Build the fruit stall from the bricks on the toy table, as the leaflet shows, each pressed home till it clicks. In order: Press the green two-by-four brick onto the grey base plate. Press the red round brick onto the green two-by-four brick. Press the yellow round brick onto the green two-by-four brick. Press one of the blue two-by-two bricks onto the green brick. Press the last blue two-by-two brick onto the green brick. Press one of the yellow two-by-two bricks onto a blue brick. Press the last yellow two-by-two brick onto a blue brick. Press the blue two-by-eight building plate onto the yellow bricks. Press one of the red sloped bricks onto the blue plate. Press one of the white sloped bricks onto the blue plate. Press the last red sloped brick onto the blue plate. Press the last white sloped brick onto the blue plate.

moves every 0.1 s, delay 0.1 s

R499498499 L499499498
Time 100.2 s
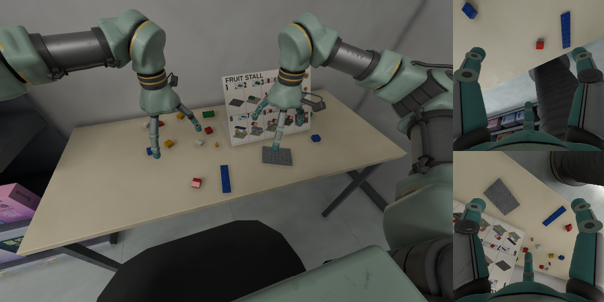C547 R538588356500600500405500470142t500418647i571541647m429541647e600545326 L459585346500600500595500530142t500582647i571459647m429459647e409525296 E483547

B501500497
B503499490
R500499499 L500499499 B507497480
B510495470
B513493461
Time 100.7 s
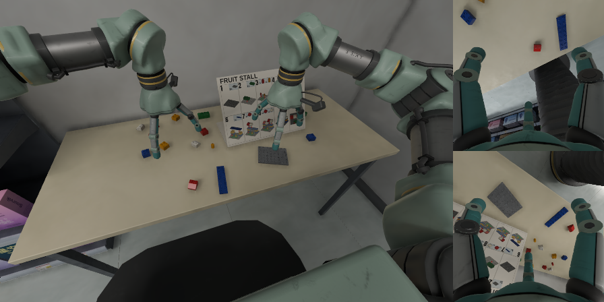C547 R539587356500600500405500470142t500418647i571541647m429541647e600545327 L459585346500600500595500530142t500582647i571459647m429459647e409525297 E483547

B516492452
B519491444
B521490437
B523488431
B524487426
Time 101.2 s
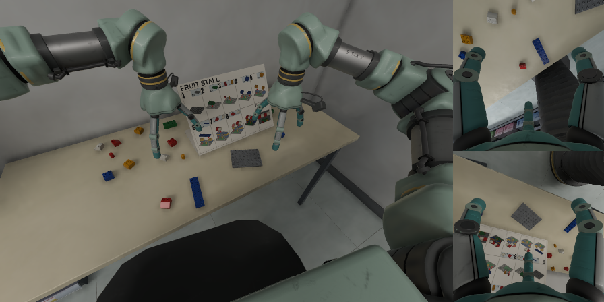C547 R539588356500600500405500470142t500418647i571541647m429541647e597545327 L459585346500600500595500530142t500582647i571459647m429459647e407525293 E483547

B525487423
B526487420
B527486419
B527486419
B526486421
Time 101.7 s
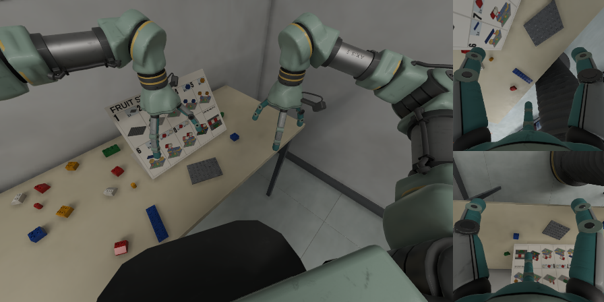C547 R539588356500600500405500470142t500418647i571541647m429541647e600545326 L459585346500600500595500530142t500582647i571459647m429459647e409525296 E483547

B525487423
B524487427
R499498497 B522488432
B520490438
B518492445
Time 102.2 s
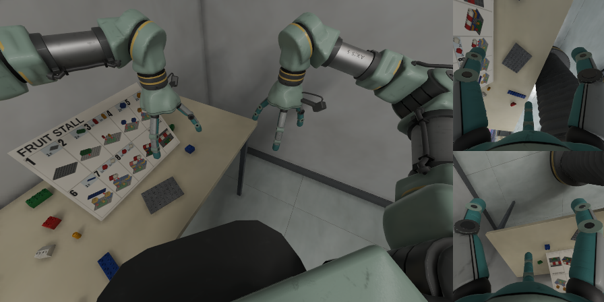C547 R538588355500600500405500470142t500418647i571541647m429541647e597545326 L459585346500600500595500530142t500582647i571459647m429459647e407524292 E483547

B516493453
B513494463
B509495472
B506497482
B503499491
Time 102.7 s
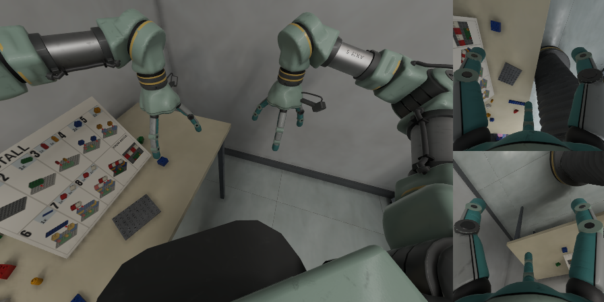C547 R538588355500600500405500470142t500418647i571541647m429541647e600545325 L459585346500600500595500530142t500582647i571459647m429459647e408524295 E483547

hold
hold
hold
hold
hold
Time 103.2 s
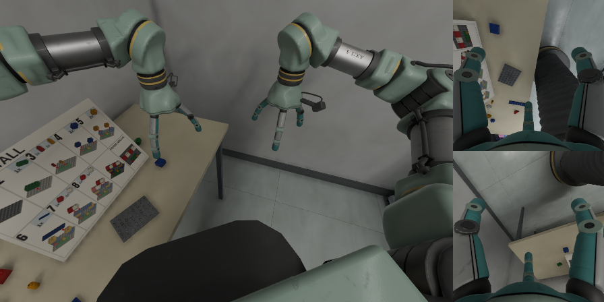C547 R538588356500600500405500470142t500418647i571541647m429541647e600545326 L459585346500600500595500530142t500582647i571459647m429459647e409525296 E483547

hold
hold
hold
E505500
E523501
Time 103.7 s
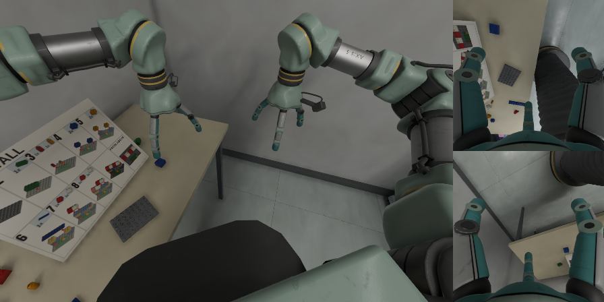C547 R538588356500600500405500470142t500418647i571541647m429541647e600545326 L459585346500600500595500530142t500582647i571459647m429459647e409525296 E483547

E553502
E587504
E617505
E637506
E646506
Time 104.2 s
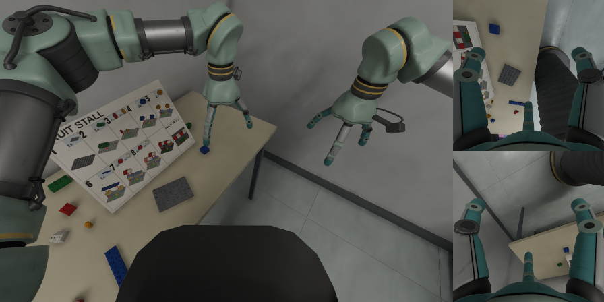C548 R590587326500600500401500516142t500418647i571541647m429541647e632545271 L515585352500600500599500484142t500582647i571459647m429459647e448524330 E509548

E642506
E625505
E597504
E562503
hold
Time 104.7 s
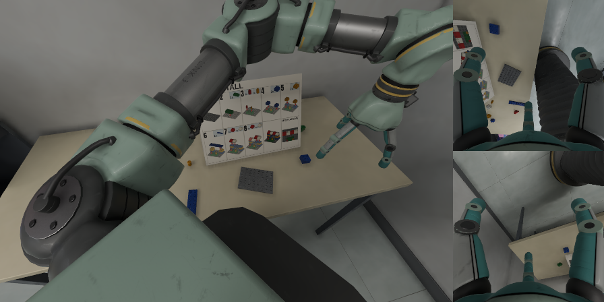C550 R629587255500600500429500571142t500418647i571541647m429541647e631544186 L583584321500600500571500429142t500582647i571459647m429459647e516524342 E545550

hold
hold
hold
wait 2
L492496503t500497500i498501500m502501500
L485495507t500489500i490506500m510506500
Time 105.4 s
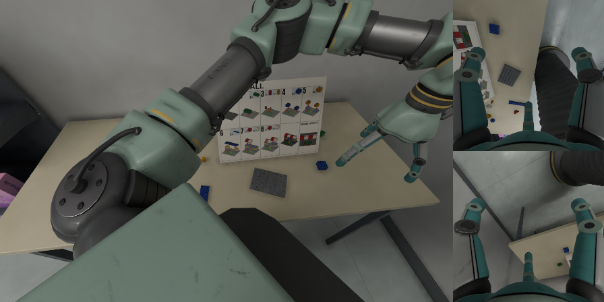C550 R630587249500600500432500574142t500418647i571541647m429541647e629544181 L587584317500600500568500426142t500582647i571459647m429459647e521524341 E547550

L473495514t500488500i490506500m510506500
L462498519t500490500i490505500m510505500
L450499525t500493500i491505500m509505500
L442500528t500494500i490506500m510506500
L436499529t500495500i491506500m509506500
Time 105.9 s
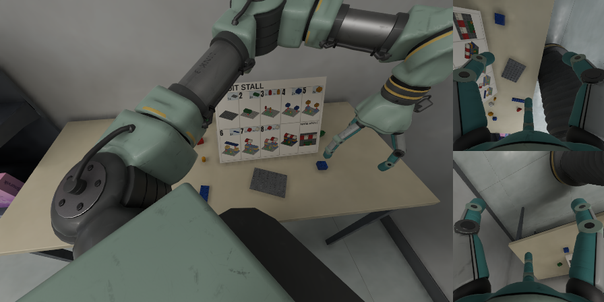C550 R630587249500600500432500574142t500418647i571541647m429541647e629544181 L574583324500600500568500426115t500566647i556467647m444467647e505523351 E547550

L434499527t500494500i491506500m509506500
L433498524t500493500i490506500m510506500
L432499521t500492500i490505500m510505500
L431499518t500492500i490505500m510506500
L430501515t500492500i495502500m505502500
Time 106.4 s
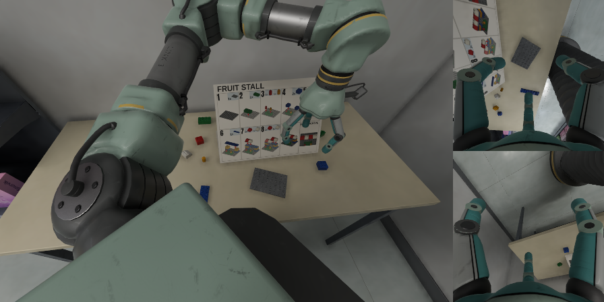C550 R630587249500600500432500574142t500418647i571541647m429541647e629544180 L549583334500600500568500426088t500557647i543475647m457475647e483523359 E547550

L430503513500496501500t500492500i496503500m504502500
L430506511500490501500t500491500i496502500m504502500
L430509509500479501500t500498499i495503499m505503499
L431512508500470500500t500485497i479512494m521512494
L432515508500463500500t500495500i499501500m501501500
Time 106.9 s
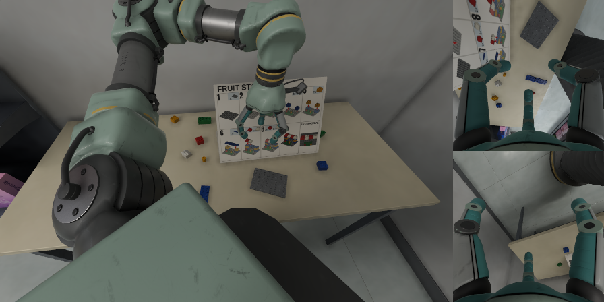C550 R630587249500600500432500574142t500418647i571541647m429541647e629544180 L516586340500600500578500437066t500545646i534480646m466480646e446530360 E547550

L433517509500460500500t500486498i487507496m513507496
L435520510500457501500t500502501i510495502m490495502
L438522511500457501500
L441524513500456501500
L445526516500456500500
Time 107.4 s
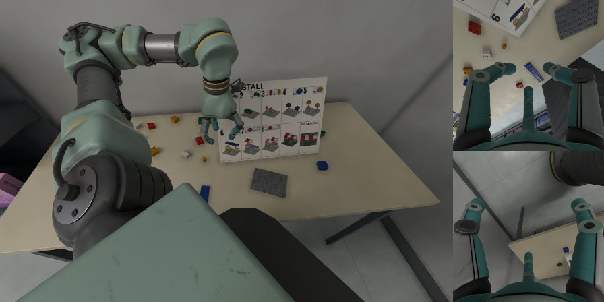C550 R630587249500600500432500574142t500418647i571541647m429541647e630544181 L489594345500600500600500493059t500538646i532482646m468482646e417545350 E547550

L450528520500456500500
L454529525500457501500
L459530531500457501500
L465531537500457501500e481517480
L472531545501457500500e491511490
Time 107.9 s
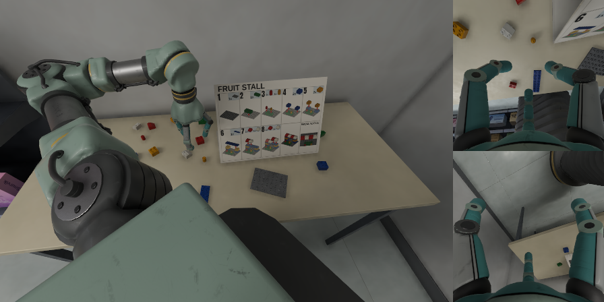C550 R630587249500600500432500574142t500418647i571541647m429541647e630544181 L470606354500600499587500550063t500539646i535480646m465480646e402554339 E547550

L479530553501458500500e503504502
L488529559501461500500e513495513
L496526562501465501500e523489523
L503522564501469501500
L509519565501473500500
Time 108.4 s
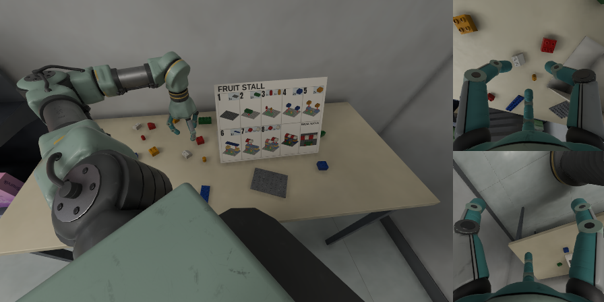C550 R630587249500600500432500574142t500418647i571541647m429541647e630544181 L462620380500600499539501592063t500539646i535480646m465480646e406554342 E547550

L514517565501476500500
L518515564501479500500
L519513559501482500500
L520511553502485500500
L517510542502488499500
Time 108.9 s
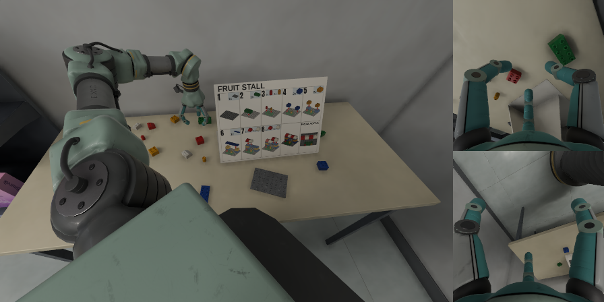C550 R630587249500600500432500574142t500418647i571541647m429541647e630544180 L468628407500600499506501600063t500539646i535480646m465480646e427548356 E547550

L514509531502491499500
L508508518501494500500
L504507508501496500500
L501504502
hold
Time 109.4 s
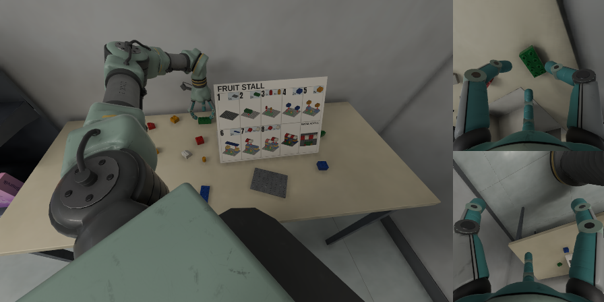C550 R630586249500600500432500574142t500418647i571541647m429541647e629544180 L472632418500600500495500600063t500539646i535480646m465480646e438550360 E547550

hold
hold
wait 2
L499497498
L499496497
hold
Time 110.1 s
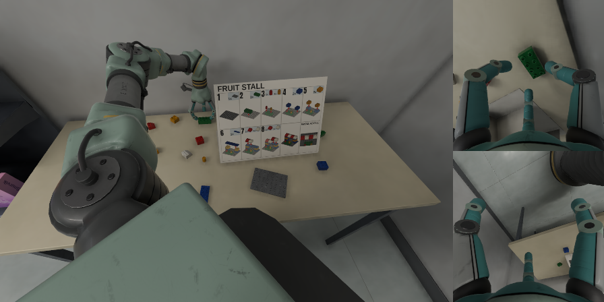C550 R630586249500600500432500574142t500418647i571541647m429541647e630544180 L472632418500600500494500600063t500539646i535480646m465480646e438550360 E547550

hold
L500498498
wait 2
L501506501
L501515502500499500500
L501521502t500494499i492504499m508504499
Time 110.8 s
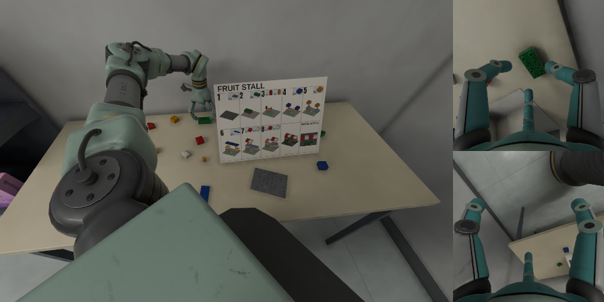C550 R630586249500600500432500574142t500418647i571541647m429541647e630544180 L473634418500600500494500600063t500539646i535480646m465480646e439551361 E547550

L500522500t500497500i497501500m503501500
L500516500500499500500t500499500i499500500m501500500
L500510499t500493499i491505498m509505498
L500504498t500499500i499501500m501501500
Lt500492498i490506497m510506497
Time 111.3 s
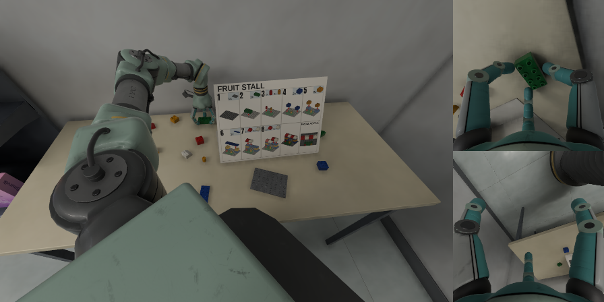C550 R630586249500600500432500574142t500418647i571541647m429541647e630544180 L473641418500600500493500600048t500533646i528484645m472484645e441554361 E547550

L500499498t500502501i503498501m497498501
Lt500498501i499500501m501500501
Lt500503501i503498502m501501502
Li502499501
Lt500502500m503502500
Lm504503500
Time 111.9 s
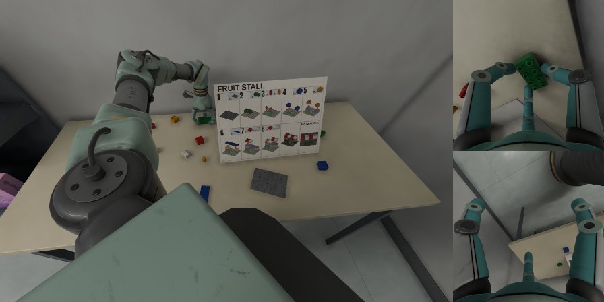C550 R630586249500600500432500574142t500418647i571541647m429541647e630544180 L473642418500600500493500600047t500534646i528484647m475486647e441555361 E547550

Lm504502500
Lm504502500
Lm504502500
Lm504503500
Lm504503500
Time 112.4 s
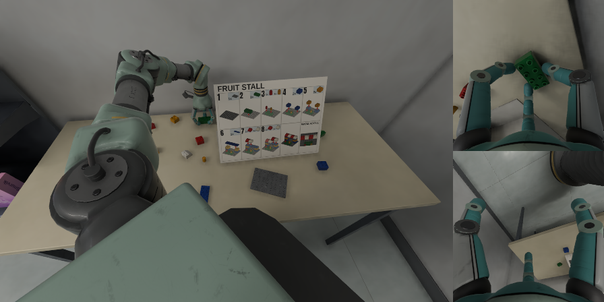C550 R630586249500600500432500574142t500418647i571541647m429541647e630544180 L473642418500600500493500600044t500534646i528483647m480489647e441555361 E547550

Lm501501500
Lt500490497i488507496m510506494
Lt500481493i478513490m520512487
Lt500475490i472516484m527516481
Li482511490m521518484
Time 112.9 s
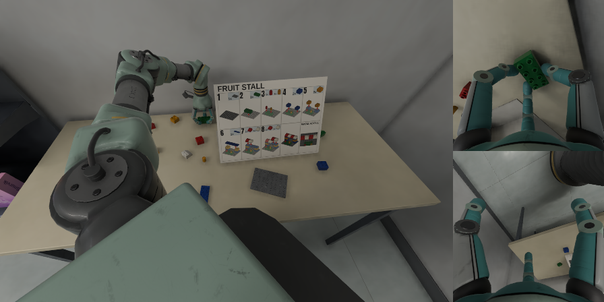C550 R630586249500600500432500574142t500418647i571541647m429541647e630544180 L473642418500600500493500600027t500531645i515489642m490488643e441555361 E547550

Lt500474490i491510496m513520489
Lt500473489i496510498m507521492
Lt500475490i497511498m506522491
Lt500476490i497512496m506524489
hold
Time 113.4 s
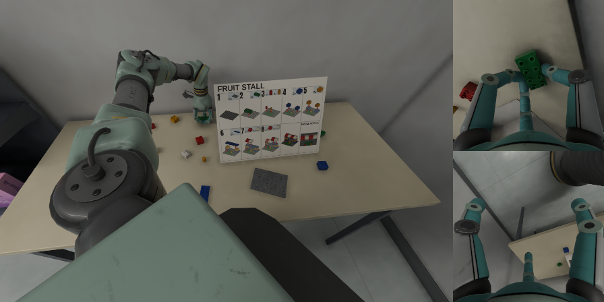C550 R630586249500600500432500574142t500418647i571541647m429541647e630544180 L473642418500600500493500600021t500531646i509490641m497489642e441555361 E547550

Li498512496m505525489
L500494499
L500487499i499511497m504526489
L497479494
L493473485t500474489i501511497m502526489
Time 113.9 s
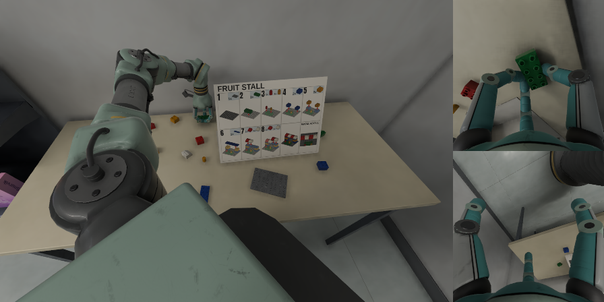C550 R630586249500600500432500574142t500418647i571541647m429541647e629544180 L473639418500600500493500600021t500532646i509491641m496490642e440553361 E547550

L487473471
L482476456
L479480445i502511498m502526490
L480483439
L484484437i503512498m501525490
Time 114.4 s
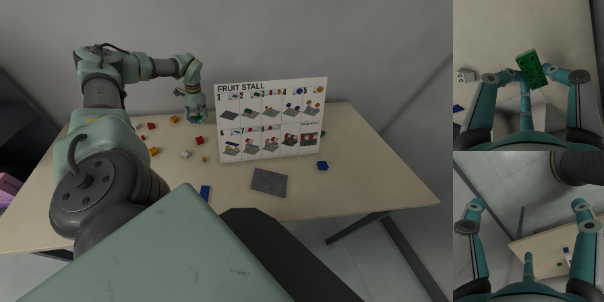C550 R630586249500600500432500574142t500418647i571541647m429541647e630544180 L466630401500600500493500600021t500532646i510491641m496490642e419550351 E547550

L489485436
L495484435499501500500
L501484435499502500500t500473488i503513498m501524491
L508484436500503500500
L516486437500505500500
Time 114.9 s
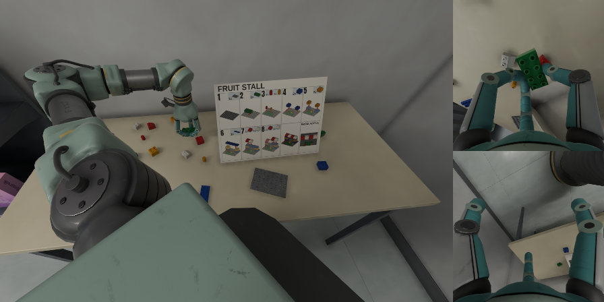C550 R630586249500600500432500574142t500418647i571541647m429541647e630544181 L463624377500600500494500600022t500533646i511492641m496490642e405554341 E547550

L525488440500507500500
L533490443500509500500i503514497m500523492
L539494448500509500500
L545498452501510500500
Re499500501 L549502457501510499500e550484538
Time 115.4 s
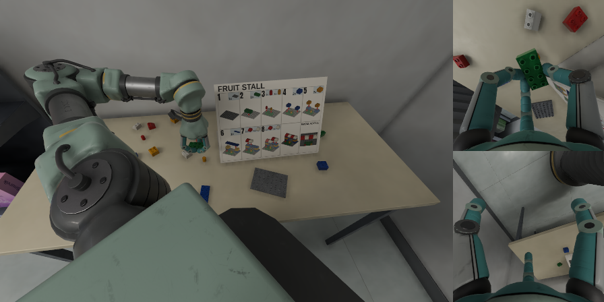C550 R630587249500600500432500574142t500418647i571541647m429541647e630544181 L478620351500600502506498600023t500533646i513492642m496491642e408552344 E547550

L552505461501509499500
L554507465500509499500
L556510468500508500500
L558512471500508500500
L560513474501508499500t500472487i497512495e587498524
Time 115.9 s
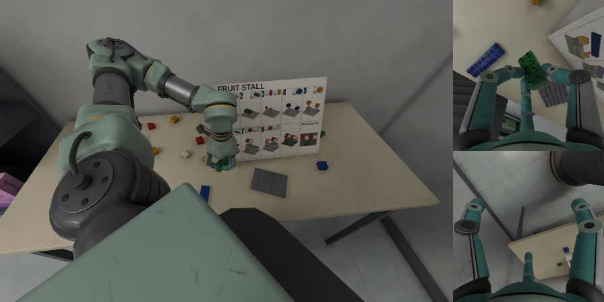C550 R630587249500600500432500574142t500418647i571541647m429541647e630544181 L501625336500600503519497598024t500529645i516503640m490489645e439547361 E547550

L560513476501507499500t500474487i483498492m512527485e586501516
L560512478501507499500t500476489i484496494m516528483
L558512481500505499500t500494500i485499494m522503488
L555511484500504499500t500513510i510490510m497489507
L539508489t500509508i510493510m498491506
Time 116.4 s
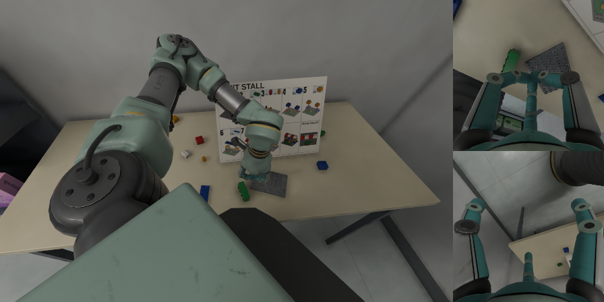C550 R630586249500600500432500574142t500418647i571541647m429541647e629544181 L524629328501600504528496596000t500511640i504499637m493503641e467547365 E547550

Lt500499506i508495508m499494505
Lt500508505i500500503m501499502
Lt500543501i497501501m503501501
Lt500540498i496502500m505502500
L499499500500500500500t500518496i495503500m504502500
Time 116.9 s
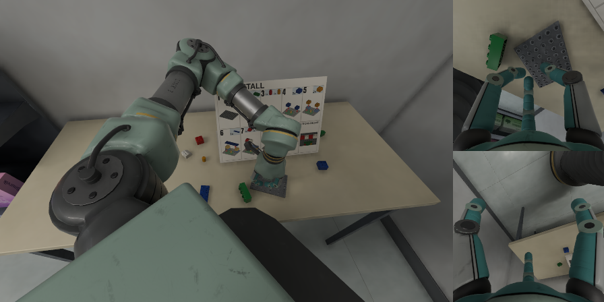C550 R630586249500600500432500574142t500418647i571541647m429541647e629544181 L532631326501600504529496596027t500543651i511493647m493496647e478549364 E547550

Lt500501498i495503500
Lt500497499i495503499
Lt500496499i494503499
Lt500496500
Lt500495500i496502499
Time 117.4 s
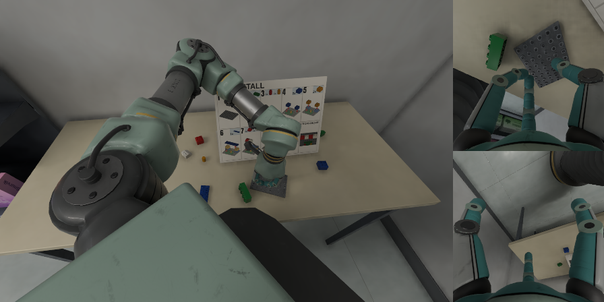C550 R630586249500600500432500574142t500418647i571541647m429541647e629544181 L532631326501600504529496596026t500549646i507496648m494498648e478549364 E547550

Lt500495500
Lt500495500
Lt500495500
Lt500495500
Lt500495500
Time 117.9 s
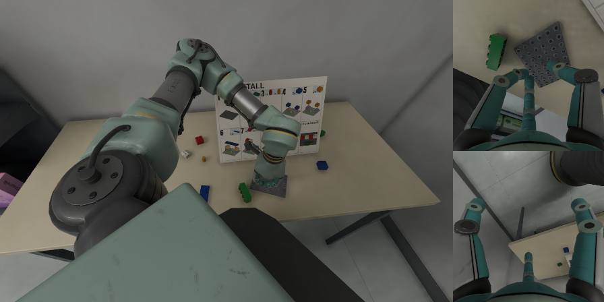C550 R630586249500600500432500574142t500418647i571541647m429541647e629544181 L532631326501600504529496596021t500542647i507497648m494499648e478549364 E547550

Lt500495500
Lt500495500
Lt500495500
Lt500495500
Lt500495500
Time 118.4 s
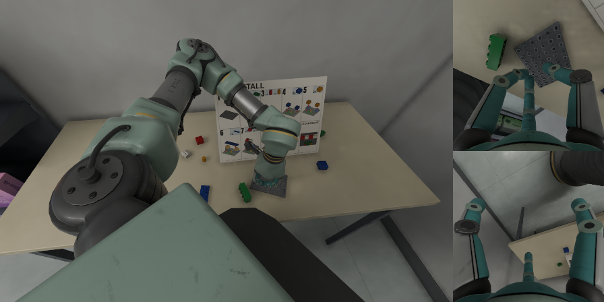C550 R630586249500600500432500574142t500418647i571541647m429541647e629544181 L532631326501600504529496596016t500534647i507497648m494499648e478549364 E547550

Lt500495500
Lt500495500
Lt500495500
Lt500495500
Lt500495500
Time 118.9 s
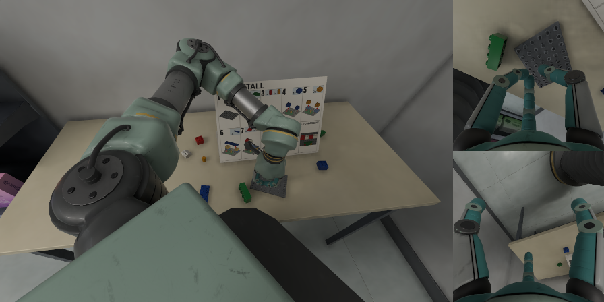C550 R630586249500600500432500574142t500418647i571541647m429541647e629544181 L532631326501600504529496596011t500526647i507497648m494499648e478549364 E547550

Lt500495500
Lt500495500
Lt500495500
Lt500495500
Lt500495500
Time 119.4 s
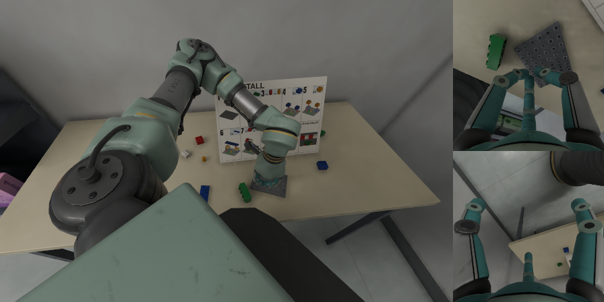C550 R630586249500600500432500574142t500418647i571541647m429541647e629544181 L532631326501600504529496596005t500518647i507497648m494499648e478549364 E547550

Lt500495500
Li503498499m496496499
L498499499t500506500i512493499m488491499
L496499499t500516500i519489499m481487499
L494499498500499500500t500521500i521487500m478487500
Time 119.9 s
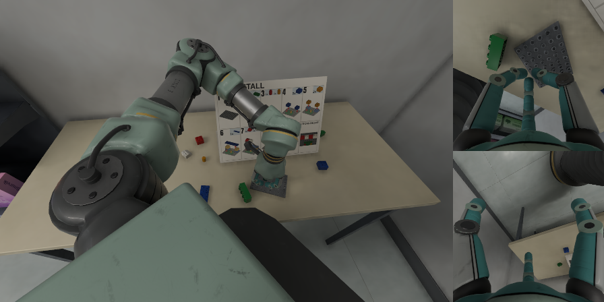C550 R630586249500600500432500574142t500418647i571541647m429541647e629544181 L531631326501600504529496596021t500520647i516491647m485491647e478549364 E547550

L492499498499498500500i515491500
L490499497499498500500
L488500497499497500500m497498500
L486500496499497500500
L484500495499497500500
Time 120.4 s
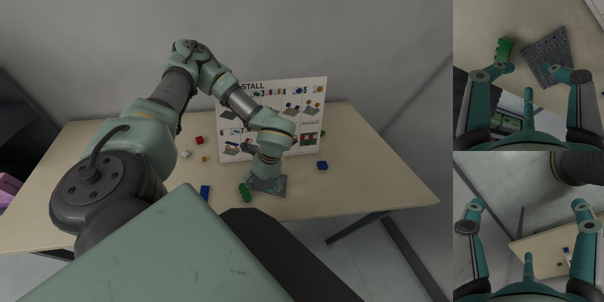C550 R630586249500600500432500574142t500418647i571541647m429541647e629544181 L528631325501600503526497596054t500535647i530483647m469483647e475550364 E547550

L483499495499497501500
L483499495499497501500
L484500496499497500500
L485500496499497500500
L486500496499497500500
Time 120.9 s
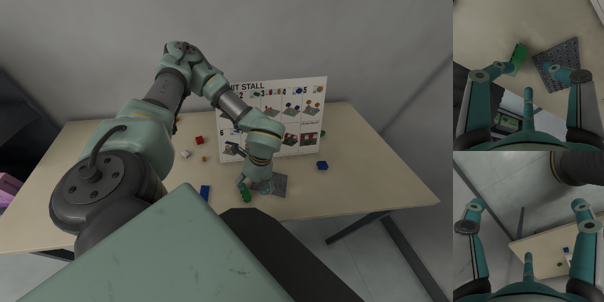C550 R630586249500600500432500574142t500418647i571541647m429541647e629544181 L521632323501600502521498598055t500536647i531482647m469482647e469551365 E547550

L487499497499497500500
L490499497499498500500
L492499498499498500500
L495502498
L497505499
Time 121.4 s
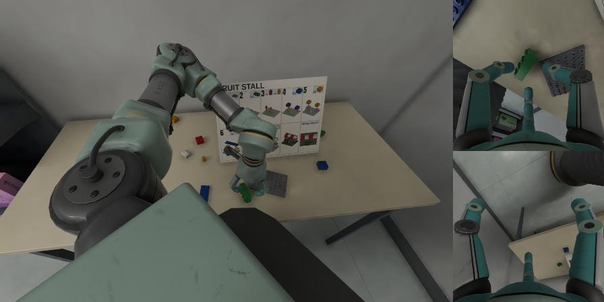C550 R630586249500600500432500574142t500418647i571541647m429541647e629544181 L517632323500600500518500598055t500536647i531482647m469482647e465552365 E547550

L499509499
L499512499
L499513499
L499512500
L500510500
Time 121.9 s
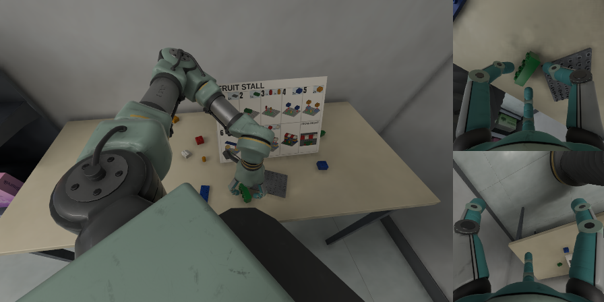C550 R630586249500600500432500574142t500418647i571541647m429541647e629544181 L517637322500600500518500598055t500536647i531482647m469482647e465555365 E547550

L500508499
hold
hold
hold
L499499500t500497500i497501500m503501500
Lt500489500i490506500m510505500
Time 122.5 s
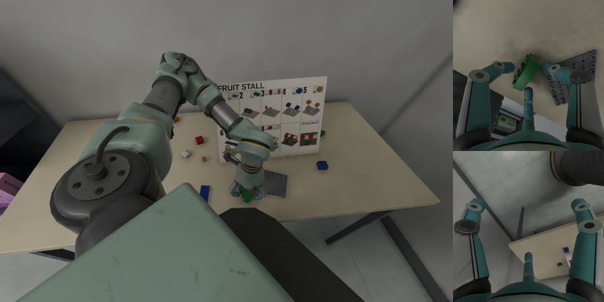C550 R630586249500600500432500574142t500418647i571541647m429541647e629544181 L517639322500600500518500598055t500535647i531482647m469482647e466557365 E547550

Lt500488500i489506500m511506500
Lt500488500i489507500m511507500
Lt500497499i496502499m504502499
Lt500495498i492505497m507504497
Lt500491496i488507493m511505494
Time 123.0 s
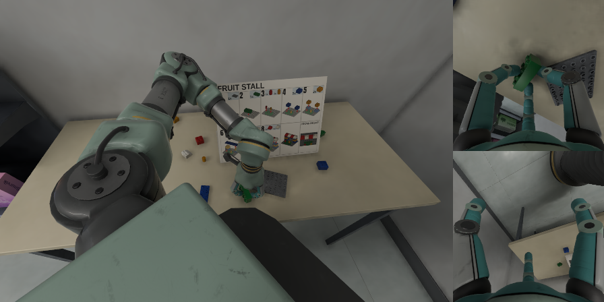C550 R630586249500600500432500574142t500418647i571541647m429541647e629544181 L517639322500600500518500598030t500523646i521488647m481489646e466557365 E547550

Li487508493
L499499499t500491496i487509493
Lt500492497i488509494m507501498
hold
Li488510494m507500498
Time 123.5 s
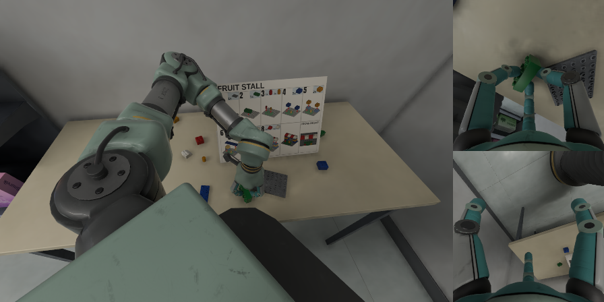C550 R630586249500600500432500574142t500418647i571541647m429541647e629544181 L517639322500600500518500598024t500520645i519488646m484493644e466557365 E547550

Lm507499498
hold
hold
Li489511494m507499498
hold
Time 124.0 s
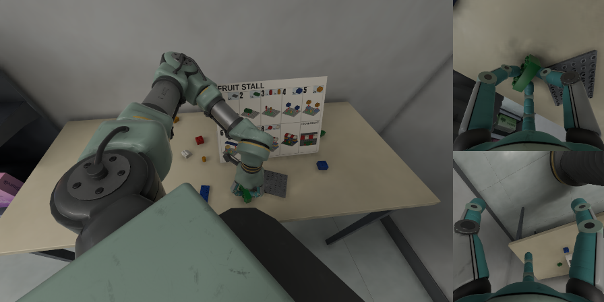C550 R630586249500600500432500574142t500418647i571541647m429541647e629544181 L517639322500600500518500598024t500520645i520488646m485492644e466557365 E547550

L499499500
L499500501i488511493m507498498
hold
hold
Li487511493m505498499
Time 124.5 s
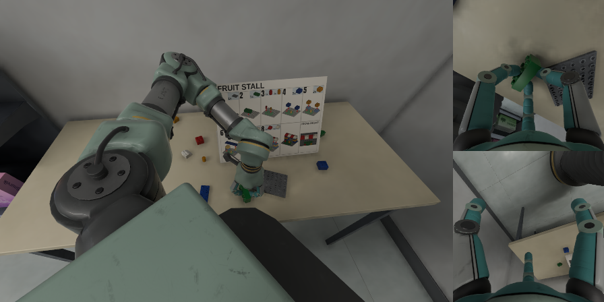C550 R630586249500600500432500574142t500418647i571541647m429541647e629544181 L517639323500600500518500598024t500520645i521488647m486491644e465557365 E547550

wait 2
L499497499
L498495499e503493500
L494493497e499494500
L488494495t501493497i487512493m504498499
L479496492
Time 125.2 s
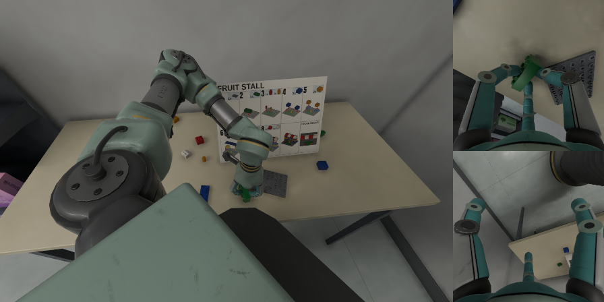C550 R630586249500600500432500574142t500418647i571541647m429541647e629544181 L515638322500600500518500598024t500520645i521488647m485491645e464555365 E547550

L473498490
L473500490
L480501493
L489501497500500501500
hold
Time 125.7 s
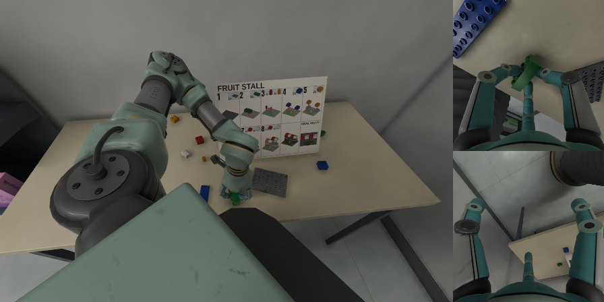C550 R630586249500600500432500574142t500418647i571541647m429541647e630544181 L507638319500600500518500598024t500520645i521489647m485491645e458557364 E547550

hold
hold
hold
L498498507
L496497515500501499500
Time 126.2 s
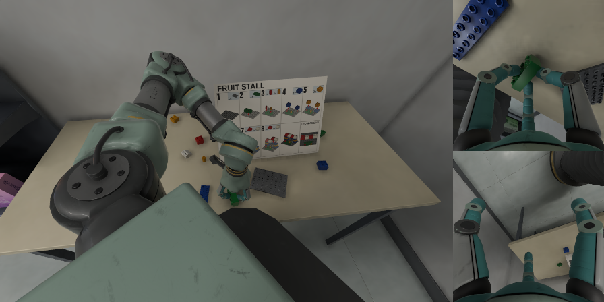C550 R630586249500600500432500574142t500418647i571541647m429541647e629544181 L506638320500600500518500598024t500520645i521489647m485491645e457557364 E547550

L494496527
L493497535
L493499534e473489496
L494502528e481492497
L497503517e493497498
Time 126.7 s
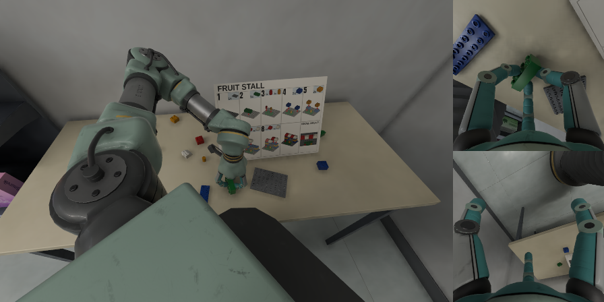C550 R630586249500600500432500574142t500418647i571541647m429541647e630544181 L504638331501600500519500598024t500520645i521489647m485491645e447554363 E547550

L499504508
hold
Lt501495498i489509495m503498500
Lt500498499i496503498m501499500
L499499499t500501500i501500500m499500500
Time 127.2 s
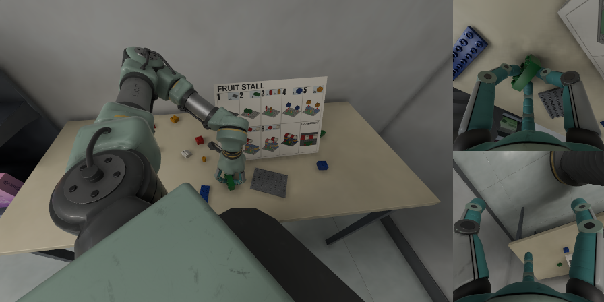C550 R630586249500600500432500574142t500418647i571541647m429541647e629544181 L504639334500600500519500598025t500520645i521488647m485491645e445553362 E547550

Lt500502500i502499500m498499500
Lt500504500i502499500m497498500
Lt500504500i503499500m496497500
Lt500509501i507496500m490494501
Lt500508501i504497500
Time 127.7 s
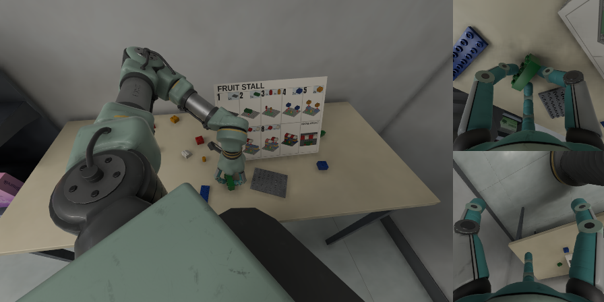C550 R630586249500600500432500574142t500418647i571541647m429541647e629544181 L504639334500600500519500598034t500525646i525486647m482489645e445553362 E547550

Lm492496501
hold
L499498499t500501500
L499493499t500501500
L499487499
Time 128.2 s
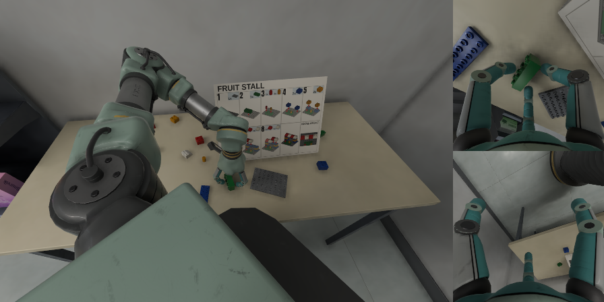C550 R630586249500600500432500574142t500418647i571541647m429541647e629544181 L503639334500600500519500598048t500532647i528484647m472484646e444553362 E547550

L500481499
L501479499t500496500i495503499m503501500
L505480500t500495500m503502500
L510484502t500495500i495503500m503502501
L515490502t500495500i496502500m503502500
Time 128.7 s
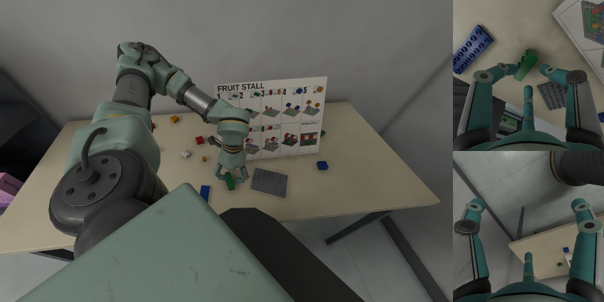C550 R630586249500600500432500574142t500418647i571541647m429541647e630544181 L505631335501600500519500598040t500528647i524486646m475486646e444550362 E547550

L516495502i497502500m504502500
L511498501i497502499
L505499500t500495498i493504497m507504497
Lt500499500i499501500m501501500
Lt500496499i495503499m505503499
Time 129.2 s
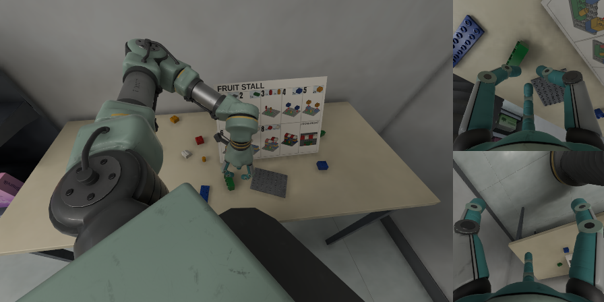C550 R630586249500600500432500574142t500418647i571541647m429541647e629544181 L509630335500600500519500598028t500522646i518490645m481489645e448549363 E547550

Lt500502501i503498502m498499502
hold
hold
L495505500
L491510501
L491514501
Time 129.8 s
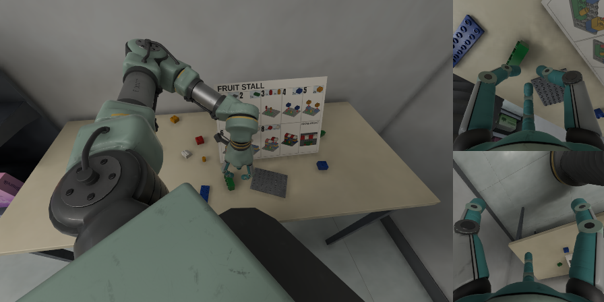C550 R630586249500600500432500574142t500418647i571541647m429541647e629544181 L509631335500600500519500598031t500524646i520488647m479488647e447550363 E547550

L495514500
hold
L500504499
L502502500
L504501501
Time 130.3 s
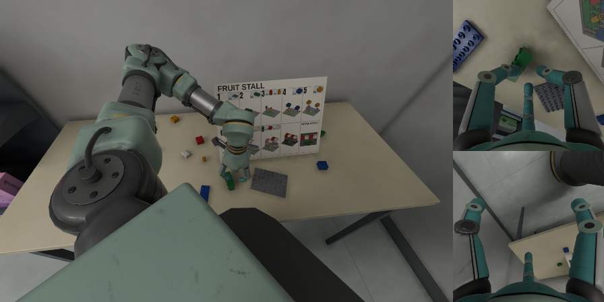C550 R630586249500600500432500574142t500418647i571541647m429541647e630544181 L507635336500600500519500598031t500524646i521489646m479488647e447552363 E547550

L506501502
L507500502
L507501502
L506501502
L505501502i502498502
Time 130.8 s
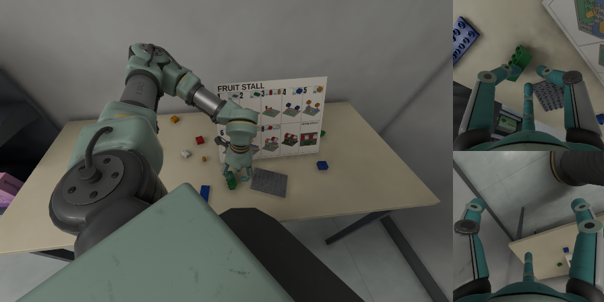C550 R630586249500600500432500574142t500418647i571541647m429541647e630544181 L510635336500600500519500598030t500524646i519489645m479488647e449552364 E547550

L505500501
L505501501i503498502
L506501501i503498502
L506501501i504498502e511499501
L506500501e511498501
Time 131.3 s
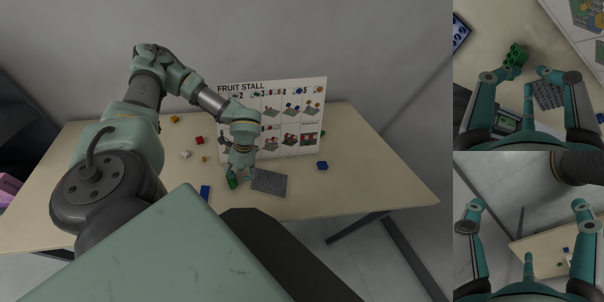C550 R630586249500600500432500574142t500418647i571541647m429541647e629544181 L512635337500600500519500598031t500524646i519488646m479488647e452552364 E547550

L506494501
L505487501
L501481500i501499500
L497481499i499501499
L496486499
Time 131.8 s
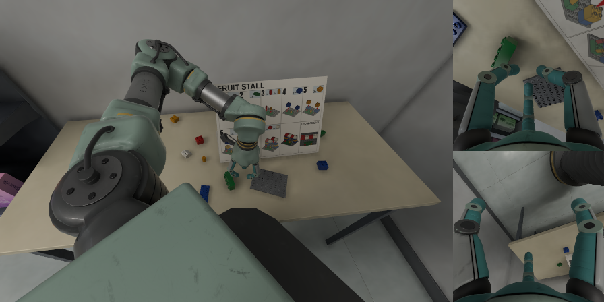C550 R630586249500600500432500574142t500418647i571541647m429541647e629544181 L514632338500600500519500598033t500524646i522487648m479488647e453549364 E547550

L498491499i499501499
hold
hold
hold
L498499499500502500500t500502500i501499500m499499500
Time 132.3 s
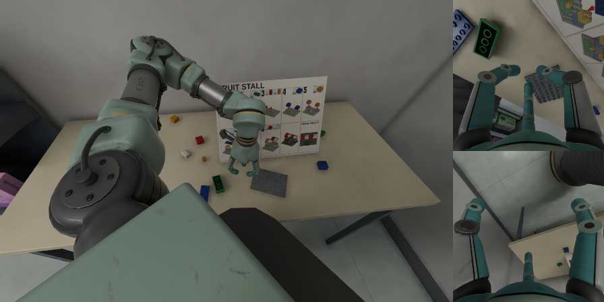C550 R630586249500600500432500574142t500418647i571541647m429541647e629544181 L514629338500600500519500598032t500524646i521488647m479488647e452548364 E547550

L497500498500505500500t500510500i508495500m491495500
L495501498500510501500t500518500i516491500m484491500
L493501497500514501500t500524500i521488500m479488500
L492502497499518501500t500522500i520489500m480488500
L490502496499520500500
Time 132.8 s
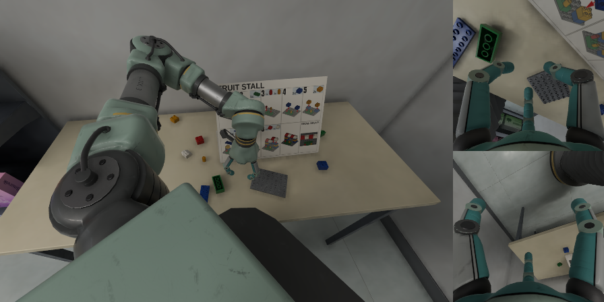C550 R630586249500600500432500574142t500418647i571541647m429541647e629544181 L512629337500600500531500595072t500545647i538478647m462478647e451547364 E547550

L489503496499522500500t500506500
L489502496499523500500
L489503496499524501500e498494500
L489503496499524501500
L489503496500524501500
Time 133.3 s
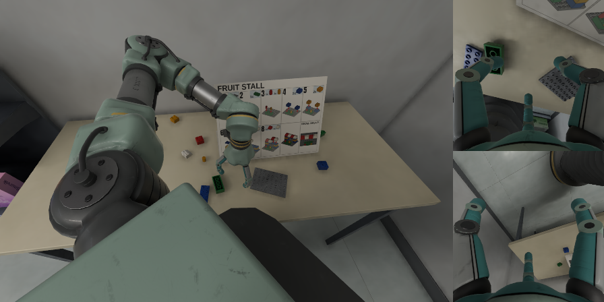C550 R630587249500600500432500574142t500418647i571541647m429541647e629544181 L508632336498600498560502580093t500555647i547473647m453472647e449547363 E547550

L489503495500524501500
L489503495499523501500
L489502496499523501500e493506499
L489502496499522501500
L490502496499521500500
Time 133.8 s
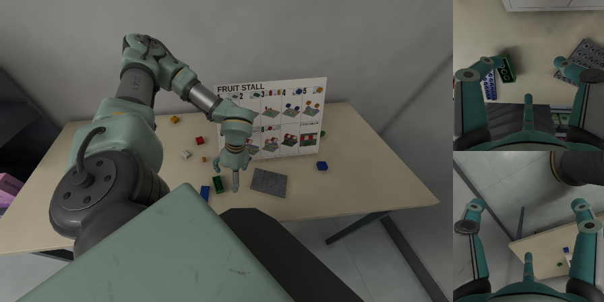C550 R630587249500600500432500574142t500418647i571541647m429541647e629545181 L503633334497600498584504554093t500555647i547473647m452472647e446548363 E547550

L492502496499519500500
L493502497500517500500
L494501497500513501500
L495500498500510500500
hold
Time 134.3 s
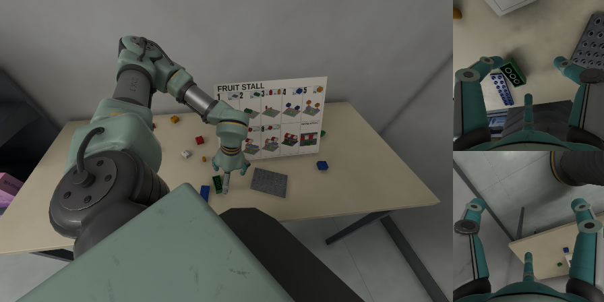C550 R630586249500600500432500574142t500418647i571541647m429541647e629544181 L500634333495600498595505531093t500555647i547473647m452472647e445547362 E547550

hold
hold
hold
hold
L496504499500500501500
L494509498t500499500i499500500
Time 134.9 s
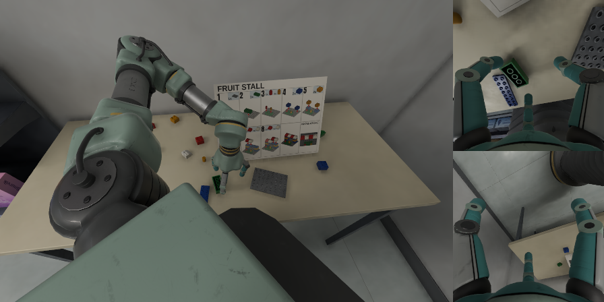C550 R630586249500600500432500574142t500418647i571541647m429541647e629544181 L500635333495600498596505528093t500555647i547473647m452472647e444547362 E547550

L494513498i500500499m500501500
L496513499t500498500i498501500m502501500
L498512500t500496500i495503500m505503500
L499510499t500498500i497501500m502501500
L500507499t500498500i496502500m503502500
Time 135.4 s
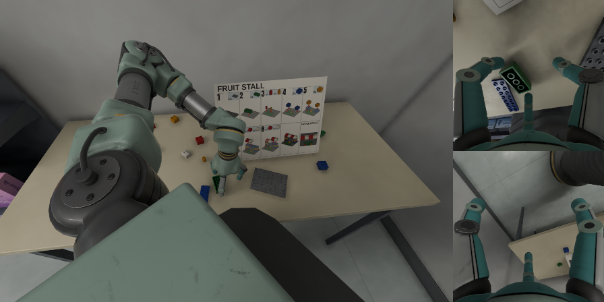C550 R630586249500600500432500574142t500418647i571541647m429541647e629544181 L498640333495600498596506528087t500552647i544475647m455474647e445550362 E547550

L500505499t500492499i490506499m509505499
Lt500497500i497502500m504502500
Lt500501500i503498500m498499500
Li506496500
Lt500498500i498501500m502501500
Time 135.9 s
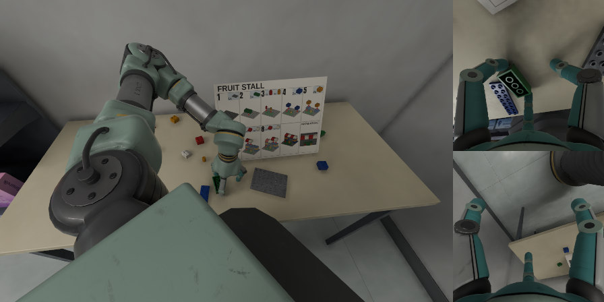C550 R630586249500600500432500574142t500418647i571541647m429541647e629544181 L498642333495600498596506528082t500549647i542475646m457475647e446551363 E547550

Lt500492499i489506499m510506499
Lt500495500i496503500m504502500
Li498501500m503501500
Lt500500501i500499500m501500500
Lm502500500
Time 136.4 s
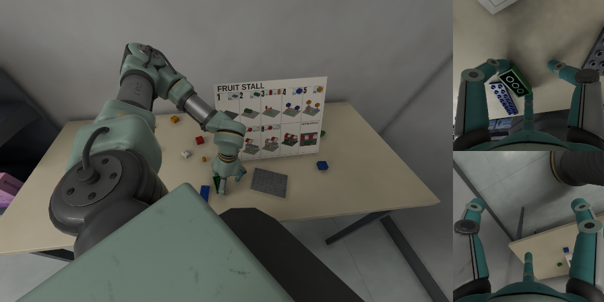C550 R630586249500600500432500574142t500418647i571541647m429541647e629544181 L498642333495600498596506528072t500544647i538479646m461478647e446551363 E547550

Lt500499500i499500500
hold
Li498500500m503500499
hold
hold
L499498499500501500500t500498500m502501500
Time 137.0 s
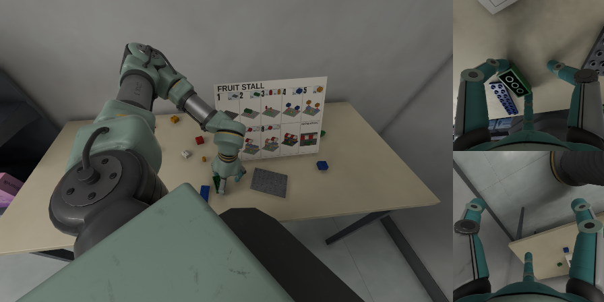C550 R630586249500600500432500574142t500418647i571541647m429541647e629544181 L498642333495600498596506528072t500543647i539478647m462478646e446551363 E547550

L499496500t500494499i492504499m508504499
L499494500t500489497i486508497m514508497
L499492500t500487497i481510496m518510496
L500489499t500505501i498498500m501498500
L499487500501500499500i498496501m501496501
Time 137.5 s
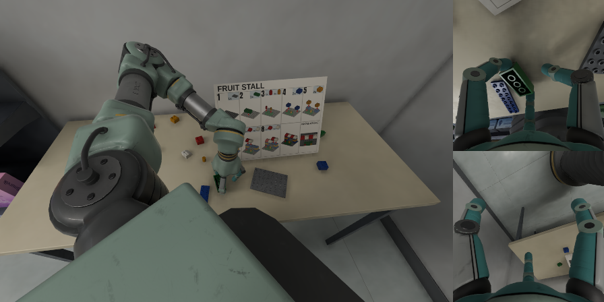C550 R630586249500600500432500574142t500418647i571541647m429541647e629544181 L498640333495600498596506527060t500532645i538483646m463484646e445550362 E547550

L497486504501500497500t500509502e483500496
L493487509502500494500i497497500m503497500e468503492
L487490515503500489500i496498500m504498500e451507482
L482492519504500486500
L476494521505500482500i495500499m504500500
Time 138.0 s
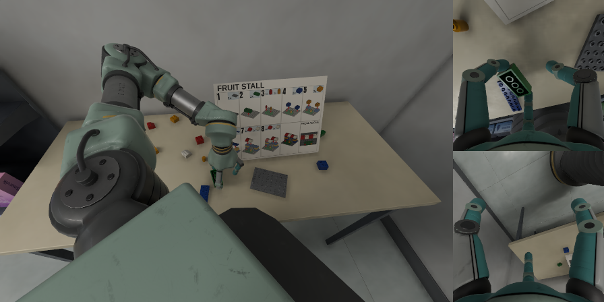C550 R630586249500600500432500574142t500418647i571541647m429541647e629544181 L495635337505600501596494527071t500541647i538477647m462477647e429551357 E547550

L472495521506500479500m505500499
L468495518507500478500i495501499m505501499
L465495514507500478500i495502499m506501499
L463496510506500478500i494502499m506502499
L460496508506500477500i494502499e439507419
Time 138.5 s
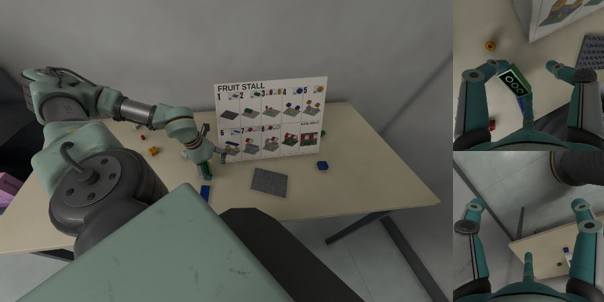C550 R630586249500600500432500574142t500418647i571541647m429541647e630544181 L483633345536593509589463525070t500541647i538478647m462477647e396555332 E547550

L457497505506500477500m507502499e447504416
L455498502507499477500i493502499m507502499
L457498499507499479500e470498429
L459499498507499482500m508503499e478504435
L461500497506499483500i492502499e485522434
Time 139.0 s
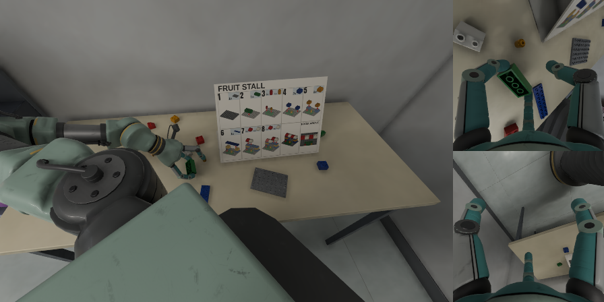C550 R630586249500600500432500574142t500418647i571541647m429541647e630544181 L466632346563576517573435521070t500541647i538478647m462478647e379556299 E547550

L461500495506499482500e491540426
L462501492506500480500i492503499m509502499
L465502490507501478500i491503499e506551437
L470502490507501477500e509541455
L475503491507501476500e508527475
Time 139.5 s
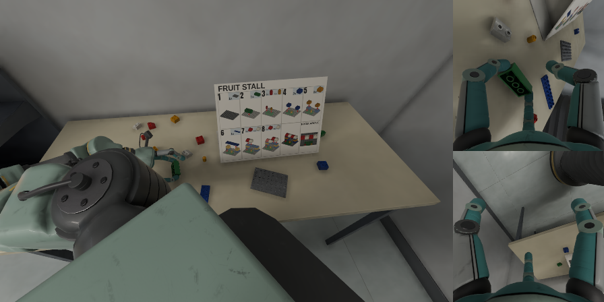C550 R631586249500600500432500574142t500418647i571541647m429541647e630544181 L451633344582553523551415515069t500541647i538480647m463479647e378574271 E547550

L480503493507501477500m509502499e506518490
L485504496507500478500i490501499e506517499
L490505498507500480500m510502498e507521503
L494505499506500485500e506518505
L497505499504500490500i489501498
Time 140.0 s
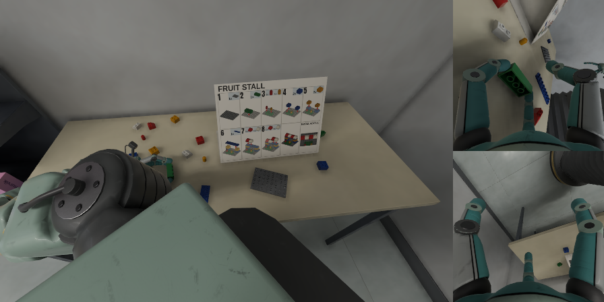C550 R631586250500600500432500574142t500418647i571541647m429541647e630544181 L445635342594523526522403507068t500541647i538479647m463480647e381583269 E547550

L499503499m511501498
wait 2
Li488501498
hold
Lm512501498
Li488501498
Lt500501500m511500498
Lt500510500i496496499m503496499
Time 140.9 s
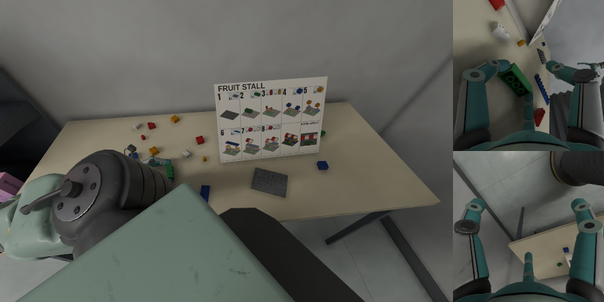C550 R631586250500600500432500574142t500418647i571541647m429541647e630544181 L445636342595519527518402505068t500541647i537479647m463479647e382585269 E547550

Lt500511500i499494499m501494499
Li501494499m500494500
Li502495500m499495500
Li503496500m497496500
Li503497500m497497500
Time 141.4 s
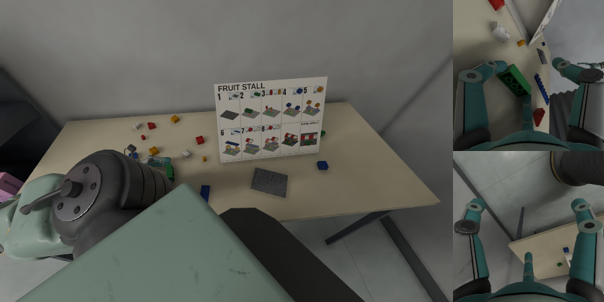C550 R631586250500600500432500574142t500418647i571541647m429541647e630544181 L445635342595519527518402505082t500552647i539473646m461473646e382585269 E547550

Li505500500m495500500
Li505502500m495502500
L501498500499500503500
L502497500498500507500
L504496500497500513500e489469509
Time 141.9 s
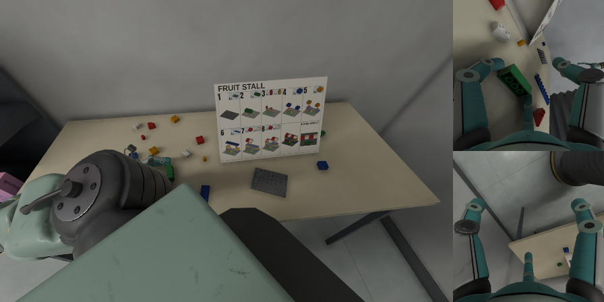C550 R631586250500600500432500574142t500418647i571541647m429541647e630544181 L445636343594521527520402506089t500552647i545473646m455473646e381583270 E547550

L505495501495500518500e485453516
L506495501494501521500e485443526
L506496501493501522500
L506496501494501522500
L506497501494500523500
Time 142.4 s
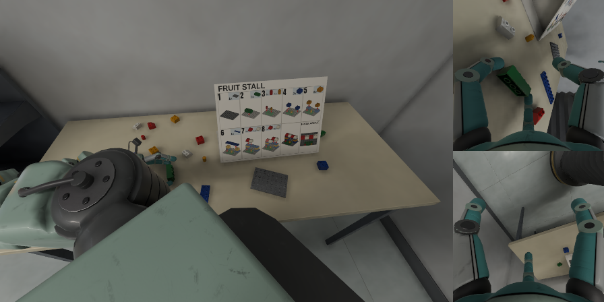C550 R631586250500600500432500574142t500418647i571541647m429541647e630544181 L447635343585548523546412513089t500552647i545473646m455473646e376561280 E547550

L506498501494500523500
L507498501494500523500
L506499501495500521500
L506500501496501519500
L505501500496501517500
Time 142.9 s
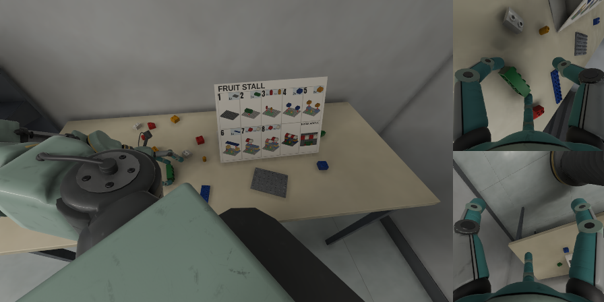C550 R631586249500600500432500574142t500418647i571541647m429541647e630544181 L449635344564575517572434520089t500552647i545473646m455473646e381536303 E547550

L504501500496500515500
L504501499496500513500
L503500500497500512500
L504501499497500512500
L503501499497500512500
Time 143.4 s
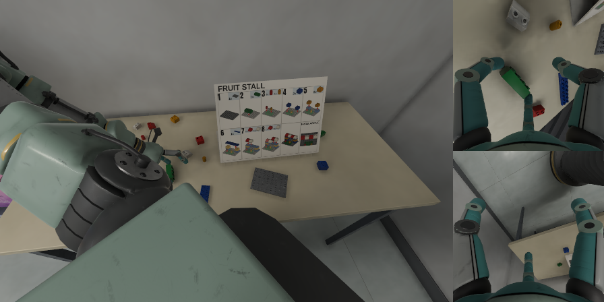C550 R630586249500600500432500574142t500418647i571541647m429541647e630544181 L450636344547587512584451522089t500552647i545473646m455473646e396521324 E547550

L503502498497500512500
L502502499497500513500
L502502499496500514500e550486537
L503502500496500516500
L503502499495501517500
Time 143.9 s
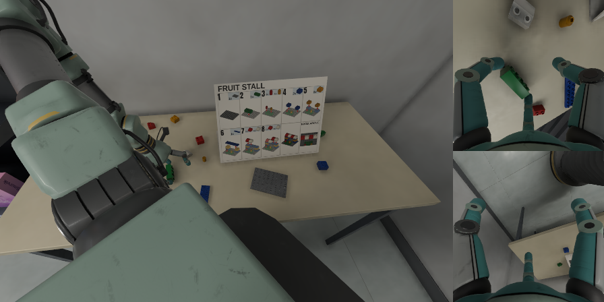C550 R630586249500600500432500574142t500418647i571541647m429541647e630544181 L451638344529595508592470525089t500552647i545473646m455473646e417514341 E547550

L504502499495501519500
L504503499494501521500e583495534
L504504499494500521500e588500530
L504504498494500520500e587504523
L503503498496500516500e575506515
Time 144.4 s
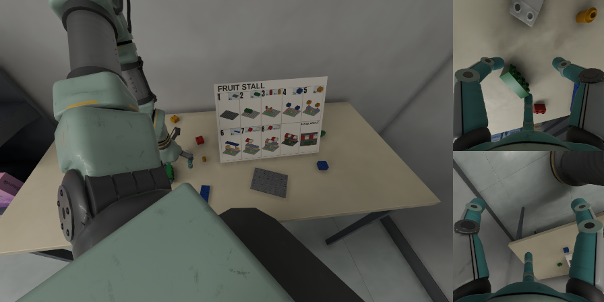C550 R630586249500600500432500574142t500418647i571541647m429541647e630544181 L452639344500600500597500525089t500552647i545473646m455473646e450511355 E547550

L502502498497500512500
hold
hold
hold
hold
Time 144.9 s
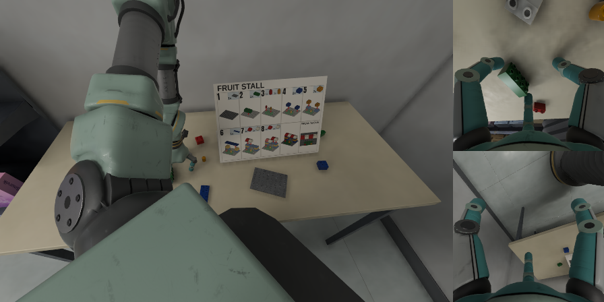C550 R630586249500600500432500574142t500418647i571541647m429541647e629544181 L452640344487599496596514525089t500552647i545473646m455473646e464512357 E547550

hold
hold
L498499500500499501500t500497500i496502500m504502500
L497499500t500493500i491505500m509505500
Lt500493500i494504500m506504500
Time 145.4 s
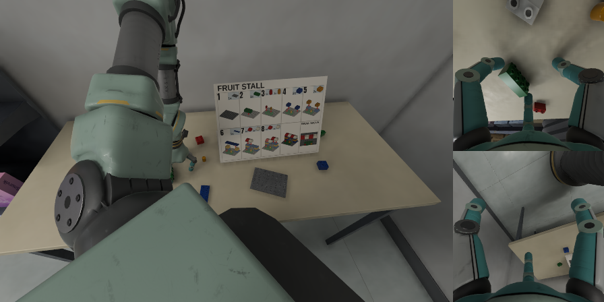C550 R630586249500600500432500574142t500418647i571541647m429541647e629544181 L452640344487599496596514526085t500551647i544474646m456474646e464513357 E547550

Lt500495500i496503500m504503500
Lt500495500i497502500m503502500
Li495503500m506503500
Lt500492498i488506498m512507498
Lt500489497i482510496m517510496
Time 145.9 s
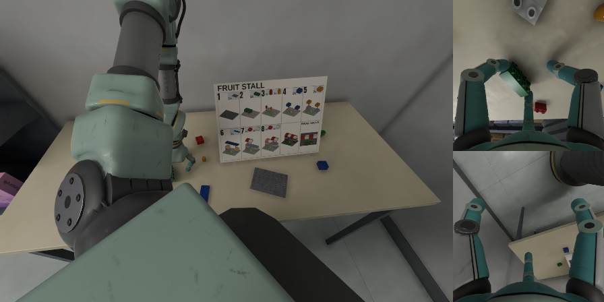C550 R630586249500600500432500574142t500418647i571541647m429541647e630544181 L451640344486599496595514526068t500541646i538479646m462480646e465513357 E547550

Lt500491498i483508496
Lt500505502i499497501m502497501
Lm501495501
hold
Li497496500m503496500
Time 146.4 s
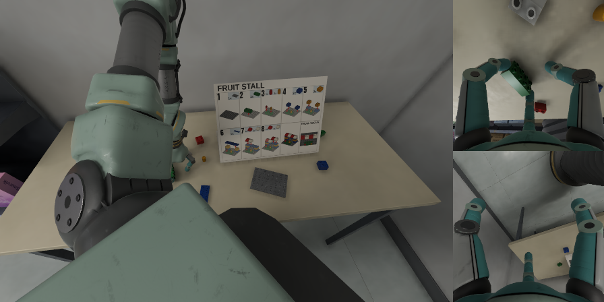C550 R630586249500600500432500574142t500418647i571541647m429541647e629544181 L451640344486599496596514526069t500541647i538480647m462480647e465513357 E547550

Lm504496500
Li496498500
hold
Li495500499m504500499
Li495501499m505501499
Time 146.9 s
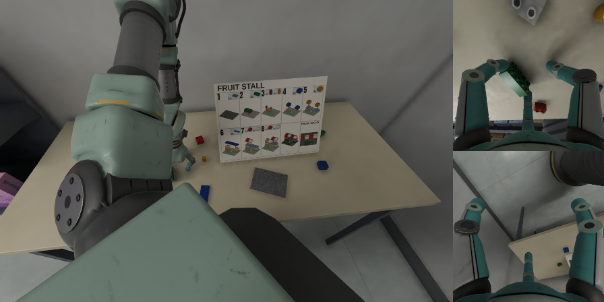C550 R630586249500600500432500574142t500418647i571541647m429541647e629544181 L451640344486599496595514526071t500541647i538477647m462476647e465513357 E547550

L499498499i494501499m505502499
L499497499i494502499
L499494500501500498500m506503499
L499492500501500495500
L498490499502500491500i493502499m507503499
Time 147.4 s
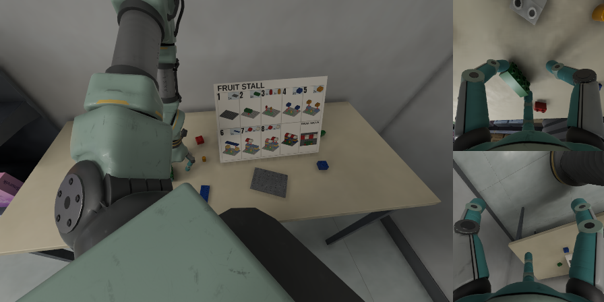C550 R630586249500600500432500574142t500418647i571541647m429541647e629544181 L451639344488599497596512526070t500541647i538478647m462478647e462511356 E547550

L497491499504500486500i493503499
L496491498505500482500m508502499
L496493498506499479500m508502499
L496494498506500479500i492502499
L497495498506500480500m508502499
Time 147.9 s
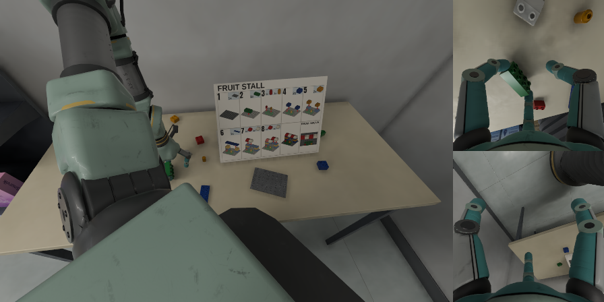C550 R630586249500600500432500574142t500418647i571541647m429541647e630544181 L451636344514599504595486527069t500541647i538479647m462479647e430508346 E547550

L497496498505500482500i491502499
L497496498505500483500m509502499
L497497498504500484500
L497497498504500485500
L497497498504500486500i490501499m510502499
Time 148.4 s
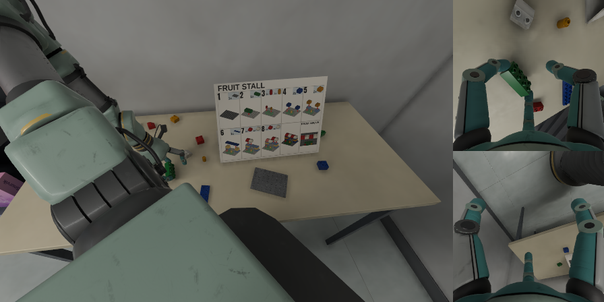C550 R630586249500600500432500574142t500418647i571541647m429541647e630544181 L450634344536593510589463525069t500541647i538479647m462479647e408513333 E547550

L496497498504500486500
L496498498504500486500
L496499498504500485500
L496499498505500483500i489502498m511501498
L496499498505500482500e467544449
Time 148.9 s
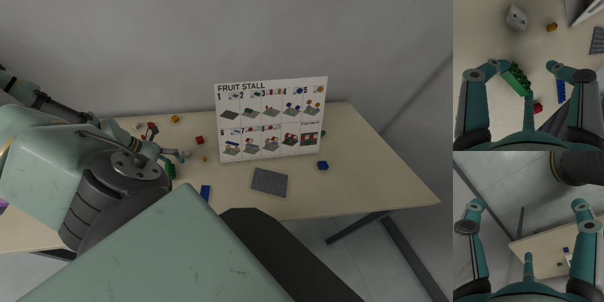C550 R630586249500600500432500574142t500418647i571541647m429541647e630544181 L449634344557581515578441522069t500541647i538479647m463479647e385527310 E547550

L496500498506500480500e472550449
L496501498506500478500i488501498
L496502498506500477500
L495503497506500477500m512501498
L495503497506500478500
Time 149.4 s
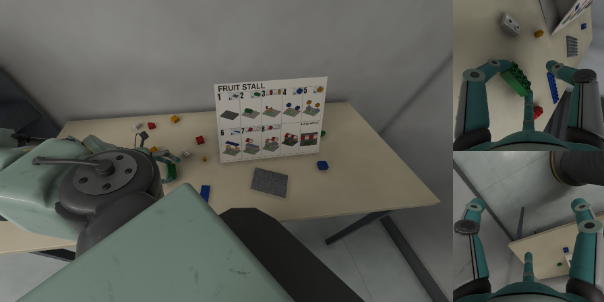C550 R631586249500600500432500574142t500418647i571541647m429541647e630544181 L448634344579558522556418516069t500541647i537479647m463479647e376550288 E547550

L496504498506500479500i488502498
L497505498505500481500i487502498
L497505498505500483500m513501498
L497504498504500486500
L497504498503500490500
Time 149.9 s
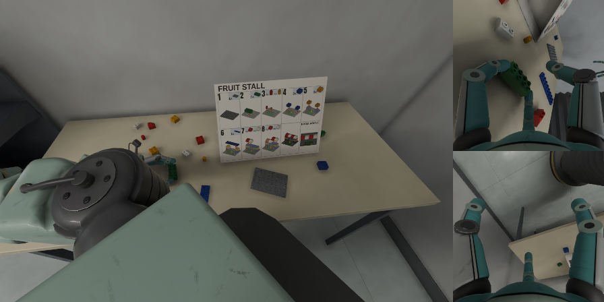C550 R631586249500600500432500574142t500418647i571541647m429541647e630544181 L447636343591534525533406509069t500541647i537479647m463479647e377567279 E547550

L498503499i486502498
Lm513502497
L499500499
Li486502497m514502497
hold
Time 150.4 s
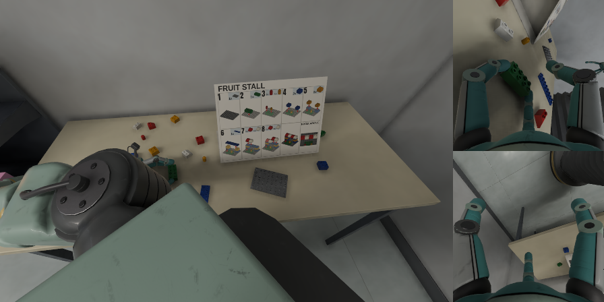C550 R631586249500600500432500574142t500418647i571541647m429541647e630544181 L446637343593528525527404507068t500541647i537479647m463479646e378574277 E547550

Li485502497
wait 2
Lt500506500i490499498m509499498
Lt500510500i495496499m505496499
Li496495499m504495499
Li497495499m503496499
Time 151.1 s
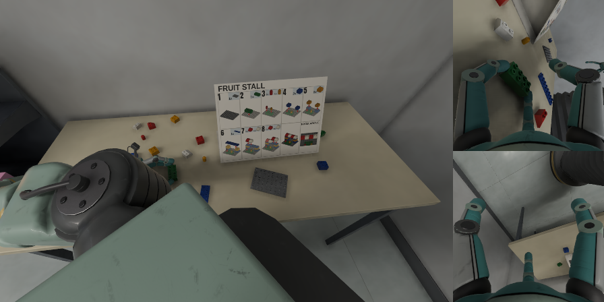C550 R631586249500600500432500574142t500418647i571541647m429541647e630544181 L446637343593528525527404507077t500550647i538476646m462475646e378574277 E547550

Li498497500m501497500
Li500497500m500498500
Li501498500m499498500
Li502498500m499499500
Li502499500m498499501
Li504500500m496501500
L500497499i504501500m496501500
L500491499500500501500i504502500
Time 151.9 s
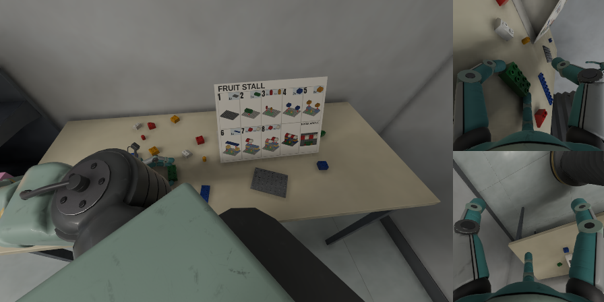C550 R631586249500600500432500574142t500418647i571541647m429541647e630544181 L446637343593528525527404508085t500551647i542473646m457474646e378574277 E547550

L500484500499500502500m498501500
L501473500499500505500
L502464500498500506500
L502459499498500508500
L502460499498500507500
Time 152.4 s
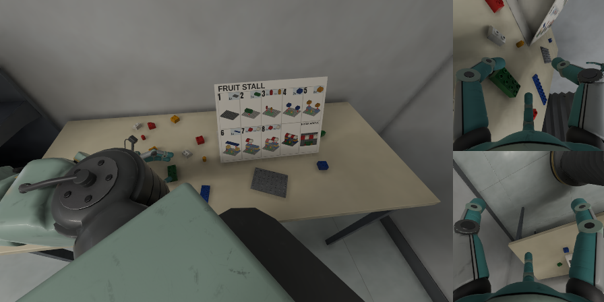C550 R631586249500600500432500574142t500418647i571541647m429541647e630544181 L447626343590535525533406510086t500551647i544475646m456475646e376561277 E547550

L502467499499500506500
L501477500499500504500
L500487500
hold
hold
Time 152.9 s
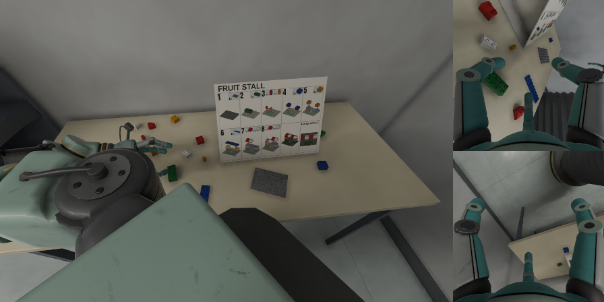C550 R631586250500600500432500574142t500418647i571541647m429541647e630544181 L447617343588541524539409511086t500551647i544475646m456475646e375550277 E547550

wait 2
L501499497500501500500
L504498495499503500500
L509497492497506500500e500499507
L513496489495508500500e501500511
L516497485493511501500e500500511
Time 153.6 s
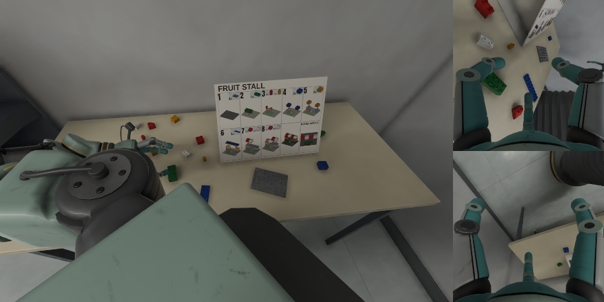C550 R631586250500600500432500574142t500418647i571541647m429541647e630544181 L448617342589541521540409511086t500551647i544475646m456475646e375550278 E547550

L518497481491513503500e501500514
L519498477489516505500e500501516
L518500474488517508500e502500519
L514502472487518511500e502500520
L510504472487518515500e503500522
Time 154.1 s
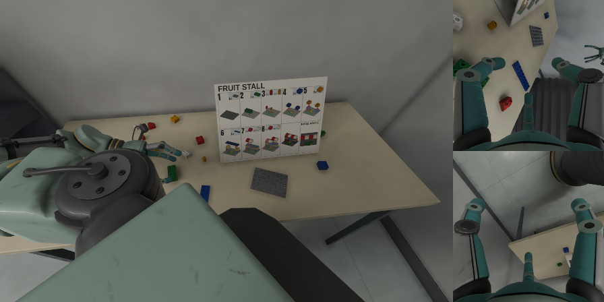C550 R631586249500600500432500574142t500418647i571541647m429541647e630544181 L457617332587548494548414515086t500551647i544475646m456475646e376550285 E547550

L505507474488517519500e504500524
L500510478489515523500e504501525
L495511483491513526500e505500526
L491512490494510529500e505501527
L487512497498507530500e507500527
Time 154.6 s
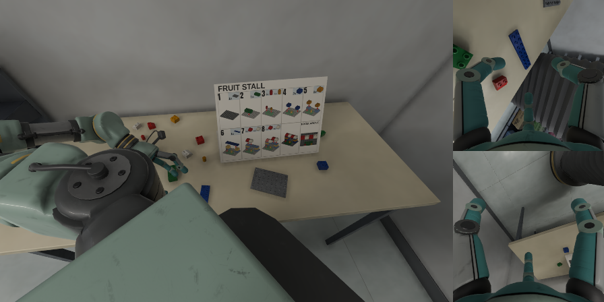C550 R630586249500600500432500574142t500418647i571541647m429541647e630544181 L458621322568566468572433515086t500551647i544475646m456475646e377550293 E547550

L485511505502503531500e507501526
L483509512505499531500e507500524
L484506519509496529500e508501524
L485503524512494527500e508500523
L488500527514493523500e508500521
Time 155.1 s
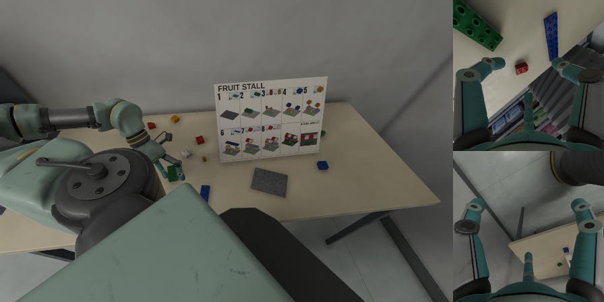C550 R630586249500600500432500574142t500418647i571541647m429541647e630544181 L450626326528591469596474512086t500551647i544475646m456475646e380550305 E547550

L490498528515491520500e508500520
L493495527515491516500e507500517
L495494524514491513500e506500515
L497493521512492510500e505500513
L498494517510493507500
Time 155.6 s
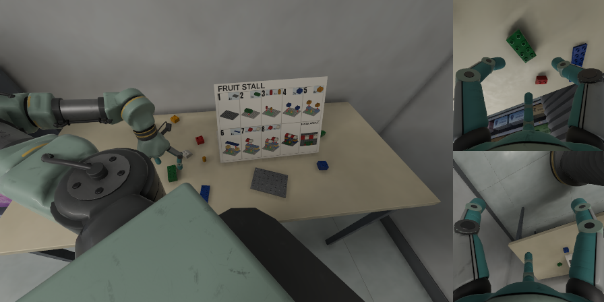C550 R630586249500600500432500574142t500418647i571541647m429541647e630544181 L446626337507599489598496520086t500551647i544475646m456475646e382550310 E547550

L499495512507495505500
L499496506
L499498502502499501500
hold
hold
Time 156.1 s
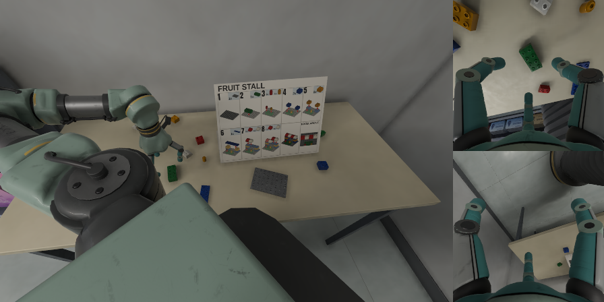C550 R630586249500600500432500574142t500418647i571541647m429541647e630544181 L445624343500600499596500526086t500551647i544475646m456475646e383550313 E547550

hold
L500513499t500493499i493504500m507504500
L500528499501501500500t500488499i489506500m511506500
Re500499501 L500540499t500488500i489506500e506510512
L500542499t500497500i495502500m505502500
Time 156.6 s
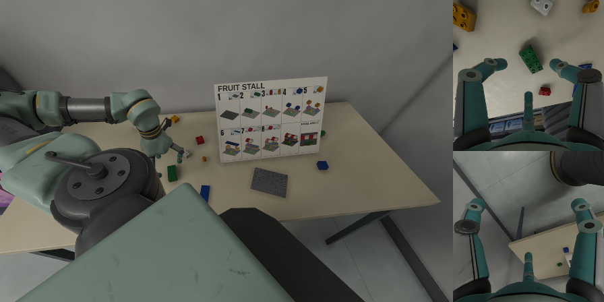C550 R630586249500600500432500574142t500418647i571541647m429541647e630544181 L445630343500600500597500526070t500543646i537479646m463479646e384551315 E547550

L500532499t500489498i486508497m514508497
L500519499t500495500i496502500m504502500
L500507499m502501501
Lt500494499i493504498m508505498
Lt500500501i501499501m499500501
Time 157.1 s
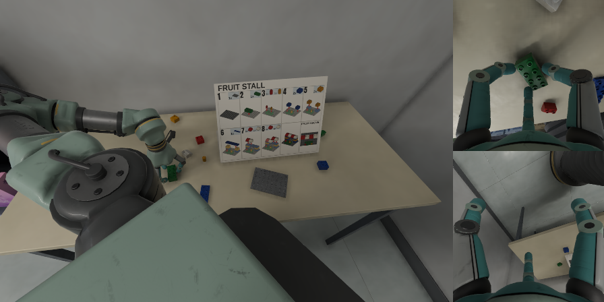C550 R630586249500600500432500574142t500418647i571541647m429541647e630543181 L445641343500600500597500526052t500534646i529483646m471483646e386553318 E547550

Lt500498501i499501501m502501501
Lt500502501i499501501m502501501
hold
Li496502500m505503500
Li496502500m504503500
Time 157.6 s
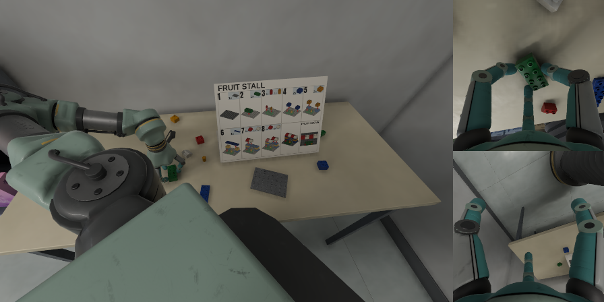C550 R630586249500600500432500574142t500418647i571541647m429541647e630544181 L445641343500600501597500526045t500533647i526485646m475486647e386553318 E547550

Lm504503500
Li496502500m505503500
Li496502500m505503500
Li496503500m500500499
Li496503500m499500500
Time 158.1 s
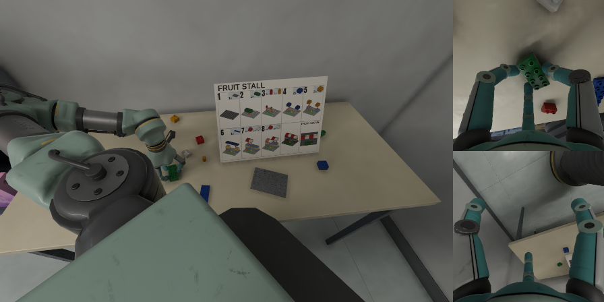C550 R630586249500600500432500574142t500418647i571541647m429541647e630544181 L445641343500600501597500526037t500534647i520488646m481489647e386553318 E547550

Li496503500
Li496503500m499500500
Li495503500
Li495504500
Li494504499
Li494505499
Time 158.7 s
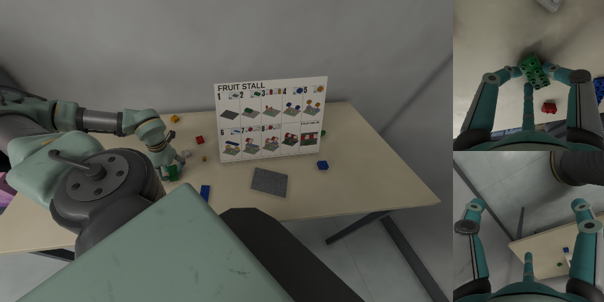C550 R630586249500600500432500574142t500418647i571541647m429541647e630544181 L445641343500600501597500526035t500535647i516490648m480489647e386553318 E547550

Li493505499
Li494505499
Li493506498
Lt500498499i493506498
Li493507498
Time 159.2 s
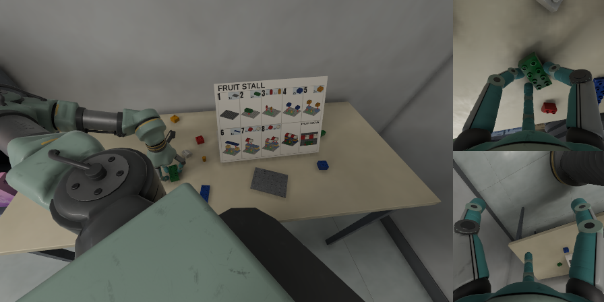C550 R630586249500600500432500574142t500418647i571541647m429541647e630544181 L445641343500600501597500526033t500536647i511491649m480488647e386553318 E547550

Lt500489497i487510491m511506495
Lt500479493i478515482m521512488
Lt500472489i473519474m527516482
Li479520479m519511487
Lt500474490
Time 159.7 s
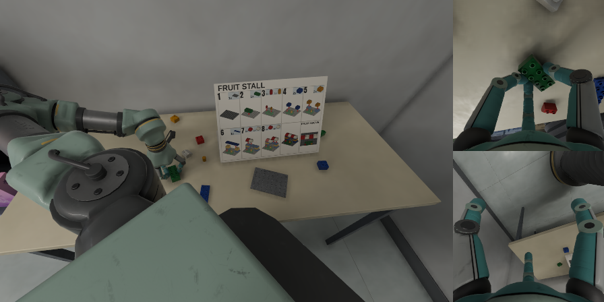C550 R630586249500600500432500574142t500418647i571541647m429541647e630544181 L445641343500600500597500526020t500535646i500492644m490494642e386553318 E547550

hold
hold
L500491499
L501483500
L510476504500499500500
L522474508500497500500
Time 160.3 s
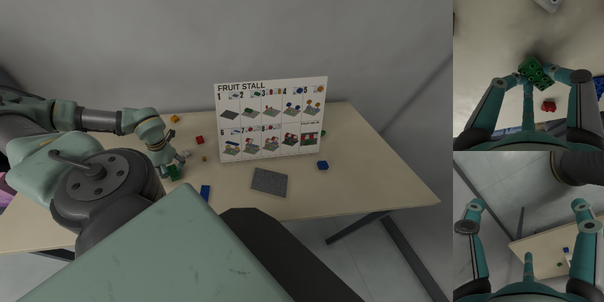C550 R630586249500600500432500574142t500418647i571541647m429541647e630544181 L445638343500600501597500526020t500534646i500492644m490494642e386552317 E547550

L539476511500493500500
L552479512500488500500
L560483507501484499500
L564487500501482499500
L564489492501480499500
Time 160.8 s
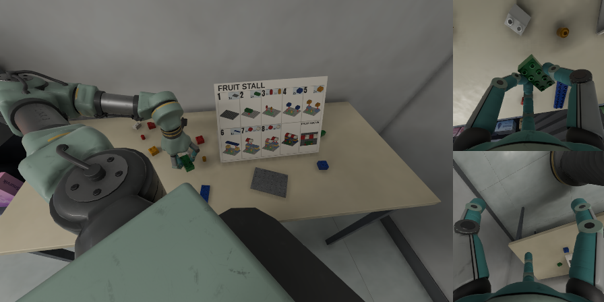C550 R630586249500600500432500574142t500418647i571541647m429541647e630544181 L462630347500600501593500537020t500534646i500492644m490494642e395553331 E547550

L564490485501479499500
L562492480501477499500e567494550
L562494476501477499500e574492547
Re500499501 L561497474501477499500e579495540
L560499472500477499500
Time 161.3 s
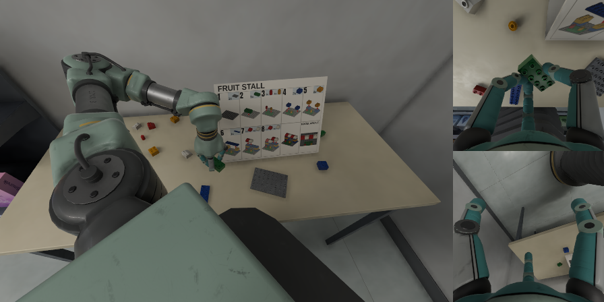C550 R630586249500600500432500574142t500418647i571541647m429541647e630544181 L491627341501600503575498566020t500534646i500492644m490494642e428551357 E547550

L560500472500477499500
L561501473500477498500
L561504474501478498500
L561506476501479498500
L557508480501481498500
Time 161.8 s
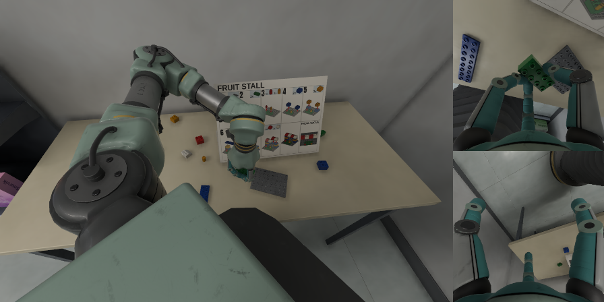C550 R630586249500600500432500574142t500418647i571541647m429541647e629543180 L515627331501600504552497585020t500534646i500492644m490494642e456553364 E547550

L551510484500484499500
L538513489500488499500
L525515493500491499500
L512514496
L504510498
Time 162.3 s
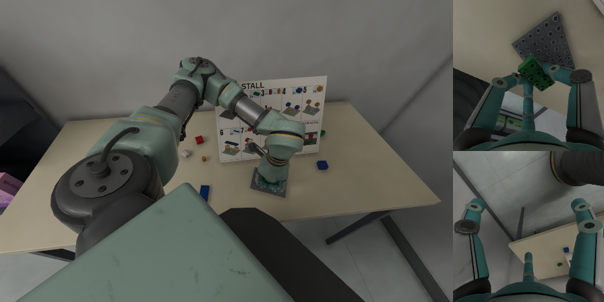C550 R630586249500600500432500574142t500418647i571541647m429541647e629543180 L535632324501600505532495595020t500534646i500492644m490494642e479560363 E547550

L501505500
hold
L499500500
hold
Lt500475491i480520480
hold
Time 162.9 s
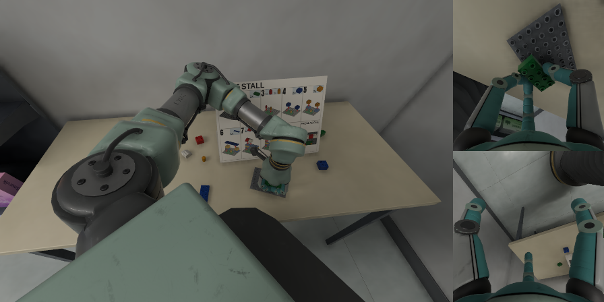C550 R630586249500600500432500574142t500418647i571541647m429541647e629543180 L536635324501600505530495595020t500534646i500492644m490494642e480562363 E547550

hold
L496501500501505500500e501496500
L493503500501511500500
L491505501501515500500
L491506501501515500500
L494506500501511500500
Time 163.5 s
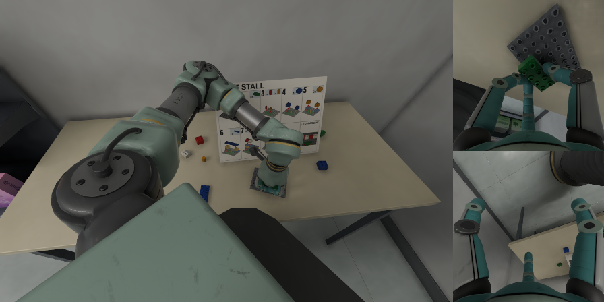C550 R630586249500600500432500574142t500418647i571541647m429541647e629543180 L534637324502600505543494590020t500534646i500492644m490494642e479562363 E547550

L498506499
L500505499
L501504499
L500501500
L499500502i481519481
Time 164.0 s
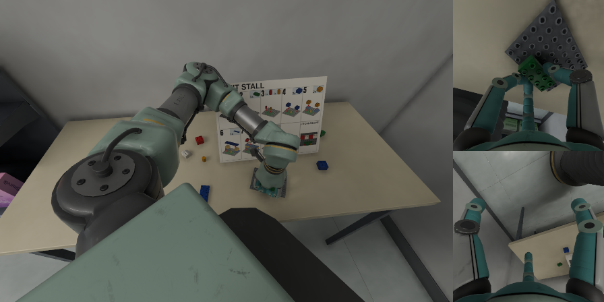C550 R630586249500600500432500574142t500418647i571541647m429541647e629543180 L534640324502600506548494588020t500534646i500492644m490494642e479563363 E547550

L497499501
L497499499
L497500497
L499500496
L501500496
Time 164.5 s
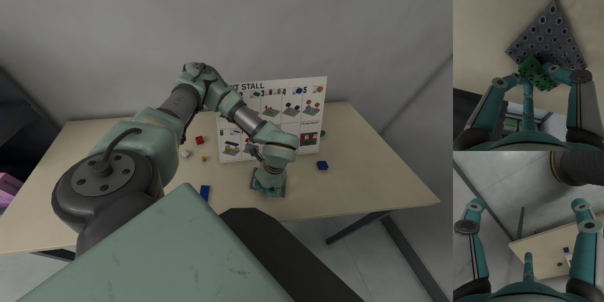C550 R630586249500600500432500574142t500418647i571541647m429541647e629543180 L533640324502600506547494588020t500534646i500492644m490494642e479563363 E547550

L503500498
L503500500
L501500502
L499500503
L497501503
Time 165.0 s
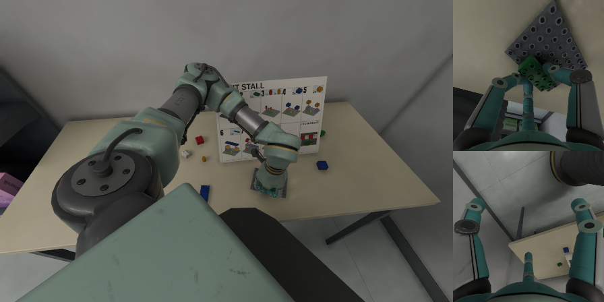C550 R630586249500600500432500574142t500418647i571541647m429541647e629543181 L534640324502600506548494588020t500534646i500492644m490493642e480563363 E547550

hold
L498502499
L498505498
L498509498
L498511499
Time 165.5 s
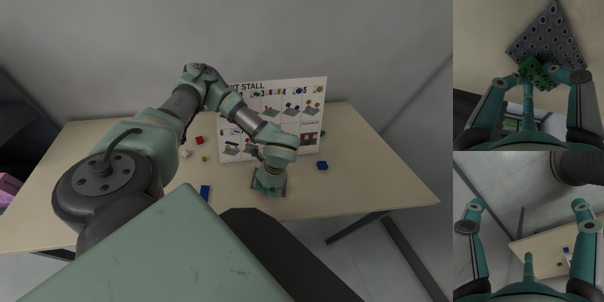C550 R630586249500600500432500574142t500418647i571541647m429541647e629543181 L534640325503600506547493588020t500534646i500492644m490494642e479563363 E547550

L498512499
hold
hold
hold
L498503499t500466484i473524469m527516478
L498498499t500472489i476518477m522513484
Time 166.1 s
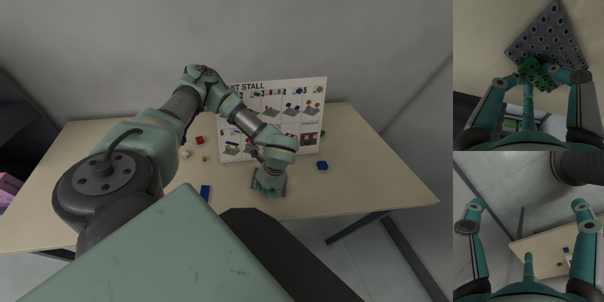C550 R630586249500600500432500574142t500418647i571541647m429541647e630543181 L534641325503600507547492588020t500534646i500492643m490494642e480564363 E547550

L498497499t500490498i491507494m508505496
Lt500501500i501500500m499500500
Lt500503500i502500500m499499500
Lt500503500i503499500m498498500
Lt500504500i504499500m497498500
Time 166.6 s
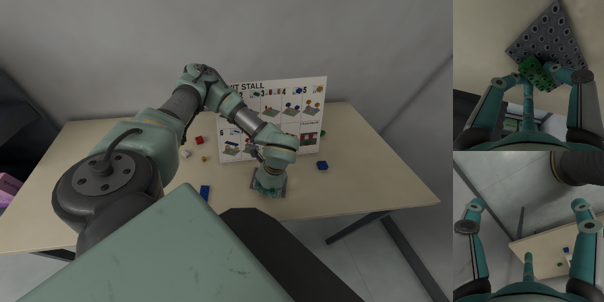C550 R630586249500600500432500574142t500418647i571541647m429541647e629543180 L534640324502600506548494588025t500538646i502490644m487492642e479563363 E547550

Lt500507500i516495501m488493502
Lt500505500i525492502m486493503
Lt500501500i522493502m488493503
Lt500496500i514496501m493496502
Lt500494500i507498500m496498501
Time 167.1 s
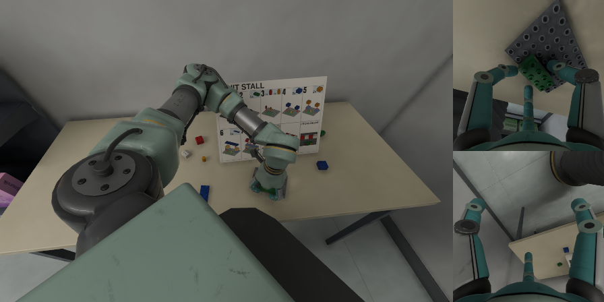C550 R630586249500600500432500574142t500418647i571541647m429541647e629543180 L534640324502600506548494588053t500542646i526483646m473484646e479563363 E547550

Lt500494500i503500500
Lt500494500
Lt500496500
L499497499
L499490499
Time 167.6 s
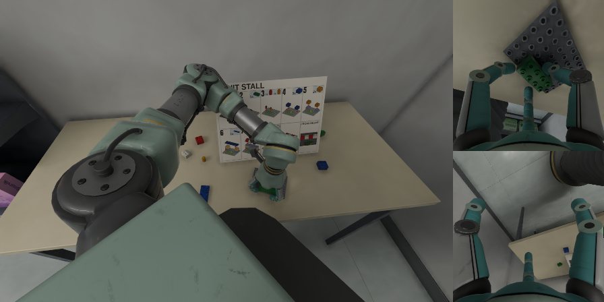C550 R630586249500600500432500574142t500418647i571541647m429541647e629543180 L534640324502600506548494588051t500534646i529483646m471484646e479563363 E547550

L499483500
L500479501
L502481503t500496500i497502500m503501500
L507487507t500488500i490506500m509505500
L510493512t500501500i501499500m499499500
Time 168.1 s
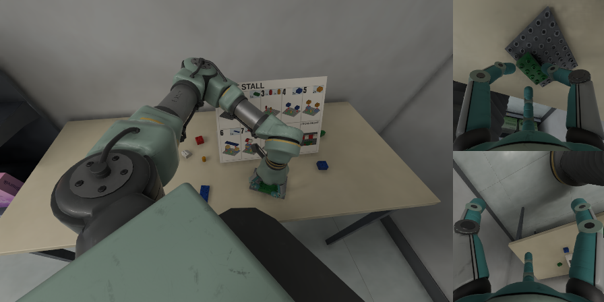C550 R630586249500600500432500574142t500418647i571541647m429541647e629543180 L534634325502600506548494588047t500532646i528484646m473484646e479560363 E547550

L511497512
L508498510i506497500
L505499505
hold
hold
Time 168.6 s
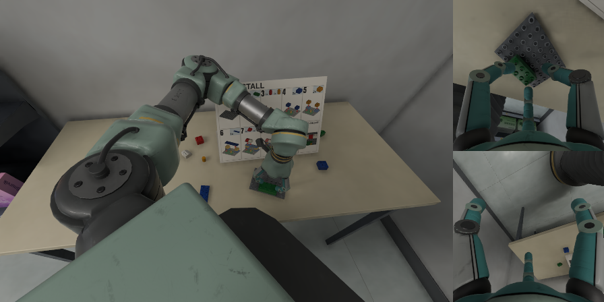C550 R630586249500600500432500574142t500418647i571541647m429541647e629543180 L538633329502600506548494588051t500534646i529483646m471483646e480558363 E547550

L499499500t500496500i497502500m503502500
Lt500488500i490506500m509506500
hold
Lt500489500i490506500m509505500
Lt500495500i496502500m504502500
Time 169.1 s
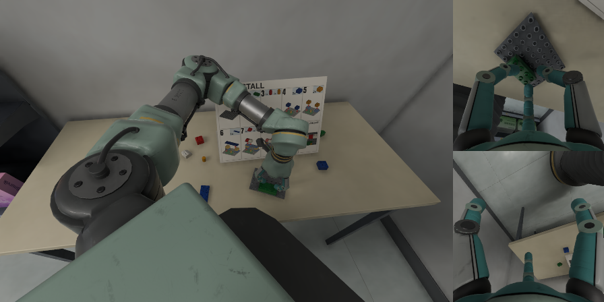C550 R630586249500600500432500574142t500418647i571541647m429541647e629543180 L538633329502600506548494588030t500522647i520489647m479488646e480558363 E547550

Lt500497500i496502500m504502500
Lt500498499i496502499m503502499
Lt500490496i487507494m512507495
Lt500497499i497502499m503501499
L499500499t500493497i491505495m509505496
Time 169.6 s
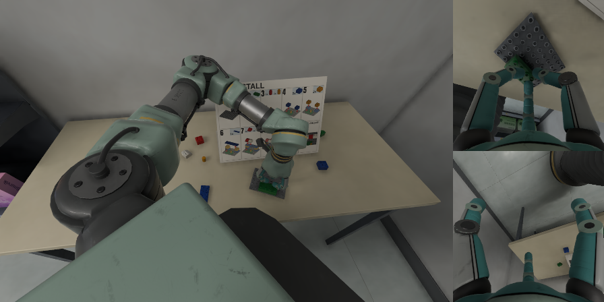C550 R630586249500600500432500574142t500418647i571541647m429541647e629543180 L538633329502600506548494588011t500514644i511494644m488493644e480558363 E547550

L499502499t500506502i506496503m495497503
L499506499
L499509500t500506503
L499514500
L499517500
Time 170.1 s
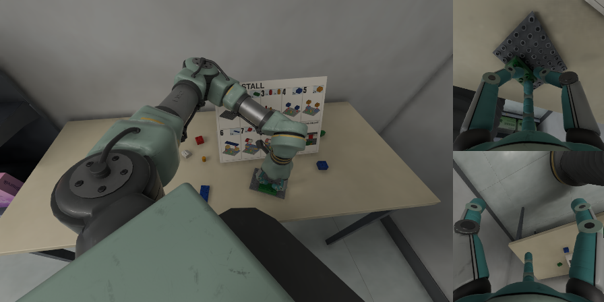C550 R630586249500600500432500574142t500418647i571541647m429541647e629543180 L538635329502600506548494588020t500519646i515491646m485491646e480560363 E547550

L499522500
L500524500i504498504e503513498
L499523501i506496507
L497521503i510493509m494499505
Li512490510m491498506
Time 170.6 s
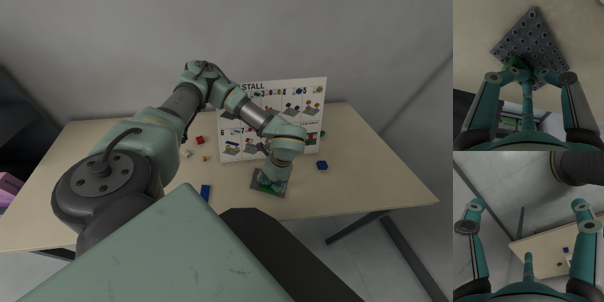C550 R630586250500600500432500574142t500418647i571541647m429541647e630544182 L539638330503600506548494588011t500519647i509498640m490492642e481561365 E547550

L497520504500500500500i514488511m490498507
Li516486512m489498508
Li518485512m487497508
L497514503i520484512m486498508
L496502503i522482512m484498508
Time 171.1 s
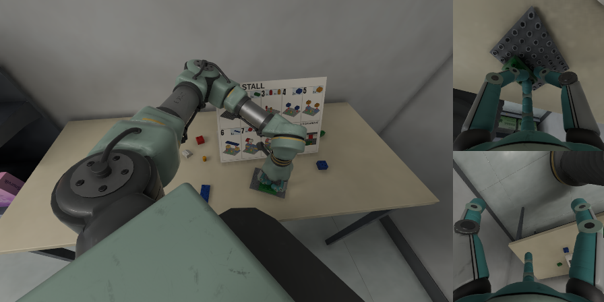C550 R631586250500600500432500574142t500418647i571541647m429541647e630544183 L540637330503600506548494587012t500519647i508496642m490491644e481561365 E547550

L496492502t500507500i531477510m475494507
L495485501i535476509m473493506
L489480501i536478506m474495503
L478477502i523488501m482497501
L463476506500499500500i493507496m505502497
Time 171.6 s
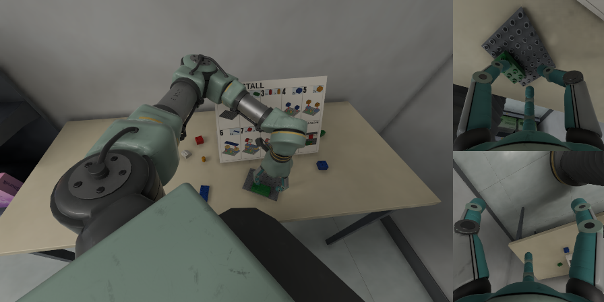C550 R630586249500600500432500574142t500418647i571541647m429541647e629543180 L537632329502600506548494588058t500526647i540474652m465484651e479558363 E547550

L449480510i483513496m513503497
L439486513499498500500i483512496m514503497
L435491515
L434494517499498500500
L434495518
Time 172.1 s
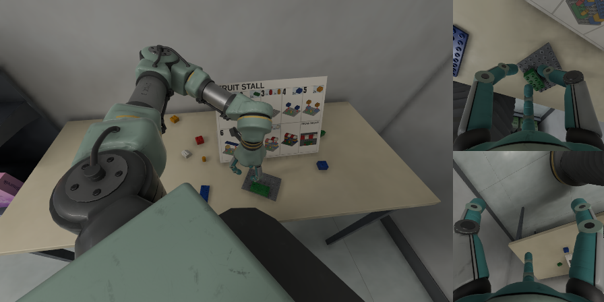C550 R630586249500600500432500574142t500418647i571541647m429541647e629543180 L515626334503600505546495589038t500526647i524486647m476486647e456553364 E547550

L435495519499499501500
L435495520499499501500
L436496522499498501500
L436497523
L437497525500498501500
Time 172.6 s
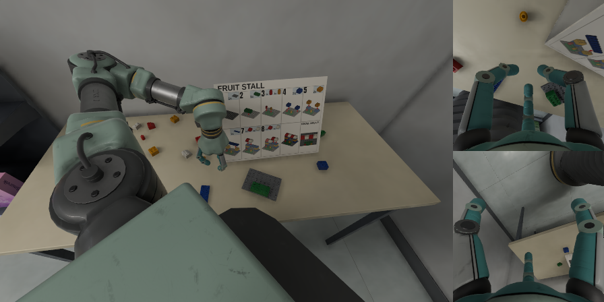C550 R630586249500600500432500574142t500418647i571541647m429541647e630543180 L484624345502600503544496590037t500526647i523486647m477487647e414552349 E547550

L438498527500498501500
L438498529499498501500e453504454
L439499531499498501500e460504457
L440500532e469505462
L441501532500499501500e476503468
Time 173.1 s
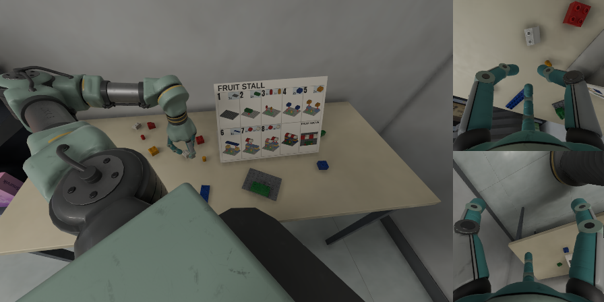C550 R630586249500600500432500574142t500418647i571541647m429541647e630543181 L458624358501600502541498591037t500526647i523486647m477487647e394553329 E547550

L441502534500498501500
L442502535
L443502536
L443502536500499500500e496498493
L443502536500498501500e498498497
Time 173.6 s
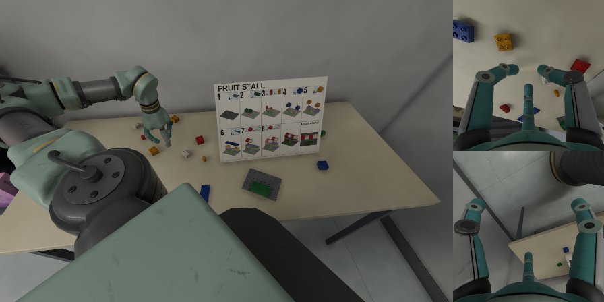C550 R630586249500600500432500574142t500418647i571541647m429541647e630543181 L436625371501600501540499592037t500526647i523486647m477487647e388553321 E547550

L443502536e501499502
L446503534500499501500e504501506
L450504532
L457506526
L466508520
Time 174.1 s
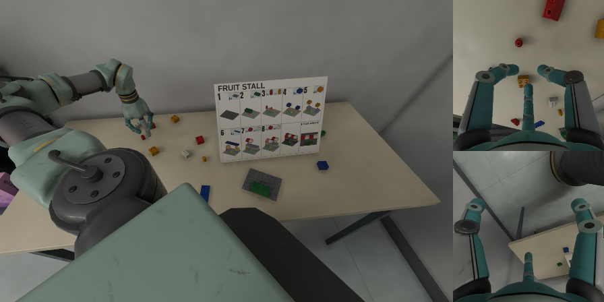C550 R630586249500600500432500574142t500418647i571541647m429541647e630543181 L411628388500600500538500592037t500526647i523486647m477487647e389553322 E547550

L478509512
L488508506
L496506502
L499503500500499500500
hold
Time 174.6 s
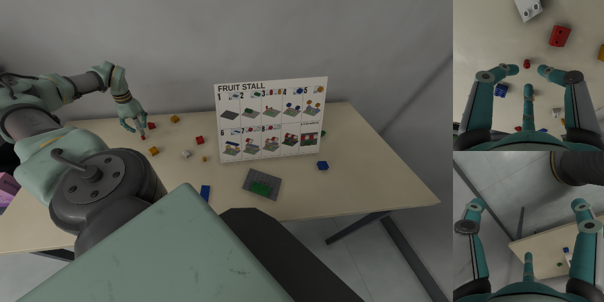C550 R630586249500600500432500574142t500418647i571541647m429541647e630543181 L406631391500600500538500592037t500526647i523486647m477487647e390553324 E547550

hold
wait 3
L501497498
hold
hold
L500498498
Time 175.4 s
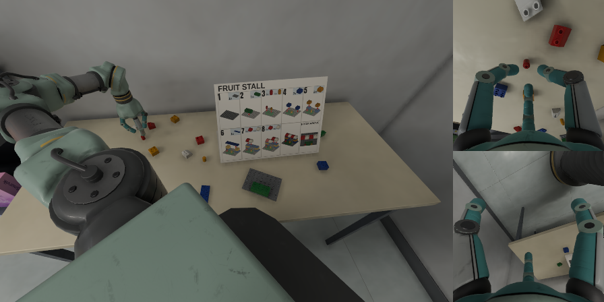C550 R630586249500600500432500574142t500418647i571541647m429541647e630543181 L406631391500600500537500593037t500526647i523486647m477487647e390553325 E547550

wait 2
L498507499
L496515498t500499499i499501499m502501499
L496521499t500494498i493504497m507504497
L497522499t500496500i497502500m504502500
L499517499t500497501i497502501
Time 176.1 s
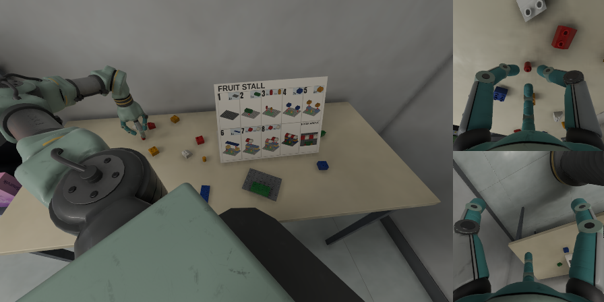C550 R630586249500600500432500574142t500418647i571541647m429541647e630543181 L405636391500600500537500593033t500524646i521487646m479488646e391554325 E547550

L500511498t500499500i498501500m503502500
Lt500490496i487507494m513508494e501505501
Lt500499500i499500500m500501500
Lt500502501m497498501
Lt500502501i502499501m499499501
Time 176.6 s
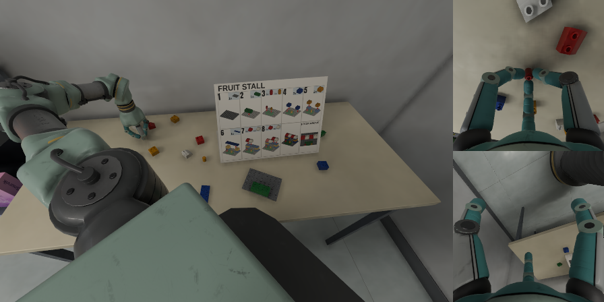C550 R630586249500600500432500574142t500418647i571541647m429541647e630543181 L405641391500600500537500593014t500516645i513492644m488493644e392555326 E547550

Lt500492497i490506495m511506495
Lt500498501i499501501m501500501
Lt500498501i500501502m501500502
Lt500498499i498502499m502501499
Lt500488494i486509492m515509492
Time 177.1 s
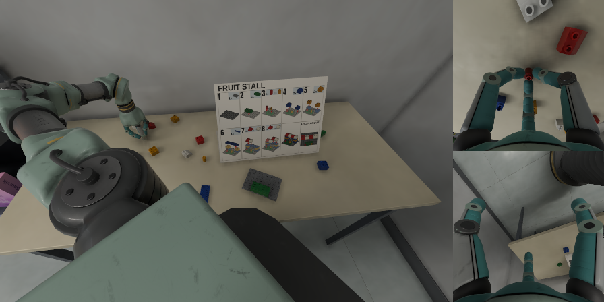C550 R630586249500600500432500574142t500418647i571541647m429541647e630543181 L405641391500600500537500593015t500516646i514492646m487492646e392556326 E547550

Lt500482490i477513485m523513484
Li479511486m521512486
Li480511487m519511487
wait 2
L500491499
L502483498
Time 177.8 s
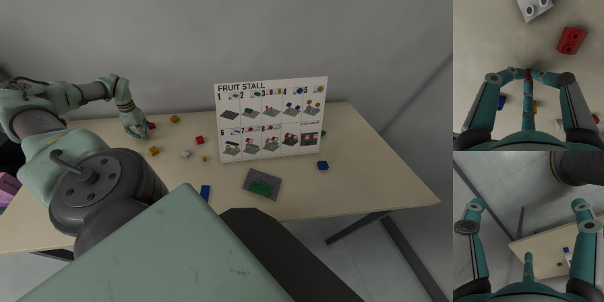C550 R630586249500600500432500574142t500418647i571541647m429541647e630543181 L405641391500600500537500593009t500514645i511494644m490494644e392556326 E547550

L509475494
L520472488
L534475480
L546481473e495498492
L554487468e496500494
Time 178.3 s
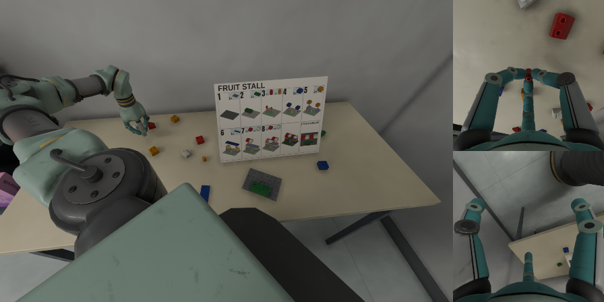C550 R630586249500600500432500574142t500418647i571541647m429541647e630543181 L411632388500600500537500593009t500514645i511494644m490494644e390553323 E547550

L557491466500499500500e499502498
L557494466e503500505
L557494466e506501509
L556495465e509500514
L557495465499499500500e512501518
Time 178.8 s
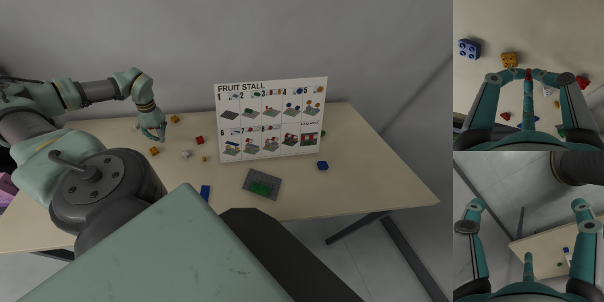C550 R630586249500600500432500574142t500418647i571541647m429541647e630543181 L437629373500600501537500593009t500514645i511494644m490494644e390553323 E547550

L556495465e517503523
L557495466
L557495466
L557495466500499499500
L557495466
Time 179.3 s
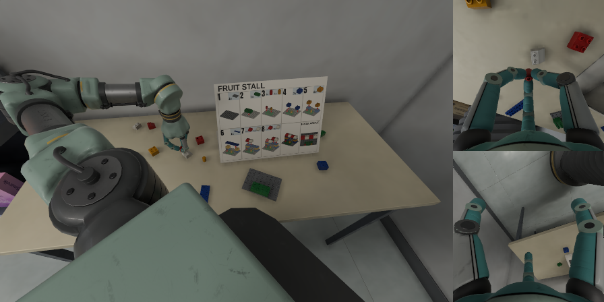C550 R630586249500600500432500574142t500418647i571541647m429541647e630543181 L461627359499600500536500593009t500514645i511494644m490494644e399553335 E547550

L557496467
L558496468499499500500
L558496468
L559496469e567494543
L559497470500499499500
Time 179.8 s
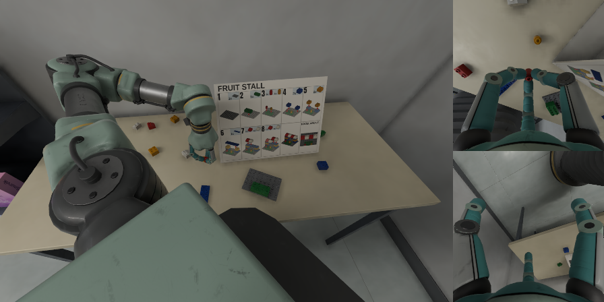C550 R630586249500600500432500574142t500418647i571541647m429541647e630543181 L483626346499600500535500594009t500514645i511494644m490494644e415552349 E547550

L559496471500499499500
L559497472
L560497472
L560498474499499500500
L557500476e574501509
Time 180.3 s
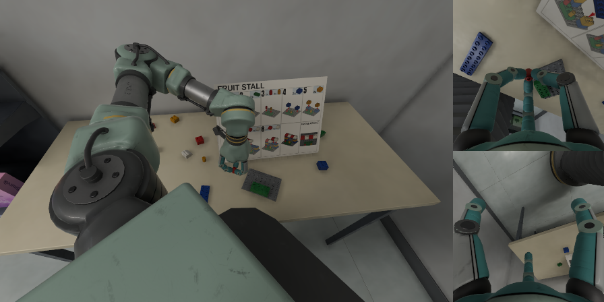C550 R630586249500600500432500574142t500418647i571541647m429541647e629543180 L509625334500600500534500594009t500514645i511494644m490494644e446551363 E547550

L550502479e565503503
L538507485
L526510489
L514511494
L506509498
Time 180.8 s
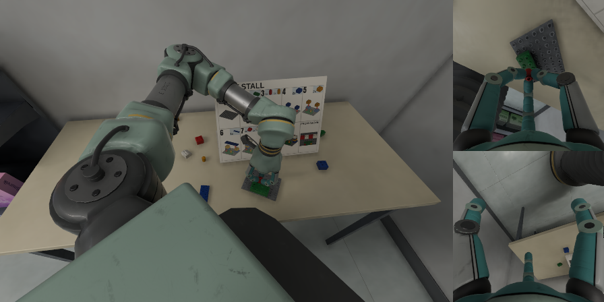C550 R630586249500600500432500574142t500418647i571541647m429541647e629543180 L529628326499600499533501594009t500514645i511494644m490494644e473554365 E547550

L501505500
L499502500
hold
hold
hold
Li481512487m519512487
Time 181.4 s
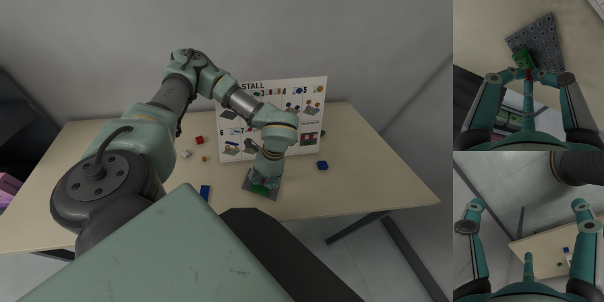C550 R630586249500600500432500574142t500418647i571541647m429541647e629543180 L530630326500600499533501594009t500514645i511494644m490494644e474555364 E547550

hold
L498500500
hold
hold
L499499500
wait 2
L493498499501500500500
L487497498
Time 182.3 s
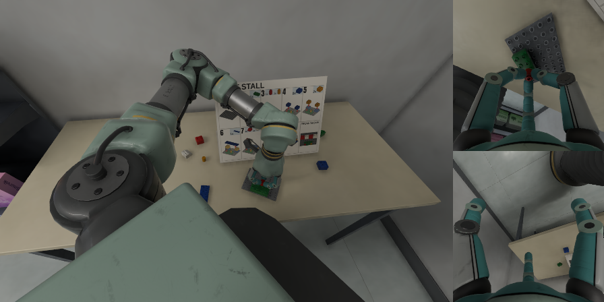C550 R630586249500600500432500574142t500418647i571541647m429541647e629543180 L530630326499600499533501594009t500514645i511494644m490494644e473555364 E547550

L481497497502500500500
L480498497
L484499497
L490500498501500500500
L495500499
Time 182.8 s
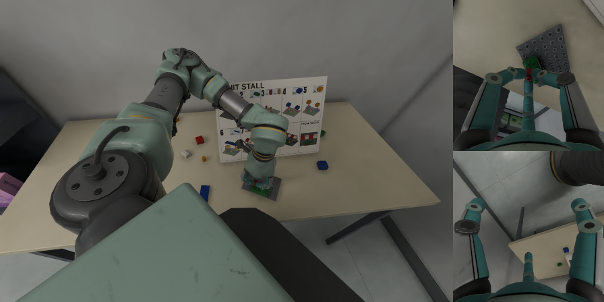C550 R630586249500600500432500574142t500418647i571541647m429541647e629543180 L523630325500600501533499594009t500514645i511494644m490494644e468555365 E547550

L498500499
hold
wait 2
L498503501500500499500t500480488i478513484m522514484
L497507502i477513484m522515483
L497509501
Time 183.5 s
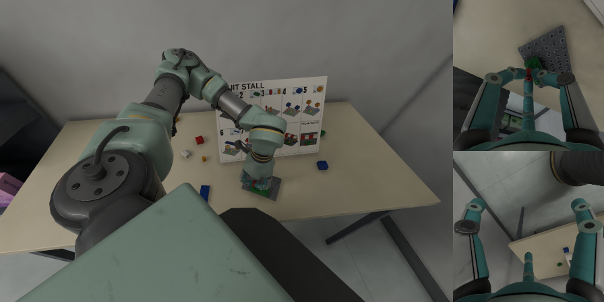C550 R630586249500600500432500574142t500418647i571541647m429541647e629543180 L523630325500600502533498594009t500514645i511494644m490494644e467555365 E547550

L499508500500500499500t500480488
L500506499
L500504499
hold
L499500501
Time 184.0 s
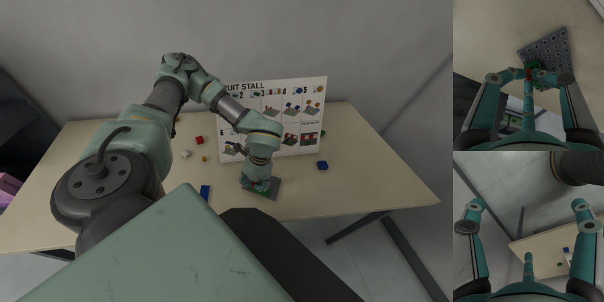C550 R630586249500600500432500574142t500418647i571541647m429541647e629543180 L522634326501600502533498594009t500514645i511494644m490494644e467557365 E547550

L498499500
L497499499
L498500497
L499500497
L501500497
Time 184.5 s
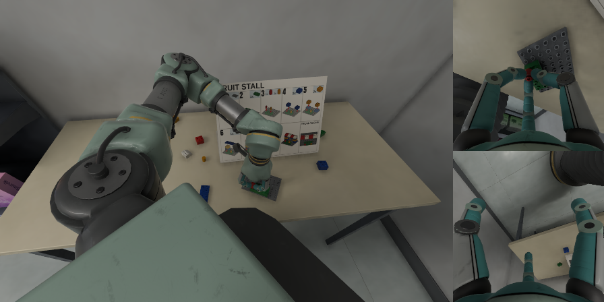C550 R630586249500600500432500574142t500418647i571541647m429541647e629543180 L522634325501600502533498594009t500513645i511494644m490494644e467557365 E547550

L502500498
L503500500
L502500502
L500500503
L498501502
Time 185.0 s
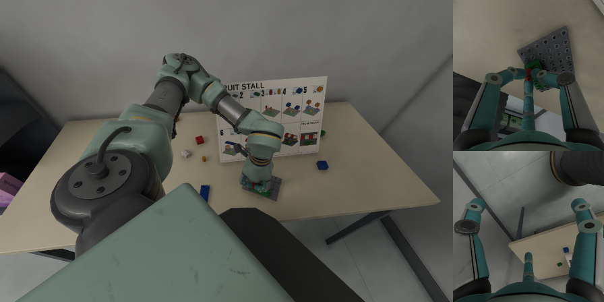C550 R630586249500600500432500574142t500418647i571541647m429541647e629543181 L523634325501600502533498594009t500513645i511494644m490494644e467558365 E547550

L497501500
L497502498
L498505498
L498507498
L498509499
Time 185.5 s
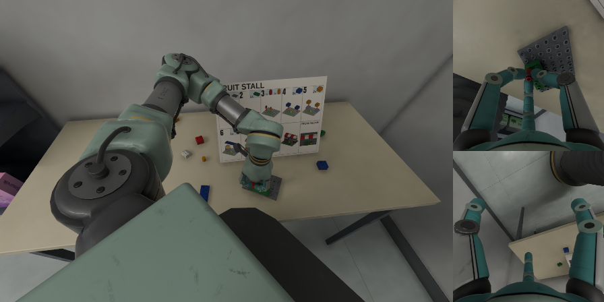C550 R630586249500600500432500574142t500418647i571541647m429541647e629543181 L523634326501600502533498594009t500513645i511494644m490494644e467558365 E547550

L498510499i477515484m523514484
L498510499t500481489i476514482m524514482
L498510499m524514483
Li476514483
hold
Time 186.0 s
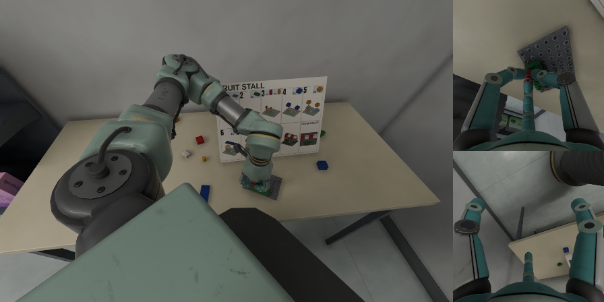C550 R630586249500600500432500574142t500418647i571541647m429541647e630543181 L523634326502600502533497594009t500513644i511494644m490494644e467558365 E547550

hold
L498504499
L498498499
L500497499
L502497500
L502498500
L501500500
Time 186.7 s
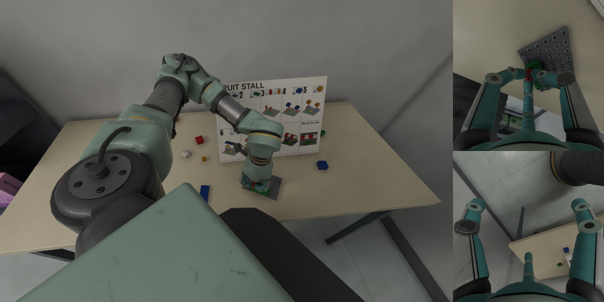C550 R630586249500600500432500574142t500418647i571541647m429541647e629543180 L523634326501600502533498594009t500513644i511494644m490494644e467558364 E547550

L499500500
L499500501
L497500501
L497500499
L497499497
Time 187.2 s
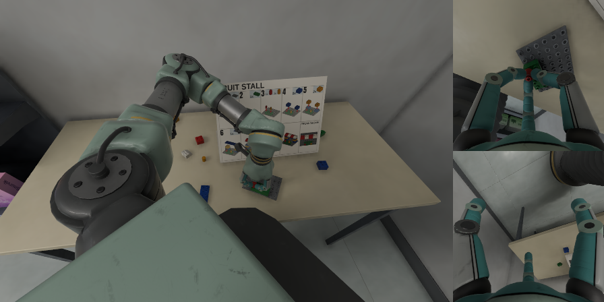C550 R630586249500600500432500574142t500418647i571541647m429541647e629543180 L523634326501600502533498594009t500513644i511494644m490494644e467558365 E547550

L499499495
L501500496
L503500498e506499500
L503500501e505497500
L502500503
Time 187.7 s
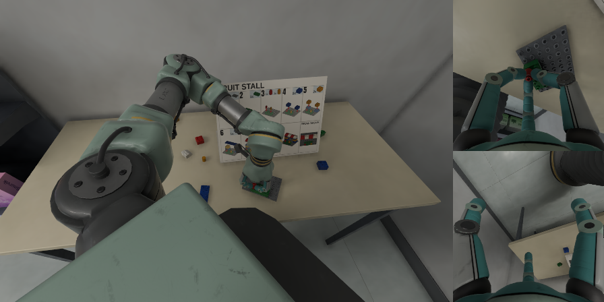C550 R630586249500600500432500574142t500418647i571541647m429541647e629543180 L524634325501600502533498594009t500513644i511494644m490494644e469558365 E547550

L499500504
L497500503
L497501501
L498502498
L499504498
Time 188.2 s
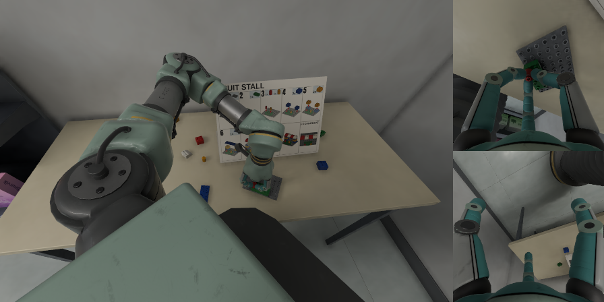C550 R630586249500600500432500574142t500418647i571541647m429541647e629543180 L524634326501600502533498594009t500513644i511494644m490494644e468557365 E547550

L499506498
L499507499
L499508499
hold
hold
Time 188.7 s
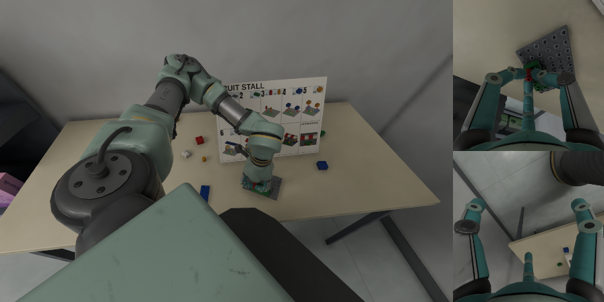C550 R630586249500600500432500574142t500418647i571541647m429541647e629543181 L524636326501600502533498594009t500513644i511494644m491494644e468558365 E547550

hold
L498502499
L498498499t500485492i481510488m518511488
L498498499t500495498i493504497m507504497
Lt500501500i501500500m500499500
Lt500502500i502499500m499499500
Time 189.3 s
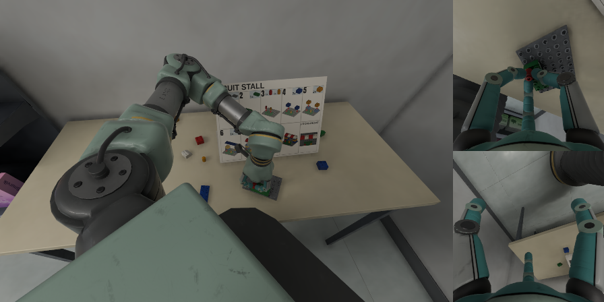C550 R630587249500600500432500574142t500418647i571541647m429541647e629543180 L523635326501600502533498594011t500515645i512494645m489494645e468558364 E547550

Lt500503499i502499499m498499499
L499499499i502498499m498499499
Lt500502500i502499500m498499500
Lt500501500m497498500
L499497499t500502501i503498501m495497501
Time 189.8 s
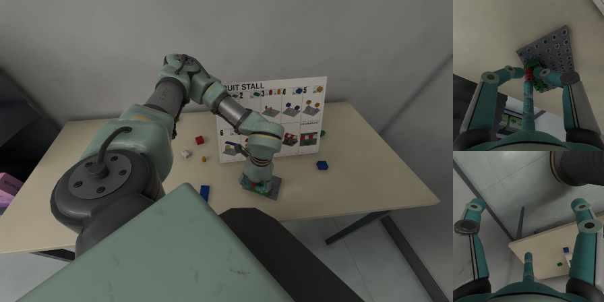C550 R630586249500600500432500574142t500418647i571541647m429541647e629543180 L523635326501600502533498594018t500518645i515492644m486492644e468558364 E547550

L499491499t500503502i503497502m495497502
L498482500t500507502i507495502m493496502
L492474505t500506501m494497501
L482470511500501500500
L466475519
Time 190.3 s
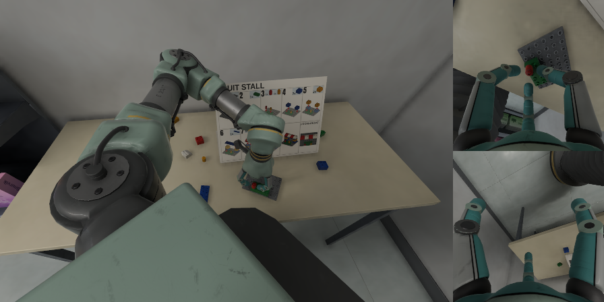C550 R630586249500600500432500574142t500418647i571541647m429541647e629543180 L521628327501600502533498594034t500525647i522487646m478488646e464553365 E547550

L452483525499501500500t500501500
L441492527499501500500
L436497524
L434499521500502501500
L434500520
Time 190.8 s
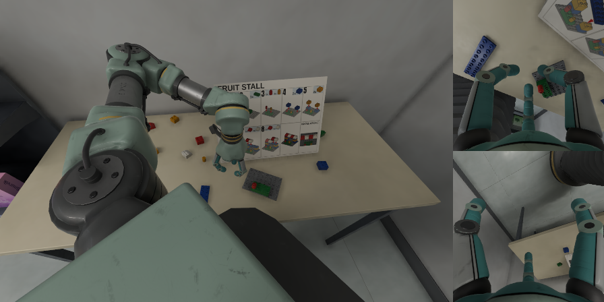C550 R630586249500600500432500574142t500418647i571541647m429541647e629543180 L501624337501600501535499594036t500526647i522487647m477487646e439551361 E547550

L438501526500502501500
L445503534
L460506542
L476509545500501501500
L489512540
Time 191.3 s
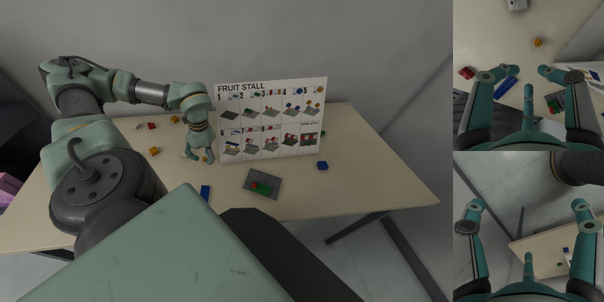C550 R630586249500600500432500574142t500418647i571541647m429541647e630543181 L478626351501600500536500593036t500526647i523487647m477487646e410552346 E547550

L497514531
L500513517
L500510507
hold
L500501499
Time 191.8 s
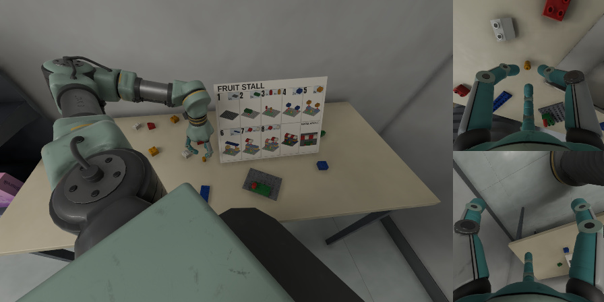C550 R630586249500600500432500574142t500418647i571541647m429541647e630543180 L476631361500600500537500593036t500526647i523487647m477487646e410553346 E547550

hold
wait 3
L500498498
hold
hold
hold
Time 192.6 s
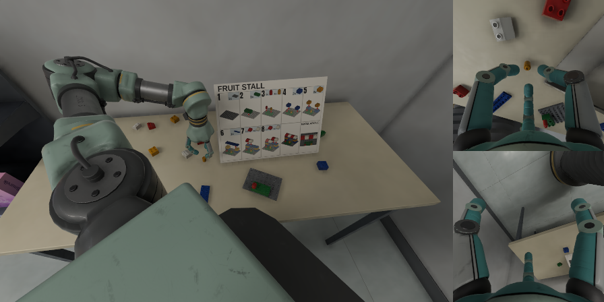C550 R630586249500600500432500574142t500418647i571541647m429541647e630543180 L477631361500600500537500593036t500526647i523487647m477487646e411553346 E547550

L500507497
L500515496t500498500i498501500m502501500
L500522496500501500500t500495498i494504498m506503498
L500522497t500497500i497502500m502501500
L500517498t500497499i497502499m503501499
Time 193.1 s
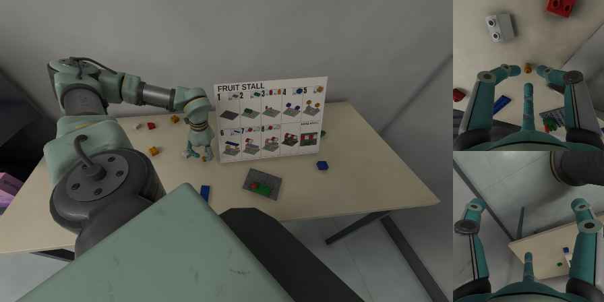C550 R630586249500600500432500574142t500418647i571541647m429541647e630543180 L477638360500600500538500593028t500523646i519489646m481489645e412553347 E547550

L499511499t500492497i490506495m510505496
Lt500499500i498501500m501500500
Lt500494498i492505497m508505497
L500499499t500503502i505497503m496498503
Lt500498499i497501499m503502499
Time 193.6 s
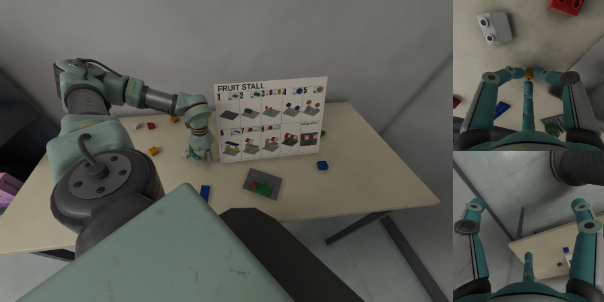C550 R630586249500600500432500574142t500418647i571541647m429541647e630543180 L477641360500600500538500593015t500517644i513493644m487492644e413554348 E547550

Lt500502502i502499503m497499503
Lt500499502i499500502m501501502
Lt500499502i499501502
Lt500496500i496502500m504502500
Lt500495500i496503500m505503500
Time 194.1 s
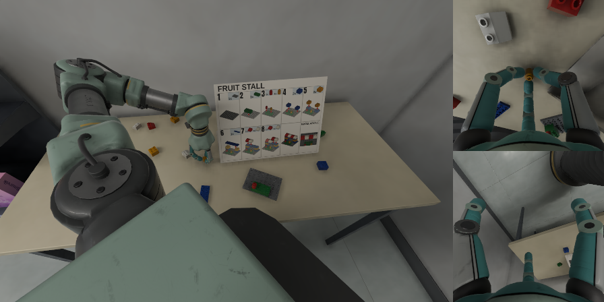C550 R630586249500600500432500574142t500418647i571541647m429541647e630543180 L477641360500600500538500593017t500518647i513492647m486492647e413554348 E547550

Lt500495500i495503500
Lt500496498i494503497m506503497
Lt500489493i485508490m514508490
Lt500482489i478513483m522513483
Li477513483m523513483
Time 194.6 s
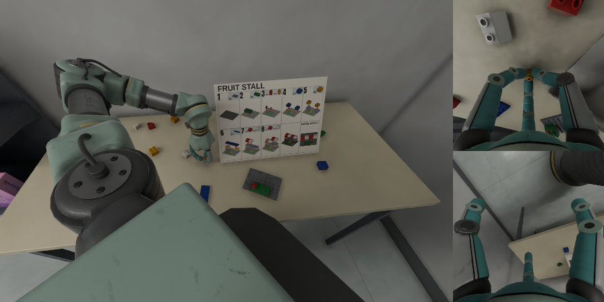C550 R630586249500600500432500574142t500418647i571541647m429541647e630543180 L477641360500600500538500593010t500514646i510494646m489494646e413554348 E547550

Li478513484m522512485
hold
hold
L500491499m521513485
L500483499
L500471497
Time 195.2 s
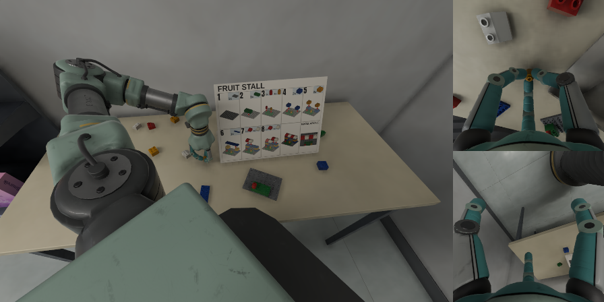C550 R630586249500600500432500574142t500418647i571541647m429541647e630543180 L477640360500600500538500593009t500514646i510494646m489494646e413554348 E547550

L500463493
L503462478
L509465463500502500500
L520474453500510500500
Re499500502 L532482453500521500500e532494522
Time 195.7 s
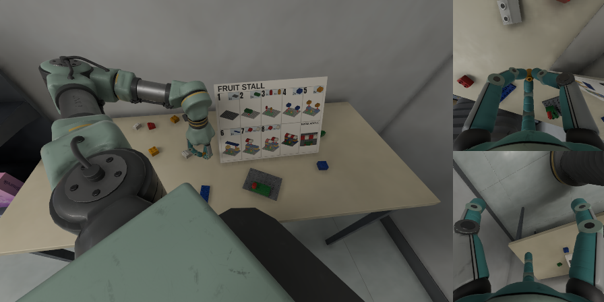C550 R630586249500600500432500574142t500418647i571541647m429541647e630543181 L480625350500600501541499591009t500514646i510494646m489494646e411552346 E547550

L544490460500530501500e552492532
L552494470500535501500e567489537
L558497479500538501500e577490535
L561498483499539500500e580488529
L561498485499539500500e580490522
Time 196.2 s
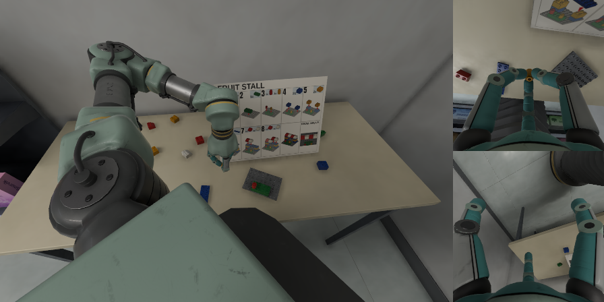C550 R630586249500600500432500574142t500418647i571541647m429541647e629543181 L502622337499600501580500560009t500514646i510494646m489494646e438548360 E547550

L560497483500539500500
L559498479500539500500
L556499475500539500500
L550501471499535500500
L542504470499530500500
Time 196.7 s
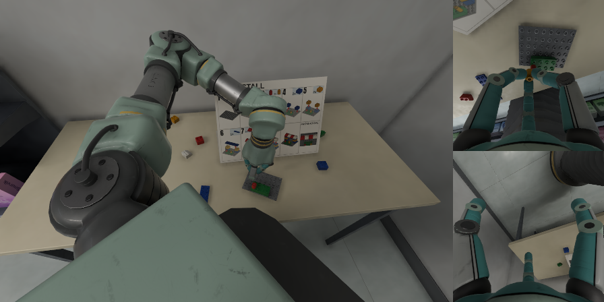C550 R630587249500600500432500574142t500418647i571541647m429541647e629543180 L524622330499600501599501512009t500514646i510494646m489494646e464545365 E547550

L530509474499522499500
L519512481500514499500
L509512489500507499500
L503510495
hold
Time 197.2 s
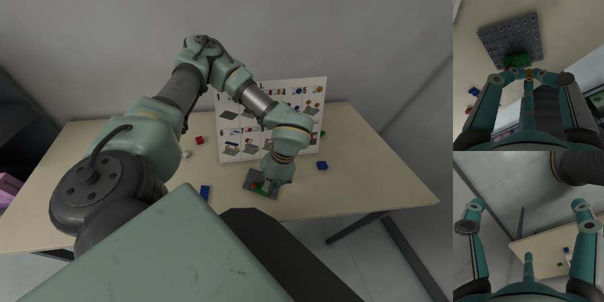C550 R630587249500600500432500574142t500418647i571541647m429541647e629543180 L535627321499600501599501486009t500514646i510494646m489494646e483547363 E547550

hold
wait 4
L498499500
hold
L497499500
L498499500
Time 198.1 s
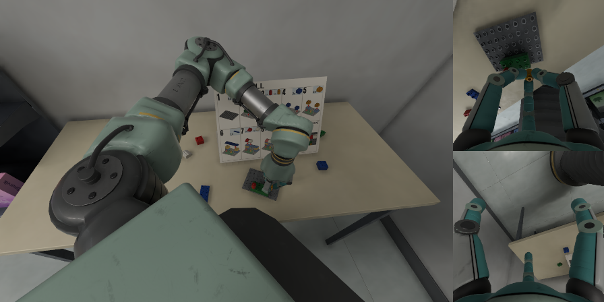C550 R630587249500600500432500574142t500418647i571541647m429541647e629543180 L535628321499600500599501486009t500514646i510494646m489494646e483548363 E547550

hold
hold
L498503502500500499500t500480488i477515482m523514483
L496507503500500498500t500479487i475516480m525515481
L496511503
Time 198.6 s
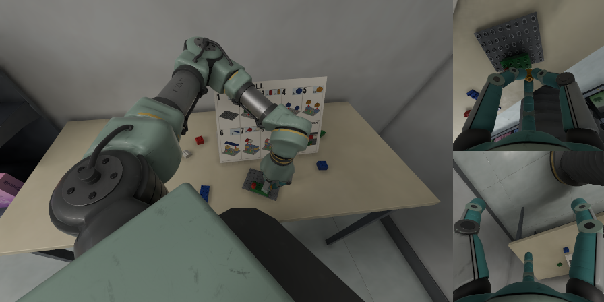C550 R630587249500600500432500574142t500418647i571541647m429541647e629543180 L535629322500600500599500486009t500514646i510494646m489494646e483548363 E547550

L497512501
L498510500501500499500
L498508498
L498506498
L498504498
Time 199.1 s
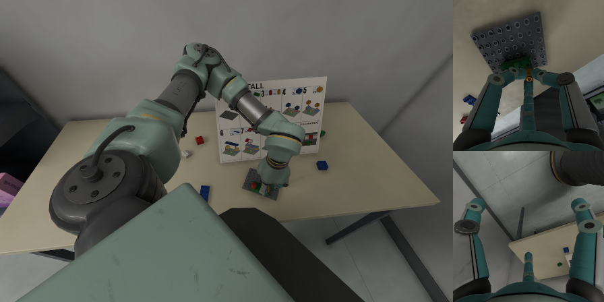C550 R630587249500600500432500574142t500418647i571541647m429541647e629543180 L534633322501600501599499486009t500514645i510494646m489494646e481552363 E547550

L498502500
L498500502
L498499501
L497499499
L498499497
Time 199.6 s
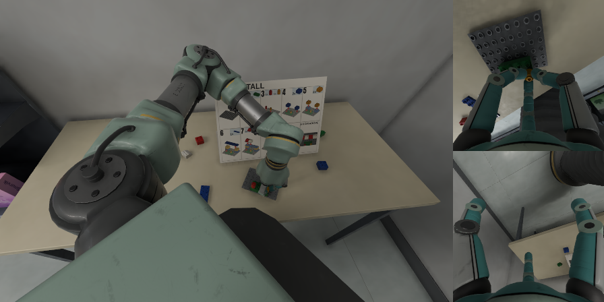C550 R630587249500600500432500574142t500418647i571541647m429541647e629543180 L533634322501600501599499486009t500514645i510494646m489494646e481552364 E547550

L499499496
L501499497
L502500499
L502500501
L501500502
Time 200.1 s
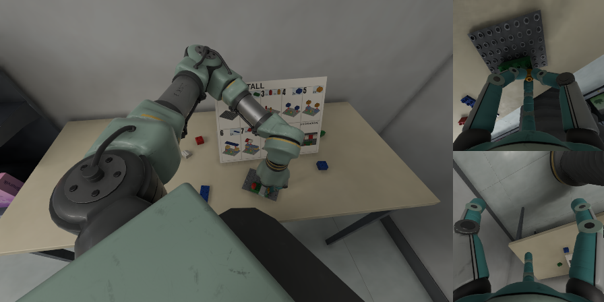C550 R630587249500600500432500574142t500418647i571541647m429541647e629543180 L534634321501600501599499486009t500514645i510494646m489494646e482553363 E547550

L499500503
L498500503
L497501501
L498502498
L498504498
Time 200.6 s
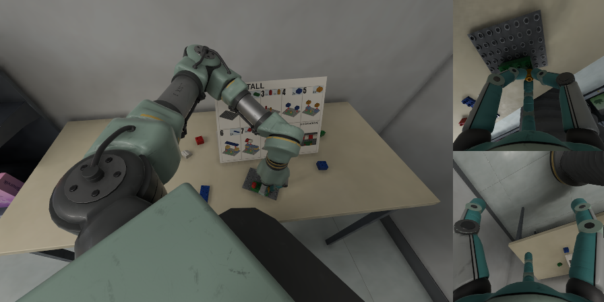C550 R630587249500600500432500574142t500418647i571541647m429541647e629543180 L534634322502600501599499486009t500514645i510494646m489494646e481553364 E547550

L498506498
L498507499i474516479
L498507499
L498507499
L498507499
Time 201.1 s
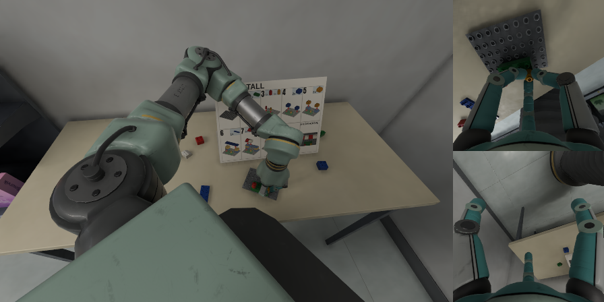C550 R630587249500600500432500574142t500418647i571541647m429541647e629543181 L534636322502600502599498486009t500514645i510495645m490494645e482554364 E547550

Li474515480m526515481
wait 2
L498502499
L498498499t500484492i480512486m520512487e502496500
L498497499t500494497i493504496m507504496
Lt500501500i501500500m500499500
Lt500502500i501499500m499499500
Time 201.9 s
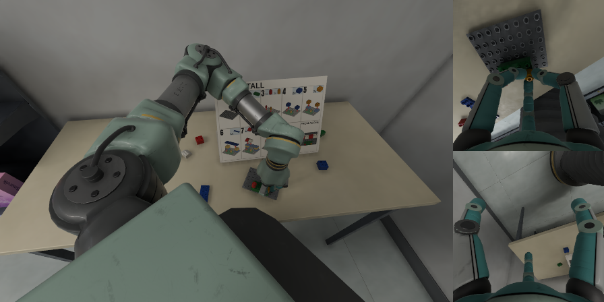C550 R630586249500600500432500574142t500418647i571541647m429541647e629543180 L534634322501600501599499486011t500515646i511494646m489493646e482552363 E547550

Lt500503500i502499500m498499500
Lt500503499i503498499m497498499
Lt500505500i507496500m494497500
Lt500504501
hold
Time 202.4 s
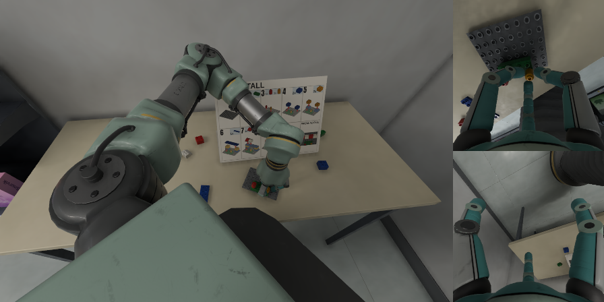C550 R630586249500600500432500574142t500418647i571541647m429541647e629543180 L534634322501600501599499486022t500520645i516491646m484491645e482552363 E547550

Lm498499501
L499498499
L499492499
L500484500500501500500t500505500i504497500m495497500
L505476503500505500500t500512500i511494500m489494500
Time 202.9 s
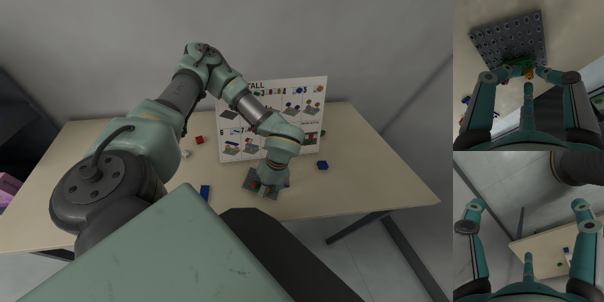C550 R630586249500600500432500574142t500418647i571541647m429541647e629543180 L534632322501600501599499486029t500523646i520489646m480489647e482550363 E547550

L513472506500511500500
L528475513500520500500
L542483519500527501500
L551491523500533501500t500501500
L555497525500536501500
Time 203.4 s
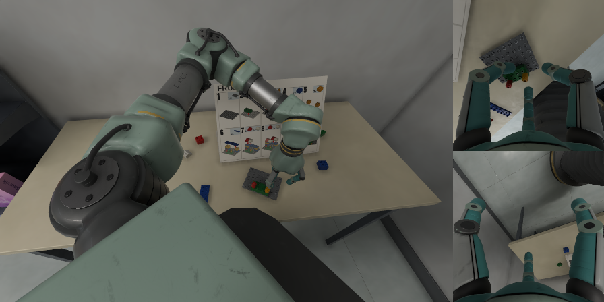C550 R630586249500600500432500574142t500418647i571541647m429541647e629543180 L547624328501600501591500458052t500534646i530483646m470483647e489542362 E547550

L554500525500538500500
L554501525501538500500
L553501525501539499500
L553502525501539500500
L553503525500538500500
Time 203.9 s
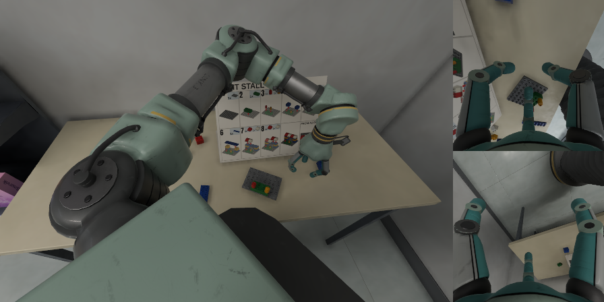C550 R630586249500600500432500574142t500418647i571541647m429541647e629543180 L568625337500600501559500419052t500534646i530483646m470483647e502541357 E547550

L554503525500537500500
L550505524500534499500
L545506521500530499500
L534509517501523499500
L525510512501517499500
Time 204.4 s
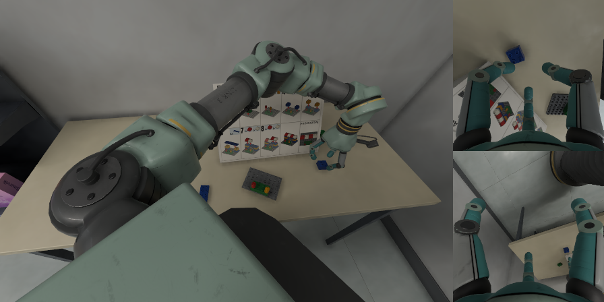C550 R630586249500600500432500574142t500418647i571541647m429541647e629543180 L591628348500600500510500400052t500534646i530483646m470483647e523547344 E547550

L513509508501510499500
L505507504
L500504502
hold
L498500500500500500500
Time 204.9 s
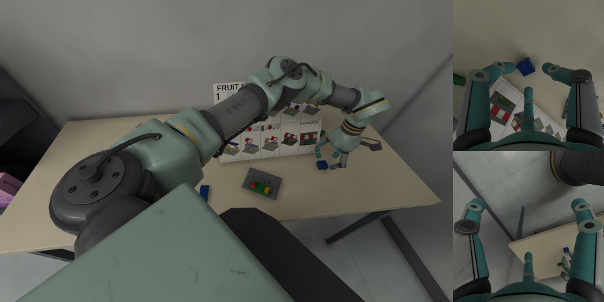C550 R630586249500600500432500574142t500418647i571541647m429541647e629543180 L595631350500600501501501400052t500534646i530483646m470483647e527551341 E547550

hold
L498499499
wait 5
L496506500
L495515501t500498500i498501500m502501500
L495522501t500495499i493503499m507504498
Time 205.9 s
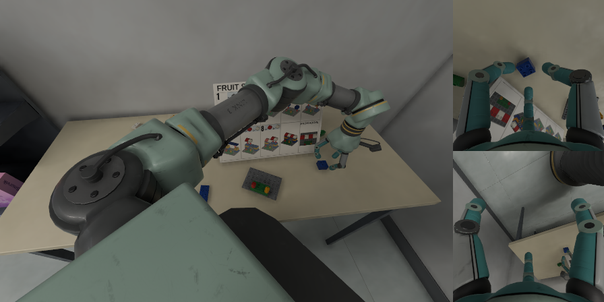C550 R630586249500600500432500574142t500418647i571541647m429541647e629543180 L594632350500600500501500400052t500534646i530483646m470483647e527551341 E547550

L496522501t500497500i498501500m503501500
L497517500t500498500i498501500m503501500
L498511499t500491497i489506496m511506496
Lt500498499i497502499m503502499
Lt500490497i488507495m512507495
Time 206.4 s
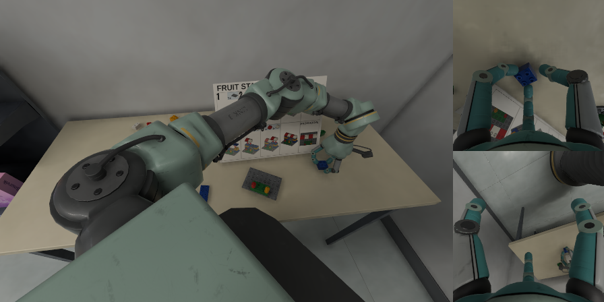C550 R630586249500600500432500574142t500418647i571541647m429541647e629543180 L594640350500600500501500400035t500526644i523488645m478488645e528557340 E547550

Lt500504502i503498502m496497502
Lt500500502i504497502
Lt500500502
Lt500497501i502498501
Lt500501500i499500500m501500500
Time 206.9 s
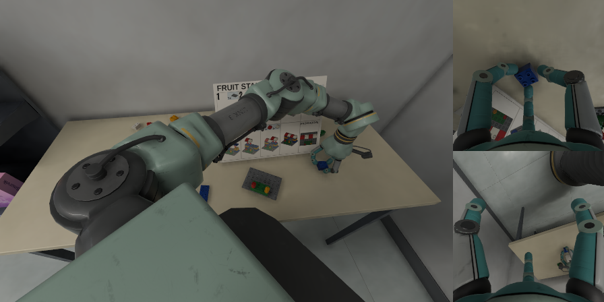C550 R630586249500600500432500574142t500418647i571541647m429541647e629543180 L594641350500600500501500400039t500525646i526486646m475486646e528557340 E547550

L498498500t500496498i491504497m509505497
Lt500498500i497501500m503502500
Li497502501m503502501
Lt500496499i493504498m507503498
Lt500488494i483510491m518509491
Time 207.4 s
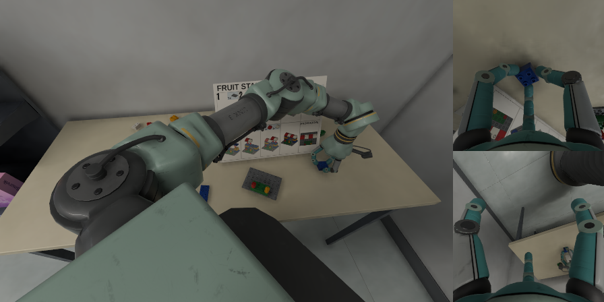C550 R630586249500600500432500574142t500418647i571541647m429541647e629543180 L594641351500600500501500400032t500521646i523488647m478488647e528557340 E547550

Lt500482491i475514485m525514485
Li476512486m524513486
Lt500485492m523512487
hold
hold
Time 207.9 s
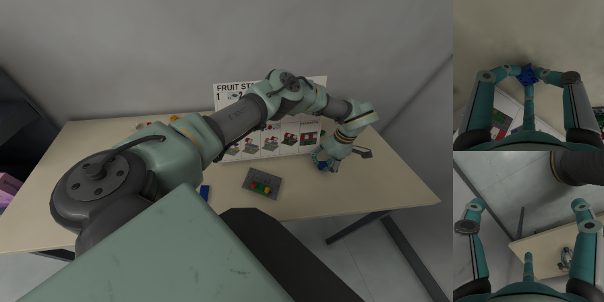C550 R630586249500600500432500574142t500418647i571541647m429541647e629543180 L594641351500600500501500400027t500519644i521490645m479490645e528557340 E547550

L498490499t500486493
L496482499500499500500
L487474498500494500500
L475472496500488500500
L462474495500483500500
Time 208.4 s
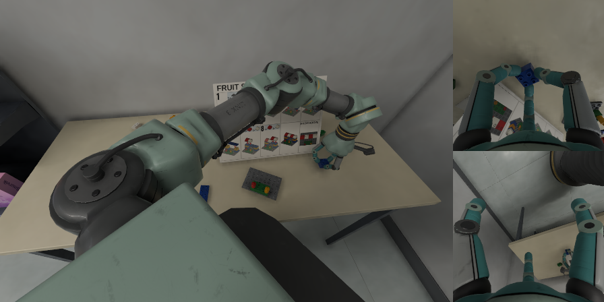C550 R630586249500600500432500574142t500418647i571541647m429541647e629543180 L592635350500600501505501400027t500519644i521490645m479490645e526553342 E547550

L452479494500479500500
L447485493500476501500i476510488m524511487
L446489492500475501500
L447491492500475501500
L449492493500475501500
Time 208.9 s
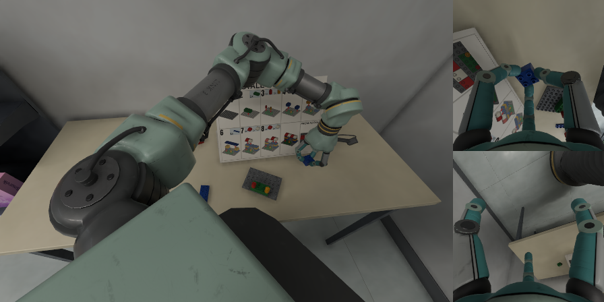C550 R630586249500600500432500574142t500418647i571541647m429541647e629543180 L570628347499600501539501408027t500519644i521489645m480490645e505542355 E547550

L449493493500475500500
L450493493500475500500
L449493493500476501500
L449494493500476501500
L448494493500475501500
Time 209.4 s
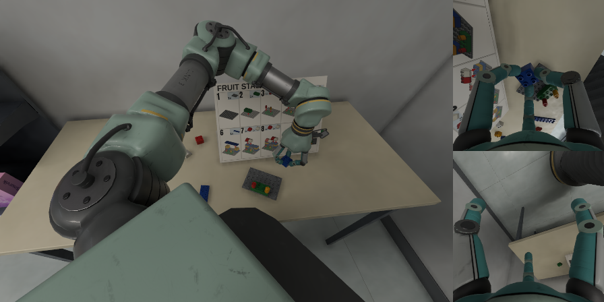C550 R630586249500600500432500574142t500418647i571541647m429541647e629543180 L551625345499600501567502426027t500519644i521489645m480490645e490540361 E547550

L447494492501475501500
L448496492501477501500
L451498493501480500500
L460504494500484500500
L470508496500488500500
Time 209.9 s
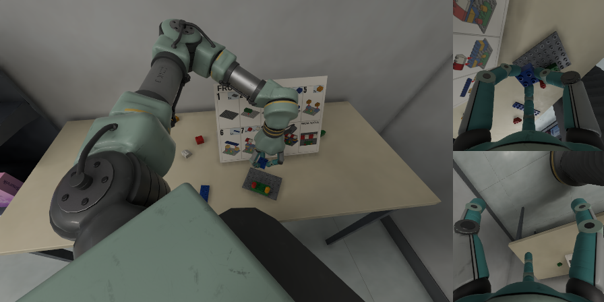C550 R630586249500600500432500574142t500418647i571541647m429541647e629543180 L528624342498600502589503454027t500519644i521489645m480490645e468540364 E547550

L482510497500492501500
L492509499
L497506499i476510487m525510486
hold
hold
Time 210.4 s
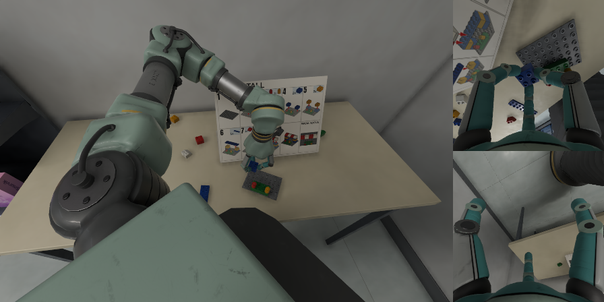C550 R630586249500600500432500574142t500418647i571541647m429541647e629543180 L524628341497600502592503460027t500518644i521489645m480489645e464543364 E547550

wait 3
L500499499
L501499499
hold
hold
Li475509487
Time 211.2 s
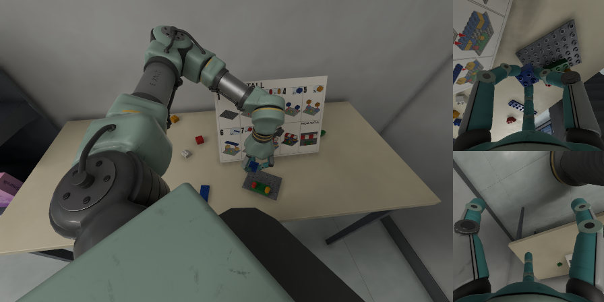C550 R630586249500600500432500574142t500418647i571541647m429541647e629543180 L524628341497600502592503460027t500518644i521489645m480489645e465543364 E547550

hold
hold
L500503501t500485492i473510485m526511484
L501509502499501500500
L501514501
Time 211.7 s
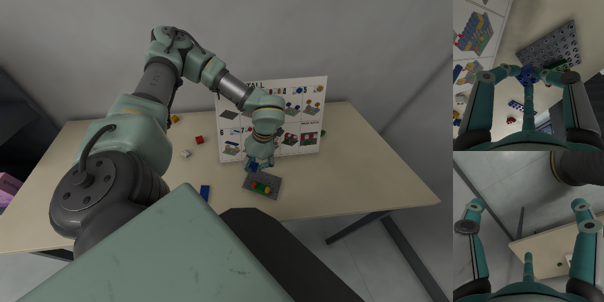C550 R630586249500600500432500574142t500418647i571541647m429541647e629543180 L524629341497600502592503460027t500518644i521489645m480489645e465543365 E547550

L501516500m527511484
L500517500
L499517500
L498514499
L497510498
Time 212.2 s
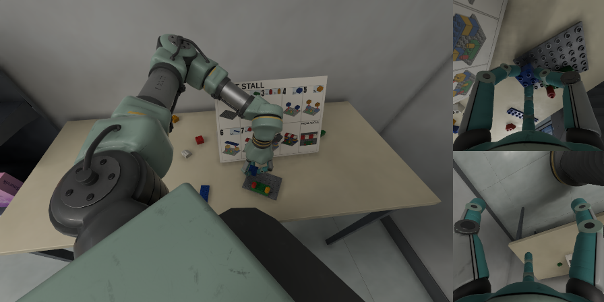C550 R630586249500600500432500574142t500418647i571541647m429541647e629543180 L524637342497600501591503460027t500518644i521489645m480489645e467548365 E547550

L498506498
L498504499
hold
L498500501
hold
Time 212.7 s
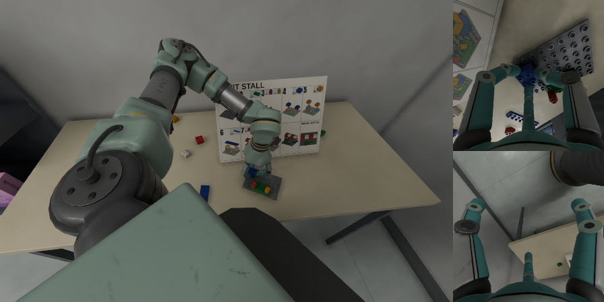C550 R630586249500600500432500574142t500418647i571541647m429541647e629543180 L524639342497600501591503459027t500518644i521489645m480489645e467549365 E547550

L497499499
L498499497
L499500496t500486493i472511484m528511484
L501500497
L503500498
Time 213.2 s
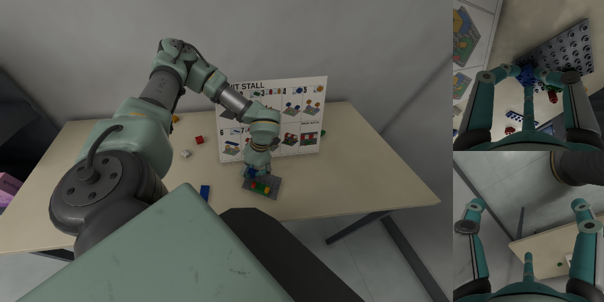C550 R630586249500600500432500574142t500418647i571541647m429541647e629543180 L524639341497600501591503460027t500518644i521489645m480489645e467550365 E547550

L503500500
L502500502
L499500503
L498500503
L497501501
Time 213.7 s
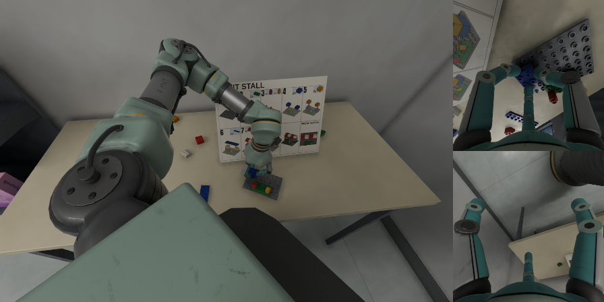C550 R630586249500600500432500574142t500418647i571541647m429541647e629543181 L524639342497600501591503459027t500518644i521489645m480489645e467550365 E547550

L498502499
L498505498
L498509498
L498511498e505505500
L498511499e505504500
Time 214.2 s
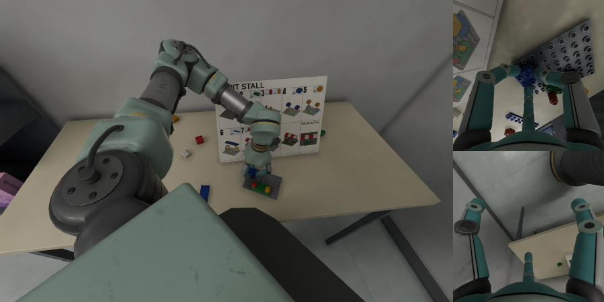C550 R630586249500600500432500574142t500418647i571541647m429541647e629543181 L524640342497600501591503460027t500517644i521489645m480489645e467550365 E547550

L498510499t500485492i475514485m525514485
L498510499
hold
hold
hold
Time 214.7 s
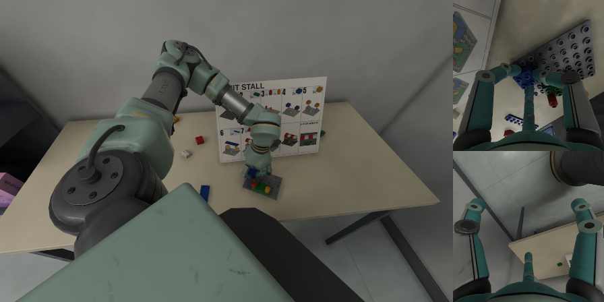C550 R630587249500600500432500574142t500418647i571541647m429541647e629543181 L525641342498600501591503459025t500515642i521490644m480490644e468551365 E547550

L496501499
L496496499t500491496i481510491m519510491
L496495499t500497499i493503498m507503498
Lt500500499i500499500m500499500
Lt500502500i501499500m499499500
Lt500502499i502499499m498499499
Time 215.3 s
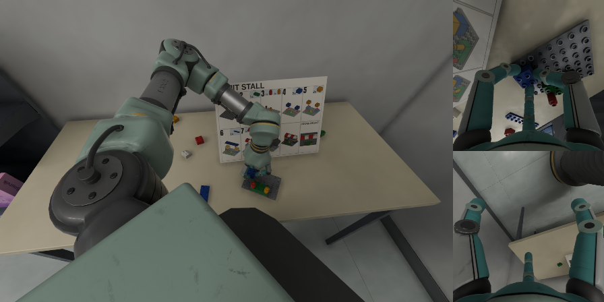C550 R630586249500600500432500574142t500418647i571541647m429541647e629543180 L524640341497600501591503459029t500517642i523489645m478489645e467550365 E547550

Lt500502500
L500498500t500501500
hold
L500497500i499500500
L499491499
L498483499500499500500t500506501i502498501m497498501
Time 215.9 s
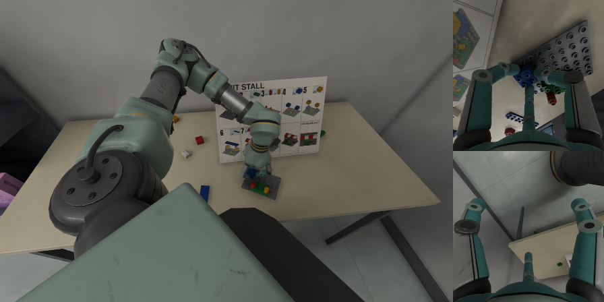C550 R630586249500600500432500574142t500418647i571541647m429541647e629543180 L524640341497600501591503460032t500519642i524489644m476489644e467550365 E547550

L490474498500497500500t500510503i504496502m495496502
L479470497500493500500t500511504i505496502m495495502
L461473497501484500500t500509503i504496501
L446480498501476499500
L435488501501470499500t500503500m499499500
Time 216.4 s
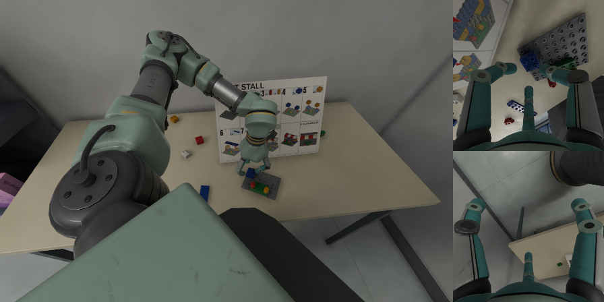C550 R630586249500600500432500574142t500418647i571541647m429541647e629543180 L518630341497600501594503467047t500531646i528485646m472484646e459545364 E547550

L431494504501467499500t500502500m499499500
L430496507500464500500
L431498510500462500500
L432498512501461500500
L432498513501461500500
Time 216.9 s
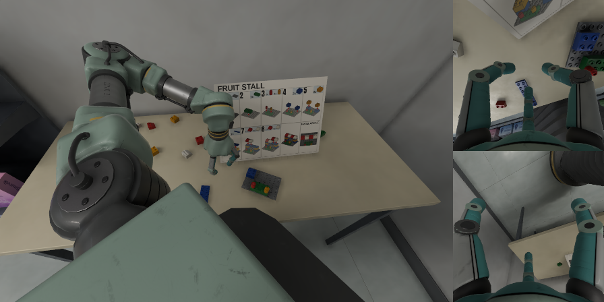C550 R630586249500600500432500574142t500418647i571541647m429541647e630543180 L487627344498600500598502521052t500534646i529483646m471483646e417550351 E547550

L432498515501460500500e431523443
L432498516501459500500
L433498516501459499500
L433498516500459500500
L432498516500460500500
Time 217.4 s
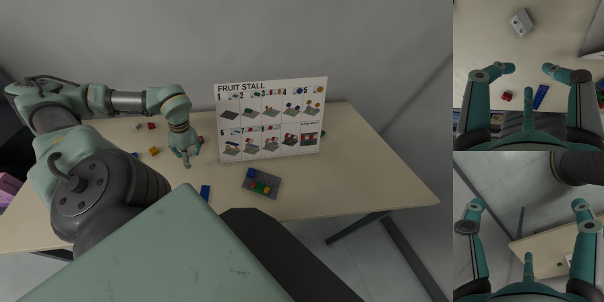C550 R630586249500600500432500574142t500418647i571541647m429541647e630543181 L459627351499600501568500573052t500534646i529483646m471483646e391560325 E547550

L432498516500460500500e472512449
L432498516501461500500e478513453
L433499516501462500500e483511459
L433499516501464500500e488509466
L433500515500465500500
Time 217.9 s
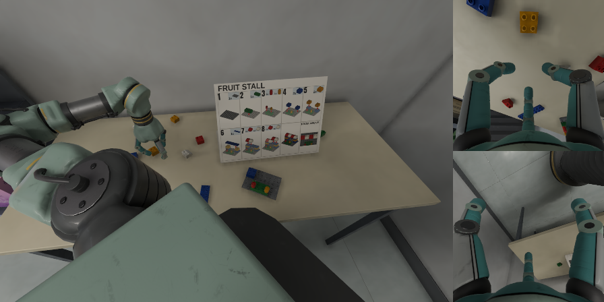C550 R630586249500600500432500574142t500418647i571541647m429541647e630543181 L430627358500600500517500599052t500534646i529483646m471483646e381565305 E547550

L437501513500469500500
L444503511500474500500
L456507508500482500500
L467509506501489501500e500507495
L481510503501495501500
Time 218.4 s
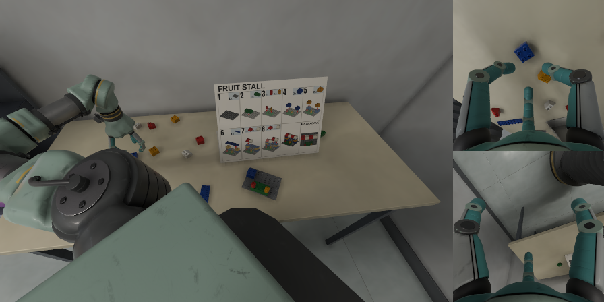C550 R630586249500600500432500574142t500418647i571541647m429541647e630543181 L407628363501600500479500598052t500534646i529483646m471483646e380566299 E547550

L491508501
hold
hold
L500499499
L500499499500500500500
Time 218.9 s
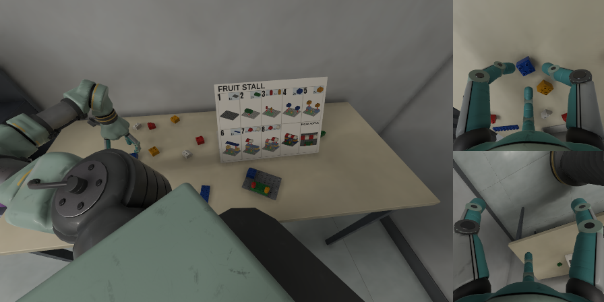C550 R630587249500600500432500574142t500418647i571541647m429541647e630543181 L402632364500600500474500597052t500534646i529483646m471483646e380568297 E547550

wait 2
L501507499
L501515499500501500500t500498500i499501500m502501500
L501521499t500495499i494503499m507504498
L500521499t500498500i498501500m502501500
L500517499i500500501
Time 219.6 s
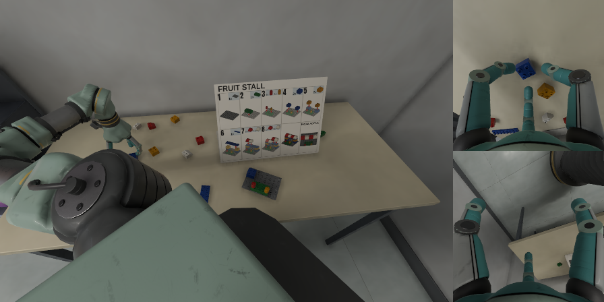C550 R630586249500600500432500574142t500418647i571541647m429541647e630543181 L403637364500600500475500597045t500531646i527485646m474485646e381571298 E547550

L499511499t500494499i492504498m508504498
L500505499t500498501i499501501m501501501
Lt500494498i492505497m508505497
Lt500502501i502499501m497498501
Lt500497501m499499501
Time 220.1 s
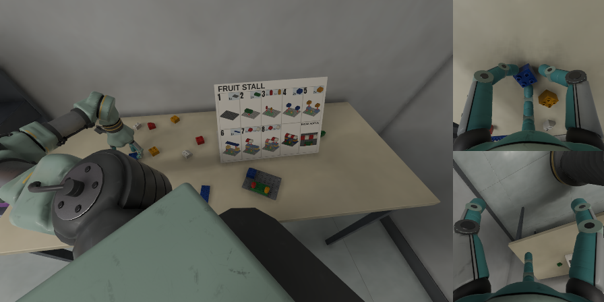C550 R630586249500600500432500574142t500418647i571541647m429541647e630543181 L403641365500600500475500597038t500528646i523487646m477487646e381572298 E547550

Lm498498501
Lt500496501
Lt500498499i497501499m503502499
Lt500491497i488507496m512507496
Lt500498500i496502501m503502501
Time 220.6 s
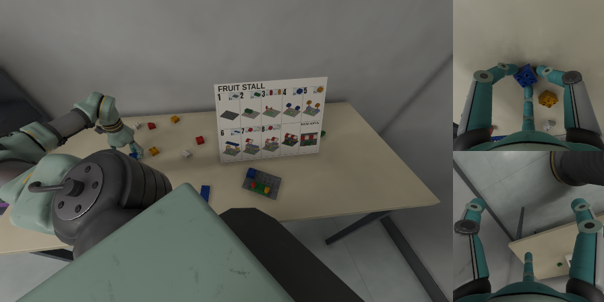C550 R630586249500600500432500574142t500418647i571541647m429541647e630543181 L403641365500600500475500597037t500524647i525486646m476486646e381572298 E547550

Lt500498499i497501499m503501499
Lt500492496i487506494m513505494
Lt500484491i478511487m523511487
Lt500483491i476512486m524512486
Lt500485493
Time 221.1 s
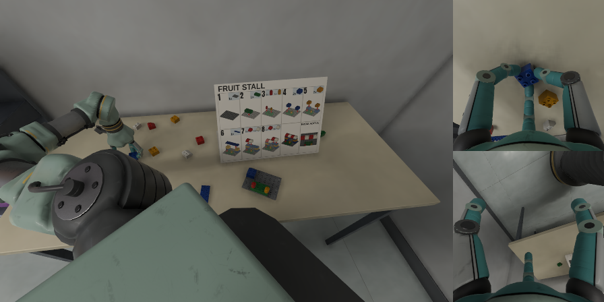C550 R630586249500600500432500574142t500418647i571541647m429541647e630543181 L403641365500600500475500597027t500517644i521489645m479490645e381572298 E547550

hold
hold
L500491499e500500501
L501482498
L511475496500498500500
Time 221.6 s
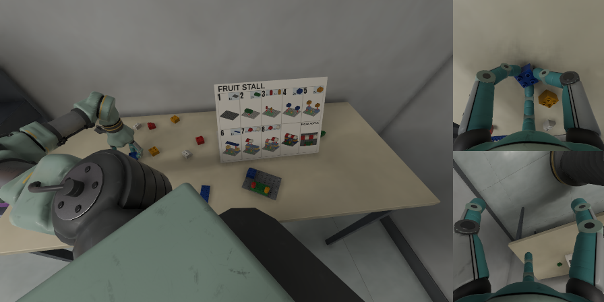C550 R630586249500600500432500574142t500418647i571541647m429541647e630543181 L403641365500600500475500597026t500517644i521489645m479490645e381572298 E547550

L523472493500495500500
L541476490500493500500
L554481487500491500500e505502514
L563487485499490499500e508508519
L565491484499489499500e511509525
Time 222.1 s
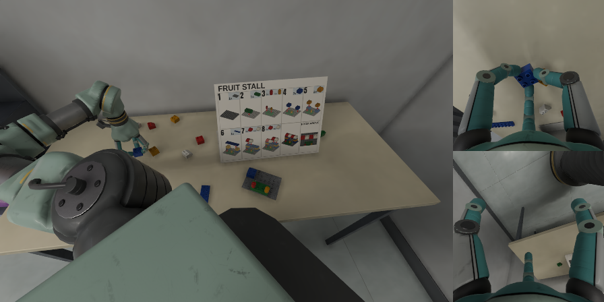C550 R630586249500600500432500574142t500418647i571541647m429541647e630543181 L417631361500600500467499594026t500517644i521489645m479490645e381570302 E547550

L566494484499488499500e513508530
L566495483500488499500e516502536
L566494484500488499500e518493542
L565494484500487499500i476511487m524511487e522481549
L565494484500487499500e528470556
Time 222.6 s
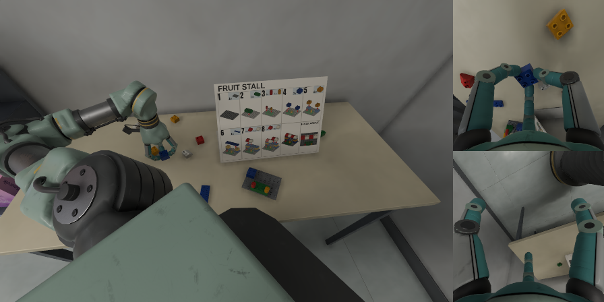C550 R630586249500600500432500574142t500418647i571541647m429541647e630543181 L445628355500600500451500587026t500517644i521489645m479490645e388569317 E547550

L566495483499486499500e535463561
L566495483499486499500e545460564
L566495483499486499500e554462563
L566495483499486499500e562465560
Re501501501 L567495483499486499500e569472555
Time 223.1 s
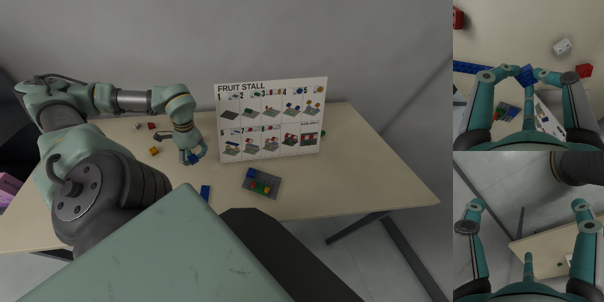C550 R630586249500600500432500574142t500418647i571541647m429541647e630543181 L474627349500600500435500576026t500517644i521489645m479490645e407554343 E547550

L567495483499486498500e573477548
L567496483499487498500
L566495484500487498500i476510487m525510486
L566495484500487499500
L566495484500487499500
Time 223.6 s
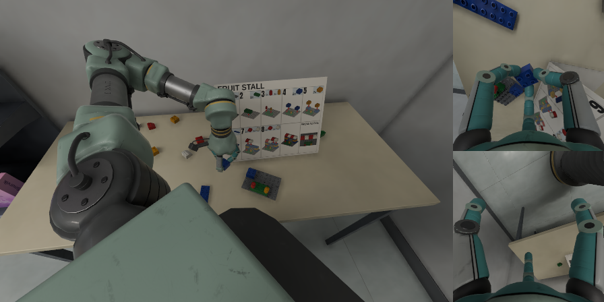C550 R630587249500600500432500574142t500418647i571541647m429541647e629544180 L502626342502600500422502562026t500517644i521489645m479490645e439546361 E547550

L566495483499488499500e579495514
L566495483499488499500
L565495484500489499500
L561498485500490499500
L554501487500492499500
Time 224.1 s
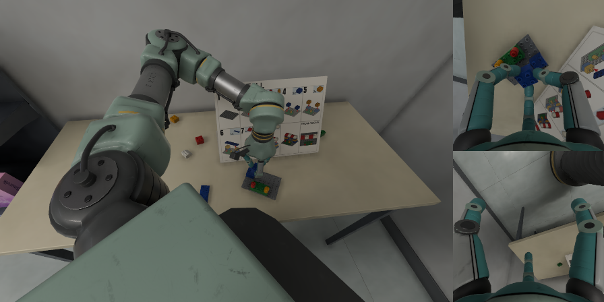C550 R630586249500600500432500574142t500418647i571541647m429541647e629543180 L530624335502600500412502548026t500517644i521489645m479490645e471545364 E547550

L542506490500493499500
L529510493
L515511496500497499500
L506509498
L500505500
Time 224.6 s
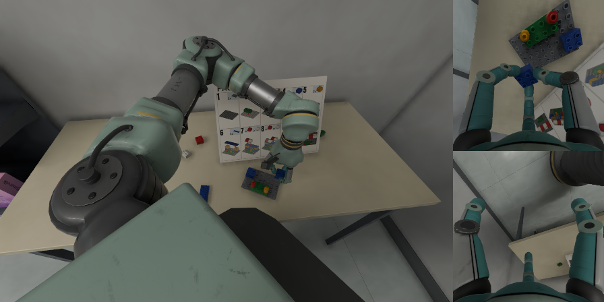C550 R630586249500600500432500574142t500418647i571541647m429541647e629543180 L545627332502600500409502541026t500517644i521489645m479490645e483548363 E547550

L499502500
hold
hold
Lt500487493i475510487m525510486
hold
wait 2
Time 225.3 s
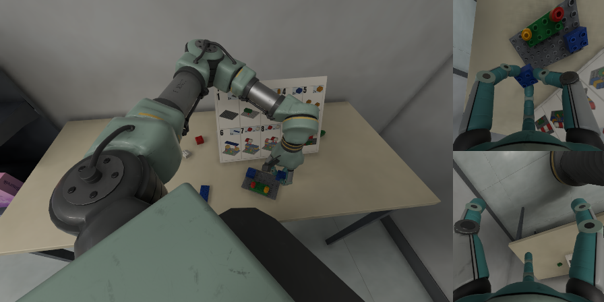C550 R630586249500600500432500574142t500418647i571541647m429541647e629543180 L545628332503600500408503540026t500516644i521489645m479489645e484549363 E547550

hold
L498499500
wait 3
L494503501499501500500t500486493i473510486m527510485
L490508502i473511485m528510484
L490514501
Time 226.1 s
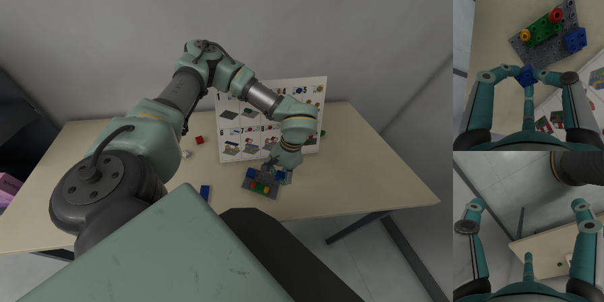C550 R630586249500600500432500574142t500418647i571541647m429541647e629543180 L544630333503600499409503541026t500516644i521488645m480489645e482550363 E547550

L494516500m528511484
L498517500
L499517500e504509499
L500514500
L501510501i472511484
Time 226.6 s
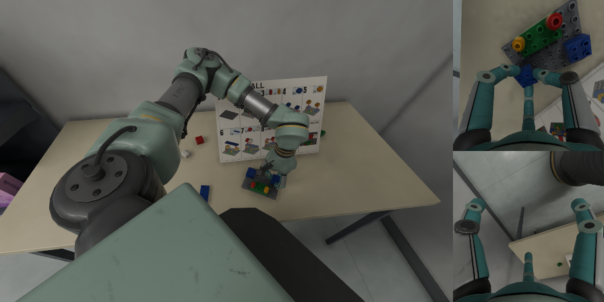C550 R630586249500600500432500574142t500418647i571541647m429541647e629543180 L543637333503600499409503541026t500516644i521489645m480489645e481554363 E547550

L501507501
L501504501
L500501501
L499500502
L498500501
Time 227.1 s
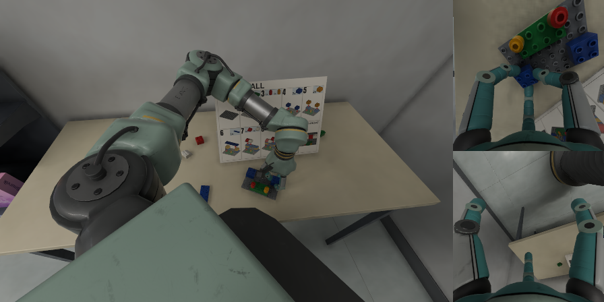C550 R630586249500600500432500574142t500418647i571541647m429541647e629544180 L543639333503600499409503541026t500516644i521488645m480489645e482556363 E547550

L497500500
L497500498
L498500496
L500500496
L502500497
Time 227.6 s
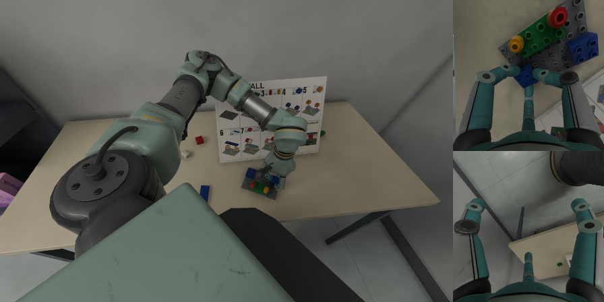C550 R630586249500600500432500574142t500418647i571541647m429541647e629544180 L543639333503600499409503541026t500516644i521488645m480489645e482556363 E547550

L502500500
L502500502
L499500503
L498500503
L497501502i471511484m529511483
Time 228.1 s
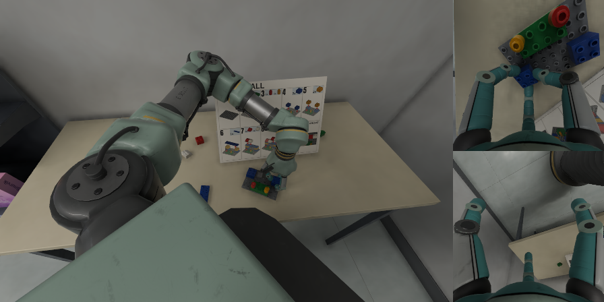C550 R630586249500600500432500574142t500418647i571541647m429541647e629544181 L544639333503600499409503541026t500516644i521488645m480489645e483556363 E547550

L498502499
L498505499
L498509499
L498511499
L498512499
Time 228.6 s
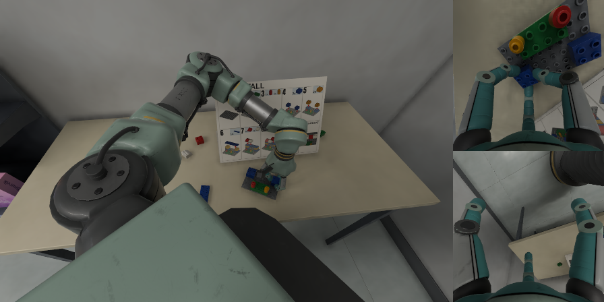C550 R630586249500600500432500574142t500418647i571541647m429541647e629544181 L544641333503600499409504541026t500516644i521488645m480489645e483556363 E547550

L498511499t500488494m528510484
Lt500485492i475514486m525514486
hold
hold
L498502499
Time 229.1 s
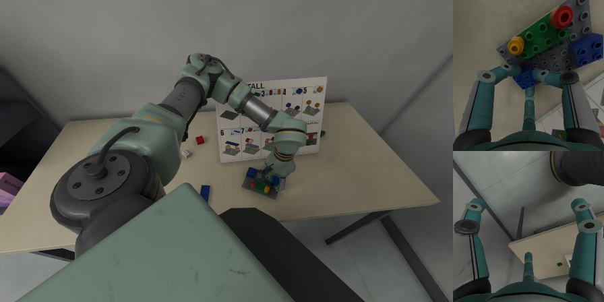C550 R630586249500600500432500574142t500418647i571541647m429541647e630544181 L544641334504600499409504541024t500515643i521490644m479491644e483557363 E547550

L498496499t500489495i481509490m520509490
L499495499t500496498i493503497m507503497
Lt500501500i501500500m499500500
Lt500502500i501499500m499499500
Lt500503500i502499500m498499500
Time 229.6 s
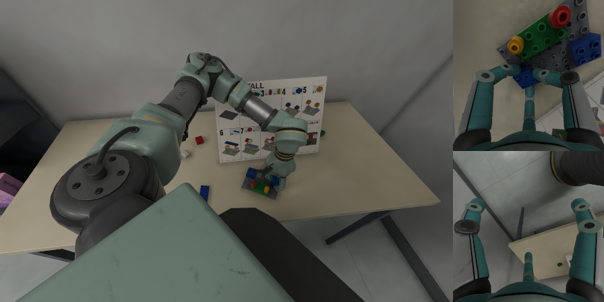C550 R630586249500600500432500574142t500418647i571541647m429541647e629543180 L543640333503600499409503541028t500517643i523489645m477490645e482557363 E547550

Lt500503500i502499500m498499500
hold
L499499500t500503500m499499500
Lt500506502i500499501m499498501
Lt500508503i501498501m499497501
L499498499t500507502i501497501m499497501
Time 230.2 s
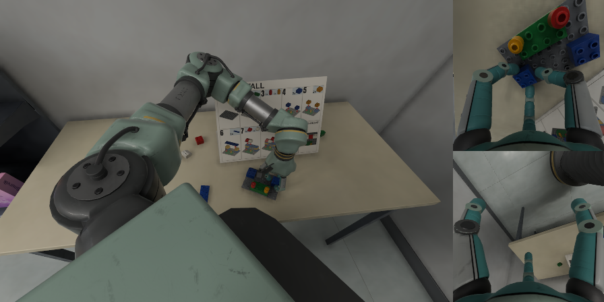C550 R630586249500600500432500574142t500418647i571541647m429541647e629543180 L543640333503600499409503541036t500523644i525488645m475488645e482556363 E547550

L499491499t500505502i501498501
L498482499t500506501i504497501m496497501
L493472500t500506501i504497501m495497501
L484466501e483478504
L467468504t500502500m498498500
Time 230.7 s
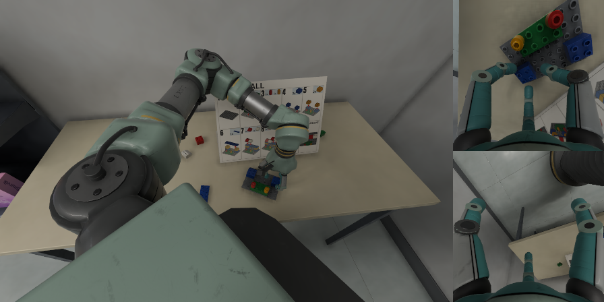C550 R630586249500600500432500574142t500418647i571541647m429541647e629543180 L542634333503600499409503541049t500533647i528484647m471484647e479552364 E547550

L450473507
L438480509i501500500
L433483511
L433485512500501500500
L434485513
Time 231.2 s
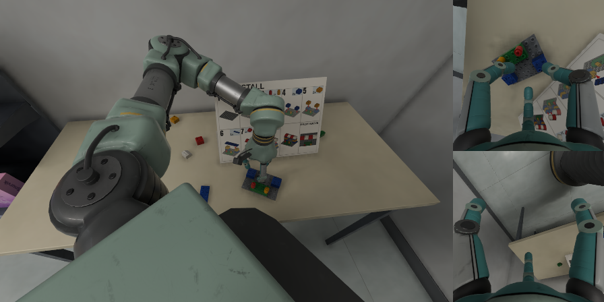C550 R630587249500600500432500574142t500418647i571541647m429541647e629544180 L520625337503600499409504541052t500534647i530483647m470483647e452547364 E547550

L435485515501502501500
L435486518501503501500
L436486521502504501500
L437487524502504501500
L438489527502504502500
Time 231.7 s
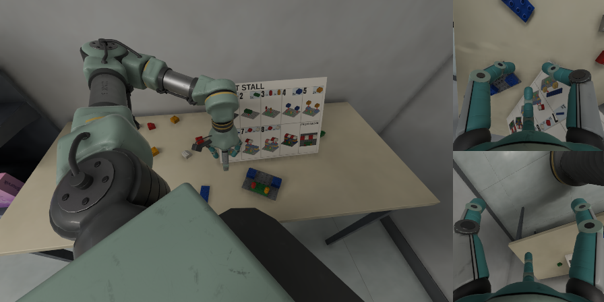C550 R630587249500600500432500574142t500418647i571541647m429541647e629544180 L495619344503600500410503544052t500534647i530483647m470483647e425548355 E547550

L440492531502504502500e445519459
L443495535502505502500e455522461
L445498539503505501500
L448501542503505501500
L451504546503505502500
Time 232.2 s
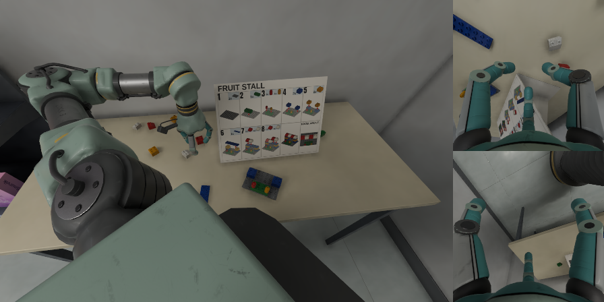C550 R630586249500600500432500574142t500418647i571541647m429541647e630543181 L468616360502600503414501550052t500534647i530483647m470483647e399557335 E547550

L455507549503505502500
L459509552503505502500
L462511555502505502500e502498503
L465511557503504502500e508499509
L469512559503504501500
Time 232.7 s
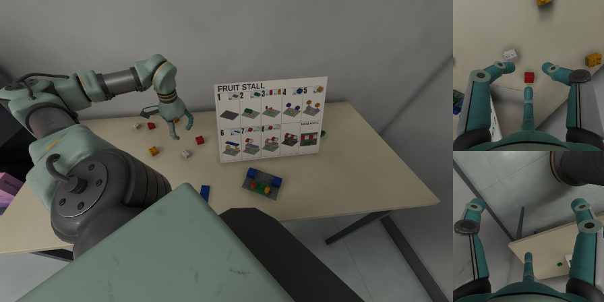C550 R630586249500600500432500574142t500418647i571541647m429541647e630544181 L451620379501600505417498556052t500534647i530483647m470483647e396557332 E547550

L473512560503504501500
L475512561
L478511561502503501500
L481510558502502501500
L485509553502502501500
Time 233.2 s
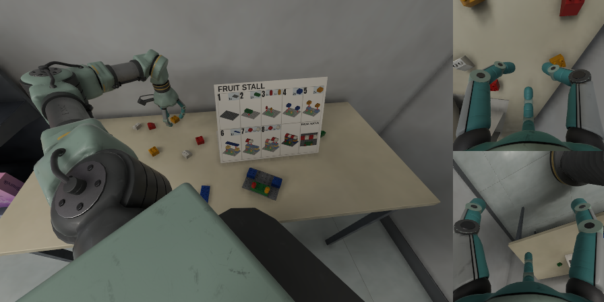C550 R630587249500600500432500574142t500418647i571541647m429541647e630544180 L439626408500600507420496560052t500534647i530483647m470483647e408553344 E547550

L489508543
L492508532502501501500
L495507518
L497507508
hold
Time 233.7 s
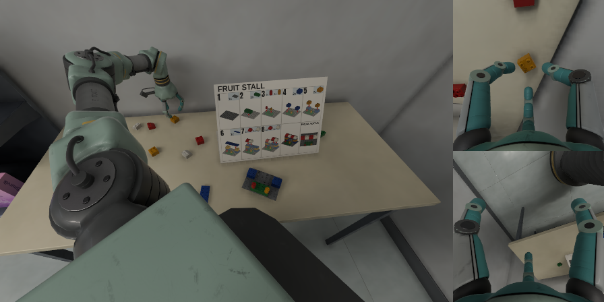C550 R630587249500600500432500574142t500418647i571541647m429541647e630544180 L434630423499600508421494562052t500534647i530483647m470483647e419551352 E547550

hold
hold
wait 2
L501498498
L501498497
L501497497
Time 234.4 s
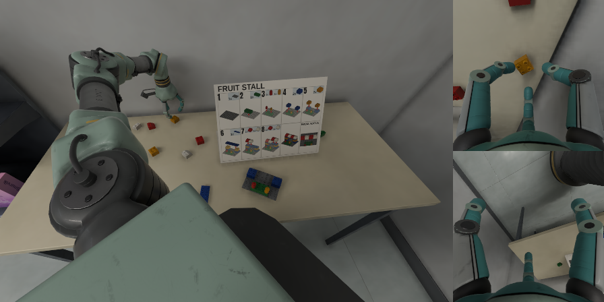C550 R630587249500600500432500574142t500418647i571541647m429541647e630544180 L434632424499600509421494562052t500534647i530483647m470483647e420551352 E547550

hold
hold
hold
L499507499
L498515499t500499500i499501500m501500500
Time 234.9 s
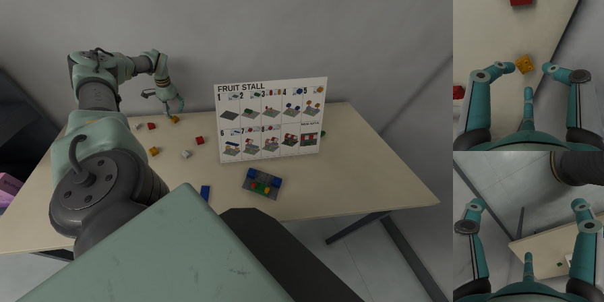C550 R630587249500600500432500574142t500418647i571541647m429541647e630544180 L434632424499600509421494561052t500534647i530483647m470483647e420551352 E547550

L498522498t500494499i492504498m507504498
L499522499t500496500i496502500m503502500
L500517499t500496499i494503498m505503499
L500510499t500489496i487508494m513508495
L501504498t500497499i496502499m504502499
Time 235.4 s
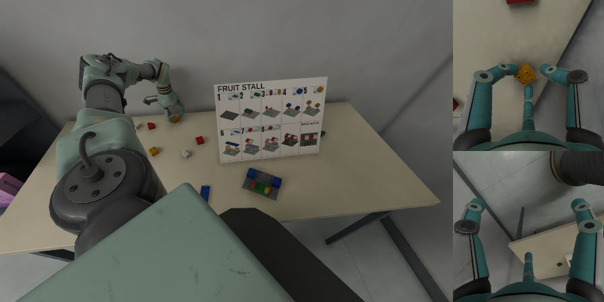C550 R630587249500600500432500574142t500418647i571541647m429541647e630544180 L434641424499600509421494561036t500527645i522488645m477487645e423554354 E547550

Lt500502501i504497502m498498501
Li505495503m496496503
Lt500499502i503497502m497497502
Lt500497501m499499501
Lt500496501i499500500
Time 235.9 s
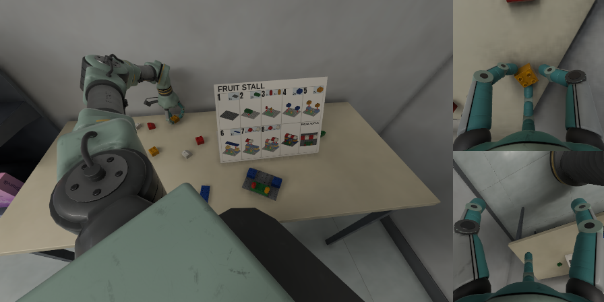C550 R630587249500600500432500574142t500418647i571541647m429541647e630544180 L434642424499600509421494562041t500526647i526485647m474485647e424555354 E547550

Lt500498499i496502498m505503498
Lt500491496i487508495m514508495
Lt500498500i496503500m505503500
Lt500499500i498501500m502501500
Lt500492497i487505495m512506495
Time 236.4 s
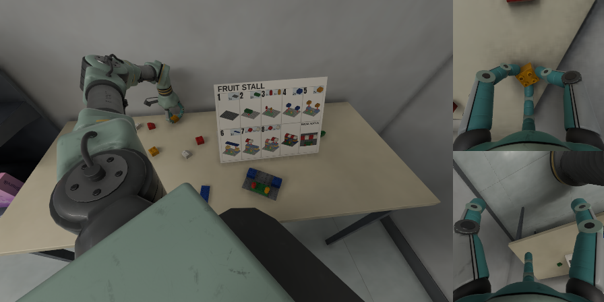C550 R630587249500600500432500574142t500418647i571541647m429541647e630544180 L434642424499600509421494562032t500522646i523488647m478488647e424555354 E547550

Lt500483492i478511488m522512488
Lt500482491i475513485m525513485
hold
hold
L500490499
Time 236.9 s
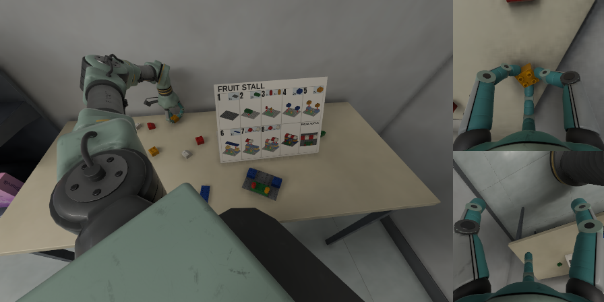C550 R630587249500600500432500574142t500418647i571541647m429541647e630544180 L434642424499600509421494561027t500519645i521490645m480490645e424555354 E547550

L501482497
L505473489500503500500
L512470479499507500500
L520472464499512500500
L528477453499516500500
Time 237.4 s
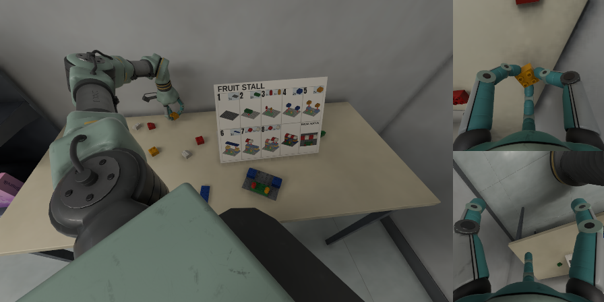C550 R630587249500600500432500574142t500418647i571541647m429541647e630544180 L438632418500600508426494567027t500519645i521490645m480490645e415552349 E547550

L532482445499518500500
L533485442499519500500
L533487441499519500500
L532488440498520500500
L532488439498521500500
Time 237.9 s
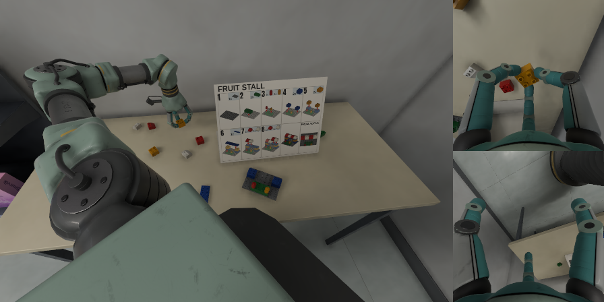C550 R630587249500600500432500574142t500418647i571541647m429541647e630544180 L451627394501600507447494584027t500519645i521490645m480490645e403554339 E547550

L531489438498522500500i476511486m524511486e491505490
L532490439499522500500e493505493
L532492439499522500500
L533493440499522500500
L535494441499522499500
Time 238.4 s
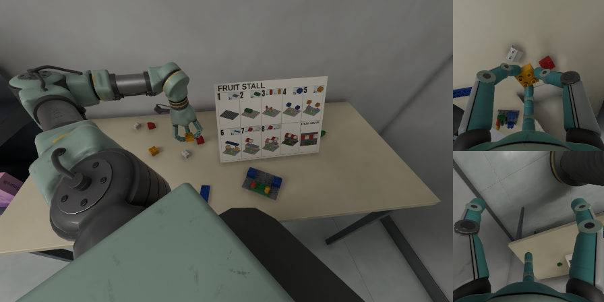C550 R630586249500600500432500574142t500418647i571541647m429541647e630543181 L465622369503600506477495597027t500518645i521489645m480489645e400555336 E547550

L539495444499523499500
L542496447499523499500
L547497451499523499500
L552498457499522499500
Re500501501 L557499465499520499500e563485543
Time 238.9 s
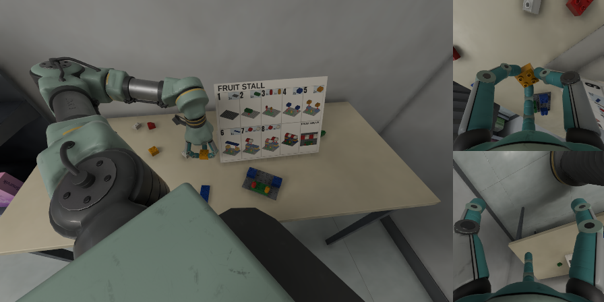C550 R630586249500600500432500574142t500418647i571541647m429541647e630543181 L484621347505600504510496599027t500518645i521489645m480489645e411552347 E547550

L561499474499519499500
L564500484499517499500
L565501491499515499500
L561503498500512499500
L554506502500510499500t500485492i475511486m525510486
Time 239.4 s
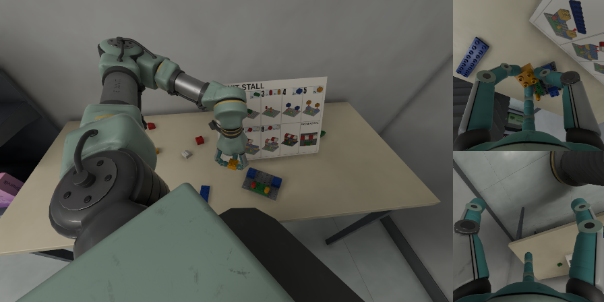C550 R630587249500600500432500574142t500418647i571541647m429541647e629544181 L508623340506600501532497595027t500518645i521489645m480489645e436547360 E547550

L542509505500507499500e547500509
L528513504500504499500
L515512503500502499500
L506509501
L501505500
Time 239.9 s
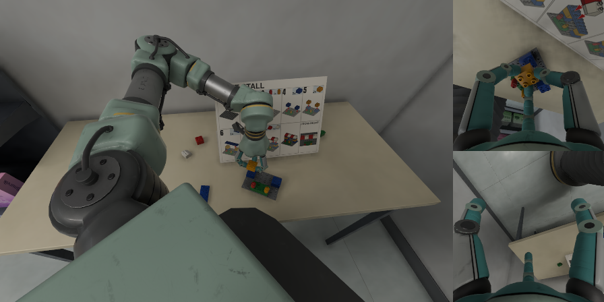C550 R630586249500600500432500574142t500418647i571541647m429541647e629544180 L523627342507600501540497591027t500518644i521489645m480489645e455548364 E547550

hold
hold
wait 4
L498499500t500486493i474510486
hold
hold
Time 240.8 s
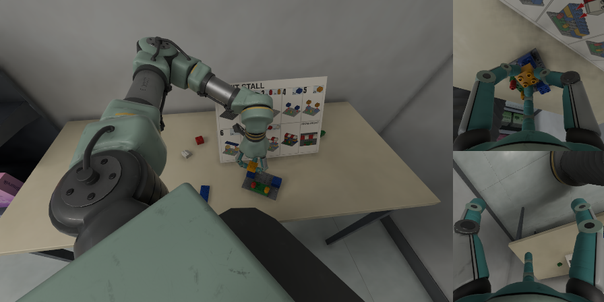C550 R630586249500600500432500574142t500418647i571541647m429541647e629544180 L523628342507600501540497592027t500518644i521489645m480489645e455548364 E547550

L499499500
hold
hold
L500503502500500501500t500484492i472511484m527511484
L500507503501501502500
L500511503
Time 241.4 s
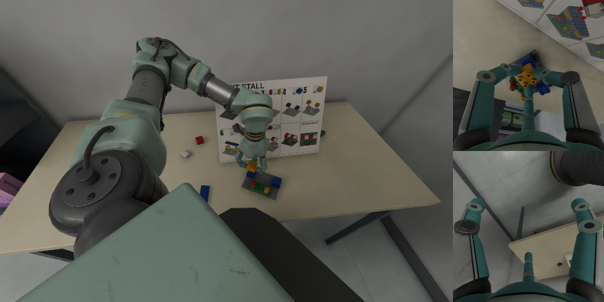C550 R630586249500600500432500574142t500418647i571541647m429541647e629544180 L523629343507600501540497592027t500518644i521489645m480489645e455549364 E547550

L500512501
L500511499500500500500
L501508498
L501506498
L501504498
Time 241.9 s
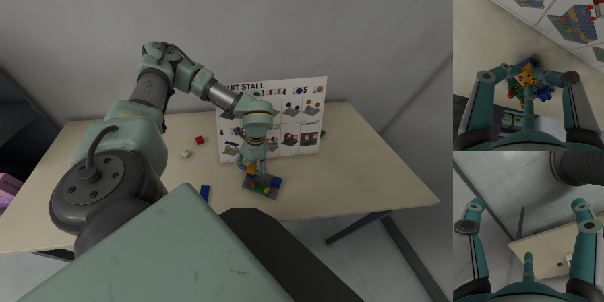C550 R630586249500600500432500574142t500418647i571541647m429541647e629544180 L523634343505600501541497591027t500518644i521489645m480489645e457551364 E547550

L500502500
L499500501
L498500500
L497500499
L497500497
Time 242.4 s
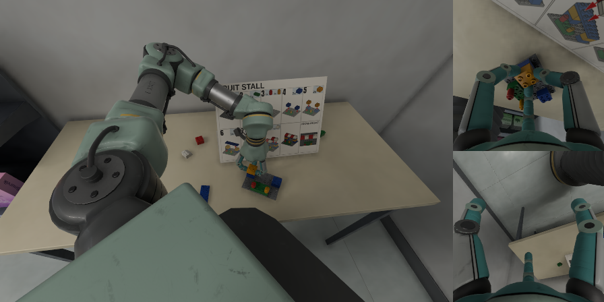C550 R630586249500600500432500574142t500418647i571541647m429541647e629544181 L523634343506600501541497591027t500518644i521489645m480489645e457552365 E547550

L498500496
L500500496
L502500498
L503501500
L502501502
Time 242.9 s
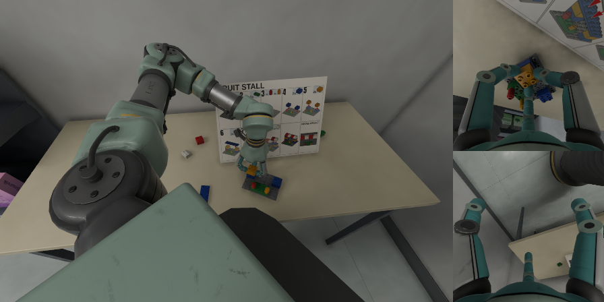C550 R630586249500600500432500574142t500418647i571541647m429541647e629544181 L524634342505600501541497591027t500518644i521489645m480489645e458552365 E547550

L499501503
L497501503
L497502501
L498503499i471512484m528511484
L498506498
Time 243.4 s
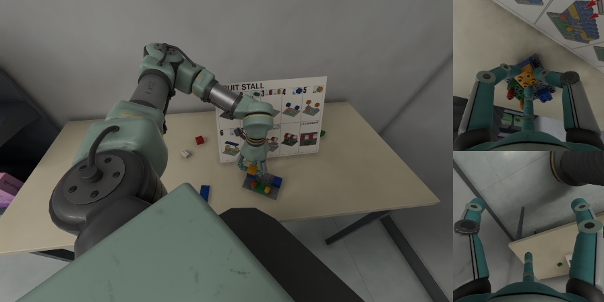C550 R630586249500600500432500574142t500418647i571541647m429541647e629544181 L524635343506600501541497591027t500517644i521488645m480488645e458552365 E547550

L498510498
L498513499t500485493
L498514499t500484491i474514485m525514485
L498514499
hold
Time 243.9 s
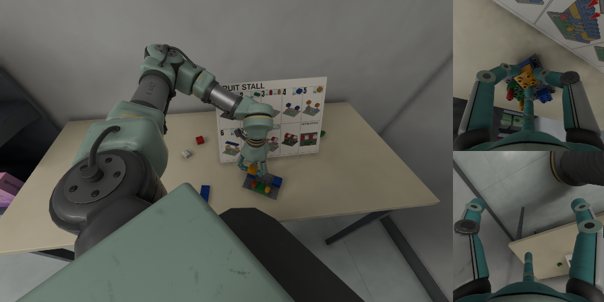C550 R630586249500600500432500574142t500418647i571541647m429541647e630544181 L524636344506600502541496591024t500516643i521491644m480491644e458553365 E547550

L497510498
hold
hold
L497501497
L497494498
L499493499
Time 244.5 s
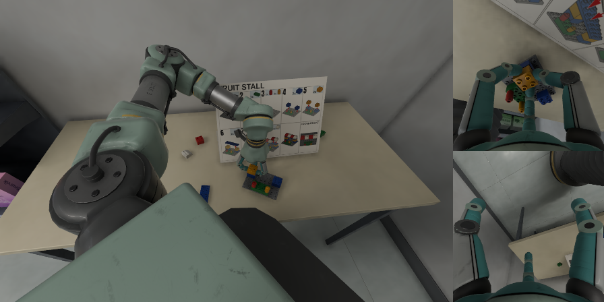C550 R630586249500600500432500574142t500418647i571541647m429541647e629544181 L524636343505600501541497591024t500516643i521492644m480492644e458553365 E547550

L501493501
L502497500
L501500500
L500501501
L499499502
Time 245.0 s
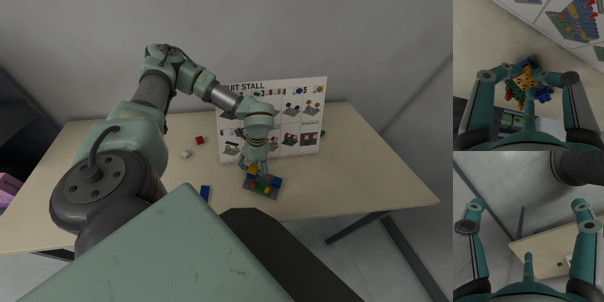C550 R630586249500600500432500574142t500418647i571541647m429541647e629544180 L524635343505600501541497591024t500515642i521491644m480491644e458552365 E547550

L498499501
L497498499
L498499496
L499499495e505496501
L502500496e508498500
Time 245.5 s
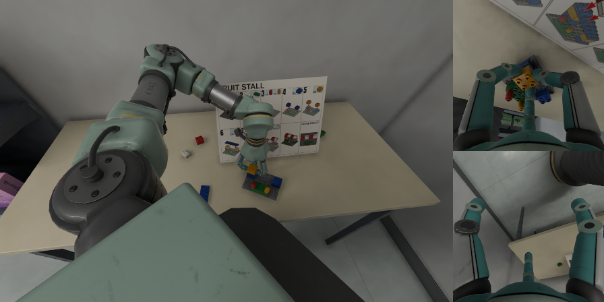C550 R630586249500600500432500574142t500418647i571541647m429541647e629544180 L524635343505600501541497591024t500515642i521491644m480491644e458552364 E547550

L503499499
L503499501
L501500503
L499500503
L497499502
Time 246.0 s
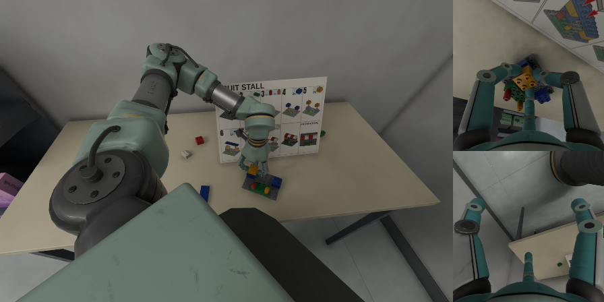C550 R630587249500600500432500574142t500418647i571541647m429541647e629544180 L525636344505600501541497591024t500515642i521491644m480491644e459552365 E547550

L497499499
L498501497
L499504497
L499507498
L499509499
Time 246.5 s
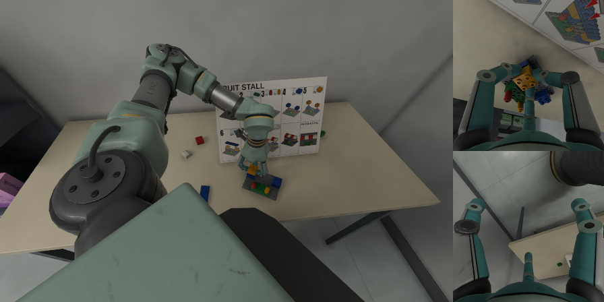C550 R630587249500600500432500574142t500418647i571541647m429541647e629544180 L524636343506600501541497591024t500515642i521491644m480491644e459552365 E547550

L499511499
L499511499
hold
hold
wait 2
L498502498
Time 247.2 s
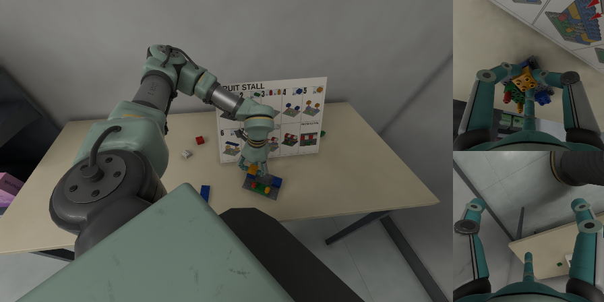C550 R630587249500600500432500574142t500418647i571541647m429541647e630544181 L525637344506600502541496591023t500515642i521492644m480492643e459553365 E547550

L498495498
L498493498
hold
L498496498
L499500498
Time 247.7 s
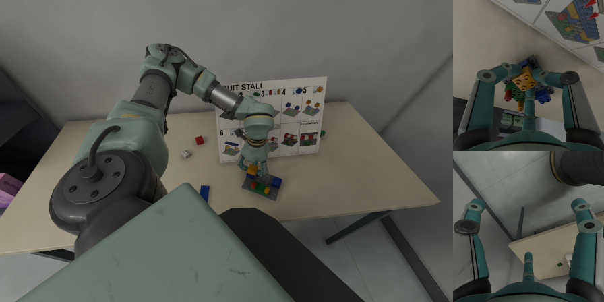C550 R630587249500600500432500574142t500418647i571541647m429541647e629544180 L524635343505600501541497591023t500515642i521492644m480492644e458552364 E547550

L499500500
L499500501
hold
L498499499
L498499497
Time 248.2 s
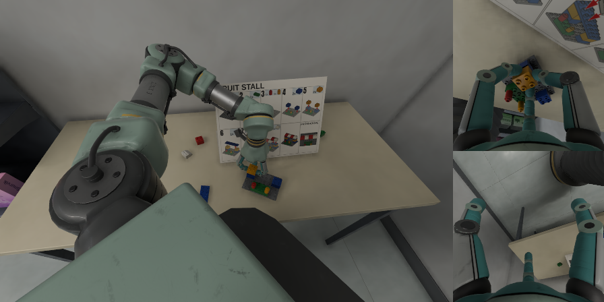C550 R630587249500600500432500574142t500418647i571541647m429541647e629544180 L524636343505600501541497591023t500515642i521492644m480492644e458552364 E547550

L499499496
L501499497
L502499499
L502499501
L501499502
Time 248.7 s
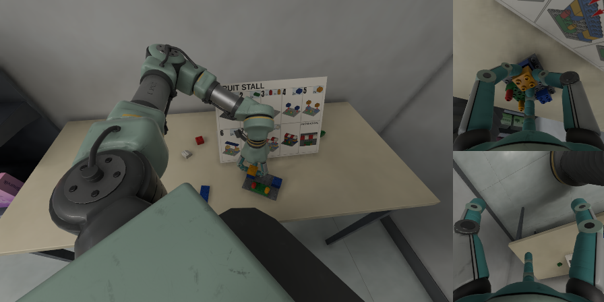C550 R630587249500600500432500574142t500418647i571541647m429541647e629544180 L524636343505600501541497591023t500515642i521492644m480492644e459552365 E547550

L499499503
L497499503
L495499501
L495499497
L497499494
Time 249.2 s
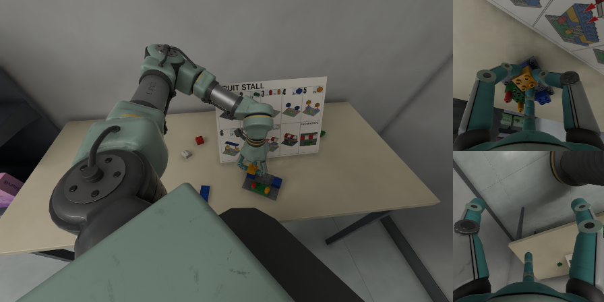C550 R630587249500600500432500574142t500418647i571541647m429541647e629544180 L524636344506600501541497591023t500515642i521492644m480492644e458552364 E547550

L500499494
L503499496
L505499498
L504499501
L502499504
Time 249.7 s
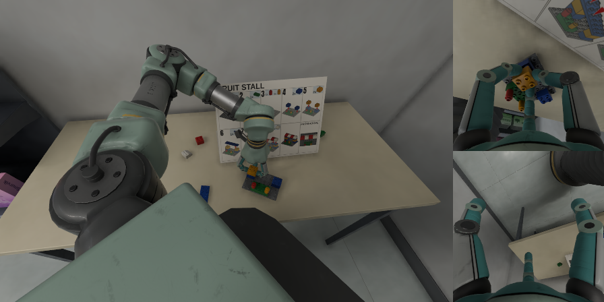C550 R630587249500600500432500574142t500418647i571541647m429541647e629544180 L525636342505600501541497591023t500515642i521492644m480492644e459553365 E547550

L499499505
L496499504
L496500500t500487494i474512485
L498501497
L499504496
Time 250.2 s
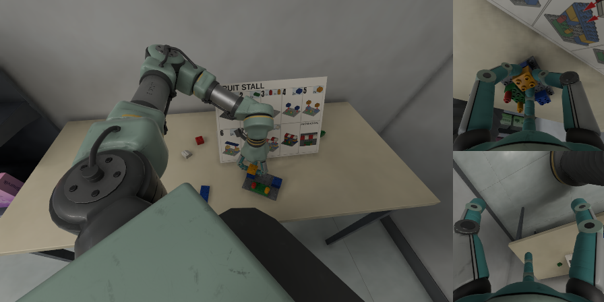C550 R630587249500600500432500574142t500418647i571541647m429541647e629544180 L524636344506600501541497591023t500515643i521492644m480492644e458553364 E547550

L499507497
L499510498
L499511498
L499511498i474510486
hold
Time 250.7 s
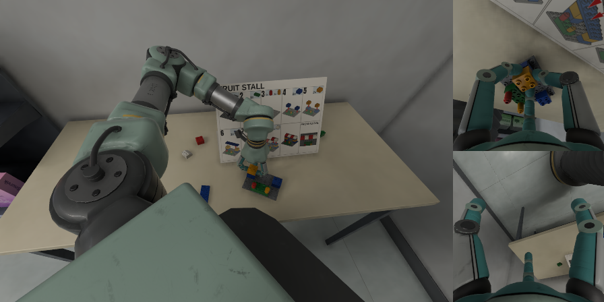C550 R630587249500600500432500574142t500418647i571541647m429541647e630544181 L525637344506600502541496591023t500515643i522493644m481492643e459553365 E547550

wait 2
L498502498499499501500
L498495498499498500500
L499493498
L499494498500499500500e503496500
L499497498e505497500
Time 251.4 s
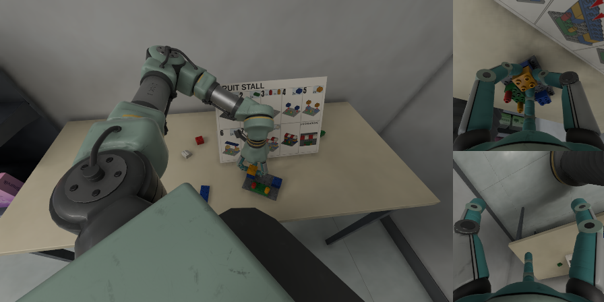C550 R630587249500600500432500574142t500418647i571541647m429541647e629544181 L524636343505600501539497592023t500515643i522493644m480492643e458553364 E547550

L499500498e503498501
L500501500
L499500501
hold
L497498499
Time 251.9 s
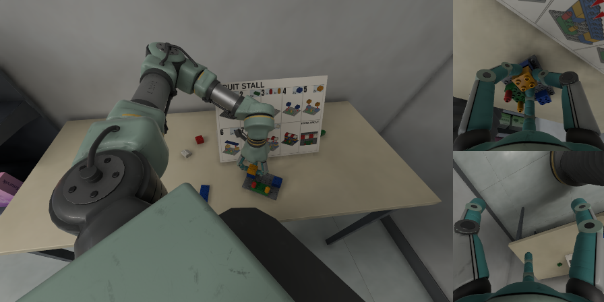C550 R630585249500600500432500574142t500418647i571541647m429541647e629543181 L524635343505600501539497592023t500515643i522493644m480492644e459551365 E547550

L498499497
L499499496
L501499497
L502499499
L502499501
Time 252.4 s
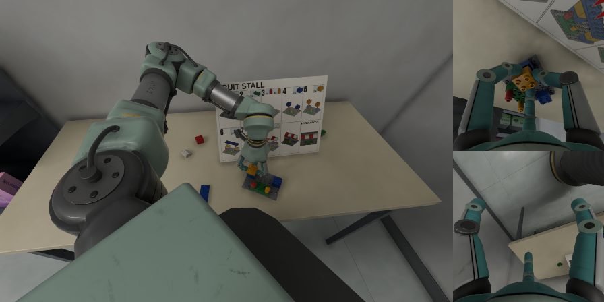C550 R630585249500600500432500574142t500418647i571541647m429541647e629543181 L524635342505600501539497592023t500515643i522493644m480492644e459551365 E547550

L501499502
L499499503
L497499503
L495499501
L495499498
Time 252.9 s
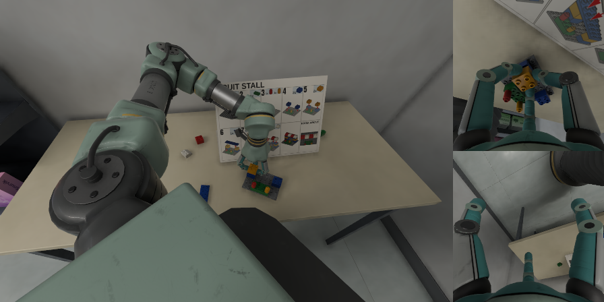C550 R630586249500600500432500574142t500418647i571541647m429541647e629543181 L524635343505600501539497592023t500515643i522493644m480492644e459551365 E547550

L497499495
L500499494
L503499495
L505499498
L504499501
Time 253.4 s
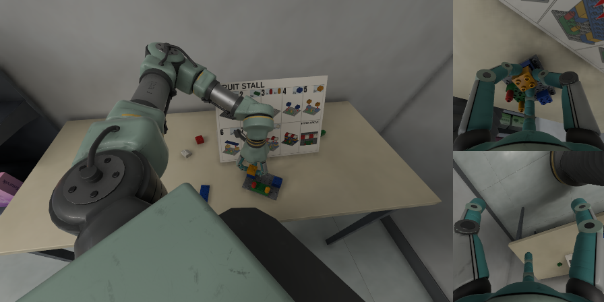C550 R630586249500600500432500574142t500418647i571541647m429541647e629543181 L524635342505600501539497592023t500515643i522493644m480492644e459552365 E547550

L502499504
L499499504
L496499504i474511486m525510486
L496500500
L497501497
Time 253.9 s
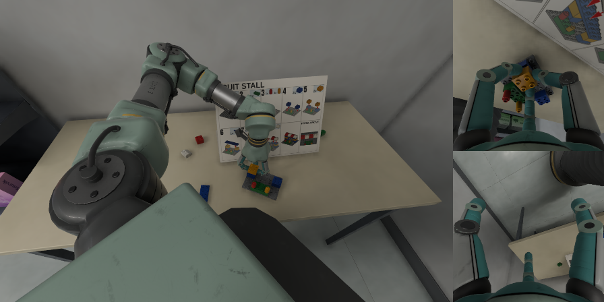C550 R630586249500600500432500574142t500418647i571541647m429541647e629543181 L524635344505600501539497592023t500515643i522493644m480492643e459552364 E547550

L499504496
L499507497
L499510498
L499511498
L499511499
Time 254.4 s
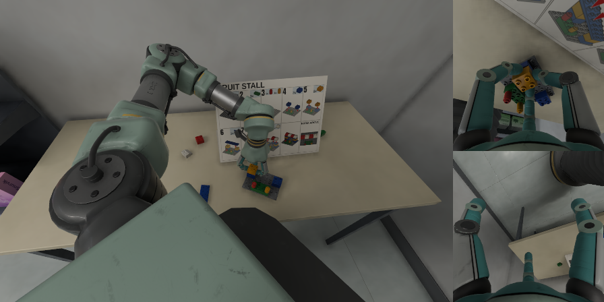C550 R630585249500600500432500574142t500418647i571541647m429541647e629543181 L524636343505600501539497592023t500515643i522493644m481492643e459552365 E547550

L499511499
Lt500487493i473508487m523510488
hold
hold
hold
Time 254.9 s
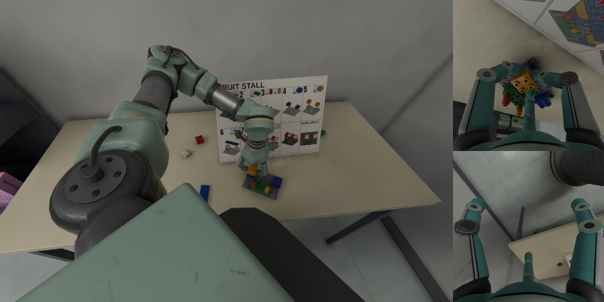C550 R630586249500600500432500574142t500418647i571541647m429541647e629543181 L525637344505600501539497592021t500513642i522495643m481492643e459553365 E547550

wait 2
L499501498
L499498498t500492496i480507491m518508492
L499497498t500497499i492502498m507503498
Lt500501500i501500500m500500499
Lt500502500i501499500m499499500
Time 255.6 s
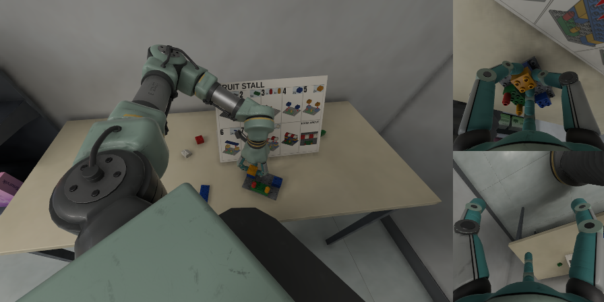C550 R630586249500600500432500574142t500418647i571541647m429541647e629543181 L524637343505600501539497592023t500514643i523495644m480492644e459553364 E547550

Lt500503499i502499499m498499499
Lt500503500i503498500m497498500
L500499499t500511502i505493501m493494501
Lt500512503i504491502m493493502
Lt500511503i501493502m496495503
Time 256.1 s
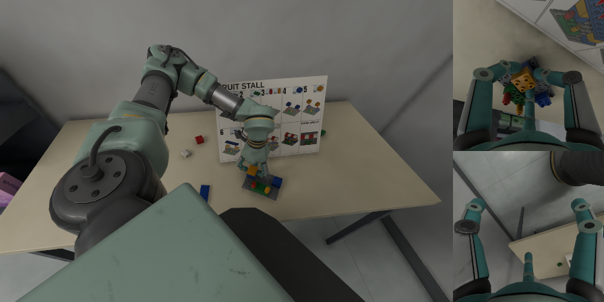C550 R630585249500600500432500574142t500418647i571541647m429541647e629543181 L524637343505600501539497592033t500520643i527492644m476490644e459553365 E547550

Lt500507502
L499497499i499498501m500499501
L499491499t500502501
L499482499t500503500i502498500m498498500
L496470499
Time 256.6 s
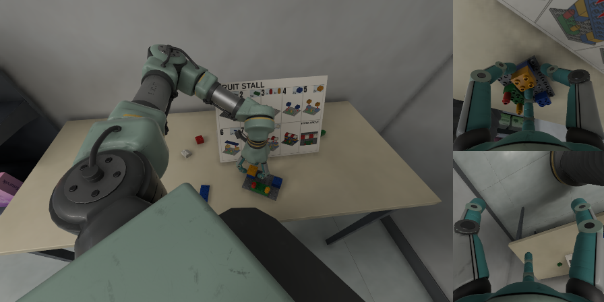C550 R630586249500600500432500574142t500418647i571541647m429541647e629543180 L524636343505600501539497592048t500532646i528484647m472484646e459552365 E547550

L491462499500501500500t500502500e487477499
L473464499500503500500
L454472498500505501500
L439482499500507501500
L433488501500507501500
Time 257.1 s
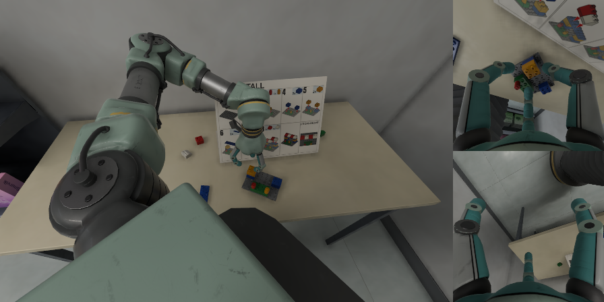C550 R630586249500600500432500574142t500418647i571541647m429541647e629544180 L514623343505600501543497590053t500534646i530483646m470483646e443546362 E547550

L431491504500508501500
L431493506500508501500
L432495508501509502500
L433497510501509502500
L433499514501509502500
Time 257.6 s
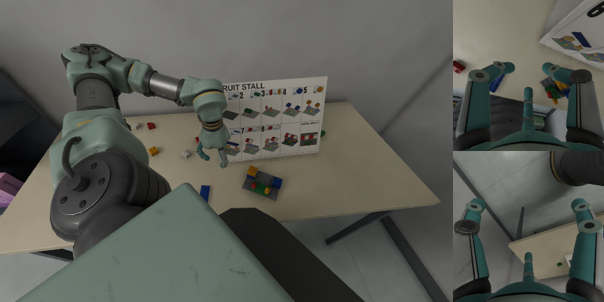C550 R630586249500600500432500574142t500418647i571541647m429541647e630544181 L486620345504600501553497585053t500534646i530483646m470483646e411551346 E547550

L434501517500509502500e446524448
L434503520500509502500
L436505521500509502500
L437506524500509502500
L438507526500509502500e476502464
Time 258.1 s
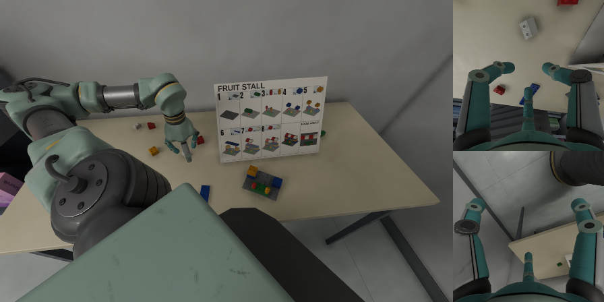C550 R630586249500600500432500574142t500418647i571541647m429541647e630544181 L458622354502600500563498577053t500535646i530483646m470483646e391559324 E547550

L439509529501509501500e482500470
L440510530501508501500e487499477
L444510529501507501500e492498485
L451511527501506501500e496499492
L462511522501505501500e498500496
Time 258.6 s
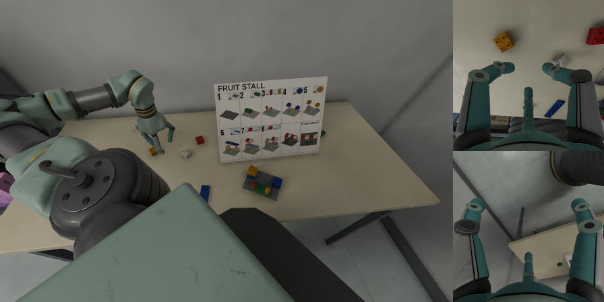C550 R630586249500600500432500574142t500418647i571541647m429541647e630544181 L435626365501600500571499570053t500535646i530483646m470483646e385559315 E547550

L472512516e500500500
L484510509500502501500e501501502
L492508503
L498504500
hold
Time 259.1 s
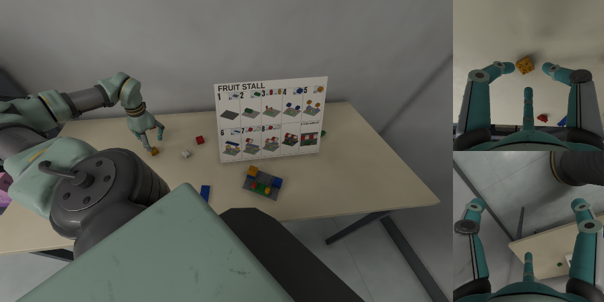C550 R630586249500600500432500574142t500418647i571541647m429541647e630544181 L423631372500600500575500566053t500535646i530483646m470483646e385559314 E547550

hold
L500499499
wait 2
L500507498500499500500
L500515498t500498500i498501500m502501500
L499521498t500495499i493504498m507504498
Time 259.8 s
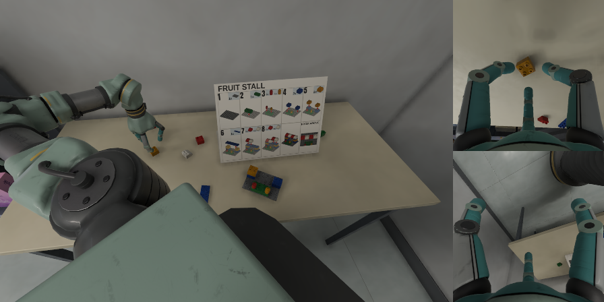C550 R630586249500600500432500574142t500418647i571541647m429541647e630544181 L423632372500600500575500567053t500535646i530483646m470483646e385559314 E547550

L499521499t500498500i498501500m502502500
L500517499t500498500i498501500m502501500
L500510499t500491498i489506497m511506497e502506502
L500504499t500499500i498501500m502501500
Lt500491497i489507496m512507496
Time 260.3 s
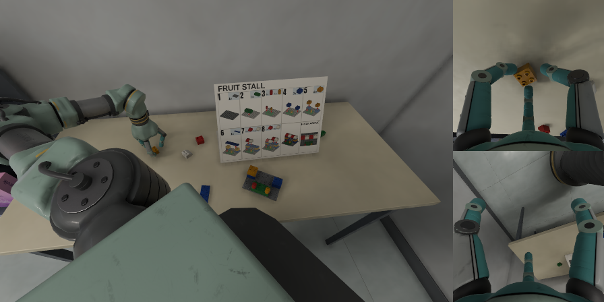C550 R630586249500600500432500574142t500418647i571541647m429541647e630544181 L423641372500600500574500567041t500529646i525486646m476486646e386561315 E547550

Lt500503502i503498502m497498502
Lt500499502i503497502
L500499499t500499502
Lt500496500
Lt500497499i495503499m505502499
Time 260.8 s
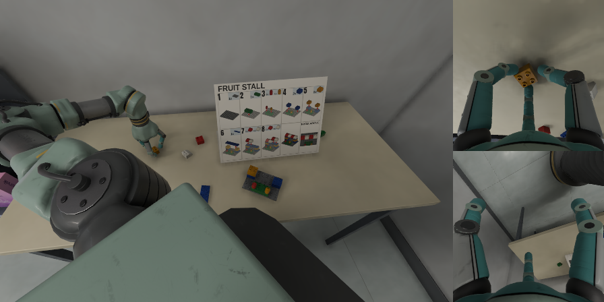C550 R630586249500600500432500574142t500418647i571541647m429541647e630544181 L423641372500600500574500567039t500526647i525486647m475486647e386562315 E547550

Lt500492497i486508495m514508495
Lt500499500i495503500m505502500
Lt500498499i495502498m505502498
Lt500491496i485507493m515507493
Lt500483492i476512486m524512486
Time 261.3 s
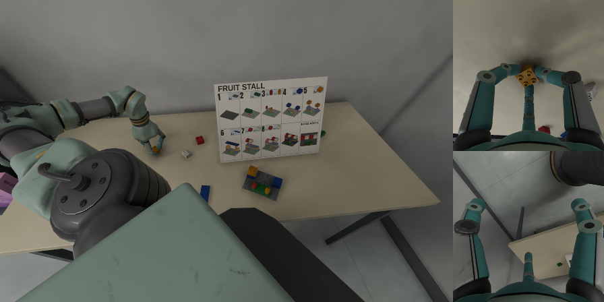C550 R630586249500600500432500574142t500418647i571541647m429541647e630544181 L423641372500600500574500567030t500521645i522489646m478489646e386562315 E547550

Lt500483491i475513485m526513485
Lt500484492
Lm525512486
Li475512486
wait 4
L501498498
hold
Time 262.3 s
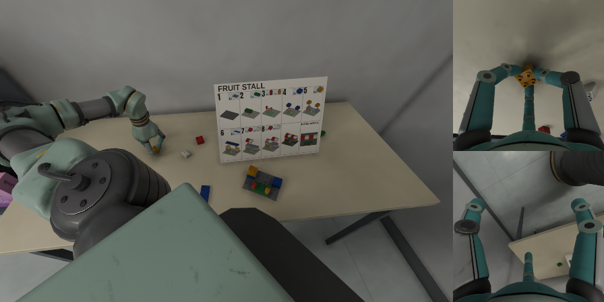C550 R630586249500600500432500574142t500418647i571541647m429541647e630544181 L423641372500600500574500567027t500518644i521490645m479490645e386562315 E547550

hold
hold
L500491499
L501483498
L509474495i475511486m525511486
L519471489
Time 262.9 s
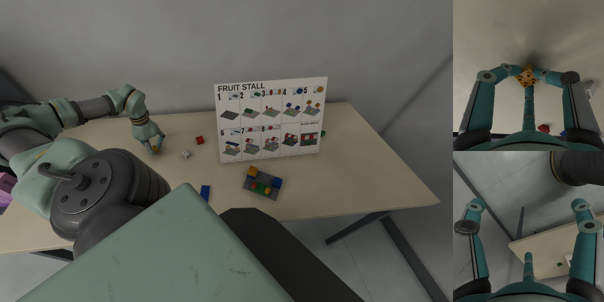C550 R630586249500600500432500574142t500418647i571541647m429541647e630544181 L424638371500600500574500567026t500518644i521490645m479490645e385561315 E547550

L535472483500498500500e503495507
L547476477500497500500e507498513
L556481474500496500500e511500520
L558484473500495500500e516501526
L559486473499494500500
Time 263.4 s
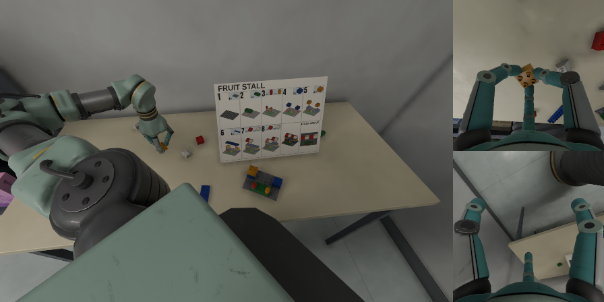C550 R630586249500600500432500574142t500418647i571541647m429541647e630544181 L441628364500600500572500570026t500518644i521490645m479490645e388559320 E547550

L560487474499494500500
L560488475499494500500
L560489475499494500500i474511486m526510486
L561489476499493500500
L561490476499493500500
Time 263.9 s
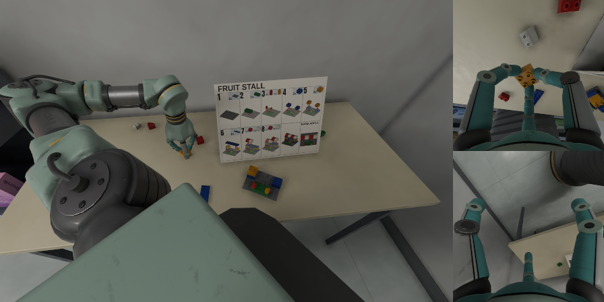C550 R630586249500600500432500574142t500418647i571541647m429541647e630544181 L464624354499600500566501575026t500518644i521490645m479490645e398557334 E547550

L562492477500493500500
L562494477500492500500
L562496479500492499500e572477541
L563497480499492499500e574479536
L563498481499493499500e578485529
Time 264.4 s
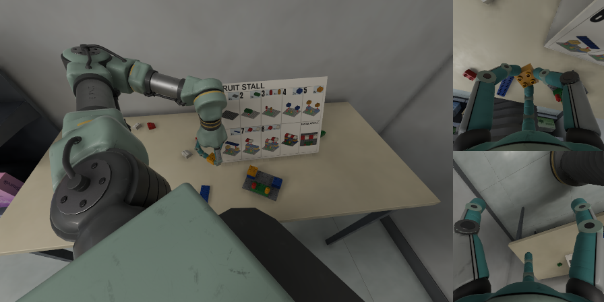C550 R630586249500600500432500574142t500418647i571541647m429541647e630544181 L490621345499600499558501581026t500517644i521490645m480489645e423548354 E547550

L563499481499493500500
L563501482499493500500
L564501483500493500500
L564502484500494499500t500486493i473510486
L563502485500494499500
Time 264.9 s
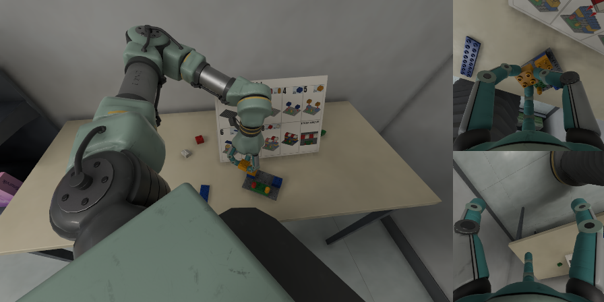C550 R630585249500600500432500574142t500418647i571541647m429541647e629543181 L520621337498600498548502588026t500517644i521490645m480489645e462543364 E547550

L559504487499495499500
L553506489499495500500
L540510492
L527513494500498499500
L513512497
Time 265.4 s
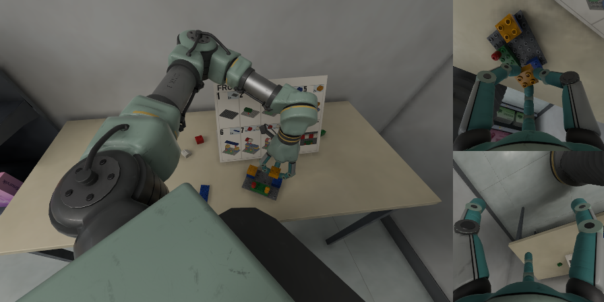C550 R630585249500600500432500574142t500418647i571541647m429541647e629543181 L542623332498600497542503590026t500517644i521489645m479489645e482545363 E547550

L505509499501499499500
L500505500
hold
hold
Li473510485m527510485
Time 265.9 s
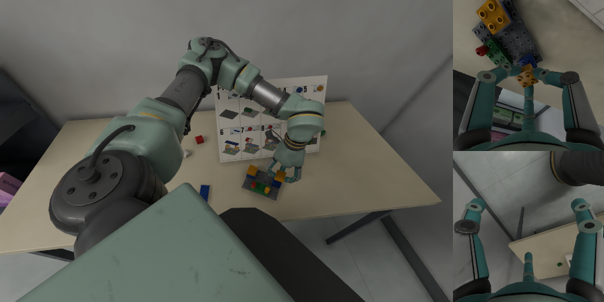C550 R630585249500600500432500574142t500418647i571541647m429541647e629543180 L546627332499600498541502591026t500517644i521489645m479489645e486548363 E547550

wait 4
L498499500
hold
hold
hold
L498503503499499500500t500486493i471510484m528510484
L497507505498499500500t500485492i471511483m529511483
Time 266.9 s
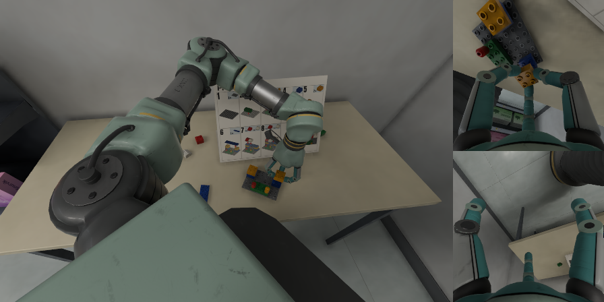C550 R630585249500600500432500574142t500418647i571541647m429541647e629543181 L545627332499600498541502591026t500517644i521489645m480489645e485548363 E547550

L497511505
L498511502i470511483
L499510499
L500508498
L501506498
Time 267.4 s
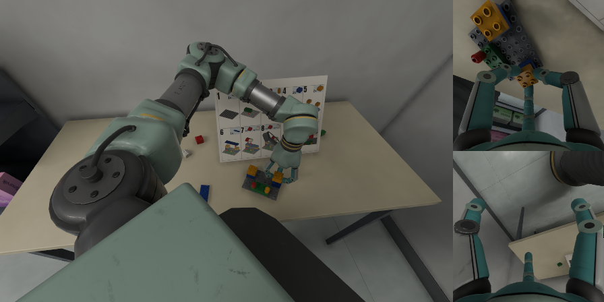C550 R630585249500600500432500574142t500418647i571541647m429541647e629543180 L545632333499600496541504591026t500517644i521489645m480489645e485551363 E547550

L501504499
L500502500
L499500501
L497499501
L496500499
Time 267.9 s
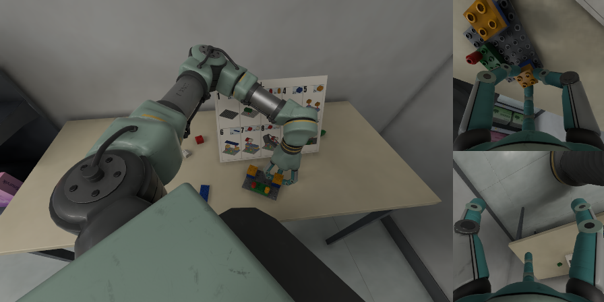C550 R630585249500600500432500574142t500418647i571541647m429541647e629543181 L545634333499600496541504591026t500517644i521489645m480489645e485552363 E547550

L497500497e503499499
L499500496e505497499
L501500496e505499499
L503500498t500486493i470512482m530511482
L502500501
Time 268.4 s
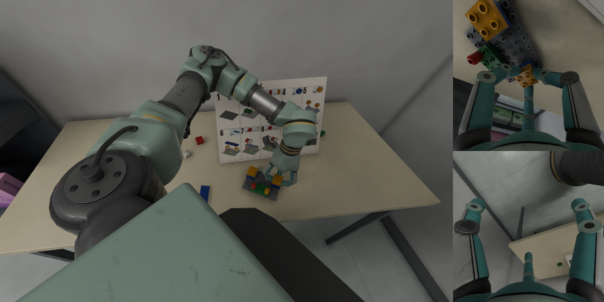C550 R630587249500600500432500574142t500418647i571541647m429541647e629544180 L545635332499600496541504591026t500517644i521489645m480489645e486552363 E547550

L501501503
L499501504
L497501503
L497501501m529510483
L497503499
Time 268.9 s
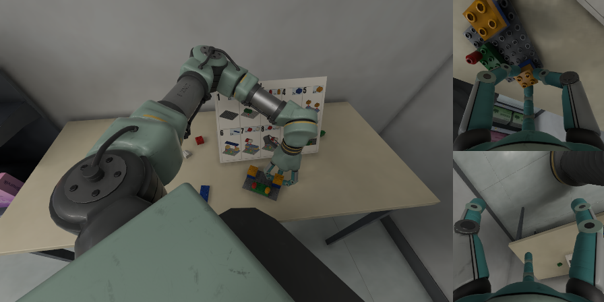C550 R630587249500600500432500574142t500418647i571541647m429541647e629544181 L546635333499600496541504591026t500516644i521489645m480489645e485553363 E547550

L497506498
L498509498m530511482
L498511498
L498512499i470511483m530511483
Lt500484491i474515484m526515484
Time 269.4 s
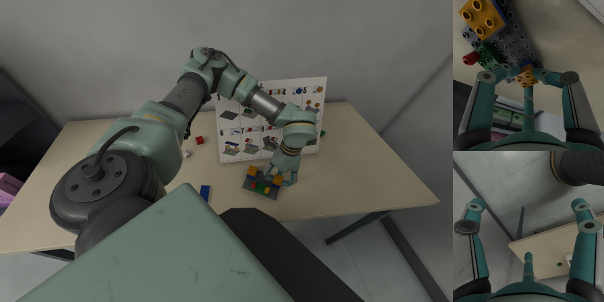C550 R630586249500600500432500574142t500418647i571541647m429541647e629544181 L546636333499600497540503591026t500516644i521489645m480489645e486553363 E547550

hold
L497510499
hold
hold
hold
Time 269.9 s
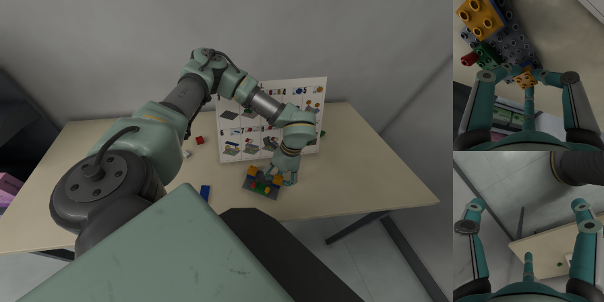C550 R630587249500600500432500574142t500418647i571541647m429541647e629544181 L546636334499600497540503591024t500515642i521491644m480491644e486554363 E547550

L497502498
L497496498t500489495i479510490m520510490
L497495498t500496498i493503497m507503497
Lt500501500i501500500m500499500
Lt500502500i501499500m499499500
Lt500503500i502499500m498499500
L499498499t500503500m498499500
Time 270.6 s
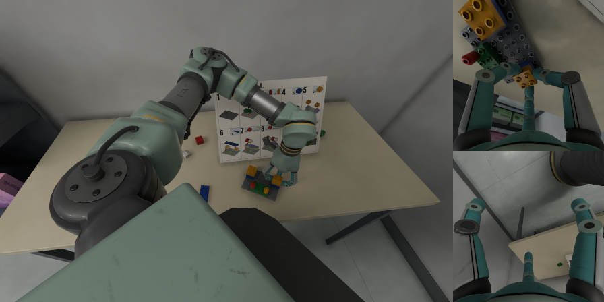C550 R630586249500600500432500574142t500418647i571541647m429541647e629544180 L545636333499600496541504591029t500518643i523490645m477489645e485553363 E547550

Li502499499m498499499
Lt500502500i501499499
Lt500506502i501498501m499498501
Lt500508503i501497502m499498502
L499498500t500507503i501497502m499498502
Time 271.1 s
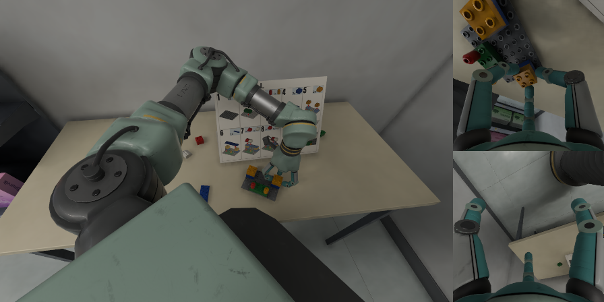C550 R630586249500600500432500574142t500418647i571541647m429541647e629544180 L545635333499600496541504591038t500525645i526487646m475487646e485553363 E547550

L499495500t500505502m499498501
L499490500i500499500
L499484499i500499500
L499481499t500501500
L499482499
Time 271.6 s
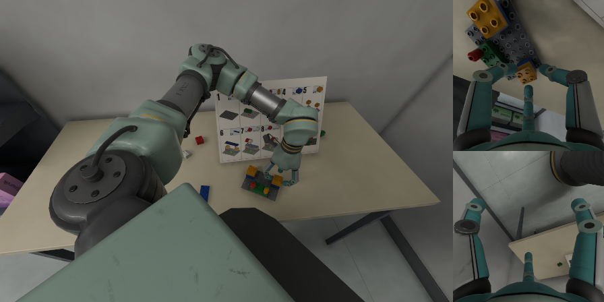C550 R630586249500600500432500574142t500418647i571541647m429541647e629544180 L545631333499600496541504591043t500530647i526485646m474485647e485551363 E547550

L499486500
hold
hold
hold
hold
B497502500
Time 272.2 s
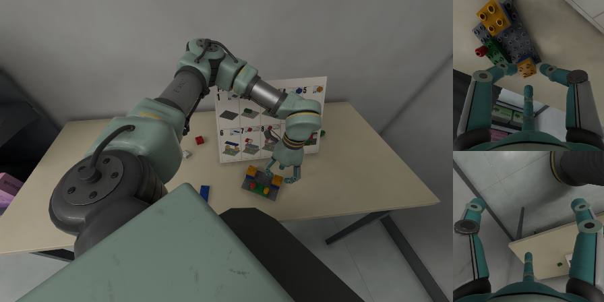C550 R630586249500600500432500574142t500418647i571541647m429541647e629544180 L545628333499600496541504591044t500530646i526485646m474485647e484549363 E547550

B487506501
L498498499 B474513503
B461519504
B452523505
B447525505
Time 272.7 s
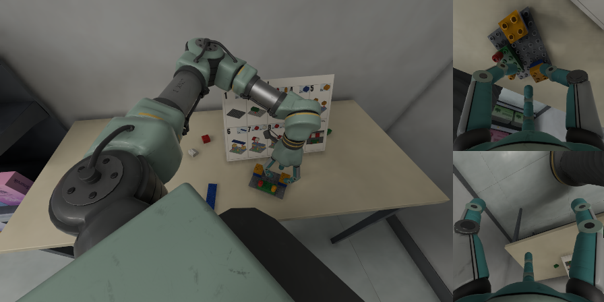C550 R628587248499600500432500574142t500418647i571541647m429541647e626544179 L543628332498600496541504591044t500530646i526485646m474485647e481548362 E547550

B448526505
B453523505
B462519504
B473513503
B487507501
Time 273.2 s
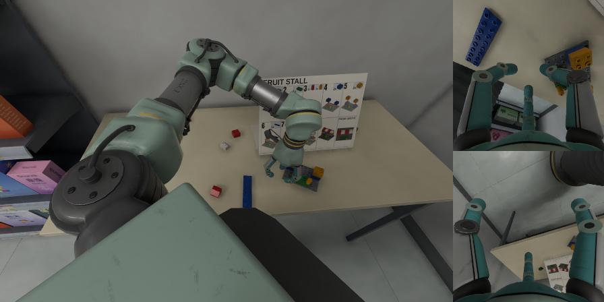C550 R631586249500600500432500574142t500418647i571541647m429541647e630544181 L546628333499600496541504591044t500530646i526485646m474485647e485549363 E548550

hold
hold
hold
hold
hold
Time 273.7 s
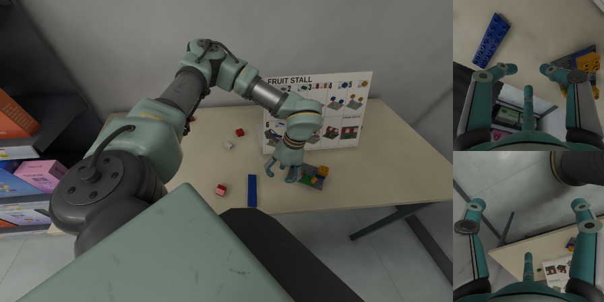C550 R630587249499600500432500574142t500418647i571541647m429541647e628544180 L545628333498600496541504591044t500530646i526485646m474485647e483549362 E547550

hold
hold
hold
hold
hold
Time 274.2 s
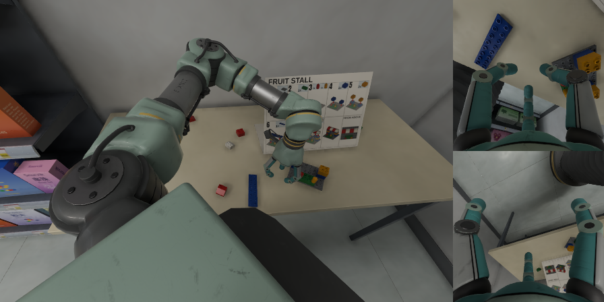C550 R630586249500600500432500574142t500418647i571541647m429541647e629544180 L545628333499600496541504591044t500530646i526485646m474485647e485549363 E547550

hold
hold
Lt500501500i501499500m499499500
Lt500510503i509495503m491495503
Lt500528505i524486504m476486504
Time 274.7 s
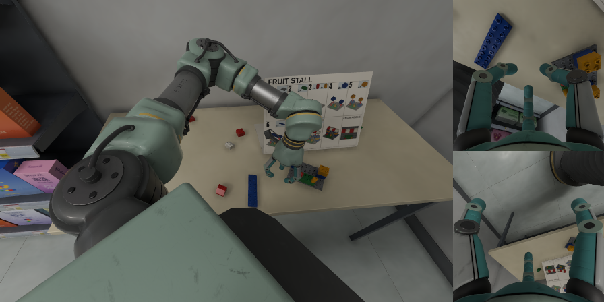C550 R630586249500600500432500574142t500418647i571541647m429541647e629544180 L545628333499600496541504591045t500531647i526485647m474485647e485549363 E547550

Lt500539502i537479501m463479501
Lt500540497i536479497m464479497
hold
hold
hold
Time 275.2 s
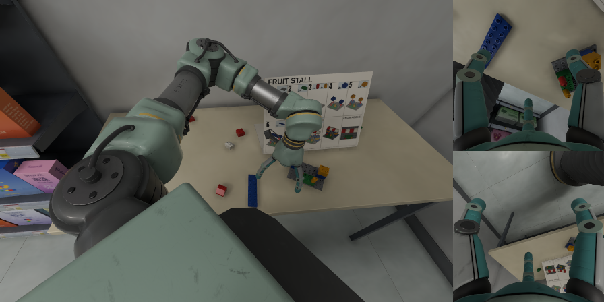C550 R630586249500600500432500574142t500418647i571541647m429541647e629544180 L545628333499600496541504591142t500580648i569460647m431460648e484549363 E547550

hold
L497499499500502500500t500497500i498501500m502501500
L495500499500504500500t500487500i491505500m509505500
L493500498500507499500i490506500m510506500
L491500498500509499500t500491499i491505499m509505499
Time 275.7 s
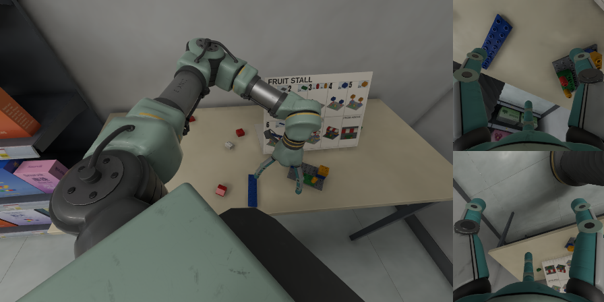C550 R630586249500600500432500574142t500418647i571541647m429541647e629544180 L544628332499600496543504590132t500573648i565462647m435463648e484549363 E547550

L489500497500512499500t500494499i491505499m508505499
L487501497500514500500t500495500i491506500m509505500
L487501496501515500500t500495500i490506500m510506500
L487502496501516499500t500494500i489506500m510506500
L487501496501516499500t500493500i490506500m510506500
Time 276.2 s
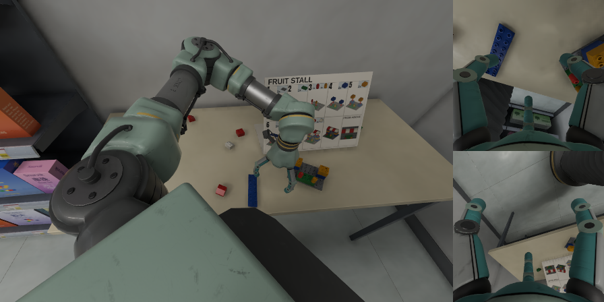C550 R630586249500600500432500574142t500418647i571541647m429541647e629544180 L541629331499600497557503582107t500564647i552470647m448470647e481548363 E547550

L488501497500516499500t500492500i490506500m510506500
L488501497500516500500t500492500i490506496m510506497
L488501497500516500500t500492500i490506492m510506493
L488501497500516499500t500492500i495503496m504502497
L489501497500516499500t500490498i497502496m504502495
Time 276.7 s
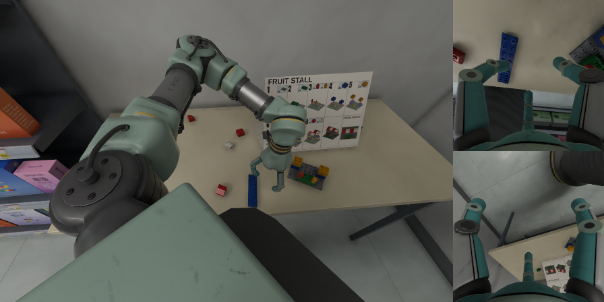C550 R630586249500600500432500574142t500418647i571541647m429541647e629544180 L535630330499600498577502564071t500551647i534480641m465480642e478547364 E547550

L488501497501516499500t500488493
L489501497501516500500t500495498i496502498m504502498
L489500497501515500500t500492501i488506495m512507495
L489501497500515500500t500498497i500500499m500500499
L488501497500516499500t500494497i496502499m504502499
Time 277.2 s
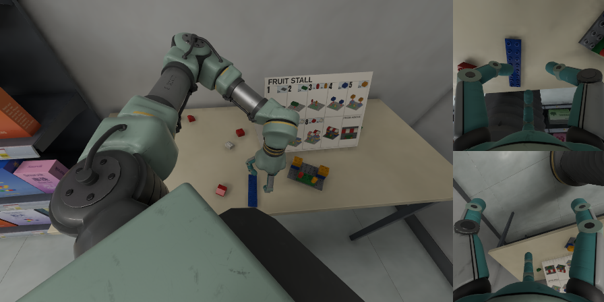C550 R630586249500600500432500574142t500418647i571541647m429541647e629544180 L531631329499600499590501544050t500538644i526484637m473484638e475546364 E547550

L488501497500516499500t500488494i490506497m510506497
L488501497501516499500t500501497i504498501m496498500
L488502497501516500500m493496501e498494500
L489502497501516500500
L488502497500516500500t500503500
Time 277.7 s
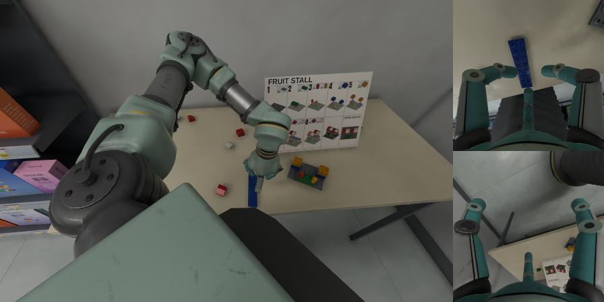C550 R630586249500600500432500574142t500418647i571541647m429541647e629544180 L526632328500600499598500522052t500535638i529483638m471483638e472545364 E547550

L488503496500516500500t500500499
L488503497500515500500
L488504497501514500500
L489505497501513500500t500501501
L492506498500510499500
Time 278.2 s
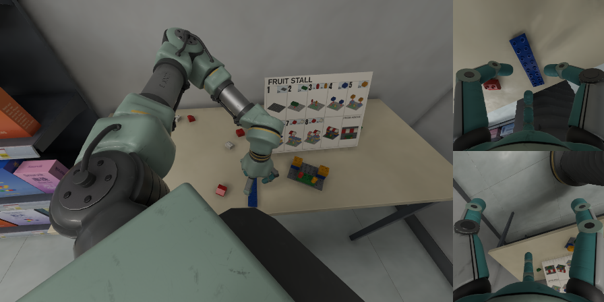C550 R630586249500600500432500574142t500418647i571541647m429541647e629544180 L521634327500600500600500499057t500536637i531482638m468482638e470544364 E547550

L495506498500507500500
L498505499500504500500
L499503499
hold
L499500499
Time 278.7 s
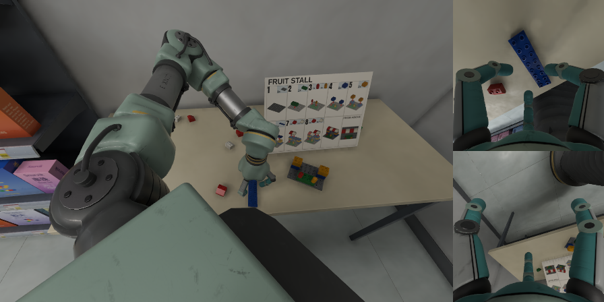C550 R630587249500600500432500574142t500418647i571541647m429541647e629544180 L520636327500600500600500491057t500537638i531482638m468482638e470545365 E547550

hold
hold
L499507499
L499516499
L499522499
L500522499
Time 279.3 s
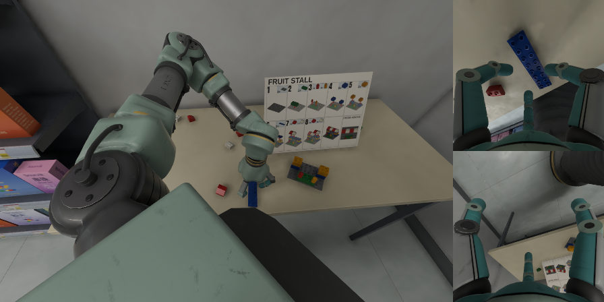C550 R630586249500600500432500574142t500418647i571541647m429541647e629544181 L520640326500600500600500491057t500537638i531482638m468482638e471549365 E547550

L499517499
L499511499
L499505500
L499502500
hold
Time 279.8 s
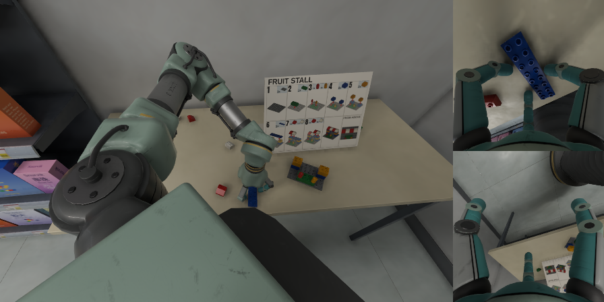C550 R630586249500600500432500574142t500418647i571541647m429541647e629544181 L520645326500600500600500491057t500536638i531482638m468482638e472552365 E547550

Lt500498499i497502495m504502495
Lt500495495i496502495m504503495
Li496502496m504503496
Li496502498m504502498
Li496502499m504502499
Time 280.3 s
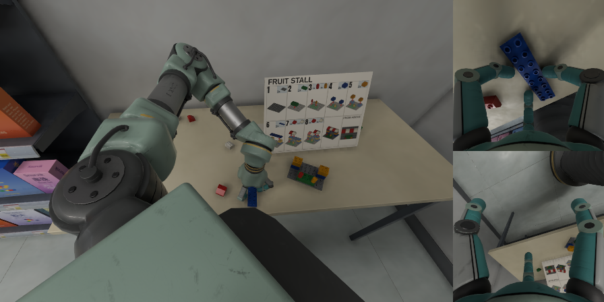C550 R630587249500600500432500574142t500418647i571541647m429541647e629544180 L520646326500600500600500491047t500532633i527484633m472484633e472552364 E547550

Lt500499499i496503499m505503499
Lt500498500i496503500m504503500
Lt500497500i496503500m504502500
Lt500497500i496502500m504502500
Lt500502500i500500499m505503500
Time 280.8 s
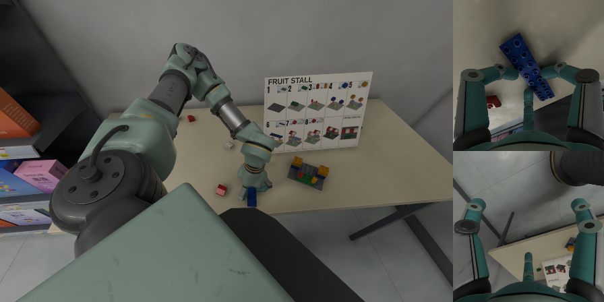C550 R630586249500600500432500574142t500418647i571541647m429541647e629544180 L520646326500600500600500491038t500530633i522487633m478487633e472552365 E547550

Li501500500
Lt500498499i499501499m500501499
Lt500494498i496503498m501501498
Lt500493498i495503498m501501498
Lm502502499
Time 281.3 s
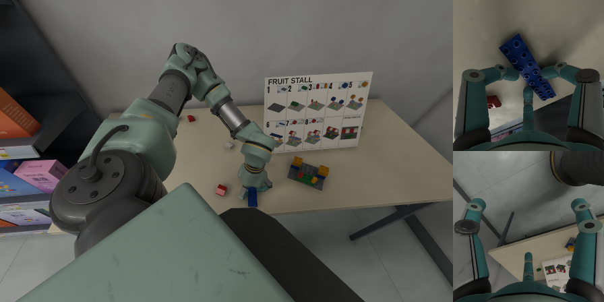C550 R630586249500600500432500574142t500418647i571541647m429541647e629544180 L520646326500600500600500491035t500530633i520487632m481488632e472552365 E547550

Lt500495499i498504499m502503499
hold
Lm501504499
hold
hold
L499492499
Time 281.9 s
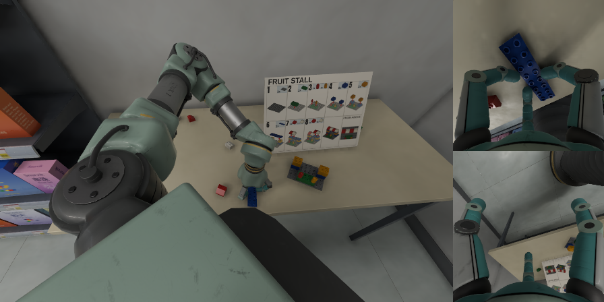C550 R630586249500600500432500574142t500418647i571541647m429541647e629544181 L520646326500600500600500491034t500530633i519487632m482487632e472552365 E547550

L501484500500499500500
L509475502500494500500
L519471506501486499500i498503499
L534471510501477499500m502503498e519484498
L547475515501471499500
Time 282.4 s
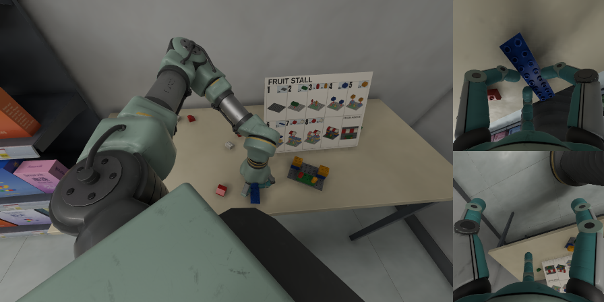C550 R630586249500600500432500574142t500418647i571541647m429541647e629544180 L523639327500600500600500497033t500530634i519488632m482488632e472549365 E547550

L556479517501466499500
L560483518501463499500
L560485518501462499500
L560486518501462498500
L560487518501462498500
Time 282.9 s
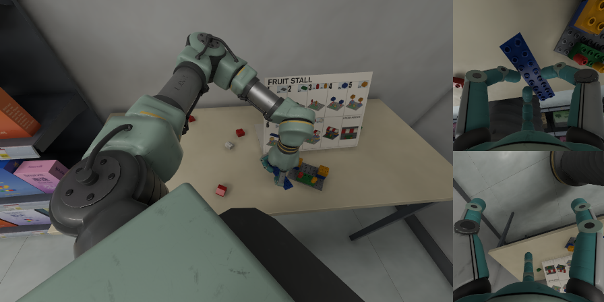C550 R630587249500600500432500574142t500418647i571541647m429541647e629544180 L548630335501600502587498550033t500530634i518488632m483488632e490546361 E547550

L559488519501463498500
L556491518501467498500
L550494516500472498500
L539501512500479498500
L526506508501485498500
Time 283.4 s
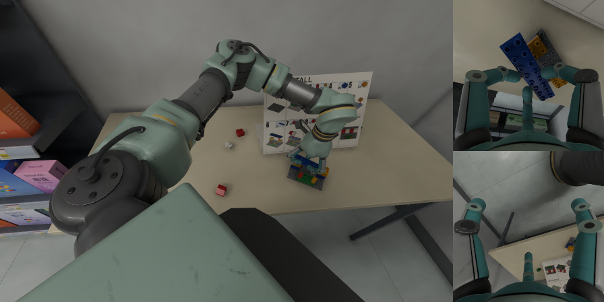C550 R630587249500600500432500574142t500418647i571541647m429541647e629544180 L572627343501600503552497585033t500530634i518488632m483488632e506549355 E547550

L514509504
L505508502501496499500
hold
hold
hold
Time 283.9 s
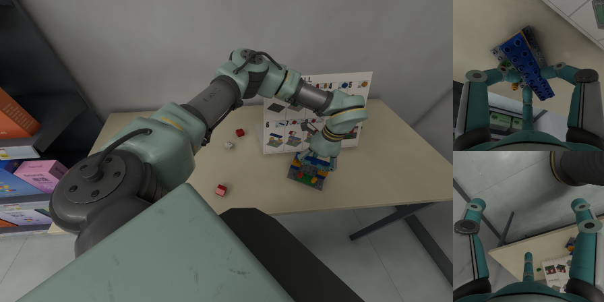C550 R630587249500600500432500574142t500418647i571541647m429541647e629544180 L578630345502600504543495590033t500530634i518488632m483488632e509551354 E547550

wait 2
L498503499501502499500
L497507499502503499500
L497509499
L498508500
L499506500501500500500
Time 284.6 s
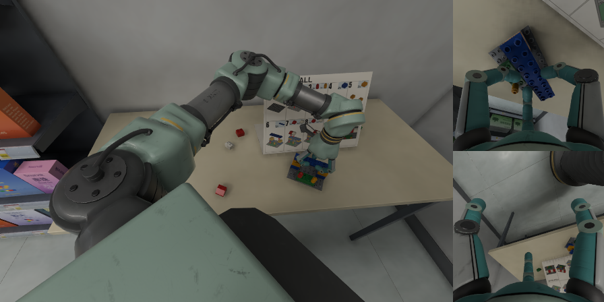C550 R630587249500600500432500574142t500418647i571541647m429541647e629544180 L577633345503600506545493589032t500530634i518488632m483488632e509553354 E547550

L499504500
L499502501
L498501502
L497500501
L496500500
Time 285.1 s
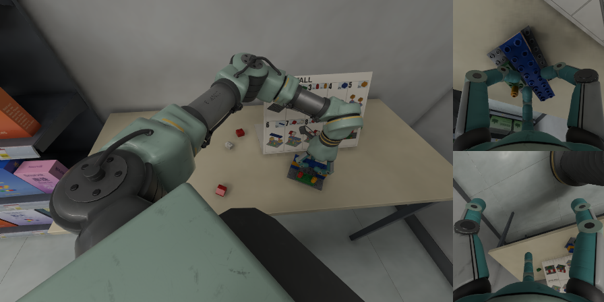C550 R630587249500600500432500574142t500418647i571541647m429541647e629544181 L578634345503600507545493589032t500530634i518488632m483488631e510554354 E547550

L496500498
L498500497
L500500497
L502500498
L502500500
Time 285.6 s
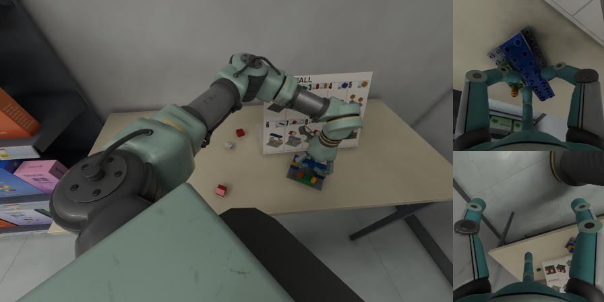C550 R630587249500600500432500574142t500418647i571541647m429541647e629544180 L577634344503600507545492589032t500530634i518488632m483488631e510553353 E547550

L501500502
L499500503
L497500503
L496501501
L496501499
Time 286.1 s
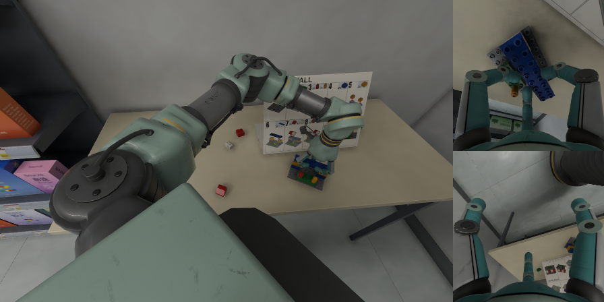C550 R630587249500600500432500574142t500418647i571541647m429541647e629544181 L578634345503600507545493589032t500530634i518488632m483488631e510554353 E547550

hold
L497502499
L498502499
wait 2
L498501499i499503498
L498500499
Lt500497499i502501500m498501501
Lt500500501i508497504m491498504
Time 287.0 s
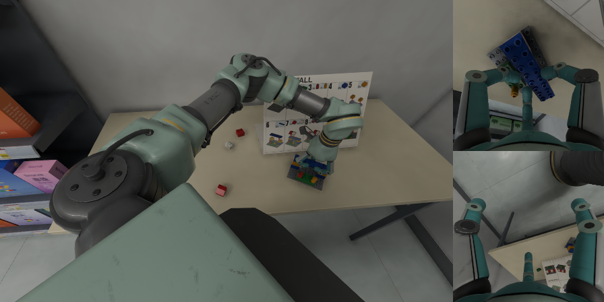C550 R630587249500600500432500574142t500418647i571541647m429541647e629544180 L578634345503600507545492589032t500530633i518488631m483488631e510554353 E547550

Lt500505503i513495505m487495505
Li512495505m487494505
Lt500505502m492496502
L498497500i503498501m497498501
L498490500t500500499
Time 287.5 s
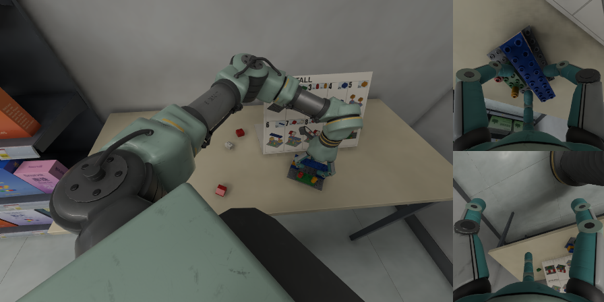C550 R630587249500600500432500574142t500418647i571541647m429541647e629544180 L577635345503600507545493589055t500536636i531482637m469482637e510554353 E547550

L499483500t500499500
L500480502
L501482504t500501501
L503488511
L506493516
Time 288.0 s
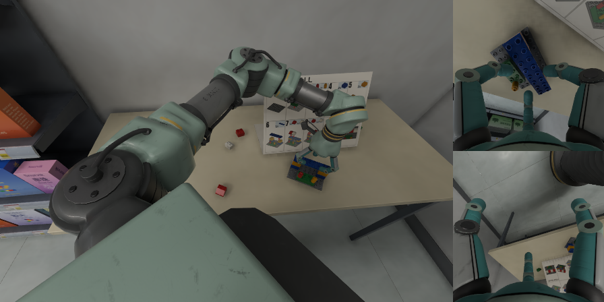C550 R630587249500600500432500574142t500418647i571541647m429541647e629544180 L578628346503600507545493589055t500535637i531482637m469482637e509550354 E547550

L507498517
L505502513
L502506508
L500509503
L499512501
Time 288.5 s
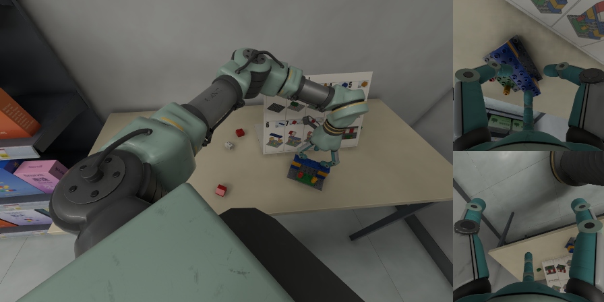C550 R630587249500600500432500574142t500418647i571541647m429541647e629544180 L580630351503600507545493589055t500536637i531482637m469482637e511551353 E547550

L499516500
L499517500
L498517500
L498517500i499500501
Lm499500502
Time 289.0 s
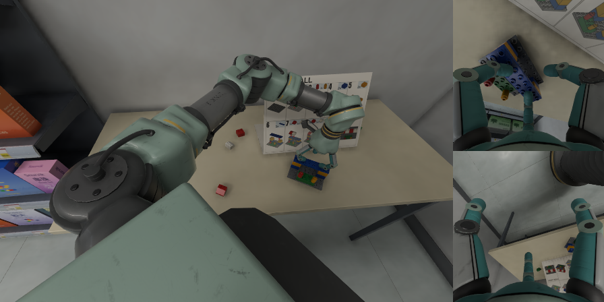C550 R630587249500600500432500574142t500418647i571541647m429541647e630544181 L581633352503600506545493589055t500536637i532483635m470483635e512554353 E547550

Li499499503
Lm498499503
Lm498499504
Li498499504
L497507501i498498505m497499505
L497496501
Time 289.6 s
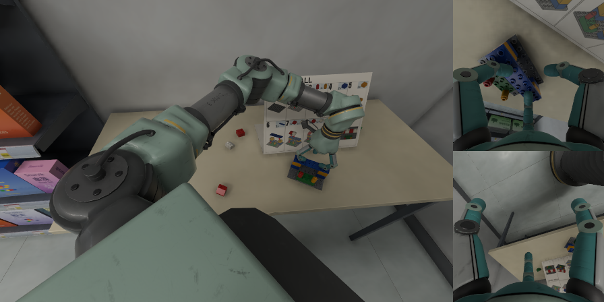C550 R630587250500600500432500574142t500418647i571541647m429541647e630544182 L582633352503600506545494589055t500536637i531483635m470483635e513554353 E547550

L498487500t500496496i498500501m500500501
L498480500t500494498i494504497m506504497
L492474498501499499500
L479473496501497499500t500497500i495503497m506504497
L463476495501495499500t500502500i501499498m499499498
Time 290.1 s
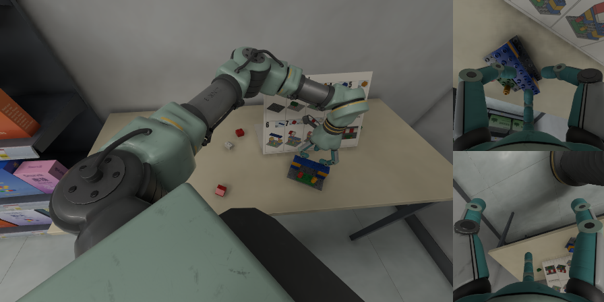C550 R630587249500600500432500574142t500418647i571541647m429541647e629544180 L578626351503600507544493589042t500530635i525486634m475486634e508548354 E547550

L449482496501492499500t500502499
L439487499501490499500e450486519
L435492503501488499500t500499498e444490518
L434493508501488499500t500499499
L434494512500487500500
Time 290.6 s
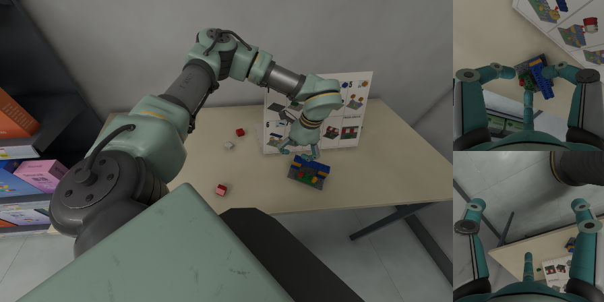C550 R630586249500600500432500574142t500418647i571541647m429541647e629544180 L555620351504599509531490595047t500531633i527484633m473484633e486543362 E547550

L436494517501486499500
L438495521501485499500
L440495526501484499500
L441496529501484499500
L443497532502484499500
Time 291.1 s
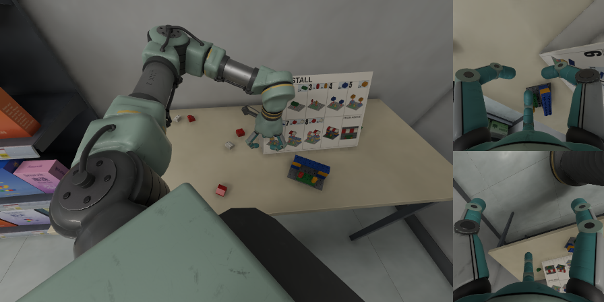C550 R630586249500600500432500574142t500418647i571541647m429541647e629544180 L531619359503599511511489599047t500531633i527484633m473484633e464543364 E547550

L444499535502484498500
L446500537502484498500
L447502539502485498500
L449504541502485499500e458505487
L450506542502485499500e463506487
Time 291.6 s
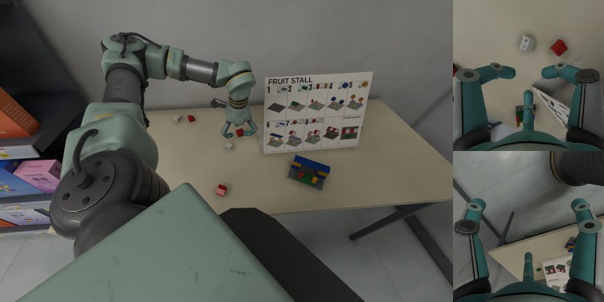C550 R630586249500600500432500574142t500418647i571541647m429541647e630544180 L506619377503599515486486598047t500531633i527484633m473484633e435546359 E547550

L451508542502485498500e468506487
L452509543502486498500
L452510543502487498500
L453511543501488498500
L453511543501489498500
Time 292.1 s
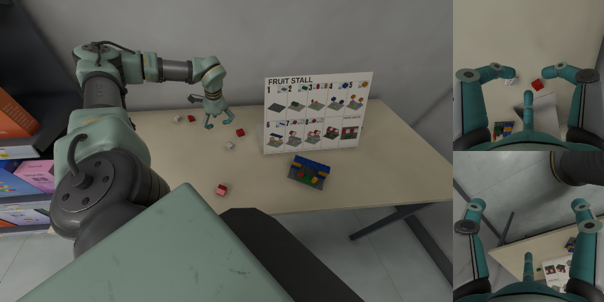C550 R630586249500600500432500574142t500418647i571541647m429541647e630544180 L487623394503599517467485593047t500531633i527484633m473484633e424548355 E547550

L453512543502491499500
L453512543502493499500
L453512543
L455512541
L459511538
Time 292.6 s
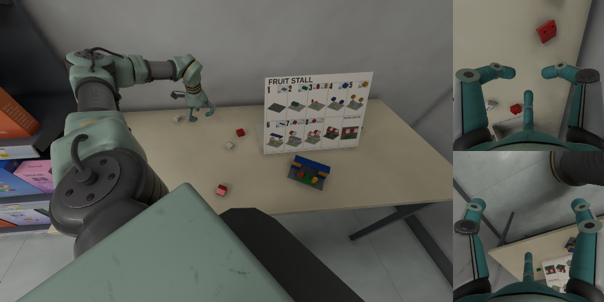C550 R630586249500600500432500574142t500418647i571541647m429541647e630544180 L465630415503598518457485589047t500531633i527484633m473484633e420551352 E547550

L465511532
L473512524
L483511515
L491509507
L497506502
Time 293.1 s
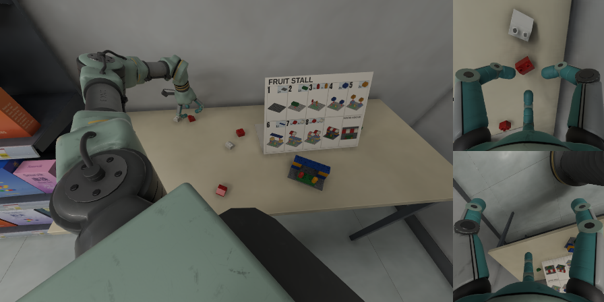C550 R630586249500600500432500574142t500418647i571541647m429541647e630544180 L455635425503598518457485589047t500531633i527484633m473484633e423553354 E547550

hold
hold
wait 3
L501497498
hold
L501497498
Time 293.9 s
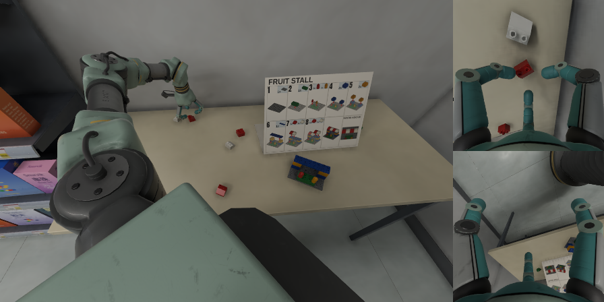C550 R630586249500600500432500574142t500418647i571541647m429541647e630544180 L455637425503598519457484589047t500531633i527484633m473484633e424554354 E547550

hold
L500498498
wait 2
L500506498500501500500
L500514498e509502505
L500521498
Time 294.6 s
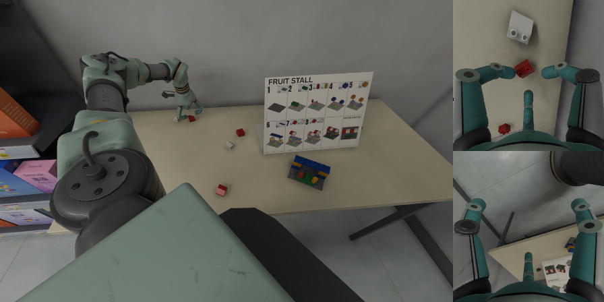C550 R630586249500600500432500574142t500418647i571541647m429541647e630544180 L455639425503598518457485589047t500531633i527484633m473484633e425554355 E547550

L500521499
L500516499
L500510499
L500504499
hold
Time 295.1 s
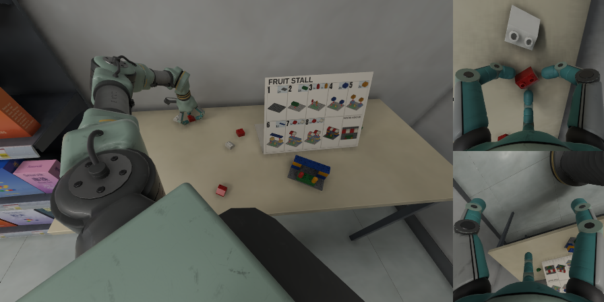C550 R630586249500600500432500574142t500418647i571541647m429541647e630544180 L455645425503598519458485589047t500531633i527484633m473484633e427556356 E547550

hold
Lt500497500i497502500m504502500
Lt500490500i496502500m504503500
Li496502500m504503500
Lt500495500i496502501m505503500
Lt500498500i496502501m505502500
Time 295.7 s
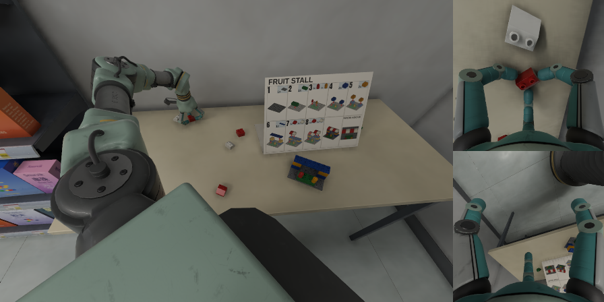C550 R630586249500600500432500574142t500418647i571541647m429541647e630544180 L455646425503598518458485589034t500523633i523487632m477487633e428556356 E547550

Lt500502500i499501501m502501500
Lt500500499i498501499m503501498
Lt500498498i495503497m506503496
Lt500499498i497501497m504502497
Lt500500499i497501498m503501498
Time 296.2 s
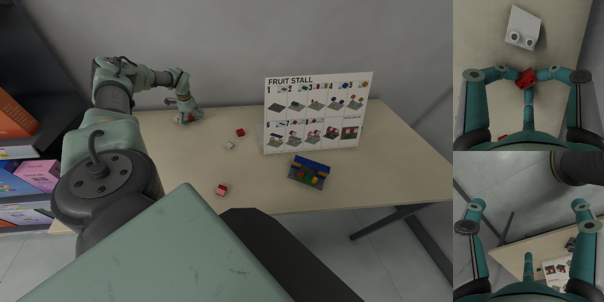C550 R630586249500600500432500574142t500418647i571541647m429541647e630544180 L455646425503598518457485589032t500523632i522488633m478488633e428556356 E547550

Li496501498m504501498
Lt500499500
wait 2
L500490498
L501481497500501500500
L506472492500502501500i496500499
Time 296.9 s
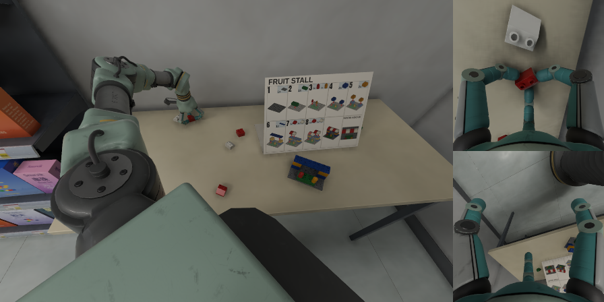C550 R630586249500600500432500574142t500418647i571541647m429541647e630544180 L455645425503598519458485589032t500522631i522488632m478489633e426555355 E547550

L514468484500505501500
L525470472499512502500
L534474461498520503500
L541479454497527504500i496501498
L543482451497531504500
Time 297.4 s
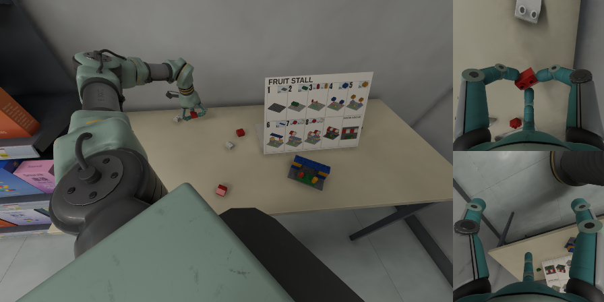C550 R630586249500600500432500574142t500418647i571541647m429541647e630544180 L464633415503599517473485595032t500522631i522488632m478489633e420552352 E547550

L543483450496533504500m505501497
L543484449496534504500
L543485449496535504500i495501498
Re500501502 L543486449496537503500e516491509
L544487449496538503500
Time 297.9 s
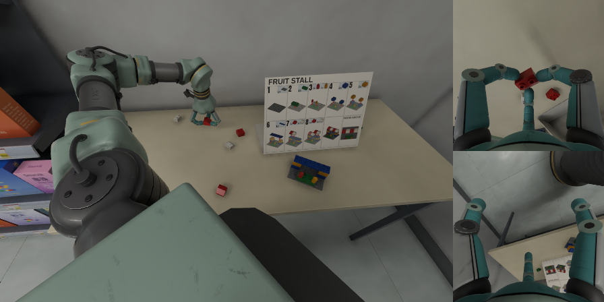C550 R630586249500600500432500574142t500418647i571541647m429541647e630544180 L482627394504599510523489597032t500522631i522488632m478488632e422550354 E547550

L545488450496539502500
L546490451496539501500m506501498
L547491452496540501500
L549493454496540500500
L550495455496541500500i496501498m505500498e546489515
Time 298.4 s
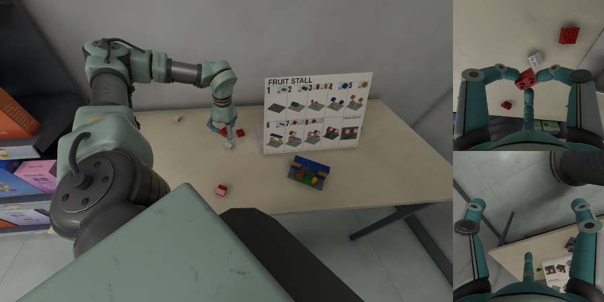C550 R630587249500600500432500574142t500418647i571541647m429541647e630544181 L502623373504600502573495569032t500522631i522488632m478488633e434546359 E547550

L553497458496541499500
L555498462496540498500
L558499466496539497500
L559500470497538497500
L562500476497536496500i495500498
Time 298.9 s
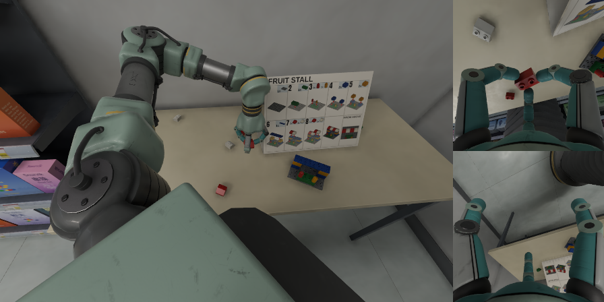C550 R630586249500600500432500574142t500418647i571541647m429541647e629544181 L523622358505600495598497521032t500522631i523488632m478488633e453542363 E547550

L564501481497534496500
L565502488497531496500
L565502493498529496500
L561503499498525496500
L555503502499520496500
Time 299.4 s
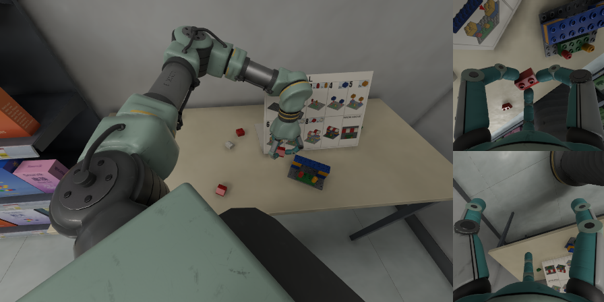C550 R630586249500600500432500574142t500418647i571541647m429541647e629544181 L550623351505599488596492472032t500522631i522488632m478488633e480543363 E547550

L541507504499513497500
L529509504
L515510502m505501497
L506508501
L500505500
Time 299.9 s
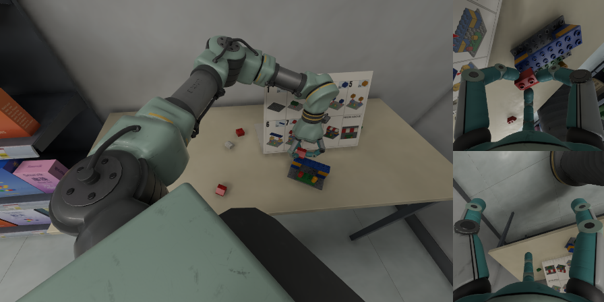C550 R630586249500600500432500574142t500418647i571541647m429541647e629544180 L568627352505599485588488455032t500522631i522488632m478488632e497547359 E547550

Lt500500501
hold
L499499500
Lm505501498
Lt500500499
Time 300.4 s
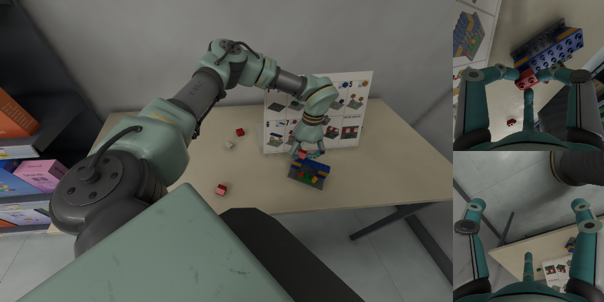C550 R630586249500600500432500574142t500418647i571541647m429541647e629544180 L568628352506599485588488455033t500522632i522488632m478488632e497548359 E547550

hold
Lt500499499i496501498m504502498
Lt500500499i497501499m503501499
Lt500501500
Lt500500501
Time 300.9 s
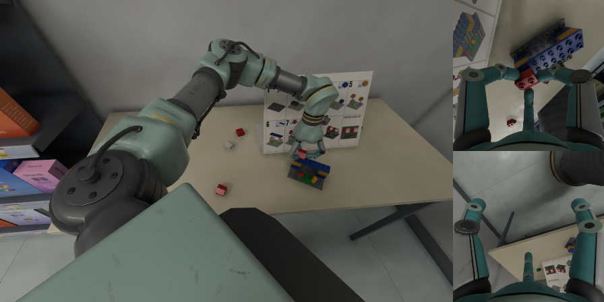C550 R630586249500600500432500574142t500418647i571541647m429541647e629544180 L568628352506599485588488455033t500523631i522488632m478488632e497548359 E547550

hold
L498499500
L497499501
Lt500499499
L498499500i496501498m504502498
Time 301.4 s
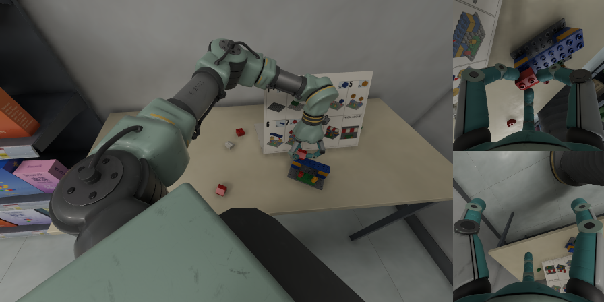C550 R630586249500600500432500574142t500418647i571541647m429541647e629544180 L568628352506599485588488455033t500523632i522488632m478488632e497548359 E547550

hold
hold
L499502499500499499500m504501498
L499506499499498499500
L499508500
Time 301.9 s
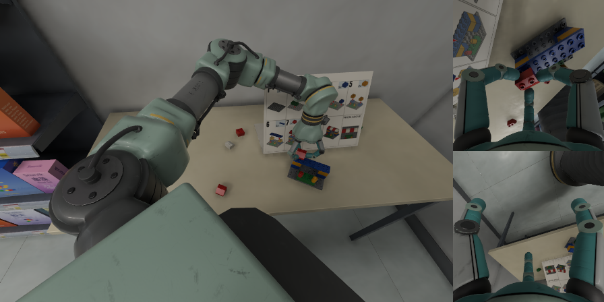C550 R630586249500600500432500574142t500418647i571541647m429541647e629544180 L568629352506599485589488455032t500522632i522488632m478488632e497549359 E547550

L499508500
L499506500
L499504499m505501498
L499501501
L499500502
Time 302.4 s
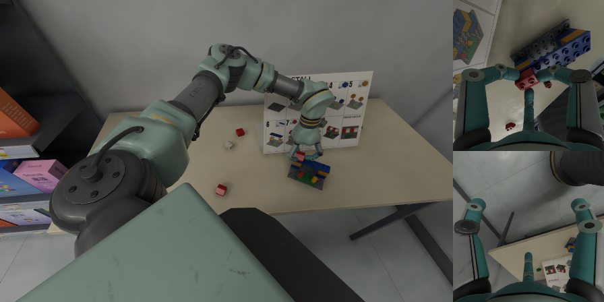C550 R630586249500600500432500574142t500418647i571541647m429541647e629544180 L568632352507599484589487457032t500522632i522488632m478488632e497551359 E547550

L498500501
L497500499
L497499497
L498499496
L501499496i495501499m506501498
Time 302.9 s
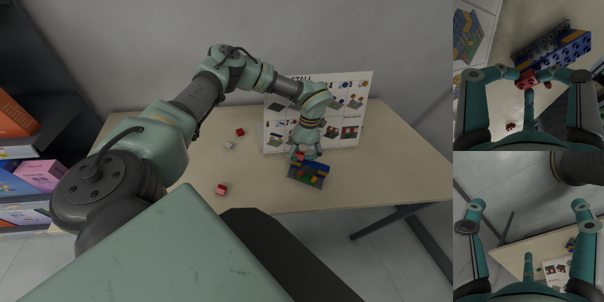C550 R630586249500600500432500574142t500418647i571541647m429541647e629544180 L568632352507599484589487457032t500522631i522489632m478489632e496551359 E547550

L502499498i496500499m505500498
L503499500
L501499503
L499499503m504501498
L497499503
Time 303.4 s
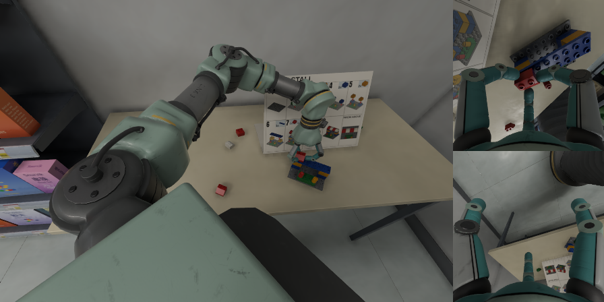C550 R630586249500600500432500574142t500418647i571541647m429541647e629544181 L569632352507599484589487457032t500522631i523489632m478488632e497551359 E547550

L496500500i496501498
L497500498
hold
L499501498
Lm505501498
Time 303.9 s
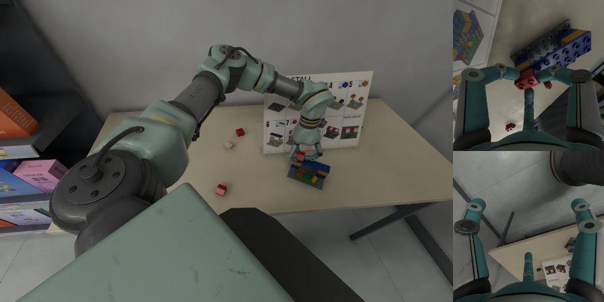C550 R630586249500600500432500574142t500418647i571541647m429541647e629544180 L568632352507599484589487457032t500522631i523489632m478489632e497551359 E547550

Lt500498499i495501498
Li494501498m506502498
hold
Lt500499500
hold
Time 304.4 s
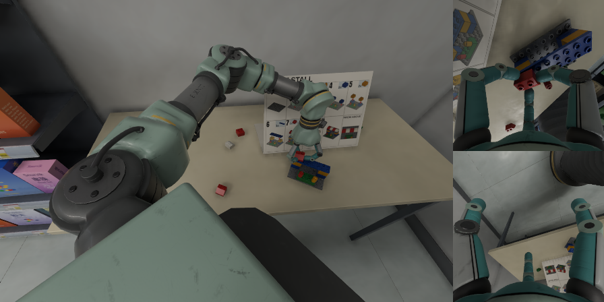C550 R630586249500600500432500574142t500418647i571541647m429541647e629544180 L568632352507599484589487457031t500521631i523489632m478489632e497551359 E547550

L499499499t500495497i488505494m512505493
L499498499t500488493i480509487m520510486
Lt500494497i489505494m511505494
L499497500t500501501i500499500m500499500
Lt500506502i502497500m499497500
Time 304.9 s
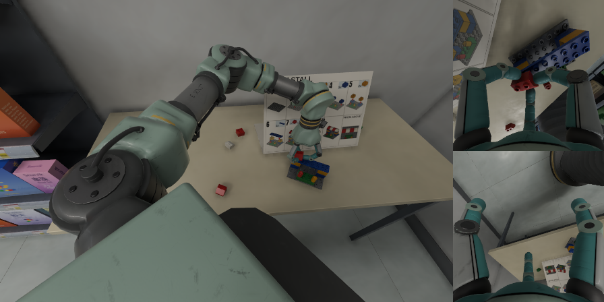C550 R630586249500600500432500574142t500418647i571541647m429541647e629544180 L568632352507599484589487457027t500517629i522492631m478492632e497551359 E547550

Lt500508502i503496500m498496500
Lt500506501i504497500m496497500
Lt500506501i502498501
Li501498501m498498501
Lt500503501i500498501
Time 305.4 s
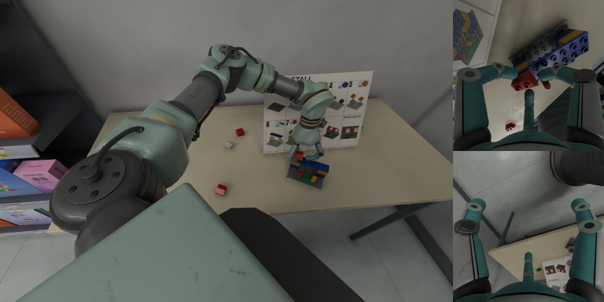C550 R630586249500600500432500574142t500418647i571541647m429541647e629544180 L568632352507599484589487457041t500528632i526487632m474487632e497551359 E547550

Lt500502501
Lm500499500
L499495499
L499487499
L500481500
L501480501
L505485503
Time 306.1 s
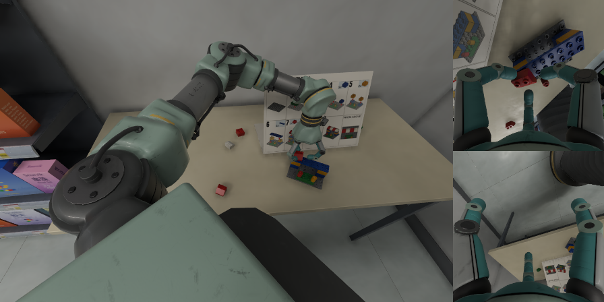C550 R630586249500600500432500574142t500418647i571541647m429541647e629544180 L568628352507599484589487457043t500529633i525486632m474485633e497548359 E547550

L512490507
L515496508
L513500508
L508504505
L503507503
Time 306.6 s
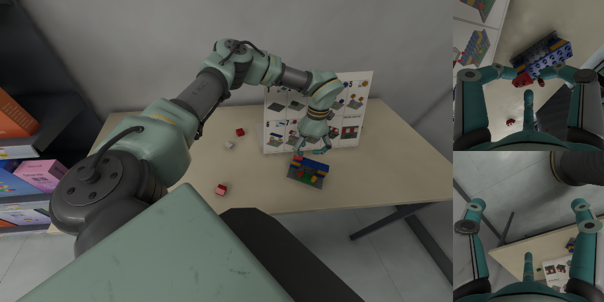C550 R630586249500600500432500574142t500418647i571541647m429541647e629544180 L573626355507599484589487457043t500529633i525486632m474485633e502548357 E547550

L501510500
L499514500
L499516500
L498517500
L498517500m499497504
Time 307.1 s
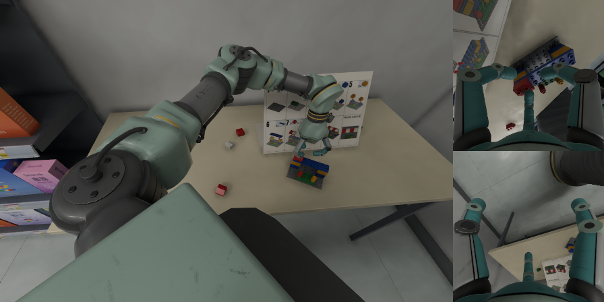C550 R630586249500600500432500574142t500418647i571541647m429541647e629544181 L575630356507598484589487457042t500529633i525486632m475487629e503551357 E547550

hold
Lm499495508
Lm499495509
L499512502m498494510
Lm498493511
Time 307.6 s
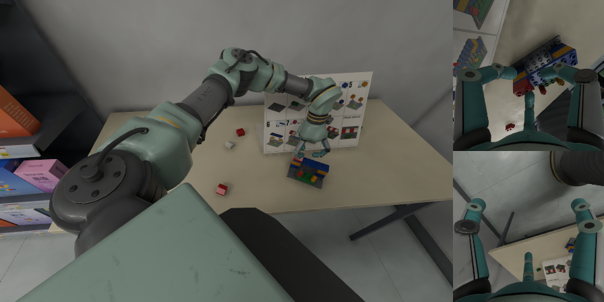C550 R630586250500600500432500574142t500418647i571541647m429541647e630544182 L575631356506598484589487457042t500529633i525486632m475488627e505552357 E547550

L499510502m498493512
L499502502m498492513
L498492502t500502500i502499500m495491512
L498486501501499499500m495490511
L495482499501496500500m494490508
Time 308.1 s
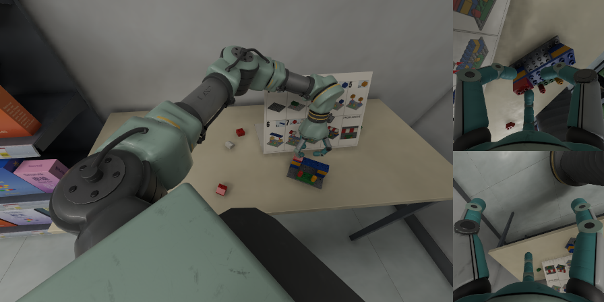C550 R630586249500600500432500574142t500418647i571541647m429541647e629544181 L575628356506599484589487457044t500530633i526485632m474485635e504549357 E547550

L484480494501488501500m495492504
L472478489502479503500m499501498
L460483485502469504500m503506493e465483512
L452489483502463505500m503507493e461485512
L450496485502459506500m502504495
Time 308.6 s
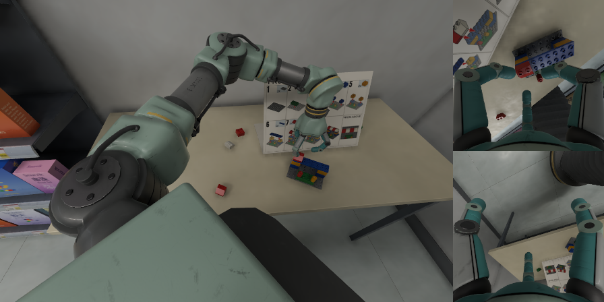C550 R630586249500600500432500574142t500418647i571541647m429541647e629544180 L567622353506599487597491476049t500531633i527485632m471480638e495544360 E547550

L451499489503458506500
L454502493503457505500
L457502497503457504500
L459502500503456504500
L461503503503457503500
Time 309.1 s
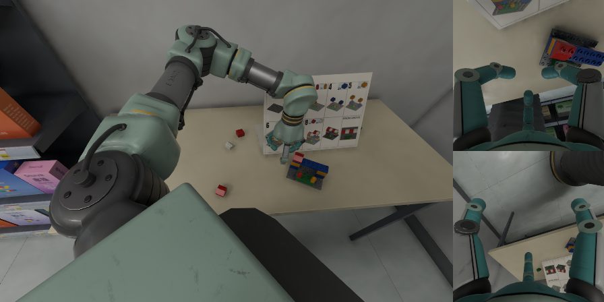C550 R630587249500600500432500574142t500418647i571541647m429541647e629545180 L546623349504600496591498542047t500532633i527485632m473484633e475543364 E547550

L462503506503457503500
L464504509504457502500
L465505512504457501500
L466506515505457500500
L466506518505457500500
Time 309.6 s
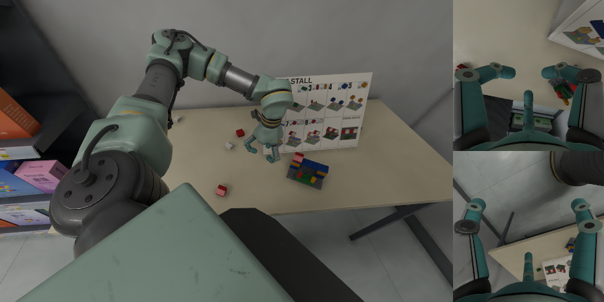C550 R630587249500600500432500574142t500418647i571541647m429541647e629545180 L530625353502600503548496588047t500531633i527485632m473484633e461546365 E547550

L466507520505457499500e472506497
Re500499503 L467507524505457499500
L467509526505457498500
L468508530505457497500
L467511533506458496500
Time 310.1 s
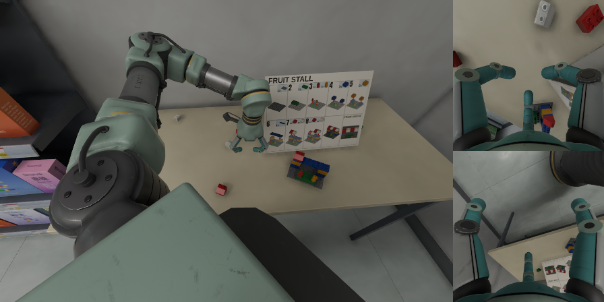C550 R630586249500600500432500574142t500418647i571541647m429541647e629543180 L516627363499599511486489598047t500531633i527485632m473484633e448547363 E547550

L469512534506461496500
L472512533505465496500
L477512528504471497500
L483512522504477497500
L490511513503486498500
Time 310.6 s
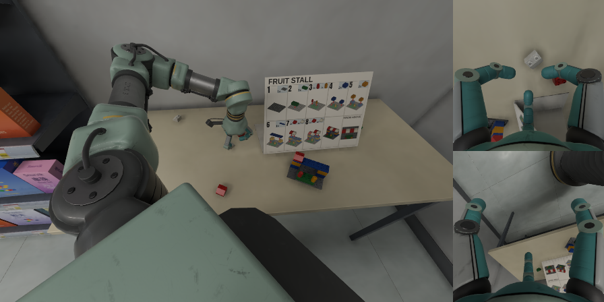C550 R630586249500600500432500574142t500418647i571541647m429541647e629543180 L504633377497599517438485577047t500531633i527485632m473484633e439552361 E547550

L495508505502493499500
L499504501
hold
hold
L500499499500500500500
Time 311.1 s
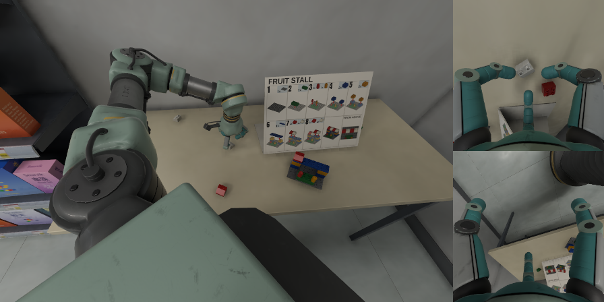C550 R630586249500600500432500574142t500418647i571541647m429541647e629543180 L503636380497598519430484570047t500531633i527485632m473484633e439553361 E547550

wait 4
L500498498
hold
hold
hold
L500507500
L500515501
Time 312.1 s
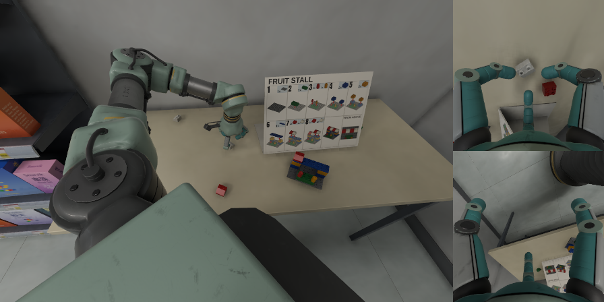C550 R630586249500600500432500574142t500418647i571541647m429541647e629543180 L503636380497598518430484570047t500531633i527485632m473484633e439553361 E547550

L500521501
L500521500
L500516499
L499511499
hold
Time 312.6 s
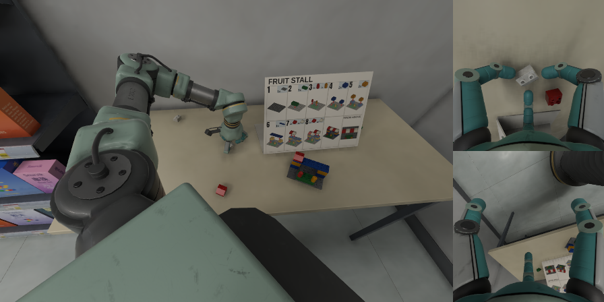C550 R630586249500600500432500574142t500418647i571541647m429541647e629543180 L503644380497598518430484570047t500531633i527485632m473484633e441557361 E547550

hold
hold
Lt500493500i493504500m504503500
Lt500490500i491504500
Li496502500m504503500
Li496502500m505502500
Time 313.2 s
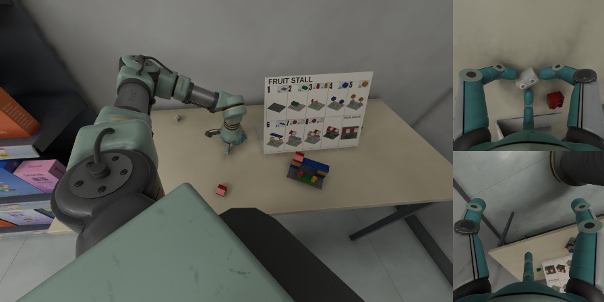C550 R630586249500600500432500574142t500418647i571541647m429541647e629543180 L503645380497598518430484570035t500524633i521488632m476486633e441557361 E547550

Lm505502500
Lt500502499i499501499m502501499
Lt500499498i496502497m504502497
Lt500498498i494503496m506503496
hold
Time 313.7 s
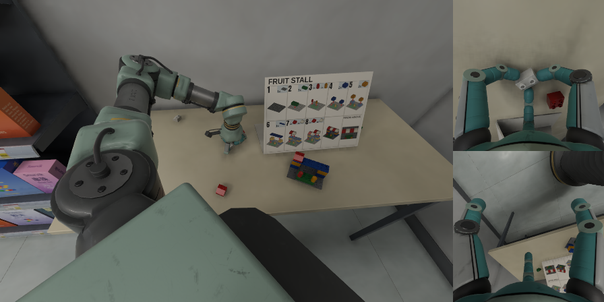C550 R630586249500600500432500574142t500418647i571541647m429541647e629543180 L503645380497598518430485570032t500523632i521489632m477488633e441557361 E547550

Lt500499500i496501499m504501498
hold
Li496501498
hold
hold
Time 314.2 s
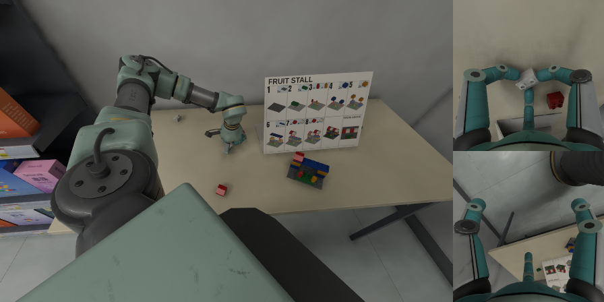C550 R630586249500600500432500574142t500418647i571541647m429541647e629543180 L503645380497598518430484570032t500522632i521489632m477488633e441557361 E547550

L500491499
L500482497500502500500
L504474489498510501500
L508472478497520503500
L516473466496531504500
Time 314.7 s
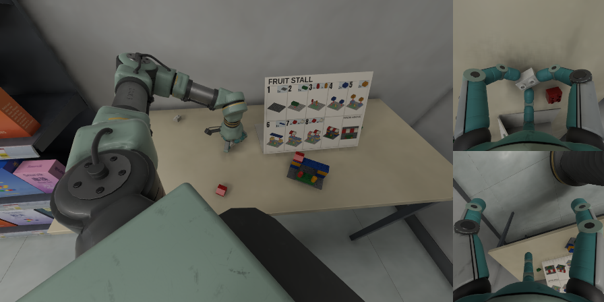C550 R630586249500600500432500574142t500418647i571541647m429541647e629543180 L504640378497598518435485574032t500523632i521489632m477488633e440554361 E547550

L522477458495538505500e520486506
L528480458494541505500
L530483462494542505500i495500498
L532486468494543504500
L533488473494543503500
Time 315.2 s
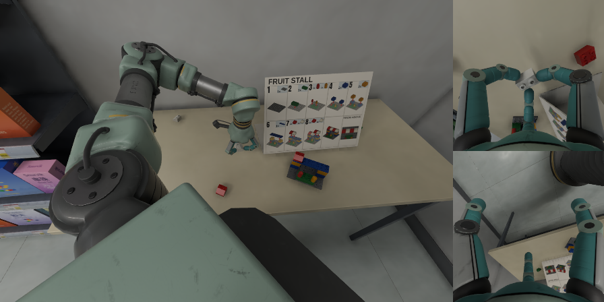C550 R630586249500600500432500574142t500418647i571541647m429541647e629543180 L513632364499599512480488597032t500522632i521489632m477488633e447550363 E547550

L534489478494543502500i496501498m505501498
L535489482495543501500
L536490485495543500500e535489502
L537490487495543499500e538488500
L537491490495543499500i495501498
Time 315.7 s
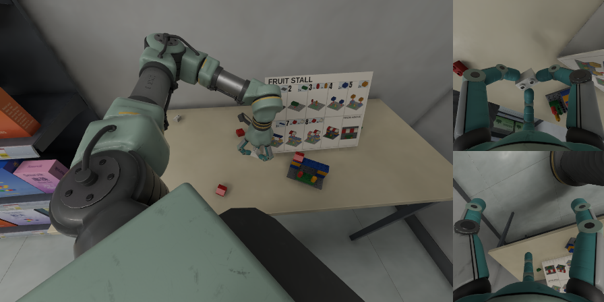C550 R630587249500600500432500574142t500418647i571541647m429541647e629544180 L529628354501600503548497588032t500522632i521489632m477488633e465545365 E547550

L538492491496544498500t500499499m506501497
L540491494496544497500i494502497m507502497
L541491495496544497500t500498499
L542492496497543496500
L543492496497543495500t500499500
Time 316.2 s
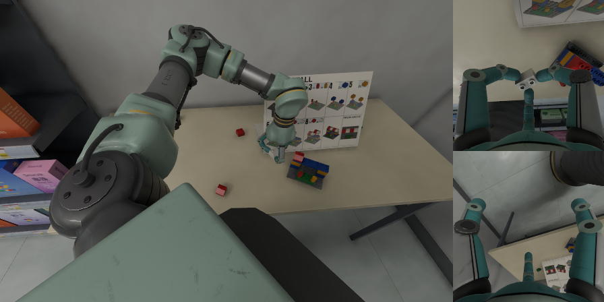C550 R630586249500600500432500574142t500418647i571541647m429541647e629543180 L547624351503600495591499541032t500522631i521489632m477488633e480542363 E547550

L544493497497543495500
L546494498497543494500m506501497
L545496498498540494500
L543498498498536494500m507502497
L534503498499529495500
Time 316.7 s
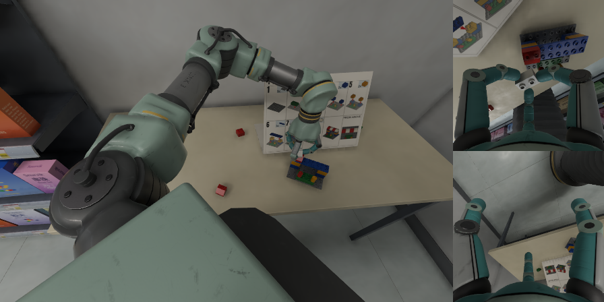C550 R630586249500600500432500574142t500418647i571541647m429541647e629543180 L566622349505599488598493481032t500522632i521489632m477487633e497543359 E547550

L524508498499522496500t500501500i495501498m505501498
L512510499499513497500
L505509499
L500505500500502499500t500499500i496501499m504502498
hold
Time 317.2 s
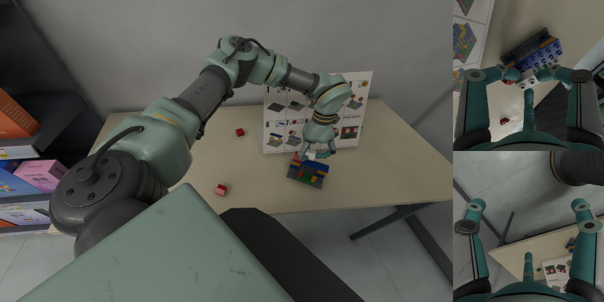C550 R630586249500600500432500574142t500418647i571541647m429541647e629543180 L574625349506599485590488457033t500523632i521489632m477488633e503546357 E547550

Lm504501498
Li496501498
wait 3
L498499500
hold
L497499500
L498499500
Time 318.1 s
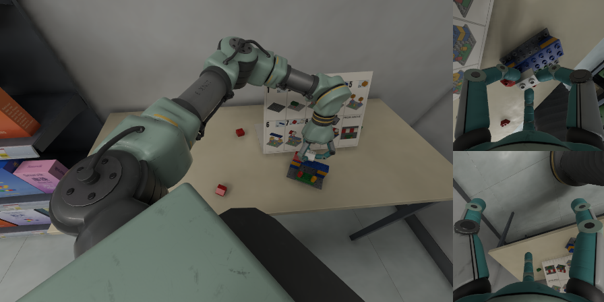C550 R630586249500600500432500574142t500418647i571541647m429541647e629543180 L574626349506599485590488457032t500523632i521489633m477488633e503546357 E547550

hold
hold
L501503500501500501500
L503507499502500502500m505501498
L502510499502500502500
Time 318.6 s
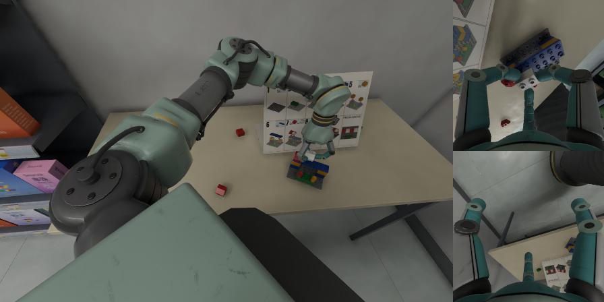C550 R630586249500600500432500574142t500418647i571541647m429541647e629543180 L575627349506599486590489457032t500523632i521489633m477488633e504547356 E547550

L501511499
L498510501
L496509501
L495506501
L496504501
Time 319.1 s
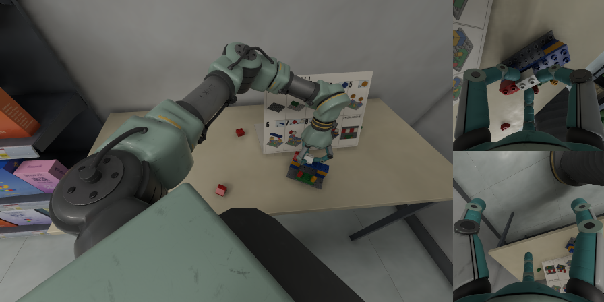C550 R630586249500600500432500574142t500418647i571541647m429541647e629543180 L575632349504599487590491457032t500523632i521489633m477488633e505549356 E547550

L497502502
L498500502
L497500501t500499499
L496500499i495501498m506501498
L497500497t500498499
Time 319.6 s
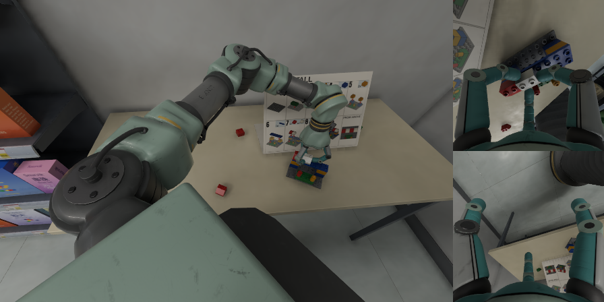C550 R630586249500600500432500574142t500418647i571541647m429541647e629543180 L574632350504599487590490457032t500522632i521489632m477488633e505550356 E547550

L498499496i494501497m506501497
L501499496
L502499498
L503499500t500499500i495500498m504500498
L501499503
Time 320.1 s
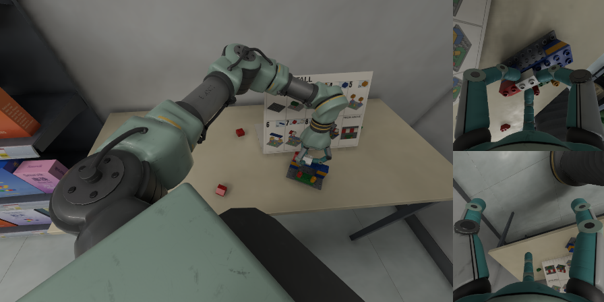C550 R630586249500600500432500574142t500418647i571541647m429541647e629543180 L575632349504599487590491457032t500522631i521489632m477488632e505550356 E547550

L499499503m505501498
L496499503
L496500500
L497500498
hold
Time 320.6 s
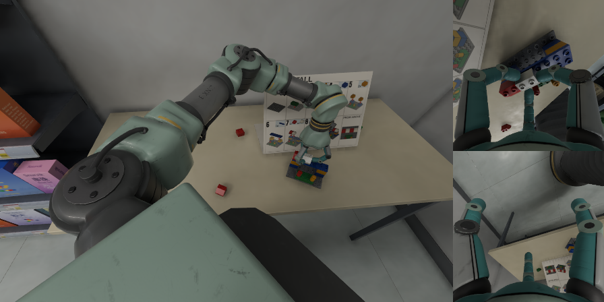C550 R630586249500600500432500574142t500418647i571541647m429541647e629543180 L574632350504599487590490457032t500522632i521489632m476488632e505550356 E547550

L499501498i495501498m506501498
hold
Lt500499499i494502497m507502497
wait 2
L499500499t500494497i487505493m513505493
L499499499t500493496i487506493m514506493
Lt500498499i495502498m505502498
Lt500502500i501500500m499500500
Lt500503500i502499500m498499500
Lt500504500i503498500m497498500
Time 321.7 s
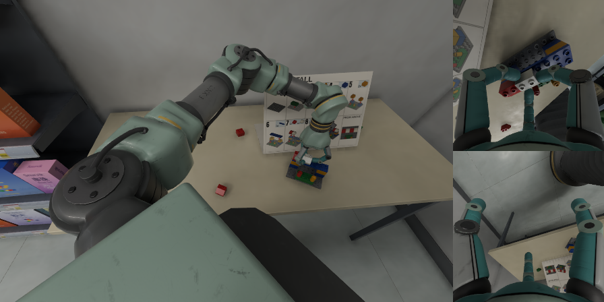C550 R630586249500600500432500574142t500418647i571541647m429541647e629543180 L574632350504599487590491457033t500523631i522489632m476487632e505550356 E547550

Lt500504500i503498500m497498500
Lt500505501i503498500m499499500
Li502498500
Lt500503501
Li501499501
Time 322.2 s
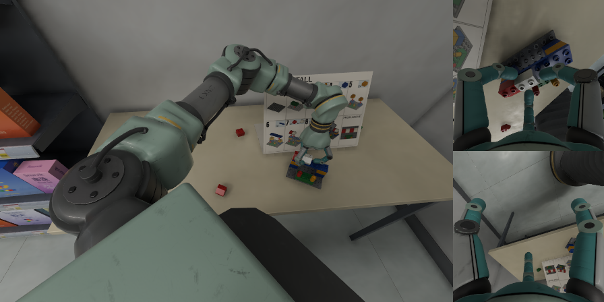C550 R630586249500600500432500574142t500418647i571541647m429541647e629543180 L574632350504599487590490457042t500529632i525486632m474486632e505550356 E547550

L499497500
L498490500
L499483500m500499500
L500480500
L503481502
L508487505
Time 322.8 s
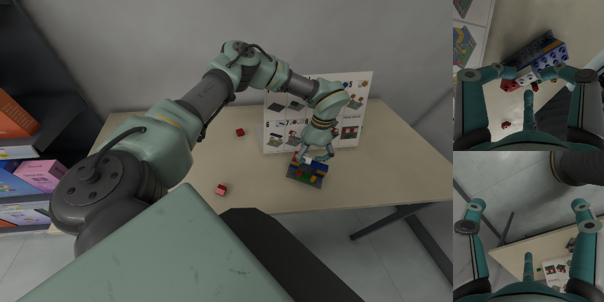C550 R630586249500600500432500574142t500418647i571541647m429541647e629543180 L575628350505599487590490457043t500529632i526486633m474485632e504547356 E547550

L512493508
L513499508
L510502507
L505506504
L501508502
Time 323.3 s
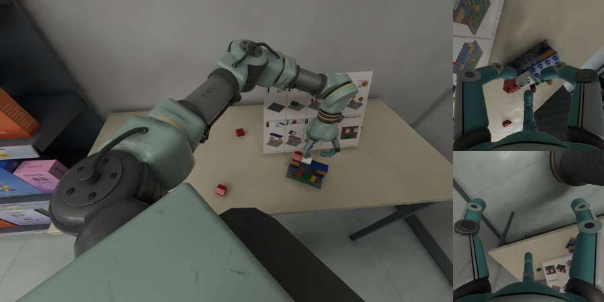C550 R630586249500600500432500574142t500418647i571541647m429541647e629543180 L579626353504599487590491457043t500529632i526486633m474485632e509547354 E547550

L499512500
L499515500
L499516500m500500501
L498517499
L498515500m498499505
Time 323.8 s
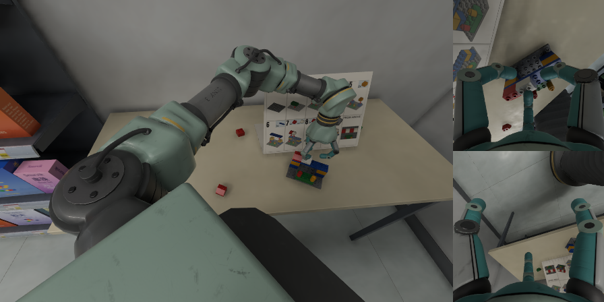C550 R630586249500600500432500574142t500418647i571541647m429541647e629543181 L580630354504599487590490457042t500529632i526486633m475486628e511550353 E547550

L499513501
Lm497498509
Lm497497510
Lm496497511
Lm496497512
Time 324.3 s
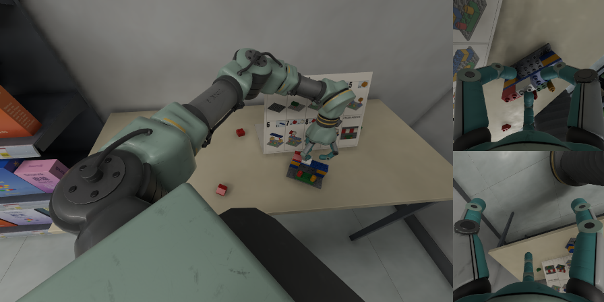C550 R630586250500600500432500574142t500418647i571541647m429541647e630544182 L581631354504599487590491457042t500529632i526486633m475486627e512551353 E547550

L499507501m495496512
L499497501m495496513
L499489501t500502501i501499500m492494512
L498484500m491494510
L489481496m491494506
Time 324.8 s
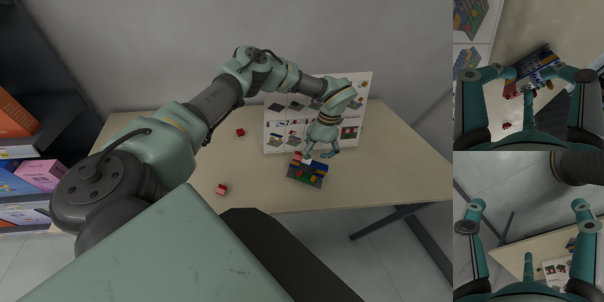C550 R630586249500600500432500574142t500418647i571541647m429541647e629543181 L580628354504599487590491457044t500530633i526485633m474485637e511548353 E547550

L476478492t500501500m494496502
L461481487m502502495
L447489483500500499500m505504493
L439498480499500499500m505503494
L435504479m502502496
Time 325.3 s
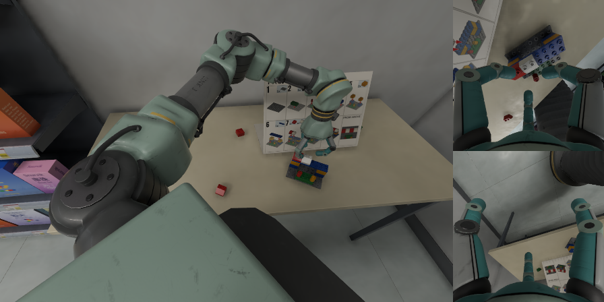C550 R630586249500600500432500574142t500418647i571541647m429541647e629543180 L567622349505599488590490457048t500532633i527485633m471483635e494542360 E547550

L435507478498500499500
L435508478m500500499e445500510
L435508478499500498500
L434508478499500499500
L434508477499500499500
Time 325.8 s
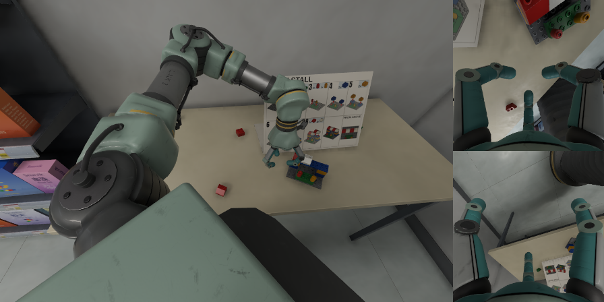C550 R630586249500600500432500574142t500418647i571541647m429541647e629543180 L540625340507599487590488457047t500532633i527485633m472484633e468543364 E547550

L435507478498500499500
L435508478
L435509478
L438510478499500499500
L443510480
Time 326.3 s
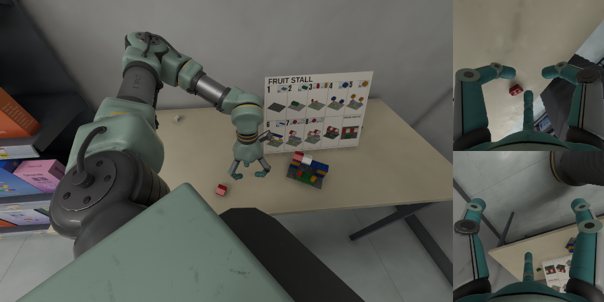C550 R630586249500600500432500574142t500418647i571541647m429541647e629543180 L512629331509598485589485458047t500532633i527485633m473484633e442547362 E547550

L452512483
L463513487
L476513491
L487511495
L495507498
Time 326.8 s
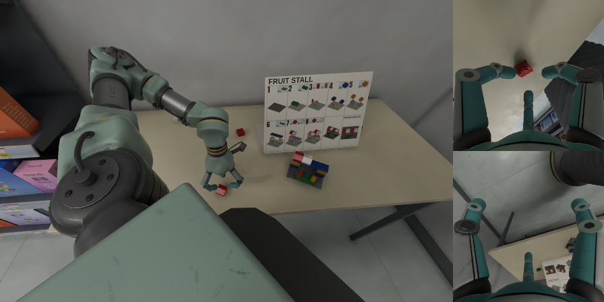C550 R630586249500600500432500574142t500418647i571541647m429541647e630543181 L495634325510598484589484458047t500532633i527485633m473484633e427552356 E547550

hold
hold
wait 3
L500499499
L501499499
hold
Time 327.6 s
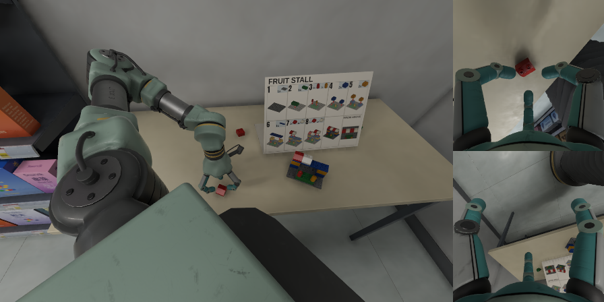C550 R630586249500600500432500574142t500418647i571541647m429541647e630543181 L495636325510598484589484458047t500532633i527485633m473484633e427552356 E547550

hold
hold
L501507499500499500500
L501515498
L501521499
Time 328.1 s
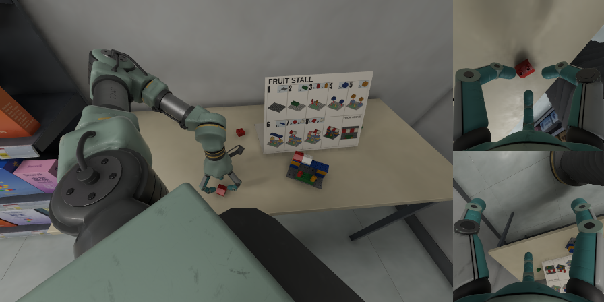C550 R630586249500600500432500574142t500418647i571541647m429541647e630543181 L495638325510598484590484458047t500532633i527485633m473484633e429553357 E547550

L500521499
L500517499
L500511499
hold
hold
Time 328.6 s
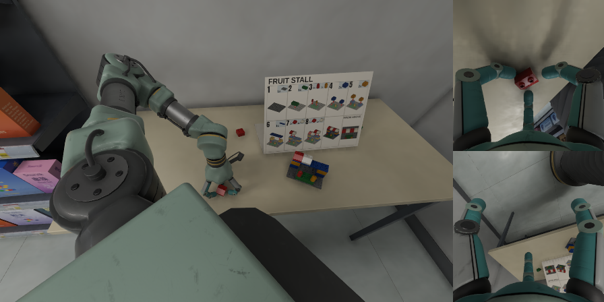C550 R630586249500600500432500574142t500418647i571541647m429541647e629543181 L496645325510598484590485459047t500532633i527485633m473484633e432556358 E547550

hold
Lt500497500i496502500m504502500
Lt500490500m509505500
Li496502500m504502500
Lt500494500i496502500m504503500
L499499499t500498500i496502500m503502500
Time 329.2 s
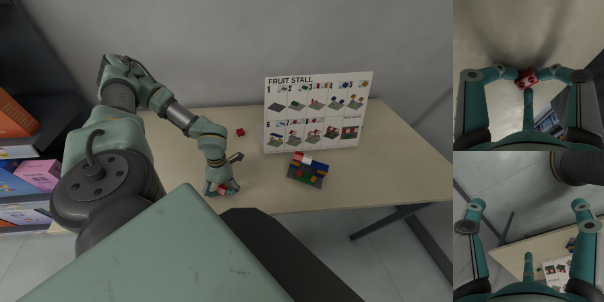C550 R630586249500600500432500574142t500418647i571541647m429541647e629543181 L496645325510598484590485459033t500523633i523487633m478487633e432556358 E547550

Lt500501499i499501499m502501499
Lt500499498i496502497m505502497
Lt500498498i495502497m506503496
Li494502497
hold
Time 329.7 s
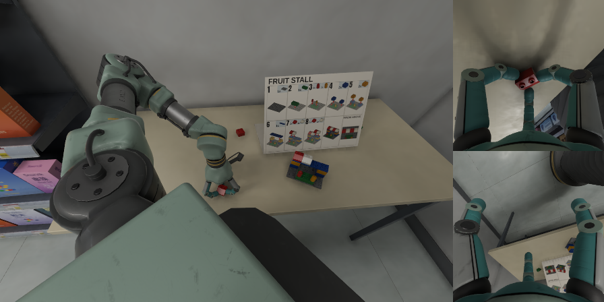C550 R630586249500600500432500574142t500418647i571541647m429541647e629543181 L495645325510598484590485459032t500522631i523488632m478489633e431556358 E547550

Lm506502497
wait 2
L500491499
L502482500
L511474502
L522470505m507501497
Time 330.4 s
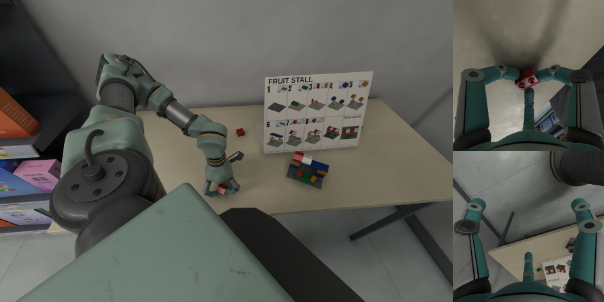C550 R630586249500600500432500574142t500418647i571541647m429541647e629543181 L496642325510598484590484459032t500522631i523488632m478489633e431554358 E547550

L539472508
L553475512
L562480514500500501500
L565484515
L566486515t500499500
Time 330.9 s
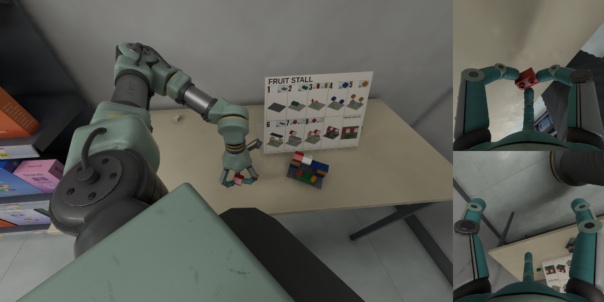C550 R630586249500600500432500574142t500418647i571541647m429541647e629543181 L515632330509598484590485458032t500522631i523488632m478489633e451549364 E547550

L566486515501500500500
L566486515e563491501
L566487515501501501500e565490497
L566487515
L566487515
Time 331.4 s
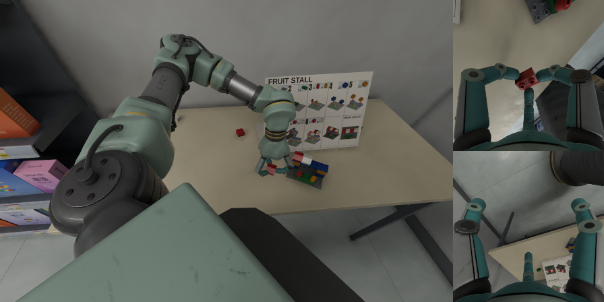C550 R630586249500600500432500574142t500418647i571541647m429541647e629543180 L541627336508599485590486458032t500522632i523488632m478489633e472547364 E547550

L566487516
L564488516501500500500
L560491514
L554495512
L542501510
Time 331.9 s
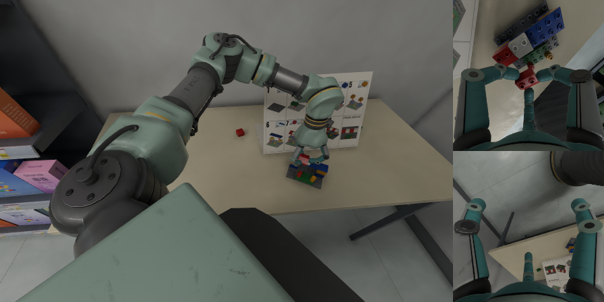C550 R630586249500600500432500574142t500418647i571541647m429541647e629543180 L571623343506599485590488457032t500522632i523488632m478489633e501545357 E547550

L530506507
L516508504i493501497
L506508502
L500505501
hold
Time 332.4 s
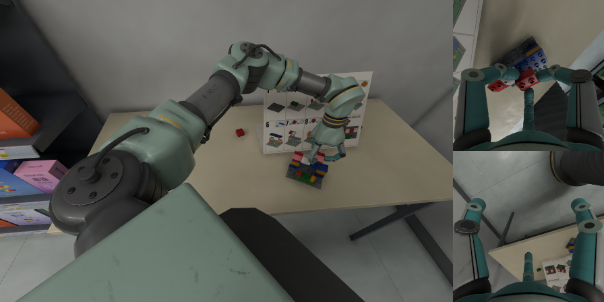C550 R630586249500600500432500574142t500418647i571541647m429541647e629543180 L581625346506599485590488457032t500522632i523488632m478489633e509548354 E547550

hold
hold
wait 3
L497499500
hold
hold
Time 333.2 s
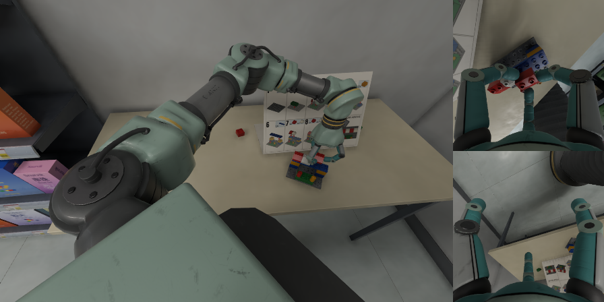C550 R630586249500600500432500574142t500418647i571541647m429541647e629543180 L581626346507599486590488457032t500522632i523488632m478489633e509548354 E547550

hold
L500502499500498501500
L502506498500497502500
L502510498
L501511499
L498510501m508501496
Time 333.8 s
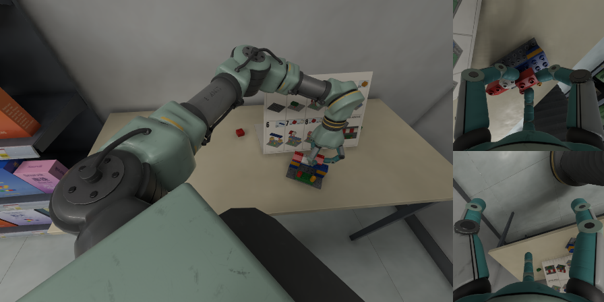C550 R630586249500600500432500574142t500418647i571541647m429541647e629543180 L582629346505599486591489460032t500522632i523488632m478489633e511550353 E547550

L496508502500500500500
L495506502m507501496
L495504501
L497502501
L497500502
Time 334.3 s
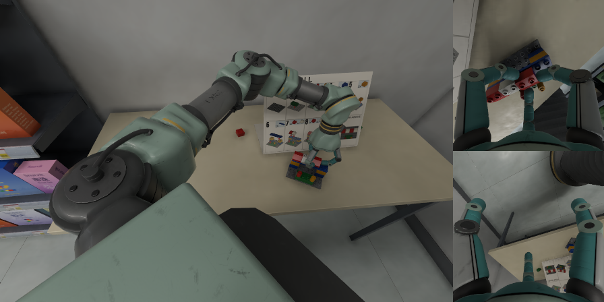C550 R630586249500600500432500574142t500418647i571541647m429541647e629543180 L581632346505599486591490460032t500522632i523488632m478488632e510552353 E547550

L497499501
L496499499
L497499497
L498499496
L501499497i493501497
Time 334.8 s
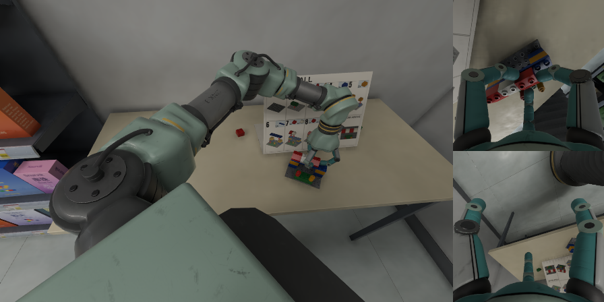C550 R630586249500600500432500574142t500418647i571541647m429541647e629543180 L580632346505599486591490460032t500522632i523488632m478488632e510552353 E547550

L502499498
L502499500
L501499502
L499499503t500500501
L497499503
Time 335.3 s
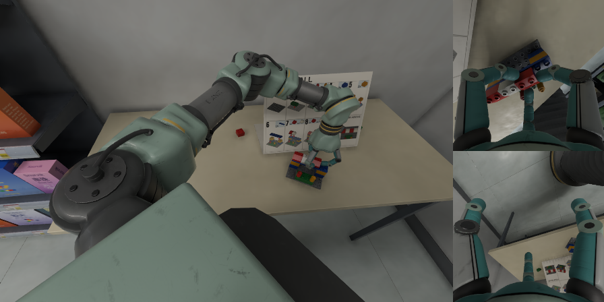C550 R630586249500600500432500574142t500418647i571541647m429541647e629543180 L581632346505599486591490460032t500522632i523488632m478488632e511552353 E547550

L496499501
L497500499t500500499
L498500498
hold
Lm507500497
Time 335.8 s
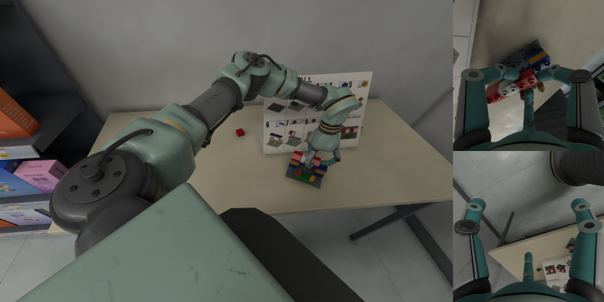C550 R630586249500600500432500574142t500418647i571541647m429541647e629543180 L581632346505599486591490460032t500523632i523488632m478489632e510552353 E547550

hold
Lt500498499i494502498m506502498
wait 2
Lt500494497i488505494m513506493
L499498499t500493496i487506493
Lt500498499i495502498m505502498
Lt500502500i501499500m499499500
Lt500504500i502498500m498498500
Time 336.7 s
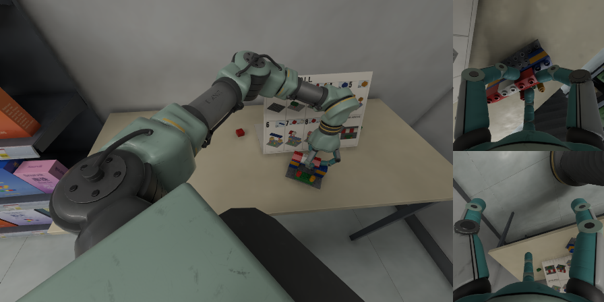C550 R630586249500600500432500574142t500418647i571541647m429541647e629543180 L581632346505599486591490460031t500521631i523489632m478489632e510552353 E547550

Lt500505500i503497500m496498500
Li504498500m496498500
Lt500504501i501498500m497498500
L498499500t500503501m499498500
L498498500
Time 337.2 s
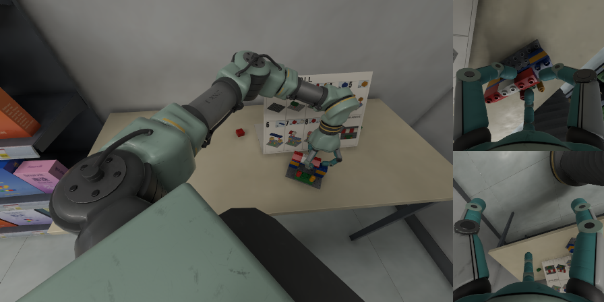C550 R630586249500600500432500574142t500418647i571541647m429541647e629543180 L581632346505599486591490460042t500528632i526486632m474486632e510552353 E547550

L498491500
L499484500
L500480501
L503482502t500501500
L508487506
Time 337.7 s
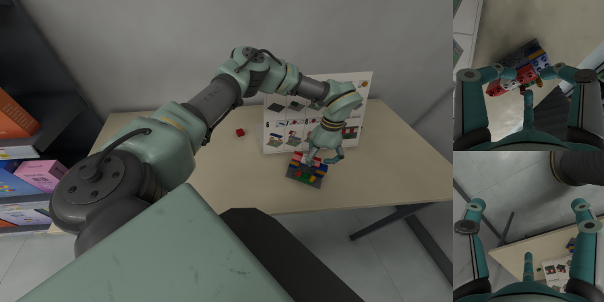C550 R630586249500600500432500574142t500418647i571541647m429541647e629543180 L581627347505599486591490460042t500529632i526486632m474485632e510549353 E547550

L513494509
L513498510
L510502507
L505505504
L501508501
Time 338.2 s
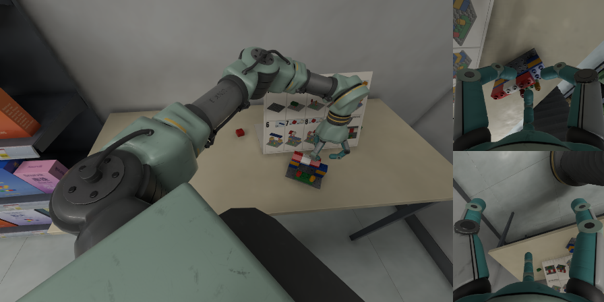C550 R630587249500600500432500574142t500418647i571541647m429541647e629543180 L586627350505599485591490460043t500530632i526486632m474485632e515550350 E547550

L499512500
L498515500
L498516500t500500501
L498517500
L499515500m498498505
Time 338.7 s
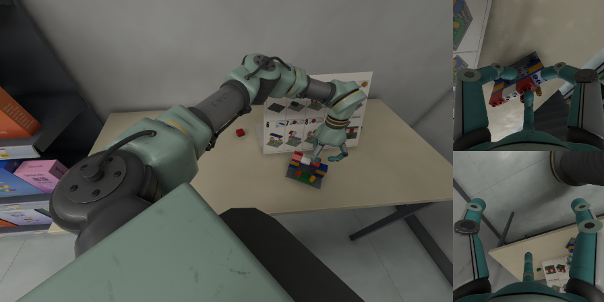C550 R630586249500600500432500574142t500418647i571541647m429541647e629544181 L587631350505599485591490460042t500530633i526486632m476487627e517553350 E547550

hold
Lm497496509
Lm497496510
Lm496496511
Lm496495512
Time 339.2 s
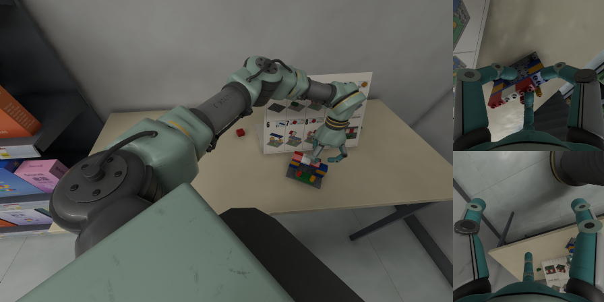C550 R630586249500600500432500574142t500418647i571541647m429541647e630544182 L587631351504599485591490460042t500530633i526486632m475487627e518554350 E547550

L499506501
L499497501m495495513
L498489501t500502500i502499501m492493512
L498483501500499499500m491493510
L491478499500494500500m491493506
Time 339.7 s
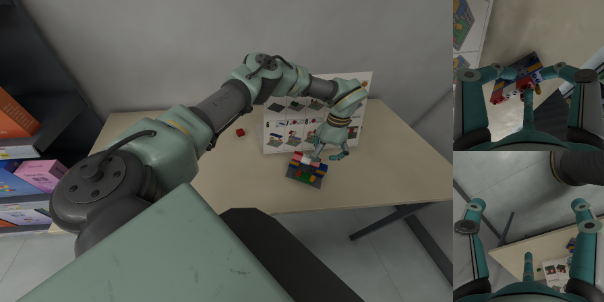C550 R630587249500600500432500574142t500418647i571541647m429541647e629544181 L587628351504599485591490460047t500531633i527485633m472483638e516551349 E547550

L481472498500486501500m494496502
L466471497501477503500m502502495
L450477498500469505500m505504493
L440485500500464506500m505504494
L436491503500460507500m503502496
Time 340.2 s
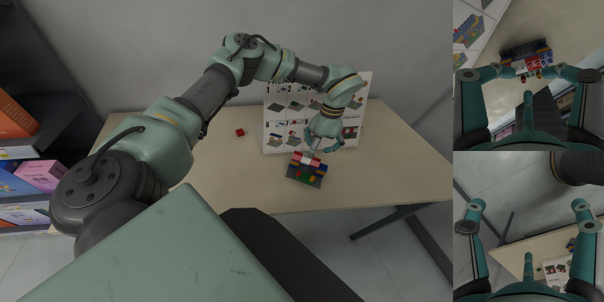C550 R630586249500600500432500574142t500418647i571541647m429541647e629543180 L572618350504599487600495493048t500532633i527485633m472483635e501542357 E547550

L437494505500459507500m501501498
L439496506500458507500
L442496507500458506500
L444497508500458506500
L447497510501459506500
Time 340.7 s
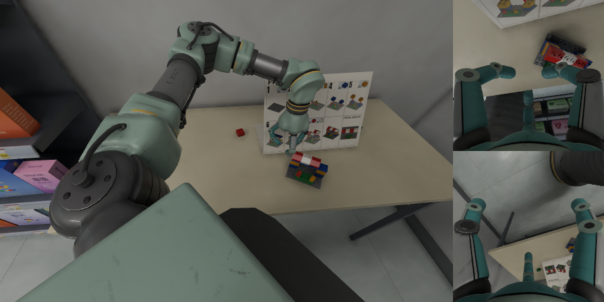C550 R630586249500600500432500574142t500418647i571541647m429541647e629543180 L547616353502599490586503551047t500532633i527485633m473484633e477540364 E547550

L449497512501459506500
L451497514501459505500e456500501
L451497515501458505500e458501499
L453498515501458505500e458500497
L454499516501458505500
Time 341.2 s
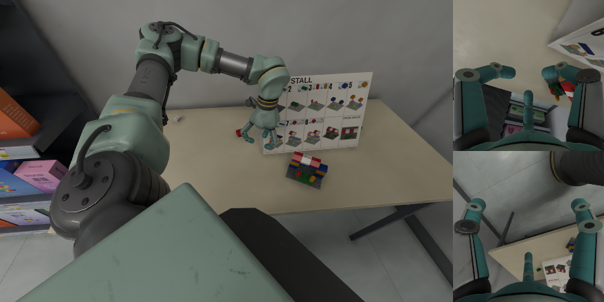C550 R630587249500600500432500574142t500418647i571541647m429541647e629544180 L526616359501600492540507592047t500532633i527485633m473484633e457541364 E547550

L455499518502459505500
L456499519502459505500
L457501520502459504500
L458502521502458504500
L458503522503458504500
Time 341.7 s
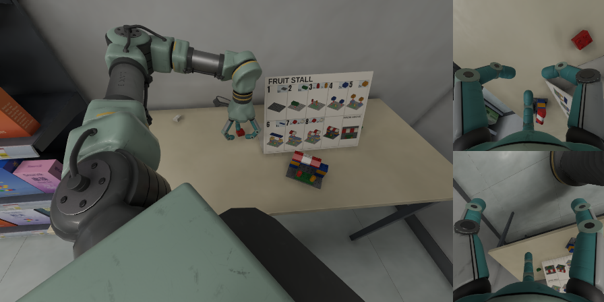C550 R630586249500600500432500574142t500418647i571541647m429541647e629543180 L507616368499600494479505598047t500532633i527485633m473484633e440543361 E547550

L459503523503458504500
L459504524503459503500
L460504525503459503500
L460505526503459503500
L460506528504459503500
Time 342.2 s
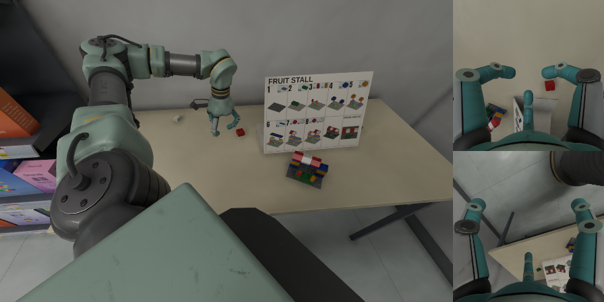C550 R630586249500600500432500574142t500418647i571541647m429541647e630543180 L490618379497600497426500567047t500532633i527485633m473484633e427547356 E547550

L460507528504458502500
L460508529504458502500e485503491
L460509530504459502500
L460509532504459502500
L460510533504459502500
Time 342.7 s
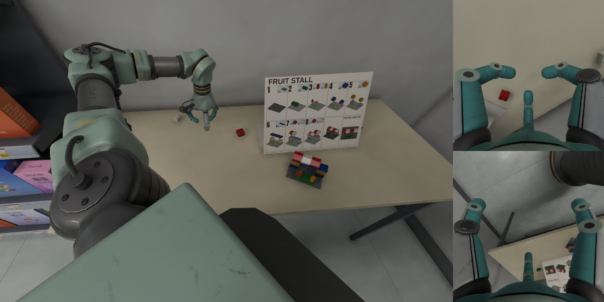C550 R630586249500600500432500574142t500418647i571541647m429541647e630544180 L473623392495600499401495512047t500532633i527485633m473484633e420549352 E547550

L460510534505458501500
L459510535505459501500
L458510536505459501500
L457511537505459501500
L456511539506459500500
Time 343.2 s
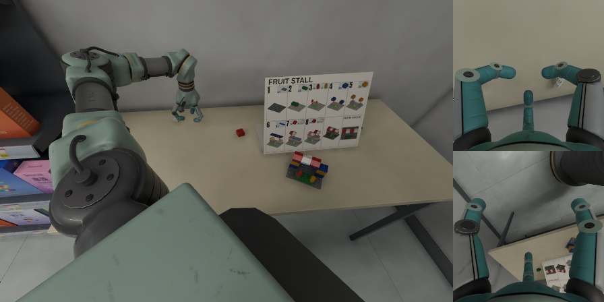C550 R630586249500600500432500574142t500418647i571541647m429541647e630544180 L457627406493600501410494457047t500532633i527485633m473484633e418551351 E547550

L457511539506461500500
L459511537505463500500
L465512531504469500500
L473512524504476500500
L482511515503483500500
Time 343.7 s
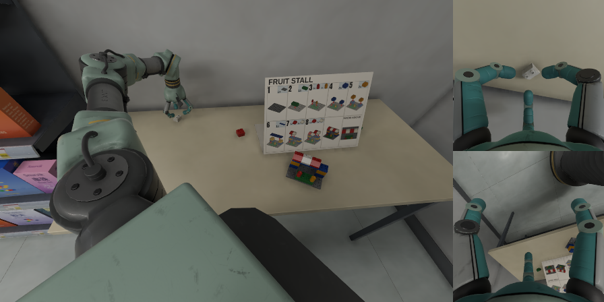C550 R630586249500600500432500574142t500418647i571541647m429541647e630544180 L439634423492600503448499415047t500532633i527485633m473484633e426554355 E547550

L491509507
L497506502501496501500
hold
hold
L500498498501500500500
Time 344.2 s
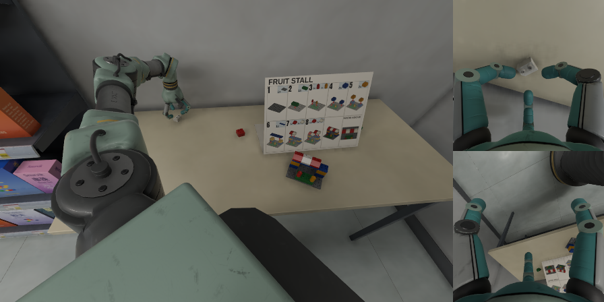C550 R630586249500600500432500574142t500418647i571541647m429541647e630544180 L437637425491599504455500411047t500532633i527485633m473484633e429556356 E547550

L500498498
hold
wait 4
L501497498
hold
hold
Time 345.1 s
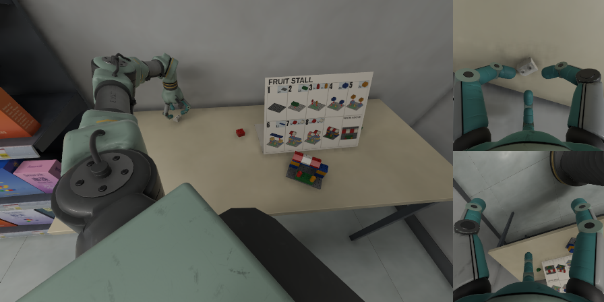C550 R630586249500600500432500574142t500418647i571541647m429541647e630544180 L437637425491599505455500411047t500532633i527485633m473484633e428556356 E547550

L500498498
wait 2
L500506498500499500500
L499515498e511505505
L500521498
L500521499
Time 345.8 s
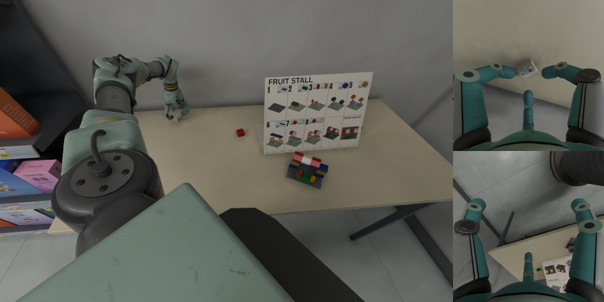C550 R630586249500600500432500574142t500418647i571541647m429541647e630544180 L437640425491599505456500410047t500532633i527485633m473484633e430557357 E547550

L500516499
L500510498500500500500
hold
L500500498
hold
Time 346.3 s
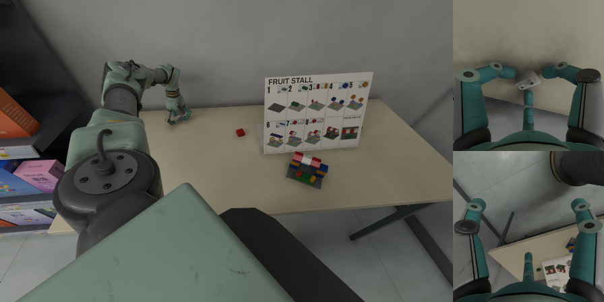C550 R630586249500600500432500574142t500418647i571541647m429541647e630544180 L437646425491599504456500410047t500532633i527485633m473484633e432560357 E547550

Lt500493500i495502500m504503500
Lt500490500
Li496502500m504503500
Li496503500m504502500
Li496503500m504502500
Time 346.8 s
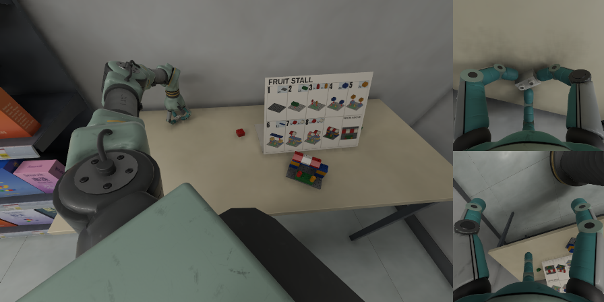C550 R630586249500600500432500574142t500418647i571541647m429541647e630544180 L437646425491599504456500410034t500522633i523487632m477487633e432560358 E547550

Lt500501499i499501499m501501499
Lt500499498i497502497m504502497
Li496502497m505502497
Li496501498m504501498
hold
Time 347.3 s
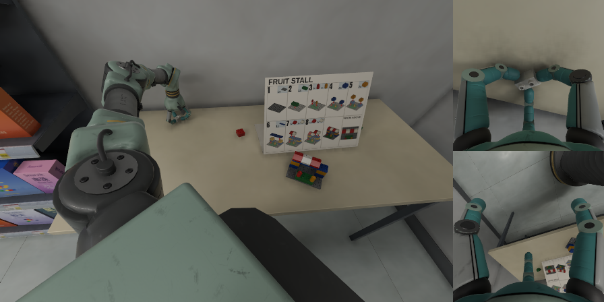C550 R630586249500600500432500574142t500418647i571541647m429541647e630544180 L437646425491599504456500410032t500522632i522489632m478488632e432560358 E547550

hold
L500490499
L501481498500501500500
L508472493499509501500
L517467486498518501500
L530468477497529501500
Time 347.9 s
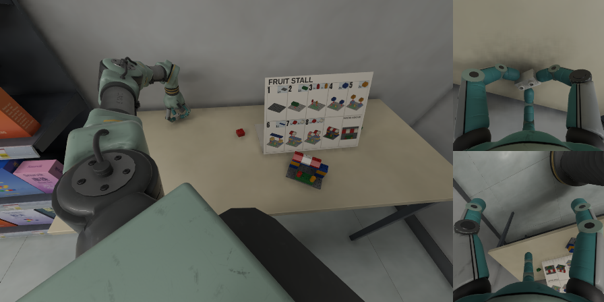C550 R630586249500600500432500574142t500418647i571541647m429541647e630544180 L439641424491599504451499413032t500522631i522488632m477488632e428555356 E547550

L540472468496536501500
L546479463495540502500
L548483460495542502500
L547486460495542501500m505501498
L545487460494542501500
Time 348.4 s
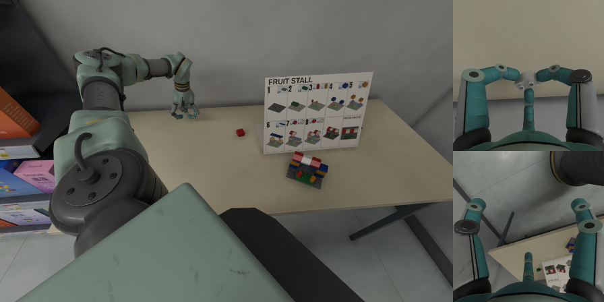C550 R630586249500600500432500574142t500418647i571541647m429541647e630544180 L456631410490599503413493451032t500522631i522488632m477488632e422551353 E547550

L544487461494542501500m504501498
L543487462494542500500
L543488463495542500500
L541488463495542500500e516492507
L541489464495542500500
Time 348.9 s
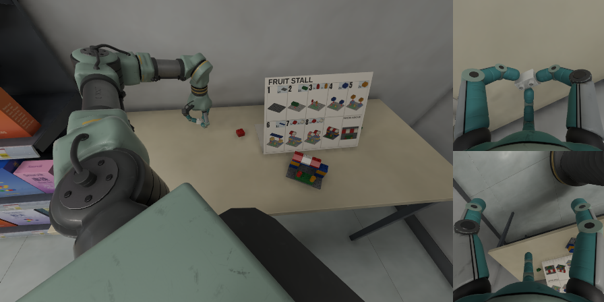C550 R630586249500600500432500574142t500418647i571541647m429541647e630544180 L473627396491600501401491505032t500522631i522488632m478488632e423550354 E547550

L540489465495542500500
L540490466495542500500
L540490467495542500500
L541490467495542500500i496500498
L540491468495542499500e534489511
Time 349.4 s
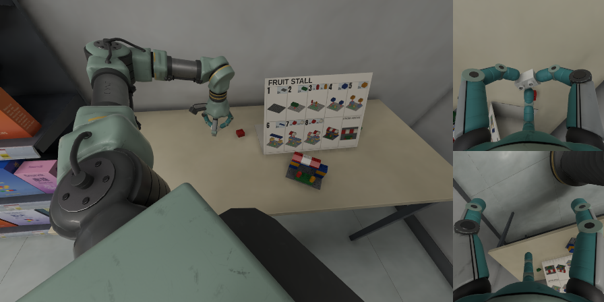C550 R630587249500600500432500574142t500418647i571541647m429541647e630544180 L492623380491600500427493568032t500522631i522488632m478488632e434547359 E547550

L541492469495542499500t500500501
L540492470495541499500
L541493471495541499500
L541494472495542499500
L542494473495542499500t500499499
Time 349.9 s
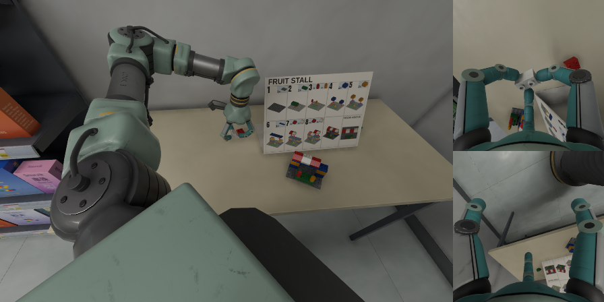C550 R630586249500600500432500574142t500418647i571541647m429541647e629543180 L510619367491600498481500598033t500522632i522488632m477488632e449541363 E547550

L543494474495542499500
L544495475495542498500
L545495476495542498500i496501499
L546496477495542498500m505501498
L547496478495542498500e553492496
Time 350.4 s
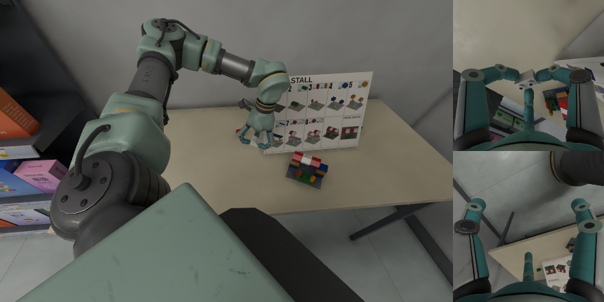C550 R630586249500600500432500574142t500418647i571541647m429541647e629543180 L527618358491600497536506593032t500522632i522488632m477488632e464539364 E547550

L549497480495542497500
L550496481496542497500
L552497482496542497500i495501498
L553497483496542497500m506502497
L555497485495542497500t500499499i494502497
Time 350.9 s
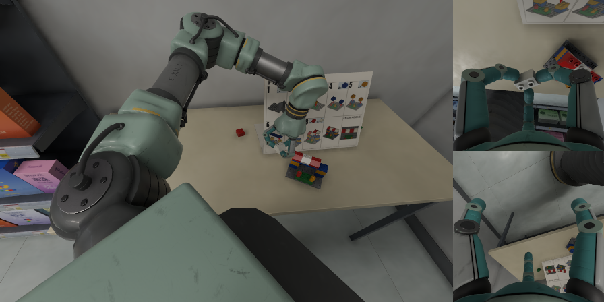C550 R630586249500600500432500574142t500418647i571541647m429541647e629543180 L550617349492600495587510548032t500522632i522488632m478488632e491536360 E547550

L558497486495542497500
L561498488496542497500
L562501489496541496500t500499500i494501497
L558508491496538496500
L550514493496534497500
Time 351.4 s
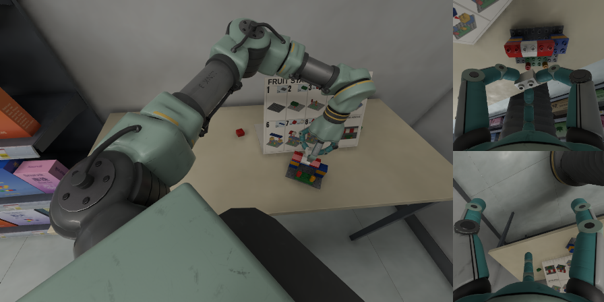C550 R630586249500600500432500574142t500418647i571541647m429541647e629543180 L576617343491599493599508488032t500522631i522488632m477488632e515539349 E547550

L534520496498527497500
L519522499499520498500m507501497
L507519500499511498500t500501500i495500498m505501498
L501513500
L499506500
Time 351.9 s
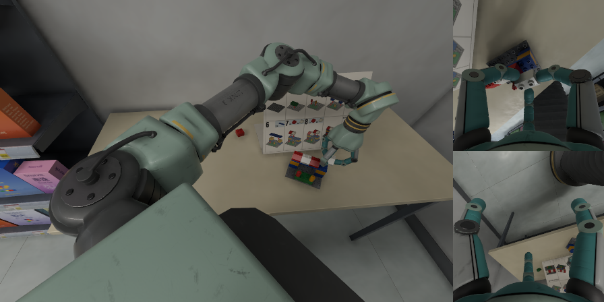C550 R630587249500600500432500574142t500418647i571541647m429541647e629543180 L588625342491599492590505458032t500522632i522488632m477488632e525546343 E547550

Lt500499499i497501498m504501498
Lt500499500i498501499m503500499
hold
Lm503501499
Li497501499
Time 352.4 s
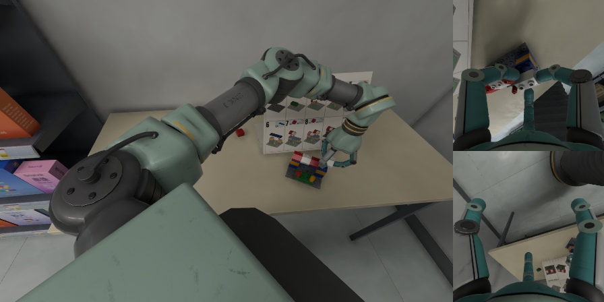C550 R630586249500600500432500574142t500418647i571541647m429541647e629543180 L588627342492599492590504457032t500522632i522488632m478488632e525547343 E547550

Lt500499499m504502498
Li496501498m504501498
hold
hold
hold
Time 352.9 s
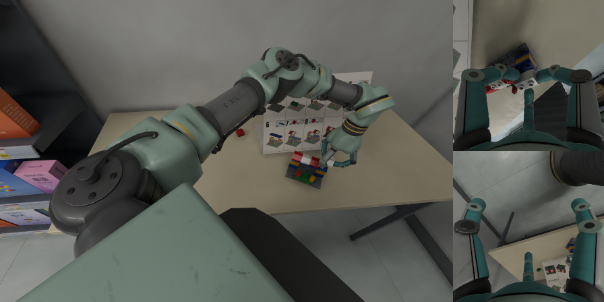C550 R630587249500600500432500574142t500418647i571541647m429541647e629543180 L588627342492599492590504457032t500522631i522488632m478488632e525547343 E547550

hold
L497499501
hold
L497499501
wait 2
L499503500500499501500
L500507500500498502500
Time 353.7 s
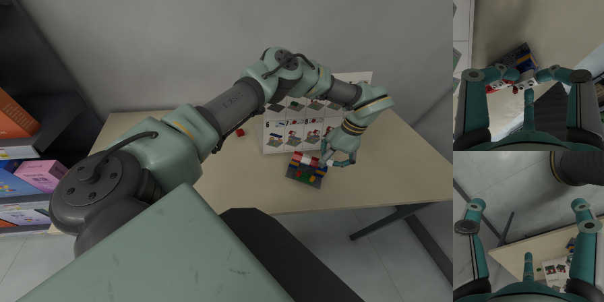C550 R630586249500600500432500574142t500418647i571541647m429541647e629543180 L588627343492599492590504457032t500522631i522488632m478488632e525547343 E547550

L500511499500498502500
L500512500
L497510501
L495508501
L495506501
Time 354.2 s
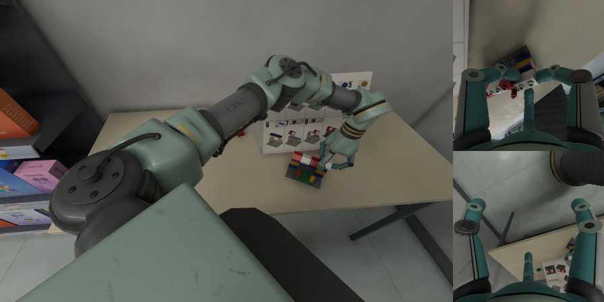C550 R630587249500600500432500574142t500418647i571541647m429541647e629543180 L588631343490599492591506459032t500522631i522488632m478488632e526551341 E547550

L496504501
L497502502
L497500503m505501498
L496500502t500499500i495500499
L495500500i494501498m506502497
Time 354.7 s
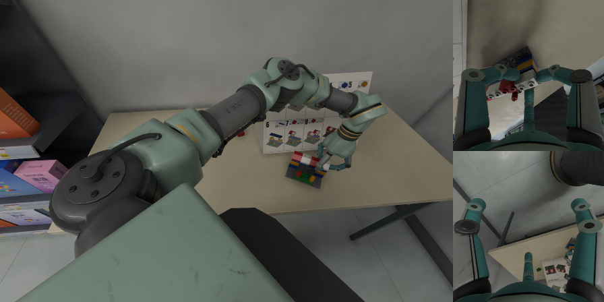C550 R630586249500600500432500574142t500418647i571541647m429541647e629543181 L588633344490599492591506458032t500522631i522488631m477488632e526551342 E547550

L496500497
L498500496
L500500496
L502500497500500500500
L502500500
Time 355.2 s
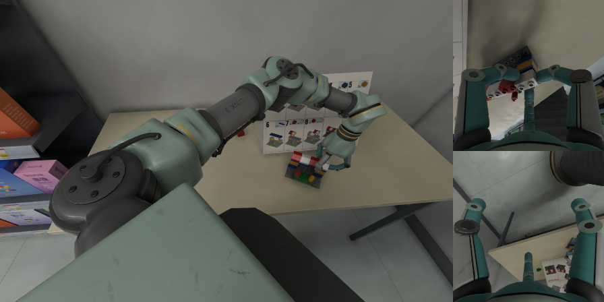C550 R630586249500600500432500574142t500418647i571541647m429541647e629543180 L587633343490599492591506459032t500522631i522488632m477488632e526551342 E547550

L501500502
L498500503
L496500503m507501497
L496500501t500498499
L497500499
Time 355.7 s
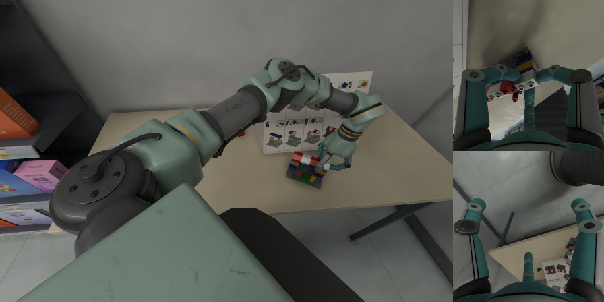C550 R630587249500600500432500574142t500418647i571541647m429541647e629543180 L588633344490599492591506459032t500522631i521488632m477489632e526552342 E547550

hold
L498501498t500499500m507501498
L498501498
hold
Li494501498
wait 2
L498500498t500494497i487505493m513505493
L498499498t500493497m514506493
Lt500498499i495502498m505502498
L498499499t500501500i501500500m499500500
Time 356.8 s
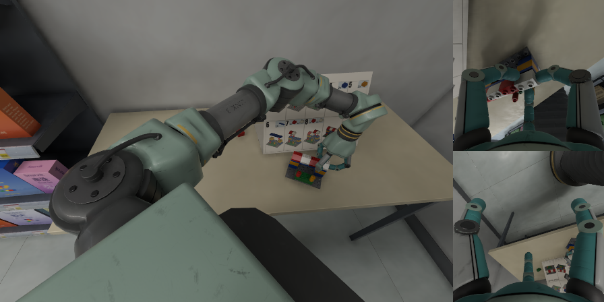C550 R630587249500600500432500574142t500418647i571541647m429541647e629543180 L588633343490599492591506459031t500521631i522488632m477488632e526552342 E547550

Lt500503500i502499500m498499500
Lt500504500i503498500m496498500
Lt500504500i504498500
Lt500505501i502498500m499499500
Lt500504501m500499500
L498497500t500503501i500499501
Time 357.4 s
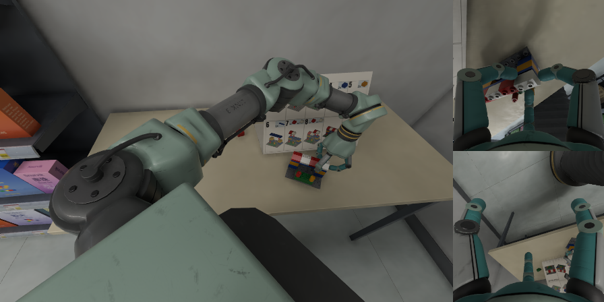C550 R630586249500600500432500574142t500418647i571541647m429541647e629543180 L587633343490599492591506459041t500527632i525486632m474486632e526552342 E547550

L498490500
L498483500m500499500
L500479501
L502481502
L508487506
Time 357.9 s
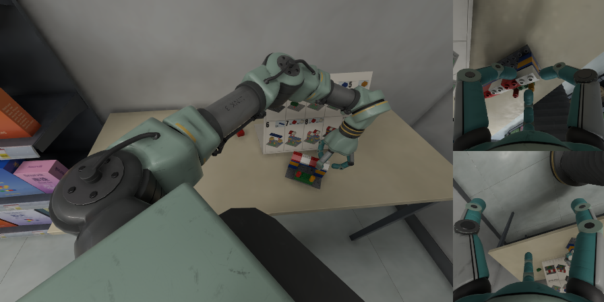C550 R630586249500600500432500574142t500418647i571541647m429541647e629543180 L588628343490599492591506459043t500529632i526485633m474485632e526548342 E547550

L512493509
L512499509
L509502507
L505505504
L501508502
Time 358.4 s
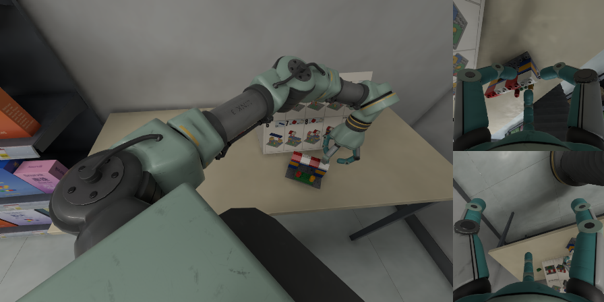C550 R630587249500600500432500574142t500418647i571541647m429541647e629543180 L592627347490599492591506459043t500529632i526485633m474485632e531550337 E547550

L499512500
L498515500
L498516499
L497517499m499499502
L497515500m498499505
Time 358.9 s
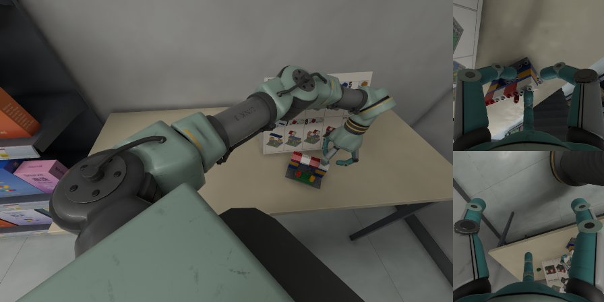C550 R630586249500600500432500574142t500418647i571541647m429541647e629544181 L594631347490599492591506459042t500529632i526485633m476486628e533554335 E547550

L498512501m497499507
Lm497499509
Lm496498510
Lm496498511
Lm495498512
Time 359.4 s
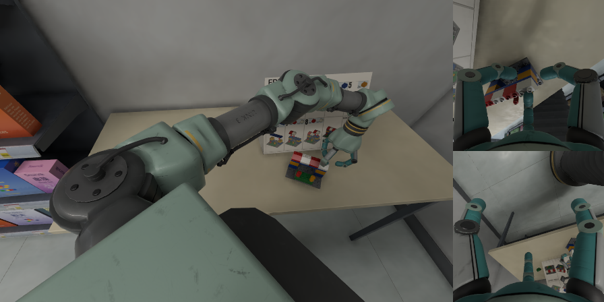C550 R630586250500600500432500574142t500418647i571541647m429541647e630544182 L594632348490599491591506459042t500529632i526485633m476486627e534555335 E547550

L498506501m495498512
L498496501m494497512
L498489501m493497512
L498486500m492496510
L495481498501500499500t500505503i507496506m484491511
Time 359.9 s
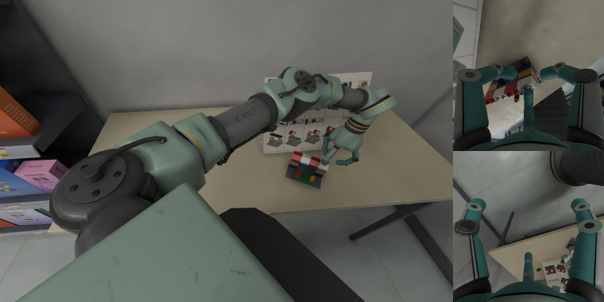C550 R630587249500600500432500574142t500418647i571541647m429541647e629544181 L593629348489599492591506459043t500529632i526485633m474485637e533552335 E547550

L491474495501500498500t500510511i514492514m478488513
L485467492502500497500t500515513i514492512m487492507
L478464487502500497500i509495507m498498501
L472464485503500497500m505502497
L468464483503500497500
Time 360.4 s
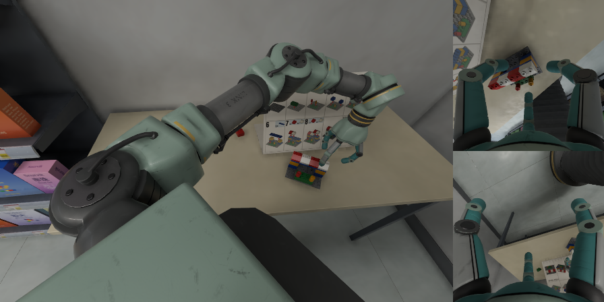C550 R630586249500600500432500574142t500418647i571541647m429541647e629543180 L589618345492600494591504459078t500544646i541477646m456475648e523540344 E547550

L466466481503500496500t500503500
L465467480502500496500
L465469480502500497500
L467472482502500497500
L471477484
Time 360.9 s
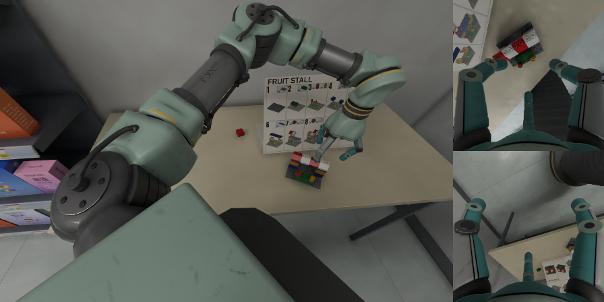C550 R630586249500600500432500574142t500418647i571541647m429541647e629543180 L575604337498600499591501459079t500547646i541476646m459476647e507527351 E547550

L477483487501500498500
L483490491
L489496494
L493499497
hold
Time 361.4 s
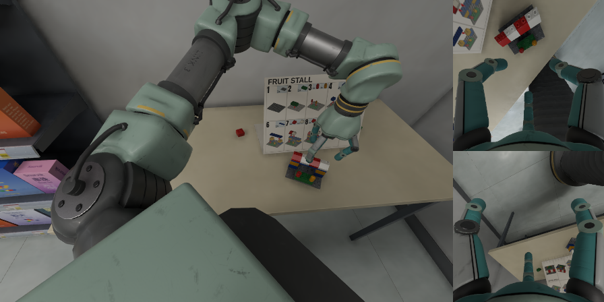C550 R630586249500600500432500574142t500418647i571541647m429541647e629544180 L568599332500600500591500459079t500547646i541476646m459476647e501524353 E547550

hold
hold
hold
hold
hold
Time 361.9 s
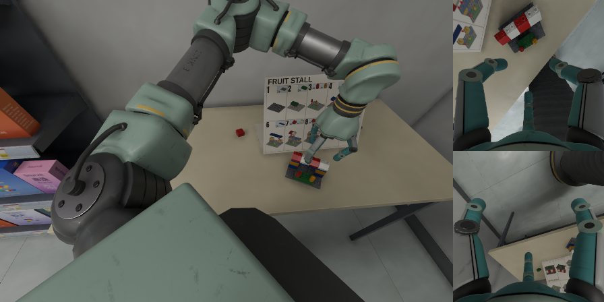C550 R630586249500600500432500574142t500418647i571541647m429541647e629543180 L567599332500600500591500459079t500547646i541476646m459476647e501524353 E547550

hold
hold
hold
hold
hold
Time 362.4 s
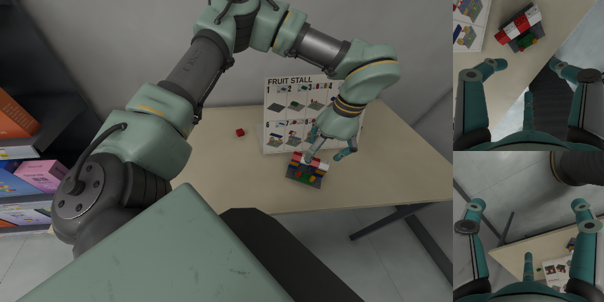C550 R630586249500600500432500574142t500418647i571541647m429541647e629543180 L567599332500600500591500459079t500547646i541476646m459476647e501524353 E547550

done
